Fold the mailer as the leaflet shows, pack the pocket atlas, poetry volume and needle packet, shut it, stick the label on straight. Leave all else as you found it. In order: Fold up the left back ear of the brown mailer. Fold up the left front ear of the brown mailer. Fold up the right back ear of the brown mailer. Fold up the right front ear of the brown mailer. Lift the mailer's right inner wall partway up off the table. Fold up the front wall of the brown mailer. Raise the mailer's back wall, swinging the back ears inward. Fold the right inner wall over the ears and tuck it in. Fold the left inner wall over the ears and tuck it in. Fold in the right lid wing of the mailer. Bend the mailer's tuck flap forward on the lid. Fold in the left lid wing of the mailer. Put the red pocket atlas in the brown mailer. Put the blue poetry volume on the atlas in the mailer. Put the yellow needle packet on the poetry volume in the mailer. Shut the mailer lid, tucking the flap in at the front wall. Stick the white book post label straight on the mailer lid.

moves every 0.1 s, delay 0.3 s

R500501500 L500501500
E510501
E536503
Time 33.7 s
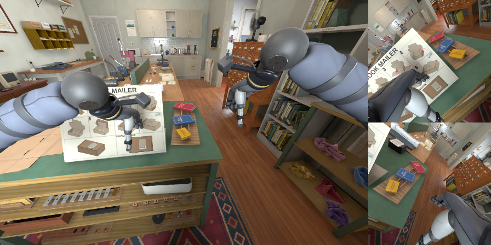C533 R542551346500600500501500600096t515488623i521606624m504606625r487607622l472604602e610537291 L455568336500600500499500400096t515512623i521394624m504394625r487393622l472396602e381547289 E500533

E568505
E594507
E602508
E588507
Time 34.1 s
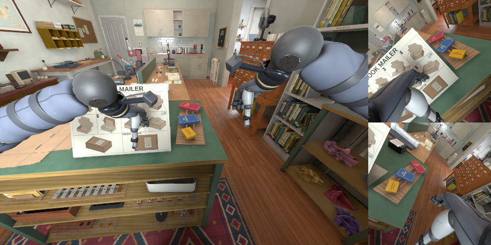C533 R551551342500600500509500600096t515488623i521606624m504606625r487607622l472604602e614537282 L463568339500600500492500400096t515512623i521394624m504394625r487393622l472396602e386547298 E505533

E557505
hold
hold
hold
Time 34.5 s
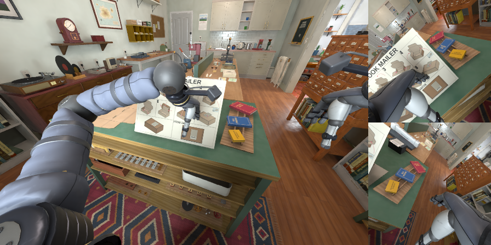C535 R593550310500600500549500587096t515488623i521606624m504606625r487607622l472604602e626536230 L512567344500600500451500413096t515512623i521394624m504394625r487393622l472396602e425546338 E529535

hold
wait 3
R500499500 L500499500
R500495500e500493500 L500495500e500494500
R500491499e500489500 L500491500e500489500
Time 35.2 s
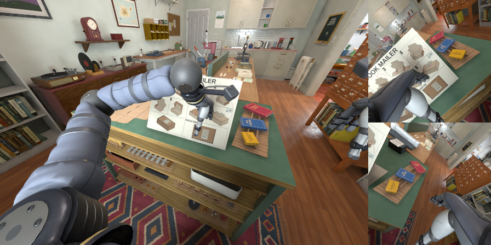C535 R596550307500600500552500585096t515488623i521606624m504606625r487607622l472604602e626536225 L517567343500600500448500415096t515512623i521394624m504394625r487393622l472396602e429546341 E531536

R500488499e500485500 L500488499e500485500
R500485500e500482500 L500485499e500482500
R500480500e500478500 L500480500e500478500
R499477500e499476501 L500477500e500476500
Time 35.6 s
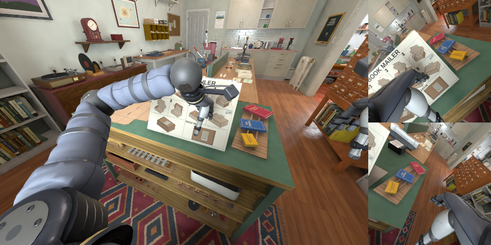C535 R596550306500600500552500585096t515488623i521606624m504606625r487607622l472604602e626536225 L517567343500600500448500415096t515512623i521394624m504394625r487393622l472396602e429546341 E531536

R499474500e499476502 L499474500e501476500
R500475500e499476501 L499475500e501476500
R500478500e499477500 L500478500e501477500
R500482499e500480500 L501482500e501480500
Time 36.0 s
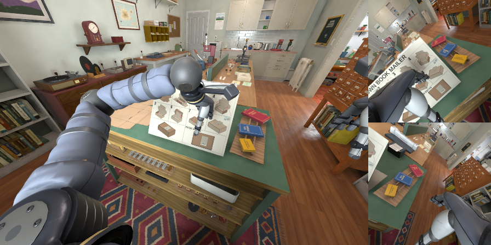C535 R596549307500600500552500585096t515488623i521606624m504606625r487607622l472604602e626536225 L516566343500600500448500415096t515512623i521394624m504394625r487393622l472396602e429546341 E531536

R500482499e500480500 L500482500e501480500
R500480500e500478500 L500481500e500478500
R500479500e500477500 L500479499e500477500
R500479500e500477500 L500479499e500477500
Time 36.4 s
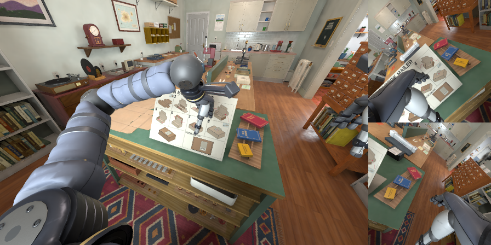C535 R596549306500600500552500585096t515488623i521606624m504606625r487607622l472604602e626536225 L517565343500600500448500415096t515512623i521394624m504394625r487393622l472396602e430547341 E531536

R500479500e500477500 L500479500e500477500
R500478500e499477500 L500478500e500477500
R500481500e500479500 L500481500e500480500
R500481500e500479500 L500481500e500479500
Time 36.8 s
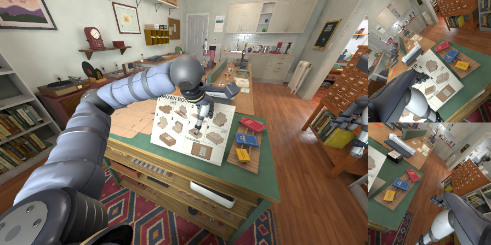C535 R596549307500600500552500585096t515488623i521606624m504606625r487607622l472604602e626537225 L517565343500600500448500415096t515512623i521394624m504394625r487393622l472396602e430547341 E531536

R500481500e500479500 L500481500e500478500
R500481499e500479500 L499481500e500479500
R500480499e500478500 L499480500e500479500
R500479500e500477500 L500479500e500477500
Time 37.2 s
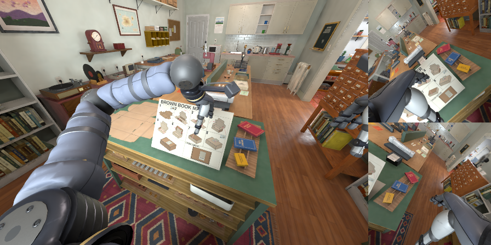C535 R596548307500600500552500585096t515488623i521606624m504606625r487607622l472604602e626536225 L517565343500600500448500415096t515512623i521394624m504394625r487393622l472396602e430547341 E531536

R500479500e499477501 L500479500e501476500
R500481500e500478500 L500480499e500478500
R500479500e499477500 L500479499e501478500
R500480500e499479501 L500481500e501479500
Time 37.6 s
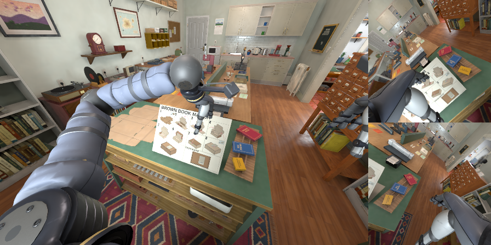C535 R596549306500600500552500585096t515488623i521606624m504606625r487607622l472604602e626535225 L516565343500600500448500415096t515512623i521394624m504394625r487393622l472396602e429546341 E531536

R499483500e500481501 L500483500e500480500
R499482500e500479500 L500482500e500479500
R500480500e500478500 L500480500e500478500
R501478499e500477500 L500478500e501477500
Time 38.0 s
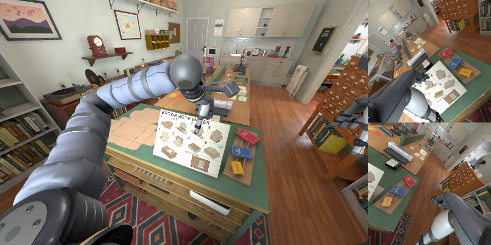C535 R596548307500600500552500585096t515488623i521606624m504606625r487607622l472604602e626536225 L516565343500600500448500415096t515512623i521394624m504394625r487393622l472396602e430546341 E531536

R500479499e500477500 L500479500e500477500
R500479500e500477500 L500479500e500477500
R500480500e500477500 L500480500e500477500
R500482500e500478500 L500482500e500478500
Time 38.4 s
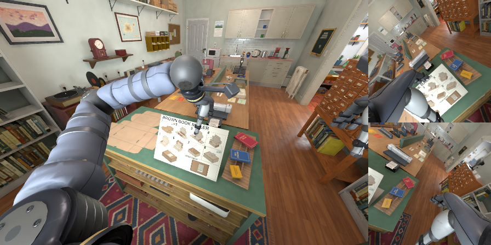C535 R596549306500600500552500585096t515488623i521606624m504606625r487607622l472604602e626537225 L517565343500600500448500415096t515512623i521394624m504394625r487393622l472396602e429547341 E531536

R500486500e501481499 L500486500e499481500
R500490500e500486500 L500490499e499486500
R500494500e500491500 L500494499e500491499
hold
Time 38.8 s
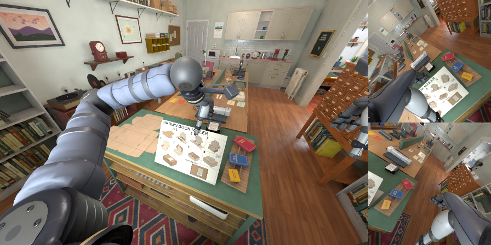C535 R596550306500600500552500585096t515488623i521606624m504606625r487607622l472604602e626537225 L517566343500600500448500415096t515512623i521394624m504394625r487393622l472396602e429547341 E531536

hold
hold
hold
hold
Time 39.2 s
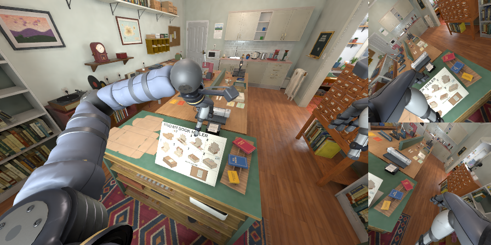C535 R596551307500600500552500585096t515488623i521606624m504606625r487607622l472604602e626536225 L517567343500600500448500415096t515512623i521394624m504394625r487393622l472396602e429546341 E531536

L500500500 E499506
E495525
E490546
E488555
E491542
hold
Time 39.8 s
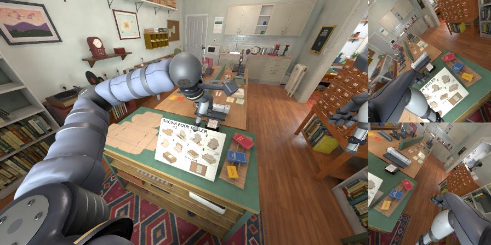C538 R595549308500600500551500586096t515488623i521606624m504606625r487607622l472604602e626535227 L515566344500600500449500414096t515512623i521394624m504394625r487393622l472396602e428545341 E531539

hold
hold
hold
hold
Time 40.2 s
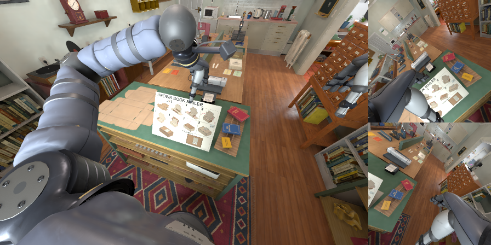C548 R592546314500600500548500588096t515488623i521606624m504606625r487607622l472604602e626531233 L511563346500600500452500412096t515512623i521394624m504394625r487393622l472396602e424542340 E529548

hold
E498501
E483505
E455512
E424520
E405524
E407524
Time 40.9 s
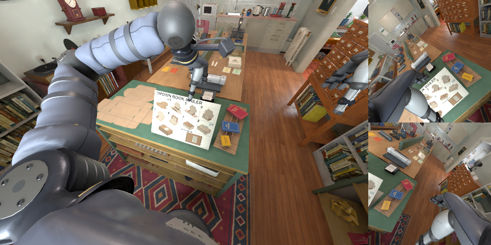C549 R591546315500600500547500588096t515488623i521606624m504606625r487607622l472604602e626531236 L509562347500600500453500412096t515512623i521394624m504394625r487393622l472396602e422541339 E528549

E431518
hold
hold
hold
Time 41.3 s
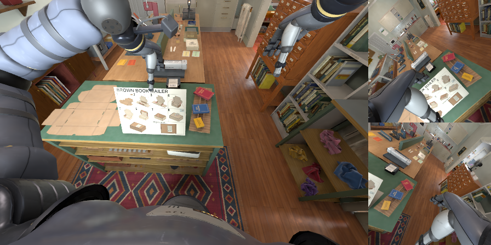C554 R557544343500600500514500599096t515488623i521606624m504606625r487607622l472604602e617530280 L469561345500600500486500401096t515512623i521394624m504394625r487393622l472396602e390540308 E508554

hold
hold
hold
hold
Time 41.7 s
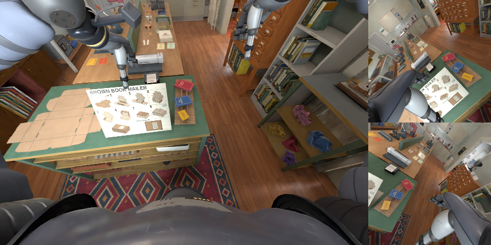C556 R541544351500600500500500600096t515488623i521606624m504606625r487607622l472604602e609529296 L454560341500600500500500400096t515512623i521394624m504394625r487393622l472396602e381539293 E500556

B500500502
B500500506
B500500513
B500500521
L498501499 B500500527
B500500533
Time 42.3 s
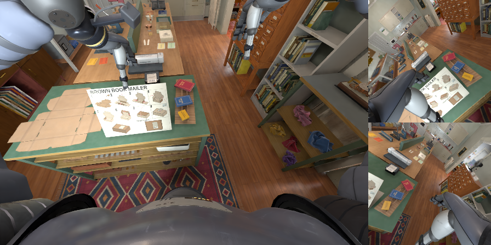C556 R541544351500600500500500600096t515488623i521606624m504606625r487607622l472604602e609529296 L454560341500600500500500400096t515512623i521394624m504394625r487393622l472396602e381539294 E500556

R498501500 B500500539
B500500545
L499501500 B500500550
B500500555
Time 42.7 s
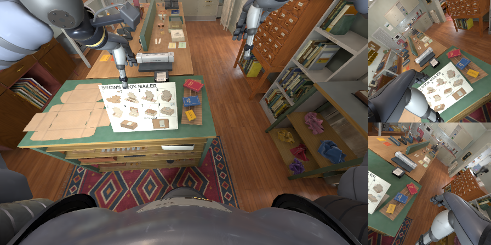C556 R541544351500600500500500600096t515488623i521606624m504606625r487607622l472604602e610529295 L454560340500600500500500400096t515512623i521394624m504394625r487393622l472396602e382539295 E500556

R499500499 B500500561
B500500565
L499501499 B500500569
R499501500 B500500573
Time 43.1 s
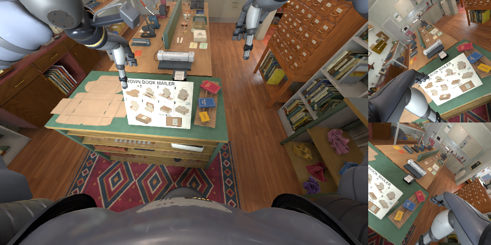C556 R541544351500600500500500600096t515488623i521606624m504606625r487607622l472604602e611529294 L454560340500600500500500400096t515512623i521394624m504394625r487393622l472396602e382539295 E500556

B500500576
B500500579
B500500581
B500500583
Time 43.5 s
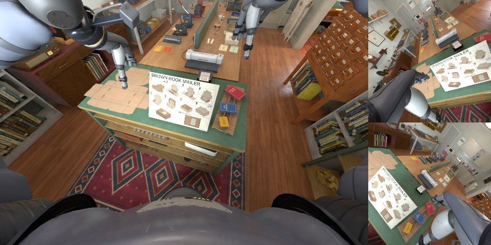C556 R541543351500600500500500600096t515488623i521606624m504606625r487607622l472604602e611529293 L454560340500600500500500400096t515512623i521394624m504394625r487393622l472396602e383539296 E500556

B500500584
B500500586
B500500586
B500500586
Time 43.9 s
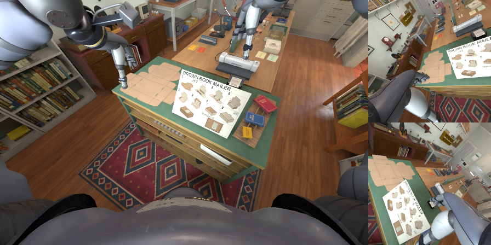C556 R541544351500600500500500600096t515488623i521606624m504606625r487607622l472604602e609529297 L454560340500600500500500400096t515512623i521394624m504394625r487393622l472396602e380539292 E500556

B500500585
B500500584
B500500582
B500500579
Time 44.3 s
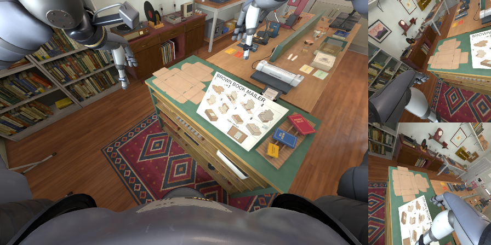C556 R541544351500600500500500600096t515488623i521606624m504606625r487607622l472604602e611529293 L454560340500600500500500400096t515512623i521394624m504394625r487393622l472396602e383539296 E500556

B500500576
B500500573
B500500570
B500500566
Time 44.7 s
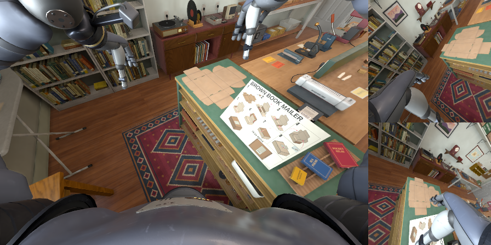C556 R541543351500600500500500600096t515488623i521606624m504606625r487607622l472604602e609529297 L454560340500600500500500400096t515512623i521394624m504394625r487393622l472396602e381539293 E500556

B500500561
B500500556
R501501499 B500500550
B500500545
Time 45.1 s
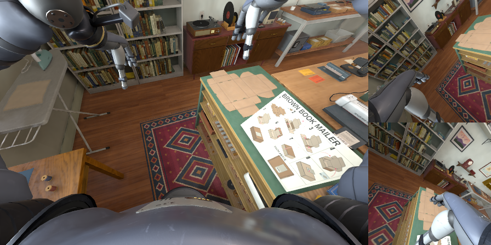C556 R541543351500600500500500600096t515488623i521606624m504606625r487607622l472604602e609529297 L454560340500600500500500400096t515512623i521394624m504394625r487393622l472396602e381539293 E500556

B500500539
L501501500 B500500533
B500500527
B500500521
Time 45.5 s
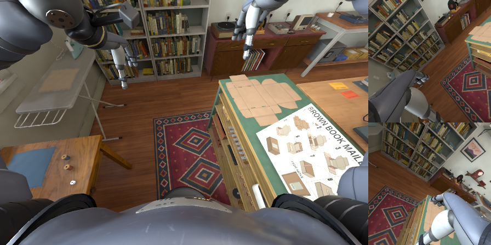C556 R541543351500600500500500600096t515488623i521606624m504606625r487607622l472604602e610529295 L454560340500600500500500400096t515512623i521394624m504394625r487393622l472396602e382539294 E500556

R502501499 L501501500 B500500514
L502501500 B500500507
hold
hold
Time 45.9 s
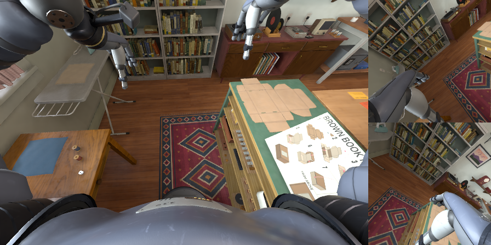C556 R541543351500600500500500600096t515488623i521606624m504606625r487607622l472604602e610529296 L454560340500600500500500400096t515512623i521394624m504394625r487393622l472396602e381539293 E500556

hold
hold
hold
B501500500
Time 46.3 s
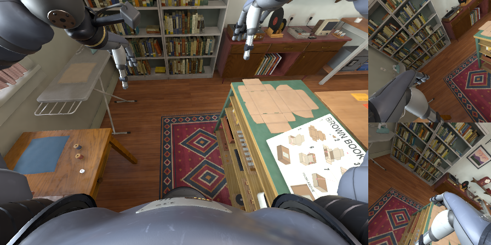C556 R541543350500600500500500600096t515488623i521606624m504606625r487607622l472604602e609529297 L454560340500600500500500400096t515512623i521394624m504394625r487393622l472396602e381539293 E500556

B505500500
B510500500
B515500501
B520500501
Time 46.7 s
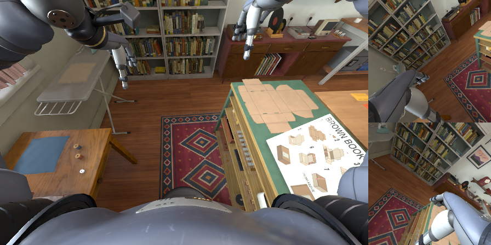C556 R541543351500600500500500600096t515488623i521606624m504606625r487607622l472604602e609529297 L454560341500600500500500400096t515512623i521394624m504394625r487393622l472396602e381539293 E500556

B526500501
B531500501
B535500501
B539500501
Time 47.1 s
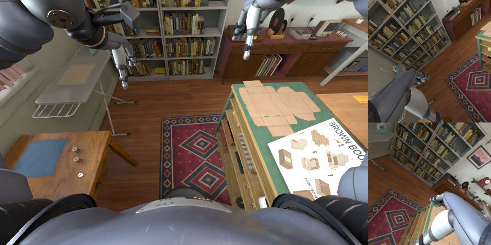C556 R541543351500600500500500600096t515488623i521606624m504606625r487607622l472604602e609529296 L454560341500600500500500400096t515512623i521394624m504394625r487393622l472396602e381539292 E500556

B544500501
B549500501
B552500501
B555500501
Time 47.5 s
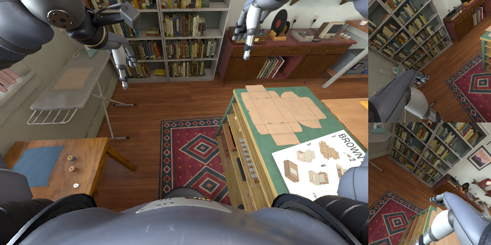C556 R541543351500600500500500600096t515488623i521606624m504606625r487607622l472604602e609529297 L454560341500600500500500400096t515512623i521394624m504394625r487393622l472396602e381539294 E500556

B559500501
B562500502
B565500502
B567500502
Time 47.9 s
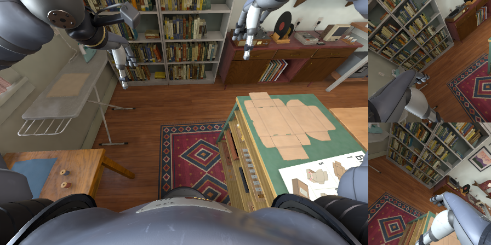C556 R541543351500600500500500600096t515488623i521606624m504606625r487607622l472604602e609529297 L454560341500600500500500400096t515512623i521394624m504394625r487393622l472396602e381539293 E500556

B569500502
B570500502
B572500502
B572500502
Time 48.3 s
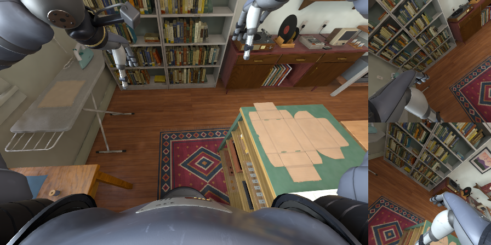C556 R541543350500600500500500600096t515488623i521606624m504606625r487607622l472604602e609529297 L454560340500600500500500400096t515512623i521394624m504394625r487393622l472396602e381539293 E500556

B573500502
B573500502
B573500502
B572500502
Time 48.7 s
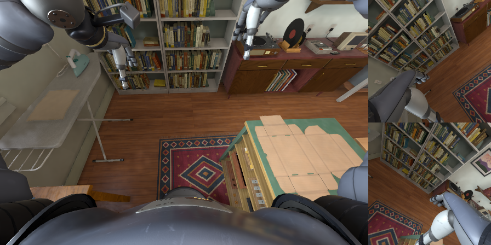C556 R541543350500600500500500600096t515488623i521606624m504606625r487607622l472604602e609529297 L454560340500600500500500400096t515512623i521394624m504394625r487393622l472396602e381539293 E500556

B571500502
B569500502
B567500501
B565500501
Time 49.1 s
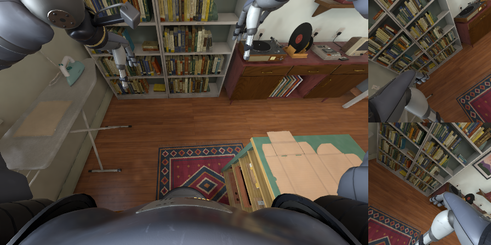C556 R541544350500600500500500600096t515488623i521606624m504606625r487607622l472604602e609529292 L454560340500600500500500400096t515512623i521394624m504394625r487393622l472396602e381539289 E500556

B563500502
B560500502
B557500501
B553500501
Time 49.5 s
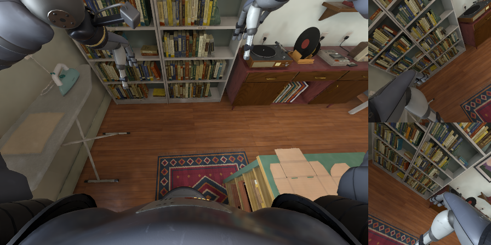C556 R541544350500600500500500600096t515488623i521606624m504606625r487607622l472604602e609529296 L454560340500600500500500400096t515512623i521394624m504394625r487393622l472396602e381539293 E500556

B549500501
B545500501
B541500501
B537500501
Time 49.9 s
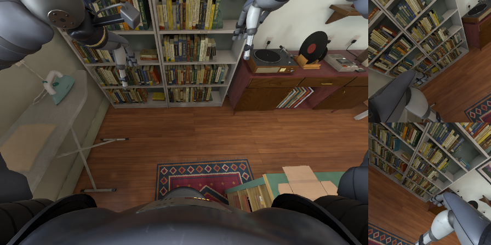C556 R541544350500600500500500600096t515488623i521606624m504606625r487607622l472604602e609529296 L454560340500600500500500400096t515512623i521394624m504394625r487393622l472396602e381539292 E500556

B532500501
B527500501
B522500501
B517500500
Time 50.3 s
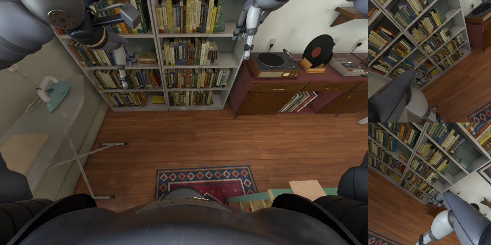C556 R541544350500600500500500600096t515488623i521606624m504606625r487607622l472604602e609529296 L454560340500600500500500400096t515512623i521394624m504394625r487393622l472396602e381539292 E500556

B511500500
B506500500
B502500499
B500500494
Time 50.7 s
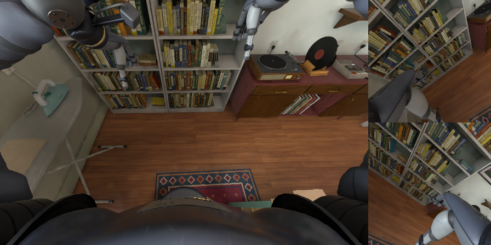C556 R541544350500600500500500600096t515488623i521606624m504606625r487607622l472604602e609529296 L454560340500600500500500400096t515512623i521394624m504394625r487393622l472396602e381539292 E500556

B500500487
B500500479
B500500473
L502501501 B500500466
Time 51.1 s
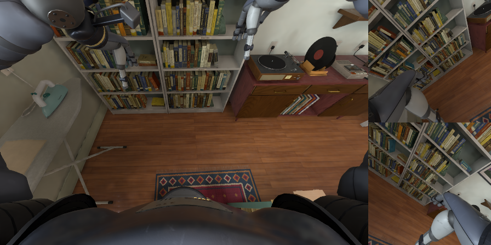C556 R541543350500600500500500600096t515488623i521606624m504606625r487607622l472604602e609529297 L454560340500600500500500400096t515512623i521394624m504394625r487393622l472396602e381539293 E500556

R502501499 L502501500 B500500460
B500500455
B500500450
B500500444
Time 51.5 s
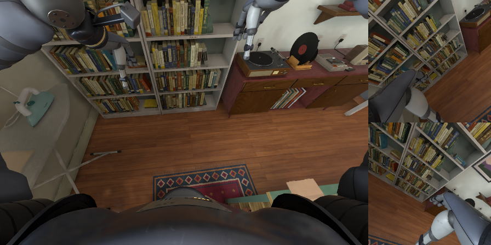C556 R541544350500600500500500600096t515488623i521606624m504606625r487607622l472604602e610529296 L455560340500600500500500400096t515512623i521394624m504394625r487393622l472396602e381539293 E500556

R501501500 B500500438
L501501500 B500500434
B500500430
B500500426
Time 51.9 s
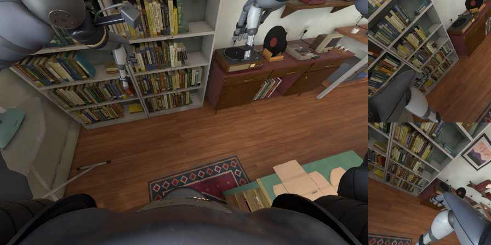C556 R542543350500600500500500600096t515488623i521606624m504606625r487607622l472604602e610529296 L455560341500600500500500400096t515512623i521394624m504394625r487393622l472396602e381539293 E500556

B500500423
B500500420
L501501500 B500500418
R501501499 B500500416
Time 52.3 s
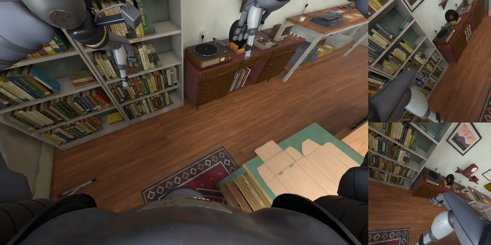C556 R542543350500600500500500600096t515488623i521606624m504606625r487607622l472604602e607529299 L455560341500600500500500400096t515512623i521394624m504394625r487393622l472396602e379539290 E500556

B499500415
B499500415
B500500415
B500500415
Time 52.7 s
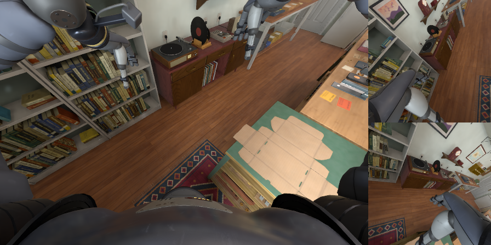C556 R542543350500600500500500600096t515488623i521606624m504606625r487607622l472604602e607529300 L455560341500600500500500400096t515512623i521394624m504394625r487393622l472396602e379539289 E500556

B500500416
B500500418
B500500421
B500500424
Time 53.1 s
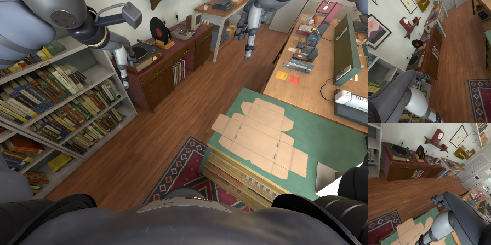C556 R542543350500600500500500600096t515488623i521606624m504606625r487607622l472604602e610529296 L455560341500600500500500400096t515512623i521394624m504394625r487393622l472396602e381539293 E500556

B500500427
B500500431
R499501500 L499501499 B500500435
B500500440
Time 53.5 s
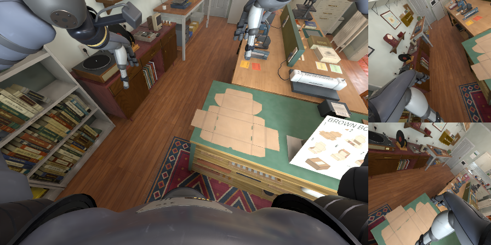C556 R542543350500600500500500600096t515488623i521606624m504606625r487607622l472604602e607529299 L455560341500600500500500400096t515512623i521394624m504394625r487393622l472396602e379539290 E500556

B500500446
B500500451
B500500457
R498501500 B500500463
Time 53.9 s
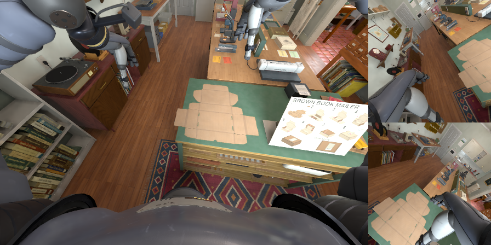C556 R542544350500600500500500600096t515488623i521606624m504606625r487607622l472604602e610529296 L455560341500600500500500400096t515512623i521394624m504394625r487393622l472396602e381539293 E500556

L498501500 B500500470
L498501500 B500500476
B500500482
L499501499 B500500489
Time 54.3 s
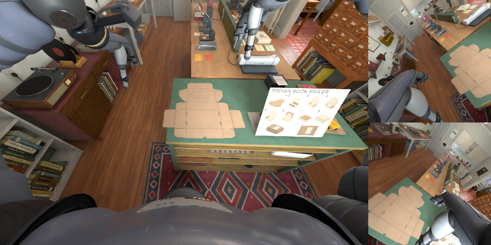C556 R541544350500600500500500600096t515488623i521606624m504606625r487607622l472604602e608529298 L455560341500600500500500400096t515512623i521394624m504394625r487393622l472396602e380539292 E500556

R499501500
hold
hold
L499501500
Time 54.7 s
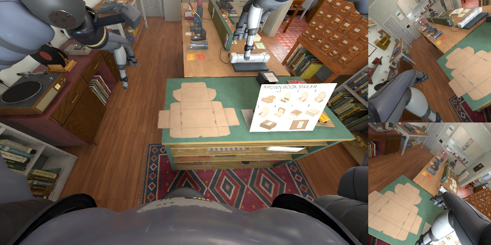C556 R541544351500600500500500600096t515488623i521606624m504606625r487607622l472604602e609529296 L454560340500600500500500400096t515512623i521394624m504394625r487393622l472396602e381539293 E500556

hold
hold
hold
B505500499
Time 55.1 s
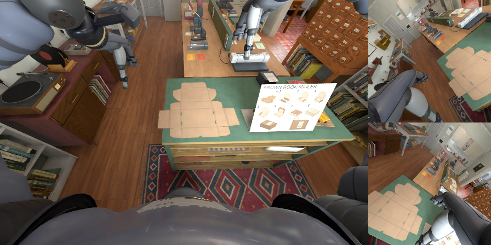C556 R541544351500600500500500600096t515488623i521606624m504606625r487607622l472604602e610529297 L454560340500600500500500400096t515512623i521394624m504394625r487393622l472396602e381539293 E500556

B518500497
B533500494
B543500492
B544500491
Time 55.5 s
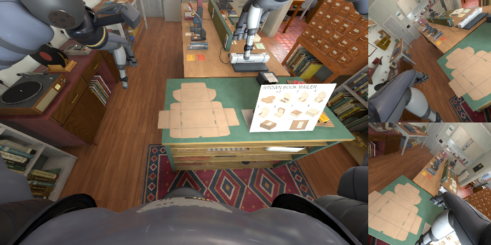C556 R541543351500600501500499600096t515488623i521606624m504606625r487607622l472604602e609529299 L454560341500600501500501400096t515512623i521394624m504394625r487393622l472396602e381539295 E500556

B537500492
B522500495
hold
hold
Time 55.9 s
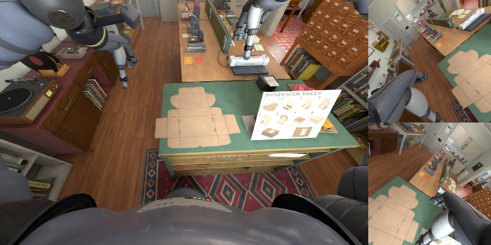C557 R541544350500600499500501600096t515488623i521606624m504606625r487607622l472604602e609529294 L454561340500600499500499400096t515512623i521394624m504394625r487393622l472396602e381539290 E500556

hold
hold
hold
hold
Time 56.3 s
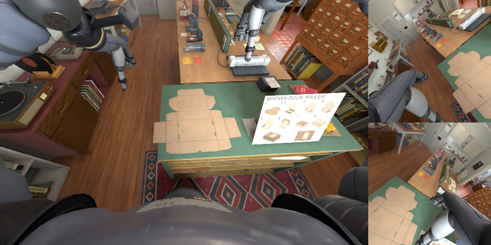C557 R541544348500600500500500600096t515488623i521606624m504606625r487607622l472604602e610529293 L454560338500600500500500400096t515512623i521394624m504394625r487393622l472396602e380539289 E500556

hold
hold
hold
hold
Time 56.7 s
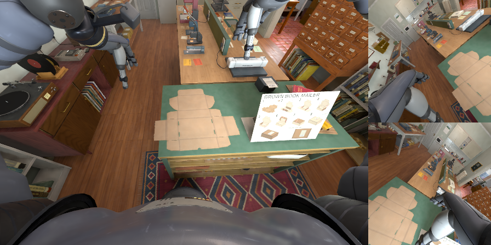C556 R541543351500600500500500600096t515488623i521606624m504606625r487607622l472604602e609529297 L454560341500600500500500400096t515512623i521394624m504394625r487393622l472396602e381539294 E500556

R505525493500496500500 L509521495500504500500
R510555500498491499500 L519547502498509501500
R514569504497489499500 L524559507497511501500
R515568503498489500500e521529481 L525558506498511501500
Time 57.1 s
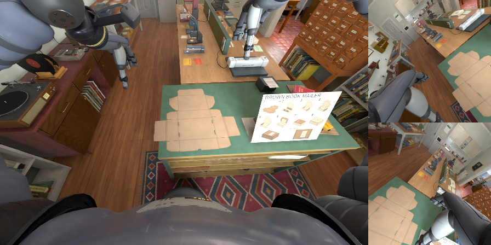C556 R541544351500600500499500600096t515488623i521606624m504606625r487607622l472604602e609529298 L455561341500600500499500400096t515512623i521394624m504394625r487393622l472396602e381539294 E500556

R513565498498489500500 L523556501498510501500
R511562493498489499500 L521553497498510500500e509522508
R511562494498490499500 L520553498499511500500e510523507
R511564497498490499500 L521555501499511500500e513524508
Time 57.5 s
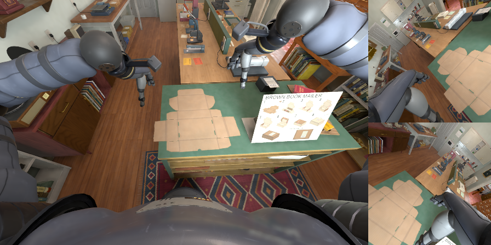C556 R547573349502600497484504599096t515488623i521606624m504606625r487607622l472604602e618543289 L464585341498600496483496401096t515512623i521394624m504394625r487393622l472396602e383549295 E500556

R512566500498489500500 L522556503498510501500
R513566500498489500500 L523556503498510501500
R513564498499490500500 L523555501498510500500
R512563496499490499500e502514493 L522554499498510500500
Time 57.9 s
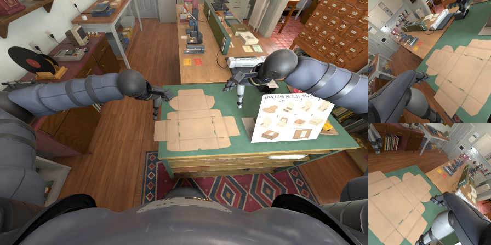C556 R552599349504600494468507594096t515488623i521606624m504606625r487607622l472604602e624553283 L474608342496600494468493405096t515512623i521394624m504394625r487393622l472396602e388560301 E500556

R511563496498490499500 L521554500499511500500
R511564498498489499500 L521555501499511500500e521522506
R512565499498489499500 L522556502498510501500
R512564499499490500500 L521555502498509501500
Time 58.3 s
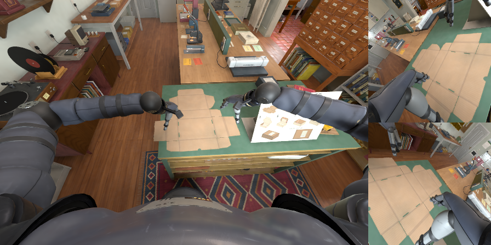C556 R558630348506599491452511587096t515488623i521606624m504606625r487607622l472604602e626564279 L485634342494599491452489413096t515512623i521394624m504394625r487393622l472396602e397575304 E500556

R509560498499493500500 L516553501499507500500
R505553498500496500500 L509550500500504500500
R501538499e491513507 L502537500e511514497
R499524500 L500524500
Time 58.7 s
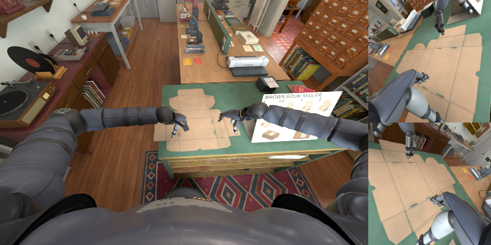C556 R562654346508599490440513579096t515488623i521606624m504606625r487607622l472604602e623570279 L492655342491599489441486420096t515512623i521394624m504394625r487393622l472396602e405582305 E500556

R500515501 L499516500
R500513499 L500513499
R501507500 L500507500
hold
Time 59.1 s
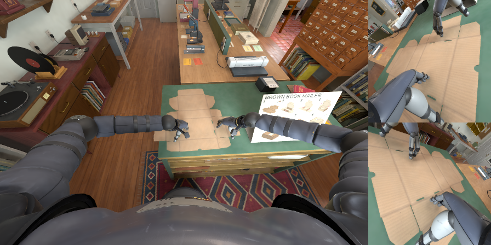C556 R563669346508599490439513578096t515488623i521606624m504606625r487607622l472604602e620577282 L494669342491599490440486422096t515512623i521394624m504394625r487393622l472396602e411590304 E500556

R500505500 L499505500
Lm501498501
R499504498498500499500 L498505499
R492504492m500502501 L491504494
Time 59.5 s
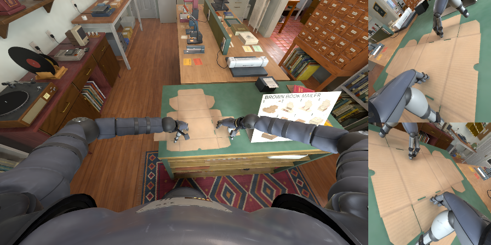C556 R563671347508599491439511578096t515488623i521606624m504606625r487607622l472604602e619578283 L494671343492599491440488421096t515512623i521394624m504395625r487393622l472396602e412592304 E500556

R484504485 L483505489
R479504480 L477505486498500501500
R477505478m503500501 L475504485m499505501
R477505478m503498501 L475504485m499508502
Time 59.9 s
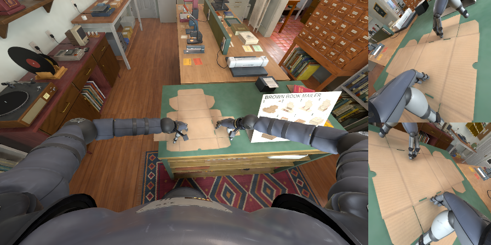C556 R559671344508599491439511578096t515488623i521606624m502607625r487607622l472604602e619579281 L491671340492599492439488421096t515512623i521394624m505388624r487393622l472396602e408591302 E500556

R475505477m504498501 L477504485m499508502
R475505477m507498501 L478504486m499508502
R475505477m508500501 L478505486m499508502e484493492
R476505479m509500501 L479505487m500508501
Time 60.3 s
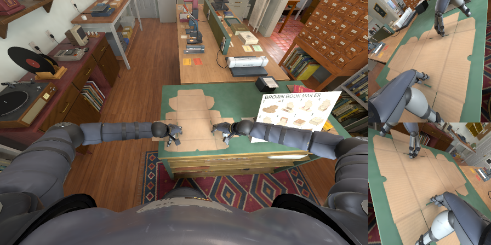C556 R552671337508599492440511579096t515488623i521606624m498606625r487606622l472604602e618583279 L482671335492599492439489421096t515512623i521394624m504389625r487393622l472396602e399591297 E500556

R478505481m510500500 L481505488
R484505487m508501500 L487505492m501507501
R491505492m508502500 L494504496m502506502
Rm509503500
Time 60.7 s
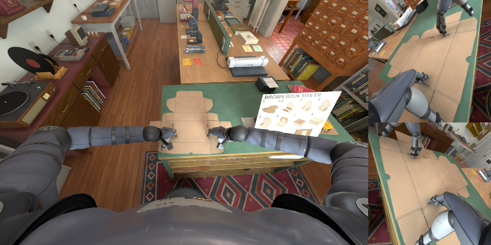C556 R545671331508599492440511580096t515488623i521606624m500605625r487606622l472604602e618585278 L475671331492599492439489421096t515512623i521394624m503393625r487393622l472396602e393589294 E500556

hold
R494504495m510504500 L497505497
R489504490 L492505491m502504501
R483504484m510504500 L486505485m502504501
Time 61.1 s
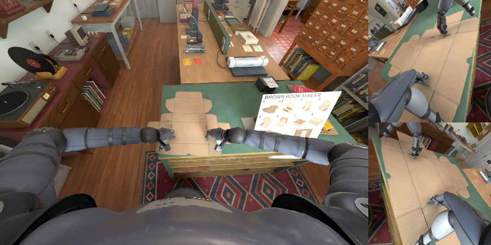C556 R543671329508599492440511579096t515488623i521606624m502604625r487607622l472604602e617587278 L473671329492599492439489421096t515512623i521394624m503395625r487393622l472396602e391588292 E500556

R484504483 L483505482
R484504483m505500501 L483505482
R486504485m503499501 L483505483
R487504486m502498501 L484505485
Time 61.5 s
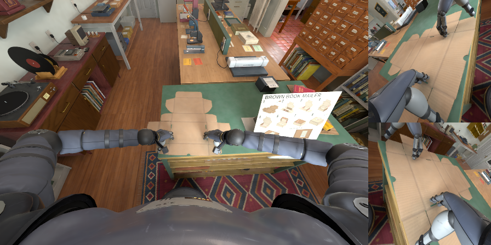C556 R538671325508599492439511579096t515488623i521606624m510609625r487607622l472604602e616589278 L469671325492599492439489421096t515512623i521394624m505393625r487393622l472396602e387588288 E500556

R492504490m501497501 L489505489m499505501
R496504494m500496502
Rm500495502 Lm499506502
Rm499495502
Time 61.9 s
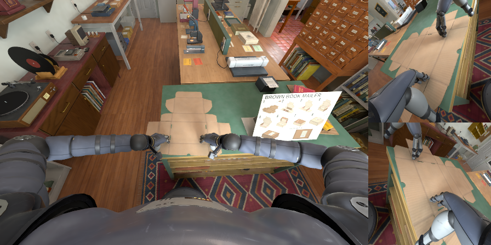C556 R534671320508599492439511578096t515488623i522606624m510610625r487607622l472604602e615591277 L464671320492599492439489422096t515512623i521394624m505393625r487393622l472396602e383587284 E500556

Rm499494501 Lm499501500
Rm498493501 Li499500500m499504501r500502500
Rm498493501 Li497500500m500534494r500520501l501508504
Rm498492501 Li495500500m501559474r501552487l503537506
Rm497492501 Li495500500m502557457r502562457l507561486
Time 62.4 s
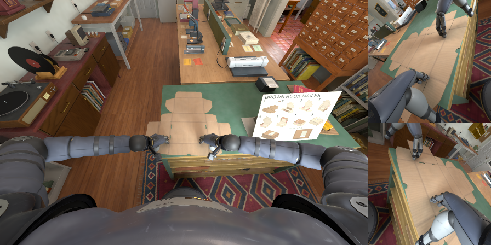C556 R533671320507599492439511578096t515488623i521606624m507610625r487607622l472604602e615592277 L464671319492599492439489422096t515512623i521394624m504392625r488394622l472396602e382587283 E500556

Li498500500m504529460r502541448l506553460
Rm497493502 L499501501i498501500m502506477r502514461l504526453
Li498501500m500501491l501504472
Lm500501495r500500495l500499490
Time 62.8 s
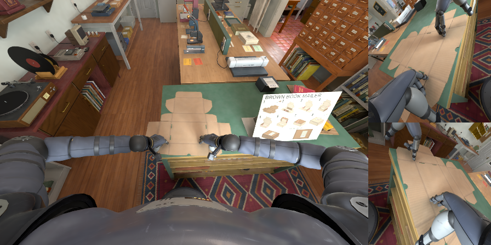C556 R533671319507599491438511578096t515488623i521606624m505607625r487607622l472604602e615592277 L464672319492599490439487422074t515512623i517394624m506453591r489455594l476449600e383587283 E500556

Rm499500500 Li497502500r500500498l500499497
Ri499500500m500494500r500499500 Ll500500498
Ri497500500m500470495r500480501l501492504 Lr500500499
Ri495500500m501445476r501448487l503463506
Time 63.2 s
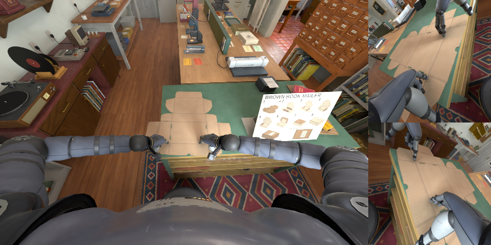C556 R533671319507599491438511578096t515488623i521606624m504606625r487607622l472604602e615592277 L464672319492599490439487422073t515512623i517393623m506456575r490460567l479461561e383587284 E500556

Ri495500500m501446459r502438457l507439486
Ri498500500m501469457r502458447l506447460
Ri497500500m501490477r502486461l505473456 Li499502500
Rm501497492r501499487l501496474
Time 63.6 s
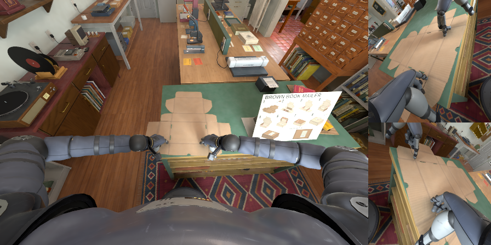C556 R533671319508599490438513578081t515488623i518606624m506562611r488567616l474579609e615592277 L464671319491599490439487422072t515512623i515394623m506457574r490460566l478461560e383586283 E500556

Ri497499500m500500495r500500498l500500491 Li499503501
Rt500501500i498498500m500500496r500500497l500501495 Lt500499500i500506502
R501498501t500509501i499491502 L500498500t500491501i500517501
R501493500t500512501i499486502e503493503 L500493500t500488501i501518496
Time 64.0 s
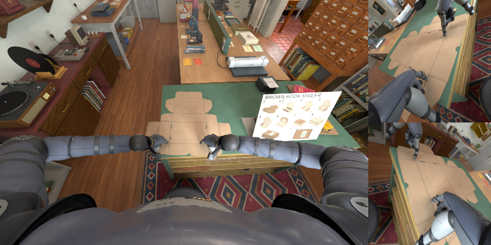C556 R533671319508599490438513578072t515488623i516606624m506543578r490540569l479538564e615592277 L464671319491599490439487422071t515512623i514395623m506457574r490460566l478461560e383586283 E500556

R505490509502502501500t500514499i500483496l500500499 L498490509501503498500t500486500i501515492
R512490523505505503500t500512494i500487493 L496490522504507495500t500488494i502512484
R518491532507506505500t500513487i501488484 L494491532506510494500t500487487i501509488e495481507
R519492534508506505500t501511484i501490486 L493492535506511493500t500489484i500503493e497478510
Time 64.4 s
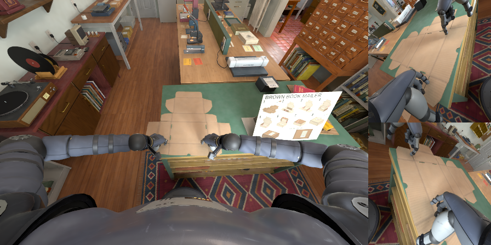C556 R534669319508599490439513578056t515498624i515595625m506543575r490540566l479539560e615590278 L464669319492599490439487422052t515502624i515413622m506457574r490460566l478461560e382586283 E500556

R520492535508507505500t500505491i500497493 L493492535506511493500t500493491i499498500
R519492534508507505500t499502496i499501500 L493492534506511493500t500493500i501507497m500500498r500500499l500500499
R518493532508506505500t500506499i500497500m500500498r500501499l500500499 L494493531506510493500t500499499i500502499m500499500r500499500l501500500
R517493529507506504500t501503498i501498498m500500499r500501500 L495494529506509494500t500496498i500504499m500500499r500500499l501500499
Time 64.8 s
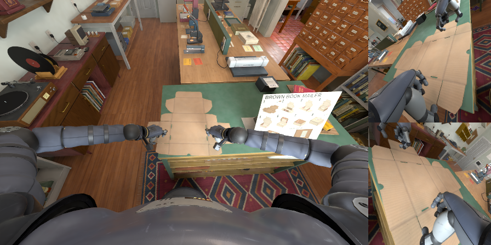C556 R542664335500600501447499585031t516515609i516577609m506543575r490540566l478539560e619586275 L461664335501600500426501433031t516485609i516422609m506457574r490460566l478461560e381577287 E500556

R514494525506505504500t501506499i501494498m500500499r500500499 L496495525505508495500t500502496i499497501m500500501r500500501l500500501
R509497515t501512496i502488495m500500497r500500497l501500497 L496496517t500501500i500502499r500500499l500500499
Rt500499499i500501499m500500501r500500501l501500501 L498498507501501499500t501501498i500498500r500500501l500500501
hold
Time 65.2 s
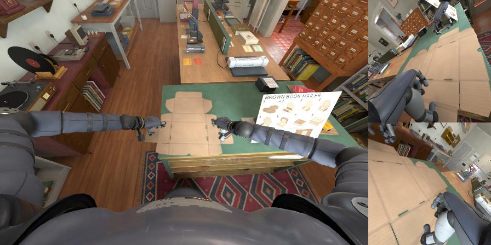C556 R549661347495599511454488588026t516518607i516576608m506544573r490541566l478539559e620586274 L459662347510599507419512443026t516482609i516426608m506456573r490460565l479461559e384568294 E500556

Ri499508502r500500502l500500502
hold
hold
R500503501 L501503500t499500500
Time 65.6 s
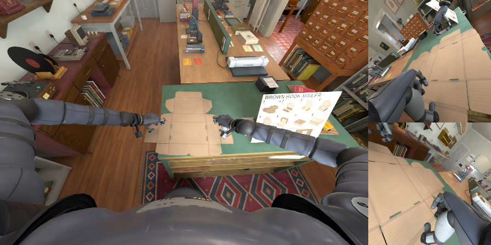C556 R550660350494599513455486588026t516519606i516576607m506543574r490540566l479539560e620586274 L458660350512599509418515445027t517483606i516424608m506456574r490460566l479461560e388560300 E500556

R500503501
hold
hold
R501503508501501500500 L499504507
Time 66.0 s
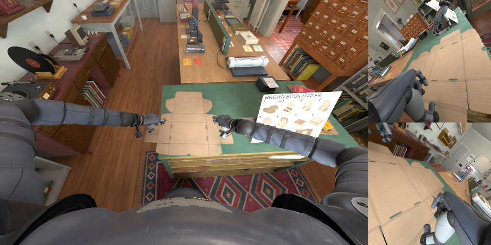C556 R550661350494599513455486588027t516518606i516577608m506544574r490540566l479539560e620586274 L458661349512599508418514445027t516483606i516424608m506456574r490460566l479461560e388561300 E500556

R504504516 L498506515501500499500
R506505519500501500500 L498505520
R506505519 L497505519501500499500
R505505518500501500500 L497504519501500498500e514499510
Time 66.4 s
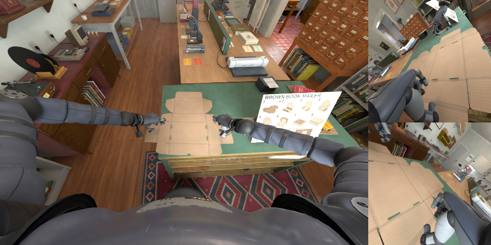C556 R550661352494599514456485589027t516518606i516577608m506544574r490540566l479539560e620586275 L458662352512599509417515446027t516483606i516424608m506456574r490460566l479461560e390560302 E500556

R505504518500501500500 L496505518e510503506
R504504517500501500500 L496505517501500499500
R505504518500501500500e494495513 L497505518501500499500
R506505518500501500500e493495513 L497505519501500498500e509507504
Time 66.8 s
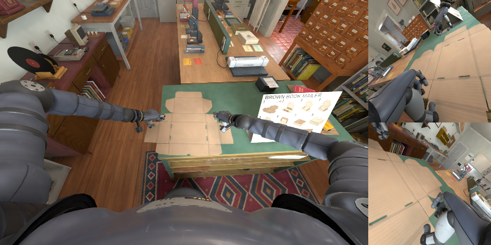C556 R553663361494599513457486589027t516518606i516577608m506544574r490540566l479539560e616586280 L457663361514598510418518446027t516483606i516424608m506456574r490460566l479461560e398558308 E500556

R506504519500501500500e493496512 L497505519e506509502
R505504518500501500500e492497512 L497505518501499499500e507510502
R504504518500501500500e492497512 L497505518501499499500e508510503
R505504518e491496513 L496505518501500498500e508511502
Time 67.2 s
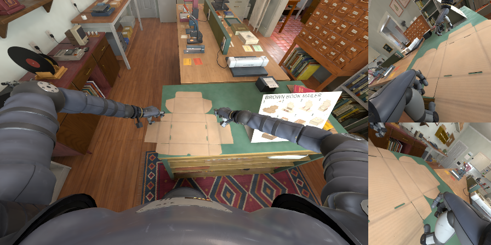C556 R555665369494599513459486590027t516518606i516577608m506544574r490540566l479539560e613585285 L455665369517598511418520446027t516483606i516424608m506456574r490460566l479461560e403562310 E500556

R505505518500501500500e490496513 L497505518501500498500e508513502
R505505518e490495513 L497505519502500499500e509513501
R504506516500501500500e489496513 L497506517502500499500e509515501
R502508510e492500508 L498510509e507515498
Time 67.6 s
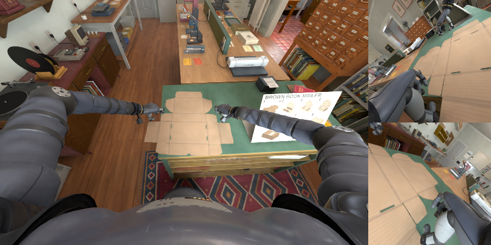C556 R557666376494599513459486590027t516518606i516577608m506544574r490540566l479539560e610584290 L454666376519597512419522446027t516483606i516424608m506456574r490460566l479461560e406565311 E500556

R499512502e494505502 L499513501e503514497
R498515497e495508499 L500514497e501513498
R498514497e496508499 L500513498e502511497
R499509498e498505499 L500509499e501507498
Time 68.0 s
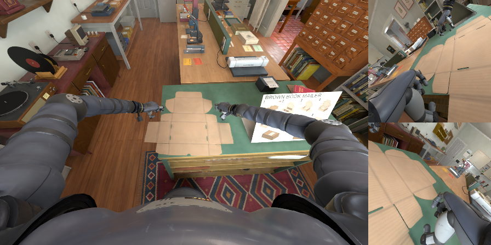C556 R558669381494599513461486591027t516518606i516577608m506544574r490540566l479539560e605583294 L454670381520597513419524446027t516483606i516424608m506456574r490460566l479461560e410572311 E500556

Re500501499 L500504500
hold
hold
R500501500
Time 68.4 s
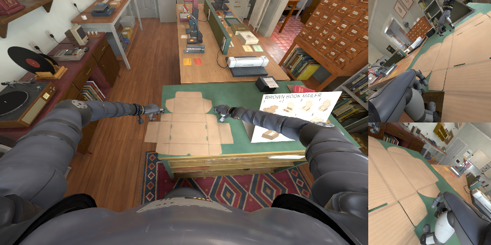C556 R557673380494599513461486591027t516518606i516577608m506544574r490540566l479539560e603586294 L454674380520597514419524446027t516483606i516424608m506456574r490460566l479461560e411578310 E500556

hold
hold
L500500501
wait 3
R499505499 L503505498498501502500
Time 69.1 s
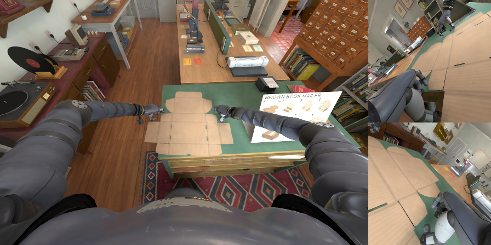C556 R557673380494599513461486591027t516518606i516577608m506544574r490540566l479539560e603586294 L453674381520597514419524446027t516483606i516424608m506456574r490460566l479461560e411577310 E500556

R498509498499500499500 L505509497496503505500
R497511498498500499500 L507510496496504506500
R497510498498500499500 L507509496497503506500e508500504
R495507495 L504507494e499499500
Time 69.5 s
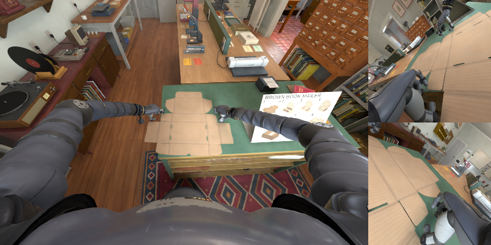C556 R557675380495599512460487591027t516518606i516577608m506544574r490540566l479539560e603587295 L454675380517598511417520447027t516483606i516424608m506456574r490460566l479461560e414577311 E500556

R492503492 L500503492e491497498
R490503491499500500500t501499500 L495501491t501500500e487496497
R490504491 L492501491e485496495
R489504492 L490501492e484496494
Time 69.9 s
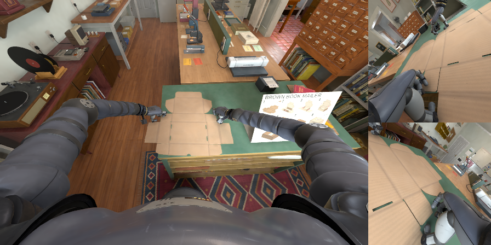C556 R555677378496599510460489591027t515518606i516577608m506544574r490540566l479539560e602589294 L456678377512599508415514449027t515482606i516424608m506456574r490460566l479461560e414577312 E500556

R489504493500499500500t503498501 L491501492499499500500e485497494
R489503493 L490501492
R489503492t504498501 L490501492
R489504492t504499500 L491501492
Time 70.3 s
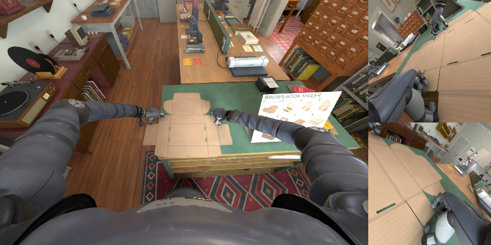C556 R551677376496599509460490591027t514518606i516577608m506544574r490540566l479539560e602591293 L452678374512599507415514449027t516483606i516424608m506456574r490460566l479461560e408576309 E500556

R490504493t504499500 L491501492
R492503495 L494501495500499500500
R496503497t504499500
hold
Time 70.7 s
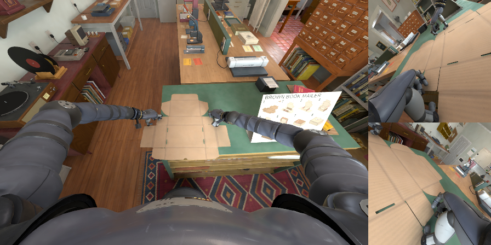C556 R547677373496599509459490591028t515517607i516577608m506544574r490540566l479539560e602592292 L449678370512599507415514448027t516483606i516424608m506456574r490460566l479461560e404576308 E500556

hold
R500497499501498501500t501502500i500498500 L502501503502499498500
R498491497501494500500t500509498i501492498m500500498r500500498l500500498 L503501506503498496500
R486487489499485499500t500517496i502485495m500500497r500500497 L502501507503497495500
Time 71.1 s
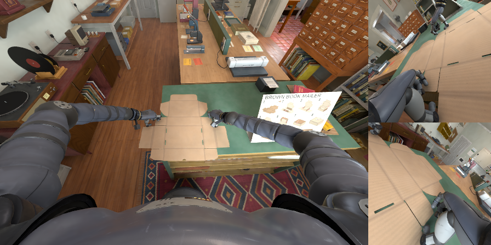C556 R546677372496599509459490591028t517517607i516577608m506544574r490540566l479539560e602593291 L447678370512599507416514448027t516483606i516424608m506456574r490460566l479461560e403575307 E500556

R472487480497476498500t501520494i503482493m500500497l501500497e500463524 L502500508503496495500
R464490474497473497500t499496501i499504502m500500502r500500502l500500501e492459530 L502501506503497496500
R462493472497472497500t499489503m500500502r500500502l500500502e484461531 L502502504503498496500
R462498471497473497500m500500502l500500502e482479522 L501502502503499496500
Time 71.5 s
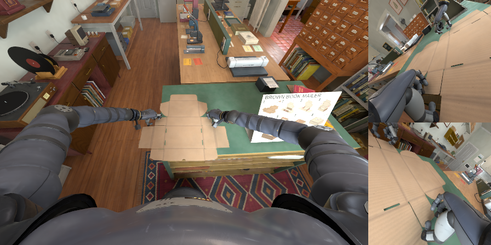C556 R540672368495600507441491580006t517532603i518562603m506543571r490540564l479539558e603584296 L449677373518598512419521445027t516483606i516424608m506456574r490460566l479461560e402579305 E500556

R460501472498474497500m500500501r500500501e483495513 L500502501502499497500
R459503470498474498500 L501502500502500497500
R464503474498477498500 L501503499503500497500
R478507484499486499500 L501503499503500497500
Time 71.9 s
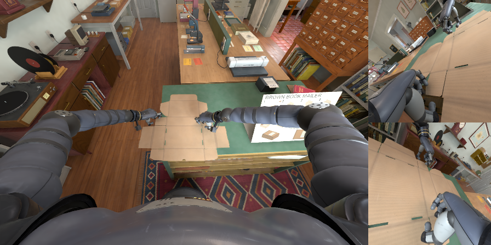C556 R524670355498600502414497551021t516522606i517572607m506543574r490540566l479539559e596575305 L450677374522596516422527444027t516483606i516424608m506456574r490460566l479461560e402582303 E500556

R492510495 L500502500502500497500
R500512500500499500500 L500502500502500497500
R501512500 L501502500502500496500
R501512500 L501503499502500496500
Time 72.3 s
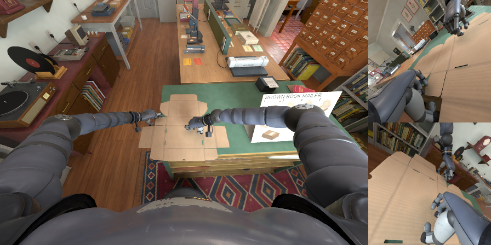C556 R514673348500600501405500531022t517521606i517572607m506543574r490540566l479539559e591580306 L450678374527594519423533445027t516483606i516424608m506456574r490460566l479461560e401586301 E500556

R500512500 L501503500503500497500
R500512500 L501503500503500497500
R500512500 L500502500502500497500
R500513500 L500503501501500498500
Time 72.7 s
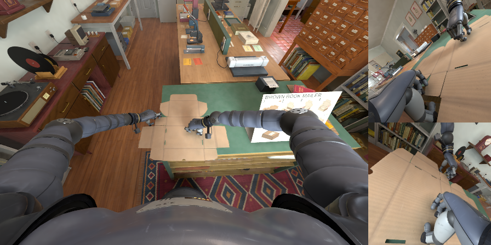C556 R514677348500600500405500530022t517521606i517572607m506543574r490540566l479539559e590583306 L451678374531592522425538446027t516483606i516424608m506456574r490460566l479461560e401588300 E500556

Ri499501502
Rt500501502
Ri499502503
R501513499
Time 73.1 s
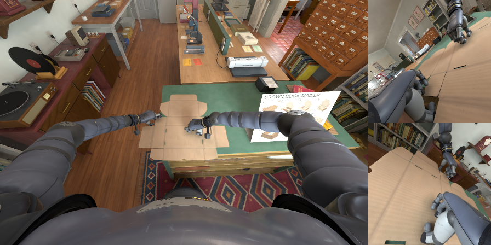C556 R513677350500600501405500531022t516521605i517572606m506543574r490540566l479539559e589585307 L451678375534591525426542448027t516483606i516424608m506456574r490460566l479461560e401591300 E500556

hold
Rt500500503i499504504 L500503503
L500504504
Ri499505504
Rt501500503
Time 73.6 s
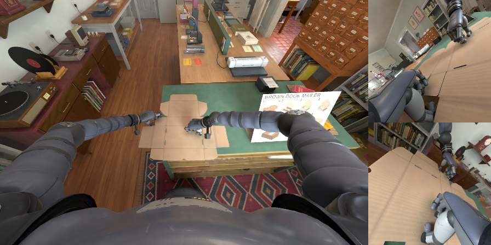C556 R513677350500600501405499531020t516522605i517570606m506543574r490540566l479539559e589584306 L451678375534591525426542448027t516483606i516424608m506456574r490460566l479461560e402591299 E500556

Ri499506504
Rt501499503
Ri499507504
Ri498507504 L499502502
Ri498508504 L502501501
L511501501501500498500
L517498502502500497500
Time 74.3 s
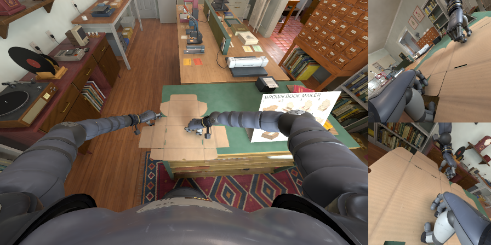C556 R513677350500600501405499531020t517522606i517571607m506543574r490540566l479539559e589584306 L451679375534591525426542448027t516483606i516424608m506456574r490460566l479461560e402591300 E500556

Ri498509504 L513488502502500497500
Rt501498503 L505479502501500498500
Ri498510504 L505474502
L510475503
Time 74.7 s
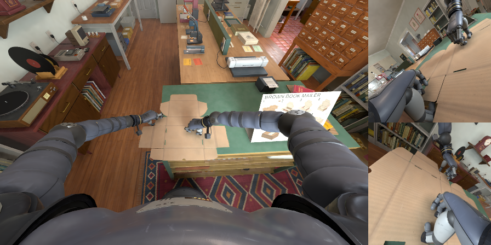C556 R513677350500600501405499530020t516522606i517571607m506543574r490540566l479539559e589584306 L456677375537589527427545448027t516483606i516424608m506456574r490460566l479461560e401591299 E500556

Ri498510505 L515478503
L519482502
Ri498510505 L523485503498500501500
Rt501497504 L525490503497500503500
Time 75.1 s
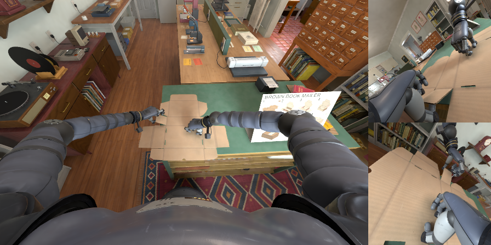C556 R514677350500600501405499530020t516522606i517572607m506543574r490540566l479539559e589584306 L459667375538588528428547449028t516483607i516424608m506456574r490460566l479461560e396585298 E500556

L529495503497501504500
Rt501497503 L532502503496501505500
Ri498511504 L533511503494500508500
L533519503492500511500
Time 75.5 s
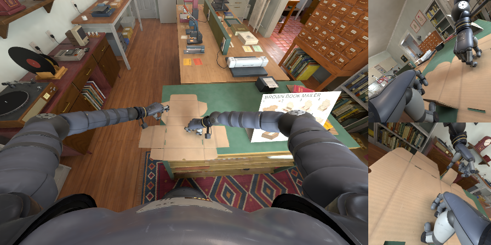C556 R513677350499600501405499531021t517522606i517572607m506543574r490540566l479539559e589584306 L468659375536590526427544448028t516483607i516424608m506456574r490460566l479461560e395580301 E500556

L531525503490500513500
L526527503490500514500
L518526504492499512500
L511523504494499508500
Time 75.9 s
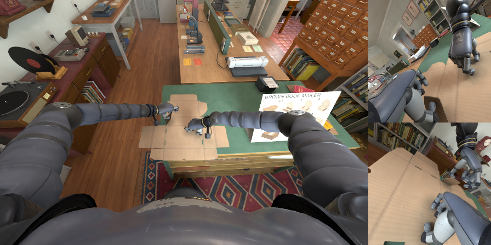C556 R513677350499600501405499531021t517522607i517573607m506543574r490540566l479539559e589584306 L483664375523596516422528445027t516483606i516424608m506456574r490460566l479461560e413574313 E500556

L506519503497500505500
L503513502
L500508502499500501500
Rt501496502i498509504
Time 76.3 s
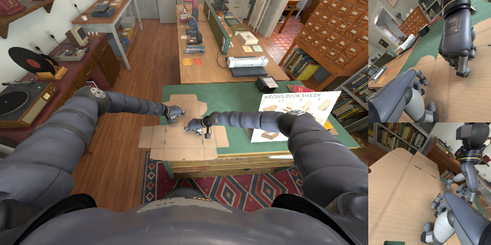C556 R513677350499600501405499530021t517522607i517573608m506543574r490540566l479539559e589584306 L489673375508599506419510442027t516483606i516424608m506456574r490460566l479461560e431571319 E500556

hold
hold
L488486501504500493500
L474465501508500488500
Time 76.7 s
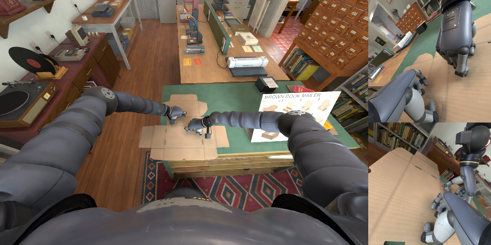C556 R513677350499600502405499531022t516522607i516573608m506543574r490540566l479539559e589585306 L490674375506600505419508442027t516482606i516424608m506456574r490460566l479461560e433571320 E500556

L459457503508500488500
L452465498506501491500
L451480489
L453493479499500500500
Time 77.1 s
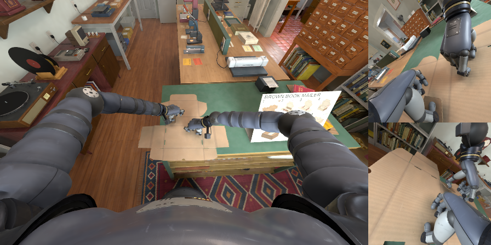C556 R513677349499600501405498530022t517521606i517573607m506543574r490540566l479539559e589585306 L483664374516598512420520443027t516482606i516424608m506456574r490460566l479461560e411569314 E500556

L455503470497500503500
Rt501497503i498509505 L460510462497500504500
L472515454496500504500
L486518449496500504500
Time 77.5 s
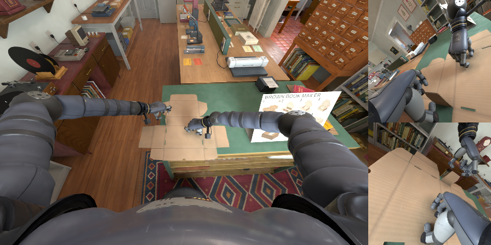C556 R513677350499600501405498531022t517521606i517573607m506543574r490540566l479539559e589585306 L463656368520597515421525444027t516483606i516424608m506456574r490460566l479461560e391564304 E500556

L494519447497501503500
L497520447498501503500
Rt501498502 L498521453499500501500
L498521461501500497500
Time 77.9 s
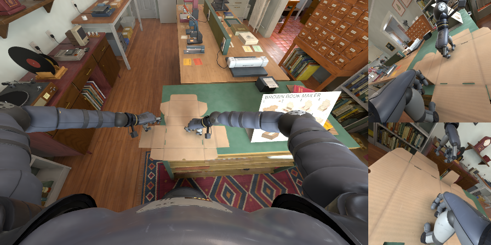C556 R513677350499600501405499531022t517521607i517572608m506543574r490540566l479539559e589585306 L452662346514598511420518443027t516483606i516424608m506456574r490460566l479461560e379567291 E500556

L497521474503500494500
L497520484505500492500
L498521492507500490500
L499521497508500488500
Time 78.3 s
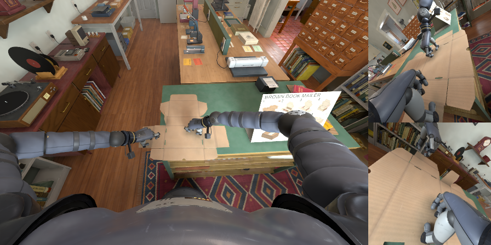C556 R513677350499600501405498531022t517521607i517572608m506543574r490540566l479539559e589585306 L451670326516598511420519443027t516483606i516424608m506456574r490460566l479461560e372579274 E500556

L501519500508500488500
L509512501506500491500
L516503502504499494500
L513489502502499497500
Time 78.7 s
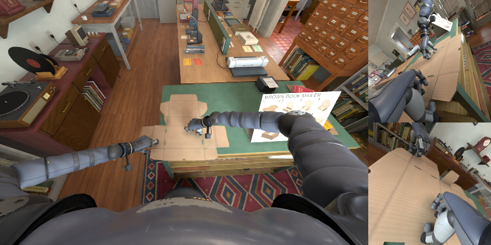C556 R513677350499600501405498531022t517521607i517573608m506543574r490540566l479539559e589585306 L451676323528594520423535446027t516483606i516424608m506456574r490460566l479461560e373590261 E500556

Ri498510504 L507478502501500498500
Rt501499502 L506473502
L509475502
L515478502
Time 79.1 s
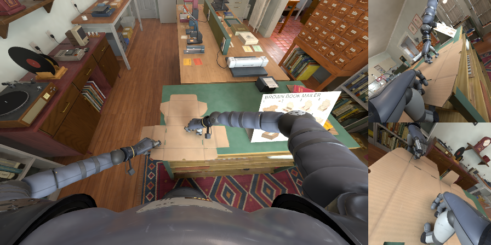C556 R513677350499600501405498531022t517521607i517573608m506543574r490540566l479539559e589585306 L456675323537589527427546449027t516483606i516424608m506456574r490460566l479461560e375596255 E500556

L519480503
Ri498509504 L522484503499500502500
L525489503498500503500
L529495502497500503500
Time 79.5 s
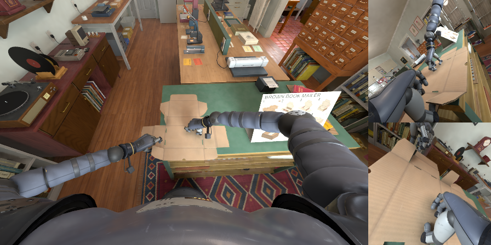C556 R513677350499600501405498531022t517521607i517573608m506543574r490540566l479539559e589585306 L460665323538588527428547449028t516483607i516424608m506456574r490460566l479461560e373593256 E500556

L531500502496500505500
L533509503494500508500e518512526
L533517504492500510500
Rt501499501 L531524503490500513500
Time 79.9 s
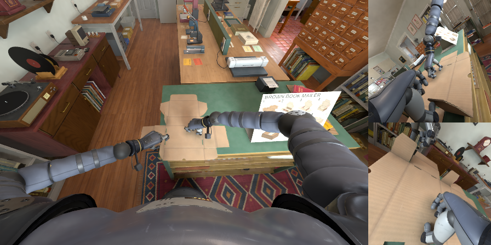C556 R513677350499600501405498531022t517521607i517573608m506543574r490540566l479539559e590585306 L473659323534591525426542448028t516483607i516424608m506456574r490460566l479461560e376594264 E500556

L526526503490500514500
L519526503492500512500
L513524503494500508500
L507519502496500505500
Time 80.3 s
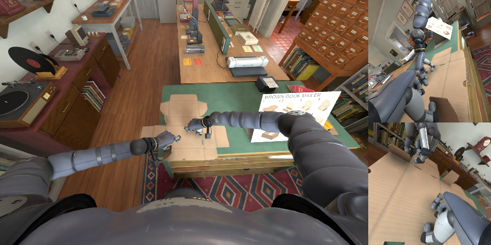C556 R513677350499600501405498531022t517521606i517573608m506543574r490540566l479539559e589585306 L486666323518597513420523444027t516483606i516424608m506456574r490460566l479461560e388600278 E500556

Ri498508504 L503513502
L500507502499500501500
hold
hold
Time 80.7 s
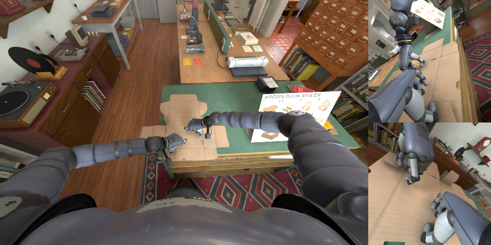C556 R513677350499600502405498530022t517521606i517573607m506543574r490540566l479539559e589585306 L490674323508600506419510443027t516483606i516424608m506456574r490460566l479461560e395603283 E500556

R500503503500500500500
hold
hold
Rt500501499i499504502
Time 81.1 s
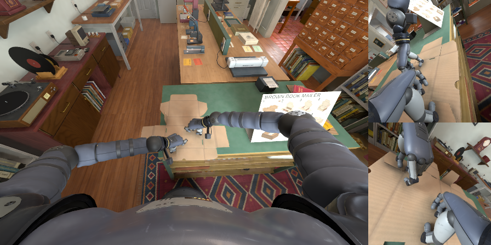C556 R513677350499600502405498531022t517521606i517573607m506543574r490540566l479539559e589585306 L490674323506600505418508443027t516482606i516424608m506456574r490460566l479461560e395603284 E500556

Rt499501499i499503502
R500502502500500500500i499502501
Ri499501501
Ri500499500 Lt501501501
Lt500501501
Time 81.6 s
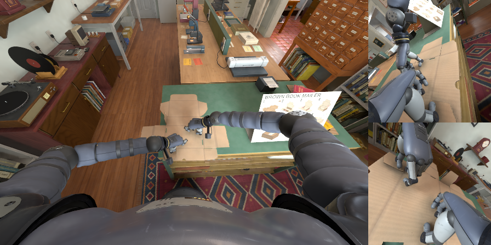C556 R513676350498600502405497530024t517521607i516576610m506543574r490540566l479539559e590585305 L490674323506600505418508443027t516482606i516424608m506456574r490460566l479461560e395603283 E500556

R501503501i500498499
Rt500497500i499504501 L499504502t500498500i500503500
Rt500499500i500501500m500500499r500500499l500500499 L489487501504500494500t500496499i500504499r500500499l500500499
Rt500502499i500497499m500500497r500500497l501500497 L476466501508500488500t500489498i501510497m500500497r500500497l500500497
R501504498499500499500t500504499 L462459499508500488500t501484496i502514495l501500497
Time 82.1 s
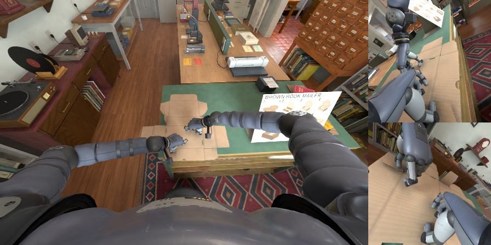C556 R513676350498600502405497530024t516521606i516576610m506543574r490540566l479539559e590585305 L491674323506600505418508443027t517483607i516424608m506456574r490460566l479461560e396603283 E500556

R501505495498500498500t499497500i500500498m500500501r500500501l500500501 L455464499506500491500m500500497r500500497
R501495495499500498500t500495501 L463474508501503498500t500506502i499494503m500500502r500500502l500500502
R502482497 L480483518496508505500m500500502r500500502l500500502e490458525
R510474501500503501500l500500501 L501491532494511510500m500500502e513463550
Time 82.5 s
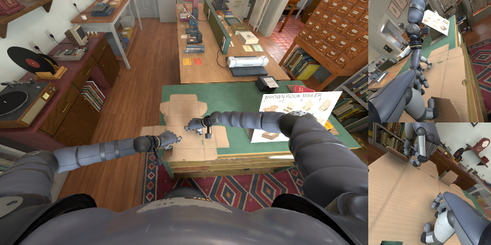C556 R513676349498600502405497530022t516522606i516575609m506543572r490540564l479539557e590585304 L482663322518598513420522444012t517473605i518434605m506456572r490460564l479461558e383596274 E500556

R520474501500506503500 L518498542494513511500m500500501r500500501l500500501
R527474500501508504500 L525501547494514511500m500500501
R532474499502509505500e533478484 L526503547495514511500
R539485504502510505500e532487479 L521515534497510508500
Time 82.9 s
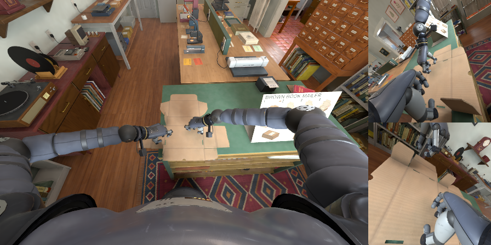C556 R516668348499600501406498533028t516517607i516577607m506543574r490540566l479539559e597576305 L474654332513599507413515453020t517478606i517428608m506457573r490460565l479461559e383576290 E500556

R548502513502512505500e529503473 L510533514
R547513518502512504500 L501543501
R538514521502510503500 L498539499500500500500
R523513523502506502500 L499530499
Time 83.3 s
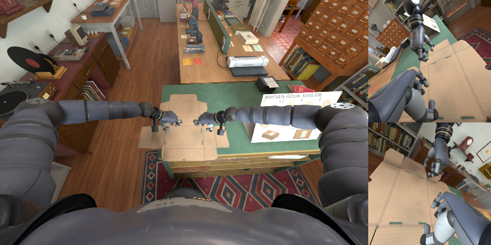C556 R528659349493600504411492544028t516517607i516577607m506543574r490540566l479539559e607570298 L481657348500600500405500468021t517478607i517428608m506457574r490460566l478461560e398571305 E500556

R510512525 L499521500
R501511525 L500516500
R500510525 L500514500
R500509525 L499514500
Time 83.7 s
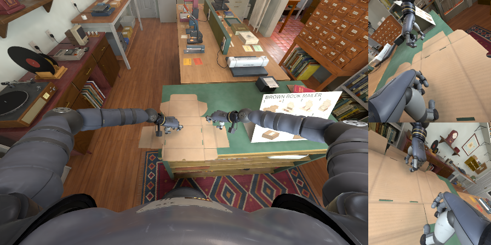C556 R545664358488599508419486556028t516517607i516577607m506543574r490540566l479539559e613578290 L482672348499600500405499469021t517478607i517428608m506457574r490460566l478461560e404582305 E500556

R500509525 L499514500
R500508519 L499515499
R500506510 L499515499i499498502
hold
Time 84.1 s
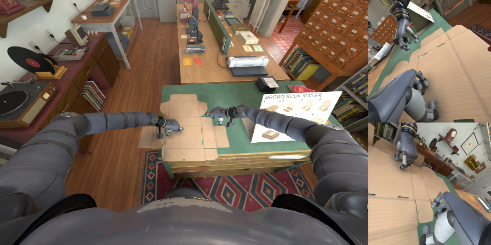C556 R545668370488599509419485556028t516517607i516577607m506543574r490540566l479539559e603588295 L482677349500600500405500468021t517478606i517429606m506457574r490460566l478461560e406586304 E500556

L498515499i499498503
R500502503 Lt499501502
Li499497504
R499508505498501499500 Lt499501503
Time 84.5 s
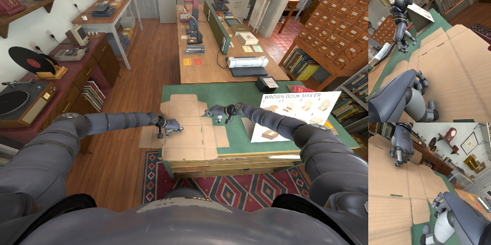C556 R545669374488599509419485556028t516517607i516577607m506543574r490540566l479539559e601589296 L483677350500600501405500468021t517478605i517429606m506457574r490460566l478461560e407586305 E500556

R498516508496501496500
R497521508496500496500e482502512 Li498496504
R498522506 Li498496504
R496517504499500499500 Li498495505
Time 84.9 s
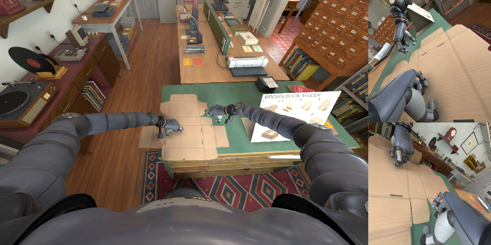C556 R545670374489599508419486557028t516517607i516577607m506543574r490540566l479539559e600589297 L482677350500600501405500468021t517479605i517429606m506457574r490460566l478461560e406586305 E500556

R493510502 Lt499501503
R491505502
R493505502 Li498494505
R495503502503500506500 Lt499500503i498493505
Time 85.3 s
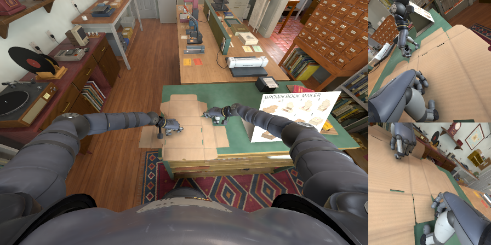C556 R544677376493600505419491557028t516517607i516577607m506543574r490540566l479539560e593592300 L482677350500600501405500468021t517479606i517429606m506457574r490460566l478461560e407586305 E500556

R496499502509500515500t501501499
R499495501513500520500 Li498492505
R500492501515500522500t502502499
R499488502512500517500t503502499 Li498491505
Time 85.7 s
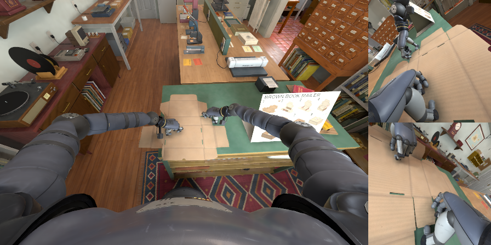C556 R542677376491599507419489557029t515516607i516577607m506543574r490540566l479539560e593593299 L482677350500600501405500468021t517479606i517429607m506457574r490460566l478461560e406586305 E500556

R496486503506500509500
R491482504502500504500 Li498490505
R486480504e513489500
R481479503e512487503
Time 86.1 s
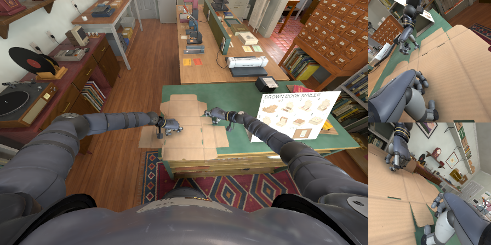C556 R541672376465590525426457552028t515517606i516577607m506543574r490540566l479539560e595604287 L482677350500600501405500468021t517479606i517429607m506457574r490460566l478461560e406586305 E500556

R478481503e509488505 Li498489505
R476485504499500500500e505487508
R475490504498500498500
R473497504497500497500 Li497488505
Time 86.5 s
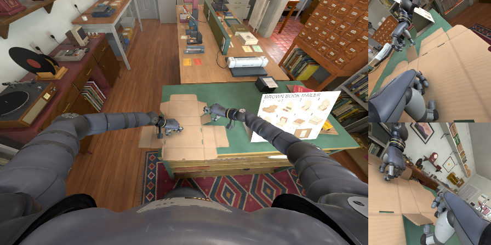C556 R536661376462589526427454551027t516518606i516577607m506543574r490540566l479539560e600600287 L482677350500600501405500468021t517479606i517429607m506457574r490460566l478461560e406586305 E500556

R469505504497500496500
R465512503496500494500t500499500
R463517503493500491500 Lt499502503
R467522504491500489500e468468540 Li497488505
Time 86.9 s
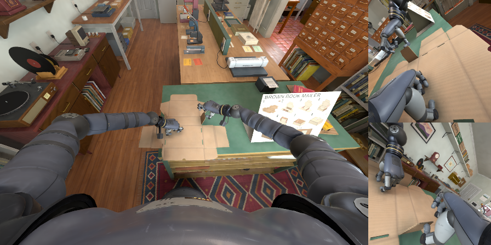C556 R527657376464590524426457552027t517518606i516577607m506543574r490540566l479539560e600596292 L482677350500600501405500468020t517478606i517429607m506457574r490460566l478461560e406586305 E500556

R472527505490500486500t500499500e458466540 Li497487505
R479528505491500486500e456476531
R485527504493500489500t499499500e462489518
R492523503495500493500e473499509
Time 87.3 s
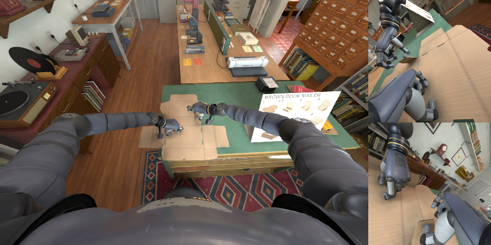C556 R512663375475596516422471555027t517518606i516577607m506543574r490540566l479539560e589588305 L482677350500600501405501468020t517478606i517428607m506457574r490460566l478461560e406586305 E500556

R496517503497500496500 Lt499503503i497487506
R498512503
Li497486506
R500507503499500500500
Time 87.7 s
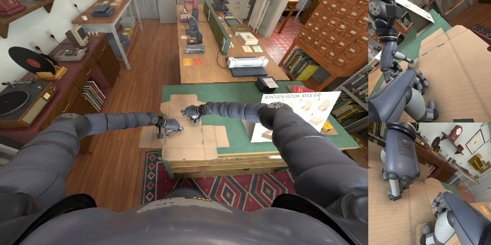C556 R506673376491599506418489557028t516517607i516577607m506543574r490540566l479539560e574583314 L483677350500600501405501468020t517478606i517428607m506457574r490460566l478461560e407586305 E500556

Lt499504503
hold
R507493503503500504500
R520473502507500511500 Li497485505
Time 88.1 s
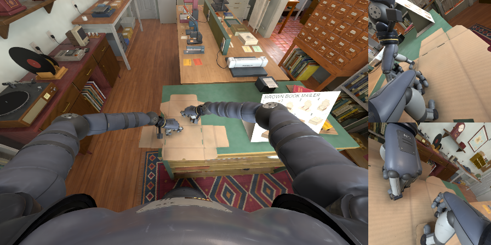C556 R505674376493600504418492557028t516517606i516577607m506543574r490540566l479539560e571583314 L482677350501600501405501468020t517478607i517428607m506457574r490460566l478461560e406587305 E500556

R535461502508500513500
R546464500506500510500
R549475494 Lt499505502
R549489484500500501500e546488473
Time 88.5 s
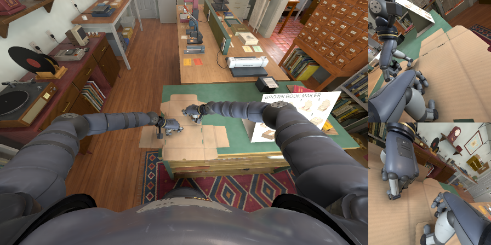C556 R509668375487599509419484557028t516517607i516577607m506543574r490540566l479539560e581581312 L483677349501600501405501468020t517478607i517428607m506457574r490460566l478461560e407586305 E500556

R547500474498500498500e541485474
R544507466497500497500e536483475
R533513459496499496500e529483478
R520517453496499496500e521480485
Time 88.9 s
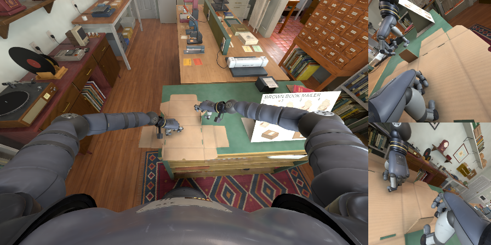C556 R531656370479597515421474556028t516517607i516577607m506543574r490540566l479539560e607577298 L483677350501600501405501468022t517479606i517428607m506457574r490460566l478461560e406587305 E500556

R508520449497500497500 Lt499501501i499498502
R503520449497500497500e502469508 Lt500497499i501504499m500500497r500499498l501500498
R503520452497500497500e496474512 Lt500496499i501505499r500500497
R505521458497500496500e495486509 Lm500500497r500500497l501500497
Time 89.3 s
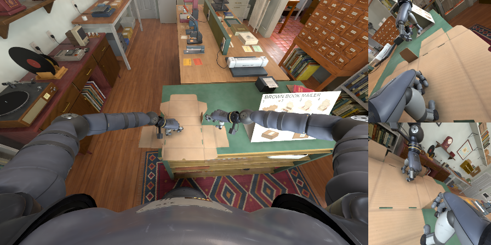C556 R542660353484598511420480556028t516517607i516577607m506543574r490540566l479539560e615571291 L482677350501600501405501468022t517479606i517428607m506457574r490460566l478461560e406587305 E500556

R503522467496500496500e495497506 Li500502501m500500497r500500497l501500497
R502523478496500496500e494503506 Li499500501m500500497r500500497
R500522488497499497500e494507505 Lt499499502i499499502m500500497r500500497l500500498
R498522496498499498500e495513502 Lt500501502r500499498l500499499
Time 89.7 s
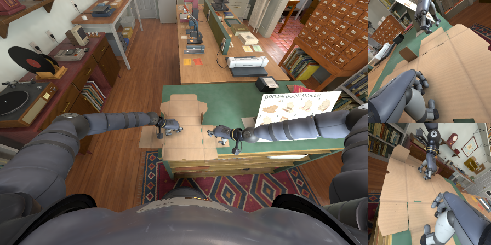C556 R545668329489599508419487557028t516517607i516577607m506543574r490540566l479539560e615562295 L482677350500600501405500468019t517478605i517431605m506456571r490460563l479461557e407586305 E500556

R496517501 Li499497503
R493509502 Lm500500502r500499501l500499501
R492504503 Lr499500502l500500502
R492504503t500501500 Lm500500503r499500503
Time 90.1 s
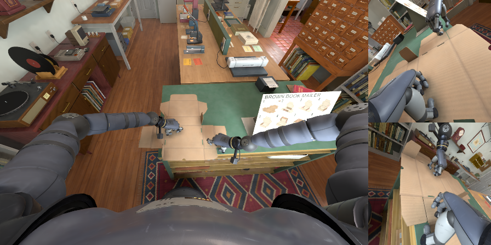C556 R544676323493600505418491557028t516517607i516577607m506543574r490540566l479539560e613566296 L482678350500600501405500468016t517475604i518432605m506456568r490460560l479461555e406586305 E500556

R493502502502500503500t501501500e502504497 Lt500502503i499496503m500500502l500501502
R494500502505500509500e517518476 Lm500500502
R495498503507500513500t503503499e527528459 Lr500500501
R497497503509501513500e525529455 Lm500500501
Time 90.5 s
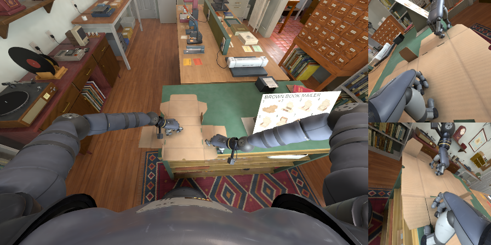C556 R542677323493600505418492557030t514516607i516577607m506543574r490540566l479539560e611567298 L482678350500600501405500468016t517476604i518432605m506457570r490459562l479460556e406587305 E500556

R498496504510501513500t505505498 Lm500500501r500500501l501500501
R498495504510501513500t505505498
R497493502509500514500 L498514498
R494488502506500511500t505504497
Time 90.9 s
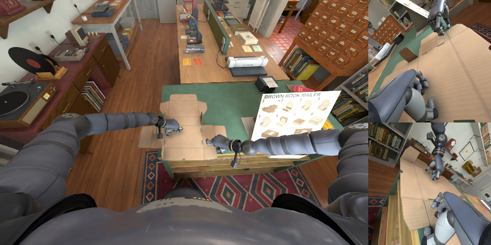C556 R541675323480597514421475556030t513515608i516577607m506543574r490540566l479539560e618576285 L482677350500600501405500468016t517476604i518432605m506457572r490459564l478461557e405586305 E500556

R491484502503500507500 Lm500500501
R486480503t505503498
R481478503t505502498
R477479504t505501499
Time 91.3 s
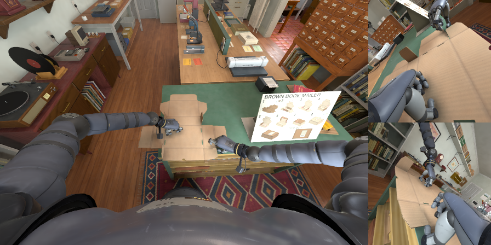C556 R542671323464590525426456551028t514517606i516577607m506543574r490540566l479539560e621578279 L482678350500600501405500468016t517476604i518432605m506457572r490459564l479461558e406586305 E500556

R474483504t505499500e500501499
R474488504499501499500t503497501e497504503
R474492503498500498500t502496501
R471500502498500497500t500496501
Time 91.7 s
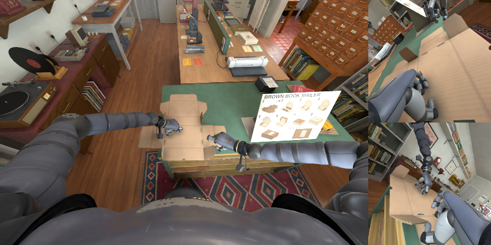C556 R536660324462589526428454551023t518522604i516577607m506543574r490540566l479539560e624575277 L482678350500600501405500468016t517476604i518432605m506457573r490459564l479461558e406587305 E500556

R465507502497500496500t499496501
R464515502495500493500t498495501
R464518504493500491500t498497501
R468522503491500488500t498498500
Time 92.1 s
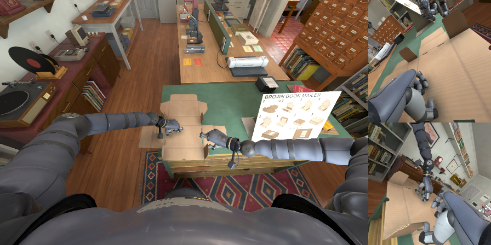C556 R526656324464590525426456552025t520520605i516577607m506543574r490540566l479539560e621576281 L482677350500600501405500468016t517476604i518432605m506457573r490459564l479461558e406586305 E500556

R472526503490500485500t498499500
R479527503491500486500
R486525503493500490500t499500499e450488529
R492520502496500494500t499501499e462491519
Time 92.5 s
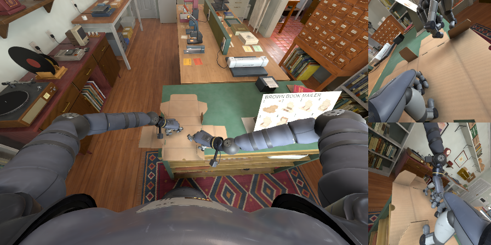C556 R512663323476596515422472555029t517516607i516577607m506543574r490540566l479539560e604574301 L482677350500600501405500468016t517476604i518432605m506457573r490459564l479461558e406586305 E500556

R496514503498500497500e476494511
R498508503
Rt501500500
hold
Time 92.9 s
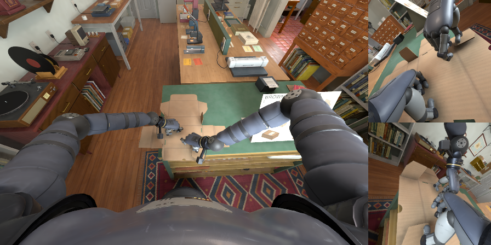C556 R506674323492600505418490557028t515517607i516577607m506543574r490540566l479539560e582569315 L483678350500600501405500468016t517476604i518432605m506457573r490459564l479461558e407586305 E500556

hold
R512484502504500506500
R525463502508500512500
R539458502508501512500
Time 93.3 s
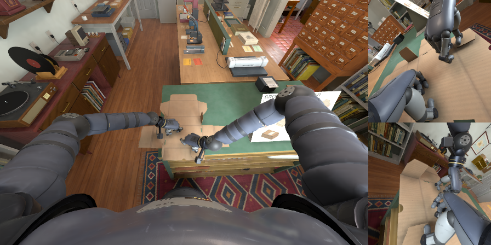C556 R505674324493600505418491557028t516517606i516577607m506543574r490540566l479539560e580568316 L482678350500600501405500468016t517476604i518432605m506457573r490459564l479461558e406586305 E500556

R548467502505500508500
R553480506501500503500
R555492510498500499500
R556502514496500495500
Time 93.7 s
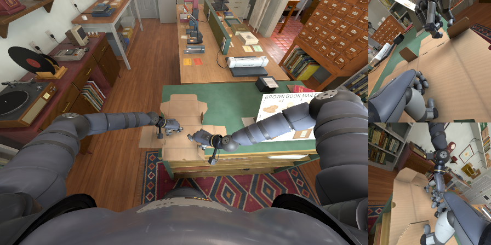C556 R517660324480597514421476556028t516517606i516577607m506543574r490540566l479539560e599564307 L482677350500600501405500468016t517476604i518432605m506457573r490459564l479461558e406586305 E500556

R555509518495500494500
R550519521496500495500
R544527523497500497500
R541530522497500498500e510536471
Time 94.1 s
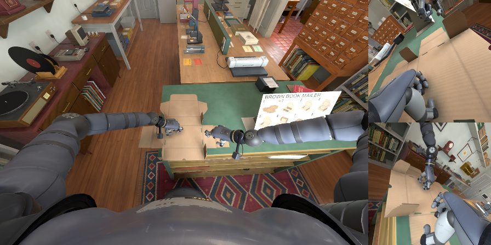C556 R541656327483598512420480556028t516517606i516577607m506543574r490540566l479539560e619558291 L482677350500600501405500468016t517476604i518432605m506457573r490459564l479461558e406586305 E500556

R538529519498500497500e504529479
R525525514499500497500e498519493
R512522507498500497500
R503520504498500498500
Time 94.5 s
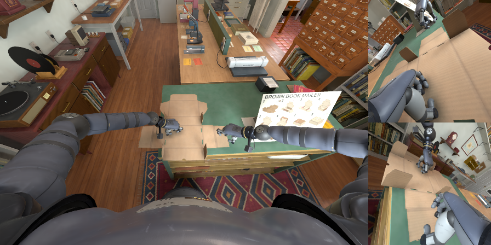C556 R560666335488599507419486557028t516517606i516577607m506543574r490540566l479539560e625568278 L482677350500600501405500468016t517476604i518432605m506457573r490459564l479461558e406586305 E500556

R499520503499500498500
R495515502
R491507503
R491504502
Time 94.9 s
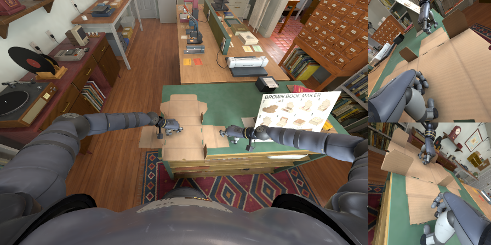C556 R565675337492600505418490557028t516517606i516577607m506543574r490540566l479539560e624576277 L482678350500600501405500468016t517476604i518432605m506457573r490459564l479461558e406587305 E500556

R492504502
R492502501502500505500t501501500
R493500501506500510500
R495499501508500513500t503503499
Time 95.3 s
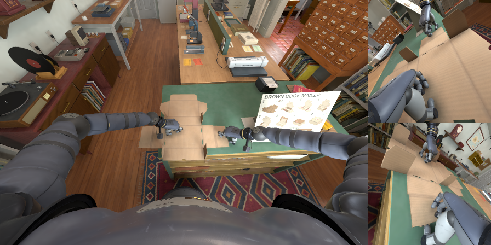C556 R563677338493600505418492557029t515516607i516577607m506543574r490540566l479539560e622577280 L482678350500600501405500468016t517476604i518432605m506457573r490459564l479461558e406587305 E500556

R496496502509500515500t504504499 L498514498
R496494502511500517500t505504498
R496491502512501517500
R494487501508501512500t505505498 L498514498
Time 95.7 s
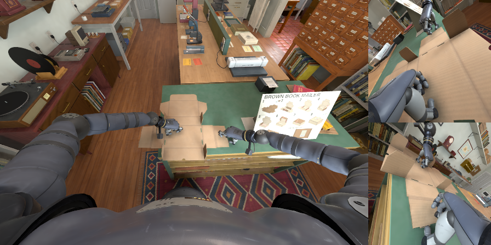C556 R562675338480597513420476555030t513515607i516577607m506543574r490540566l479539560e623584270 L482678350500600501405500468016t517476604i518432605m506457573r490459564l479461558e406587305 E500556

R489482502504500506500e502502488
R483479503501500503500t505504498e504497493
R479479503e504495496
R474480503e502496499
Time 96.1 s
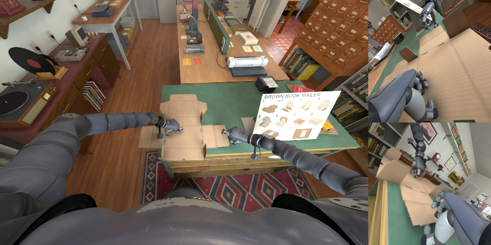C556 R562669338463589527427455551028t515517607i516577607m506543574r490540566l479539560e622594255 L482678350500600501405500468016t517476604i518432605m506457573r490459564l479461558e405587305 E500556

R471484503e501497503
R470489503499500499500t503499500e501494510
R477493503498500498500t501497501
R501496503498500498500
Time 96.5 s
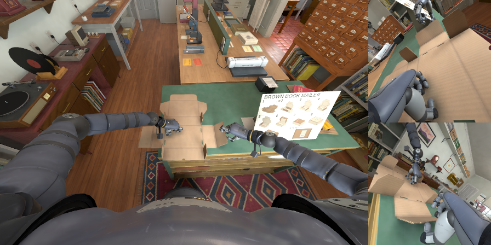C556 R555659338462589526427454551024t518521605i516577607m506543574r490540566l479539560e625591255 L482678350500600501405500468016t517476604i518432605m506457573r490459564l479461558e406587305 E500556

R525502503498500498500t500496501
R536520503497500496500t499498501
R533537502495500494500t497498500
R519542503494500492500t497499500
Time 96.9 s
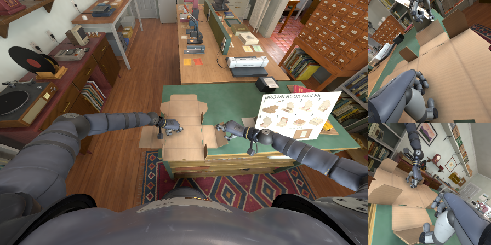C556 R556657338466591524426458552026t519519606i516577607m506543574r490540566l479539560e627587256 L483678350500600501405500468016t517476604i518432605m506457573r490459564l479461558e407587305 E500556

R503539503494500492500e492507516
R491526503495500493500e495500519
R484513503496500494500
R481504502499500498500
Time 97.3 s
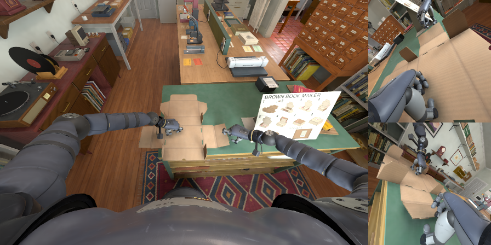C556 R565670338474595518422468554028t516517606i516577607m506543574r490540566l479539560e625590258 L482678350500600501405500468016t517476604i518432605m506457573r490459564l479461558e406587305 E500556

R481496502502500503500
R486482501506500509500
R490468502509501513500
R486460501508500512500
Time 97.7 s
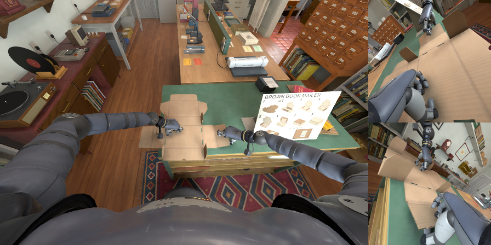C556 R557674337477596515421473555028t516517606i516577607m506543574r490540566l479539560e622591264 L482678350500600501405500468016t517476604i518432605m506457573r490459564l479461558e406586305 E500556

R479460502505500508500e508488495
R476468503502500503500e508479511
R476477504499500499500t501501500
R477482503497500497500
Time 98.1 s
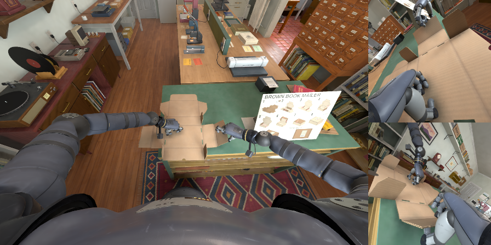C556 R551659338464590525427456552028t516517607i516577607m506543574r490540566l479539560e624592257 L482678350500600501405500468016t517476604i518432605m506457573r490459564l479461558e406586305 E500556

R479487503497500497500
R481492503497500497500
R482495502497500497500
R483496502497500497500
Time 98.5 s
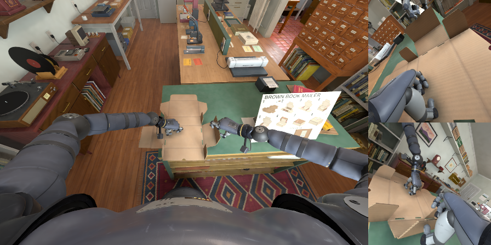C556 R540648338466591524426458552028t516517607i516577607m506543574r490540566l479539560e627579268 L482678350500600501405500468016t517476604i518432605m506457573r490459564l479461558e406587305 E500556

R484497503497500497500
R483498503497500496500t500500499
R471499503495499494500
R458501503493499490500
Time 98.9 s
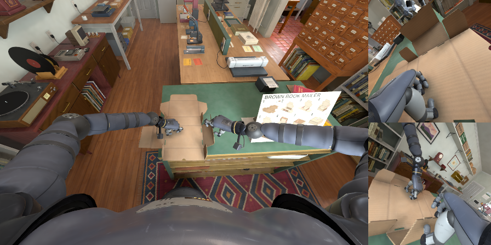C556 R533645338469593521424463554028t516517607i516577607m506543574r490540566l479539560e623565283 L482678350500600501405500468016t517476604i518432605m506457573r490459564l479461558e406587305 E500556

R453506504492500488500
R455512504492500487500
R470511502495500491500
hold
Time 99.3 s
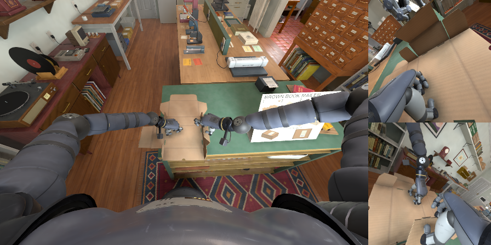C556 R518645338481597512420477556027t516518606i516577607m506543574r490540566l479539560e601548308 L482678350500600501405500468016t517476604i518432605m506457573r490459564l479461558e406587305 E500556

R500503502
hold
R499503502499500500500
R499503501498499500500t500499500
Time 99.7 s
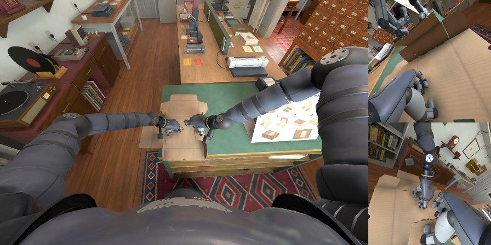C556 R511647338489599508419486557027t516518606i516577607m506543574r490540566l479539560e587542315 L483678350500600501405500468016t517476604i518432605m506457573r490459564l479461558e407587305 E500556

R502502498494494499500
R506502494490488499500
R508502492488485498500
R508502491487485498500t501499500
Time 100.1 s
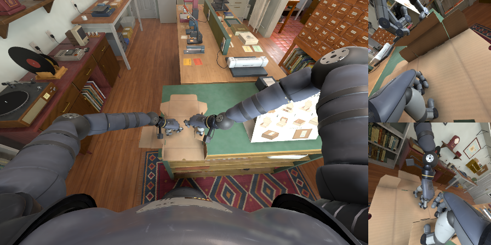C556 R511647337489599506418487556027t516518606i516577607m506543574r490540566l479539560e587542315 L483678350500600501405500468016t517476604i518432605m506457573r490459564l479461558e407587305 E500556

R507501492487485498500e512507495
R507502491487485498500e515516494
R508503491487486497500t500499500e515522494
R507502492488487498500e511523496
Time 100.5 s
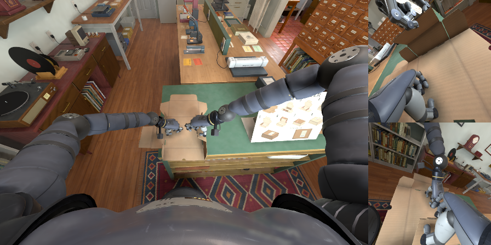C556 R514646331493598484407499535028t517517606i516577607m506543574r490540566l479539560e591542313 L482678350500600501405500468016t517476604i518432605m506457573r490459564l479461558e407586305 E500556

R505503496492491499500e506514497
Re502505499
Rt500501500
Rr499500500
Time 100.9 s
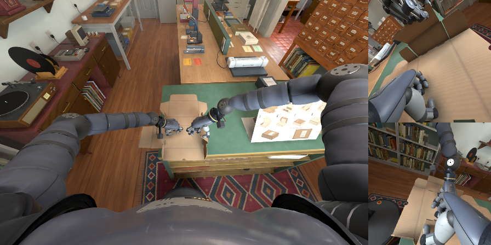C556 R517646326500595468402506518029t516516607i516577607m506543574r490540566l479539560e595551312 L482678350500600501405500468016t517476604i518432605m506457573r490459564l479461558e406587305 E500556

hold
hold
R500503503t500501499
R500504504r500500501
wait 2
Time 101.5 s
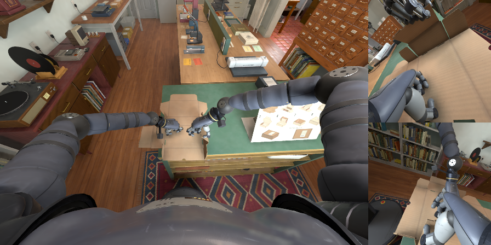C556 R517646326501595468402506517028t516517607i516577607m506543574r490540566l478539560e595551312 L482677350500600501405500468016t517476604i518432605m506457573r490459564l479461558e406586305 E500556

hold
R501502493501503498500t499500499e504494498
R502500482502506497500e506487496
R499502475502508498500t499500500r501500500e501480499
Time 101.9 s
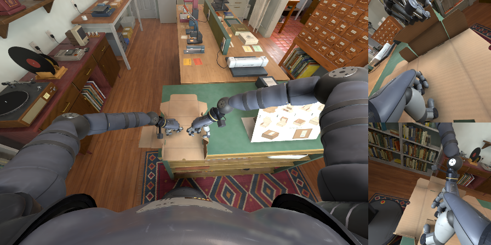C556 R518646327501595468402506517028t517518606i516577607m506543574r490540566l478539560e595551312 L482677350500600501405500468016t517476604i518432605m506457573r490459564l479461558e406586305 E500556

R497505476503510498500t500499500e490475504
R496505484502508498500e483477507
R497504490501505499500e487483505
R499503494r499500500e491490503
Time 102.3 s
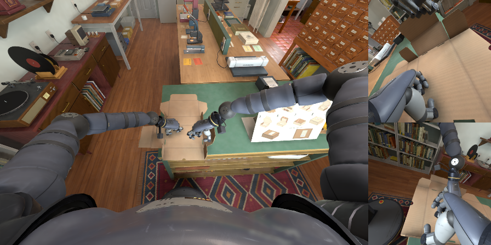C556 R518646319501595470403509525027t516518606i516577607m506543574r490540567l478539560e596547311 L482677350500600501405500468016t517476604i518432605m506457573r490459564l479461558e406586305 E500556

R500503493499502499500e502499499
R500503495500503499500e509508496
R498504495501503500500e515513494
R497504495501503500500e518518492
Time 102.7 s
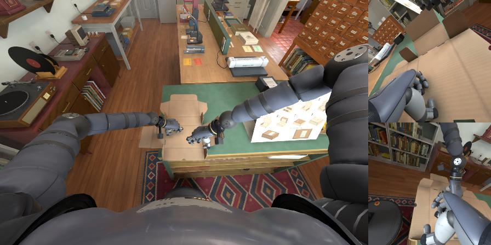C556 R517647312501596473406510533027t516518606i516577607m506543574r490540567l479539560e591540313 L483678350500600501405500468016t517476604i518432605m506457573r490459564l479461558e407586305 E500556

R498504496501504499500e523526488
R496506498504510499500e533545478
R494509500506517499500e533560471
R494511502508522499500
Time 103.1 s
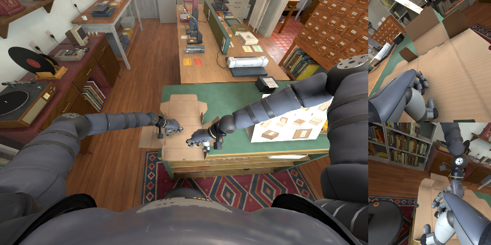C556 R516648309500597474408510537028t516518606i516577607m506543574r490540567l478539560e596545311 L482678350500600501405500468016t517476604i518432605m506457573r490459564l479461558e406586305 E500556

R493512502510524499500
R490512502511525500500
R489512501510526500500
R489512500510525500500
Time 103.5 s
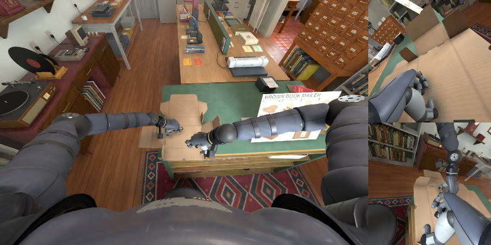C556 R513651308497598482418508557028t516518606i516577607m506543574r490540567l478539560e607567301 L482678350500600501405500468016t517476604i518432605m506457573r490459564l479461558e406586305 E500556

R488512500510525499500e476541493
R488520500510521500500e473538493
R486531501510514502500e475536489
R486539501510509502500e477534486
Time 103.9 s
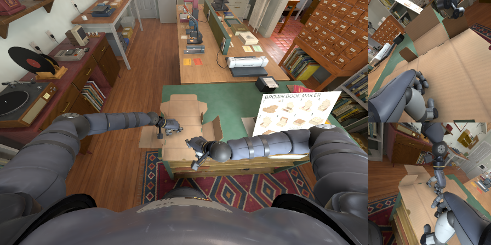C556 R509655309494600501449496586028t516518606i516577607m506543574r490540567l478539560e602593292 L482678350500600501405500468016t517476604i518432605m506457573r490459564l479461558e406586305 E500556

R487540501511508502500e476531485
R490538501514506504500e480527482
R496534501518502505500e488523480
R499523507516500505500e494514486
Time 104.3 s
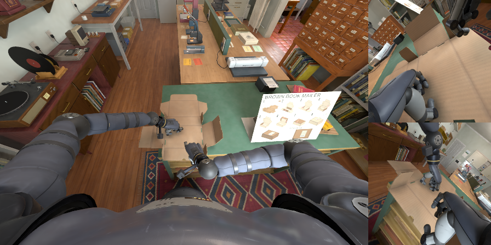C556 R504666309494599515467484593028t516518606i516577607m506543574r490540567l478539560e594604288 L483678350500600501405500468016t517476604i518432605m506457573r490459564l479461558e407586305 E500556

R500510516510499503500e497504497
R500495518506499502500e501496504
R500483511505500501500e505494504
R501476508503500501500e507493505
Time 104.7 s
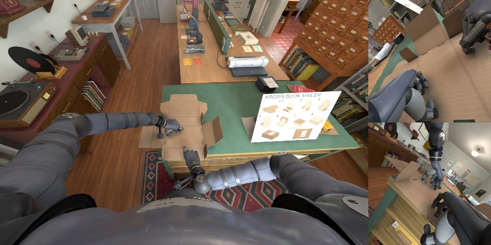C556 R501679311488591539474459588028t516518606i516577607m506543574r490540567l478539560e588614281 L482678350500600501405500468016t517476604i518432605m506457573r490459564l479461558e406586305 E500556

R500475510e508491508
R500476515e507489510
R500477519t499502499e505488511
R500481522499500500500e504487512
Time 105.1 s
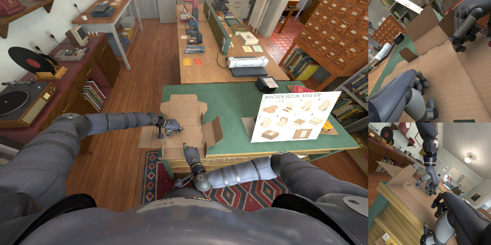C556 R502671315486589544474453585029t517516607i516577607m506543574r490540567l478539560e590611283 L482677350500600501405500468016t517476604i518432605m506457573r490459564l479461558e406586305 E500556

R500486524497500499500
R500492521495499498500t499503498
R499497516495498498500
R499500514495497499500
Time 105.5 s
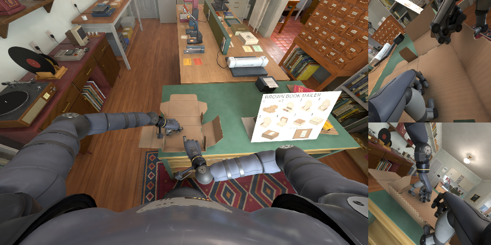C556 R502663321486589544474453585029t517516607i516577607m506543574r490540567l478539560e592607286 L482678350500600501405500468016t517476604i518432605m506457573r490459564l479461558e406586305 E500556

R499501513495496499500
R499501511496497499500
hold
Rt498502498
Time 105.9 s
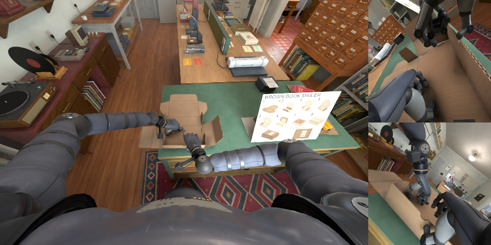C556 R501660327487591538471460587028t517517607i516577607m506543574r490540567l478539560e593603290 L482678350500600501405500468016t517476604i518432605m506457573r490459564l479461558e406586305 E500556

hold
Rt499500500
Rt500499502i500501503m500500501
Rt502494509i500508512m499501514r500500504l501500502
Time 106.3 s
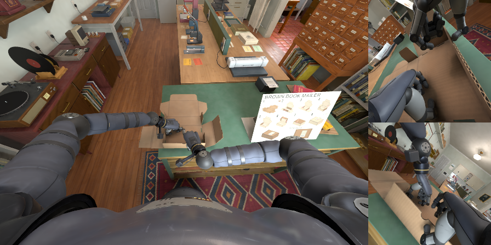C556 R501660328487593535469463587027t516518606i516577607m506543574r490540567l478539560e593602292 L482678350500600501405500468016t517476604i518432605m506457573r490459564l479461558e406586305 E500556

Rt499486516i502519517m498515536r500502526l502496514
Rt494478515i504523513m498547547r497528551l499512540
Rt494480508i505518504m499559535r496561548l494545545
Rt499487501m500546514r498558527l491566526
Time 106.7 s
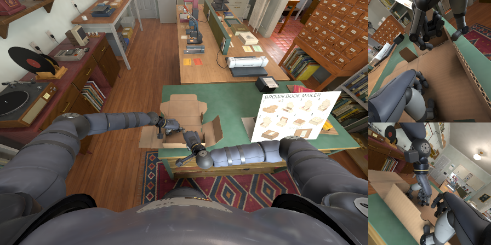C556 R501660328487593535469462587032t517515609i516580612m506543578r490540567l479539560e593602292 L482678350500600501405500468016t517476604i518432605m506457573r490459564l479461558e406586305 E500556

Rt501494498i502503499r501539504l494549505
Rm500507499r501516498l499522495
Rt501499500l500509496
R502507506495503498500t499508503i500501500m500500499r500495499l501500500
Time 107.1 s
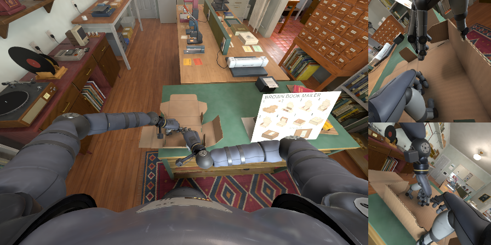C556 R501660329487593535469463587096t515488623i521602625m504602626r487596623l472590608e593602292 L482678350500600501405500468016t517476604i518432605m506457573r490459564l479461558e407586305 E500556

R507515513485508495500t498508503i500497501m500496500r500496500l500501500
R508519516479510494500t498509503r500497500e489491516
R505519512479508494500t498507502e488491516
R502518507481506495500t498506501e489494512
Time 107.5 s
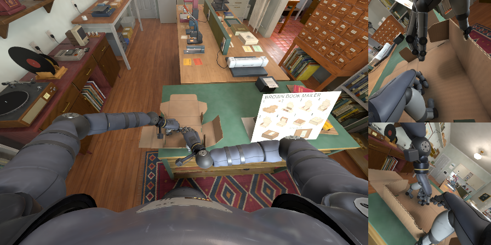C556 R502661329490595530471468590096t516487623i521604625m504605625r487602622l472600604e591601294 L482678350500600501405500468016t517476604i518432605m506457573r490459564l479461558e406586305 E500556

R501518504483505496500e489496509
R500518502486504497500
R500518502491502498500
R501520501
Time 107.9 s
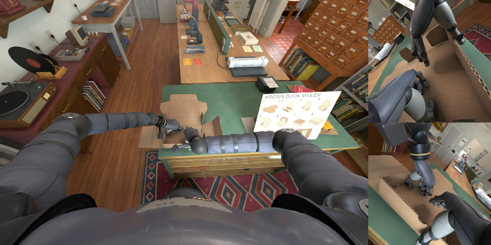C556 R504667331499600502480498598093t514493625i521601626m504602625r487602622l473599605e586598299 L482678350500600501405500468016t517476604i517432605m506457573r490459564l479461558e407586305 E500556

R501523501498500499500
R502525500498500499500t503506502
hold
Rt503506503
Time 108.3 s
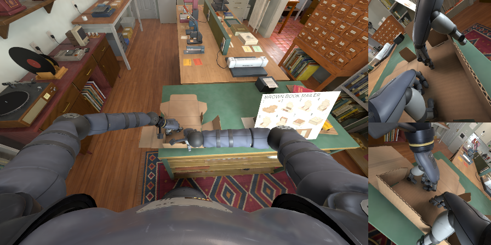C556 R503670331501600491483509598095t512491623i521601626m504602625r487602622l473599605e585598300 L482678350500600501405500468016t517475604i517432605m506457573r490459564l479461558e407587306 E500556

Rt504507502
hold
Rt503507502i500501499
Rt500510502i500498500m501495501r500495500l500498501
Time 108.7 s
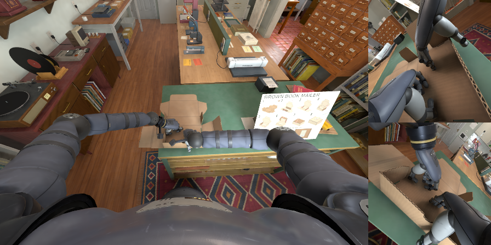C556 R503671331501600491483509598096t513490623i521601626m503602624r487602622l473600605e584599300 L482678351500600501405500468016t516475604i517432605m506457573r490459564l479461558e406587306 E500556

Rt500514503i500495501m501494501 L498512499r500500501
Rt500511502i500497501m501496501 L498503499t500505504i499494505
Rt501505501i500500501m500497501 L498493500t499511508i499491507m500500501r500500501l500500501
Rt501502501i500502500m500497501 L497481502498500498500t498514510i498486510r500500501
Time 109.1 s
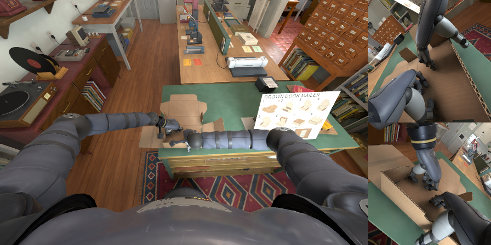C556 R503672331501600492483508598093t515492624i521600626m504601624r487601622l473599605e584599300 L482678351500600501405501468016t516475604i517431605m506457573r490459564l479461558e407587306 E500556

Rt501499500i500503499m501498501 L495471505497499495500t498510507e482483497
Rt501500501m501499501 L491463505494497491500t500506503e476485492
Rt502502501i500504499 L488457506492496488500e472488486
L486455506492495486500t500501500e472491483
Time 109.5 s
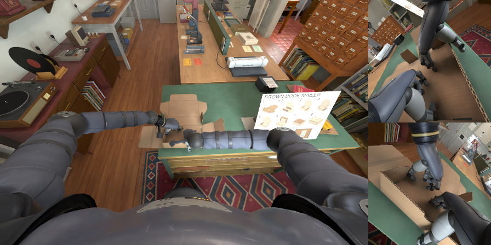C556 R503671331500600492482508598093t513491624i521598627m503601624r487597622l473597606e584599299 L481671349502600499405501468034t515487614i515419615m506457574r490460566l479461559e401582305 E500556

Rt502508502i500503499 L488459506492496487500
Rt502517504i500497501m500496501 L493478505
Rt502526505i500491502m500493502 L498496504498499498500
Rt501520504i500493502m501494502
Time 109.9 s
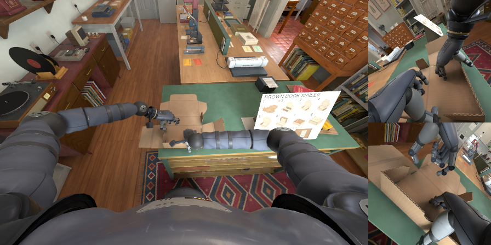C556 R503672331501600492482508598096t513487623i521600626m504601624r487597622l473597606e584599300 L477651350519598491409514461040t515491615i515416617m506457574r490460566l479461559e390578299 E500556

Rt501510502i500498500m501496501
Rt501502501i500502500m501496501
Rt501498500i500504499m500497501
Rt502498500i500504499 L499505505
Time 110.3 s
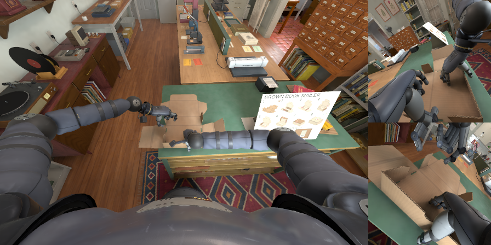C556 R503671331500600493482507598084t514499626i521596627m503602625r487597622l473597606e584599300 L476647350523597489410517460040t514491615i515416617m506457574r490460566l479461559e389578298 E500556

Rt502500500i500504499m500498501 L499506506
hold
hold
Rt501503501i500502499m500500501
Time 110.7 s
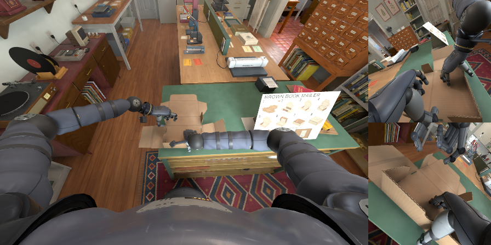C556 R503672331500600493482507598092t513492624i521598627m503601625r487597622l473597606e584599299 L476647350523597488410517460040t514491615i515416617m506457574r490460566l479461559e390578298 E500556

Rt501503501
Rt501503501
Lt501501502i500497503m500500504r500500501
Ri500501500 L499504504t503507506i502491507m499499519r500504510l501501504
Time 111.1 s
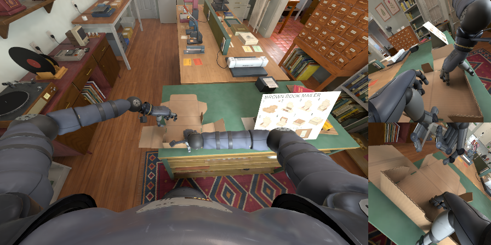C556 R503672331501600493482507598096t514489623i521600626m504599624r487597622l473597606e584599299 L476648350523597488410517460040t514491615i515416617m506457574r490460566l479461559e390578298 E500556

Lt501514508i504484508m498480540r499495534l501501523
Lt499517505i505483504m498450544r496464553l497480545
Lt498513502i504490501m499441530r498439544l493444541
Lt501506500i503496499m500464511r499444520l491441520
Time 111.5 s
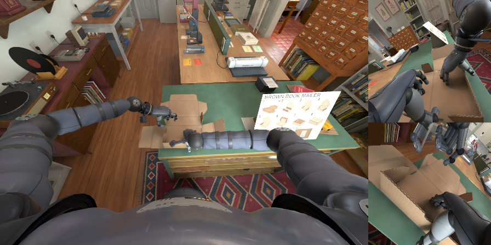C556 R503672331501600493482507598096t513488623i521603625m504599624r487597622l473597606e584599299 L476648350523597488410517460048t516496620i516408622m505457587r490462572l479462562e390578298 E500556

Lt500503500m500481501r501466501l496457497
Lm500492499r500485498l500485495
Lr500493499l501494497
Ll500496498
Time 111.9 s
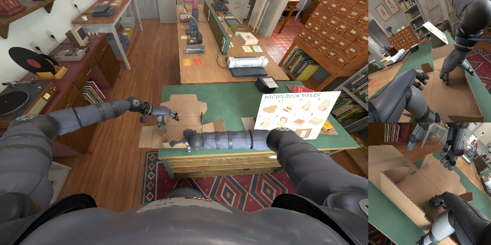C556 R503672331501600493482507598096t513488623i521603625m504599624r487597622l473597606e584599299 L476648350523597488410517460096t515511623i521395624m504401626r487408624l473415610e390578298 E500556

Rt502503501m500501501 L499503506498498497500
L496504512494491489500
Ri500501500 L492506517490485482500
L491507519488483479500
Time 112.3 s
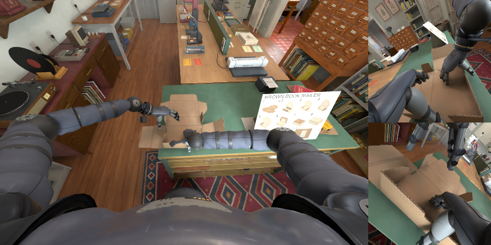C556 R503672331501600493482507598096t513488623i521603625m504599624r487597622l473597606e584599299 L476648350523597488410517460096t515512623i521394624m504394625r488393622l473399604e390578298 E500556

L492506519489483479500
L493506519489483479500
L493507519489483479500e511535480
L493507518489483479500e517539477
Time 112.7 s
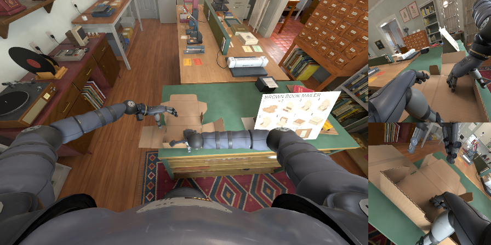C556 R503672331501600493482507598096t514487623i521603625m504599624r487597622l473597606e584599299 L475648355547587483424530442096t515512623i521394624m504394625r488393622l472396602e390588292 E500556

L493508517489483479500e521538477
L493507518489483479500e525535479
L494508518488483479500e528532480
L494507518488482479500e528527482
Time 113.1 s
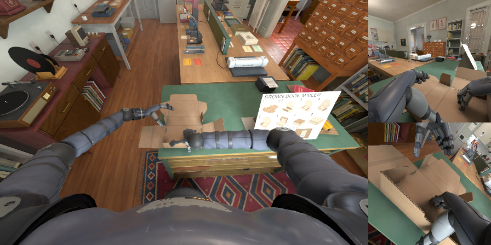C556 R503672331501600493482507598096t514487623i521602625m504599624r487597622l473597606e584599299 L473649362575565486453538420096t515512623i521394624m504394625r488393622l472396602e395602284 E500556

L494510515490484481500e528523485
L496519510494489487500
L499529505496494493500
L500534502e524506506
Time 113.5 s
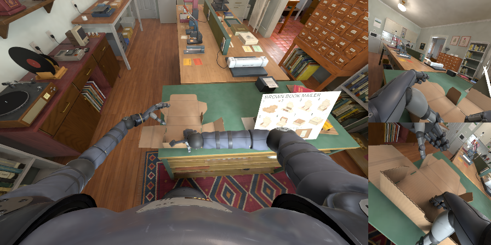C556 R503672331501600493482507598096t514487623i521602625m504599624r487597622l473597606e584599299 L471649368593537500487532406096t515512623i521394624m504394625r488393622l472396602e406616275 E500556

L500532501e521503509
L501520501
hold
L499504503
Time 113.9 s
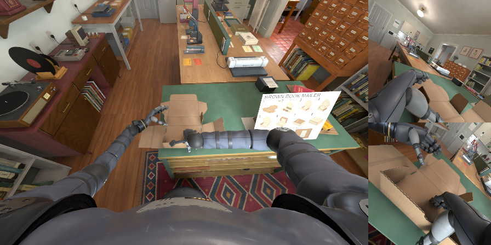C556 R503672331501600493482507598096t514487623i521602625m504599624r487597622l473597606e584599299 L470658370597524508501527404096t515512623i521394624m504394625r488393622l472396602e418621275 E500556

hold
hold
hold
hold
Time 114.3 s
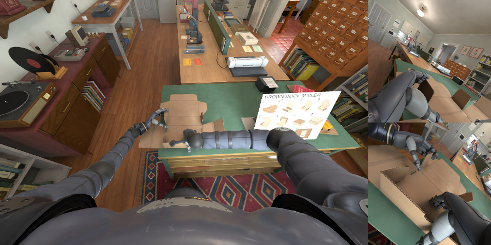C556 R503672331501600493482507598096t514487623i521602625m504599624r487597622l473597606e584599299 L470663369597524508501527404096t515512623i521394624m504394625r488393622l472396602e421622276 E500556

L500502502
L501502502
hold
hold
L500503502t500497501i500502501m500501500r500501500l500501500
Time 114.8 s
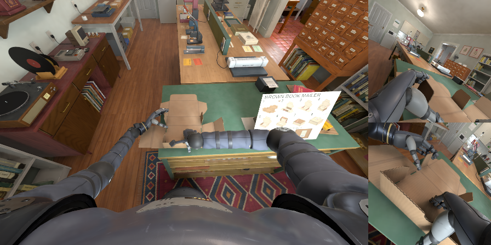C556 R503672331501600493482507598096t514487623i521602625m504599624r487597622l473597606e584599299 L470662369597525508501527404096t515512623i521394624m504394625r488393622l472396602e420622276 E500556

L500503495t500487501i500514501m500510500r500509500l501507504
L499503488t500485501i500516501m500513500r500512500l501508504
L499500489t500488500i500505501m500512500r500511500
L500497492t500490499i499495500m500512500r500499500l500509504
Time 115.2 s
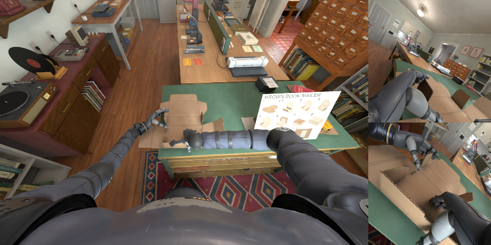C556 R503672331501600493482507598096t514487623i521602625m504598624r487597622l473597606e584599299 L470662369597525508501527404096t515510624i521395624m504394625r488394622l472397603e420622275 E500556

L500495492t500493500i499496501m500504500r500502501l500510503
L500493491t500491500i499511500m500501500r500504501l500503501
L500492490t501479499i499521501m500504500
L500491488t503463492i500528498m500511499r501508502l500499500
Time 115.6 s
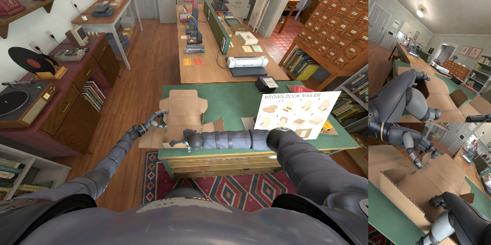C556 R503672331501600493482507598096t514487622i521602625m504598624r487597622l473597606e584599299 L470659364597525508501528404074t515493624i521400625m504409625r487396621l473408608e417624269 E500556

L500492486t503462489i500525497m500515499l500505500
L500494485i500521496m500518498l500507500
L500496484t498529506i500490501m500501501r501520501l500505500
L500498483r501523500
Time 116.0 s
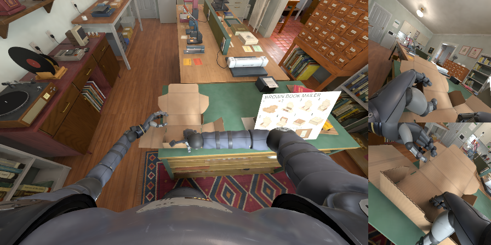C556 R503672331501600493482507598096t514487622i521602625m504598624r487597622l473597606e584599299 L470654358597525508501527404019t517458618i521429625m504419624r487397621l472412609e411624260 E500556

L500501483r501524499l501502500e490499483
L500504484t499512501r500521498
L500506486r500519496
L500508487r500516496l502499499
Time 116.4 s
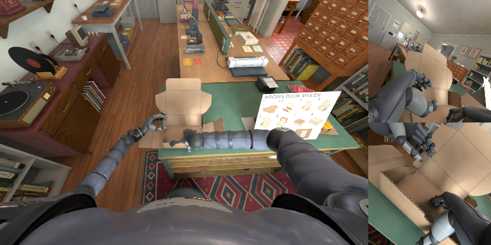C556 R503672331501600493482507598096t514487622i521602625m504598624r487597622l473597606e584599299 L470652351597525508501527404044t516480624i521422626m504421625r488410622l471417609e408624254 E500556

L500509489
L501509491r499508498
L501509493l503499500
L500509494r499504499
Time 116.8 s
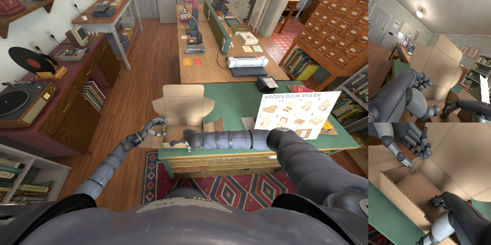C556 R503672331501600493482507598096t514487622i521602625m504598624r487597622l473597606e584599299 L470653345597525508501527404052t515487625i521420626m504420625r488425620l471419609e406624247 E500556

L500508496r500502500
Lr500501500
L500507499r499501501l502502501
L500507499r499501501l502503501
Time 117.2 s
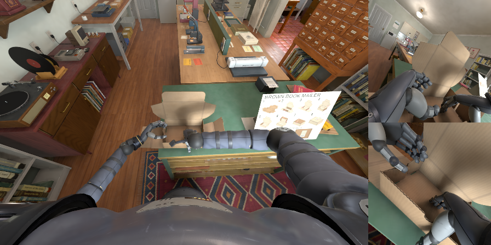C556 R503672331501600493482507598096t514487622i521602625m504598624r487597622l473597606e584599299 L470654341597525508501528404052t515487625i521420626m504420625r488426619l472416608e407625244 E500556

L500507500r499501501
Ll501504501
Lr498503500l501504501
Lr498503500l500504501
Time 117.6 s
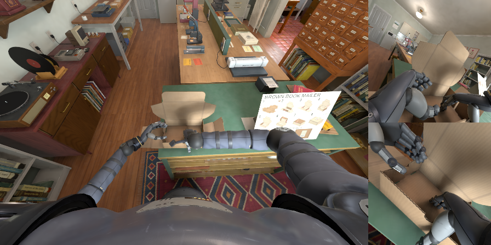C556 R503672331501600493482507598096t514487622i521602625m504598624r487597622l473597606e584599299 L470655341597524508501528404052t515486625i521420626m504420625r488420621l474415609e407625243 E500556

Rm500502502
R503513500m500503502r500502500l499502499 L499508501500500500500r498503500
R503508500t501503501m500504501r500505500l499504498 L499508500501500500500l500504500
R503497500499500499500m500505501r500507500l499506497 L499508500
R503484501501499500500m500505501e507490504 L499508500499500500500t497501500l500504500
R502472501503499501500e509485506
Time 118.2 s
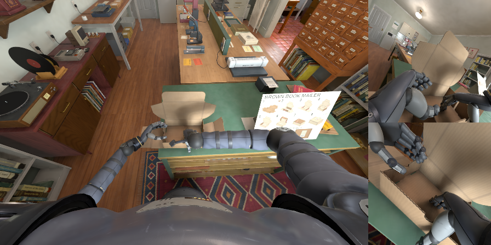C556 R503671331501600492482508598096t514488623i521602625m504599624r487598622l472597606e585599299 L470655340597524508501530405051t517486625i521420626m504420625r488419622l473416610e408626243 E500556

R501467498504498501500e510485505 L500507499t495501499l499503500
R501467498504498501500e509486505 Lr498502500
R502469497503497501500 Lt494501499
R511478489502490501500
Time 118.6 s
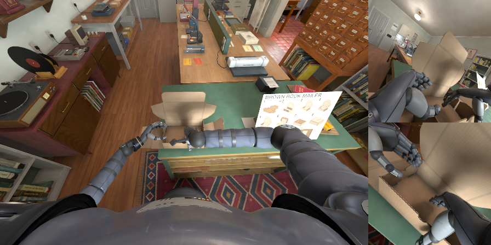C556 R504663330501600496481505598096t515490623i521603625m504604625r487604622l472603603e588594300 L470655340597524509501531405052t518487625i521420626m504420625r488420622l473417609e408626242 E500556

R520488479502483501500 Lt494501500r498502499
R526493475502480501500 Lt493501500
R525493476502480501500 Lr498501499
R515496485501487500500 Lt493501500l500502501
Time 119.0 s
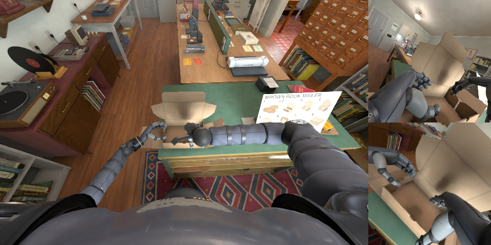C556 R506651327499600500474500597096t515490623i521603625m504604625r487604622l472603603e594590300 L470655340597524508501531405052t517486624i521420626m504420625r488420622l473418609e408625242 E500556

L499508500
Lt493502500l500501501
Lt492502500
Lt492502499r499502500
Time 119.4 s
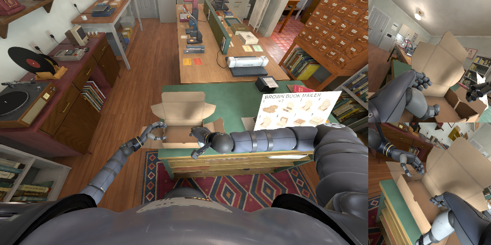C556 R515647318498600503450496586096t515490623i521603625m504604625r487604622l472603603e608583292 L470655340597524508501531405051t516486624i521420626m504420625r487419621l472418609e407625242 E500556

R501502501
R501502501 Lt492502499
R501502500 Lt491502499r498501501
hold
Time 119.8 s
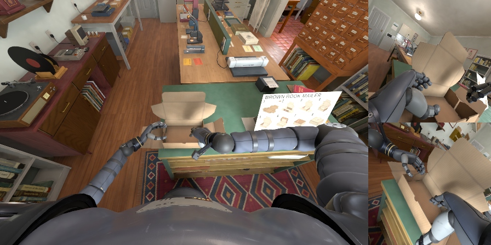C556 R516648318498600503450497586096t515490623i521603625m504604625r487604622l472603603e608583292 L470655340597524509501530405051t516486625i521420626m504420625r487419621l472418610e408625242 E500556

Lt491503499l500500499
hold
Lt491503499r499502499
R503502499500498501500t500508501i500497500m500496500r500496500l501497502
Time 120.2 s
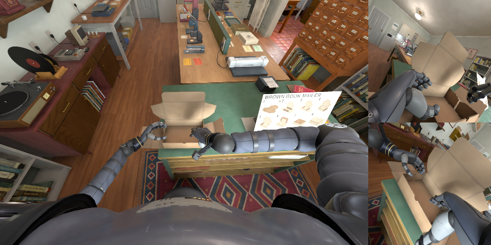C556 R516648318498600503450497586096t515490623i521603625m504604625r487604622l472603603e609583292 L470655340597524508501530405051t516486624i521420626m504420625r487419622l472418610e408625242 E500556

R518503486502488502500t500515501i500490500m500488500r500488500l501491504e525485481
R535506473504477503500t500514501r500488500l501491504e544473461 Lt490503500
R549508471506473505500t500511500i500493499m500488500r500488500l500493503e551465445
R556511477506473508500t500504500i500492499m500488500r500489500l500491503e544461441
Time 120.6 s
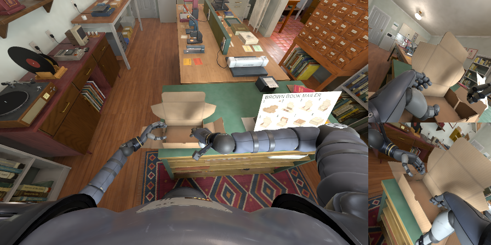C556 R517648317497600503447496585091t515494624i521600626m504602625r487602622l472601604e613581289 L470655340597524508501530405051t516486624i521420626m504420625r487419621l472418609e408625242 E500556

R559514487506474509500t500506500i500490500m500494500r500495500l500491502 Ll500500501
R561517497506477510500i500496500m500495500r500495500 Lt490503499
R559519507509481512500i500496500m500497500 Lt490503498
R556522517512485515500t500501500i500498500m500499500
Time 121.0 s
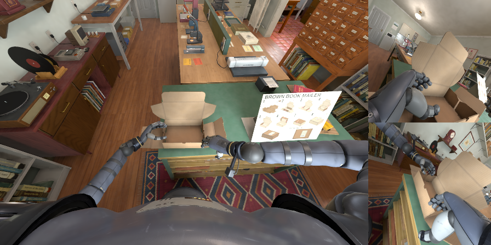C556 R538651306487599509420484557064t515507625i521588625m504585626r487585622l472589609e630566266 L470655340597524508501530405052t516486625i521420626m504420625r487419621l472417609e407625242 E500556

R546522528515490517500t500509499i500493499m500497499 Ll501500500
R534518541517496519500t500501500i500499500m500499500 Lt489504499
R520512550519501520500
R511508554519503520500
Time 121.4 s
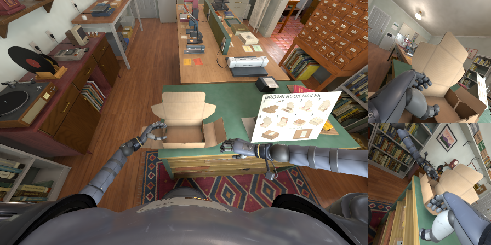C556 R562659310465592518413461531056t515511625i521582625m504583625r487582622l473585609e633565261 L470655340597524508501530405051t515486624i521420626m504420625r487419621l472417610e408625242 E500556

R498504547517504517500 Ll501500499
R485502536515505513500 Lt489504499
R467500523511502507500 Lr499502501
R450499513507498502500 Ll501500500
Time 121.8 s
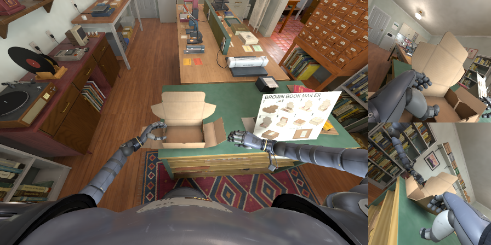C556 R569662329443573538427434517054t515513625i521581625m504582625r487582622l473585609e626578269 L470655340597524508501530405052t515487624i521420626m504420625r487419621l472417610e407625242 E500556

R441498509505495500500e487507515
R440498507504495500500e485507518
R450496506502496499500
R462493505501498499500 Lr499501499
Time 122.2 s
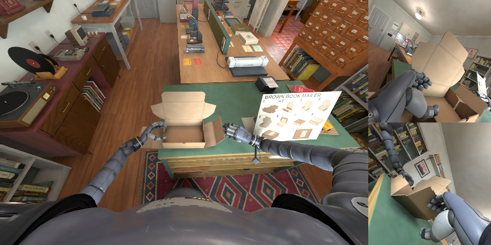C556 R556661340436557551436423507054t515512625i521581625m504581625r487582622l472585609e618589275 L470655340597524508501530405052t515486624i521420626m504420625r488419622l473417609e407625242 E500556

R472492505501499499500i500501500
R472494504500499498500i501508501
R472498503498498493500i502515502
R473501501497497488500i502520503 L498509500
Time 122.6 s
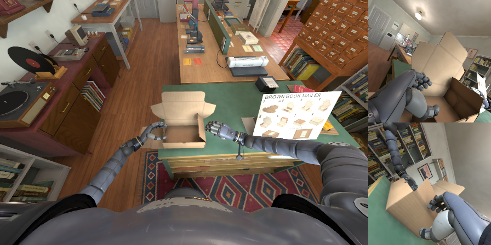C556 R534657343434556550436424500049t515512625i519572624m504582625r487582622l472585609e613591281 L470655340597524508501530405052t515487624i521420626m504420625r488419622l473417609e407625242 E500556

R483505502496497483500i503512501
R491507502494496480500i503506500
R495507502494496479500i502503500 Lr498502500
R494507502494496479500i502501500 L501509500t490504499
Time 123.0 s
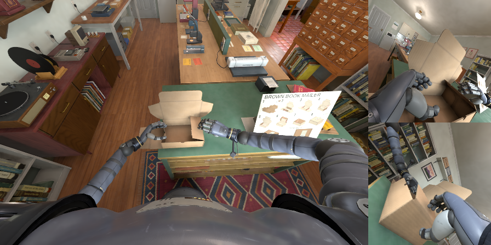C556 R526656344438562548429430499056t515512625i520584626m504582625r487582622l472585609e612589283 L470655340597524508501529404052t515487624i521420626m504420625r488418622l473417609e407625242 E500556

R495506502496497485500i501500500 Ll500500501
R497504501498499493500i501499499
Ri500499499 Lr499503499
R500503501i500499500 Ll500499500
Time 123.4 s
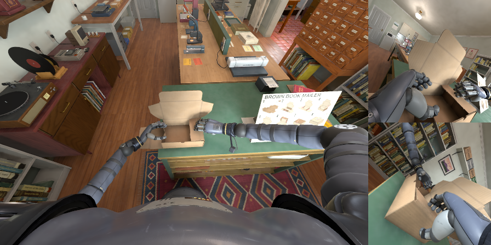C556 R523659344459583538410456499057t515512625i522587626m504582625r487582622l472585609e611577292 L470655340597524508501530404052t515487625i521420626m504420625r487418622l473417609e407625242 E500556

Lt491504498l500498499
Ri501498500 L500509500l499498499
hold
Ri501497500 Lt491505499r498503500
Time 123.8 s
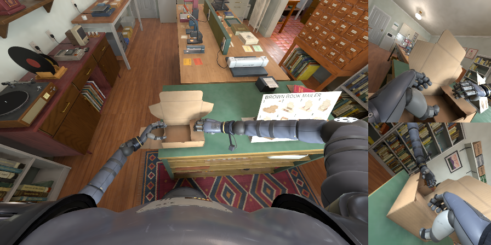C556 R523659344462584537409459500056t515512625i521585625m504582626r487582622l472585609e611577293 L470655340597524508501530405052t515487625i521420626m504420625r488419621l473418610e407625242 E500556

Ri500497500
hold
hold
Ri500497501
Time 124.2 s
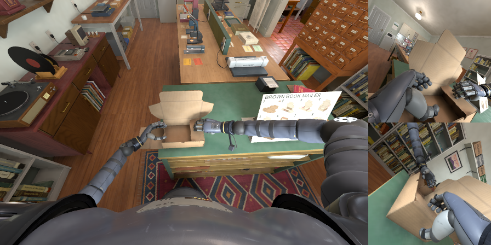C556 R523659344462584537409459500056t515512625i522584625m504582626r487582622l472585609e611577293 L470655340597524508501530405051t515486624i521420626m504420625r488419621l473417609e408625242 E500556

R499503502499498498500t500505500i500499501m500495500r500495500l500496500
R494507505494495491500t500512500i500499500m500488500r500488500l500489500 Lt491506500
R491510508490492483500i500500499m500488500r500488500l500489500
R493511510491493480500t500500499i500499500m500500499r500498500l500497500 L499509501l500499500
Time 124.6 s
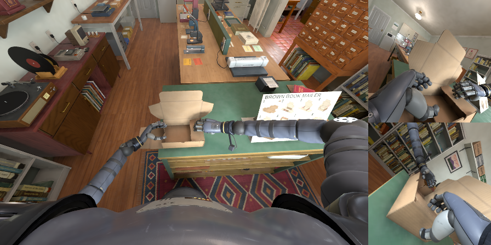C556 R523659344462584537409459500055t515512625i521583625m504582626r487582622l472585609e611577293 L470655340597524508501530405051t515486624i521420626m504420625r487419621l472417609e407625242 E500556

R495511508493495481500t500504499i500497500m500504499 L498508501t492505499
R497514506495498483500i500496500 L498508501
R500513504496499485500t499506499i500495500m500498500r500499500l500499500 L499507502
R501513503497500487500t500506499i500496500m500495500 L499506502t492504499r499502500l501498500
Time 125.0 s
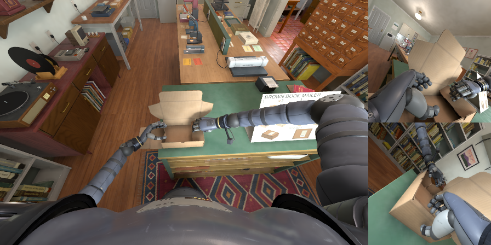C556 R522662345476594525403477494043t517519625i521582625m504572625r487571622l472574609e599564307 L470654340597524508501530405053t514487625i521420626m504420625r487419621l472417609e407625242 E500556

R501513503497500490500t500507499i500495500r500497500l500497500e478492509 L498506502
R500511502497500493500t501506499m500497500r500497500l500497500e489501504 L497505502t493503499
R501509501497500496500t500506499i500496499m500497500r500497500l500497500 L498505502t493502499
Rt501507499i500496499m500497500r500497500l500497500 Lt494502499
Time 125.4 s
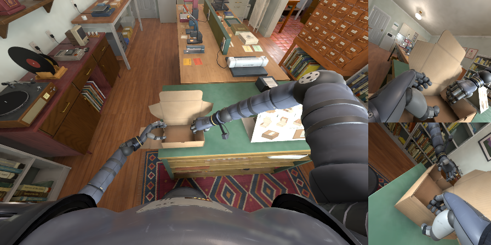C556 R522667347499598519400500493036t516524623i521576625m504573624r487573622l472575610e582555317 L469654340597524508501530405054t514488625i521420626m504420625r487420622l472417609e407625242 E500556

Rt501508499i500496500m500497500r500497500 Lt495501499r499501500
Rt501508499m500497500l500498500 Lt495500499r499500500
Rt501509499i500496500m500497500r500498500
R499504500t501511498i500494499m500495500r500498500l500498500
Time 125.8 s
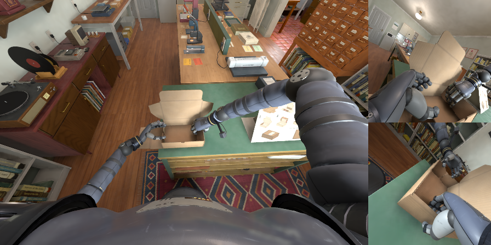C556 R523668347504599516400505493028t516527623i521572624m504570624r487570622l472572610e581555317 L469654341597524508501530405054t513489624i521420626m504420625r487420622l473417609e407625242 E500556

R500504500499500504500t502513497i500494499m500495499r500498500l500498500 Lt496500500l500500499
R501504501499500507500t502514497i500493499m500494499r500498500l500497500 Lt496499500
R502503501499500507500t502516495i500492498m500494498r500498500
R502503500500500508500t502516495i499491498m500493498l500498500 Lt497499500
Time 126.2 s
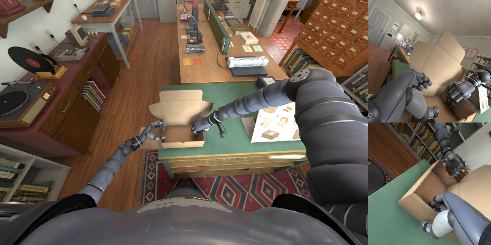C556 R523668347504599516400505493025t516529623i521570625m504568625r488567622l472570610e581555317 L469654340597524508501530405054t513488624i521420626m504420625r487420622l473416609e407625242 E500556

R502503500503501510500t503516495i499490497m500491497r500495498 L499505502t497499500
R502502499506501512500i499489497 Lr500499500l501501501
R503502499508501514500t503516495 Lt497499500
R503502499510502513500t504517495i500489497m500490496
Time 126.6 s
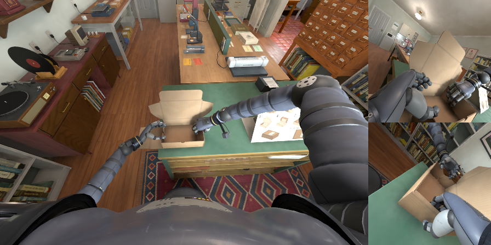C556 R524669347493598516400494493022t515532622i521569625m504568625r487566622l472567610e591562312 L469654340597524508501530405053t514488624i521420626m504420625r487420622l473416608e407625242 E500556

R503502499512503510500t504517495i500488497 Lt498499500l500501500
R502502498515504507500t505517495m500489496r501494498
R501503498516504505500t505517495i499487496m500488495 Lr498499500l499501500
R501503499515504504500t505518494i499486495r501493498
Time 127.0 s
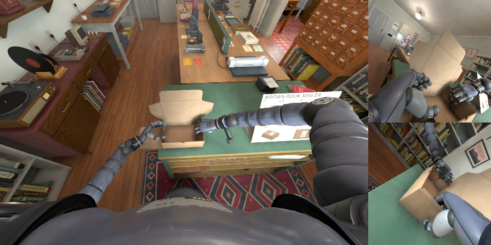C556 R525669346479594527402480493020t515534622i521569625m504568626r487567622l472566610e601571304 L469654340597524508501530405052t514487624i521420626m504420625r488420622l473417609e407625242 E500556

R501502500509503503500m501487494
Rt506519494i499485496r501492497l500499499 Lt499500500
Rt506519493i499485495l501497499
hold
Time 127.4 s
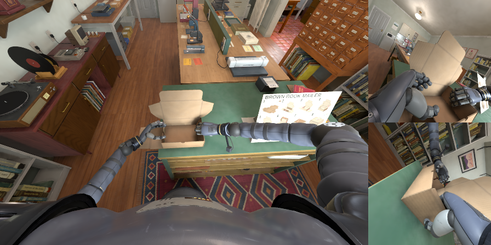C556 R525669346475584548403475493017t514536621i521568625m504568626r487567622l472567610e610585289 L469654340597524508501530405051t514486624i521420626m504420625r488419622l473417609e407625242 E500556

R500502501502500501500t506521492i499484495m500486493r500491497
R500503500509501495500t506520493
R499506498516503488500t506516495i499487496m500487494r500492497l500498500
R498508498519503485500t506513496i499488496m500488494 Lt500501500l499501500
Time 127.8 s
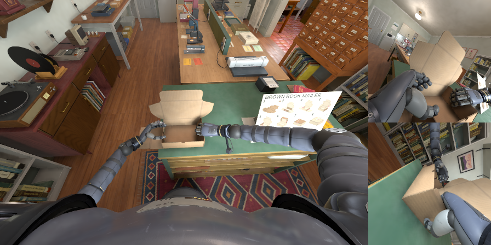C556 R526669346475584549403475493016t515536621i521567625m505567626r488567622l472566609e610585289 L469654340597524508501530405051t514486625i521420626m504420625r488419622l473417609e407625242 E500556

R499511498518502486500t505511497i499489497m500489495r501494498
R500514499512501492500i500490498m500491495r501497499l500501500 Lt500501500
R501517500t500516494m500494498r500499500l500499500
R501520500 Lt500501500
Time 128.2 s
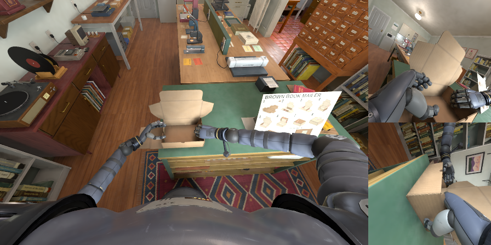C556 R525669346491574566400494492015t517535622i521567624m504565625r487563621l472564609e611592284 L469654341597524508501530405051t514486625i521420626m504420625r488419622l472417609e407625243 E500556

R501522500t500515495
R501523500i499491498
R501525500l500499500 Lt500501500r499501499l501500501
Rt502514495
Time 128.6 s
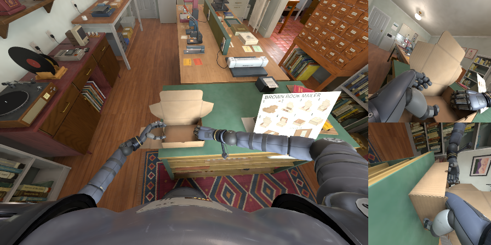C556 R526669347494573568400498493014t516536622i521566624m504564625r488562621l472564609e611591285 L469655341597524509501531405051t514486625i521420626m504420625r487418622l472417609e408625243 E500556

R501525500506499498500i500492498 Lt501501500
Lr499502500l501500500
Ll501499500
R500524500505499499500t501510497i500494499m500496499 Ll501499499
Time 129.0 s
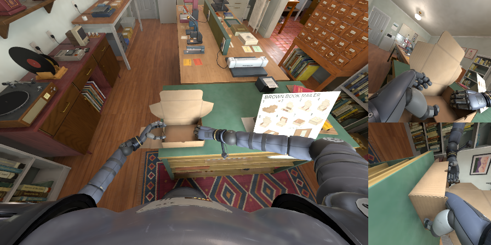C556 R526669347494573568400498494014t515536622i521566624m504564625r487562621l472563609e610591286 L469654341597524509501531405051t515486625i521420626m504420625r487418621l472417610e408625244 E500556

R497521501498499498500t500503499i500498500m500499500 Lr499503500
R495517502489499496500t500499500i500501500m500501500r500501500l500501500 Ll501499499
R493512503484500496500t502498500i500502500m500502500r500503500l500503500 Ll502500499
R493506505480500496500t503499500i500503500m500504500r500504500l500504500 Lt499500500
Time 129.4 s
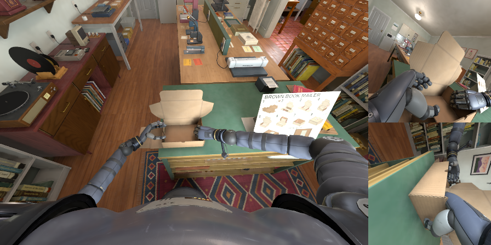C556 R526670347495575566400498494014t514536622i521566624m504564625r487562621l472562609e610588289 L469654341597524509501531405052t515487625i521420626m504420625r487418621l472417610e408625244 E500556

R494500504479500496500 Lr499502501
R496499504483501497500t504503500 Lt499499500l501499500
R497500504488501498500t503505499i501500500
R498499503490501498500t503507499 Lt498499500r499501500
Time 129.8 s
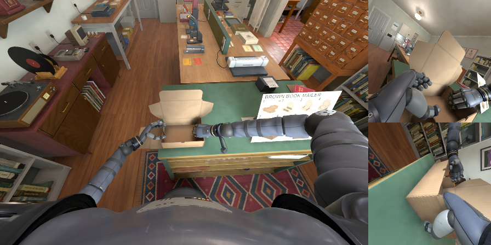C556 R523671346499590544400502493024t513529622i521569624m504567625r487565621l472566609e596568308 L469654340597524509501530405052t516487625i521420626m504420625r488420621l473418609e407625242 E500556

R497499503491500499500t502509498e477483512 Ll500500501
R497499503491500499500t502510498e484488507 Lt497499499
R497499501490500498500e488493505
R497499501t501512497i499498500 Lr498501499
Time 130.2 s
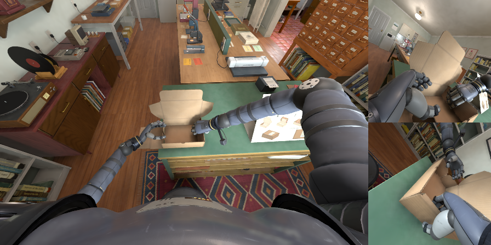C556 R523670346502596530400504493028t515527623i521571625m504569625r487566621l472566609e587559314 L469654340597524509501530405052t516487625i521420626m504420625r488420622l473417609e407625242 E500556

R498501500497500499500t501513497 Lt497500500l499500500
Rt501513496m501499500 Lr498501499
R497501500t501514496i500498499 Lt496500500
R497501500499500501500t500507499i500499500m500499500r500499501l500501500
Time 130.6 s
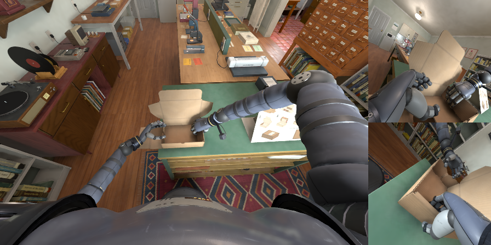C556 R523669347504598519400505493028t516527623i522571625m504569625r487566621l472566609e582556316 L469654341597524509501530405051t516486624i521420626m504420625r488419622l473417610e407625242 E500556

R498501500498500503500t501518495i500491498m500495498
R500501500498500505500t503531488i499484496m500491497 Ll499500499
R502501501498500507500t504537482i499481494m500490496
R502500501498500508500t505536483i499482494m500490497l500499500 Lt496500500
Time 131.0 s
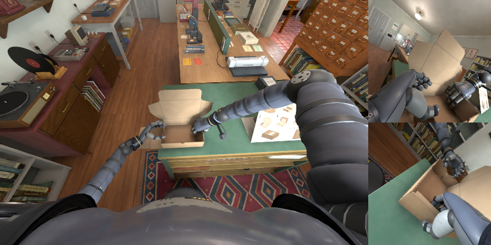C556 R523669347503598518400504493026t516528623i521570625m504568625r487566621l472567609e583557316 L469654341597524509501530405052t515486624i521420626m504420625r487419621l473417610e407625242 E500556

R501500500501500510500t505531485i500482494m500489496r500497500l500498500 Lr499501500
R500500499505500512500t505528487i500481494m500488496r501492498 Ll500501501
R501501498507501513500t505527487r501491497 Lt496500500l500502501
R502501498509502513500i499481493r501491497 Ll499501501
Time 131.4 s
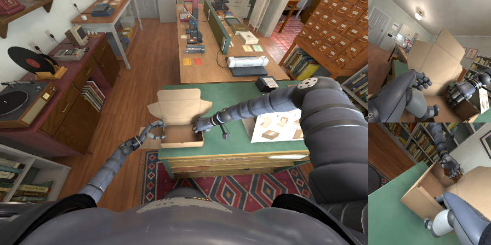C556 R524669347493598517400494493013t515538621i520566624m504566625r487566622l472567609e590562312 L469654341597524509501530405052t515487624i521420626m504420625r487419621l472416608e407625242 E500556

R501501498512502510500m501488494l501497500
R501501498514503507500 Ll499501500
R500502498516504505500t506524489m501487494 Lr499502500
R500502498516504505500
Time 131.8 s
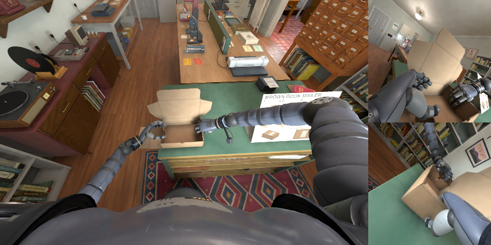C556 R525669346478593528403479493010t514540620i521565625m504565626r487566623l471567609e603574301 L469654341597524509501530405052t515487625i521420626m504420625r488419621l473417609e407625242 E500556

R501501500512503504500l502494499 Lt495500500
hold
Lr497501501
Lt497498499
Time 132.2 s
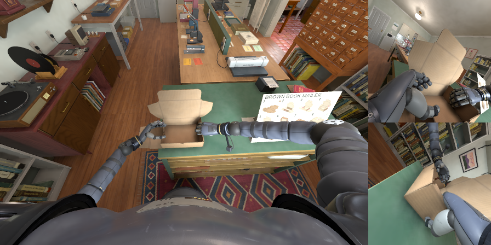C556 R526669346475586546403476493010t515540620i522565625m505565626r488566623l471568610e609584291 L469654341597524508501531405053t515488625i521420626m504420625r489419621l473417609e407625242 E500556

R499501503505501502500t505521491i498483494l502494499
R499502501511502496500t504516494i498486495m499489494r500491496 Lr497501500
R498504499519503489500t504513496i499488496m499490495l503495499
R498506499522503487500t503511497i499489496 Lt496498500r496501499
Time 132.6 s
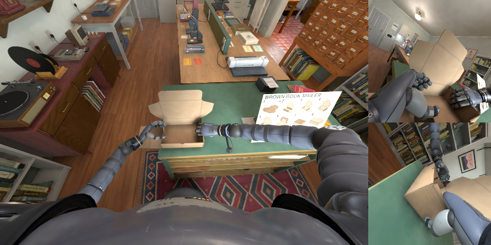C556 R526669346476585547403476493010t515540620i522565625m505565626r488566623l471568610e610584290 L469654340597524509501531405053t515488625i521420626m504420625r489419622l472418609e407625242 E500556

R497509499522503486500t501509497m500491495l501499499 Lt497498500
R497515499517503489500t498510497i498486496m500489495l499499499
R499517499t497515494i499490497m500494498r500498500
R499519499509500499500i499491498l499501500 Lt498500500
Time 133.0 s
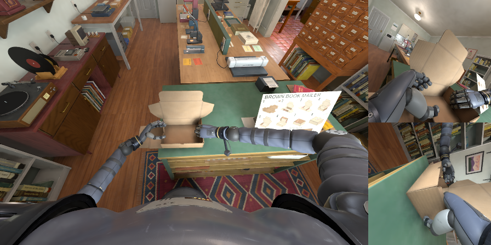C556 R525669346486579560401489491010t520540621i522565625m504565625r487564622l474564609e610587288 L469653341597524509501531405052t514487624i521420626m504420625r488419622l472418609e407625243 E500556

R499522499t496514495 Lt498501500l502500501
R499524498r501497499 Lt498502500l502501501
R499525498 Lt498503500r498502500l503501500
Lt498504500l503501500
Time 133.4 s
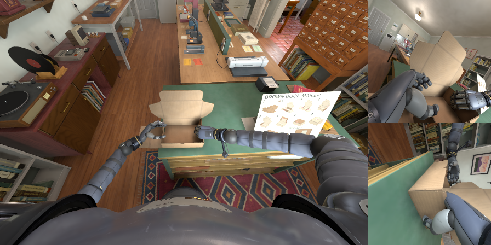C556 R526669347493575566400497494009t521539622i522564625m504563625r487562622l473564609e610590286 L469654341597524509501531405049t514484624i521420626m504420625r487419621l471417609e407625243 E500556

Rr500497499 Lr499503500
Lt499505500l503501500
Lr500503500l503500500
R499524498509497496500t497511496i499493498m500496499r500498499 Lt499506500
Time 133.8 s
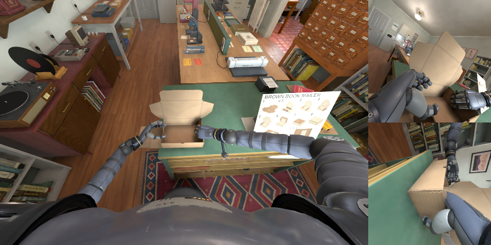C556 R526669348494575566400496496009t522539622i522563625m504563625r488562622l473564609e610591286 L469654341597524509501531405049t514484624i521420626m504420625r486418621l472416610e408625244 E500556

R497521498501497495500t499504499i500498500m500498500r500499500 Lr500503500
R494517499493496494500t500499500i500501500m500501500r500501500l500501500 Lr500504500l501500499
R492512501488497495500t501498500i500502500m500502500r500502500l500502500 Ll501500499
R491507502483500496500t502497500i500503500m500504500r500504500l500504500 Lt497504499l501500499
R493501503480501496500t503499500i500503500m500504500r500504500l500504500 Ll501501500
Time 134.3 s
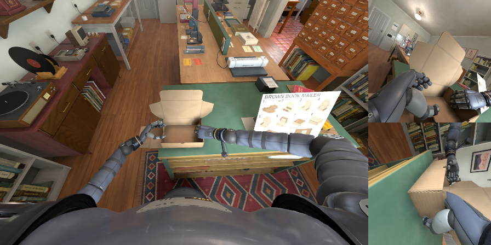C556 R526670347495578562400497496009t521539622i522563625m504563625r488562622l473564609e609587290 L469654341597524509501531405051t515486625i521420626m504420625r487418622l473416610e407625244 E500556

R496500503484501497500m500502500
R497501502488501497500i501501500 Lt496502500l500501500
R498500501490501498500t501505499 Lt496501500
R498499501491501499500t501507498e479485511 Ll499500500
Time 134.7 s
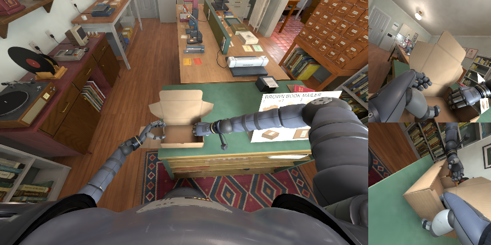C556 R523670346499591541400502492020t520531623i521567625m504566625r488566622l473568609e596567308 L469654341597524509501530405053t516488624i521420626m504420625r488420622l474417609e407625242 E500556

R498499501490501499500t501508498e487491506 Lt495500500r499501499
R498499500490501498500t500509497
R498501500493500498500t500510497e490496504 Lt495499500l499499500
R498502499t500510496i499498499
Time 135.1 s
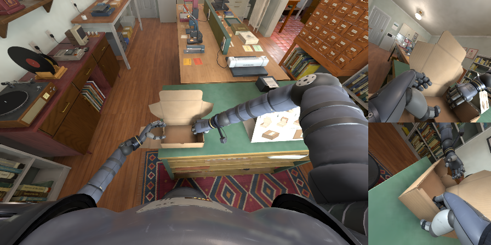C556 R523669347502597525400504493024t522529624i522569625m504567625r488567622l473569609e584557315 L469654341597524508501530405054t516489624i521420626m504420625r488420622l473418609e407625242 E500556

Rt500511496 Lt495499500
Rt500512496 Lr498501500l499500501
Rt494501500i499502500m500497500r500496500l499497501
R499502499498500503500t493497501i499503501m500496500r500495500l499496501 Lt495499499
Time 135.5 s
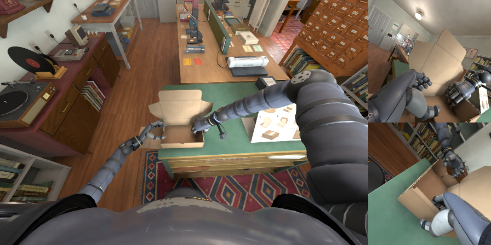C556 R523669347504598519400506493022t522531623i522568625m504567625r488567622l473569609e582556316 L469654341597524508501530405053t516488624i521420626m504420625r488420621l473417609e407625242 E500556

R500501499497500506500t495502500i500500501m500499500r500498500l500498500 Lr499501500l499500500
R503502501498501507500t499521493i500490498m500497498
R505502501498501507500t503536484i500482495m500494497 Ll498500500
R504502500501500509500t503538481i499482494m501491496 Lt496500500
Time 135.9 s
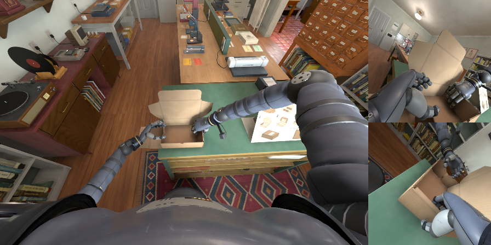C556 R523669347501598517400502492025t518528624i521571625m504565625r488563622l472566610e585558315 L469654341597524509501530405052t515487624i521420626m504420625r487419621l473417610e407625242 E500556

R501501499506500512500t503532483i499483494m501489496r500499500l500499500
R500501498508501513500t504527487i499482494m501488496r500493498l500497500 Lt496500500r499502500l499500500
R500501498508502512500i499482493
R500502498511502509500m500488495r501492497l500498500 Lr499503500l500500499
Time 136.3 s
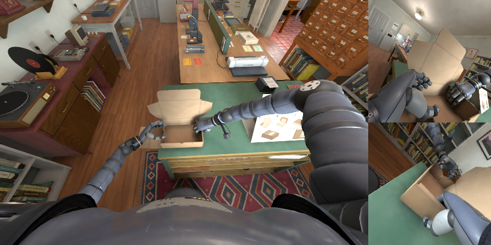C556 R525669347491598517401493493009t518540621i521564624m504564624r488564622l473566609e590563312 L469654341597524509501530405052t515486624i521420626m504420625r487418621l472417609e407625242 E500556

R499502497514503507500r501492497
R499501498517504506500t505526487i500484494l501497499 Lt496500500r499503500
R499501498518504505500
R500500500513503504500 Lt497499500l499500500
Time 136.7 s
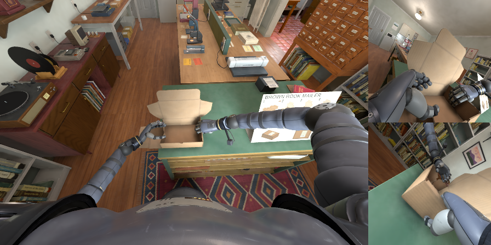C556 R525669346477592532403478493006t518541621i520562624m504563625r488563622l472566609e605577298 L469654340597524508501530405052t515487624i521420626m504420625r488419622l472417609e407625242 E500556

R499500502508501503500
Ll499501501
Rt505525487r500491496 Lt499498499
Lr496500500
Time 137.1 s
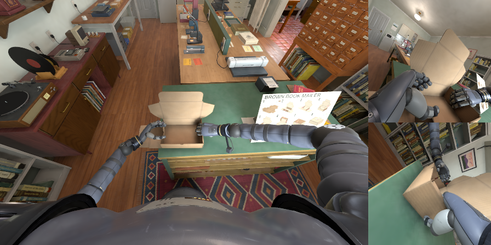C556 R526670346476586545403476494006t519541621i521562624m504563626r488564623l472567609e609584291 L469653341597524509501531405053t514488625i521420626m504420625r490420622l473417608e407625243 E500556

Ll499500500
R498500502509501500500t505520491i499488496m500490495
R497502501517502493500t505516493i499491497m500491495l500497500 Lt499499500r495500500
R497505499522503488500t505513495r501492497 Ll499500500
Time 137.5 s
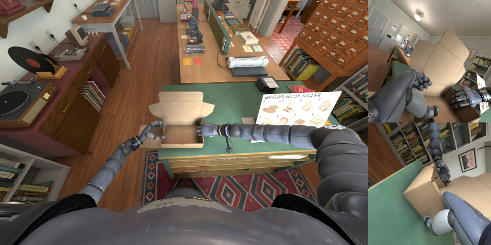C556 R526670346476586546403476494006t519541621i521562624m504563625r487564623l472567609e609584291 L469653341597524509501532405052t514487624i521420626m504420625r490420622l473418609e407625242 E500556

R497507498523502487500t503511496i499491497m500492495 Lr495500500
R496512497520502488500t499511497i499490497m500490496r501494498l500498500
R496517497t493513495i499490497m500493497r500496498 Lt500501501r495501500l501500501
R496522496 Ll501500501
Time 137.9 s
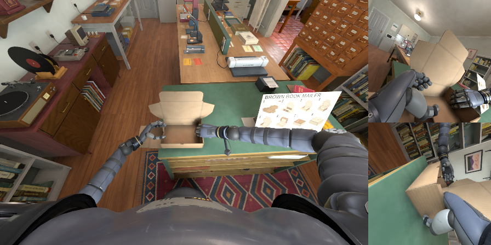C556 R526670346486580558401488493006t523541621i522562624m504563625r487563622l473565609e610586288 L469654341597524509501531405051t514485624i521420626m504420625r488419622l471417609e407625242 E500556

R497524496t492513495m500493498l500498500
R499523495i499492498r500498499 Lt500503500l502500500
R499524495t493513495 Ll503499500
R499525495l500499500
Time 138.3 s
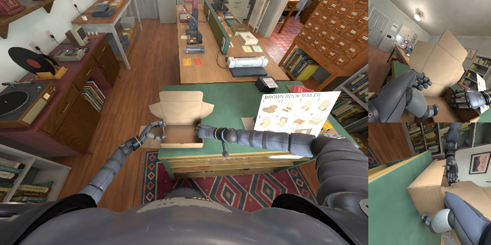C556 R526669348494575566400496495005t525541622i522561624m504561625r488561621l473563609e611590286 L469654341597524509501531405050t515485625i521420626m504420625r486418622l470416610e408625243 E500556

Ll503500499
Rl500498500 Lr499504500l503500499
Rt493513495 Ll503500499
Ll504503499
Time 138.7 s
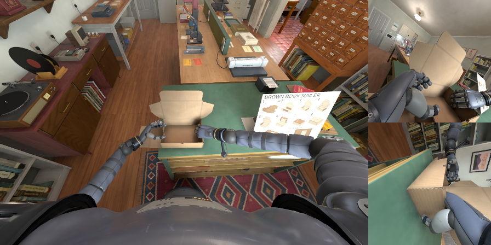C556 R526670348495575566400496497005t525541622i522560624m504561625r488561621l473562609e610591286 L469654341597524509501531405051t515486625i521420626m504420625r485417622l471415610e408625244 E500556

R497522495505495497500l500498499 L501503502t498510499i500492500m500492500r499495500l502491499
R496520495496494496500 L501498502t498513499i500491500m500491500r499492500l502493500
R495517495489494497500 L500494503t498513499r499492500l501492499
R494514495483496498500 L500490504t499509499r500495500l500499500
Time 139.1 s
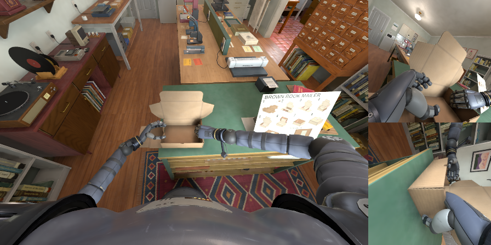C556 R526670348496576565400497497004t524541622i522561624m504561626r488561621l472561610e610589288 L469654341597524509501531405053t516487625i521419626m504420625r485418622l473416609e408625243 E500556

R494510496479497499500 L500489502t500499500r502499500e488494499
R495508498478497499500 L499489501t501496501
R495506498477498498500 L497490501500500500500t501495501r502501500
R496505497482499498500e463478522 L493491500505502505500
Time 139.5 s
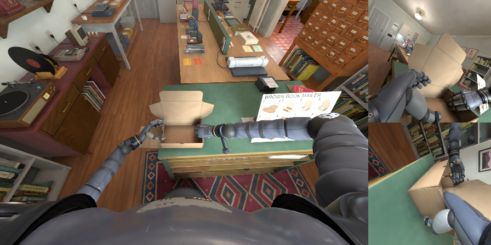C556 R525671346496588547400500491004t516540622i521560624m504559625r488560621l472559609e599570305 L469650341597524509501530405075t514501624i521411626m504411625r485409622l473408608e403624242 E500556

L484494498513506513500
R500507495496500501500 L481494497518509518500
R500507495 L481494496520509520500
R499507495498500501500t501513495 L481495495520509520500
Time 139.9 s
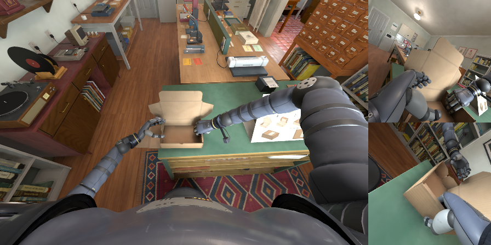C556 R525671345497597523401500489004t516540622i521560624m504558624r488560620l472559609e587559314 L467646340595529508497535406070t515496625i521411626m504411625r487410622l473408608e399621241 E500556

R499507495498500501500 L479496495519509520500
R499507495498500502500 L480496495519510520500
L480495495519510519500e481483501
R499507495498500501500 L481496494519509519500e482483499
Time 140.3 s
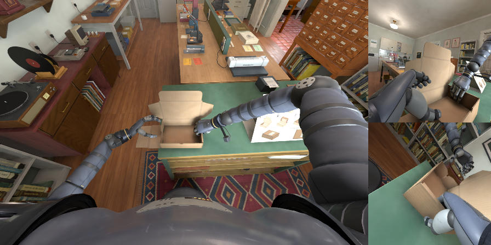C556 R525671345496597522401498489004t516541622i521561625m504559624r488560620l472559609e586560314 L459644338585551508475554420070t515496625i521411626m504411625r487410622l473408608e393617242 E500556

R499507495498500501500 L481496494520509519500e483484497
R499507495498500502500 L475504499520504517500
L465515506521497513500
R499507495498500501500 L460523510523493510500
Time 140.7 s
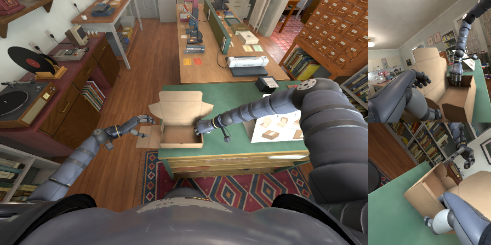C556 R525671345494597522401496489004t516541622i521561625m504559624r488560620l472559609e588561313 L450642336568571515447562442070t515496625i521411626m504411625r487410622l473408608e385611242 E500556

R499507495498500501500 L459525512523492510500
L469520509517494507500
R499507495498500501500 L486510504508497504500
hold
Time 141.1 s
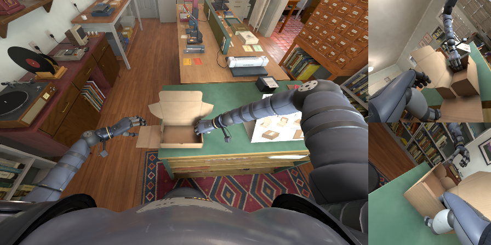C556 R525671345492597522401494489004t516541622i521561625m504559624r488560620l472559609e589562313 L434648339550575543433565464070t515496625i521411626m504411625r487410622l473408608e389613236 E500556

L500501501500500500500
hold
hold
L499510500
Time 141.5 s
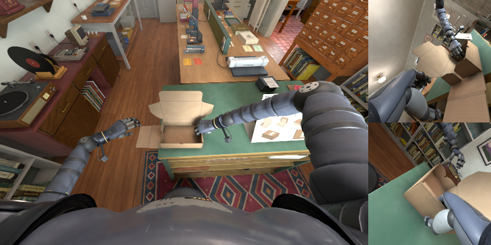C556 R525671345491597522401493489004t516541622i521561625m504559624r488560620l472559609e590562312 L428651342544572554431565468070t515496625i521411626m504411625r487410622l473408608e391615235 E500556

L499525500
L499535500e511508508
L498537500
L497537500
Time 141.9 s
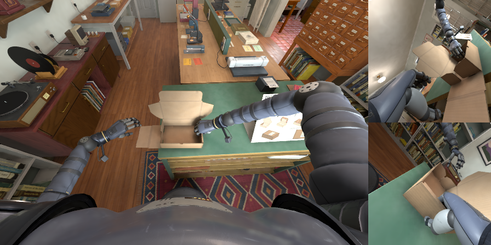C556 R525671345491597522401493489004t516541622i521561625m504559624r488560620l472559609e590562312 L427654342544572554432566468070t515496625i521411626m504411625r487410622l473408608e393617236 E500556

L498537500
L505527500
L514513500
L520504500
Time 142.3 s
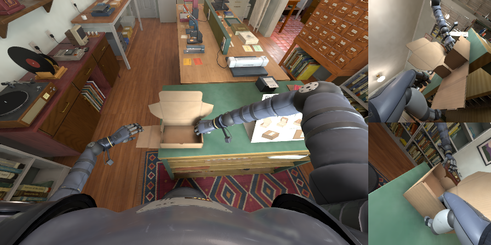C556 R525671345491597522401493489004t516541622i521561625m504559624r488560620l472559609e590562312 L427670341545572554432566469070t515496625i521411626m504411625r487410622l473408608e399621241 E500556

Rt501511496i500492497m500495498 L521501500
L517488500e495498491
L512467501
R499506496 L512456501t506493501
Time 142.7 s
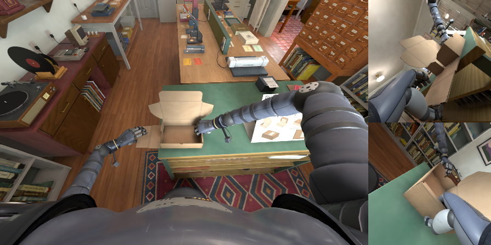C556 R525671345491597522401493489004t516541622i521561625m504559624r488560620l472559609e590562312 L432674341544572554432566468070t515496625i521411626m504411625r487410622l473408608e402623241 E500556

Rt501513496i500494498m501497499 L514457501t507491501
R499507496498500499500 L516462500500502500500t506491501
R498507495498500496500 L517467500499505500500t505493501
R497507495498500494500t501511496i499492497m500495498 L520471499498508500500e482487510
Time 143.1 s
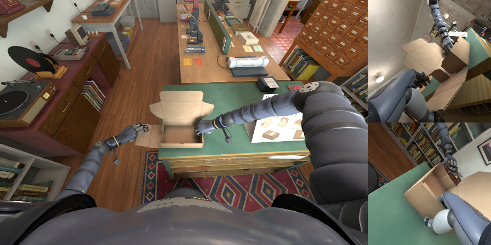C556 R526671345491597522401493489004t516540622i521560624m504559624r488560620l472559609e590562312 L437663342544572553431565469075t512501624i521411626m504411625r487410622l473408608e398620237 E500556

R496507495498500493500 L524474498497512500500e482486518
R497507496498500494500 L528478497496515501500
R498507496498500495500e490497504 L531483497496516502500
R498507496t501513495i500493497m501497499 L533490497497515502500t501499500
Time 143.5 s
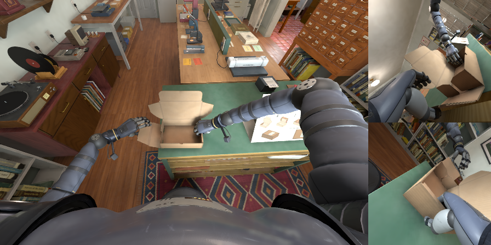C556 R525671345496597522401498489004t516541622i521561625m504559624r488560620l472559609e587560314 L443648341547573549428564472068t516494624i521411626m504411625r487410622l473408608e391615237 E500556

R498507496 L533498497497515502500
R499507496 L530505497497513501500t502501500
Ri501494498 L525510499498509501500
L519511499498505500500t502502500
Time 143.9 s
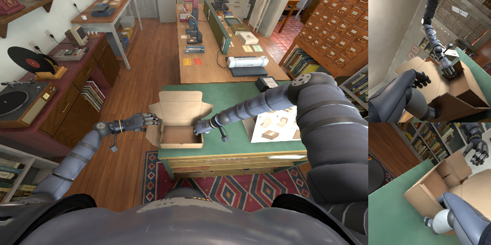C556 R525671345502598522401505489004t516540622i520560624m504558624r488560620l472559609e583558316 L457640339554577534422561486067t515493625i521411626m504411625r487410622l473408608e388612248 E500556

L515509500499502500500t501502500
L513507500500501500500t501503500
L513505501
L512506501t501502500
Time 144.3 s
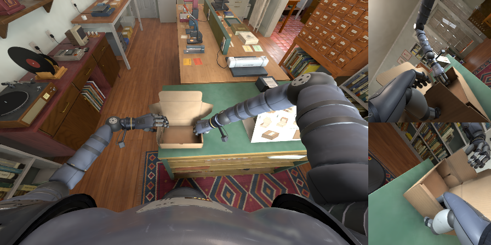C556 R525671345502597522401505489004t516540622i521560624m504558624r488560620l472559609e583558316 L468643338557579523419559496067t516493624i521411626m504411625r487410622l473408608e393614257 E500556

L512508501
L511510501t501500501
L510512501
L507512501
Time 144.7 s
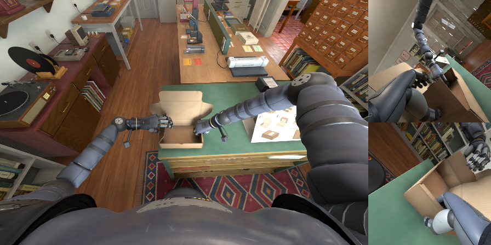C556 R525671346503597522401505489004t516540622i521560624m504558624r488560620l472559609e583558316 L473644338556580523419558496070t515497624i521411626m504411625r487410622l473408608e395615258 E500556

L505511501t501497501
L503509501t502497500
hold
hold
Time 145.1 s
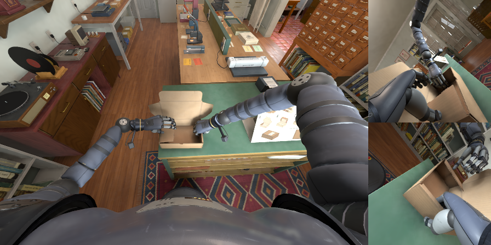C556 R525671345503597522401505489004t516540622i521560624m504558624r488560620l472559609e583558316 L477647338556580523419558497071t515497625i521411626m504411625r487410622l473408608e398617259 E500556

hold
L497501500t501501500m500501500l500501500
L485493499503499495500t500497500i500504500m500505500r500504500l500505501
L469486497506498492500t500497500l500506501
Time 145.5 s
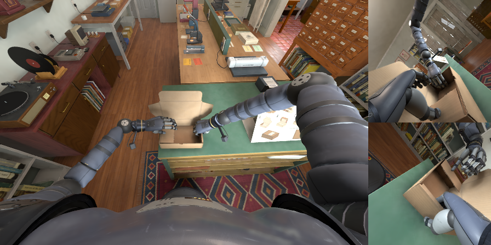C556 R525671345502597522401505489004t516540622i521560624m504558624r488560620l472559609e583558316 L477648338556580523419558497068t515494625i521411626m504411625r487410622l473408608e398618259 E500556

L453488497509495490500t500497500i500504500m500505500r500504500l500505500e485497472
L443495499510492489500t500497500i500504500m500503500r500505500e488498469
L440502499510490490500i500501500m500501500r500504500
L442506500509491491500t501486499i500506500m500504500
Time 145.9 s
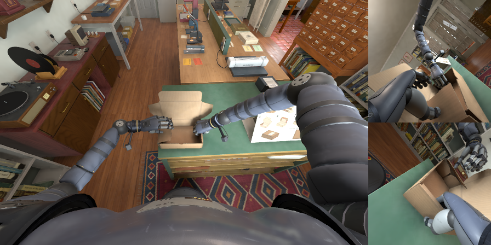C556 R525671345502598522401505489004t516540622i521560624m504558624r488560620l472559609e583558316 L469644337561574528423564499061t515491625i521414626m504415625r487414622l473414609e394617251 E500556

L449513501507493493500t502477496i500512499m500507499
L458521502505494495500t500498500i500502500m500501500
Rt501514495m500498500 L475530504t499511501i500496500m500498500
L492535506e510505513
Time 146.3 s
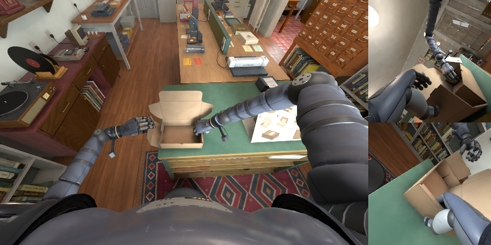C556 R525671345502597522401505489004t516540622i521560624m504559624r488560620l472559609e583557316 L445644337566560545433575499048t515482624i521419626m504419625r487418622l473416609e394618242 E500556

L510532507t500508500m500498500e512506513
L522525507e514508508
L532514506e515509503
L537504506e514508499
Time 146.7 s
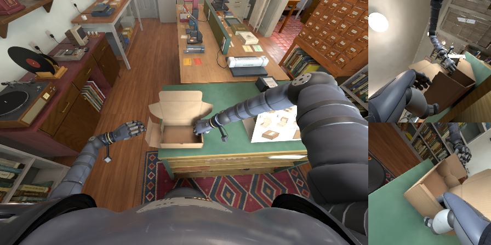C556 R525671345503597522401505489004t516540622i521560624m504559624r488560620l472559609e583558316 L438656339567556550436577499054t515487625i521416625m504419625r487418622l473416609e399620247 E500556

L536497506i500503500e512506498
L532495505500499500500i500503500e509504498
Rt502515494 L534496505500500500500t505494501i500501500
L535498506500501500500t509486501i500503500m500502500r500506500l500506500
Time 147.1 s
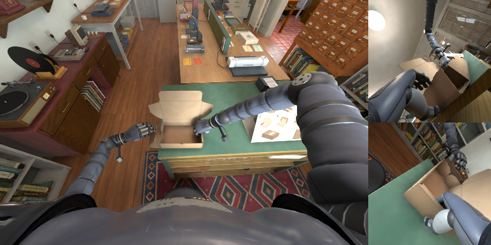C556 R525671345502597522401505489004t516540622i521560624m504559624r488560620l472559609e583557316 L450660341566556550436577499057t514490624i521416625m504418625r487418622l473416609e404623248 E500556

Ri499497499m500499499 L534503506499503503500
R497507499 L531508505496505506500
L524513505493506512500
Rt502517493 L517518504491507517500
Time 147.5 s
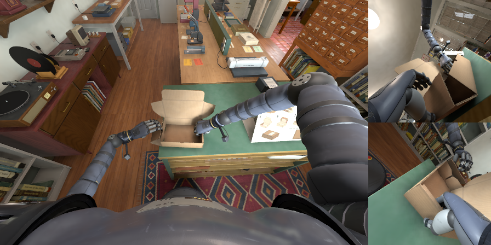C556 R526671346503597522401506490005t516537623i521558624m504557624r488560620l472559609e584558317 L461654344561559553431573498062t496496621i520419625m504419625r487421622l473419609e405624247 E500556

R496507499 L511522504490507520500t520499504i499511500
L507523504490506519500t519501504i499515500m500501500
Rt503516494 L503523503492504511500t519502504i499518500
R495507500 L499522503494502503500t519506505i499517500
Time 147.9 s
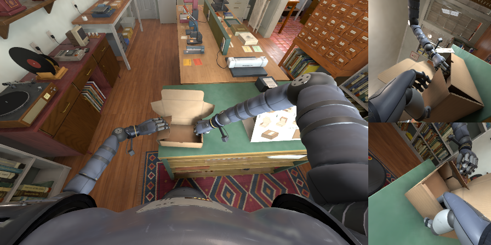C556 R525671346503597522401505489005t515539622i520559624m504557624r488560620l472559609e583558317 L467654344547575546416554499049t496478620i522408625m504420625r487424622l473422609e397618255 E500556

R495507500498499500500 Lt518508505i499516500m500499500
Lt518510505
Lt519511505i499515500m500498500
Lt519511505i499514501
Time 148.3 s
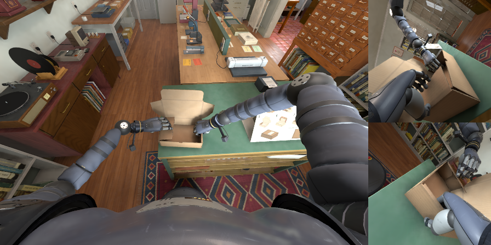C556 R525671346503597522401505490005t515539622i520559624m504558624r488560620l472559609e582558317 L468655345536584541408540499048t496476619i522405625m504421625r487424622l473422609e394616259 E500556

Lt519511505
R496507499 L499522502t519511505
Li499512500
hold
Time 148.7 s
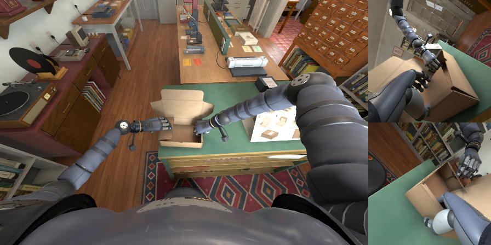C556 R525671346503597523401505489005t515538623i520559624m504557623r488560620l472559609e582558318 L468655345536584541408540499050t496478620i522407625m504419625r487424622l473422609e394616259 E500556

hold
hold
hold
Rm500499500
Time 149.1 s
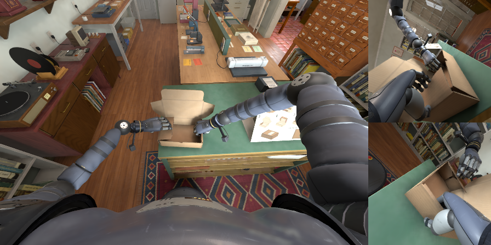C556 R525671346503597523401506489005t515539623i520559624m504557623r488560620l472559609e583558317 L468655345536584541408540499051t496479620i521409625m504419625r487424622l473422609e394616259 E500556

L500522503495502498500t517509504
L500512505495504504500t517510504i500508500m500498500r500498500l500498501e498495513
Rt503517493 L501499507495506513500t517513504i500503500m500494500r500491500l500494501
L502494507496506516500t516513504i500496500m500490500r500485500l500487499
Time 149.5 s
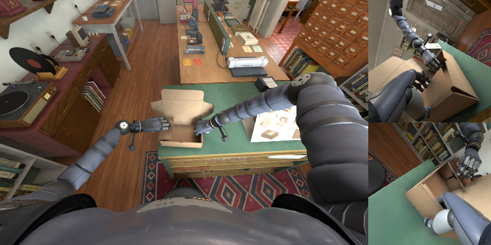C556 R525671346503597523401506489005t515539623i520559624m504558624r488560620l472559609e583558318 L468655345536584541408539499051t495480620i521410625m504419625r487424622l473422609e394616259 E500556

Rt502515494i501495498m500498499 L501495504497503515500t513510502i500492500m500491500r500486500l500487498
R496506498 L499499501499500510500t507507501i500492500
R495507498 L498503501500499504500t503503500i500495500
L498507502
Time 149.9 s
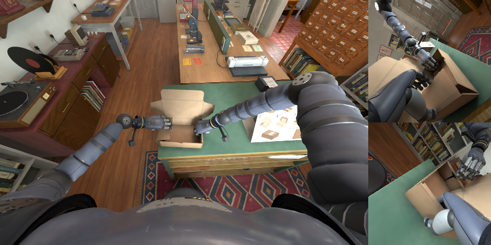C556 R525671345503598522401505489004t516539622i520559624m504557624r488560620l472559609e583557315 L469653344523590537403523504064t509493624i521414625m504413625r487415622l473414610e391611264 E500556

Rm500499500 L499508503i500498500
L499509502499500496500i500499500
R498506498 L499510502499500490500
L498511503500500487500i500501500
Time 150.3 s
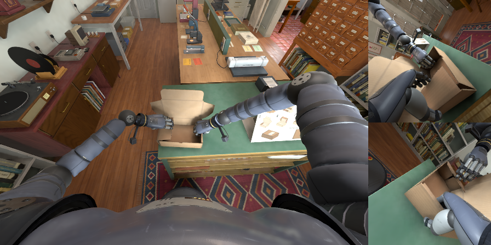C556 R525671345503597522401505489005t516539622i521559624m504557623r488560620l472559609e583557316 L468653345514592537401514503077t515499624i521406625m504408625r487407622l473407608e392609268 E500556

R497507498 L497511504500500486500
L498509503500500490500i500502500
Li499502500
hold
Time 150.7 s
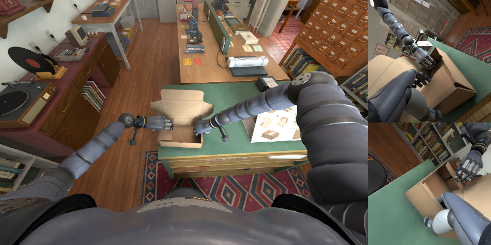C556 R525671345503598522401505489005t516539622i521559624m504557624r488560620l472559609e583557316 L469656346525590536403526504077t515499624i521405625m504408625r487407622l473407608e393612265 E500556

Li499502500
Rm500498499 Lt500498500i500503500m500502500r500501500l500502501
L499503502500500499500t500489500i500511500m500510500r500509500l500510501
L499504503500501498500t500487500i500513500m500512500r500511500l500512501
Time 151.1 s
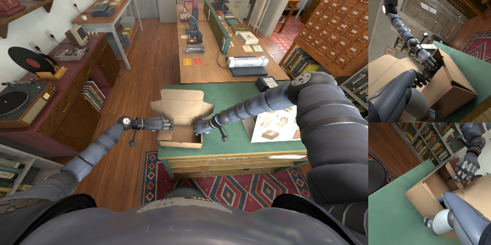C556 R525671345503598522401505489005t516539622i521560624m504557624r488560620l472559609e583557316 L469658346533587536406534504077t515499624i521407625m504408625r487407622l473407608e395614264 E500556

R499507498 L500505503499503498500t499500500i500513500m500512500r500511500l499512500
L501504503499503498500t500502500i500501500m500512500r500512500l499511500
R500507498 L501505503500502498500m500512500r500512500l500506500
Ri499494498 L499507502499501499500t500487500i499505500m500501499r500502499l500497500
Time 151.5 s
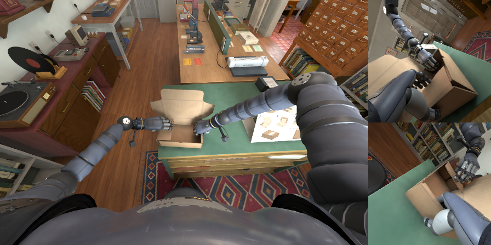C556 R525671345503598522401505489004t516539622i521559624m504557624r488560620l472559609e583557316 L469658346535587536407536504065t515495624i521412625m504416625r487414622l473417609e395614264 E500556

Rt502514495 L499507502t501469497i499514499m500504498
L500508502498501501500t502455492i499522498m501508497
L503509501496502505500t502456490i500522497m501509497r500498500
R499506498 L505510502492503512500t502463488i500524495m500513497r500503500l500503500
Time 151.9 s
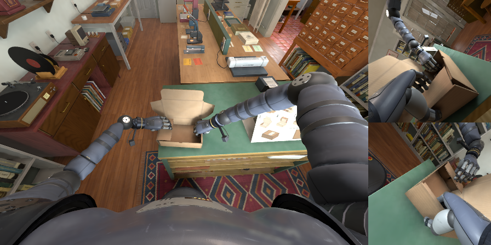C556 R525671345502598522401505489004t516539622i521560624m504558624r488560620l472559609e583558316 L469658347538586534408538507063t516497624i521414625m504424626r487427622l472425609e397614265 E500556

L507509502492503516500t504466488i500521494m500513498r500511500l500511500
Rt502515494 L507511501493503516500i500519495r500511500l500511500
L508513500494502515500i500513496
L508515500495502514500t503476492i500508498m500504499
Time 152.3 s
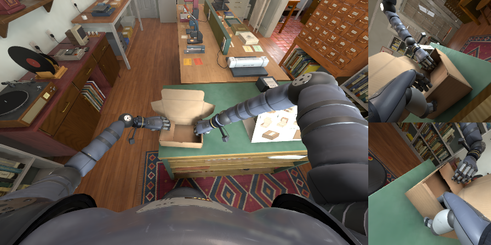C556 R526671345503598522401505489005t516539622i520559624m504557624r488560620l472559609e584557316 L468661347531591528405530507029t515475623i521429624m504432623r487423621l472421609e398613269 E500556

L508517500496501513500t502484495i500503499m500501500
L507520499496501511500t502491498i500499500m500498501
Ri500495498 L505522499496501508500t501495500i500497501m500497502
R499507499 L503523500496501505500t501498501i500495502
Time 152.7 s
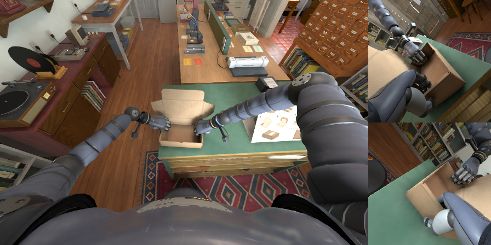C556 R526671345503597522401506489005t516539622i520559624m504557624r488560620l472559609e584558317 L467663348507598520400505507013t515468621i521439623m504440622r487434621l472432609e399608279 E500556

Rt503515495 L502522499t501498501i500494502m500497502
L501515500498500501500
Rt503514495 Lt501491499i500503500m500503501r500505500l501505500
Ri500493498 Lt501490499m500504501
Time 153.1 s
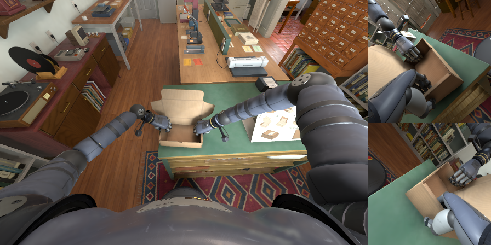C556 R525671345502597522401505489004t516539622i520560624m504558624r488560620l472559609e583558316 L467666348497598517400495508020t515472622i521436623m504438623r487434621l472432609e401608282 E500556

R498507498 L500509499t502488498i500505499m500505500
L499509499498500498500t503476492i500510497m500508498l500501500
L497509499498500495500t505465485i499516494m501511496
L496509499498500493500t505465485i499515495
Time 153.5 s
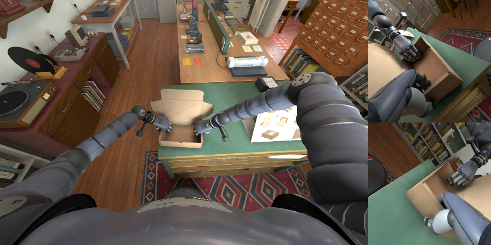C556 R525671345503597522401505489004t516540622i520560624m504558624r488560620l472559609e583558316 L467667348496599517400495507021t514473623i521436624m504437624r487438621l473436609e401609282 E500556

Ri500494498 L496509499498500493500t505465485i499516494m501514495r501505498l500502500
R499507498 L497508499501500492500i500517494r501506498
L497508499505500490500m500515494
L497508498507499488500t505468486
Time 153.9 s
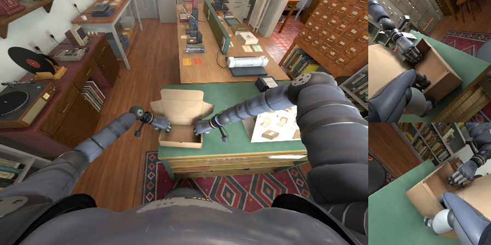C556 R525671345503597522401505489004t516540622i520560624m504558624r488560620l472559609e583558316 L466667348504599516400503508018t514470622i520436624m504437625r487438622l473437609e400609280 E500556

L496507498507498487500
L497508498510498490500t506470487i499518493m501516493r501508497
L498508497513497493500i499519493m501517492r501510496l500503499
L499508497515496495500
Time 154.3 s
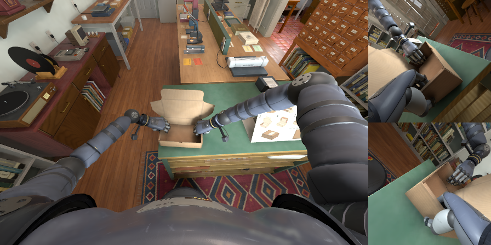C556 R525671345502598522401505489004t516540622i520560624m504558624r488560620l472559609e583558316 L466667348516596522401515508016t514467621i521436624m504437626r488437622l473439609e398611274 E500556

L499508497516496495500
L499507498512497497500t507473489i499516494m502516492l503504499
L499507499506498498500
Lt507477490i500507497l504507498
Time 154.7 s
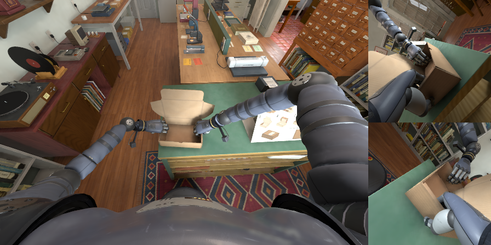C556 R525671345502598522401505488004t516540622i520560624m504558624r488560620l472559609e583558316 L465668348525587542403524508012t513465621i521438624m503438626r488437622l471437610e396615262 E500556

hold
Rm500497499 Lt507478491i500506498
L502507497506499504500t506483494i499504499m499509495r500506498
L503510496514497511500t505487496i499501499m499508495l503506498
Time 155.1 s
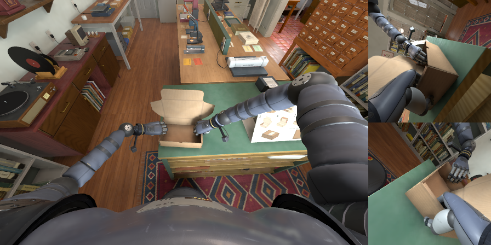C556 R525671345502598522401505488004t516540622i520560624m504558624r488560620l472559609e583558316 L464668348526583549404525508003t514462620i521444622m505443624r488440621l471436610e396616260 E500556

L503512495518497514500t505490498i500501500m500508496l504506498
L503514495519498514500t505492498i500500501l504504499
L503516496513499510500t505493499i500500501m501507496l502501500
L502517497t503491497i500502499m500503499r500502499l499498501
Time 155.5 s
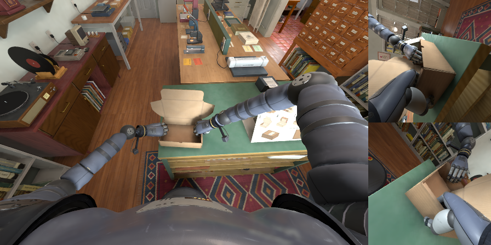C556 R525671345502597522401505489004t516540622i520560624m504558624r488560620l472559609e583558316 L464668348513577562401510508004t513462620i520443622m504442624r488441621l472439609e395616257 E500556

L501519497501500501500t503489497i500505499m500505499
L501521497t504488497i500506499m500506499l499499500
L501522497t504489497l500501500
L501524498i500505498
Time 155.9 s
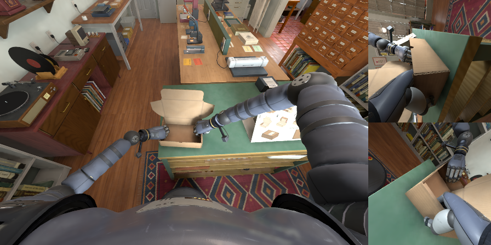C556 R525671346503597522401505489004t516540622i520560624m504558624r488560620l472559609e583558317 L464669348506570571400501507005t513462620i521442623m504442624r487442621l473439609e396617255 E500556

L501524498
hold
Ll500501500
hold
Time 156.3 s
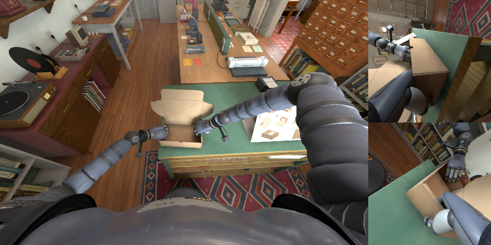C556 R525671346503597523401505489004t516540622i520560624m504558624r488560620l472559609e583558317 L464670349506571571400501507004t511462620i521443623m504443625r487442621l473440609e396617255 E500556

hold
R499506499 L501521498498501501500
R499505500 L501519499494501502500
L501516499491501502500
R499504500499500500500 L501513500489501502500
R499503501 L501511500488501502500
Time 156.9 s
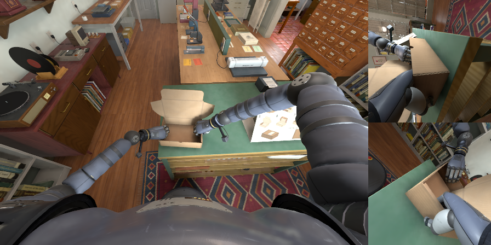C556 R525671346502597522401505489004t516540622i520560624m504558624r488560620l472559609e583558317 L464670349506572569400501507004t511462620i521443623m504443625r487442621l473441609e396617256 E500556

R500503501500500500500t503515494i500493498m501496498 L501509500488501501500
R503502502500499500500 L504508499489499501500
R506502504499498500500i500492498m500495498 L508508498491498501500
R512503507499496500500t502513495e505501498 L515508495494496500500l500501500
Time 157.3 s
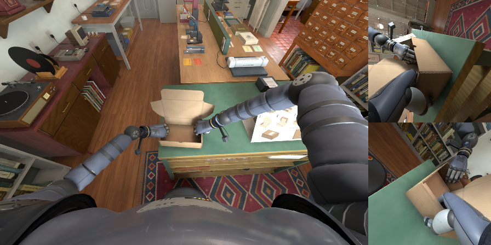C556 R525671345503597523401505488004t517540622i520560624m504558624r488560620l472559609e584557316 L465669348505580560400500508004t511462621i521443623m504443625r487442621l473441609e396616259 E500556

R517503508499494500500i500490496 L520509493496494500500i500504499
R521503508500493500500i499489496m500493497 L524509491497493500500
R522503510500493500500 L525509490498493500500l500501500
R515502507500495500500e505502498 L517509492499495500500
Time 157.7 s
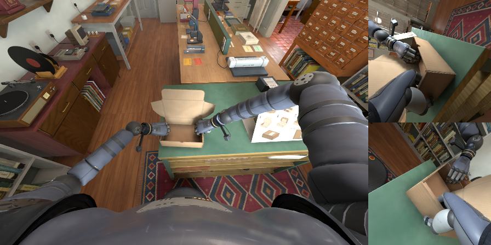C556 R528671346502597523401505485004t517541622i521562625m504559624r488560620l472559609e586558315 L467669347502586551400500504005t512464621i521444623m504444624r487443620l473441609e399617262 E500556

Re505503498 L508508495
R501503501 Ll500501500
L503509497498500500500
hold
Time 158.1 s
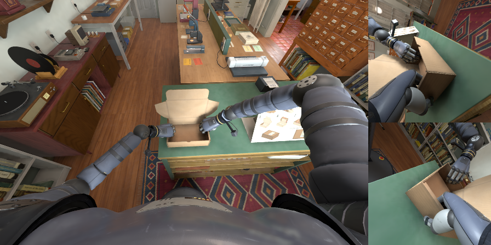C556 R535671350499597523403505475004t517541622i520561624m504558624r488560620l472559609e588559314 L474669345497586551400500494005t511464621i521444623m504444625r487443621l473442609e404621259 E500556

Rt501512496i500491498m501494498
R500502501499502501500t501505498i500496499m500497499 L502509497495501501500
R499501500499505501500t500499500i500501500m500501500 L502510498491503501500
R498501499499506502500t500499500i500502500m500502500r500502500l500502500 L502510499488504501500
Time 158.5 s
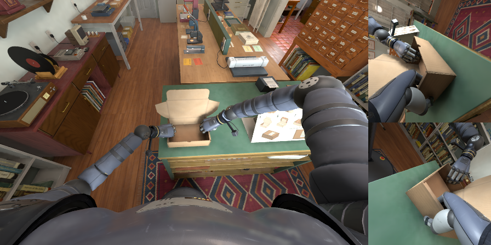C556 R535671350499597523403505475004t517541622i520561624m504558624r488560620l472559609e588559314 L475669345497586551400501494005t511464621i521444623m504444625r487443621l473443609e405621259 E500556

R498500499499506502500t500498500i500503500m500503500r500504500l500504500 L501511500487504501500
R497500499499506502500t500497500i500504500m500504500r500505500l500505500e508501496 L501512500487504501500
R497500499499507502500t500488500i500510500m500510500r500510501l499512500 L501513500487504501500
R497500499499507502500t500476500i500518500m500516500r500516501l500516501 L501514500487504502500t505488497
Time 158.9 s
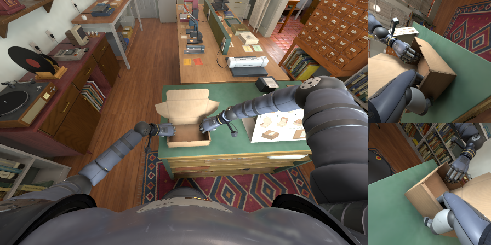C556 R535671349499597522402504480008t516538623i520563625m504560625r488560620l472560609e590559313 L475669345498590543400499497005t511464621i521444624m504444624r488443620l473443609e405620263 E500556

R497499500499506501500t500477500i501514500m500515500r500513501l500514500 L501515500487504502500
R499488498501504503500t499487501i501507501r500509500l501509500 L501515500490503501500
R502471494504502506500t499497501m500504501r500504500l501505500
R508460490506501512500
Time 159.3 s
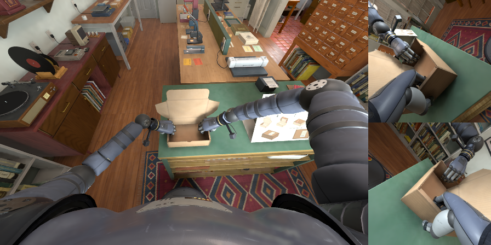C556 R533670349499598521400501491040t516520624i520577625m504573625r488574622l472575610e593560312 L475669346498596527400497503004t512463621i521443624m504445624r488443620l473443609e407617274 E500556

R515458489506502517500m500501500
R521464495502506516500 L501516498497500501500
R523472502496510512500
R523481509488515508500
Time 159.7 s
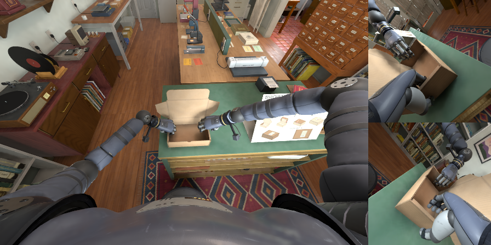C556 R535656345487595528401488495052t515513625i521580626m504580626r488580622l473582609e610556300 L475669346499597522400498505004t513463621i521443624m504445623r488443620l473443609e408617275 E500556

R524488515483519504500e507483494
R525491518480521502500e502483498
R526492517479521501500e501483498
R527493517479521501500e499482500
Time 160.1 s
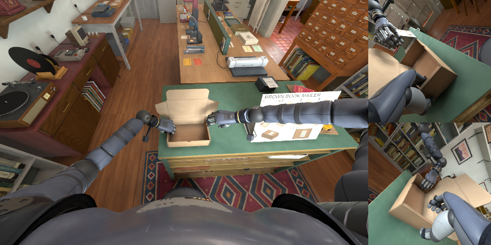C556 R544643345477595523405473514052t515513625i521580626m504580625r488580622l473582609e618551292 L474669346498598522400497504004t513463621i521443624m504445623r488443620l473443609e408617275 E500556

R526493517479521501500
R522493517481522503500
R517496513483523505500
R509500509488524507500
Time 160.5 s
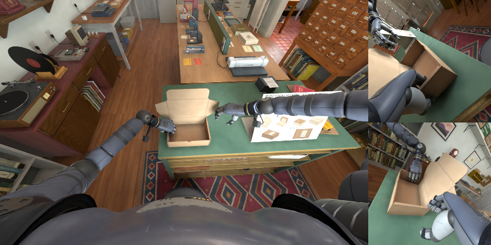C556 R554639350479598503414480546052t515513625i521580626m504580625r488580622l473582609e619546292 L474669346498598522400497504004t513463621i521443624m504445623r488443620l473443609e408617275 E500556

R500504506492525510500
R495506503494526512500
R494507503495526512500
R494507503496526512500
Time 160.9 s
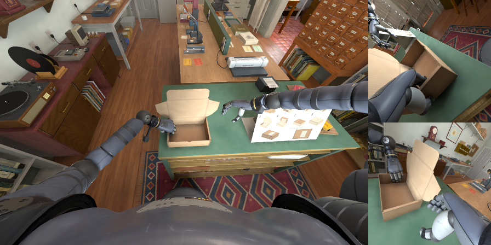C556 R560636354467594489440489579052t515513625i521580626m504580625r488580622l473582609e619543291 L475669346498598522400497504004t513463621i521443624m504445623r488443620l473443609e408617275 E500556

R494507503495526512500
R494506502495526511500
R494506502495525511500e510540471
R495506502496525511500e505538475
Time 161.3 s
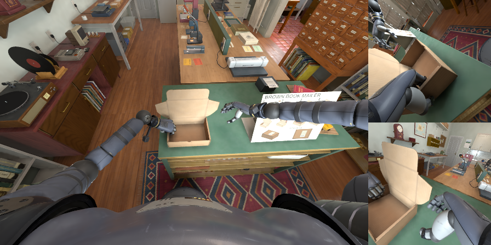C556 R557638355448585499477487597052t515513625i521580626m504580625r488580622l473582609e626555281 L475669346498598522400497504004t513463621i521443624m504445623r488443620l473443609e408617275 E500556

R494506503496526512500e501534480
R494505507496523511500
R494505513497516508500
R494504521499509504500
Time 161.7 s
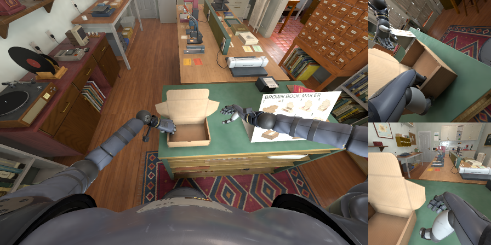C556 R553639355437576515516494598052t515513625i521580626m504580625r488580622l473582609e628571271 L475669346498598522400497504004t513464621i521443624m504445623r488443620l473443609e408617275 E500556

R494504526
R487503520
R475503508499500500500
R476503495
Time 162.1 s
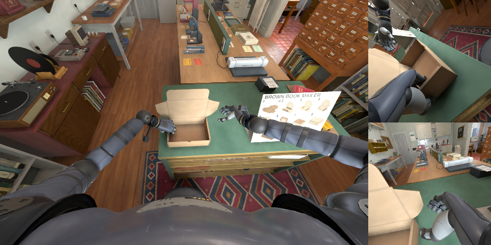C556 R551640361434571526537500593052t515513625i521580626m504580625r488580622l473582609e625577274 L475669346498598522400497504004t513463621i521443624m504445623r488443620l473443609e408617275 E500556

R489502485e502501496
R498503478e507498488
R498505475e507500486
R494505477i500499499m501497500e505502488
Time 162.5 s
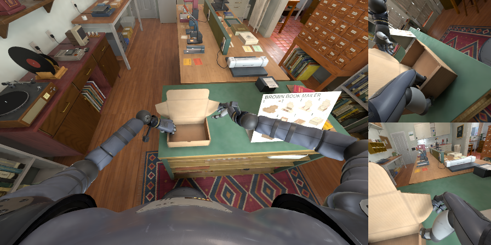C556 R543640363434571526537500593053t515513625i521580626m504581625r488580622l473582609e622580277 L475669346498598522400497504004t513463621i521443624m504445623r488443620l473443609e408617275 E500556

R490504480e503503492
R485502485m501496500e499504498
R481500490i500496500
R477499494500502500500i500495500
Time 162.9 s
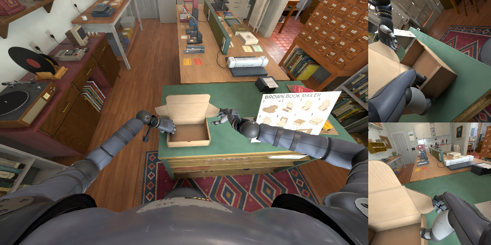C556 R542640353434571526537500593055t515513625i521583626m504583625r488580622l473582609e624581272 L474669346498598522400497504004t513464621i521443624m504445623r488443620l473443609e408617275 E500556

R473499497500504500500i500494500m499500500
R469499502499506500500
R468500508499508500500i501494500m500501500e475520522
R470502514500509500500m500501500e472520524
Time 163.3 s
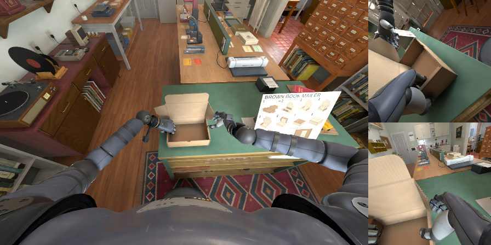C556 R533639347435571528540500592053t515513625i521583625m505579625r488580622l473582609e621586274 L474669346498598522400497504005t513464621i521443624m504445623r488443620l473443609e408617275 E500556

R472503519500509500500e470519523
R477503523500508500500e471515521
R482503525500506500500
R488505522500503500500i500501500
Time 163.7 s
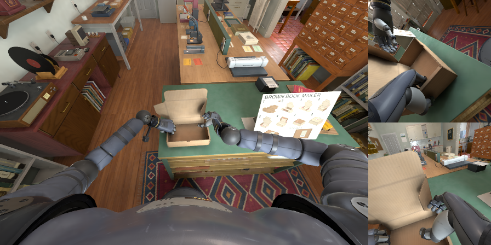C556 R522638349438571535549500587051t515513625i521579625m504580625r488580622l473582609e613592281 L474669346498598522400497504005t513464621i521443624m504445623r488443620l473443609e408617275 E500556

R494505517i500503500
R500504499499496500500
R506504475499488500500i501505501e523490486
R509504462500483499500e531484480
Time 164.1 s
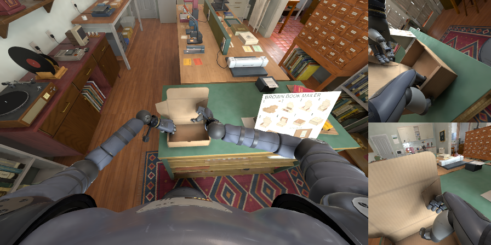C556 R515639357442571540557500582050t515513625i521576625m504580625r488580622l473582609e602598288 L475669346498598522400497504004t513464621i521443624m504445623r488443620l473443609e408617275 E500556

R508504464500481497500i500503500e529482482
R503504478501479492500e520480493
R498506494502477487500e510478507
R495506503503476485500i500499500e503477516
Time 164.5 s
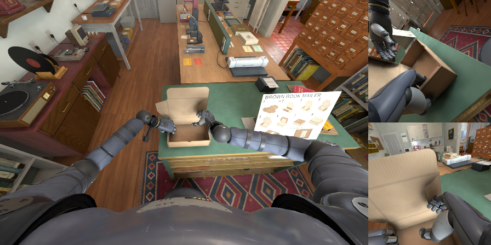C556 R516640347437571530541499591052t515513625i522580626m504580625r488580622l473582609e612593282 L475669346498598522400497504004t513464621i521443624m504445623r488443620l473443609e408617275 E500556

R495506505503476484500i500499500e499476520
R496506505503476483500e496475522
R495506504503476483500e493473524
R494507504503476483500m501501500e490472525
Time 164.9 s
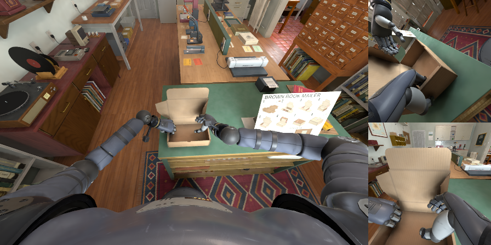C556 R516641342444582512507491599052t515513625i521581625m504580625r488580622l473582609e614583287 L475669346498598522400497504004t513464621i521443624m504445623r488443620l473443609e408617275 E500556

R494507504503476483500e487471526
R494507503503476483500e484468527
R494507503504476483500r500501500e479466528
R494507503504476483500m499500500
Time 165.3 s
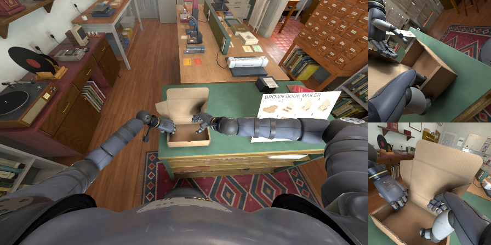C556 R514643342462593501474488596052t515513625i521580625m504580625r488580622l473582609e611575294 L475669346498598522400497504004t513464621i521443624m504445623r488443620l473443609e408617275 E500556

R494508503503476483500l500501500
R495517502502481487500
R497531502501489492500
R500545501
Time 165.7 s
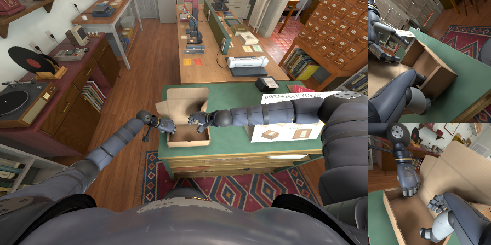C556 R513646342487599498440494580053t515513625i521580625m504581625r488581622l473582610e602562306 L475669346498598522400497504004t513464621i521443624m504445623r488443620l473443609e408617275 E500556

R501551502500499499500
R501545502
R500532502e494522497
R500523502e496513498
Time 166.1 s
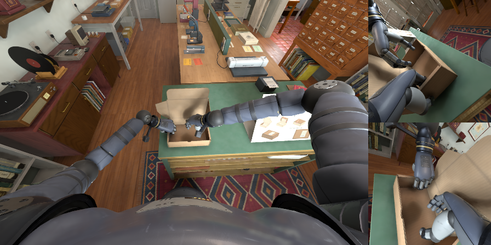C556 R512660342501600498426502567053t515513625i521580625m504581625r488581622l473583610e592567311 L475669346498598522400497504004t513463621i521443624m504445623r488443620l473443609e408617275 E500556

R500519502
R500514502
R502511501
Ri500503501
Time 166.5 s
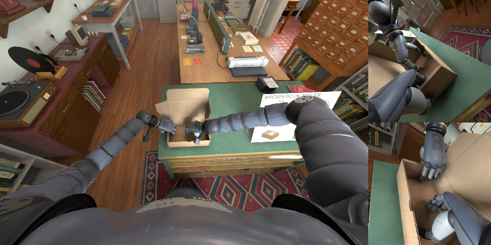C556 R512672342501600499425502566052t515513625i521580625m504580625r488581622l473583610e590575310 L475669346498598522400497504004t513463621i521443624m504445623r488443620l473443609e408617275 E500556

Rt500501500m501502501
Rm501503501 Lt504488497
Ri500504501 L501514499t502494499i500502499m500502500
Ri500505501 L501513499497498500500t500501500i500499500m500500501
Rm500503501 L501512499498497499500t500501500i500498500m500498500r500498500l500498500
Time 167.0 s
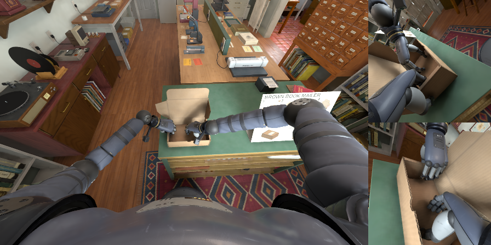C556 R511672343500600500425500567051t515512625i521578625m504579625r488581622l473583610e590575310 L475669346498597522400497504004t513464621i521443624m504445623r488443620l473443609e408617276 E500556

L501510500498497499500t500502500i500497500m500497500r500496500l500496500
Rt500502499i500506500 L502503502499497499500t501503500i500496501m500496500r500495500l500495500
Ri499507500 L502500502499496499500t502510501i500490501m500487501r500489501l499489500
Rm500504501 L501499502500496499500t503515502i500488501m500485501r500488501l500485500
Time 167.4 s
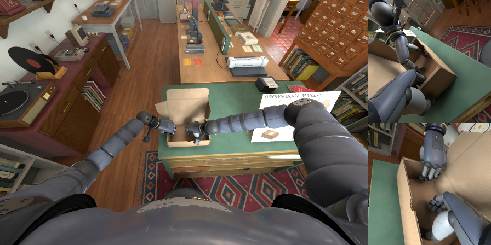C556 R511672342500600500425500567051t515512625i521578625m504579625r488581622l473583610e590575310 L475670345498598521400498502008t511466622i521442624m504444624r488443620l473443609e408617274 E500556

Rt500502500i499508500 L501499502500497499500i500489501m500488501r500489501l500487500
L500489499502498497500t501505502m500494501r500493500l500492500
Rm499504501 L499472495504499495500m500497501
Rt500501501i500507501 L494460491507499490500i500499500
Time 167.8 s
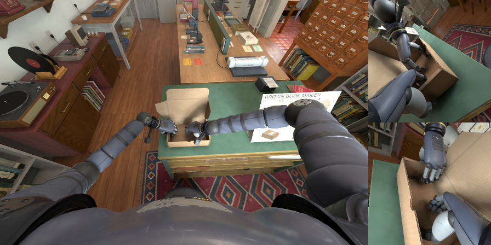C556 R511672342500600500425500566051t515513624i521578625m504580625r488581622l473583610e590575309 L475670345499598521400499496033t514478623i521431625m504430624r488430621l472428609e408618273 E500556

L488457488508499485500i500499500
Rm499504502 L482457490507499481500
L478458495503500478500
L475459500499501477500
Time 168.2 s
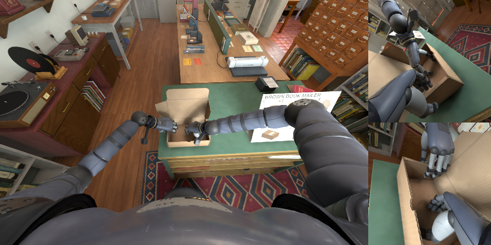C556 R511672342500600500425500566052t515514624i520580625m504580625r488581622l473583610e590575310 L474656342509595528401511495039t515481625i521426625m504426625r487425621l472423609e398616265 E500556

Ri501506500 L474459504496502477500
Rt499500500 L475459510494503475500
L477459515493505473500
L484465520489505476500
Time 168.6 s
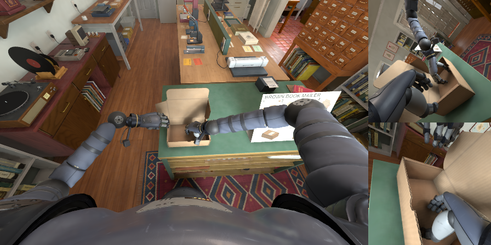C556 R511672342500600500425500566051t515514625i520580626m504581625r488581622l473583610e590575310 L467639339534588532407538495039t515480625i521426625m504426625r487425621l472423609e391612258 E500556

L493476525482503481500
Ri500503501 L500486528476501486500
L503492528474501489500
Ri500502501 L503494528473501491500
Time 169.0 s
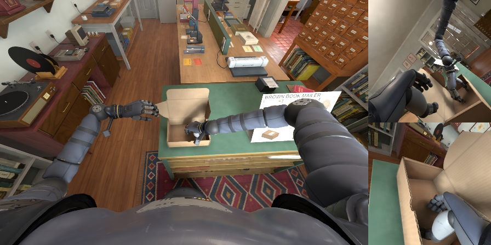C556 R511672342500600500425500566053t515513625i521582625m504580625r488581622l473583610e590575310 L459619344568571517429570492039t515480625i521426625m504426625r487425621l472423609e393612265 E500556

Ri500502500m500505501 L504495528472501491500
L504495528472501491500
L505495528472501491500
Ri500501499 L507496527475500492500
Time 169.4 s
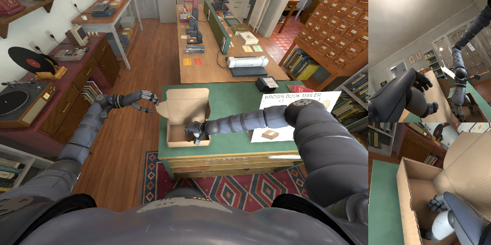C556 R511672342500600500425500566053t515513625i521582626m504580625r488581622l473583610e590575309 L461614354579560490440572465039t515480625i521426625m504426625r487425621l472423609e399609279 E500556

Ri500501500 L510498524478500493500
L516501521485500495500
Ri500499500 L524504518492500498500
Rt499501499 L528505513
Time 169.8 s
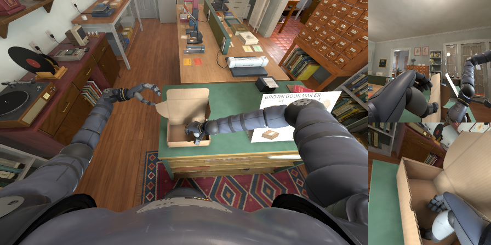C556 R511672342500600500425500567053t515513625i521582625m504580625r488581622l473583610e590575309 L463610363585543470448562442039t515480625i521426625m504426625r487425621l472423609e405606288 E500556

L526504508
Rm500506502 L523503504e507501502
Rt499502500i500499501 L522502503
L517500500511500500500
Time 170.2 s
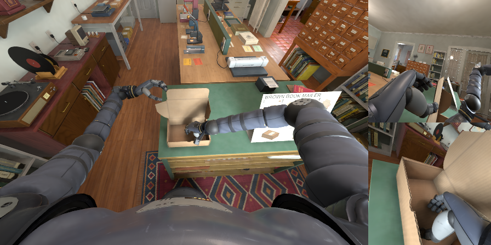C556 R511672342500600500425500567053t515513624i521582625m504580625r488581622l473583610e590575310 L472610369587534464450555433039t515480625i521426625m504426625r487425621l472423609e414604295 E500556

Ri500498500 L509497496528500501500t501500500
Ri499498500 L502496493539499502500t501500499
Rm500507502 L499498490542499502500
Ri499497500 L499501488543500502500e494510487
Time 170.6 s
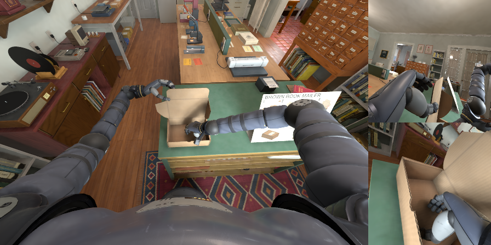C556 R511672342500600500425500567052t515513624i521582625m504580625r488581622l473583610e590576309 L482610370587536466450559437040t515481625i521426625m504426625r487425621l472423609e417605296 E500556

L500503488543500502500t498499500e494509487
Rt500501501 L500506488543500502500t495499500
L500510487543501503500t492499500i501502500
Ri499496500 L501513488543501503500t490500500
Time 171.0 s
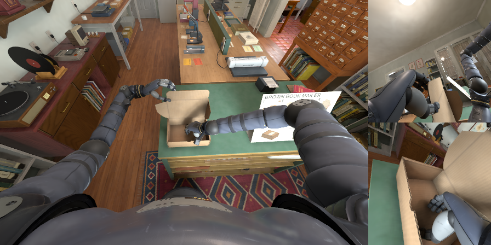C556 R511672342500600500425500566052t515513624i521582625m504580625r488581622l473583610e590575309 L482609366585552495448583481041t519481624i520425625m504426625r487425621l472423609e416609291 E500556

Rm500507502 L501515491543501503500t489500500i502504500
L501517493543501503500t488501500i502505500
Ri500497500 L501518494543501503500t489501499e501508488
Rm500508502 L500519497543501503500t490500499i502505500e501507490
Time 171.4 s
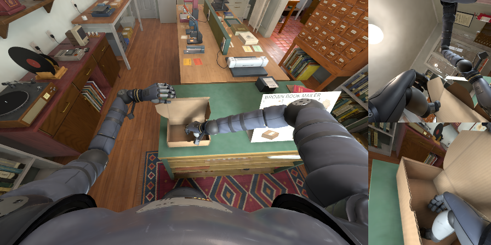C556 R511672343500600500425500567051t515514625i521581625m504580625r488581622l473583610e590575310 L482611361584547528445577533040t521480624i520423626m504426625r487425621l472423609e416615284 E500556

L500520500544501503500t490499498i502504499e503506492
L500515501533500503500i502504499
L500508502516500502500i502504499
L499503503
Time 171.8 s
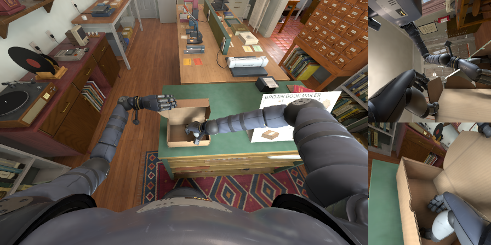C556 R511672342500600500425500567051t515514625i521580625m504580625r488581622l473583610e590575310 L482617358582520553443534575041t516481625i521425626m504426625r487425621l472423609e417620277 E500556

Rt501500500
Ri501497500m499509502 Lt491501500i501502500m500498500r500498500l500498500
Rt501500499 L499498503489500501500t491511500i501493500m500490500r500490500l500490500
L499492505472500500500t491513500i501491500
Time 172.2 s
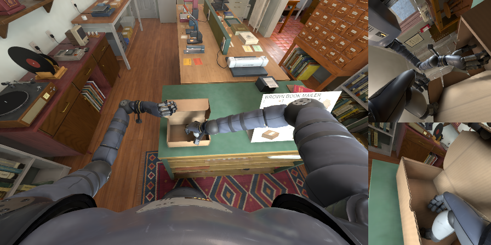C556 R511672342500600500425500567051t515514625i521580625m504580625r488581622l473583610e590575310 L483619358582509556443517581040t515481624i521425625m504426625r487425621l472423609e418620276 E500556

L499489507461500499500t491515499i501490500
L499488507458500498500t492515499i501489500
L498489507457500498500t493514498i501491500
Rm499505502 L496490507457500498500t496511499i501493500e492489511
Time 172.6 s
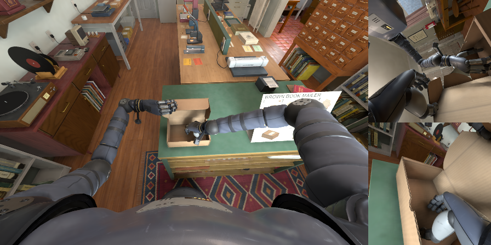C556 R511672342500600500425500566052t515513624i521580625m504582625r488581622l473583610e590575310 L482617358582519553443532576046t514482624i521424625m504418625r487417621l472415610e417619277 E500556

Rt500500501i500499501 L483493507462500499500t499507499e486488509
Rm499504502 L465496507469500499500t505494501i499504500m500501500e480487506
L456505502475498504500t507482500i498510500m500504499r500505500l500505500
Ri499500500m499504502 L458516494478494513500t507475499i498514500m500506499r500500501l501500500
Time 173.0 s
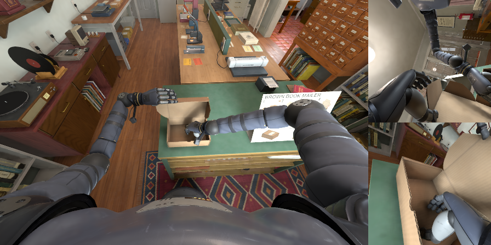C556 R511672343500600500425499566053t515513624i521579625m504583625r488581622l473583610e590576309 L482613360584544533445572542067t508496623i522412625m504416625r487415621l472413609e416616282 E500556

Rm499503502 L464524488480491521500t504478498i499512499r500499500l500498500
L468528485481490525500t501509501i500496500m500496501
Ri500502500 L471530486481490526500r500499500
L473530487482489525500
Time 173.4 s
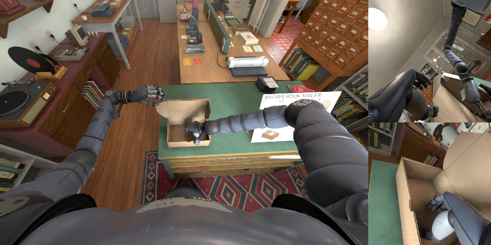C556 R511672342500600500425500566052t515513625i521578626m504582626r488581622l473583610e590575309 L464616358575564514435576504042t514478623i520422625m504420625r487417622l473415610e400610278 E500556

L480525490482485520500
Ri500502500m500502502 L490518495484480514500
Ri500503500 L496513498485478510500
Rm500502501 L498512498485477509500
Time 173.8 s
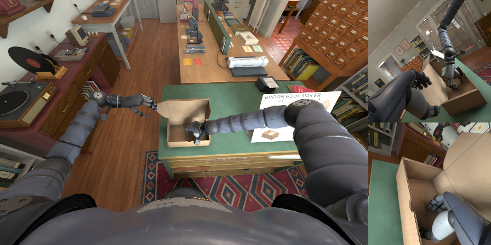C556 R511672342500600500425500566052t515513625i521579626m504582626r488581622l473583610e590575309 L450629351545589503414544474059t515490625i521417625m504416626r487415622l472413610e387603271 E500556

Ri500502499 L498511499486476508500
Rm500501501 L499511499486476507500
Rt499500499 L501510500488475502500
Ri500499500 L504507502492474494500
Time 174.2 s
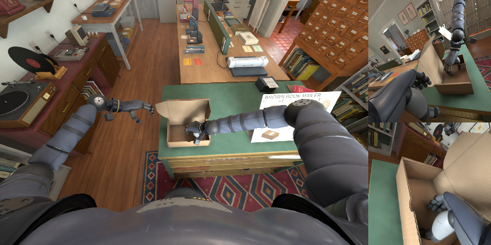C556 R511672343500600500425500566053t515513625i521581626m504582626r488581622l473583610e590575309 L447634349532595495421524444060t515491625i521416625m504416626r487415622l472413610e383601267 E500556

L506506503495474489500
Ri500499501m500501502 L506505503497474488500
L506505503497473488500
Rt499502501m500500502 L507505503496473487500
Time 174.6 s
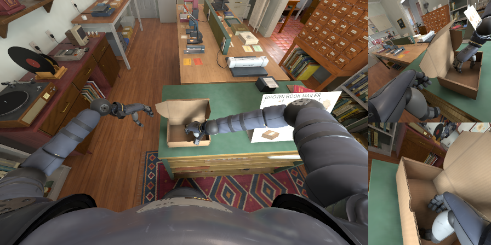C556 R511672342500600500425500566054t515512624i521581625m504581625r488581622l473583610e590575309 L448637348535593492451511413060t515491625i521416625m504416626r487415622l472413610e381601261 E500556

Rt500501501 L507506503496474487500
Ri500499500 L507506502496474488500
L508506502496473488500
L508506503496473488500
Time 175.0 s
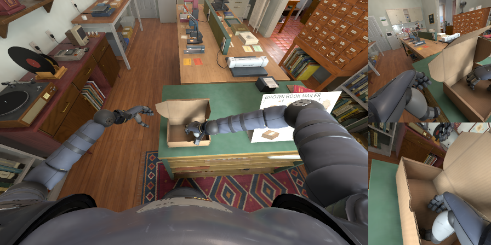C556 R511672343500600501425499566053t514513624i521581625m504581625r488581622l473583610e590576309 L451638349551586503486512402060t515491625i521416625m504416626r487415622l472413610e383606255 E500556

Rt501501500i500499500 L507506505497475489500
Rm500500501 L506505509497479491500
Ri500498500 L505505517498486494500
L504505527499494497500
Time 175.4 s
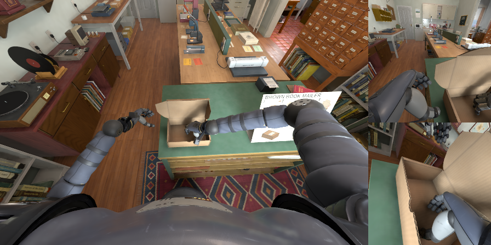C556 R511672343500600500425500566053t515513625i521581626m504581625r488581622l473583610e590575309 L454639350562576521526505404060t515491625i521416625m504416626r487415622l472413610e397619245 E500556

L511503525
Rm499499501 L525502512
L526502496
L515500484
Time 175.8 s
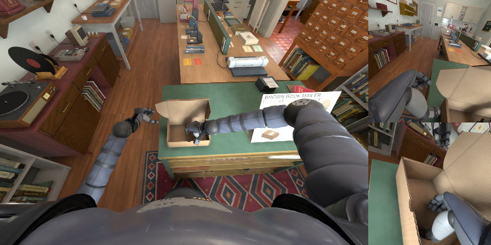C556 R511672343500600500425500566053t515513624i521581626m504581625r488581622l473583610e590575310 L456640357563570533547499412060t515491625i521416625m504416626r487415622l472413610e411627246 E500556

Rt501502500 L505501478
L504503475
L508504477m500502499
L514503480m500503499e505502483
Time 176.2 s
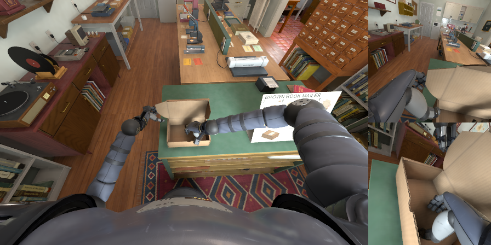C556 R511672343500600500425500566053t515513624i521580625m504581625r488581622l473583610e590575309 L464640355563571533547499412061t515491625i521416625m504414626r487415622l472413610e417629244 E500556

L519500486e509503490
Rt502503500 L522498492m501503500e515504496
Ri501499500m500499501 L525497496500498500500i501504501m501502500e518504501
L528498499500496500500i502505500m501500500e520504505
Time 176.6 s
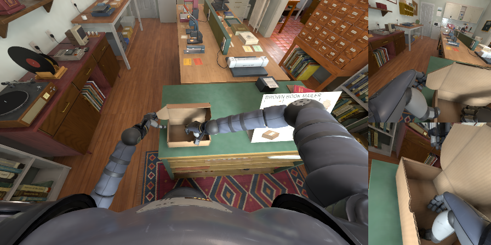C556 R511672343500600500425500566053t515512624i521580625m504580625r488581622l473583610e590575309 L468641347563571533547499412063t515491625i521413625m503414625r487415622l472413610e419630237 E500556

L531498505500494500500i502505500m500499500e520504512
L532498511500492500500i502505500e520503520
L530499516500491500500i501505500e517502527
Rm499499501 L526501521500491500500i501504500e513500532
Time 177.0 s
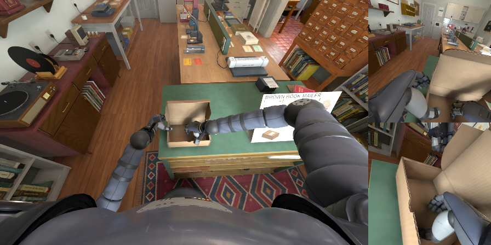C556 R511672343500600500425500566053t515513624i521580625m504581625r488581622l473583610e590575309 L479639344561571536551499414061t515491625i520414625m505417625r487415622l472413610e429632238 E500556

Rt502503500i500499500 L521503524500493500500e509498534
L516504525500495500500e506496532
L510505521500496500500i501499500e502496527
Rt502503500m499498501 L505505517i500498500e498496521
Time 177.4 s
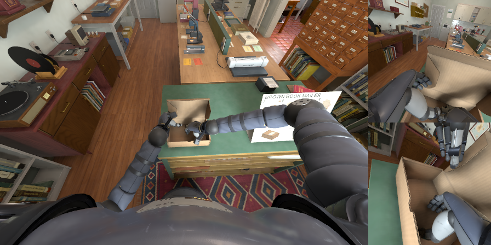C556 R511672343500600500425500566053t515513624i521580625m504581625r488581622l473583610e590575310 L489638350556571543561499421059t515491625i521419625m504416625r487415622l472413610e434632246 E500556

L501504500500504501500i500497500e482496510
L498503478499511500500i500496500e470497491
L496502464499514500500i500496500e467499476
L496501459500515500500i500496501
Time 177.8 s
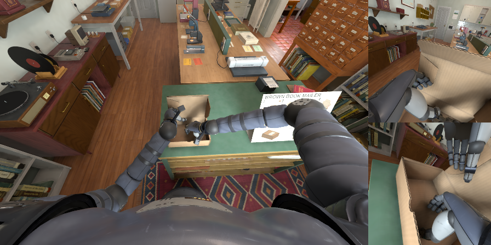C556 R511672343500600500425500566052t515513624i521580625m504581625r488581622l473583610e590575310 L493639358554570546565500424058t515491625i521420625m504416625r487415622l472413610e432630258 E500556

L498501470500512500500
L500501488i500499500
Rt501502500 Li500501499
Rm500498501
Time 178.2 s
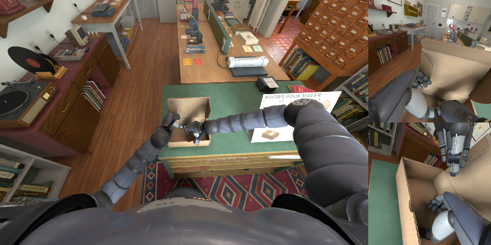C556 R511672343500600500425500566052t515514624i521580625m504581625r488581622l473583610e590575310 L492639344561571536551500414061t515491625i521415625m504416625r487415622l472413610e422630250 E500556

hold
Rm500497501
Rt500501500
L500501501
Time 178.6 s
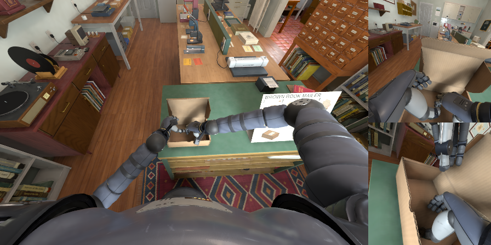C556 R511672342500600500425500566051t516514624i521580625m504581625r488581622l473583610e590575309 L492639341563571533547499412061t515491625i521415625m504416625r487415622l472413610e419629248 E500556

hold
hold
Rt500501500i500501500m500498501 L499502501500502501500t500501500i500499501m500497501r500499500
R504510498t500491500i500510500m500507501r500509500l500506500 L491502497500510509500t500504500i500495501m499493501r500495500l501497499
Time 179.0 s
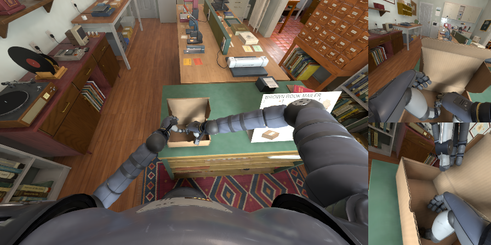C556 R511672343500600500425500566052t516514624i521580625m504581625r488581622l473583610e590575309 L492639340563571533547499412060t515491625i521415625m504416625r487415622l472413610e419629248 E500556

R504509498t500480500i500519500m500517501r500516500l500513497 L482502493499519518500m499492500
R504508499t500473499i500528498m500523501r500520500l500516494 L477502492499523522500m500493500
R502507500t500473494i500527495m500527499l500514493 L476502492499523522500m500496499l500499500
R501506501t500489498i500513497m499531498r500508500l499510495 L476503491498523522500e461470524
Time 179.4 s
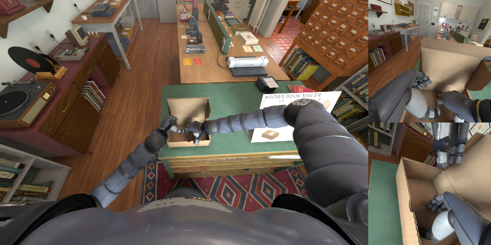C556 R511672343500600500425500566056t516512624i521584625m504582625r488586622l472588610e590575309 L489639339559576527538503408066t515493625i522412626m504412626r487412622l473411609e410625252 E500556

R500502501498501499500t499499500i500501500m499530496r500505500l499506497 L476503490498523522500m500501500l499499500e464469521
R500483500i500495502m499521496r500504500l499504498 L471501484499519518500m501503500e465469509
R500460500t500503501m500502499 L466499477499514514500
R504445496500501500500m500488503 L464497472499510512500m500502500
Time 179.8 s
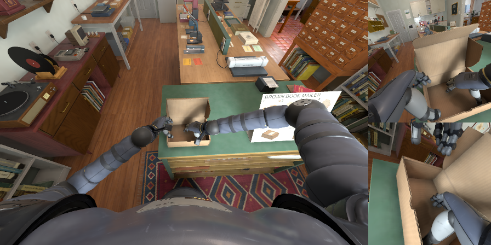C556 R512672342500600500425500567096t516484621i521611622m504603625r488603622l473600604e591575309 L480640334540591511507509401071t515495625i522410626m503407625r487410622l473409609e397617259 E500556

R510443491501504501500m500485503e523459494 L467496475499508510500
R523450481503509503500e539475478 L475496486499506507500
R537459475504513504500e553488462 L484496497499504505500
R545462480503517503500e550487458 L489496502499503504500
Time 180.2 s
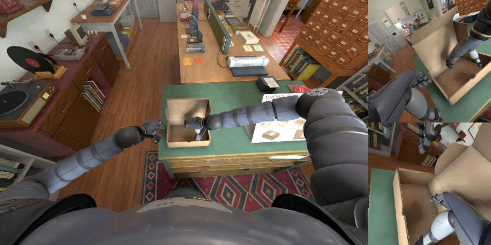C556 R513658341501600499426501568096t515488623i521606624m504617623r487607622l472604602e595564309 L465639325519598503483506402070t515495625i522410626m504410625r487410622l472409609e382603258 E500556

R547459490502519502500 L489495502499504504500
R546458497501520501500 L486495501500504504500
R546458500500520500500 L485496501500504504500
R546458502500520499500 L486496501500504504500
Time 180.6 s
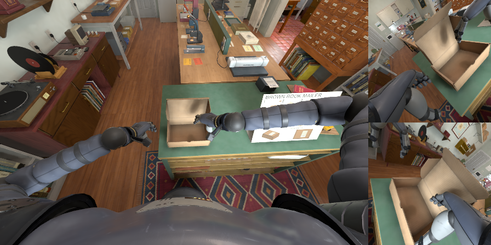C556 R528635333496600505443494582096t515488623i521606624m504607625r487607622l472604602e617554291 L455637321510600500474503403070t515495625i522410626m504410625r487410622l472409609e373593256 E500556

R548459503499521499500 L488495502499503504500
R549461502499521500500 L491495502499503503500
R549464501500522500500 L492497501500503503500
R549469499500523499500 L495499500
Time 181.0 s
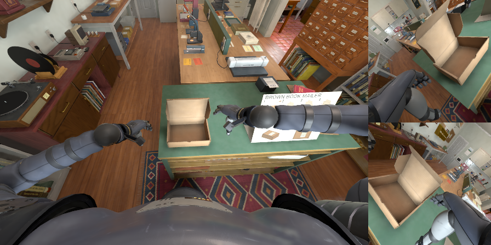C556 R548616333497600507470492595096t515488623i521606624m504607625r487607622l472604602e630547273 L449635322504600500469501405070t515495625i522410626m504410625r487410622l472409609e371588256 E500556

R549474496499524499500
R549477496499525499500
R550478497500525500500
R551478497500525500500
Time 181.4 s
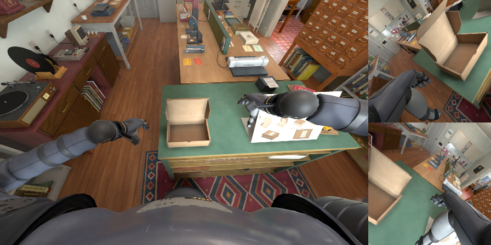C556 R569601332500600507502493600096t515488623i521606624m504607625r487607622l472604602e635547256 L446633322500600499466500406070t515495625i522410626m504410625r487410622l472409609e369585256 E500556

R547479496499523499500
R529487498499515499500
R510496500
hold
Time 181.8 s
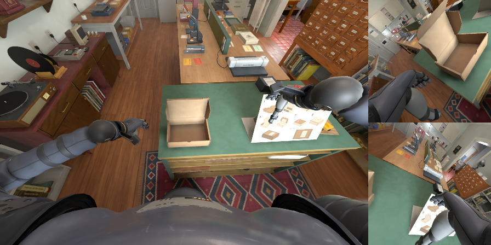C556 R590591330502600507538493592096t515488623i521606624m504607625r487607622l472604602e637549245 L446633322500600499466500406070t515495625i522410626m504410625r487410622l472409609e369585256 E500556

hold
hold
hold
L500501499
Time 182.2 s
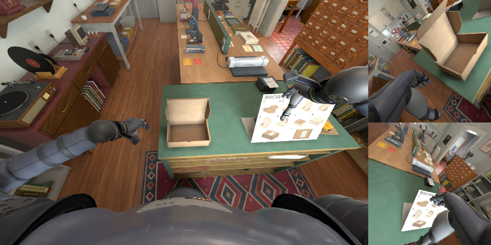C556 R595589330503600506546494589096t515488623i521606624m504607625r487607622l472604602e637549245 L446633322500600499466500406070t515495625i522410626m504410625r487410622l472409609e369585256 E500556

R500500499 L500501498
L500501498
hold
hold
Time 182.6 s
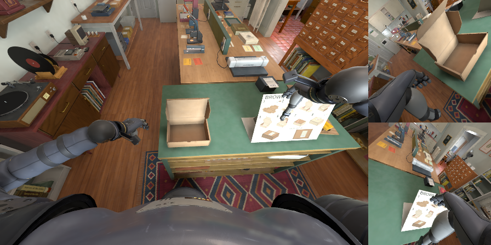C556 R595589330503600506546493589096t515488623i521606624m504607625r487607622l472604602e637549245 L446633322500600499466500406070t515495625i522410626m504410625r487410622l472409609e369585256 E500556

hold
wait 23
B500500502
B500500506
B500500513
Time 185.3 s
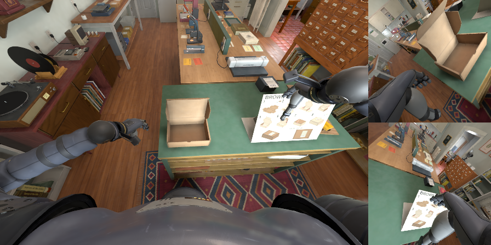C556 R595588330503600506546493589096t515488623i521606624m504607625r487607622l472604602e637549245 L446633322500600499466500406070t515495625i522410626m504410625r487410622l472409609e369585256 E500556

B500500520
R499501501 L499501500 B500500527
B500500533
B500500539
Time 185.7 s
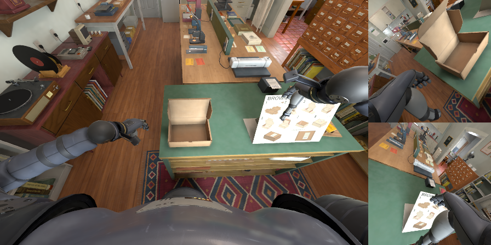C556 R595588330503600506546493589096t515488623i521606624m504607625r487607622l472604602e637549245 L446633322500600499466500406070t515495625i522410626m504410625r487410622l472409609e369585256 E500556

R499501500 B500500544
L499501499 B500500550
R499501500 B500500555
B500500560
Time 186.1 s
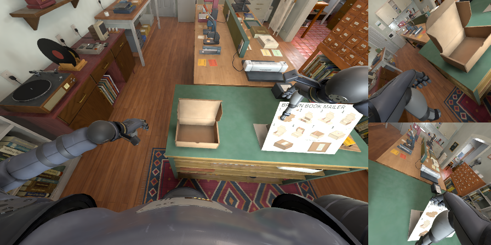C556 R595588330503600506546493589096t515488623i521606624m504607625r487607622l472604602e637549243 L446633322500600499466500406070t515495625i522410626m504410625r487410622l472409609e369585258 E500556

B500500565
R499501500 B500500569
B500500573
L499501500500499500500 B500500576
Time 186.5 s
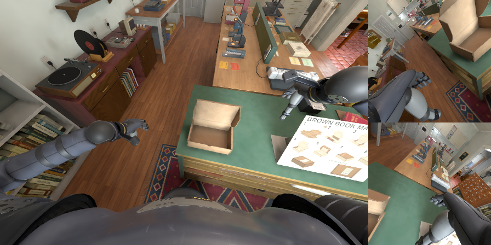C556 R595588330503600506546494589096t515488623i521606624m504607625r487607622l472604602e637549245 L446633322500600499466500406070t515495625i522410626m504410625r487410622l472409609e369585255 E500556

B499500579
B499500581
L500501499 B500500583
B500500585
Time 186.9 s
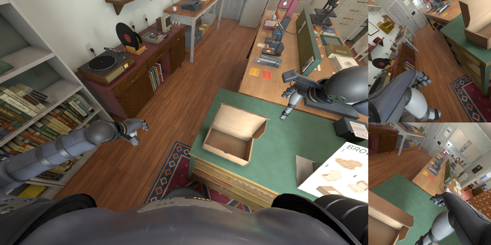C556 R595589330503600506546494589096t515488623i521606624m504607625r487607622l472604602e637549241 L446633322500600499466500406070t515495625i522410626m504410625r487410622l472409609e370585259 E500556

R500501501 B500500586
B500500586
B500500585
B500500584
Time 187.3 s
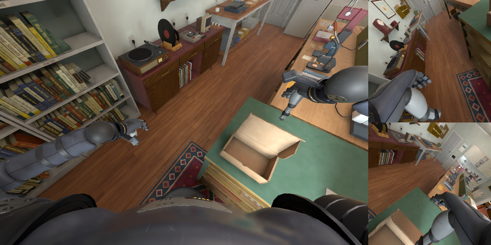C556 R595588330503600506546494589096t515488623i521606624m504607625r487607622l472604602e637549241 L446633322500600499466500406070t515495625i522410626m504410625r487410622l472409609e370585259 E500556

B500500583
B500500581
B500500579
B500500576
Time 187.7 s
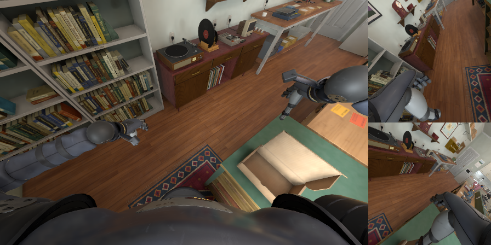C556 R595588330503600506546494589096t515488623i521606624m504607625r487607622l472604602e637549246 L446633322501600499466500406070t515495625i522410626m504410625r487410622l472409609e369585255 E500556

B500500572
B500500568
B500500564
B499500560
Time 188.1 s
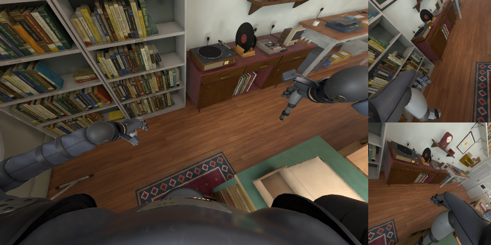C556 R595588330503600506546494589096t515488623i521606624m504607625r487607622l472604602e637549245 L446633322501600499466500406070t515495625i522410626m504410625r487410622l472409609e369585255 E500556

L501501500 B499500554
B500500549
R501501499 B500500543
B500500537
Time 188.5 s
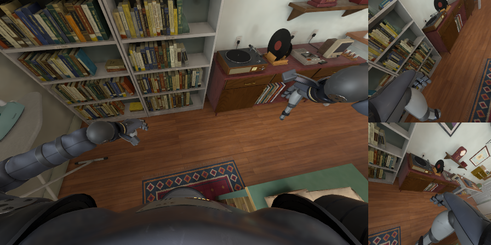C556 R595588330503600506546494589096t515488623i521606624m504607625r487607622l472604602e637549243 L446633322501600499466500406070t515495625i522410626m504410625r487410622l472409609e370585258 E500556

B500500531
B500500525
R500501499 L501501500 B500500518
R501501498 L501501500500501500500 B500500511
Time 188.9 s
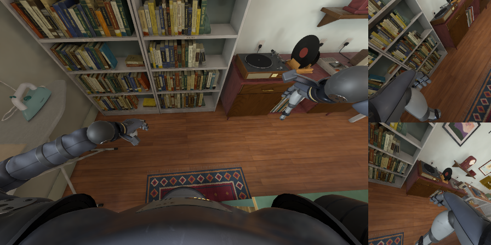C556 R595588330503600506546494589096t515488623i521606624m504607625r487607622l472604602e637549245 L446633322501600499466500406070t515495625i522410626m504410625r487410622l472409609e369585255 E500556

B500500505
B498500501
B493500500
B487500499
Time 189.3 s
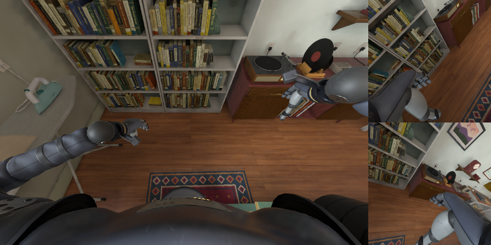C556 R595588330503600506546493589096t515488623i521606624m504607625r487607622l472604602e637549245 L446633322501600499466500406070t515495625i522410626m504410625r487410622l472409609e369585255 E500556

B482500500
B477500500
R500500498 B471500500
B466500500
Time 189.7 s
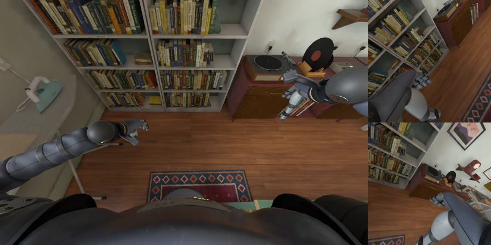C556 R595589330503600505546494589096t515488623i521606624m504607625r487607622l472604602e637549244 L446633322500600499466499406070t515495625i522410626m504410625r487410622l472409609e369585255 E500556

B461500500
B457500500
B452500500
B448500500
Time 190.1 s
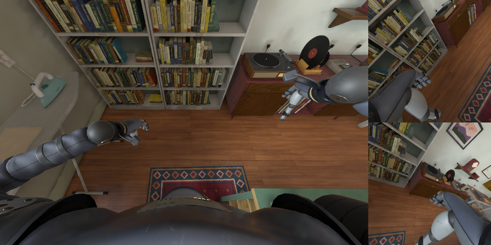C556 R595589330503600506546494589096t515488623i521606624m504607625r487607622l472604602e637549246 L446633322500600499466499406070t515495625i522410626m504410625r487410622l472409609e369585257 E500556

B444500500
B441500500
B438500500
B435500499
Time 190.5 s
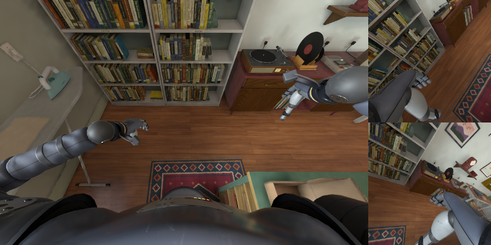C556 R595588330503600506546494589096t515488623i521606624m504607625r487607622l472604602e637549245 L446633322501600499466500406070t515495625i522410626m504410625r487410622l472409609e369585255 E500556

B432500499
B430500499
B428500500
B427500499
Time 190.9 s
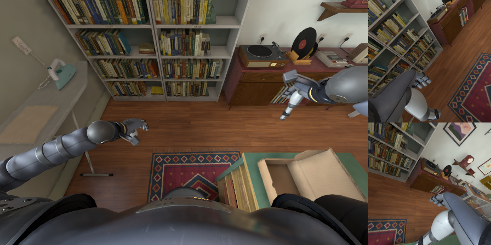C556 R595589330503600506546494589096t515488623i521606624m504607625r487607622l472604602e637549248 L446633322501600499466500406070t515495625i522410626m504410625r487410622l472409609e369585259 E500556

B426500499
B425500499
B425500500
B425500500
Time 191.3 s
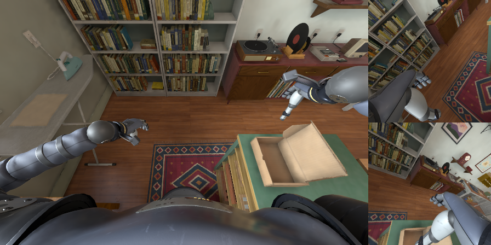C556 R595588330503600506546493589096t515488623i521606624m504607625r487607622l472604602e637549249 L446633322501600499466500406070t515495625i522410626m504410625r487410622l472409609e369585259 E500556

B426500499
B427500499
B429500499
B431500500
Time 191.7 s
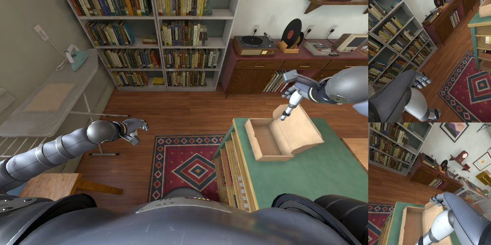C556 R595588330503600506546493589096t515488623i521606624m504607625r487607622l472604602e637549249 L446633322500600499466500406070t515495625i522410626m504410625r487410622l472409609e369585260 E500556

B433500500
B435500500
B438500499
B442500499
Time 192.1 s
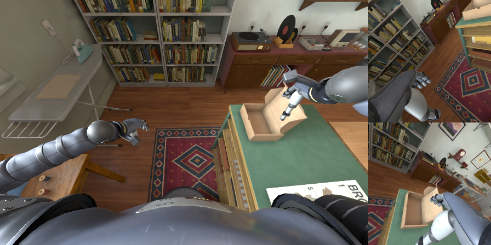C556 R595588330503600506546493589096t515488623i521606624m504607625r487607622l472604602e637549245 L446633322500600500466500406070t515495625i522410626m504410625r487410622l472409609e369585256 E500556

B446500499
B450500500
B454500500
B458500500
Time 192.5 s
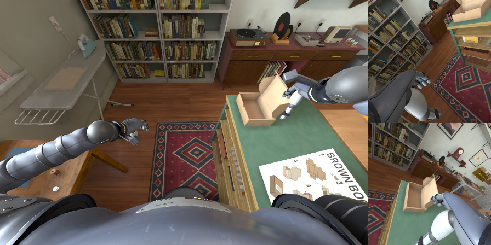C556 R595588330503600506546493589096t515488623i521606624m504607625r487607622l472604602e637549245 L446633322500600500466500406070t515495625i522410626m504410625r487410622l472409609e369585256 E500556

B463500500
B468500500
B473500500
B478500499
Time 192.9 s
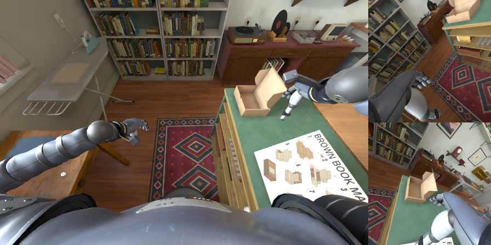C556 R595588330503600506546493589096t515488623i521606624m504607625r487607622l472604602e637549245 L446633322500600500466500406070t515495625i522410626m504410625r487410622l472409609e369585256 E500556

B483500499
B489500500
B494500500
hold
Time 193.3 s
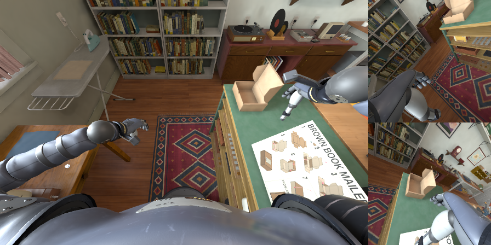C556 R595588330503600506546493589096t515488623i521606624m504607625r487607622l472604602e637549246 L446633322500600500466500406070t515495625i522410626m504410625r487410622l472409609e369585257 E500556

hold
hold
hold
hold
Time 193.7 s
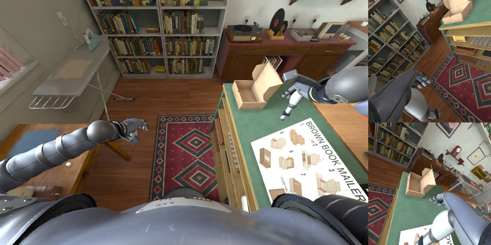C556 R595588330503600506546493589096t515488623i521606624m504607625r487607622l472604602e637549245 L446633322500600500466500406070t515495625i522410626m504410625r487410622l472409609e369585256 E500556

E498500
E485500
E460500
E428500
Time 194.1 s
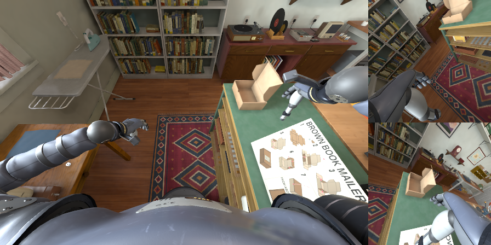C556 R595588330503600506546493589096t515488623i521606624m504607625r487607622l472604602e637549245 L446633322500600499466500406070t515495625i522410626m504410625r487410622l472409609e369585256 E500556

E396500
E371500
E354500
E348500
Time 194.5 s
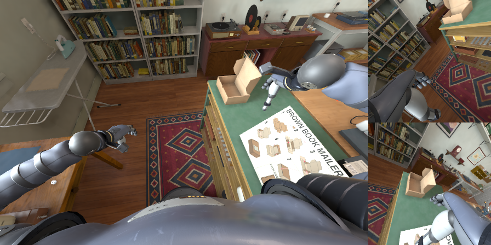C556 R575588346502600506528494596096t515488623i521606624m504607625r487607622l472604602e632549271 L430633310501600500484500401070t515495625i522410626m504410625r487410622l472409609e367585230 E489556

E352500
E367500
E392500
E424500
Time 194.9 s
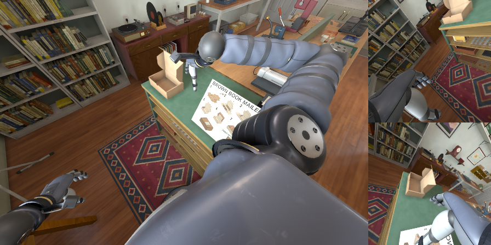C556 R485588369498600506460493591096t515488623i521606624m504607625r487607622l472604602e577549348 L397633249501600500551500414070t515495625i522410626m504410625r487410622l472409609e400585147 E449556

hold
hold
hold
hold
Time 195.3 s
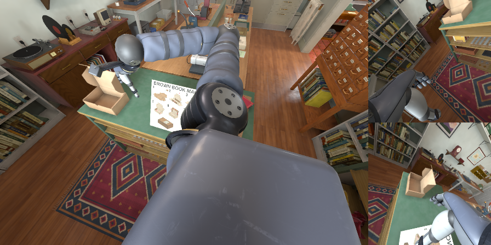C556 R436588355495600505429493571096t515488623i521606624m504607625r487607622l472604602e530549369 L398633211501600500579500439070t515495625i522410626m504410625r487410622l472409609e438585117 E428556

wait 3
Ri500501500
Rt500495498i500506497m500502499r500501499
Rt499487494i500515492m500510495r500507496l500503498
Rt498481489i500517489m501514491r500513492l499509493
Rt501481486i500518487m501520486r500515489l498517486
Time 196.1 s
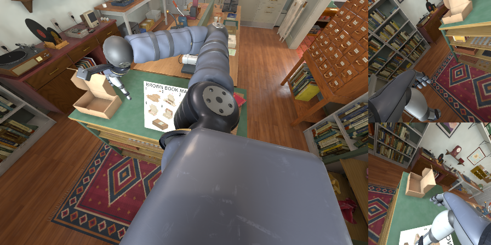C556 R431588353495600505427493568096t515488623i521606624m504607625r487607622l472604602e524549370 L399633207501600500581500442070t515495625i522410626m504410625r487410622l472409609e442585115 E426556

Rt500488490i500513489m500514489r500515488l497518483
Rt500495493i500509491m500509492l498513487
Rt500499497i500504495r500507494
Ri500501498l500503497
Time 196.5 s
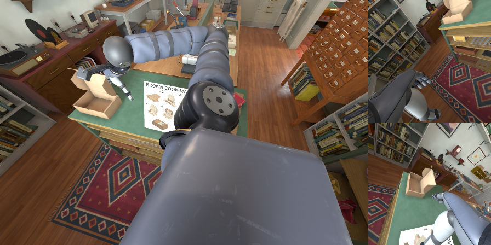C556 R431588353495600505427493568096t514469613i521623616m504622616r487619614l471612597e524549370 L399633207501600500581500442070t515495625i522410626m504410625r487410622l472409609e442585115 E426556

hold
hold
hold
hold
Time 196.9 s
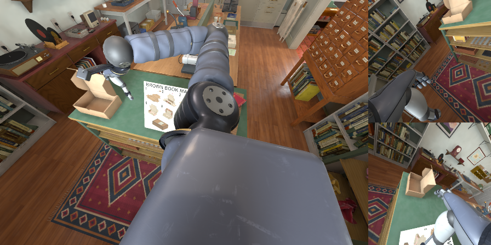C556 R431588353495600505427493568096t515464606i521630607m504630608r487630605l470624584e524549370 L399633207501600500581500442070t515495625i522410626m504410625r487410622l472409609e442585115 E426556

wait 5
Re500501501
hold
Re500500500
Re500499500
Re500499500
Re500500500
Re500500500
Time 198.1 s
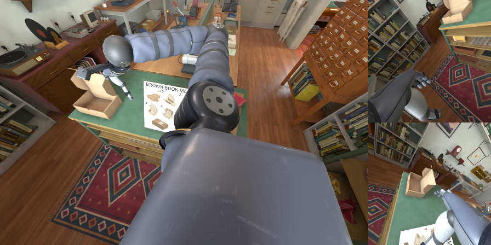C556 R431588353495600505427494568096t515464606i521630607m504631608r487630604l470624585e524549370 L399633207501600500581500442070t515495625i522410626m504410625r487410622l472409609e442585115 E426556

Re500500500
Re500500501
Re500500500
Re500500501
Re500500501
Re500500500
Re500499500
Re500499500
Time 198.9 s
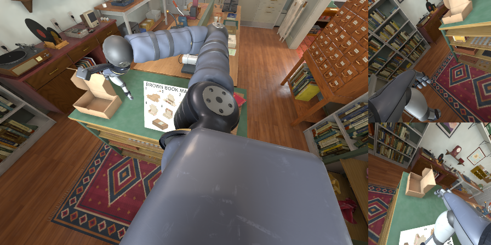C556 R431588353495600505427493568096t515464606i521630607m504631608r487630604l470624585e524549370 L399633207501600500581500442070t515495625i522410626m504410625r487410622l472409609e442585115 E426556

Re500500500
R501501501t500503504i500495504m500496504r500496504l501496505e502501499
R508501508500503500500t500511510i500487510m500488510r500488510l502491510e510502498
R515501515500505500500m500488510l502495505e518503496
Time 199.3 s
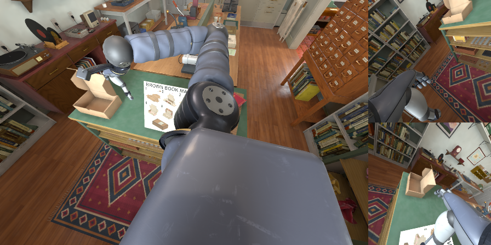C556 R431588353495600505427493568096t515464606i521630607m504631608r487630604l470624585e524549370 L399633207501600500581500442070t515495625i522410626m504410625r487410622l472409609e442585115 E426556

R519501518500506500500t500509507i500495504m500495504r500495504l501495505
R520501519500506500500t500503502r500497502
R523501523500507500500t500499499i500498501m500499500
R532501532500511500500t500497497i500498502m500497502
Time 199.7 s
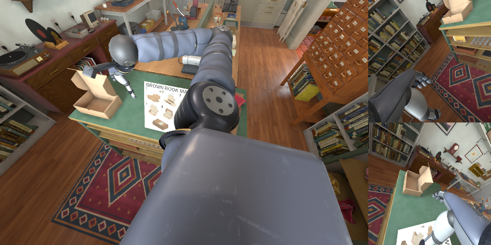C556 R436589357496600505430494571096t515474615i521618616m504620617r487620613l472617592e529551369 L399634207501600500581500442070t515495625i522410626m504410625r487410622l472409609e443585115 E426556

R542501541500514500500t500501500
R547501546499515499500t500503502i500498501
R548501546499515499500t500501501i500499500
R547501543500515500500
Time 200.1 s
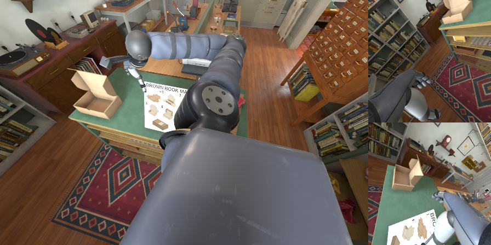C556 R448589369496600505441494580096t515474615i521617617m504618618r487618615l472615594e541555365 L399634207501600500581500442070t515495625i522410626m504410625r487410622l472409609e443585115 E426556

R549502539500516500500t500501500
R554503530500517500500t500501501i500501500
R559503523500518501500
R562504520500518502500
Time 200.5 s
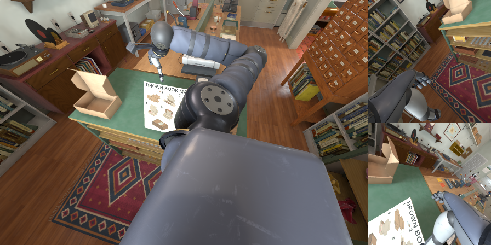C556 R471589390497600504463495593096t515476616i521616618m504618619r487618615l472615594e560561353 L399634207501600500581500442070t515495625i522410626m504410625r487410622l472409609e443585115 E426556

R562504520499518502500
R561504520499518501500
R560505520499518501500
R560507519500518501500
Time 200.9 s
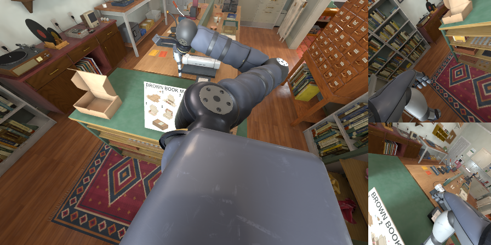C556 R497590399496600504489496599096t515477617i521617618m504617619r487618615l472615594e573564339 L399634207501600500581500442070t515495625i522410626m504410625r487410622l472409609e442585115 E426556

R561510516500518501500
R561516513500518502500
R560522511500518502500
R559524510500518502500
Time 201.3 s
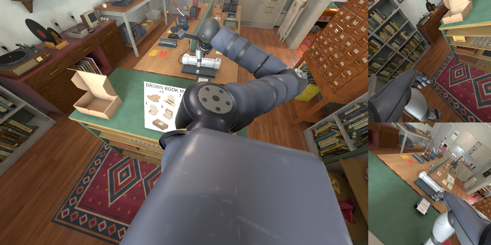C556 R520593407495600504513497599096t515477617i521617618m504617619r487618615l472615594e579564330 L399634207501600500581500442070t515495625i522410626m504410625r487410622l472409609e443585115 E426556

R559524510500518501500
R559524510501518501500
R558525509501517502500
R560534507501518502500
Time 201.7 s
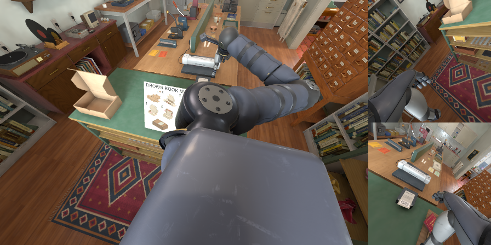C556 R546601412493600505539498592096t515477617i521617618m504617619r487618615l472615594e584567320 L399634207501600500581500442070t515495625i522410626m504410625r487410622l472409609e442585115 E426556

R552541506502516502500
R542548507502513502500
R540551506501512501500
R536550505501511500500
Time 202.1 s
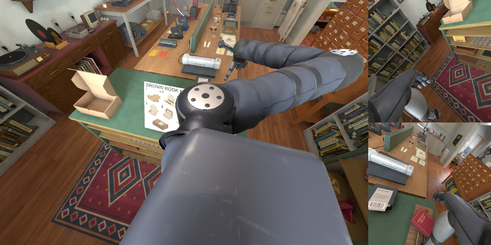C556 R571614415492599508561499580096t515477617i521617618m504617619r487618615l472615594e586545318 L399634207501600500581500442070t515495625i522410626m504410625r487410622l472409609e443585115 E426556

R530546503501509500500
R520541502
R513538501
R511537501
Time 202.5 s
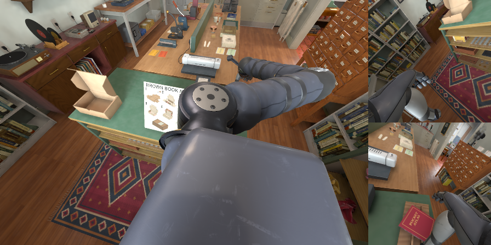C556 R587634417492599511574499568096t515477617i521617618m504617619r487618615l472615594e585557319 L399633207501600500581500442070t515495625i522410626m504410625r487410622l472409609e442585115 E426556

R509532501
R504518501
R501506500
hold
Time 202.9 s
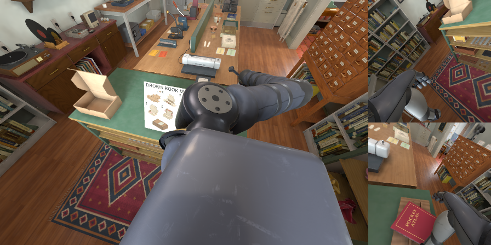C556 R594652418492599511575499566096t515477617i521617618m504617619r487618615l472615594e581570323 L399634207501600500581500442070t515495625i522410626m504410625r487410622l472409609e442585115 E426556

hold
hold
hold
hold
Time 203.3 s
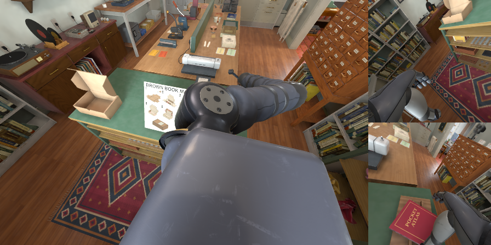C556 R594653418492599511575498566096t515477617i521617618m504617619r487618615l472615594e581571324 L399634207501600500581500442070t515495625i522410626m504410625r487410622l472409609e443585115 E426556

R499522502t500504501i500496502m500496502r500496503l500496503
R497541503t500505502m500499501
R497539503t500501501m500497502r500498502
R498525502t500502501i500498501m500499500r500499501
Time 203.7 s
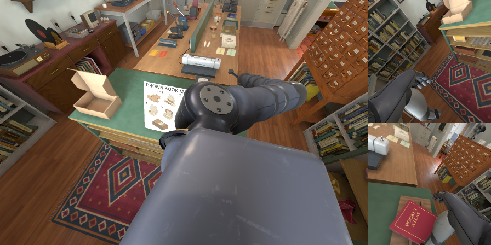C556 R595654418492599511575498566096t515477617i521617618m504617619r487618615l472615594e581571323 L399634207501600500581500442070t515495625i522410626m504410625r487410622l472409609e443585115 E426556

R500512500t500510503i500494502m500497501
Rt500501500i501500500m500499500
Rt500505501i500497501m500498501
Rt500494498i500504498m500502500
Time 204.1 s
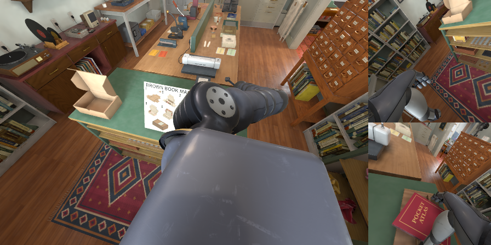C556 R594668419492599511575498566096t515483620i521612620m504614620r487614618l472611597e575581327 L399633207501600500581500442070t515495625i522410626m504410625r487410622l472409609e443585114 E426556

Rt500501501i500501500m499500500r500495502l500496503
Rt500501502i500497503m500494504r500492504l500493505
Rt500509504i500491505m500488504r500488503l500490507
Rt500509504i500488505m500489504r500489502l500491505
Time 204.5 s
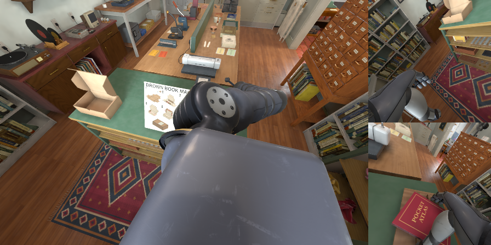C556 R594668419492599511575498566096t515483620i521612620m504614621r488613618l472610598e575581327 L399634207501600500581500442070t515495625i522410626m504410625r487410622l472409609e443585115 E426556

Rt500508502i500487502m500489501r500488500l501493504
Rt500496499i500492501r500499500
R500502500t500499499i500499500m500501500r500499500
Rt500509502i500499501m500501500r500498501
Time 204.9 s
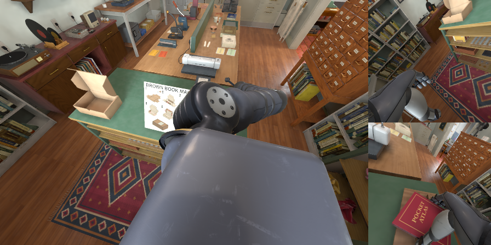C556 R594668419492599511575498566096t515489623i521603625m504603625r488602621l472600605e575581327 L399634207501600500581500442070t515495625i522410626m504410625r487410622l472409609e443585115 E426556

Rt500519505i500496502m500498501
Rt500518504i500490502m500496500r500497501
Rt500515503i499488502
Rt499519504i499484501m500491500l500496502
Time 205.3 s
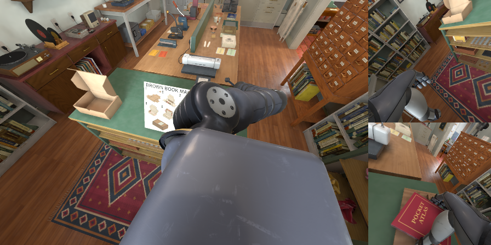C556 R594668419492599511575498566096t516489623i521601625m504601625r487600621l473597606e575581327 L399634207501600500581500442070t515495625i522410626m504410625r487410622l472409609e443585115 E426556

hold
Ri500487501m500493500
Rt499521504
hold
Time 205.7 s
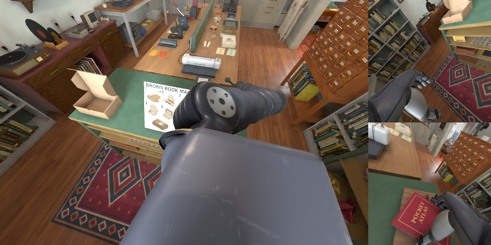C556 R594668419492599511575499566096t516488623i521598625m504599625r487599622l472595607e575581327 L399634207501600500581500442070t515495625i522410626m504410625r487410622l472409609e442585115 E426556

hold
R500489500
R499475501
R494458502
R488446503e515461495
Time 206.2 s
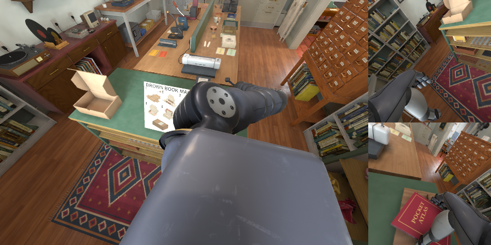C556 R594668419492599511575499566095t516488623i521599625m504599625r487599622l473594607e575581327 L399634207501600500581500442070t515495625i522410626m504410625r487410622l472409609e443585115 E426556

R483440504e512448502
R480440505500499500500e507439506
R473442506500493501500e501434508 Le499500501
R467446505499487501500e498441503
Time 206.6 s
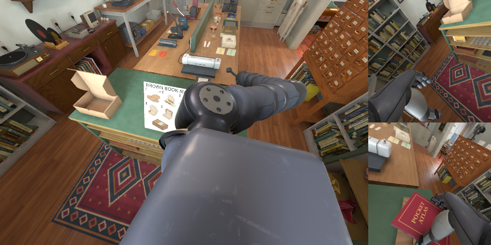C556 R590648420492599512575498566095t515488623i521599625m504599625r487599622l473594608e580570325 L399634207501600500581500442070t515495625i522410626m504410625r487410622l472409609e442585115 E426556

R464447504499484501500e498455497
R463448503499483501500e498465494
R461451502499481501500
R458457502500480501500t498520504
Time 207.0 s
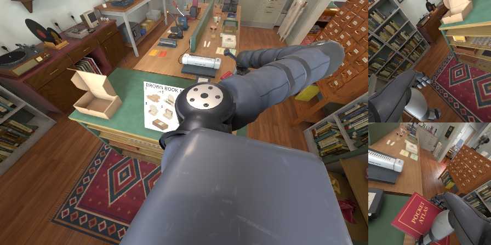C556 R578623422491599510566499575095t515488623i521599625m504599625r487599622l473594608e582544327 L399633207501600500581500442070t515495625i522410626m504410625r487410622l472409609e442585115 E426556

R453463502500478501500
R449468502500477501500
R447471501500477500500e498498503
R451473500500478500500e498505507
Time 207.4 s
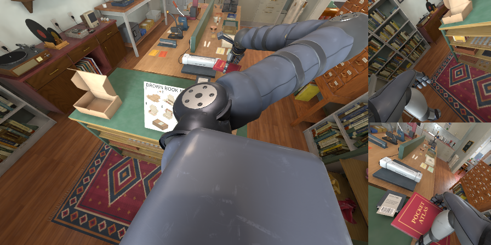C556 R558601423487599505538500592096t515488623i521598625m504599625r487599622l473594608e580530325 L399633207501600500581500442070t515495625i522410626m504410625r487410622l472409609e442585115 E426556

R469483500500486501500
hold
hold
hold
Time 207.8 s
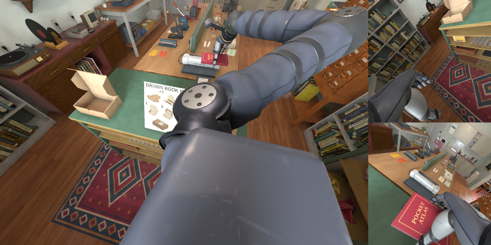C556 R538590423487599501510500600096t514488623i521598625m504599625r487599622l473594608e579530327 L399634207501600500581500442070t515495625i522410626m504410625r487410622l472409609e443585115 E426556

hold
Rt501520505r500498500
B503500500
B512500500
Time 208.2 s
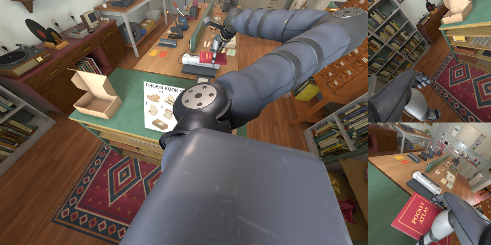C556 R538590423486599501510500600096t514488623i521598625m504599625r487599622l473594608e579530327 L399634207501600500581500442070t515495625i522410626m504410625r487410622l472409609e442585115 E426556

B524500500
B537500500
B547500500
B555500500
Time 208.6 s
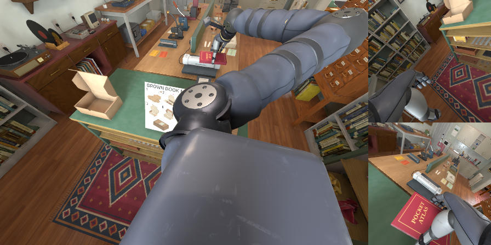C556 R538590423485599501510500600096t515488623i521598625m504599625r487599622l473594608e579530327 L399633207500600500581500442070t515495625i522410626m504410625r487410622l472409609e442585115 E425556

B561500499
B564500499
B563500499
Rt499519504i500487502 B560500500
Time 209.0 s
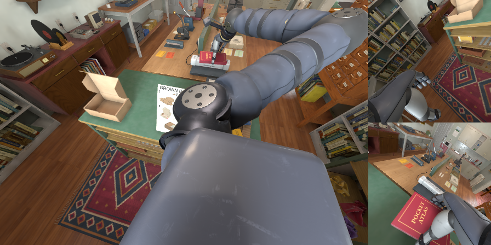C556 R538590423486599501510500600096t515488623i521598625m504599625r487599622l473594608e579530327 L399634207501600500581500442070t515495625i522410626m504410625r487410622l472409609e443585115 E426556

B555500500
B547500500
B537500500
B525500500
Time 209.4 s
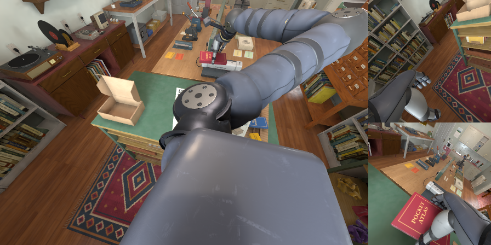C556 R539591423486599501510500600096t515488623i521598625m504599625r487599622l473594608e580530327 L399634207501600500581499442070t515495625i522410626m504410625r487410622l472409609e443585115 E426556

B512500500
hold
hold
hold
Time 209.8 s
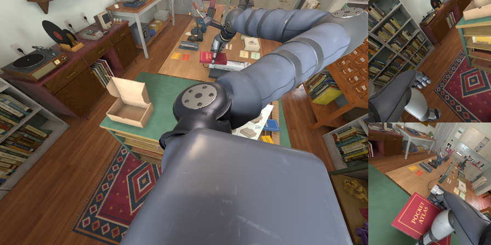C556 R539590423486599501510500600096t515488623i521598625m504599625r487599622l473594608e581530326 L400634207501600500581499442070t515495625i522410626m504410625r487410622l472409609e445585114 E426556

hold
hold
R473500490500497500500
R450500479500495500500
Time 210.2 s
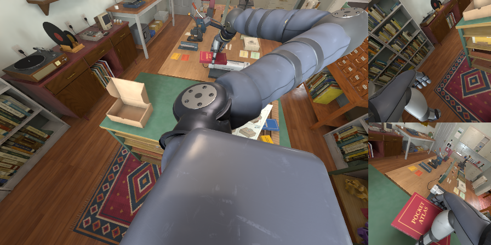C556 R538590423486599501510500600096t515488623i521598625m504599625r487599622l473594608e578530327 L399633207500600500581500442070t515495625i522410626m504410625r487410622l472409609e442585115 E426556

R440501474500494499500
R439501475500494500500
R438501476500494500500e488499518
R440503475499494500500e487503521
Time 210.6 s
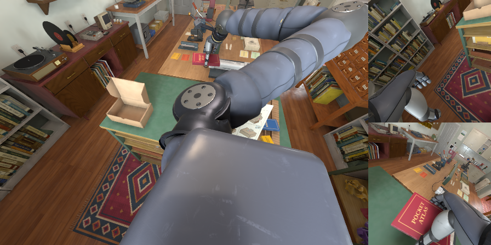C556 R525590417486599501505500600096t515488623i521598625m504599625r487599622l473594608e578528328 L399633207501600500581500442070t515495625i522410626m504410625r487410622l472409609e442585115 E426556

R445512472499495500500
R450521469500495500500
R452526467500495500500
R453528466500496501500
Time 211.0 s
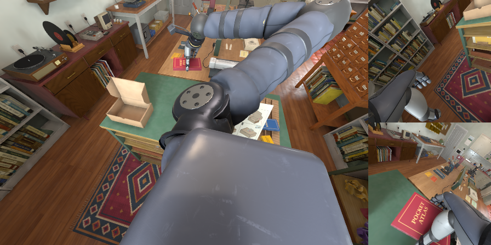C556 R496592405487599499496500600096t515488623i521598625m504599625r487599622l473594608e571528338 L399634207501600500581500442070t515495625i522410626m504410625r487410622l472409609e443585115 E426556

R458532464
R464536461499501500500
R471538458499504500500t501518504m500494501r501498500l499499500
R475540456500505500500
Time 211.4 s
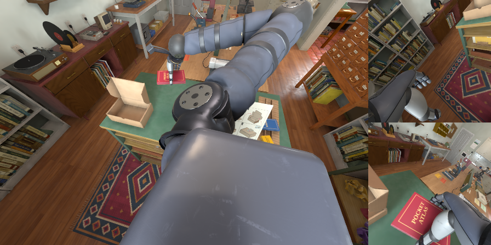C556 R476604390486599499490500600096t515488623i521598625m504599625r487599622l473594608e561532350 L399634207501600500581500442070t515495625i522410626m504410625r487410622l472409609e443585115 E426556

R476540455500505500500
R473540457500506500500
R464539465499509500500
R456538474499512500500
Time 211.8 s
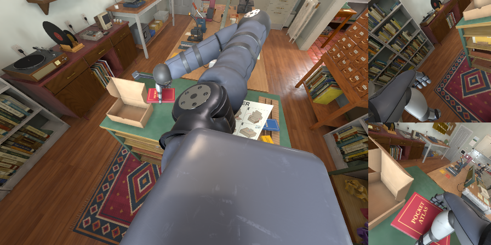C556 R466619374487599499496500600096t516488623i521598625m504599626r488599622l472593608e549539360 L399634207501600500581500442070t515495625i522410626m504410625r487410622l472409609e442585115 E426556

R450536479500513500500
R449534482500512500500e428539499
R446527494500509500500e438529493
R442521509500507500500e448521490
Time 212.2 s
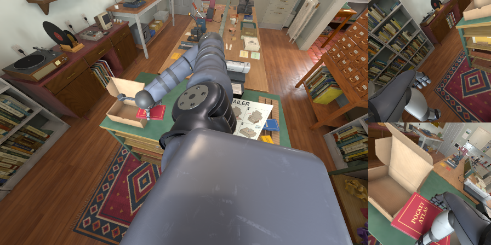C556 R450635361486599501510500599096t516488623i521598625m504598626r488599622l472593607e522555370 L399634207501600500581500442070t515495625i522410626m504410625r487410622l472409609e443585115 E426556

R442518518500506500500e454516488
R444516522500504501500t499518504r500498500l501500500e457513486
R452512529500502501500
R463507536
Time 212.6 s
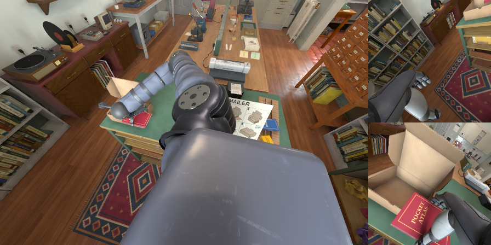C556 R422648362487599503525500597096t516488623i521598625m504598626r488599622l472593607e490571367 L399634207501600500581500442070t515495625i522410626m504410625r487410622l472409609e443585115 E426556

R479504538
R493503534
R500502522
R502500509500500500500
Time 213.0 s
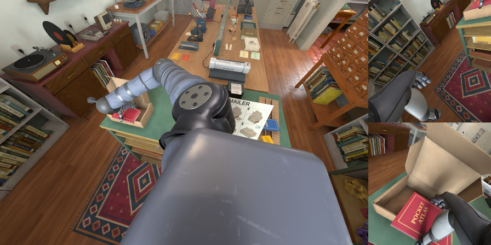C556 R407651374487599503527500596096t515487623i521598625m504598626r488598621l473593607e480574363 L399634207501600500581500442070t515495625i522410626m504410625r487410622l472409609e443585115 E426556

hold
hold
R500500499
hold
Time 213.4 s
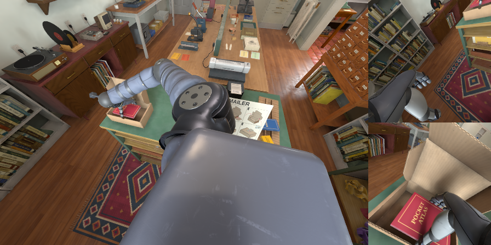C556 R406652381487599503527501596096t515487623i521598625m504598626r488598621l473593607e479574362 L399634207501600500581500442070t515495625i522410626m504410625r487410622l472409609e442585115 E426556

hold
hold
R500500499
hold
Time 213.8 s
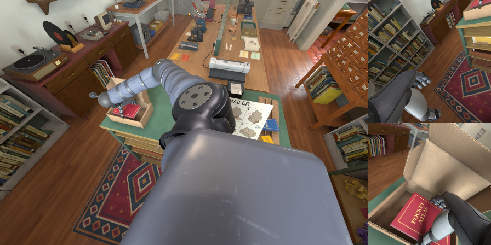C556 R406652381487599503527500596096t515487623i521598625m504598626r488598621l473593607e480574363 L399634207501600500581500442070t515495625i522410626m504410625r487410622l472409609e443585115 E426556

hold
hold
R502507509501500501500
R504516517
R503529513
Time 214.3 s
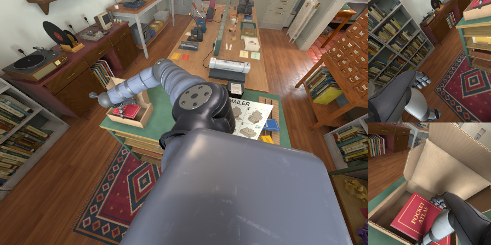C556 R406652381487599503527500596096t515487623i521598625m504598626r488598621l473593607e480574363 L399634207501600500581500442070t515495625i522410626m504410625r487410622l472409609e443585115 E426556

R501539505e490514491
R500538500
R500528499
R500518499
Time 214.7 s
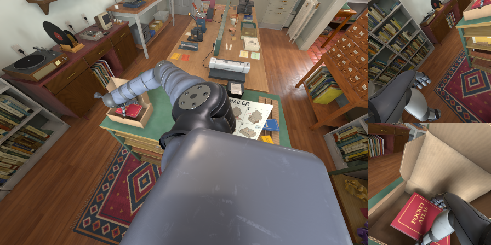C556 R407659386486599504527500596096t515487623i521598625m504598626r488598621l473593607e479577362 L399634207501600500581500442070t515495625i522410626m504410625r487410622l472409609e442585115 E426556

R501511500
R501505500
R500502500
hold
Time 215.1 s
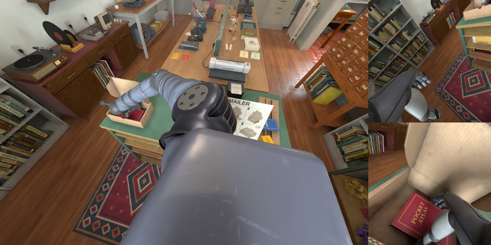C556 R407672386486599504527500596096t515487623i521598625m504598626r488598621l473593607e476583357 L399634207501600500581500442070t515495625i522410626m504410625r487410622l472409609e443585115 E426556

hold
Rt499514503i500491501m501496500l500499501
R500501500t500504501i500497500m500499500r500499500l500500501
R500500500t500499500i500501500m500501500r500501500l500501500
Rt500498499i500502500m500502500r500503500l500502499
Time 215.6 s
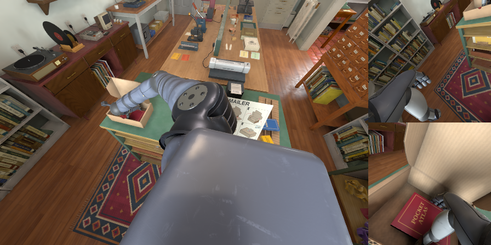C556 R407672386486599505527499596096t515487623i521598625m504598626r488598621l473593607e475584357 L399634207501600500581500442070t515495625i522410626m504410625r487410622l472409609e443585115 E426556

R500499500t500497498i500503500m500504500r500504500l500504498
Rt500495497i500501501m500504500r500505500l500505498
Rt500496497i500509497m500509498r500510498l499510495
Rt499500500r500508498l499515492
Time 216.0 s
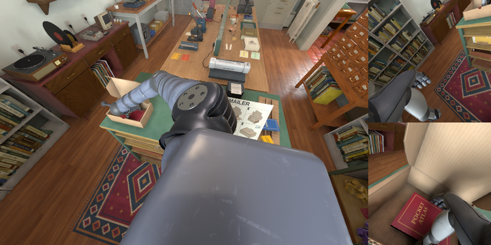C556 R407672386486599504527499596096t515485622i521600625m504600625r488600621l473593608e476583357 L399634207501600500581500442070t515495625i522410626m504410625r487410622l472409609e443585115 E426556

Rt500503501l499512493
Rl499508495
R500496500t501500500i500502499m500502499r500501499 L500501499
R499475499t500499500 L499501491500498500500
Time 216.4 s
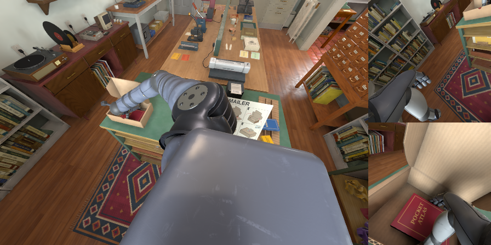C556 R407672386486599504527500596096t515482620i521608623m504609624r487610620l473604602e476583357 L399634207501600500581500442070t515495625i522410626m504410625r487410622l472409609e443585115 E426556

R498453497r500501500 L498501483500496500500
R500452494e511476514 L497501480500496500500
R503462489500499500500e509480511 L497501479500496500500
R502462477500493500500e513480511 L496501479500496500500
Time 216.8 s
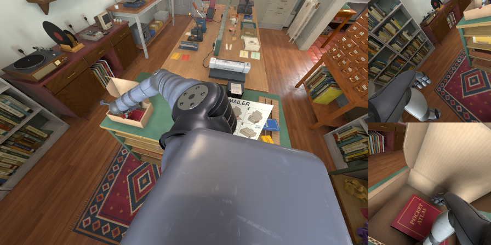C556 R407664385486599504527500596096t515483620i521610621m504611623r487611619l472609599e479578360 L399634204501600500582499443070t515495625i522410626m504410625r487410622l472409609e444582112 E426556

R502456466500486499500e517479512 L496501480500495500500
R507451464500483499500e521478512 L497501480500495501500
R513449466500482500500e526477512 L497501479500496501500
R518448469499481500500e530476511 L497501479500496500500
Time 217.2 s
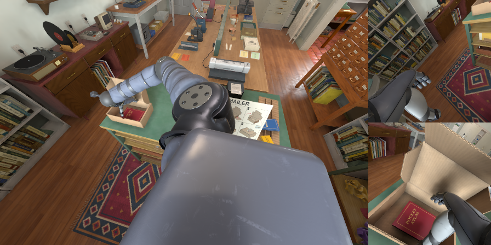C556 R407646378486599504520499598096t515483621i521611621m504611623r487612619l472609599e484570366 L397634196501600500586499449070t515495625i522410626m504410625r487410622l472409609e448573107 E426556

R522448472499480499500 L497502480500495500500
R524449476499480499500 L497501480500495500500
R524451480500479500500 L497501480499496500500
R525455488500479500500 L496501480499496500500
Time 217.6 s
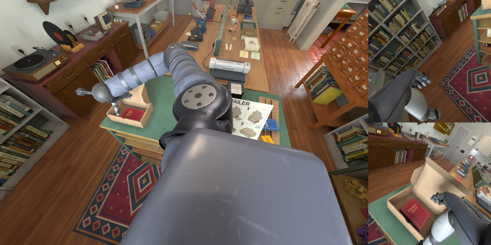C556 R413623364486599500493499600096t515483621i521611621m504611623r487612619l472609599e497560370 L396634187500600501589500455070t515495625i522410626m504410625r487410622l472409609e450563104 E426556

R526458495499479499500 L497502479500496500500
R526460498499479499500 L497502479500495500500
R524463499500481500500 L497501481500496500500
R515477499500488500500 L498501489500498500500
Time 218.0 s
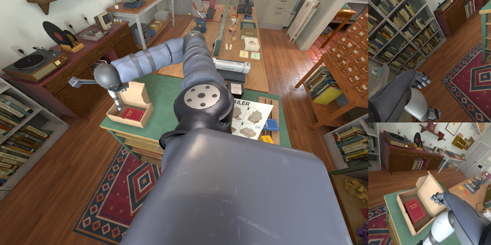C556 R423604356486599497467499594096t515483621i521611621m504611623r487612619l472609599e510554372 L394634179500600500592500460070t515495625i522410626m504410625r487410622l472409609e452556103 E426556

L499501496
hold
hold
hold
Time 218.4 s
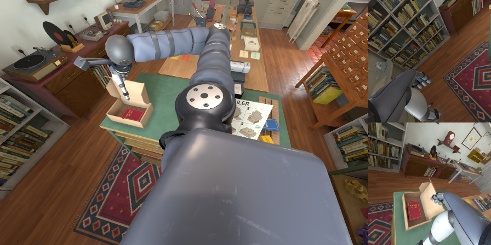C556 R432589355488599493443499582096t515483621i521611621m504611623r487612619l472609599e526550370 L393634172500600500594500465070t515495625i522410626m504410625r487410622l472409609e452548102 E426556

hold
R502501501
R501501501
hold
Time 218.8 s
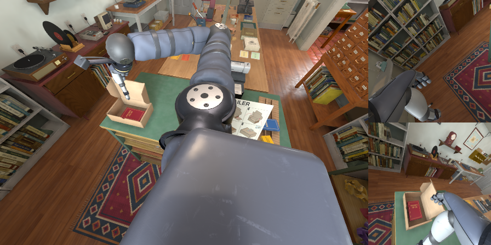C556 R432589355489599493443500582096t515483621i521611621m504611623r487612619l472609599e527550370 L393634172500600500594500465070t515495625i522410626m504410625r487410622l472409609e453548102 E426556

hold
B504500500
B516500500
B532500500
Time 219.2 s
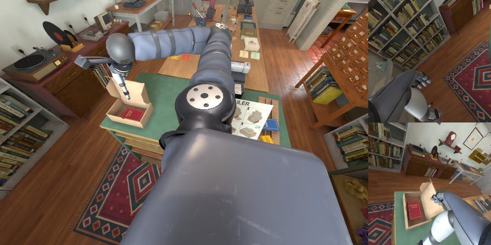C556 R432589356489599493443500582096t515483621i521611621m504611623r487612619l472609599e527549370 L393634172500600500594500465070t515495625i522410626m504410625r487410622l472409609e453548102 E426556

B545500500
B548500499
B543500499
B530500500
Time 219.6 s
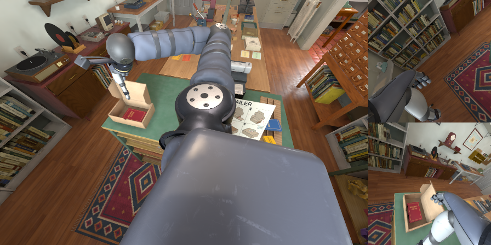C556 R431588356488599493443499582096t515483621i521611621m504611623r487612619l472609599e524550370 L392633172499600500594501465070t515495625i522410626m504410625r487410622l472409609e450548103 E425556

B513500500
B502500495
B500500487
B502500477
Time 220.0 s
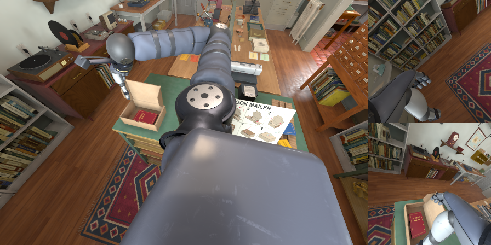C556 R433590356490599492444500583096t515483621i521611621m504611623r487612619l472609599e531549369 L394635171501600500594499465070t515495625i522410626m504410625r487410622l472409609e456548101 E426556

R496503502 B504500467
L493504503 B506500458
R498503502 L497502502 B507500450
L502500501 B507500443
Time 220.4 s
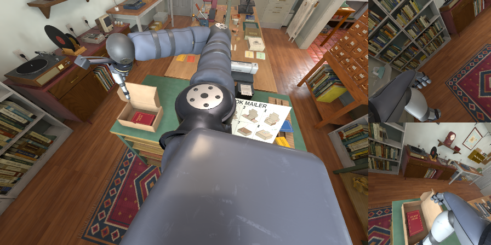C556 R432589356488599493443499582096t515483621i521611621m504611623r487612619l472609599e525550371 L392634172500600500594501465070t515495625i522410626m504410625r487410622l472409609e450548103 E425556

B508500437
R503500501 B509499431
B509499426
L497502501 B509499422
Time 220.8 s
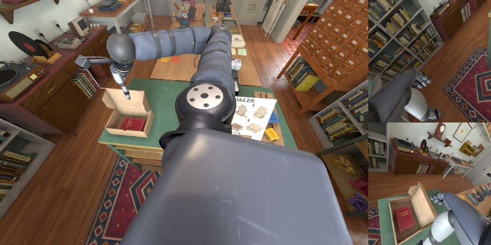C556 R433589356489599493443500583096t515483621i521611621m504611623r487612619l472609599e528549369 L393634172501600500594499465070t515495625i522410626m504410625r487410622l472409609e453548102 E426556

B510499421
B511499419
B511499419
B510499419
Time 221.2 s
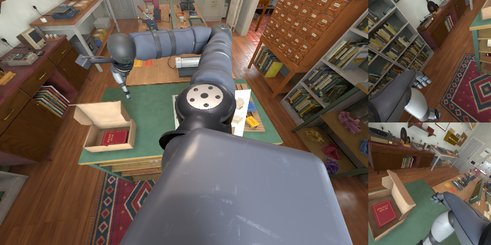C556 R433589356489599493443500582096t515483621i521611621m504611623r487612619l472609599e528549370 L393634172501600500594500465070t515495625i522410626m504410625r487410622l472409609e453549102 E426556

B509499421
B509499424
B509499429
B509499434
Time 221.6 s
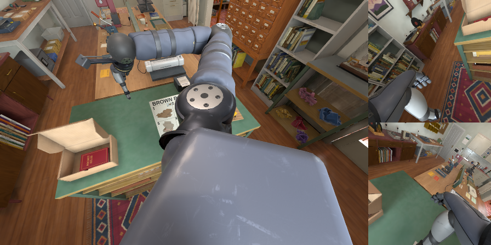C556 R433589356489599493443500582096t515483621i521611621m504611623r487612619l472609599e532549369 L393634172500600500594500465070t515495625i522410626m504410625r487410622l472409609e449549104 E426556

B508499441
B507499448
R500501499 L501501499 B505499455
B504500463
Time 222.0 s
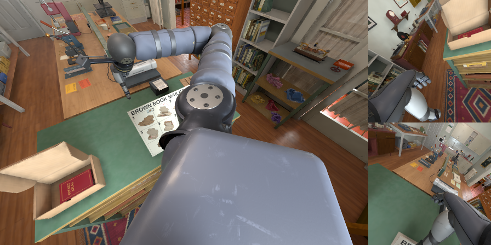C556 R433589356488599493443500582096t515483621i521611621m504611623r487612619l472609599e530549369 L393634172500600500594500465070t515495625i522410626m504410625r487410622l472409609e450549103 E426556

R500501499 B503500472
R500501499 L501501499 B503500482
R499501499 B501500491
hold
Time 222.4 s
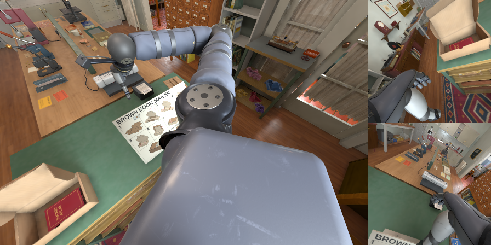C556 R433589356488599493443500582096t515483621i521611621m504611623r487612619l472609599e528549369 L393634172500600500594500465070t515495625i522410626m504410625r487410622l472409609e453548102 E426556

hold
R501500499 L501501499
hold
hold
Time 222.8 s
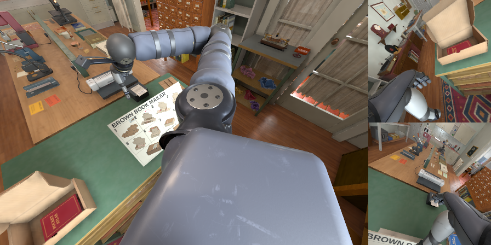C556 R432589356489599493443500582096t515483621i521611621m504611623r487612619l472609599e527549369 L393634172500600500594500465070t515495625i522410626m504410625r487410622l472409609e453548102 E426556

hold
E511500
E536500
E570500
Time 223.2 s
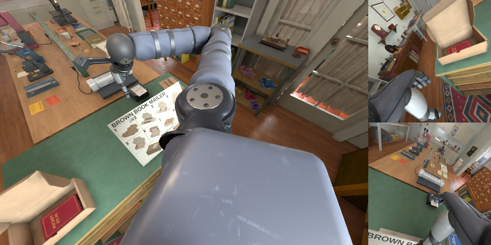C556 R432589356489599493443500583096t515483621i521611621m504611623r487612619l472609599e527549370 L393634172500600500594500465070t515495625i522410626m504410625r487410622l472409609e453548102 E426556

E602500
E625500
E633500
E625500
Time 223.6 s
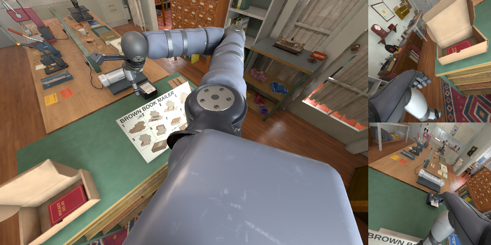C556 R448589363488599494454499589096t515483621i521611621m504611623r487612619l472609599e544549365 L386634185500600500588500453070t515495625i522410626m504410625r487410622l472409609e437548109 E433556

E602500
E567500
hold
hold
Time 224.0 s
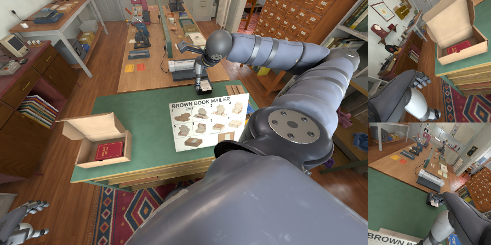C556 R522589370486599501506500600096t515483621i521611621m504611623r487612619l472609599e605549323 L377634250500600500552500415070t515495625i522410626m504410625r487410622l472409609e381548158 E464556

hold
hold
hold
hold
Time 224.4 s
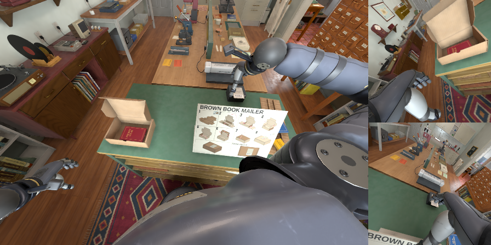C556 R552589362487599504529500596096t515483621i521611621m504611623r487612619l472609599e622549296 L384634277500600500531500405070t515495625i522410626m504410625r487410622l472409609e367548187 E477556

R527502498500499501500r500499500l500499500
R554503495500497501500i500499500
R568502492500497502500t500501500
R568502492501497502500l499501499e512494437
R566502494501497501500l499501499
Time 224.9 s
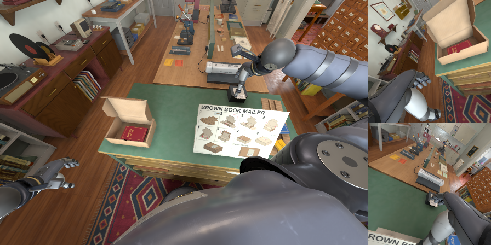C556 R564590360486599504527500596096t515483621i521610621m504611623r487611619l473606601e628548283 L385634277500600500531500405070t515495625i522410626m504410625r487410622l472409609e368548187 E477556

R563503496500496501500
R563506497500495501500l500501499
R564509497501493502500e499504471
R565511497501491502500e499509484
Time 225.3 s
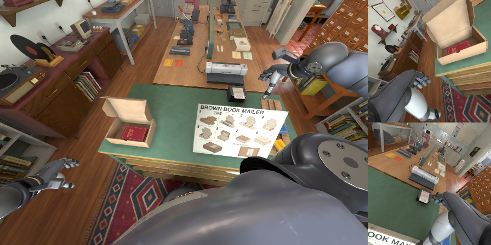C556 R588590358484599504523500597096t515484621i521609621m504611623r487611619l473604602e630546264 L384634277500600500531500405070t515495625i522410626m504410625r487410622l472409609e367548188 E477556

R565513498501490502500l499504498e500513493
R565514499501490502500e501515502
R562516500501490501500l499503498e501516511
R553527499501493500500l499503498e501515514
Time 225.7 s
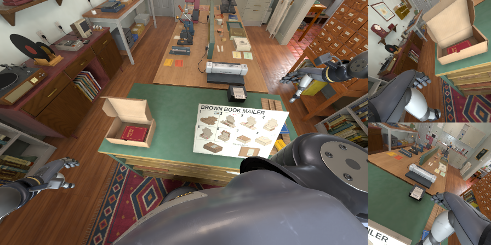C556 R620594357479598503511500599096t515484621i521609621m504611623r487611619l473603603e630548252 L384634277500600500531500405070t515495625i522410626m504410625r487410622l472409609e367548188 E477556

R544540497501496500500l499503498e500517513
R536550496l499505496
R529556496l499503498
R516561498l499503498
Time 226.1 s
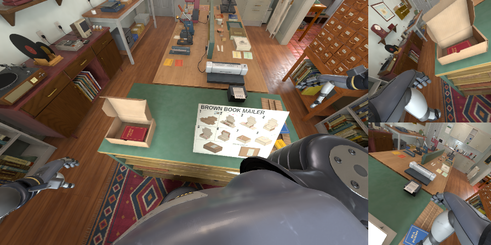C556 R641603356477597502501499600096t515484621i521609621m504611623r487611619l473605602e631553255 L384634277500600500531500405070t515495625i522410626m504410625r487410622l472409609e367548187 E477556

R505563500l499503498
R499562500
R498557499
R498549499
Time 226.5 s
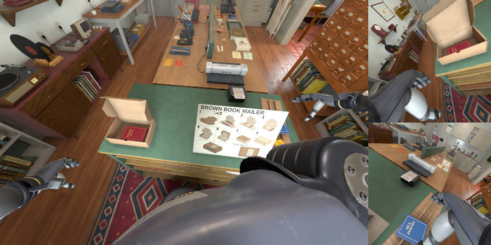C556 R651628355477597502500498600096t515484621i521609621m504611623r487611619l472608600e630562261 L384634277500600500531500405070t515495625i522410626m504410625r487410622l472409609e367548187 E477556

R499541500e491529509
R499530500e490529504
R499515500e494517501
R499504500
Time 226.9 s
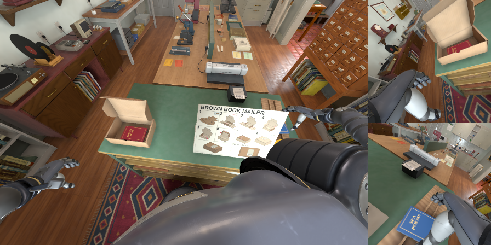C556 R650650355477597502500498600096t515484621i521609621m504611623r487611619l472609599e627572267 L384634277500600500531500405070t515495625i522410626m504410625r487410622l472409609e367548187 E477556

hold
hold
R501501500
R501504500t500502502i500499501m500497502r500498501l500497502
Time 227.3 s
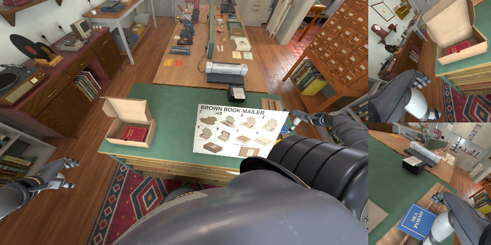C556 R650656355477597502500498600096t515484621i521609621m504611623r487611619l472609599e625580269 L384634277500600500531500405070t515495625i522410626m504410625r487410622l472409609e367548187 E477556

R499517501i500499502e491522504
R497531502i500498502r500498501e481539509
R497532502t500505502i500498501m500498501e481534513
R499523502t500501500m500499500e487519512
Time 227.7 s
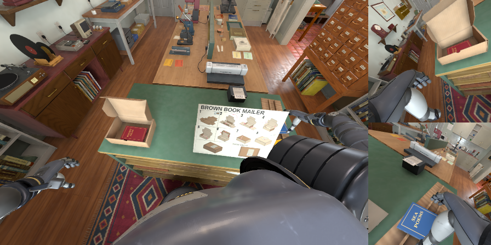C556 R650658355478597502500498600096t515485622i521610622m504609624r487609620l472606601e623584269 L384634277500600500531500405070t515495625i522410626m504410625r487410622l472409609e367548187 E477556

R500512501e494508506
R500505499t500498499m500501500
Rm500501500
hold
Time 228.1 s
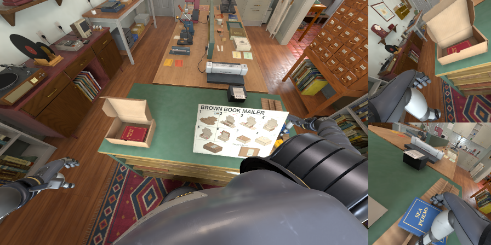C556 R649668356477597502500498600096t515488623i521607623m504607625r488608620l472605602e617594274 L384634277500600500531500405070t515495625i522410626m504410625r487410622l472409609e367548187 E477556

Rt500503502i500497502m500495501r500497501l500497502
Rt500511502i500489502m500488501r500489501l500491505
R500502500i500488502l500491505
Rt500514501i500490500m500489500r500487500l500490504
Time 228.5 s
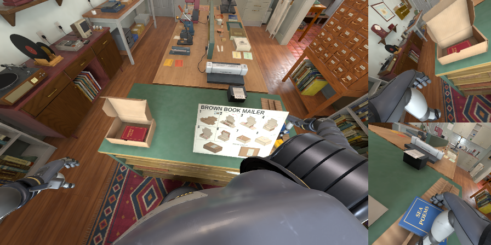C556 R649668356478597502500498600096t515486622i521608623m504608624r488608621l472604602e617594274 L384634277500600500531500405070t515495625i522410626m504410625r487410622l472409609e367548187 E477556

Rt500499501i500490500m500487501r500488500l500496502
Rt500500502i500498501m500499501r500499500l500501500
Rt499508503i500496501r500499500
Rt499518503i500496501m500502500r500499500l500501499
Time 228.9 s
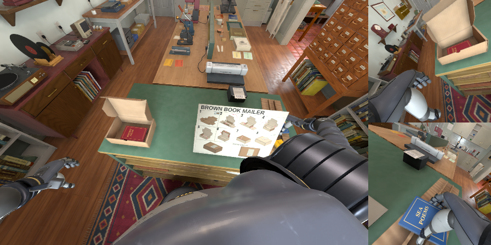C556 R649668356478597502500498600087t516493623i521595625m504596625r487595621l472592608e617594274 L384634277500600500531500405070t515495625i522410626m504410625r487410622l472409609e367548187 E477556

Rt500519503i500493501m499500500r500498500
Rt500517502i500490501m499497500r500497501l500499501
hold
hold
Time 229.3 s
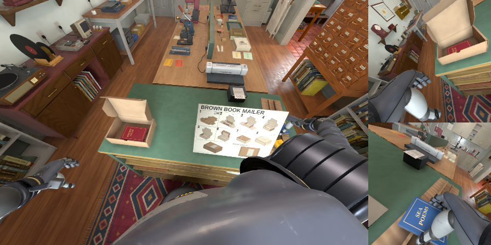C556 R649668356478597502500497600084t515497625i521595626m504596625r487595621l472593607e617594274 L384634277500600500531500405070t515495625i522410626m504410625r487410622l472409609e367548188 E477556

R500490500r501497500e503498494
R501475500e507493487
R503457500
R504445499
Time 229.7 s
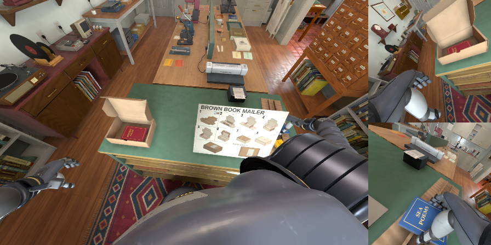C556 R649666356478597502500498600083t516497625i521595626m504596625r487595622l472593608e617594272 L384634277500600500531500405070t515495625i522410626m504410625r487410622l472409609e367548187 E477556

R504438500
R503437500t498515502
R501437501
R498437501
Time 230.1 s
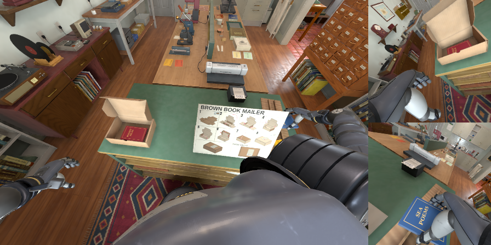C556 R650648355478598502500498600083t516497625i521595626m504596625r488596621l472593608e621588266 L384634277500600500531500405070t515495625i522410626m504410625r487410622l472409609e367548187 E477556

R491439500
R483441499
R473445498
R464450499t500515502m501497501
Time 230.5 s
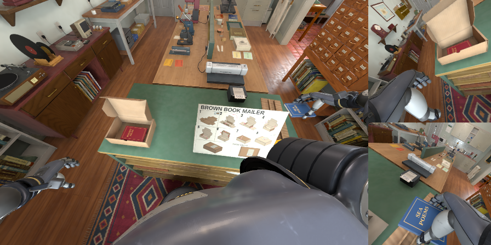C556 R650620356478597502500498600084t514497625i521595626m504596625r488596621l472593608e626577261 L384634277500600500531500405070t515495625i522410626m504410625r487410622l472409609e367548187 E477556

R454464502
R445478505499501501500e501496497
R439489507499502501500e501497501
R437493508499502500500e501496505
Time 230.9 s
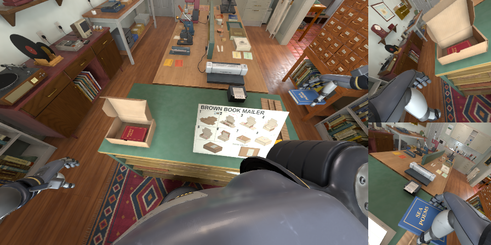C556 R634596356478598502500498600084t514497625i521595626m505596626r488596621l472593608e628569256 L384634277500600500531500405070t515495625i522410626m504410625r487410622l472409609e367548187 E477556

R436495508499502501500e502493510
R436495507t501515502i499490501m499497500r500497501e502492515
R436498504499499501500e502491518
R435499503500498500500e501490523
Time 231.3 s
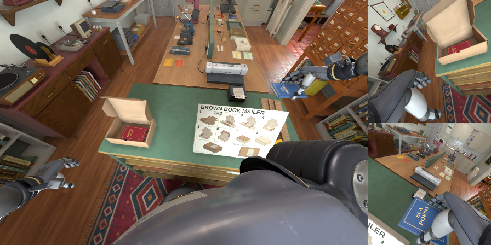C556 R611592358478598501502499600084t514497625i521595626m505596626r488596621l472593608e629568256 L384634277500600500531500405070t515495625i522410626m504410625r487410622l472409609e367548187 E477556

R435501502500497500500e500489528
R435501502500497501500t500514502r500498500e498487534
R436501502500497501500
R436500501500496501500
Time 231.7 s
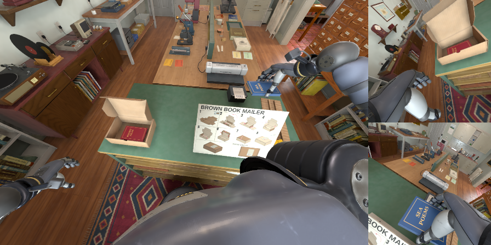C556 R579591360478598500500500600084t515497625i521595626m504596626r487596622l472593608e629563267 L384634277500600500531500405070t515495625i522410626m504410625r487410622l472409609e367548187 E477556

R436502498500496500500
R436503494500497500500
R437503490500497501500
R437503487500497501500
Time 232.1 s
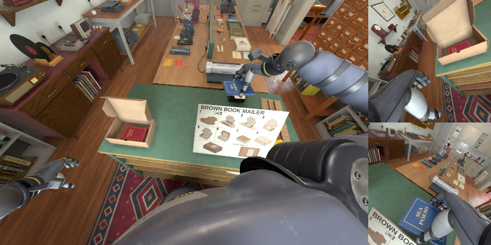C556 R555591360478597499496500600084t515497625i521595626m504596626r487596622l472593608e628557280 L384634277500600500531500405070t515495625i522410626m504410625r487410622l472409609e367548187 E477556

R437504486500497500500e466476553
R437504485500497500500
R439505485500497500500
R440511483
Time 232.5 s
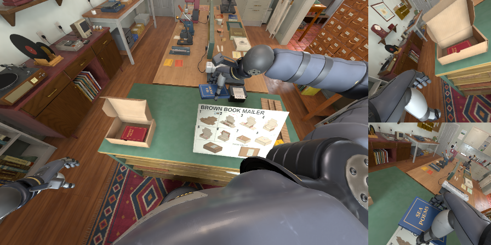C556 R527592356478597498491500600084t515497625i521595626m504596626r487596622l472593608e619548302 L384634277500600500531500405070t515495625i522410626m504410625r487410622l472409609e367548187 E477556

R446522479
R452532475500501501500e443501537
R455537472500502501500e436507532
R455538472500503501500t499513502i500489501m501497500e434515528
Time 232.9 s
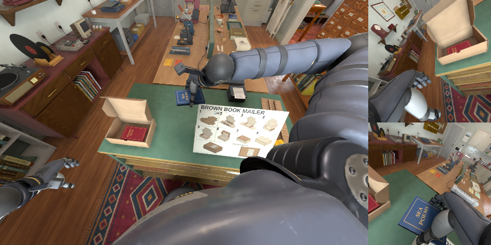C556 R499597348479598497488500599084t515497625i521595626m504596626r487596622l472593608e593539329 L384634277500600500531500405070t515495625i522410626m504410625r487410622l472409609e367548187 E477556

R455540474500504500500e431523522
R456540476500504500500e431527514
R457543478500505500500e433531506
R457544479500505501500e437534499
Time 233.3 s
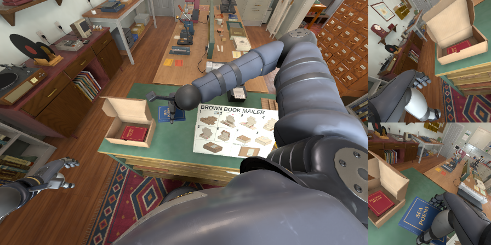C556 R479613336478597498492500600084t515496625i521594626m504596626r487596622l472593608e564546341 L384634277500600500531500405070t515495625i522410626m504410625r487410622l472409609e367548187 E477556

R457544480500505501500e442535493
R457543483500506500500e445535487
R451536493500506500500e448529483
R444529502500507500500e449523479
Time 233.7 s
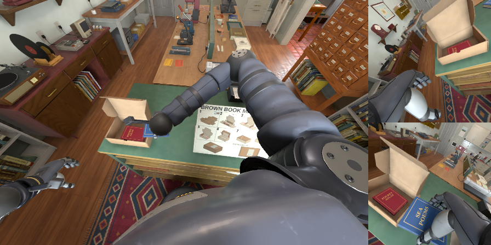C556 R463630328478597500498500600084t514496625i521594626m505596626r487596622l472593608e543556342 L384634277500600500531500405070t515495625i522410626m504410625r487410622l472409609e367548187 E477556

R441524508500507500500e451520475
R442522511500506501500e459528471
R448516520t501514502i500490501m499498500e471532472
R457510529e479530474
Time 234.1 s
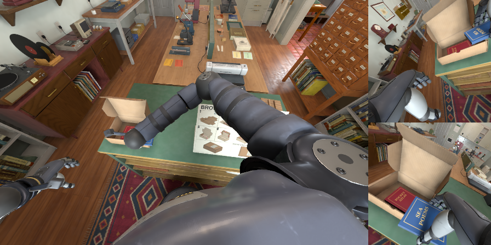C556 R437646327478598502510500600084t514496625i521594626m505595626r487596622l472593608e514572332 L384634277500600500531500405070t515495625i522410626m504410625r487410622l472409609e367548187 E477556

R472507535501500500500e488522480
R486506532e495516487
R495504521
hold
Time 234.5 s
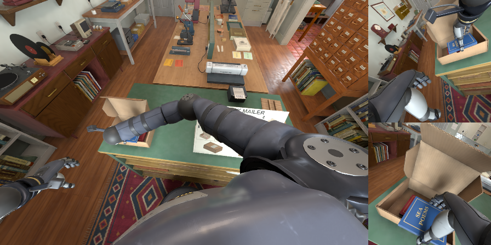C556 R419651335478598502513501599084t515496625i521594626m504596626r487596622l472593608e505583323 L385634277500600500531500405070t515495625i522410626m504410625r487410622l472409609e367548187 E477556

hold
hold
R501500501
hold
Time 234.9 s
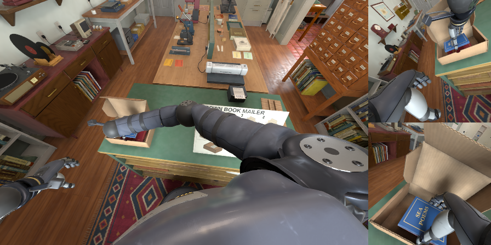C556 R417652342478598503512500599084t515496625i521594626m504596626r487596622l472593608e503587318 L385634277500600500531500405070t515495625i522410626m504410625r487410622l472409609e367548187 E477556

R500500502
R500500502
hold
hold
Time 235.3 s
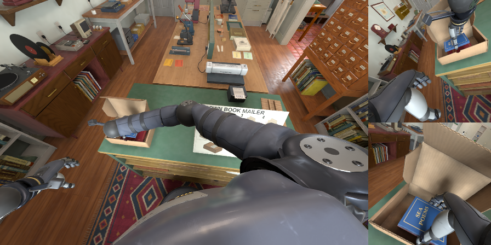C556 R417652342478597503512500599084t515496625i521594626m504596626r487596622l472593608e503587319 L384634277500600500531500405070t515495625i522410626m504410625r487410622l472409609e367548187 E477556

R502508508
R504517515
R504531512e500517489
R501539505e496521482
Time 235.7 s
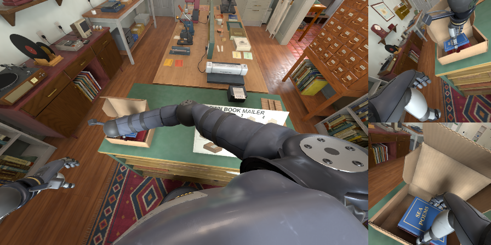C556 R417653344478597503512500599084t515496625i521594626m504596626r487595622l472593608e503587319 L384634277500600500531500405070t515495625i522410626m504410625r487410622l472409609e367548187 E477556

R500532499e495515484
R500517499
R501509500
R500507500
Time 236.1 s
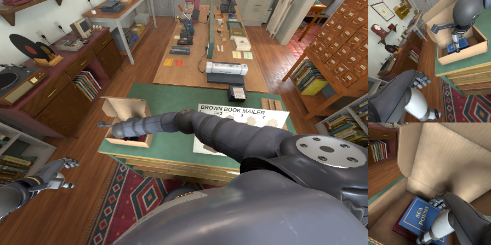C556 R418665347478598503512500599084t515496625i521594626m504596626r487596622l472593608e502592314 L384634277500600500531500405070t515495625i522410626m504410625r487410622l472409609e367548187 E477556

R500505500
hold
hold
Rt500507501i500495501m500499500r500499500
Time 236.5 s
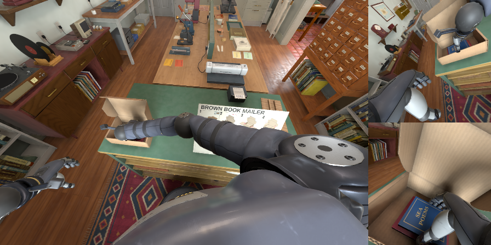C556 R418669347478597503512500599084t515496625i521594626m504596626r487595622l472593608e501595311 L384634277500600500531500405070t515495625i522410626m504410625r487410622l472409609e367548187 E477556

R500501500t500499500i500499500m500499500r500499500
R500500500i500501500m500502500r500502500
Rt500498499i500503500m500503500r500503500l500502499
R500499500t500498499i500504500m500504500r500504500l500504498
hold
Rt500498500i500504500m500504500r500505500l500506497
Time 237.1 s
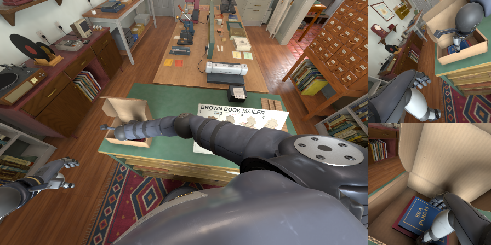C556 R418669347478597503512500599088t515494625i521596626m504597626r487597622l472593608e501595311 L384634277500600500531500405070t515495625i522410626m504410625r487410622l472409609e367548187 E477556

Rm500504500l500506497
Rt500499500i500503500l500504498
Rl500501500
hold
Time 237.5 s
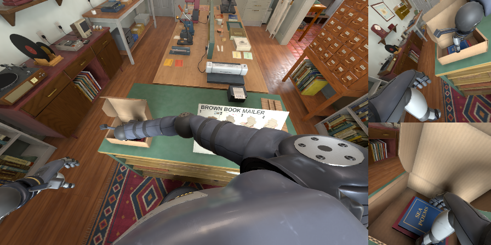C556 R418668347478597503512500599094t515492624i521600626m504600626r487601622l473597606e501595311 L384634277500600500531500405070t515495625i522410626m504410625r487410622l472409609e367548187 E477556

Rl500501500
R500501499
hold
hold
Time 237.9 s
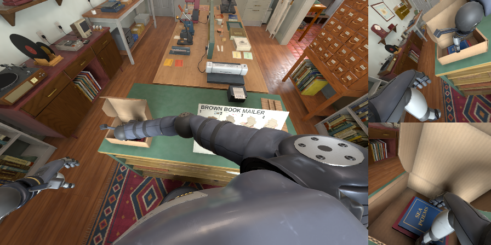C556 R418668347478597503512500599096t515491624i521601626m504603626r487603622l473601604e501595311 L384634277500600500531500405070t515495625i522410626m504410625r487410622l472409609e367548187 E477556

hold
R500480498t500499500r500501500
R500460496
R501459495e510484520
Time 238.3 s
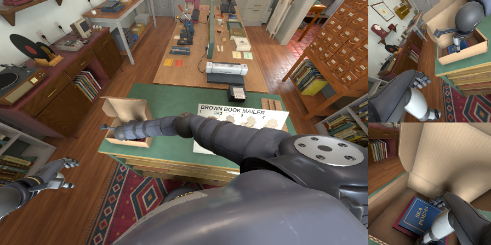C556 R418668347478597503512500599096t515491624i521601626m504603626r487603622l473601604e501595311 L384634277500600500531500405070t515495625i522410626m504410625r487410622l472409609e367548187 E477556

R503469491e508487515
R506465480499498500500e512488516
R510455469499496500500e513488517
R515450467500495500500e516486518
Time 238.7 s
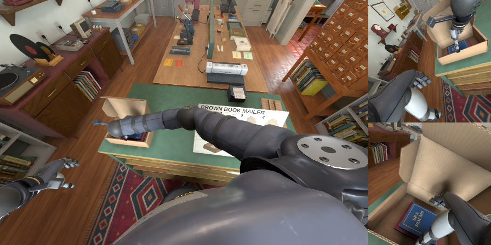C556 R418654345478597503513500599096t515490624i521601626m504603626r487604622l473601604e504591317 L384634277500600500531500405070t515495625i522410626m504410625r487410622l472409609e367548187 E477556

R520448471500494500500e517483519
R525447477499493500500e517481519
R528447482499493500500e520479519
R532449487500493499500e523479519
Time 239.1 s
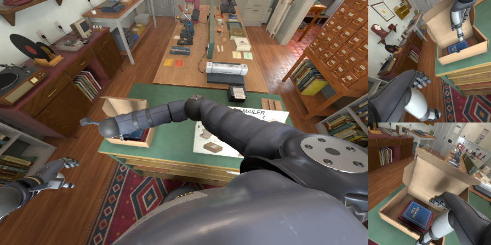C556 R424632331477597502506500600096t515490624i521601626m504603626r487604622l473601604e512584326 L384634277500600500531500405070t515495625i522410626m504410625r487410622l472409609e367548187 E477556

R537452493500493499500e527471521
R544458502500494500500e538456525
R551464510499495500500e550456523
R555467513499495499500e557470516
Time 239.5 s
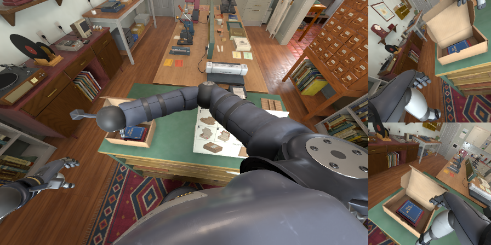C556 R438609325477597499495500600096t515490624i521601626m504603626r487604622l473601604e523574335 L385634277500600500531500405070t515495625i522410626m504410625r487410622l472409609e367548187 E477556

R556469515499495499500e561480509
R556477519e565485503
R557487522500498500500e569490495
R558494525e573494487
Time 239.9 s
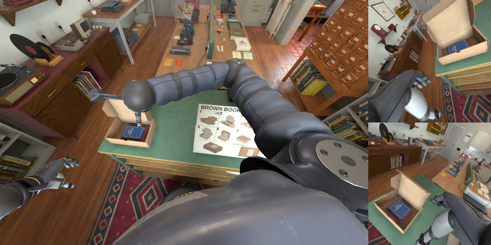C556 R457596329477597498489500599096t515490624i521601626m504603626r487604622l473601604e539563341 L384634277500600500531500405070t515495625i522410626m504410625r487410622l472409609e367548187 E477556

R559498527e573495479
R559499527e572498472
R559500526
R560500525
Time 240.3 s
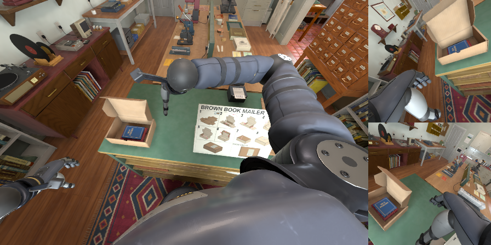C556 R482590339477597497486500599096t515490624i521601626m504603626r487604622l473601604e569559339 L384634277500600500531500405070t515495625i522410626m504410625r487410622l472409609e367548187 E477556

R561500522500502499500
R562501516500503500500
R563503512500503500500
R564503511500504500500
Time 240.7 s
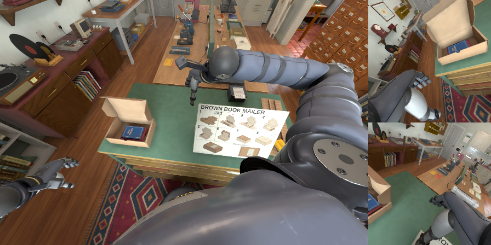C556 R511589351477597497487500599096t515490624i521601626m504603626r487604622l473601604e605556319 L384634277500600500531500405070t515495625i522410626m504410625r487410622l472409609e367548187 E477556

R564502511500504500500
R564503511500504500500
R564503509500503499500
R563502501500502499500e514485446
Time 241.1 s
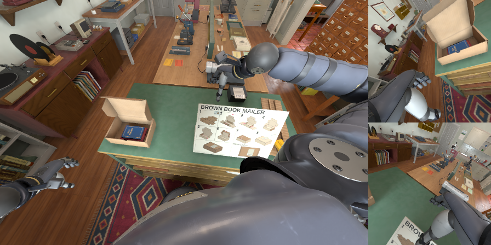C556 R535590356477597498492500600096t515490624i521601626m504603626r487604622l473601604e620551300 L384634277500600500531500405070t515495625i522410626m504410625r487410622l472409609e367548187 E477556

R563502492e510486443
R563501487e505487445
R564501485e501491450
R563501486e499496456
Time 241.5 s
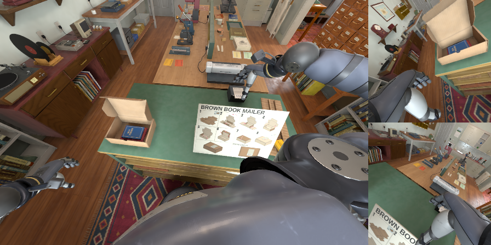C556 R566591357477597499495500600096t515490624i521601626m504603626r487604622l473601604e630542270 L384634277500600500531500405070t515495625i522410626m504410625r487410622l472409609e367548187 E477556

R562502486e498501461
R561505482500498499500e496505467
R559509477500496499500e496512468
R557511473501494499500
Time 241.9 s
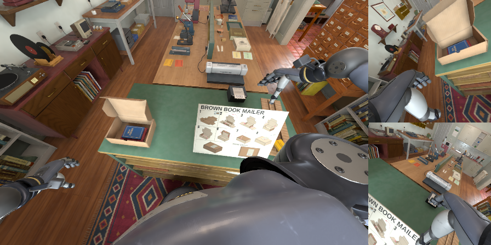C556 R590591351477597499495500600096t515490624i521601626m504603626r487604622l473601604e630540254 L384634277500600500531500405070t515495625i522410626m504410625r487410622l472409609e367548187 E477556

R556513471501493499500
R556514471501493499500
R554516472501493499500
R544529474500495499500
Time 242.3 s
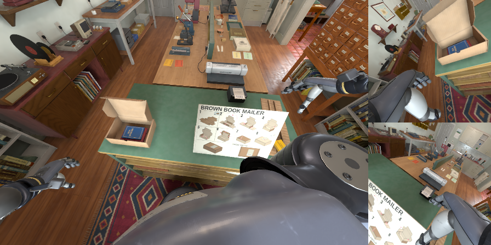C556 R615595341478597499489499599096t515490624i521601626m504603626r487604622l473601604e628545240 L384635277500600500531500405070t515495625i522410626m504410625r487410622l472409609e367548187 E477556

R532544476
R524554477
R520557479
R509560487
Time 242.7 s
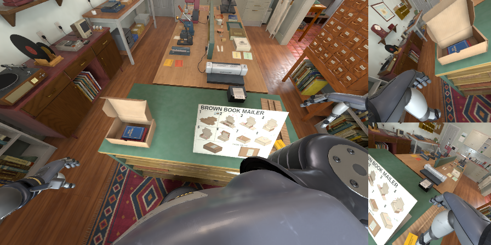C556 R638608328478598498481498598096t515490624i521601626m504603626r487604622l473601604e626555233 L384635277500600500531500405070t515495625i522410626m504410625r487410622l472409609e367549187 E477556

R498562495
R493560500
R494556501
R495549501
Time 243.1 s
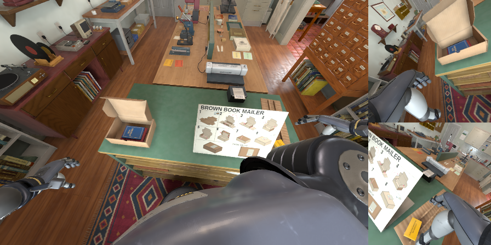C556 R642630322478598498481498598096t515490624i521601626m504603626r487604622l473601604e625564232 L384635277500600500531500405070t515495625i522410626m504410625r487410622l472409609e367549188 E477556

R497541500500500499500
R498524500
R499509500
R500501500
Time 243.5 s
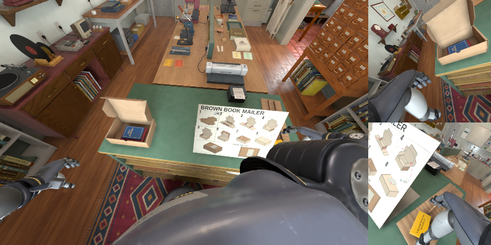C556 R640653322478598497481498598096t515490624i521601626m504603626r487604622l473601604e623576236 L384635277500600500531500405070t515495625i522410626m504410625r487410622l472409609e367548187 E477556

hold
hold
hold
R501516501500499500500t500504501r500498500l499500500
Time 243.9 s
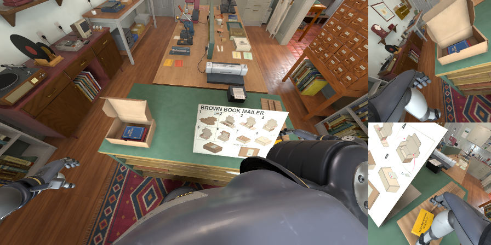C556 R640656322479598497481498598096t515490624i521601626m504603626r487604622l473601604e622579237 L384635277500600500531500405070t515495625i522410626m504410625r487410622l472409609e367549187 E477556

R501531502t500509503i500499501m500499500
R500531502500499500500t500503501i500501500m500501500
R500522501t500508502i500498501m500498500
R500512500t500496499i500501500
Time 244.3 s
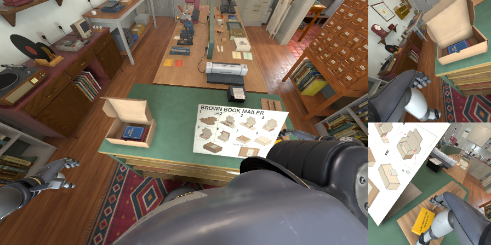C556 R640661322479598497480499598096t515492624i521601626m504603626r487603622l472600604e622581238 L384635277500600500531500405070t515495625i522410626m504410625r487410622l472409609e367549188 E477556

Rt500501501i500497501m500499500
Rt500506501i500496501m500499500
Rt501513502i499493501m500498500
Rt500497499i500502499r500498500l500497502
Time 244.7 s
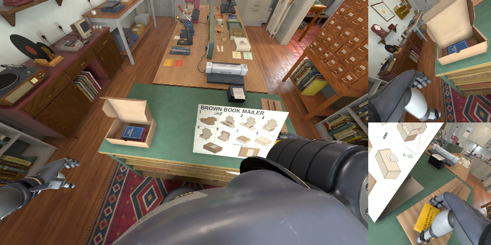C556 R640668323479598497480498598090t515496625i521600626m504602626r487602622l472600605e620587242 L384635277500600500531500405070t515495625i522410626m504410625r487410622l472409609e367548187 E477556

Rt500501498i500497499m500490500r500489500l500489504
Rt500501498i500494499m500489500
Rt500506499i500491499m500489500r500489500l500492502
Rt500508499i500492499m500489499r500489500l500492501
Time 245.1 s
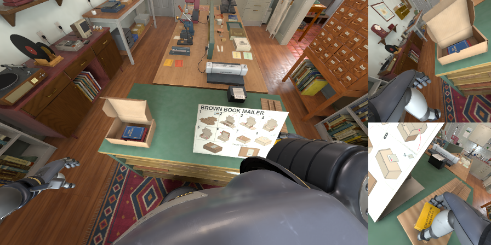C556 R640668323479598497480499598082t515501626i521597626m504600626r487601622l472598606e620587242 L384635277500600500531500405070t515495625i522410626m504410625r487410622l472409609e367549187 E477556

Rt500497500i500504500m500489500r500490500
Rt500504500i500501500m500502499r500501500l500502500
Rt500510501i500498501m500503500r501500500
Rt500516500i500494500
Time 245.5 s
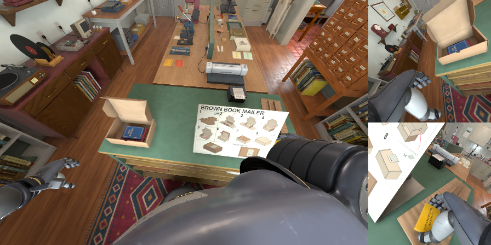C556 R640668323479598497480498598072t515502624i521589625m504588625r487587622l472584609e620587242 L384635277500600500531500405070t515495625i522410626m504410625r487410622l472409609e367549187 E477556

Rt499512500m500499500r501500500
Ri500495500m500497500r500499500
Ri500494500m500496500l500499500
hold
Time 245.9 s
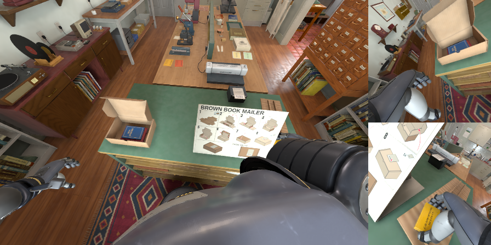C556 R640668323479598497480498598070t516505625i521590626m504591625r488589622l472588609e620587242 L384635277500600500531500405070t515495625i522410626m504410625r487410622l472409609e367549187 E477556

hold
R500488500
R501474500
R502458500
R504447499
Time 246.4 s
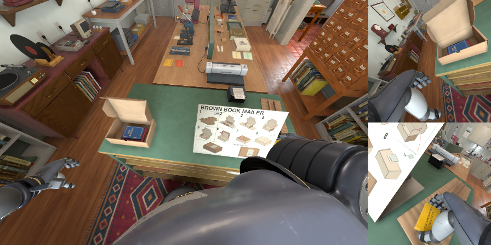C556 R640668323479598497480499598070t515505625i521590625m504590625r487590622l473587609e620587242 L384635277500600500531500405070t515495625i522410626m504410625r487410622l472409609e367548187 E477556

R505440500
R506438501
R507437504
R506438507
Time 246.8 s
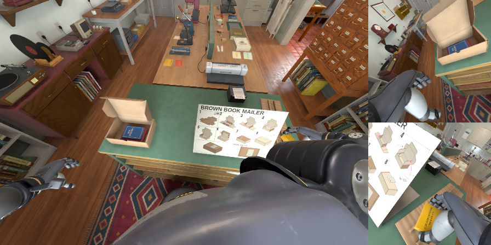C556 R641645323480598497480499598070t515505625i521590625m504590625r487590622l473587609e624573236 L384635277500600500531500405070t515495625i522410626m504410625r487410622l472409609e367549187 E477556

R497441513
R486444518
R478446521
R472450523
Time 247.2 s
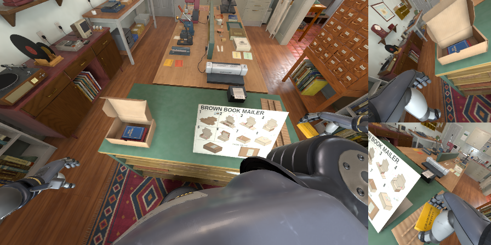C556 R643617326479598497480499598070t515505625i521590625m504590625r487590622l473587609e626561234 L384635277500600500531500405070t515495625i522410626m504410625r487410622l472409609e367549187 E477556

R462464525500502500500
R452480527500504500500
R445489528500505500500
R443492528499506500500
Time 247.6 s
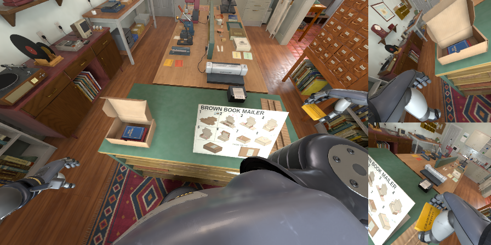C556 R633598334480598497480499598070t515505625i521590625m504590625r487590622l473587609e627553236 L384635277500600500531500405070t515495625i522410626m504410625r487410622l472409609e367549187 E477556

R442493527499506501500
R441494526500505501500
R439497521500504501500
R438500515
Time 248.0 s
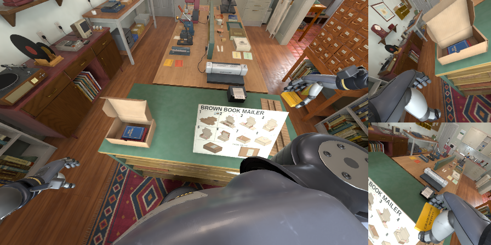C556 R610592346480598497488500599070t515505625i521590625m504590625r487590622l473587609e629544243 L384635277500600500531500405070t515495625i522410626m504410625r487410622l472409609e367549187 E477556

R437501512500502500500e501503538
R437501512
R437501513501502501500
R437501512
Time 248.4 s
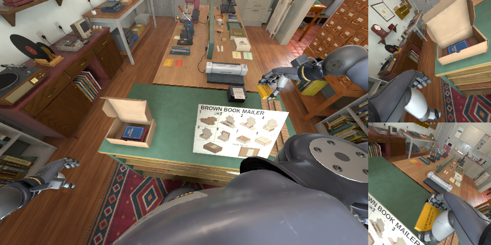C556 R580591355480598498493501600070t515505625i521590625m504590625r487590622l473587609e630539261 L384634277500600500531500405070t515495625i522410626m504410625r487410622l472409609e367548187 E477556

R436502507
R437502500500499500500
R437503493500498500500
R437504487500497500500
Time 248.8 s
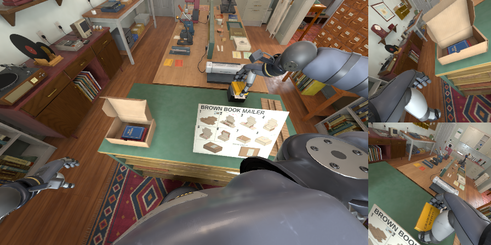C556 R552591359479598499494500600070t515505625i521590625m504590625r487590622l473587609e627545284 L384634277500600500531500405070t515495625i522410626m504410625r487410622l472409609e367548187 E477556

R437504485500497501500e464520555
R437504486500497501500e459517554
R438506485500496500500
R440511483
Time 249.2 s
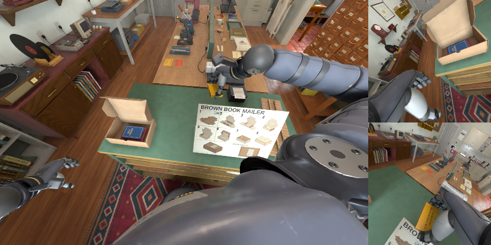C556 R528592356480598498491500600070t515505625i521590625m504590625r487590622l473587609e619552302 L384634277500600500531500405070t515495625i522410626m504410625r487410622l472409609e367548187 E477556

R446522479
R451532474500501500500
R455537472500502500500
R456539472500503501500e444528516
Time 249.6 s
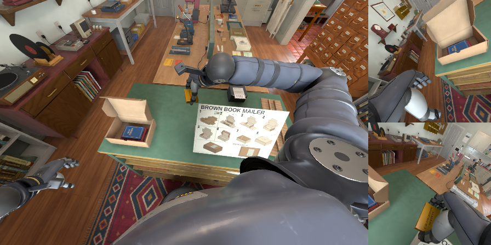C556 R500597348480598498487500599070t515505625i521590625m504590625r487590622l473587609e593563328 L385634277500600500531500405070t515495625i522410626m504410625r487410622l472409609e367548187 E477556

R456540473500504500500e444527512
R456541475500504500500e443529505
R456543478500504500500e445531498
R457545480500505500500e448530493
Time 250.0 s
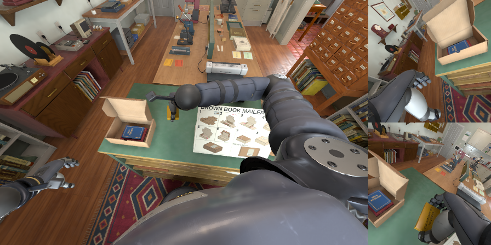C556 R480613336479598499492500600070t515505625i521590625m504590626r487590622l473587609e569576336 L384634277500600500531500405070t515495625i522410626m504410625r487410622l472409609e367548187 E477556

R458545480500506500500e449529488
R457543482500506501500e451526484
R451536492500506501500e449519482
R445529502500507500500e446512481
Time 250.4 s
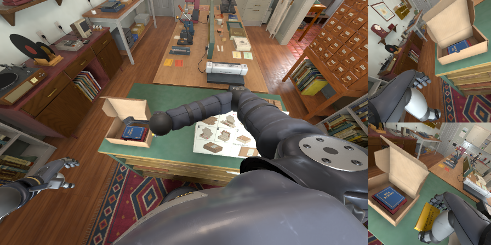C556 R463629328480598500498500600070t515505625i521590625m504590625r487590622l473587609e551586335 L385634277500600500531500405070t515495625i522410626m504410625r487410622l472409609e367548187 E477556

R442526507500507500500e445507479
R442523511500506500500e447502476
R447516520e453495479
R455510529500501501500e461489484
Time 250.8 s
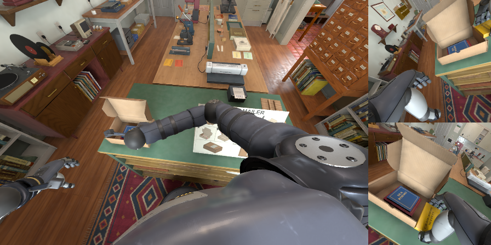C556 R438645326480598502509500600070t515505625i521590625m504590626r487590622l473587609e522595324 L384634277500600500531500405070t515495625i522410626m504410625r487410622l472409609e367548187 E477556

R470507534
R484506532
R495504521
hold
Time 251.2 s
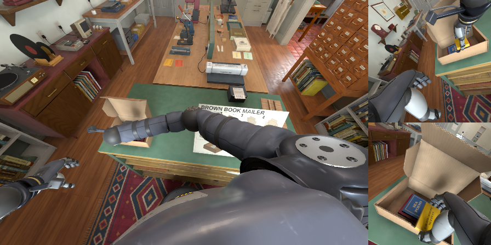C556 R419651337480598502512500599070t515505625i521590625m504590626r487590622l473587609e506593317 L385634277500600500531500405070t515495625i522410626m504410625r487410622l472409609e367548187 E477556

hold
hold
hold
R500501501
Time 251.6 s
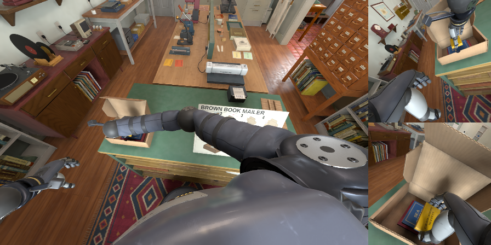C556 R417652342479598502512500599070t515505625i521590625m504590626r487590622l473587609e504592316 L384634277500600500531500405070t515495625i522410626m504410625r487410622l472409609e367548187 E477556

R499505507
R498511516
R498520517500501500500
R499529509
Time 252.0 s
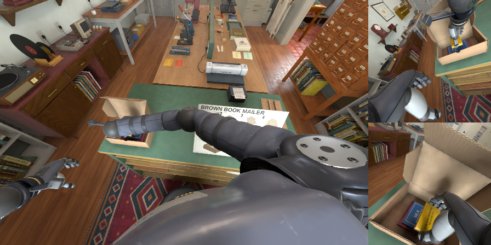C556 R417652342479598503512500599070t515505625i521590625m504590626r487590622l473587609e504592316 L384634277500600500531500405070t515495625i522410626m504410625r487410622l472409609e367548187 E477556

R499529501
R500521500
R500511500
hold
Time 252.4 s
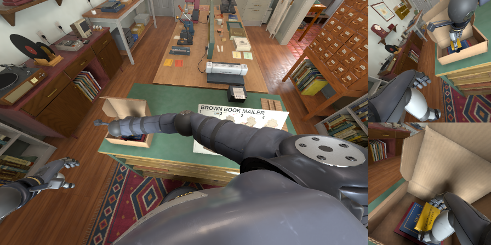C556 R416663348479598502513500599070t515505625i521590625m504590626r487590622l473587609e501594311 L384634277500600500531500405070t515495625i522410626m504410625r487410622l472409609e367548187 E477556

hold
hold
Rt500505500i500497500m500499500r500499500
R500500500t500501500i500499500m500499500r500499500
R500499500t500499500i500502500m500502500r500502500l500502500
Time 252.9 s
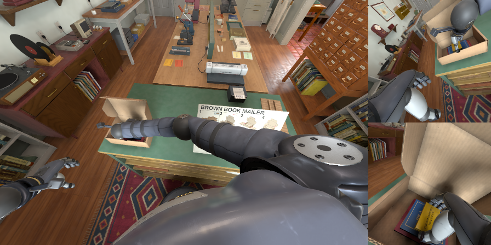C556 R416666348479598503513500599070t515505625i521590625m504590626r487590622l473587609e500595309 L384634277500600500531500405070t515495625i522410626m504410625r487410622l472409609e367548187 E477556

Rt500498500i500503500m500503500r500503500l500503500
R501499500t500497500i500504500m500504500r500505500l501501500
Rt500494500i500506500m500506500r500506500l500508497
Rt500494500i500504500m500504500
R500501500l499507497
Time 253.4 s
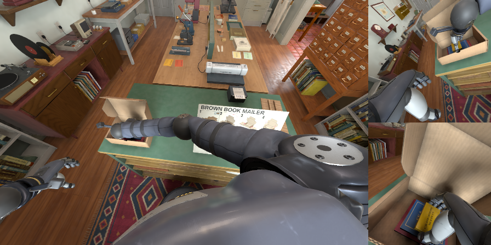C556 R416665348479598503513500599075t515503624i521592625m504592626r487592622l472590609e500595310 L384634277500600500531500405070t515495625i522410626m504410625r487410622l472409609e367548187 E477556

hold
hold
R504476495t500498500i500502500m500502500r500502500l500503498e510491518
R509454486500499499500
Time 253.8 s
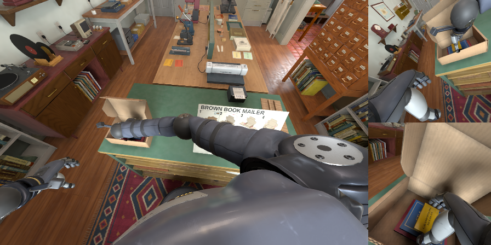C556 R416665348479598503513500599085t515497624i521597625m504597626r487597622l472597606e500595310 L384634277500600500531500405070t515495625i522410626m504410625r487410622l472409609e367548187 E477556

R517458469502494498500
R524474455503488497500 L502499501
R534484458503485495500e533500520 L506494507501501500500
R542488470503484494500e537495523 L511487515502502501500
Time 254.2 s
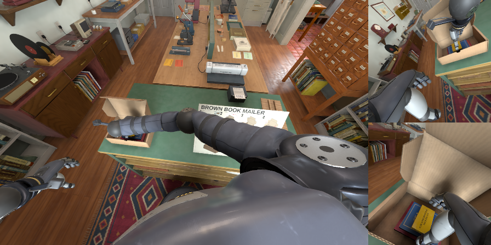C556 R418655345480598503513500599089t515495624i521599625m504598626r487599622l473596606e505592316 L385634277500600500531500405070t515495625i522410626m504410625r487410622l472409609e368548187 E477556

R548490481503484494500e542493523 L515483522502503501500
R551492486502483494500e545492521 L517481525502503501500
R552492488502483494500e546488520 L517480525502503501500
R552492488503483494500e545486517 L517479524502503501500
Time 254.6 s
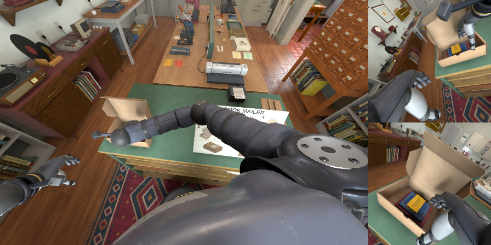C556 R431645329485599505493494600090t515494624i521599625m504599626r487599622l473596606e518592325 L387631281500600501529501404070t515495625i522410626m504410625r487410622l472409609e367551188 E477556

R551492487503483494500e545484514 L516479524503503501500
R547493488503484494500 L515481522
R530496492501490496500 L510489514501501500500
R512499498500497498500 L504497505501501500500
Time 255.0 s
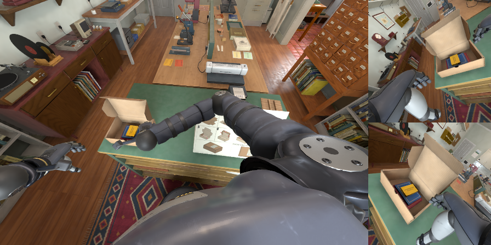C556 R456641323492599507465491593090t515494624i521599625m504599626r487599622l473596606e542586334 L395621293499600505524505403070t515495625i522410626m504410625r487410622l472409609e367568194 E477556

hold
hold
hold
hold
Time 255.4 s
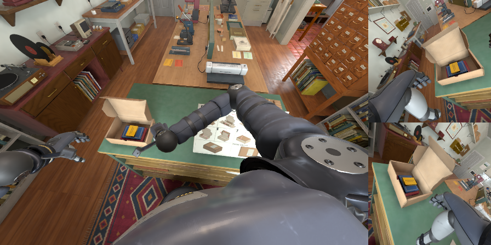C556 R467639320496600508454491588090t515494624i521599625m504599626r487599622l473596606e549584335 L398616297498600507523507403070t515495625i522410626m504410625r487410622l472409609e367572198 E477556

B500500502
B500500508
B499500517
R499501499 B499500527
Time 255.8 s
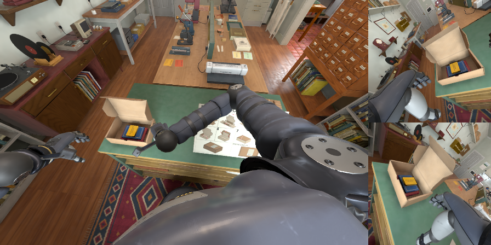C556 R467639320496600508454491588090t515494624i521599625m504599626r487599622l473596606e549584336 L398617298498600507523507403070t515495625i522410626m504410625r487410622l472409609e367572198 E477556

R498501498 B498500535
B498500543
L500501499 B498500551
R500501500500499500500 B497500558
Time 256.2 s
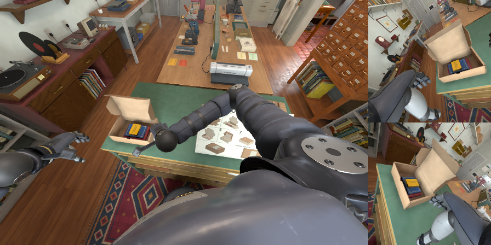C556 R467639320496600508454491588090t515494624i521599625m504599626r487599622l473596606e547584336 L398617297498600507523507403070t515495625i522410626m504410625r487410622l472409609e367572196 E477556

B497500563
L499501499 B497500569
B497500574
L500501499 B496500577
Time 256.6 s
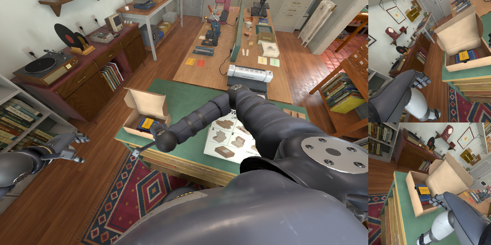C556 R466639320496600508454491588090t515494624i521599625m504599626r487599622l473596606e549584335 L398617297498600507523507403070t515495625i522410626m504410625r487410622l472409609e367572198 E477556

B496500580
B496500582
B496500583
R500501499 B496500583
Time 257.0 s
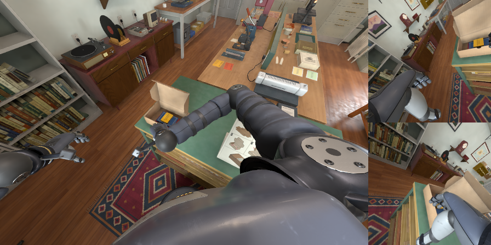C556 R466639320496600508453492588090t515494624i521599625m504599626r487599622l473596606e549584335 L398617297498600507523507403070t515495625i522410626m504410625r487410622l472409609e367572198 E477556

B496500582
B496500579
B497500576
B497500572
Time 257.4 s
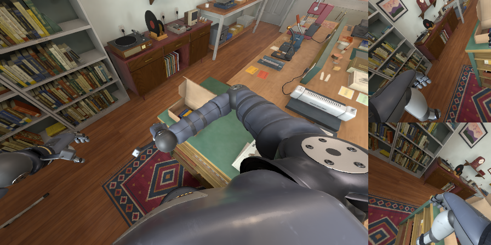C556 R466639320496600508453491588090t515494624i521599625m504599626r487599622l473596606e549584336 L398617297498600507523507403070t515495625i522410626m504410625r487410622l472409609e367572198 E477556

B497500566
B497500560
B497500554
B497500547
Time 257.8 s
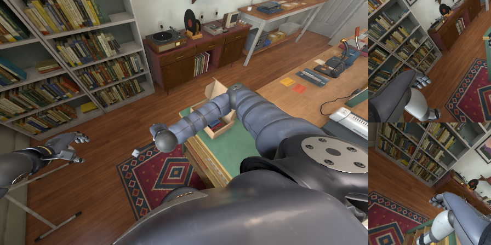C556 R466639320496600508453491588090t515494624i521599625m504599626r487599622l473596606e547584336 L398617297498600507523507403070t515495625i522410626m504410625r487410622l472409609e368572194 E477556

R501501501 L501501501 B498500539
B499500530
R501501501 B499500521
B499500513
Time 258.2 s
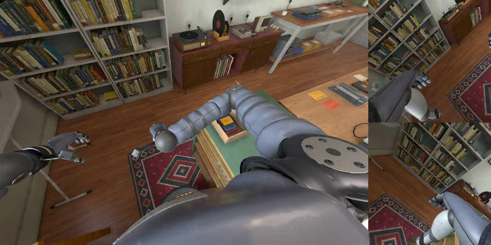C556 R466639320496600508453491588090t515494624i521599625m504599626r487599622l473596606e549584336 L398617297498600507523507403070t515495625i522410626m504410625r487410622l472409609e367572198 E477556

R502501500500501500500 L501501501 B501500505
B507500500
B518500498
R499502503 B529500498
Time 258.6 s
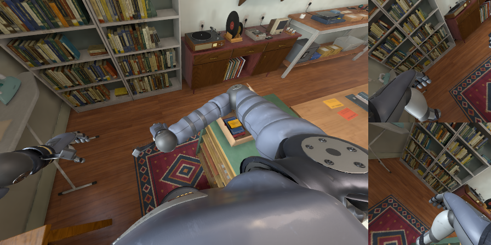C556 R466639320496600508453491588090t515494624i521599625m504599626r487599622l473596606e549584335 L398617297498600507523507403070t515495625i522410626m504410625r487410622l472409609e367572198 E477556

B540500498
B549500498
B556500498
B561500499
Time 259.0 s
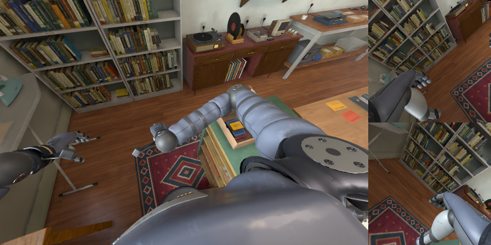C556 R466639321496600508454491588090t515494624i521599625m504599626r487599622l473596606e548584337 L398616298498600508523508403070t515495625i522410626m504410625r487410622l472409609e366573200 E477556

B565500499
B567500499
B567500499
B564500499
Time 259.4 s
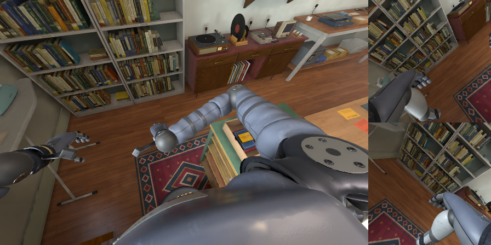C556 R467639320496600508454491588090t515494624i521599625m504599626r487599622l473596606e549584336 L398617298498600507523507403070t515495625i522410626m504410625r487410622l472409609e367573198 E477556

B559500499
B553500499
B545500500
B536500500
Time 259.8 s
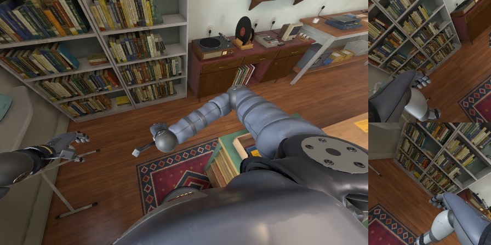C556 R467639320496600507454492588090t515494624i521599625m504599626r487599622l473596606e549584337 L398617297498600507523507403070t515495625i522410626m504410625r487410622l472409609e366572200 E477556

B525500500
B514500500
B505500499
B500500494
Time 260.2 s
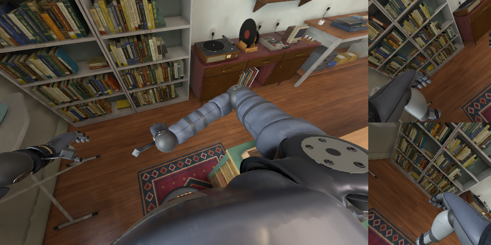C556 R467639320496600507454492588090t515494624i521599625m504599626r487599622l473596606e549584335 L398617297498600507523507403070t515495625i522410626m504410625r487410622l472409609e367572198 E477556

B499500486
B499500477
L501502503 B500500469
R501502502 B500500461
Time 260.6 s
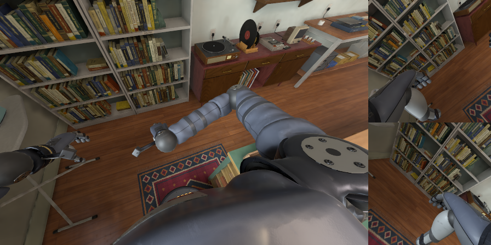C556 R467639320496600508454492588090t515494624i521599625m504599626r487599622l473596606e549584336 L398617298498600507523507403070t515495625i522410626m504410625r487410622l472409609e367573198 E477556

B500500454
B500500447
L501500499 B500500441
B500500436
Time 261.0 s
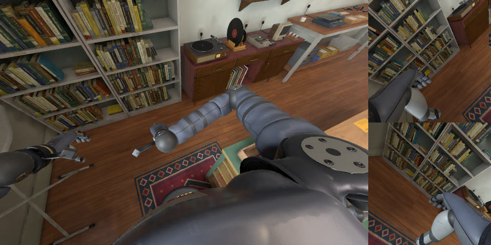C556 R467639320496600508454492588090t515494624i521599625m504599626r487599622l473596606e550584335 L398617298499600507523507403070t515495625i522410626m504410625r487410622l472409609e367573198 E477556

B500500431
B501500426
R501501500 B501500422
B500500420
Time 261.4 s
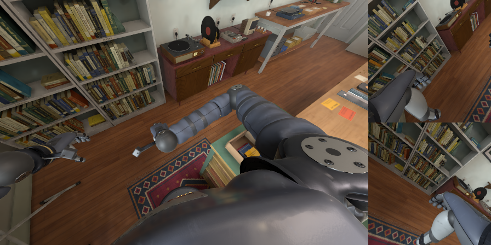C556 R467639320496600508454491588090t515494624i521599625m504599626r487599622l473596606e553584334 L398617298498600507523507403070t515495625i522410626m504410625r487410622l472409609e367573202 E477556

R501501500 L501500500 B500500418
L501500500 B500500417
L501501500 B500500416
B500500417
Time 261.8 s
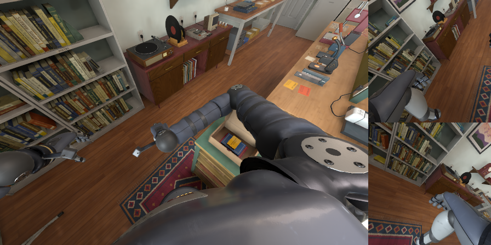C556 R467639320496600508454492588090t515494624i521599625m504599626r487599622l473596606e550584335 L398617298498600507523507403070t515495625i522410626m504410625r487410622l472409609e367573198 E477556

B500500418
B500500420
B500500423
B500500428
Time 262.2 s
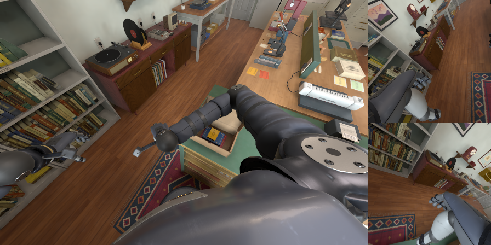C556 R467639320496600508454492588090t515494624i521599625m504599626r487599622l473596606e553584334 L398617298498600507523507403070t515495625i522410626m504410625r487410622l472409609e367573203 E477556

B500500433
B500500438
B500500443
L499501499 B500500449
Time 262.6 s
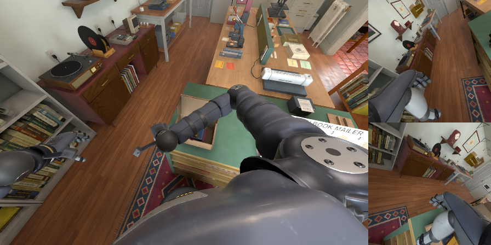C556 R467639320496600508454491588090t515494624i521599625m504599626r487599622l473596606e552584334 L398617298498600507523507403070t515495625i522410626m504410625r487410622l472409609e367573202 E477556

B500500457
B500500465
R499501499 L500501499 B500500472
B501500480
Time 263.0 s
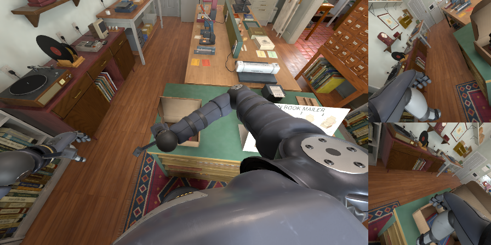C556 R467639320496600508454491588090t515494624i521599625m504599626r487599622l473596606e550584335 L398617298498600507523507403070t515495625i522410626m504410625r487410622l472409609e367573199 E477556

L499501499 B501500488
R499501500 L499501499
hold
hold
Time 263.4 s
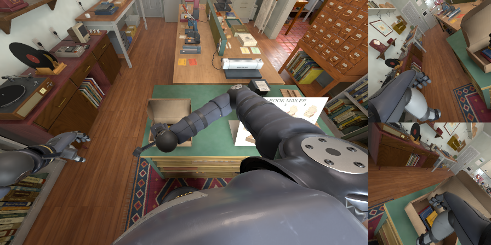C556 R467639320496600508454491588090t515494624i521599625m504599626r487599622l473596606e549584335 L398617298498600507523507403070t515495625i522410626m504410625r487410622l472409609e367573199 E477556

hold
hold
hold
R520503501501498501500t500494499i500505499m500506500r500506500l499506497 L525498510501502500500
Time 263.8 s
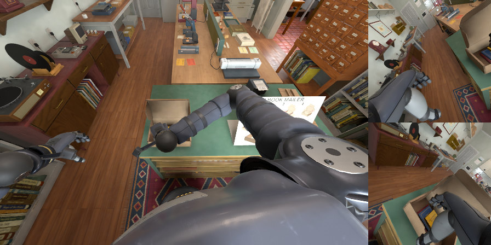C556 R467639320496600508454491588090t515494624i521599625m504599626r487599622l473596606e549584336 L398617298498600507523507403070t515495625i522410626m504410625r487410622l472409609e367573198 E477556

R540505501502495501500t500493499i500506499m500508500r500507500l499508496 L550494519501504500500
R550506501502494502500i500506499r500506500l499506497e555489496 L563491524501505501500
R550506502502494502500l499505497e556486493 L564491524501505501500
R548506502502494502500e557484488 L561492524502505500500
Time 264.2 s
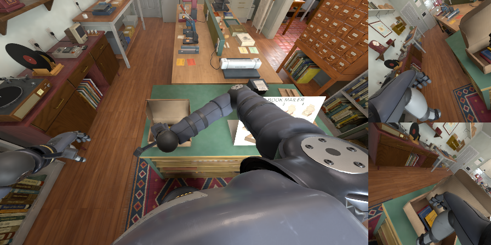C556 R470639320496600508453491588092t515493624i521600625m504600626r487601622l473597606e553584336 L402617299499600507522507403070t515495625i521410626m504410625r487410622l472409609e368577201 E477556

R547506500502495501500e559484482 L559493522502505500500
R546505500502495501500e559481476 L558493521502505500500
R547506500502494502500l500499501e560477470 L559493522501505500500
R548506501501493503500 L561492523501505500500
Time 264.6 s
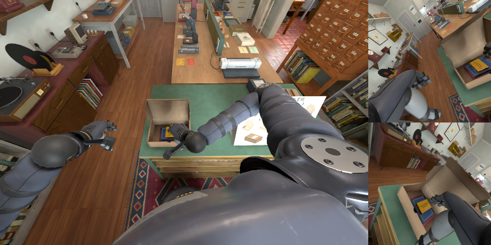C556 R490641321492599511446486583096t515488623i521606624m504606626r487607622l472604602e576579332 L428612309499600510514510401070t515495625i521410626m504410625r487410622l472409609e377597227 E477556

R549505501501493503500l500500501 L562492523502505500500
R548505501502495502500 L561492522502505500500e544496549
R544507504502496500500 L556492523502504500500e534481548
R528507523502496499500 L536490528501503500500e516468542
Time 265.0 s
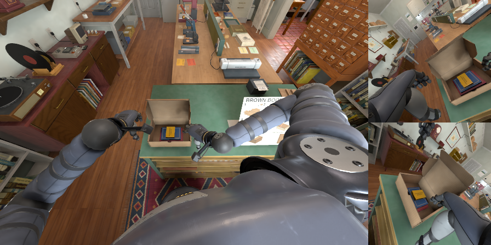C556 R510643321488598513439482577096t515488623i521606624m504607626r487607622l472604602e603570319 L454609319499599511507511401070t515495625i521410626m504410625r487410622l472409609e394604254 E477556

R511507545501496500500 L516487534e506468531
R500506560500497500500 L503485540e506476521
R497506564500498500500 L498485542e509481517
R496508555500498500500 L498490541e509485514
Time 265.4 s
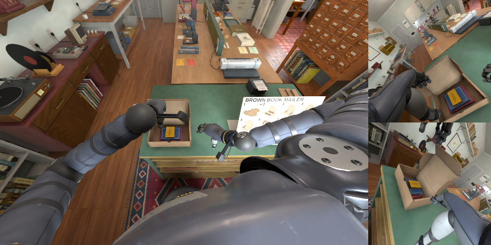C556 R527646326486598515434479572096t515487623i521606624m504607626r487607622l472603603e617559304 L476605330499599514501514401070t515495625i521410626m504410625r487410622l472409609e408597275 E477556

R496512542 L500496541500500499500e510487513
R496516529 L500503543
R495520520 L499508545499500500500
R494522516 L498511546499500500500
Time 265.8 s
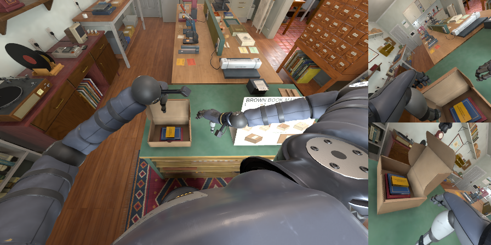C556 R528648350486598514431480569096t515487623i521606624m504607626r487607622l472603603e614559308 L478599347499599513501513401070t515495625i521410626m504410625r487410622l472409609e413588282 E477556

R494521515500499500500 L499513540499500500500e513485511
R490514510500495500500 L499517511498500500500e498489504
R484508505500492500500 L499521480497500499500e487504494
R481504501501490500500 L498520466496500499500
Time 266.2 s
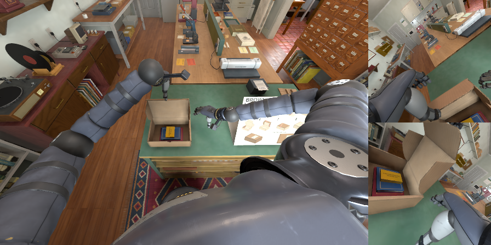C556 R526656361486598514430480569096t515487623i521606624m504607626r487607622l472603603e608564315 L477601366499599511501511401070t515495625i521410626m504410625r487410622l472409609e419583288 E477556

R480503500501490500500 L499516465495500500500
R481504501500490500500 L500517467495500500500t500501500
R482505503500489500500 L501521469496500500500
R483505503500489500500 L501526469497500500500
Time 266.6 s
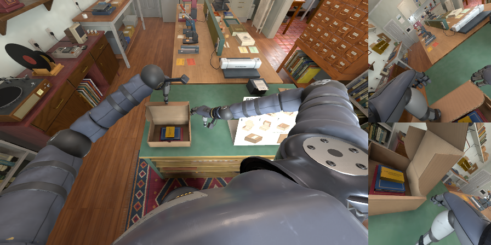C556 R519660364484598513422479559096t515487623i521606624m504607626r487607622l472603603e601567321 L477609361500600505501505400069t515495625i521410626m504410625r487410622l472409609e415585285 E477556

R482505502500490500500 L500528469t500502500
R481505501500490500500 L499531472500500500500t500502499
R481505501500490500500 L499533477502500500500t500502499e491516482
R481505502500490500500 L499533483505500500500t500502499e491515481
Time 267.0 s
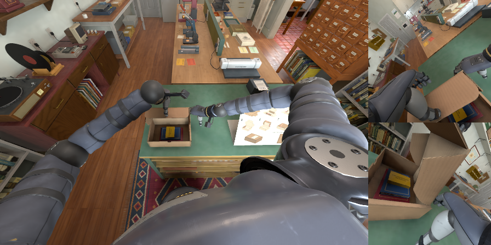C556 R510662365482598510414480546096t515487623i521606624m504607626r487607622l472603603e594568326 L477618347500600500501500400069t515495625i521410626m504410625r487410622l472409609e411593278 E477556

R483504503500490500500 L500532488508500500500t500502500
R489503502 L500531493511500500500e497523477
R496502500500498500500 L499527496513500500500
L500522499513500500500t500498500i499500499
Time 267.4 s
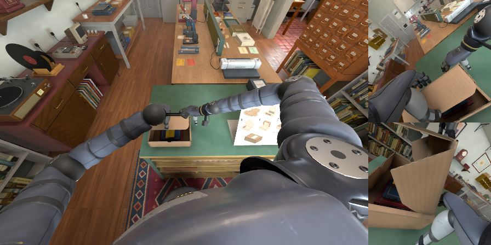C556 R502664366481598507408480533096t515487623i521606624m504607626r487607622l472603603e587570330 L477631339500600505501505400071t516497624i521410626m504410625r487410622l472409609e408601270 E477556

L500518502511500501500t500496501i499498500r500502500l500502501
Ri501500500 L499516504510500501500t500491501i500501500m500502500r500504500l500504501
L499513505510500500500t500489501i500502500
L499512502509500500500t500497500i500501500m501500500r500498500l500498499
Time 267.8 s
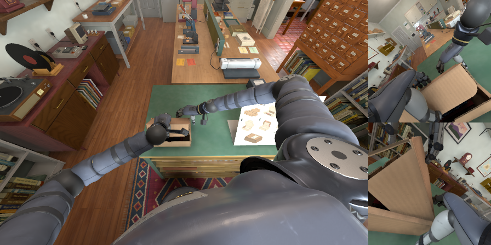C556 R501664366481598506407480529096t515487623i521606624m504607626r487607622l472603603e586570331 L478640337500598521501521402073t515499624i521410626m504410625r487410622l472409609e407607264 E477556

Ri501500500 L499511499508500500500m500499500
L499512498508500500500t500502500
L499513498508499500500
L499512499507499500500l500499500
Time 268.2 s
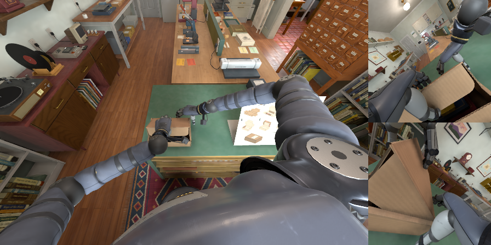C556 R501664366481598506407480530096t515487623i521606624m504607626r487607622l472603603e586570331 L478645338500594534500534406068t515494624i521411626m504412625r487412622l472411609e407611257 E477556

L499509499505500500500
L499505501
hold
L499502502501500500500t500497501
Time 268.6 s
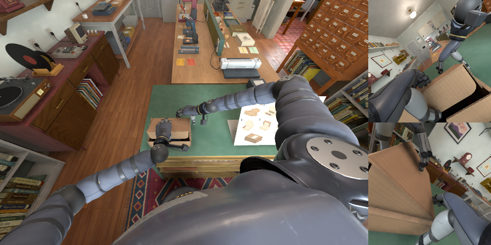C556 R501664366481598506407480530096t515488623i521605624m504607626r487607622l472603603e586570331 L478649337500590543501543410072t515497624i521410626m504411625r487410622l472408608e407614253 E477556

hold
Lt500495501
L499501502499500500500t500502500i500494500m500494500r500494500l500495498
L499503500494500500500t500507500i500490500m500490500r500490500l500492497
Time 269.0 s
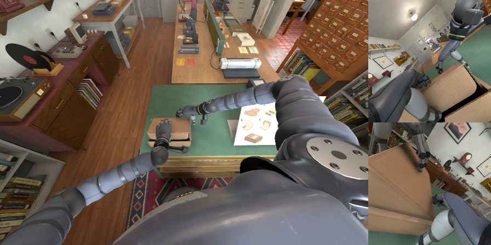C556 R501664366481598506407480530096t515488623i521605624m504607626r487607622l472603603e586570331 L478650337500589545500545411072t515498624i521410626m504411625r487410622l472408608e407615252 E477556

Ri502501499 L499505498488500500500t500509500e499492512
L499504496486500500500t499506500
L500502495486500500500
Ri501501500 L500502492484500500500t500499500i500501500
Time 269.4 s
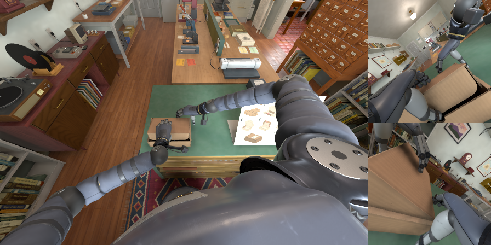C556 R501664366481598506407480530096t515488623i521605624m504607626r487607622l472603603e586570331 L477651336500592539501539408086t516504625i521402626m504404626r487403622l472403606e407613254 E477556

Ri500499500 L500505491483500500500
Ri500497501 L500507490483500500500i500505501
Ri500495502 L500507491484500500500i500506501m500507501
Ri499493502 L500508493485500500500i500507501m500509501
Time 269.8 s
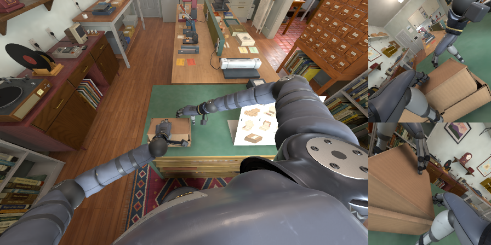C556 R501664366480598506407480530096t515487623i522606624m504607626r487607622l472603603e586570331 L477651333500598519501519402095t515506625i521396625m504396625r487400622l472402606e407611259 E477556

L500508495487500500500i500506501m501510501
L500507498490500500500i500501500m501509501
Ri500495501 L500507499493500500500i500498500
Ri500495502 Le500496505
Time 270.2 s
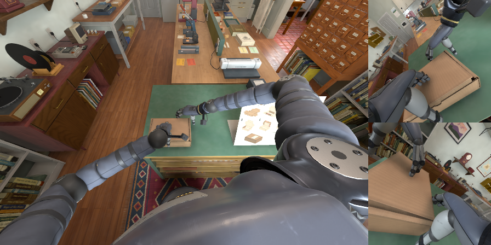C556 R501664366480598506407479530096t515487623i521601625m504607626r487607622l472603603e586570331 L477653330500600498501498400090t515506625i521402625m504398625r487400622l472402606e409609262 E477556

Ri500494502
Ri500496501 L500506498
Lm500504502
R502498501i501498500 L500503498498501500500
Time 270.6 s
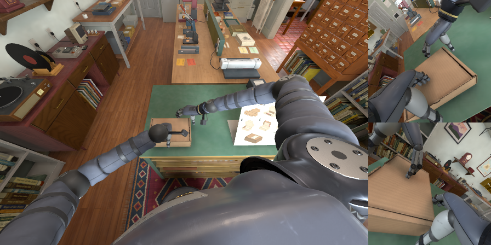C556 R501664366481598506407480530096t515488623i521599626m504607626r487607622l472603603e586570331 L477654330500600491501491400089t515506625i521401625m504402625r487400622l472402606e410608264 E477556

R504479507500502501500 L497490500498506500500
R507459514501505502500i501499500 L492477503498513501500m500504501
R508456515502506504500i500506499 L486476509498521502500m500499500
R508463512503506505500i500509498 L482486513498528503500m500496499
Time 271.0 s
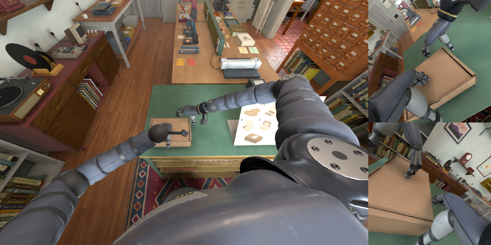C556 R501660367480598506407479531096t515487623i521596627m504607626r487607622l472603603e587567331 L477652329499600490497490401088t515506625i521401625m504404626r487400622l472402606e408607264 E477556

R508468512503506506500i500508498 L481492516498531503500
R508468513503505506500 L482494517499532503500
R509468513503505506500 L481494516499532503500
R508468512503506506500i500501500 L481494515499532503500
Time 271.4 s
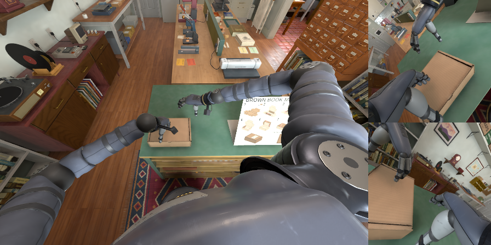C556 R505642373474596512412471538096t515487623i521604625m504607626r487607622l472603603e595558328 L470645335491599489461487409089t515506625i521401625m504402626r487400622l472402606e400597268 E477556

R508468511503506506500 L481494515499532503500
R508468511503505506500 L481494515499532504500
R509469512503505506500 L481493515499532504500
R508469512503506507500 L481494515499532503500
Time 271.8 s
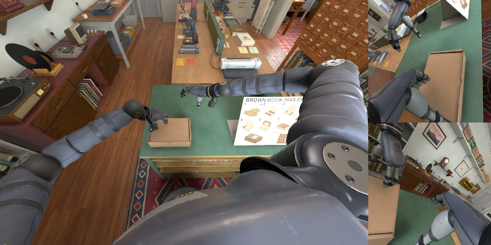C556 R507630378468593518418463543096t515487623i521606624m504607626r487607622l472603603e600554324 L462642341483598493428483433090t515506625i521401625m504401626r487400622l472402606e397589271 E477556

R510468512503506507500 L482494514499531503500
R513467513502506508500 L484495512499528503500
R524466517500506513500 L490497507499517502500
R536465522499507517500 L497500502500506501500
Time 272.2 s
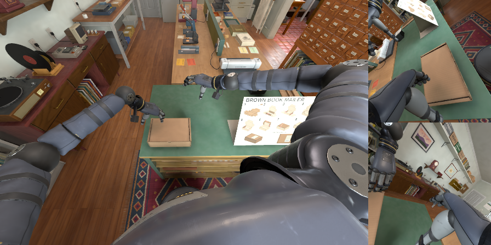C556 R511615383461589525426453548096t515488623i521605625m504607626r487607622l472603603e606552319 L454639347477597501406478473090t515506625i521401625m504401626r487400622l472402606e398583276 E477556

R544463524498508519500
R545461525498508521500
R545464523499510520500 L499501500
R544470520500513517500
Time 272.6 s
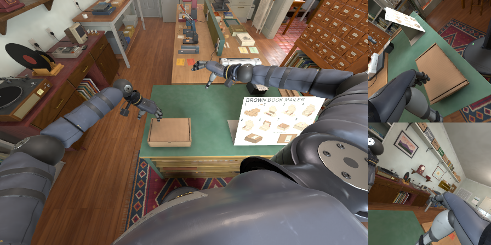C556 R525597393444577530445438556096t515488623i521605625m504607626r487607622l472603603e615555308 L450637350476597505403476493090t515506625i521401625m504401626r487400622l472402606e402580280 E477556

R537479514501515512500
R530489508502515507500
R527494505502514504500
R527494505502515504500
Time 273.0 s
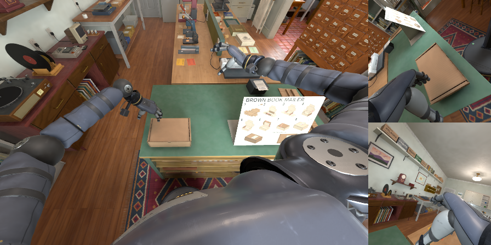C556 R543583402433562542472428563096t515488623i521605625m504607626r487607622l472603603e620554301 L450637350475597505403476493090t515506625i521401625m504401626r487400622l472402606e402580280 E477556

R527494506502515504500
R528494506501516504500
R529493506502517505500
R536491508503521506500
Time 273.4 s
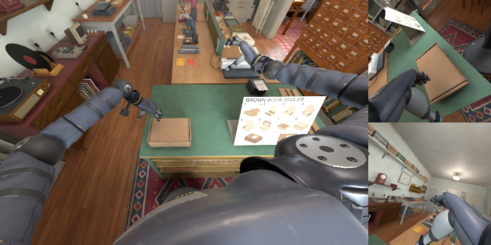C556 R555579405440556557491424565096t515488623i521605625m504607626r487607622l472603603e623551296 L450637350475597505403476493090t515506625i521401625m504401626r487400622l472402606e402580280 E477556

R544490510503524507500
R548489511502526507500
R545490510502525506500
R528494506502516504500
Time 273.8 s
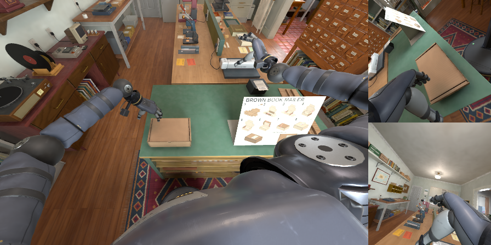C556 R571575409455549575517423561096t515488623i521605625m504607626r487607622l472603603e624548292 L450637350475597505403476493090t515506625i521401625m504401626r487400622l472402606e402580280 E477556

hold
R500501501500501500500
R499501500
hold
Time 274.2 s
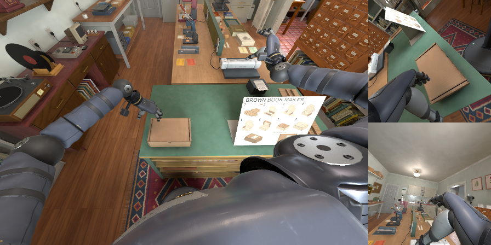C556 R584571412471545585536423553096t515488623i521605625m504607626r487607622l472603603e624548291 L450637350475597506403476493090t515506625i521401625m504401626r487400622l472402606e402580280 E477556

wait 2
Rm500499500
Ri498501499m500482499r500492501l499500500
Ri496501499m500456487r500464497l501481506
Ri495501499m501443463r502438471l505450497
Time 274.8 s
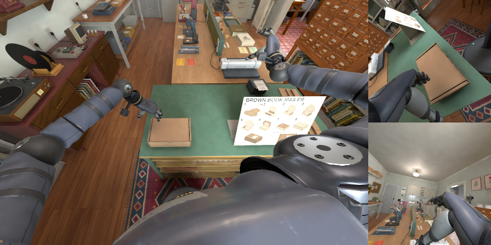C556 R584572412472545585536423553096t515488623i521605625m504606626r487607622l472603603e624548291 L450637350475597505403476493090t515506625i521401625m504401626r487400622l472402606e402580280 E477556

Ri496503499m502460455r503447451l508439470
Rm502482468r502473451l504460454
Rm501496487r501495472l502486463
Rm500498493l500500482
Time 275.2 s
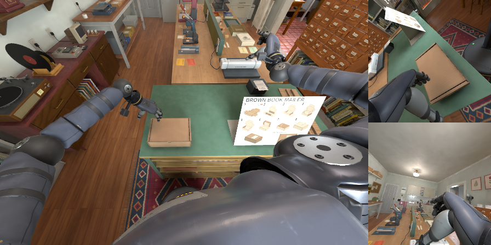C556 R584572412472545585536423553072t515488623i516602625m505548592r489545595l477552599e624548291 L450637350475597505403476493090t515506625i521401625m504401626r487400622l472402606e402580280 E477556

Rl500500495
Rr500500499l500501497 B500500502
Rr500500499 B500500507
Rl501500499 B499500515
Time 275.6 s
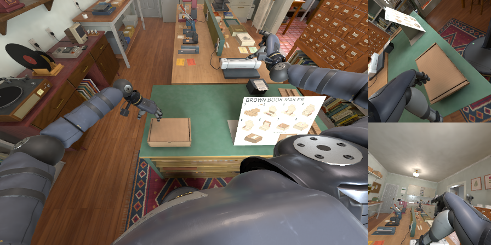C556 R584572412472545585536423553072t515488623i515605624m506543576r490540567l478539561e624548291 L450637350475597505403476493090t515506625i521401625m504401626r487400622l472402606e402580280 E477556

B499500525
R498500500 L498501499 B499500533
B498500540
B498500547
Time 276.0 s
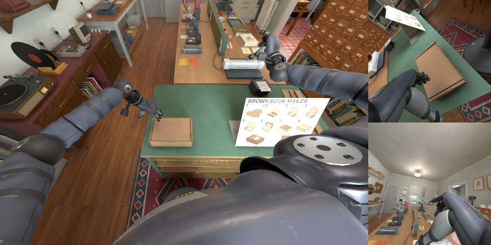C556 R584572412472545585536423553072t515487623i515605624m506543575r490540566l479539560e625548290 L450637350475597505403476493090t515506625i521401625m504401626r487400622l472402606e402580281 E477556

R499501500 B498500554
R499501500 B497500560
R498501500 B497500565
L499501499 B497500571
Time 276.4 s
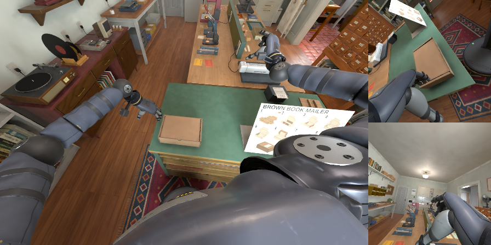C556 R584571412472545585536423553072t515488623i515605624m506543575r490540566l479539560e624548292 L450637350475597505403476493090t515506625i521401625m504401626r487400622l472402606e401580280 E477556

B497500575
B497500578
L499501499 B497500580
B496500582
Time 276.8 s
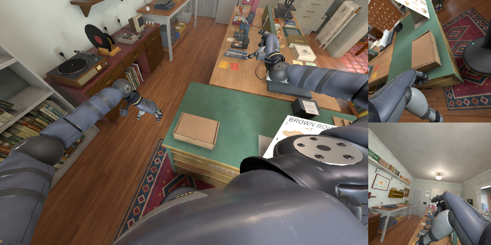C556 R583572413472545585536423553072t515488623i515605624m506543575r490540566l479539560e626548288 L450637350475597505403476493090t515506625i521401625m504401626r487400622l472402606e403580283 E477556

B496500584
R499500499 B496500584
B497500583
B497500581
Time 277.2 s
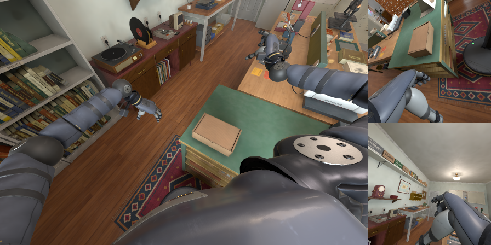C556 R583572413472545585536423553072t515488623i515605624m506543575r490540566l479539560e624548291 L449638350475597505403476493090t515506625i521401625m504401626r487400622l472402606e401580280 E477556

B497500579
B496500576
B496500572
R501500498 B497500567
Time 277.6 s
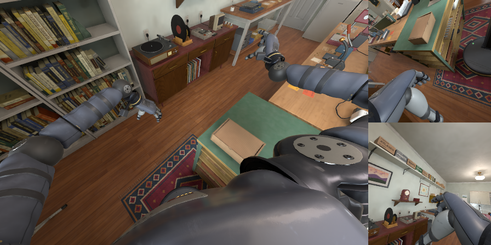C556 R583571413472545585535423553072t515488623i515605624m506543575r490540566l479539560e626548288 L450638350476597505403476493090t515506625i521401625m504401626r487400622l472402606e403580283 E477556

B498500561
R501502500 L501501501 B498500555
L501501501 B498500548
R502501500 B498500541
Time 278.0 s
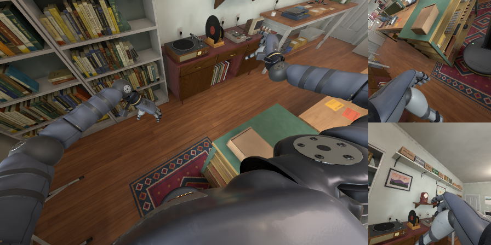C556 R583571413472545585536423553072t515488623i515605624m506543575r490540566l479539560e626548289 L450637350476597506403476493090t515506625i521401625m504401626r487400622l472402606e403580283 E477556

B498500533
R502500498 B498500526
L501501500 B499500518
R502502499 L502501501 B500500509
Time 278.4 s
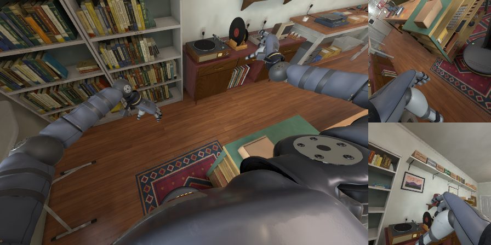C556 R584571413472545585535423553072t515488623i515605624m506543575r490540566l479539560e625548292 L450638350476597505403476493090t515506625i521401625m504401626r487400622l472402606e402580280 E477556

B499500502
B495500499
B488500499
B482500500
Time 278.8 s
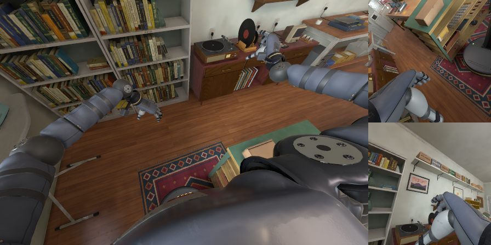C556 R584571412472545585535423553072t515488623i515605624m506543575r490540566l479539560e625548291 L450638350476597505403476493090t515506625i521401625m504401626r487400622l472402606e402580280 E477556

B476500501
B470500501
B465500501
B460500501
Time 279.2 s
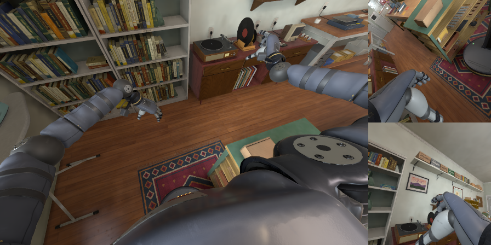C556 R584572412472545585535423553072t515488623i515605624m506543575r490540566l479539560e625548291 L450638350475597505403476493090t515506625i521401625m504401626r487400622l472402606e402580280 E477556

B455500501
B449500501
B445500501
B441500500
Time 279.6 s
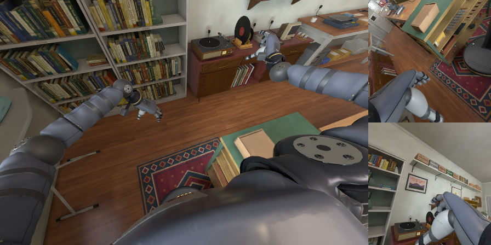C556 R584572412472545585535423553072t515488623i515605624m506543575r490540566l479539560e624548293 L450638350475597505403476493090t515506625i521401625m504401626r487400622l472402606e401580282 E477556

B438500500
B435500500
B432500500
B430500500
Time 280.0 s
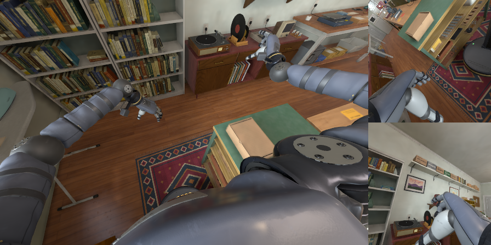C556 R584572412472545585535423553072t515488623i515605624m506543575r490540566l479539560e623548294 L450638350475597505403476493090t515506625i521401625m504401626r487400622l472402606e401580283 E477556

B428500500
B427500500
B426500500
B426500500
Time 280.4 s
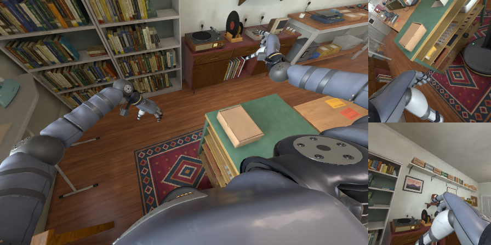C556 R584572412472545585536423553072t515488623i515605624m506543575r490540566l479539560e623548295 L450638350475597505403476493090t515506625i521401625m504401626r487400622l472402606e400580284 E477556

B426500500
B427500500
B429500500
B431500500
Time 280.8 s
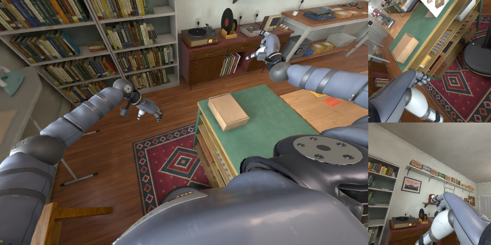C556 R584572412472545585536423553072t515488623i515605624m506543575r490540566l479539560e624548291 L450637350475597505403476493090t515506625i521401625m504401626r487400622l472402606e402580280 E477556

B433500500
B436500500
B439500500
B442500500
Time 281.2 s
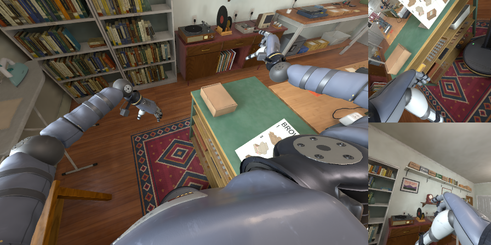C556 R584571412472545585536423553072t515488623i515605624m506543575r490540566l479539560e624548292 L450637351475597506403476493090t515506625i521401625m504401626r487400622l472402606e402580281 E477556

B446500500
B451500500
B456500500
L499502501 B462500500
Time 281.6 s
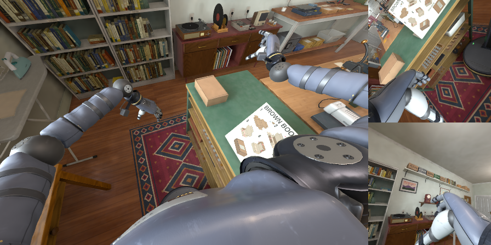C556 R584571412472545585536423553072t515488623i515605624m506543575r490540566l479539560e624548292 L450637351475597506403476493090t515506625i521401625m504401626r487400622l472402606e402580281 E477556

B467500500
B472500500
B478500500
B484500500
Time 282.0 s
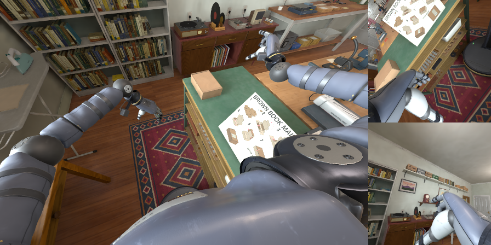C556 R584571412472545585536423553072t515488623i515605624m506543575r490540566l479539560e624548292 L450637351475597506403476493090t515506625i521401625m504401626r487400622l472402606e401580281 E477556

B490500500
B496500499
B500500492
B501500480
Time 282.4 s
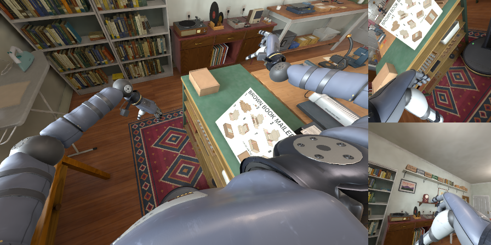C556 R584571412472545585536423553072t515488623i515605624m506543575r490540566l479539560e624548292 L450637351475597506403476493090t515506625i521401625m504401626r487400622l472402606e401580281 E477556

R501501500 L501501501 B500500466
R504501498 B500500453
B500500443
R503501498500501500500 L503500499 B500500434
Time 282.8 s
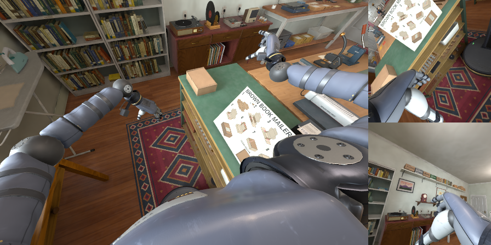C556 R584572412472545585535423553072t515488623i515605624m506543575r490540566l479539560e624548292 L450638350476597505403476493090t515506625i521401625m504401626r487400622l472402606e402580278 E477556

R501501500 L501501500500501500500 B500500429
B500500426
B500500425
B500500427
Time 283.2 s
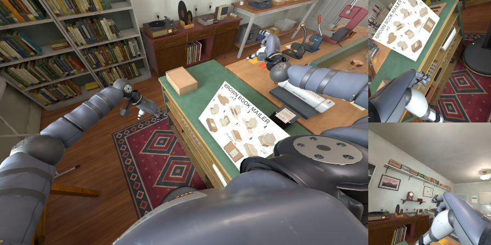C556 R584572412473545585536423553072t515488623i515605624m506543575r490540566l479539560e622548294 L451637350475597506403476493090t515506625i521401625m504401626r487400622l472402606e400580278 E477556

B500500431
B500500438
B500500448
B500500460
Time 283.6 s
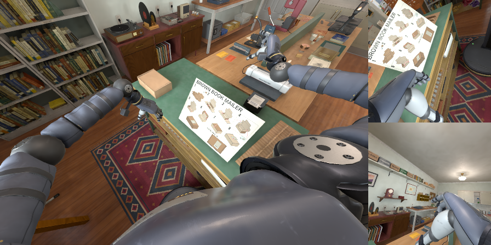C556 R585572412473545585536423553072t515488623i515605624m506543575r490540566l479539560e623548294 L451637350476597506403476494090t515506625i521401625m504401626r487400622l472402606e400580278 E477556

R497500500 B500500472
L498501500 B500500485
R497501500 L497501499500499500500
hold
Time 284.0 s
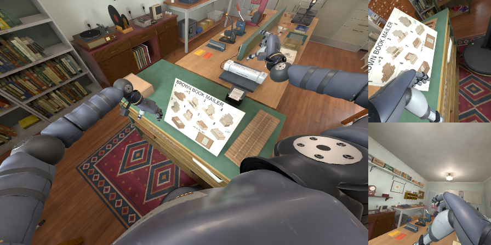C556 R584572412472545585536423553072t515488623i515605624m506543575r490540566l479539560e624548291 L450637350475597506403476494090t515506625i521401625m504401626r487400622l472402606e402580281 E477556

R498501500500499500500 L499502500
hold
hold
R501504500t500501500i500497501
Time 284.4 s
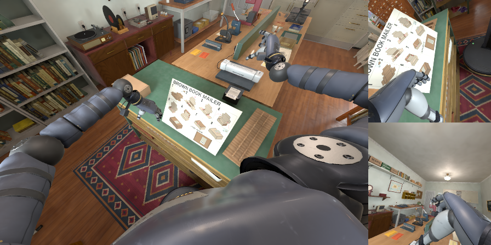C556 R584571412472545585536423553072t515488623i515605624m506543575r490540566l479539560e625548291 L450637350475597505403476493090t515506625i521401625m504401626r487400622l472402606e402580280 E477556

R500518500t500509502i500486502
R499534499t500512501i500484501
R499542500t500515501i500487500
R500544500t500511500i500490500
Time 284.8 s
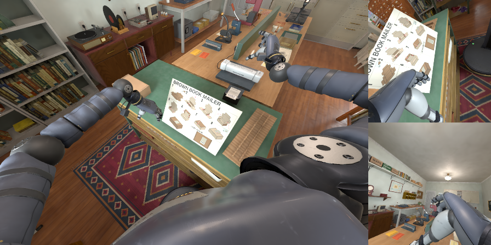C556 R584573412472545585536423553070t515489623i515603624m506543575r490540566l479539560e624548291 L450637350475597505403476493090t515506625i521401625m504401626r487400622l472402606e402580280 E477556

R501543500t500512500i500488500
R501542499t500512500i500488500
R500542499t500511500i500489500
R500542500t500510500i500495500
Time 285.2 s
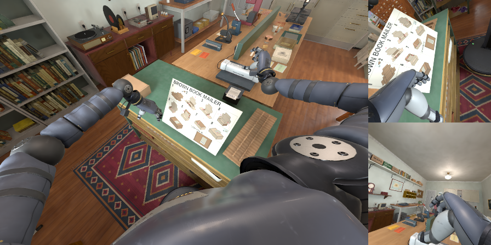C556 R584590412472545585535423553044t515505625i515585626m506543575r490540566l479539560e623552296 L450638350475597505403476493090t515506625i521401625m504401626r487400622l472402606e402580280 E477556

R500543500t500509500i500495500
R501543500t500501499i500495499
R501543499t501514497i502481496m500500498r500500498l500501498
R500542498t500501500i499499500m500501500r500500499l500501500
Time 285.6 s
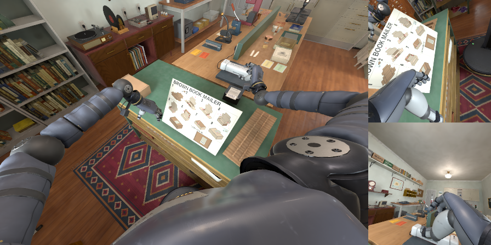C556 R584610412472545585535423553023t515520625i516573626m506543574r490540566l479539560e618562302 L450638350475597505403476493090t515506625i521401625m504401626r487400622l472402606e402580280 E477556

R497543495t501514497i501489497m500501498r500500499l500500499e486522510
R494544492t500497501i499508502m500500501r500500501l500500501e485523509
R492542490e485524507
R493541489t499494502
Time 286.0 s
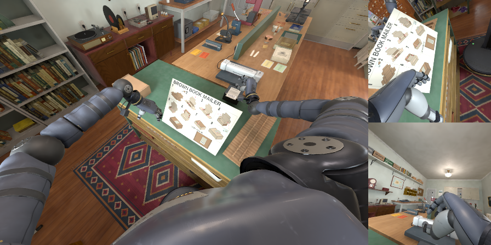C556 R584626411471545585535423553013t515526623i516564624m506543574r490540565l479540559e614570306 L450638350475597505403476493090t515506625i521401625m504401626r487400622l472402606e402580280 E477556

R494537490i499503500
R495533492
R497526496
R499520500
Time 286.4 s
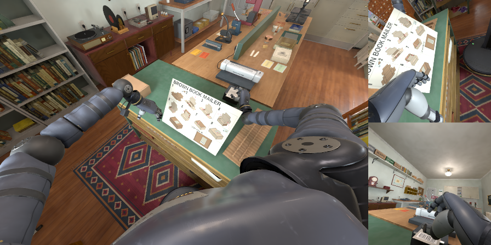C556 R581644407471545585535423553017t515525624i516569626m506543574r490540566l478539560e607581309 L450638350475597505403476493090t515506625i521401625m504401626r487400622l472402606e402580280 E477556

R501518501
R501516501
R501510501
hold
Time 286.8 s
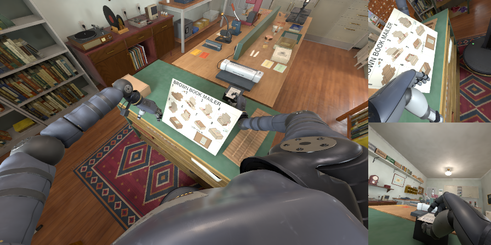C556 R580654406472545585535423553017t515524625i515569625m506543574r490540566l478539560e601590310 L450638350475597505403476493090t515506625i521401625m504401626r487400622l472402606e402580280 E477556

hold
hold
R503501505t500506500i500497500
R506501511i500496500
R507501513t500506500i500496500
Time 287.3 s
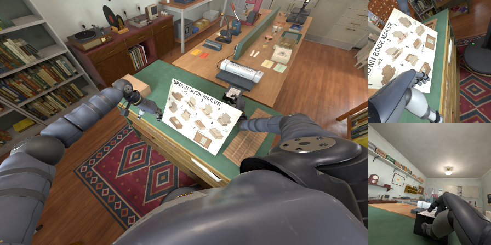C556 R581658406472545585535423553017t515524625i515569625m506543574r490540566l478539560e598593310 L450638350475597505403476493090t515506625i521401625m504401626r487400622l472402606e402580280 E477556

R507501512t500505500i500496500
R504501507t500505500i500496500
Rt500505500i500496500
Rt500505500i500495500
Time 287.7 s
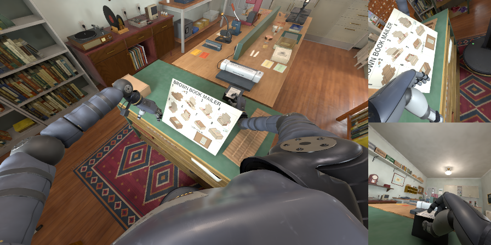C556 R583658410472545585535423553010t515530625i515566625m506543574r490540566l478539560e596595311 L450638350475597505403476493090t515506625i521401625m504401626r487400622l472402606e402580280 E477556

Rt500505500i500495500
R501500500t500505500i500495500
Rt500505500i501495500
Rt500505500i501495500
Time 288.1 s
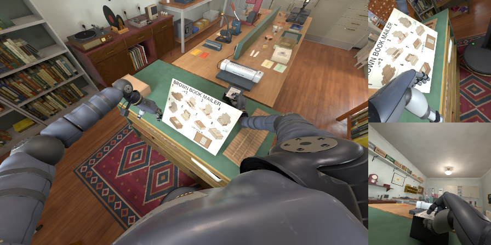C556 R584658412472545585535423553001t515536625i516561625m506543574r490540566l478539560e595595311 L450638350475597505403476493090t515506625i521401625m504401626r487400622l472402606e402580280 E477556

hold
Rt501507497i501494497m500500499r500500499l501500499
Rt501513495i502488495m500500497r500500497l501500497
Rt502516493i503483493
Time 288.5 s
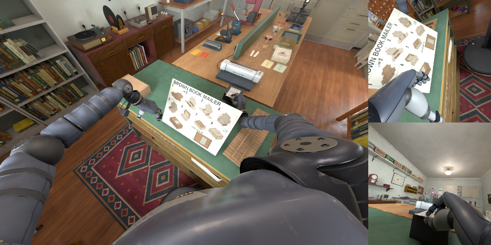C556 R584657412472545585535423553000t515541625i516556626m506543574r490540566l478539560e595595311 L450638350475597505403476493090t515506625i521401625m504401626r487400622l472402606e402580280 E477556

R499502500m500500497r500500497
R499500500t501513495i502483493m500500497r500500497l500500498
R498492498m500500497l501500498
R497482497m501500497r500500497l501501498e518479500
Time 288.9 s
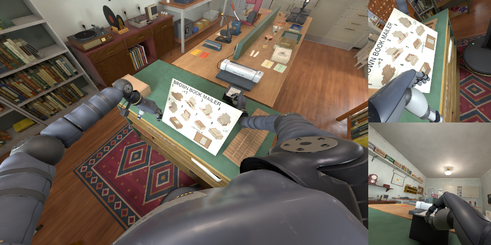C556 R584657412472545585536423553000t516545623i518555625m506543571r490540563l479540557e595595311 L450638350475597505403476493090t515506625i521401625m504401626r487400622l472402606e402580280 E477556

R497469496t503513494i503484493m501500497r500500497l500501498e525469499
R500457498t502511495i502486494m500500497l500500498
R500448499t502510496i502488495m500500497r500501497l500500498
R500441500t502512495i502487494m500500497l500501498
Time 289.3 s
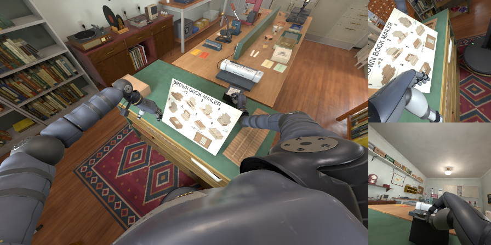C556 R583654411472545585535423553000t515545624i516554625m506543568r490540561l479540555e598591311 L450638350475597505403476493090t515506625i521401625m504401626r487400622l472402606e402580280 E477556

R500438500t502511496i502488495m500501498
R499438500t502512495i502486494m500501498r500501499l500501499
R499439500t503514495i503485494m500501499r499502499
R500439500
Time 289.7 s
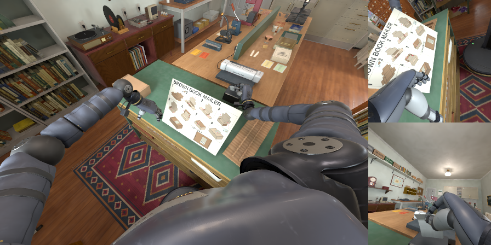C556 R583632411472546585536423553000t515544623i516554625m507544565r490541557l479541552e611575308 L450638350475597505403476493090t515506625i521401625m504401626r487400622l472402606e402580280 E477556

R500439500t502511496i502487495
R500439500t501505498i501491497
R500439500t500503499i500493498
R500443500t501504499
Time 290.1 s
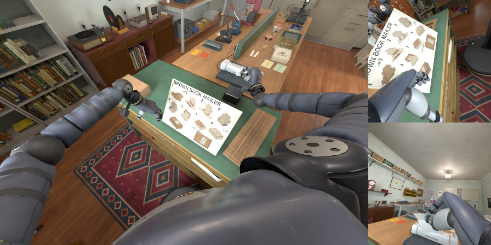C556 R583601411472545585536423553000t516545624i517555625m507545563r490542556l478542551e621556298 L450638350475597505403476493090t515506625i521401625m504401626r487400622l472402606e402580280 E477556

R499465499i501493497
R499488499
hold
hold
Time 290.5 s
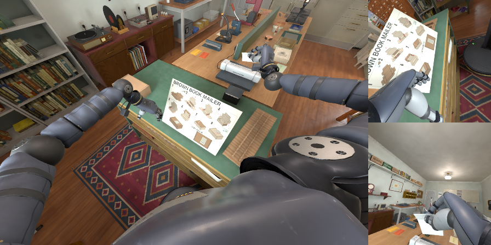C556 R583576411472545585535423553000t515543624i516555625m507545563r490543556l478542551e624548292 L450638350475597505403476493090t515506625i521401625m504401626r487400622l472402606e402580280 E477556

hold
R500502500
B500500503
B501500512
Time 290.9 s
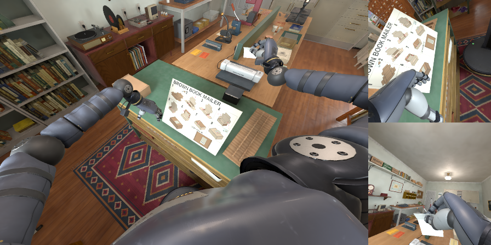C556 R583575411472545585535423553000t515544624i516555625m507545563r490543556l478542551e624547291 L450638350475597505403476493090t515506625i521401625m504401626r487400622l472402606e402580280 E477556

B501500526
R498501501 L498502500 B502500540
R496501501 B503500551
B504500560
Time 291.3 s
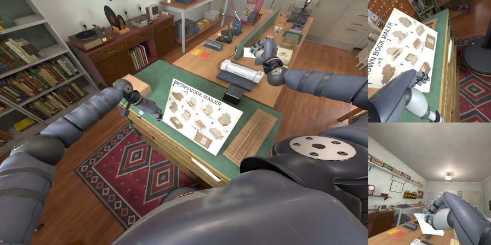C556 R583575411472545585536423553000t515544624i516555625m507545563r490543556l478542551e623548294 L450638350475597505403476493090t515506625i521401625m504401626r487400622l472402606e401580279 E477556

R497500500 L498501500 B503500568
B503500573
L499500499 B504500575
R500500499 B505500575
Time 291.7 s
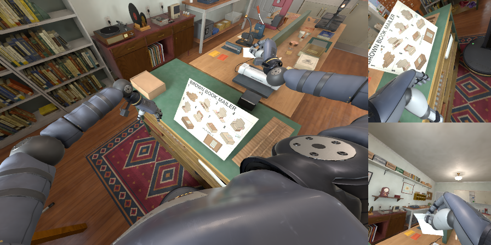C556 R583576411472545585535423553000t515544624i516555625m507545563r490543556l478542551e624548292 L450638350475597505403476493090t515506625i521401625m504401626r487400622l472402606e402580280 E477556

B504500573
B503500569
B503500561
B503500551
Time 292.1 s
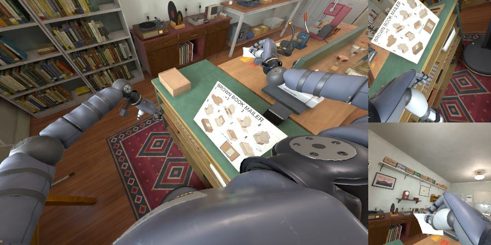C556 R582575411472545585535423553000t515544624i516555625m507545563r490543556l478542551e622548296 L450638350475597505403476493090t515506625i521401625m504401626r487400622l472402606e400580277 E477556

R502501498 B503500540
L502501500 B502500528
B501500514
R503501499 L503501500 B502500503
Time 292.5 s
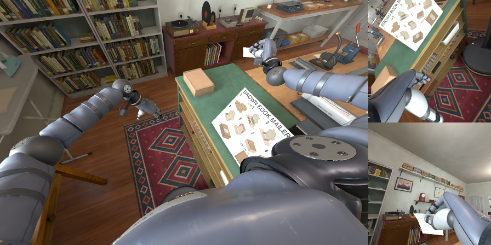C556 R582575411472545585535423553000t515544624i516555625m507545563r490543556l478542551e625548292 L450638350476597505403476493090t515506625i521401625m504401626r487400622l472402606e402580280 E477556

B507500499
B514500499
B521500500
B528500500
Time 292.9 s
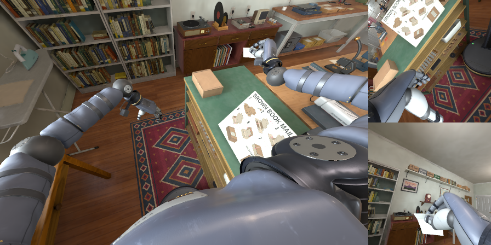C556 R583575411472545585536423553000t515544624i516555625m507545563r490543556l478542551e624548292 L450638350475597505403476493090t515506625i521401625m504401626r487400622l472402606e402580281 E477556

L497503503 B534500500
B540500500
B546500500
Rt502505498m500500501 B552500500
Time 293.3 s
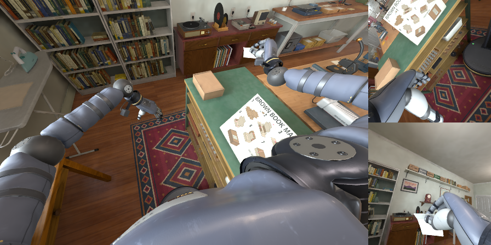C556 R583575411472545585536423553000t515544624i516555625m507545563r490543556l478542551e624548292 L450637351475597506403476493090t515506625i521401625m504401626r487400622l472402606e402580281 E477556

B556500500
B560500500
B564500500
B568500500
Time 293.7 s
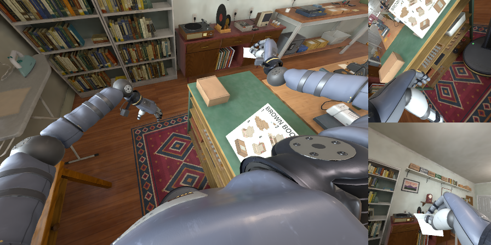C556 R583575411472545585536423553000t515544624i516555625m507545563r490543556l478542551e624548293 L450637351475597506403476493090t515506625i521401625m504401626r487400622l472402606e401580281 E477556

B570500500
B571500500
B572500500
B573500499
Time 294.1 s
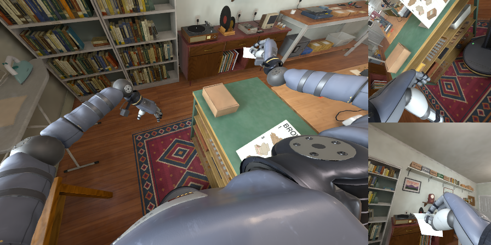C556 R583575411472545585536423553000t515544624i517555625m507545564r490543556l478542551e623548296 L450638350475597506403476493090t515506625i521401625m504401626r487400622l472402606e400580284 E477556

B573500499
B572500499
B570500500
B568500500
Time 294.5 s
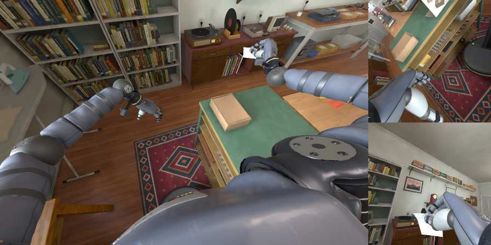C556 R583575411472545585535423553000t515544624i517555625m507545564r490543556l478542551e623548295 L450638350475597505403476493090t515506625i521401625m504401626r487400622l472402606e400580284 E477556

B565500500
B561500500
B557500500
B553500499
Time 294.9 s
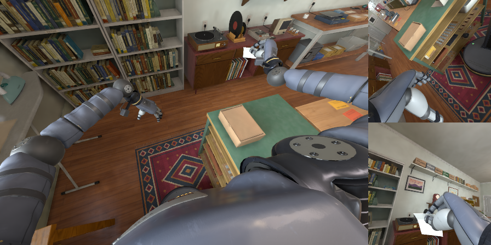C556 R583576411472545585535423553000t515544624i517555625m507545564r490543556l478542551e623548295 L450638350475597505403476493090t515506625i521401625m504401626r487400622l472402606e401580283 E477556

B547500499
B541500500
B535500500
B529500500
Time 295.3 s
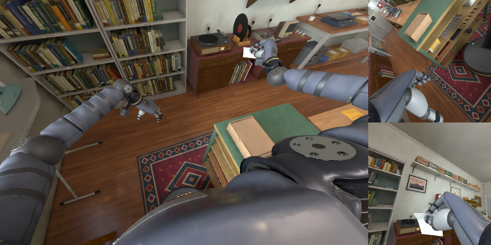C556 R583576411472545585535423553000t515544624i517555625m507545564r490543556l478542551e624548291 L450638350475597505403476493090t515506625i521401625m504401626r487400622l472402606e402580280 E477556

B523500500
B516500500
R501500498 B509500500
B503500498
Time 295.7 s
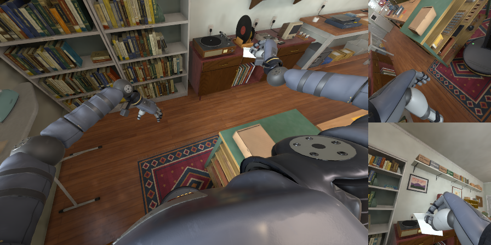C556 R583576411472545584535423553000t515544624i517555625m507545564r490543556l478542551e625548291 L450638350475597505403476493090t515506625i521401625m504401626r487400622l472402606e402580280 E477556

B500500492
B500500483
B501500474
R502502501 L501501501 B502500466
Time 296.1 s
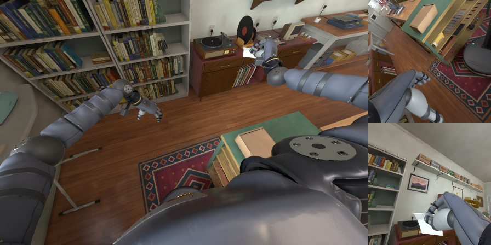C556 R583576411472545584535423553000t515544624i517555625m507545564r490543556l478542551e625548291 L450638350475597505403476493090t515506625i521401625m504401626r487400622l472402606e402580280 E477556

B503500458
L502501501 B503500450
R501501498 B504500443
B504500436
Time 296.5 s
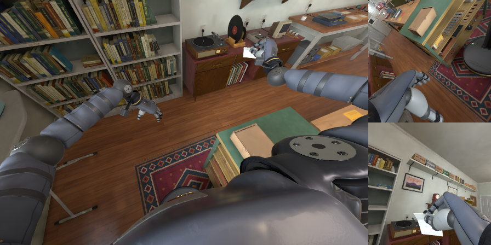C556 R583575411472545585535423553000t516544624i517555625m507545564r490543556l478542551e624548292 L450638350475597505403476493090t515506625i521401625m504401626r487400622l472402606e402580280 E477556

R502501499 B504500431
R501501500 B504500427
B505500423
B505500420
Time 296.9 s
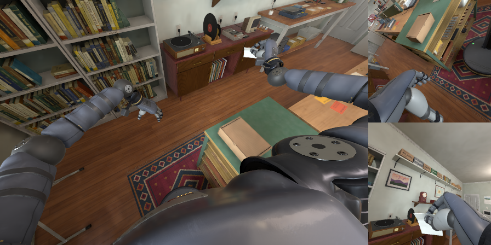C556 R584575410472545585536423553000t515544624i517555625m507545564r490543556l478542551e625547291 L451638351475597505403476493090t515506625i521401625m504401626r487400622l472402606e402580281 E477556

B505500418
B505500418
B505500418
R500501499 B505500419
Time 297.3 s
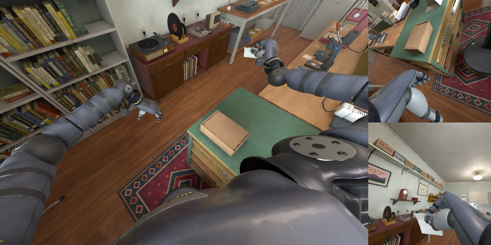C556 R584575410472545585535423553000t515544624i517555625m507545564r490543556l478542551e625547291 L451638350475597505403476493090t515506625i521401625m504401626r487400622l472402606e402580280 E477556

B505500421
B505500424
B505500428
B504500433
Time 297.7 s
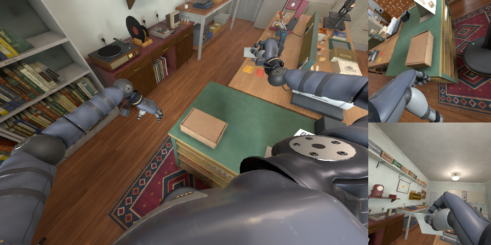C556 R584575410472545585535423553000t515544624i517555625m507545564r490543556l478542551e626547288 L451638351475597505403476493090t515506625i521401625m504401626r487400622l472402606e404580284 E477556

B504500440
B503500447
R498500500 B503500454
B502500462
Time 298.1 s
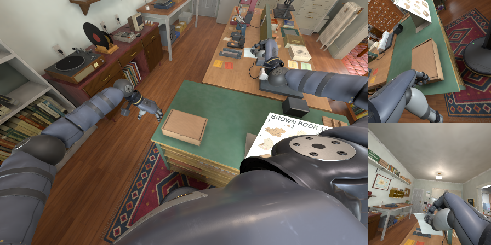C556 R584576410472545585535423553000t515544624i517555625m507545564r490543556l478542551e624547291 L450638350475597505403476493090t515506625i521401625m504401626r487400622l472402606e402580280 E477556

B502500471
B502500479
R498501500 L498501499 B501500488
R497501501
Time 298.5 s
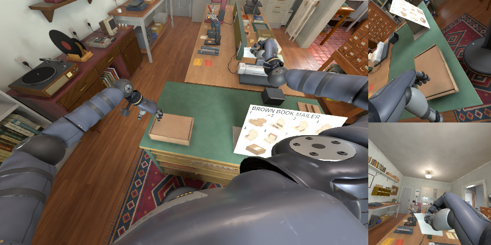C556 R583575411472545585535423553000t515544624i517555625m507545564r490543556l478542551e624547291 L450638351475597505403476493090t515506625i521401625m504401626r487400622l472402606e402580281 E477556

hold
hold
hold
hold
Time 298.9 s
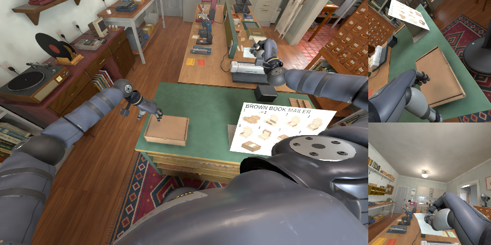C556 R583576411472545584535423553000t516544624i517555625m507545564r490543556l478542551e624548292 L450638350475597505403476493090t515506625i521401625m504401626r487400622l472402606e402580280 E477556

R476504489500498500500 L499502501
R451507478500495500500 L497502501
R440509474500494500500 L495502501
R440508474500494500500t502504499 L494503501
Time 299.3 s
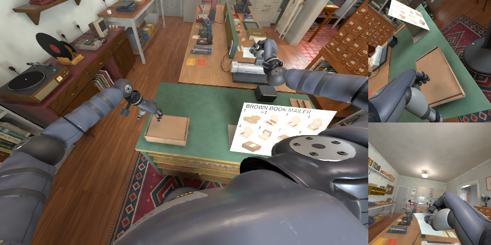C556 R583575411472545585535423553000t515544624i517555625m507545564r490543556l478542551e624548292 L450638350475597505403476493090t515506625i521401625m504401626r487400622l472402606e402580280 E477556

R441508474500493500500 L495503501500501500500
R442508475500493500500t502505498i501492497 L497502501
R443509475500494500500t502507497i501491496m500500499 L497502502
R443510474500494500500t502505499i501493498 L496503502
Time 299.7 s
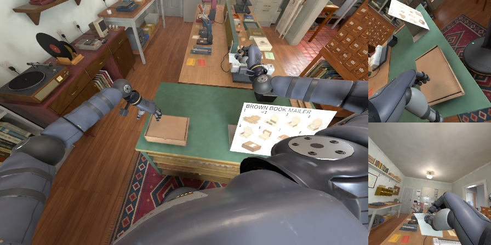C556 R560578401465545582531423556000t516543624i517555625m507545564r490543556l478542551e623551295 L449638351475597505403476493090t515506625i521401625m504401626r487400622l472402606e402580280 E477556

R445516473500493500500 L496503501
R448523472500493500500e481526521 L496502501
R452529470500493500500m500500501 L496502502
R453531470500492501500 L496502502500501500500
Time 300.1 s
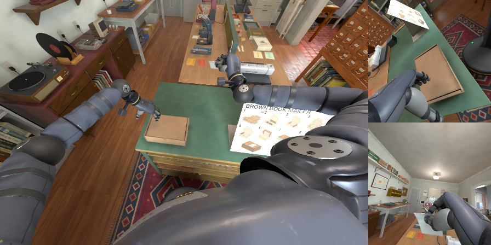C556 R532582388457545578525423559000t516543624i516554625m507545563r490543556l478542551e616563305 L447639352475597506403476494090t515506625i521401625m504401626r487400622l472402606e402581280 E477556

R454533470500492501500 L497503501
R455533470500493500500 L497503501
R458537469500493499500 L497502501
R461540469500493500500
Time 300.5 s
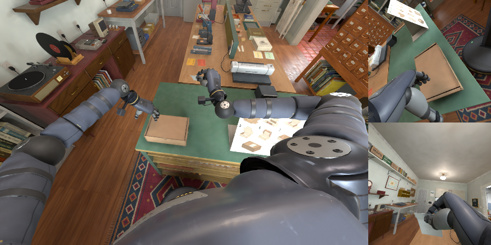C556 R513593377450545574520423561000t516543624i516555625m507545564r490543556l478542551e609573311 L445639352475597506403476495090t515506625i521401625m504401626r487400622l472402606e402581280 E477556

R464543469500494500500e472532502
R466544470500494500500
R472541475500495500500
R478537481500496500500
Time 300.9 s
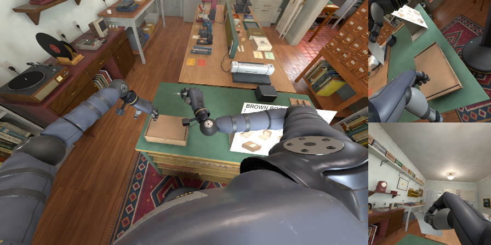C556 R492610361442545568513423562000t516543624i516555625m507545564r490543556l478542551e594592314 L444640353475597506403476495090t515506625i521401625m504401626r487400622l472402606e402581280 E477556

R485532488
R491526493
R496516497499500500500
hold
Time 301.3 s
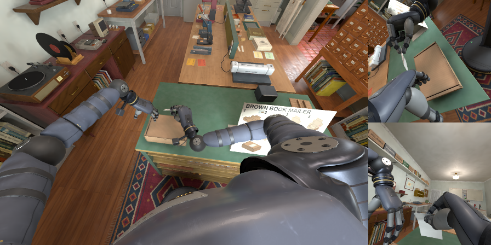C556 R482625352438545564509423563000t516543624i516555625m507545564r490543556l478542551e586601313 L444640353475597506403476495090t515506625i521401625m504401626r487400622l472402606e402581280 E477556

hold
hold
R500501500
R500503499
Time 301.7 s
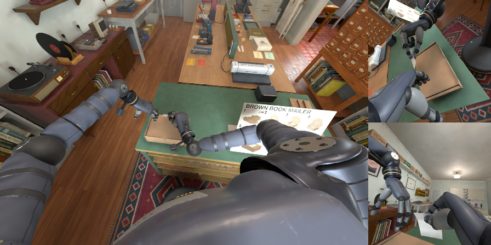C556 R479632350437545563509423563000t516543624i516555625m507545564r490543556l478542551e582605311 L444640353475597506403476495090t515506625i521401625m504401626r487400622l472402606e402581280 E477556

R500514495
R499525490e493508496
R498527485
R497523483
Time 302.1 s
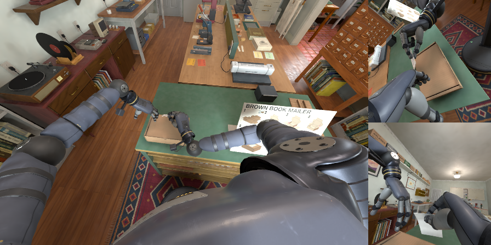C556 R479633350437545563509423563000t516543624i516555625m507545564r490543556l478542551e582605311 L444640353475597506403476495090t515506625i521401625m504401626r487400622l472402606e402581280 E477556

R498521483
R498519485
R499517489t501504498
R499516492
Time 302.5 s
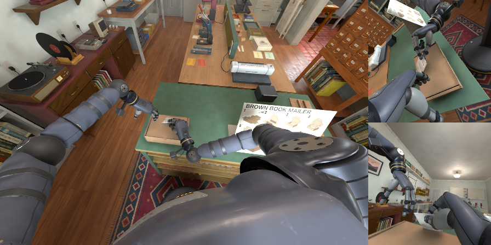C556 R478644344437545563509423563000t516543624i516555625m507545564r490543556l478542551e578611307 L444640353475597506403476495090t515506625i521401625m504401626r487400622l472402606e402581280 E477556

R499516493
R499515493
R499509495
hold
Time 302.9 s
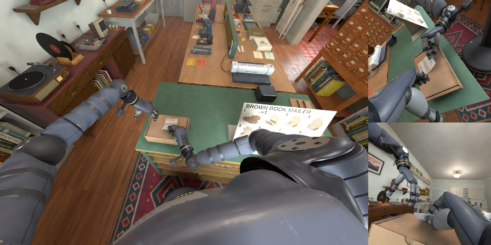C556 R477651339437545563509423563000t516543624i516554625m507545564r490543556l478542551e576615304 L444640353475597506403476495090t515506625i521401625m504401626r487400622l472402606e402581280 E477556

hold
hold
hold
R500501501500502500500 L505505501
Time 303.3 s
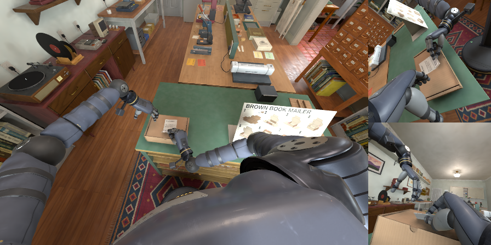C556 R477653338437545563509423563000t516543624i516554625m507545564r490543556l478542551e575616303 L444640353475597506403476495090t515506625i521401625m504401626r487400622l472402606e402581280 E477556

R499501502500503500500 L510508502
R498502502500504500500e494502501 L512510502
R498502502500503500500 L511509502
R498501501500502500500 L507506501500501500500
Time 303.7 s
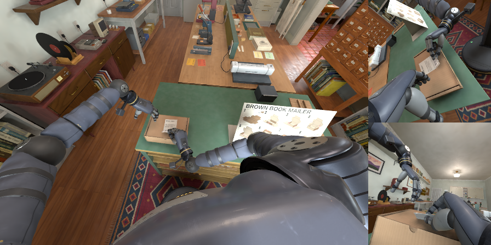C556 R477653338438545565510423563000t516543624i516554625m507545564r490543556l478542551e574616303 L446641353476597506403476495090t515506625i521401625m504401626r487400622l472402606e404581281 E477556

hold
hold
hold
L515505500
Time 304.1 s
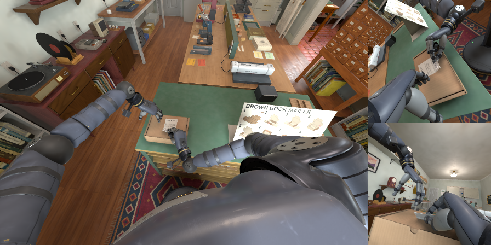C556 R477654339441545567512423563000t516543624i516554625m507545564r490543556l478542551e572617302 L449644354475597506403476496090t515506625i521401625m504401626r487400622l472402606e406582282 E477556

L532509500
L540510499
L536510499
L522511499
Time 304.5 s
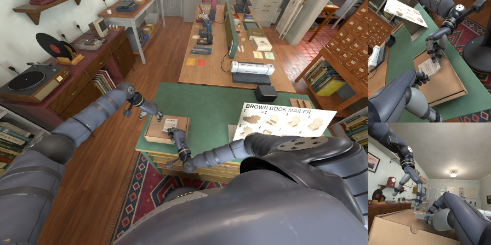C556 R477654339441545567512423563000t516543624i516554625m507545564r490543556l478542551e573617303 L452644354476597506403476495090t515506625i521401625m504401626r487400622l472402606e408583283 E477556

L507511500
L499510500
L499510499
L500509500
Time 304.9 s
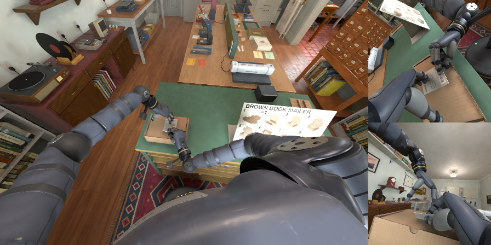C556 R476654339441545567512423563000t516543624i516554625m507545564r490543556l478542551e572617303 L466649353475597506403475496090t515506625i521401625m504401626r487400622l472402606e416586285 E477556

L501508500
Rt500506498i501493497 L500508500i500499500
Rt501508497i502491496m500500499 L499508500i500497500m500498500
Rt501510497i502489496
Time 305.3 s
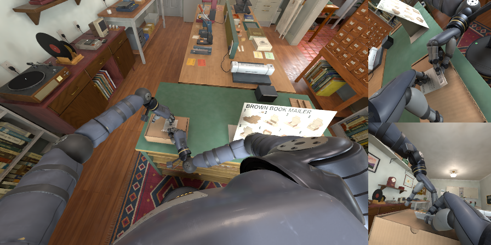C556 R477654339441545567512423563000t516542624i516554625m507545564r490543556l478542551e572617303 L466652354476597506403476496089t515506625i521402626m504402625r487400622l472402606e417587285 E477556

Rt502512496i502488495 Li500496499
Rt501509497i501490496 Lm499499500
R501500500t500503499i500497499 Li500495498
R500498500t500499500i500501500
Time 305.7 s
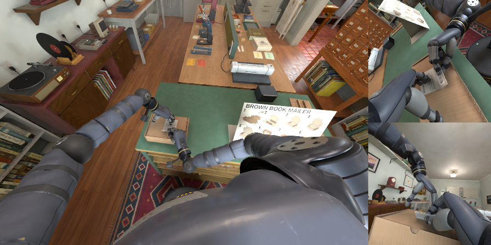C556 R477654339441545567512423563000t515543624i517554625m507545563r490543556l478542551e572617303 L466652354477597506403478496089t515506625i521403627m504401625r487400622l472402606e417587285 E477556

R500497500t500497500i500502500 Li500494499m499498500
R501495500t501496500i500504500 Li500494499
R501494499t502497499i500505500 Li500494498
R500493497t502490499i499510500m500499505r500500503l500499501 Li500493498
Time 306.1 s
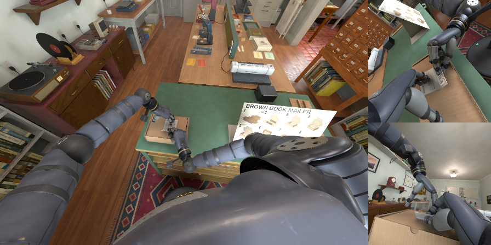C556 R477653339441545567512423563000t514541624i516554625m507545563r490543556l478542551e573617303 L466652354478597506403478496089t515506625i521403626m504401625r487400622l472402606e417587285 E477556

R500493494t503490498m500499504r500499504l501498505
R500492490t504493498m499499508r500498507l500499504 Li499493498
R499493485t506497499r500499504l500499503
R497494481t507501499m500500505r500501503l500500502
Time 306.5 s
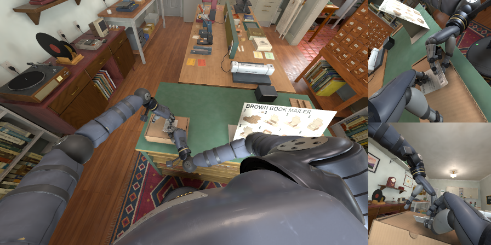C556 R477651339441545567512423563006t512531625i516560625m507544564r490542557l478541551e574616303 L466652353478597506403478496089t515506625i521402626m504401625r487400622l472402606e417587285 E477556

R496494475t509503499i500501500r500500502 Li499500500
R495494471t510505500m500500502r500500502l501500502 L497507500i499502501
R495495478t511506500 Lm498496501
R497498488t512508500r500500502l500500502 Li498504501
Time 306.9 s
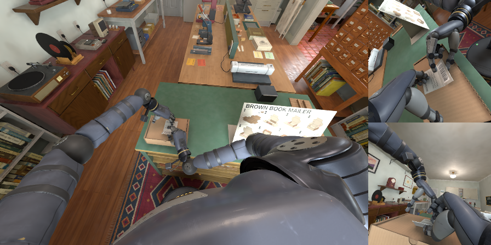C556 R476649335442545567512423562018t510521624i516566625m506543572r490541563l478540556e573617302 L466652353478597506402478496092t515506625i521396624m505402625r487400622l472402606e417588284 E477556

Rt510505500m500500501l500500501 Li498505502
Rr500499501l500500501 Li498505501
Rt502501500 Li499505501
R500501501t499500500
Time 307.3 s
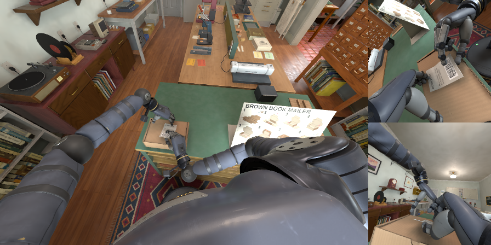C556 R475647328441545567512423562012t519528624i516567625m506543574r490541565l478540559e573619300 L466652354478597506403478496092t515506625i521397624m503401625r487400622l472402606e417588285 E477556

Rt498499500 Li500504501
Rt497499501 Lm499496501
Rt497499501
Rt496499501
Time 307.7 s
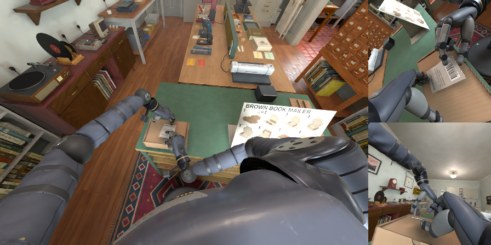C556 R475647328441545567512423563010t521529624i516567625m506543574r490540566l478540559e573619299 L467652354478597506403478496090t515506625i520400625m504401625r487400622l472402606e417588285 E477556

Rt497499500 Li501500500
Rt497499500
hold
Rt497500500 Li501499500
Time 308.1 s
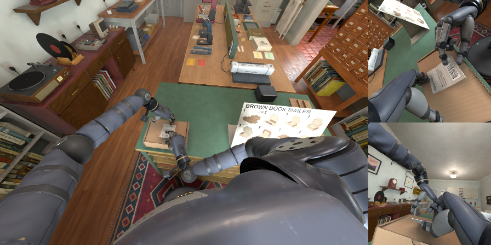C556 R475647328441545567512423563012t518528625i516567625m506543574r490540566l478540559e573619300 L466652354478597507403478496089t515506625i520403626m504401625r487400622l472402606e417588285 E477556

hold
hold
hold
Rt501500500 Li501498499
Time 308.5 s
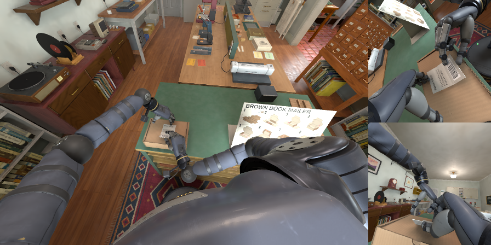C556 R475647328441545567512423563013t516527625i516567625m506543574r490540566l478540559e573619300 L466652354478597507403478496089t515506625i521402626m504401625r487400622l472402606e417588285 E477556

Re499498503
R499503499
R499504496 Li500499500
R499504494 Li499500500
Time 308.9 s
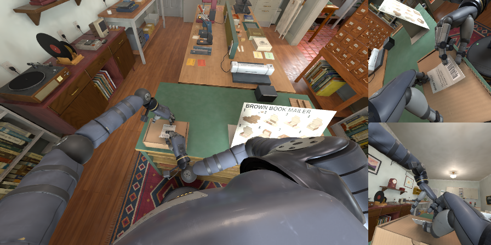C556 R475647328441545567512423563013t514527625i516567625m506543574r490540566l478540559e573618300 L466652354478597507403478496090t515506625i521401625m504401625r487400622l472402606e417588285 E477556

R499504494 Lm498496500
R499503497
hold
hold
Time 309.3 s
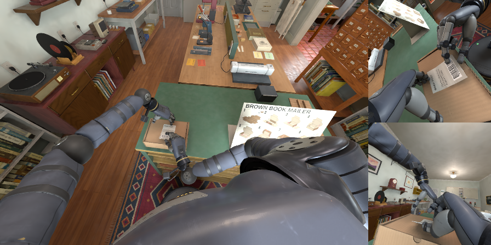C556 R475648326441545567512423563013t515527625i516567625m506543574r490540566l478540559e572619299 L466652354478597507403478496090t515506625i521400625m504401625r487400622l472402606e417588285 E477556

Li500501501
hold
R500503502
R500503503
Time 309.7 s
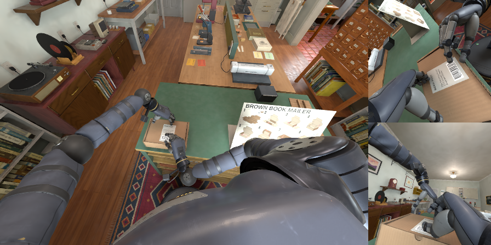C556 R475648325441545567512423563013t515527625i516567625m506543574r490540566l478540559e572620299 L466652354478597506403478496091t515506625i521400625m504400625r487400622l472402606e417588285 E477556

Lm499498501
hold
Li500502500
Lm500498500
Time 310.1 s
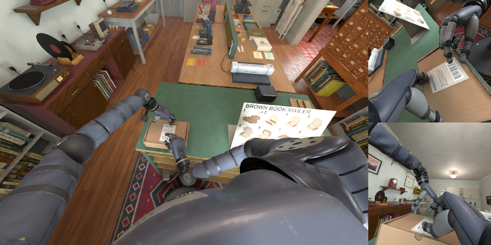C556 R475648325441545567512423563013t515527625i516567625m506543574r490540566l478540559e572620299 L466652354478597506402478496090t515506625i521401626m504400625r487400622l472402606e417588285 E477556

R502499499 L498505501
R504496496 L497500501
R506495493 L498496501e496492503
R507495492 L499492500i499500500
R518494490 L497491490i500499500m500501500
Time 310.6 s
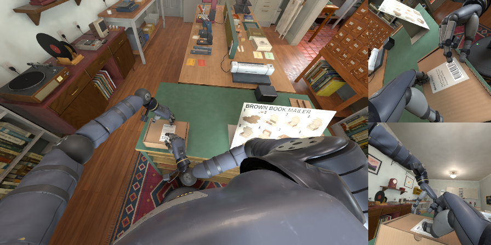C556 R476647324441545567512423563013t515527625i516567625m506543574r490540566l478540559e573619298 L466652353477597506403477496090t515506625i521401626m504399625r487400622l472402606e417587285 E477556

R531493488e526487499 L493492478m500502500
R539494486e531484499 L492493472500499500500
R540494487e532483498 L492494472500499500500
R527496492 L495497481
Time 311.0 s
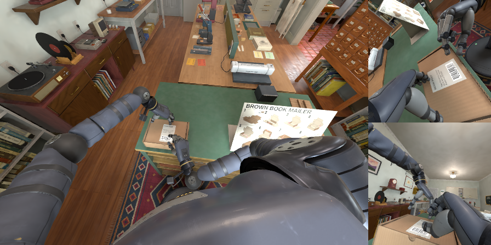C556 R483644319441545567512423563013t515527625i516567625m506543574r490540566l478540559e580617297 L464648349475597506403476496091t515506625i521401626m504399625r487400622l472402606e410586283 E477556

R510499497 L498499493
R501502500
L499502501
hold
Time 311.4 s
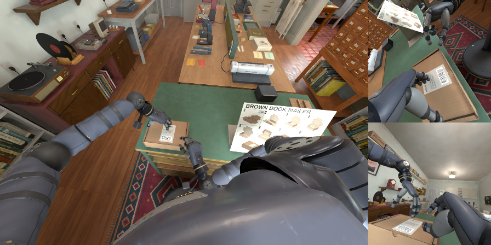C556 R495642316441545567512423563013t515527625i516567625m506543574r490540566l478540559e589612297 L462646341475597506403476495090t515506625i521401626m504400625r487400622l472402606e403586279 E477556

hold
R500501499
R500501498
hold
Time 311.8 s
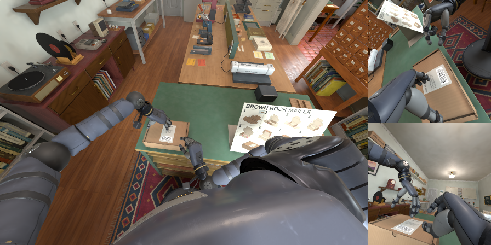C556 R495642316441545567512423563013t515527625i516567625m506543574r490540566l478540559e589612296 L462646341475597506403476495090t515506625i521401626m504400625r487400622l472402606e403586278 E477556

hold
R500501502498500499500
R500505514489502497500 L501502498
R500510527479505494500 L501504496
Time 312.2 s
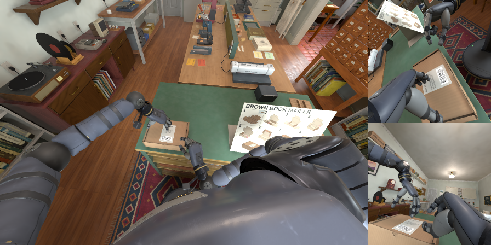C556 R495642315441545567512423563013t515527625i516567625m506543574r490540566l478540559e589612296 L462646341475597506403476495090t515506625i521401626m504400625r487400622l472402606e403586278 E477556

R500512532473506492500 L501505496
R500513530474505493500e503486517 L501506497500499500500
R500515518484503496500 L500507498
R501518506 L500509499
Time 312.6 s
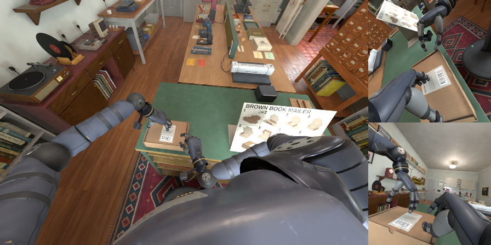C556 R495646325449566555511441580013t515527625i516567625m506543574r490540566l478540559e591609299 L462647340475597506403476495090t515506625i521401626m504400625r487400622l472402606e402587278 E477556

R500517500 L500509499
R500514499500500500500 L501509499
L500508500
R500506500 L500506501
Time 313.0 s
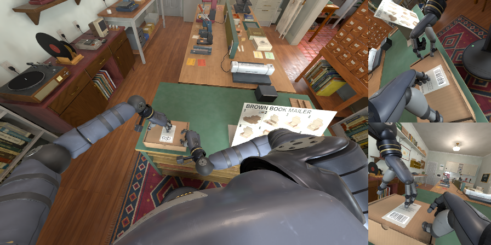C556 R495652329452575546512453588013t515527625i516567625m506543574r490540566l478540559e591607302 L463649339475597505403476494090t515506625i521401626m504400625r487400622l472402606e403588277 E477556

L501504503
Rt497495501 L504502503
Rt497494501 L505502504
Rt496493501 L505502504m500499500
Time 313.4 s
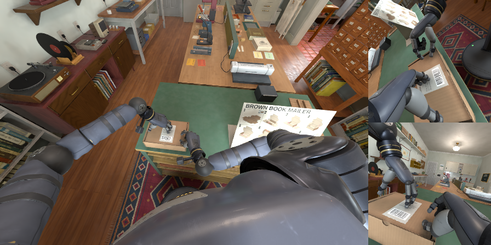C556 R495654329452575546512453588009t517531624i516567625m506543574r490540566l478540559e590608302 L463652340475597506403476494090t515506625i521401626m504401625r487400622l472402606e403589277 E477556

Rt496492501 L504502504
L504502504
Rt495491501
Rt495491501
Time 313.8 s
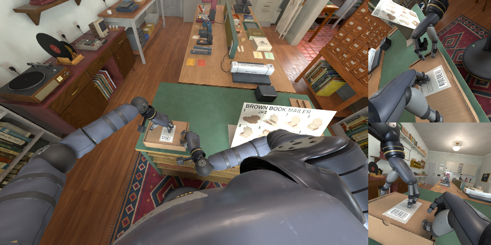C556 R495654329452575546512453588009t517531624i516567625m506543574r490540566l478540559e590608302 L465652341476597506403476494089t515506625i521401626m504402625r487400622l472402606e405589278 E477556

Rt495490501 Lm500498500
hold
Rt494489502 L500503501i499499499
R501505500 L499505500
Rt494489502 L498508500
Rt494488501 L498508500i500499500m500497500
Rt494488501 L498506500
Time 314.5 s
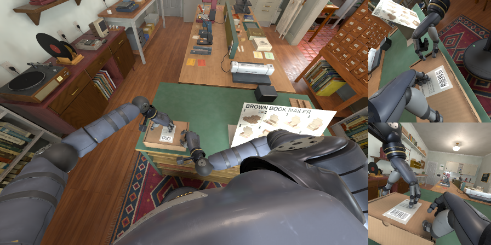C556 R495654329452574547512453587010t516530624i516567625m506543574r490540566l478540559e590608302 L466652341476597506403476494089t515506625i521401625m504402625r487400622l472402606e406589279 E477556

Rt494487501 L497497498
L495488493
L491488479
Rt493487502 L487496466i500501500m500501500
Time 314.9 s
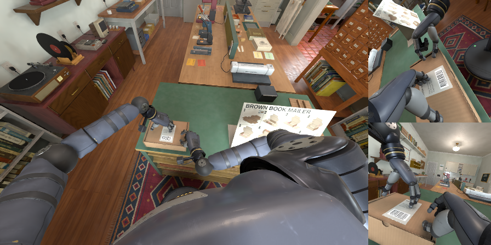C556 R495654329452574547512453587011t516529624i516567625m506543574r490540566l478540559e590608302 L466652342477597506403477494090t515506625i521401625m504401625r487400622l472402606e406590279 E477556

L490506472m500502500
L496512488
Rt493486501 L500514498
Rt493485501 L501513501
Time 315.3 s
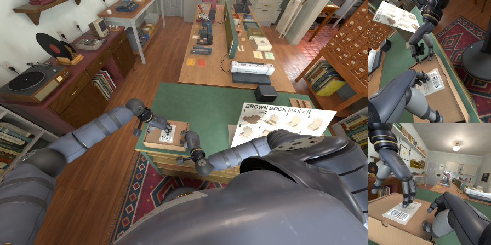C556 R495653329452574547512453587011t516529624i516567625m506543574r490540566l478540559e590608302 L461648331475597506403476494091t515506625i521401625m504399625r487400622l472402606e396589271 E477556

Rt493485501 L501509502
L499507501
Rt492485501 Li500498500m500498500
Rt493484501
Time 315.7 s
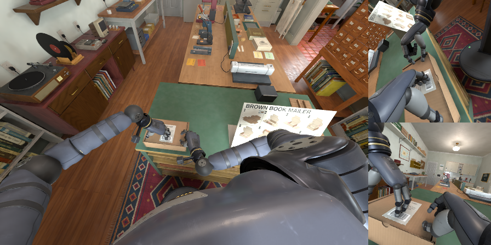C556 R495653329452574547512453587011t516529624i516567625m506543574r490540566l478540559e590608302 L461652329476597506403476494088t515506625i521402625m504402625r487400622l472402606e397591270 E477556

Li500497500m500498500
Lm499498500
R501504500 L499505501
R501492500t493483500 L498493501m499498500e496491503
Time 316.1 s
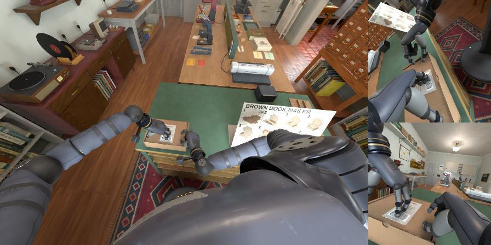C556 R495653329452574547512453587011t515529624i516567625m506543574r490540566l478540559e590608302 L461652330477597506403477494089t515506625i521402626m504402625r487400622l472402606e397591270 E477556

R503480499 L495481501500499501500i500496499
R512476494t496491500 L479477503500496498500i500499500m500500501
R522480487t504509500 L461481503500492495500i500501500m501501500
R527485482t506513500 L449484504500489492500i500502500
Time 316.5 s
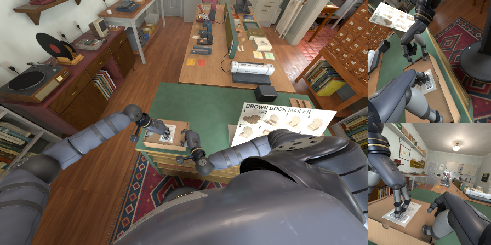C556 R496649329452575546512453588026t509514625i516567625m506543574r490540566l478540559e592606302 L460648329477597506403477494091t515506625i521399625m503399625r487400622l472402606e395588270 E477556

R528486482t505513499 L447486504499488491500
R528487483t503507499e523478496 L447488505499488492500
R530488484 L447488506499489492500
R530487484501500501500t501501500 L447487506499489492500
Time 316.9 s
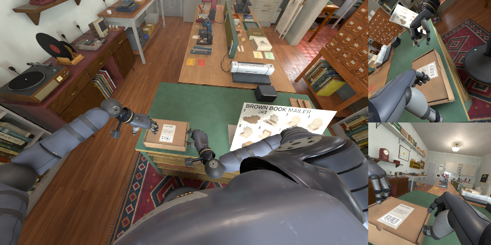C556 R507641323453575546512453588016t514524625i516567625m506543574r490540566l478540559e602599300 L441641331486599502403487479090t515506625i521401625m504401625r487400622l472402606e384585261 E477556

R527487484502500501500 L451488505500489492500
R517492489 L470493502500493495500e491493490
L489499500
hold
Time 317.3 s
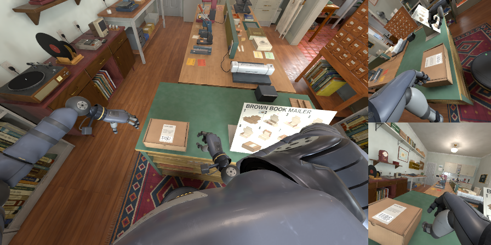C556 R518635316452574547512453587013t515527624i516567625m506543574r490540566l478540559e609591297 L421635333497600500406497465090t515506625i521401625m504400625r487400622l472402606e378583253 E477556

hold
hold
hold
hold
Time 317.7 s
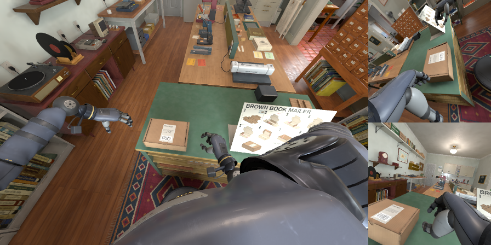C556 R520634314452574548512452587013t515527624i516567625m506543574r490540566l478540559e612588296 L416634333500600500408500462090t515506625i521401625m504400625r487400622l472402606e376582250 E477556

hold
hold
hold
hold
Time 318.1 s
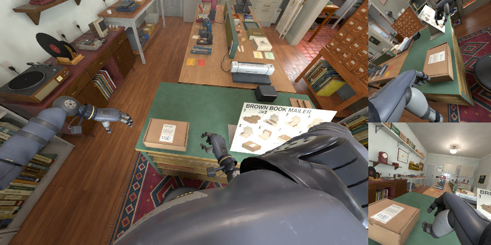C556 R520634314452574548512452587013t515527624i516567625m506543574r490540566l478540559e612588296 L416634333500600500408500462090t515506625i521401625m504400625r487400622l472402606e376582251 E477556

hold
hold
L500501500
hold
hold
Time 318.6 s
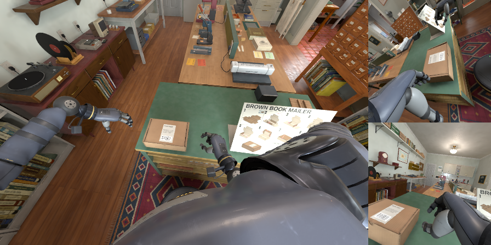C556 R520634314452574548512452587013t515527624i516567625m506543574r490540566l478540559e612588296 L416634333500600500408500462090t515506625i521401625m504400625r487400622l472402606e376582251 E477556

hold
hold
hold
hold
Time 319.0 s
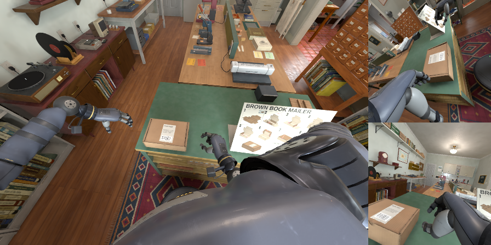C556 R520634314452574548512452587013t515527624i516567625m506543574r490540566l478540559e612588296 L416634333500600500408500462090t515506625i521401625m504400625r487400622l472402606e376582251 E477556

done
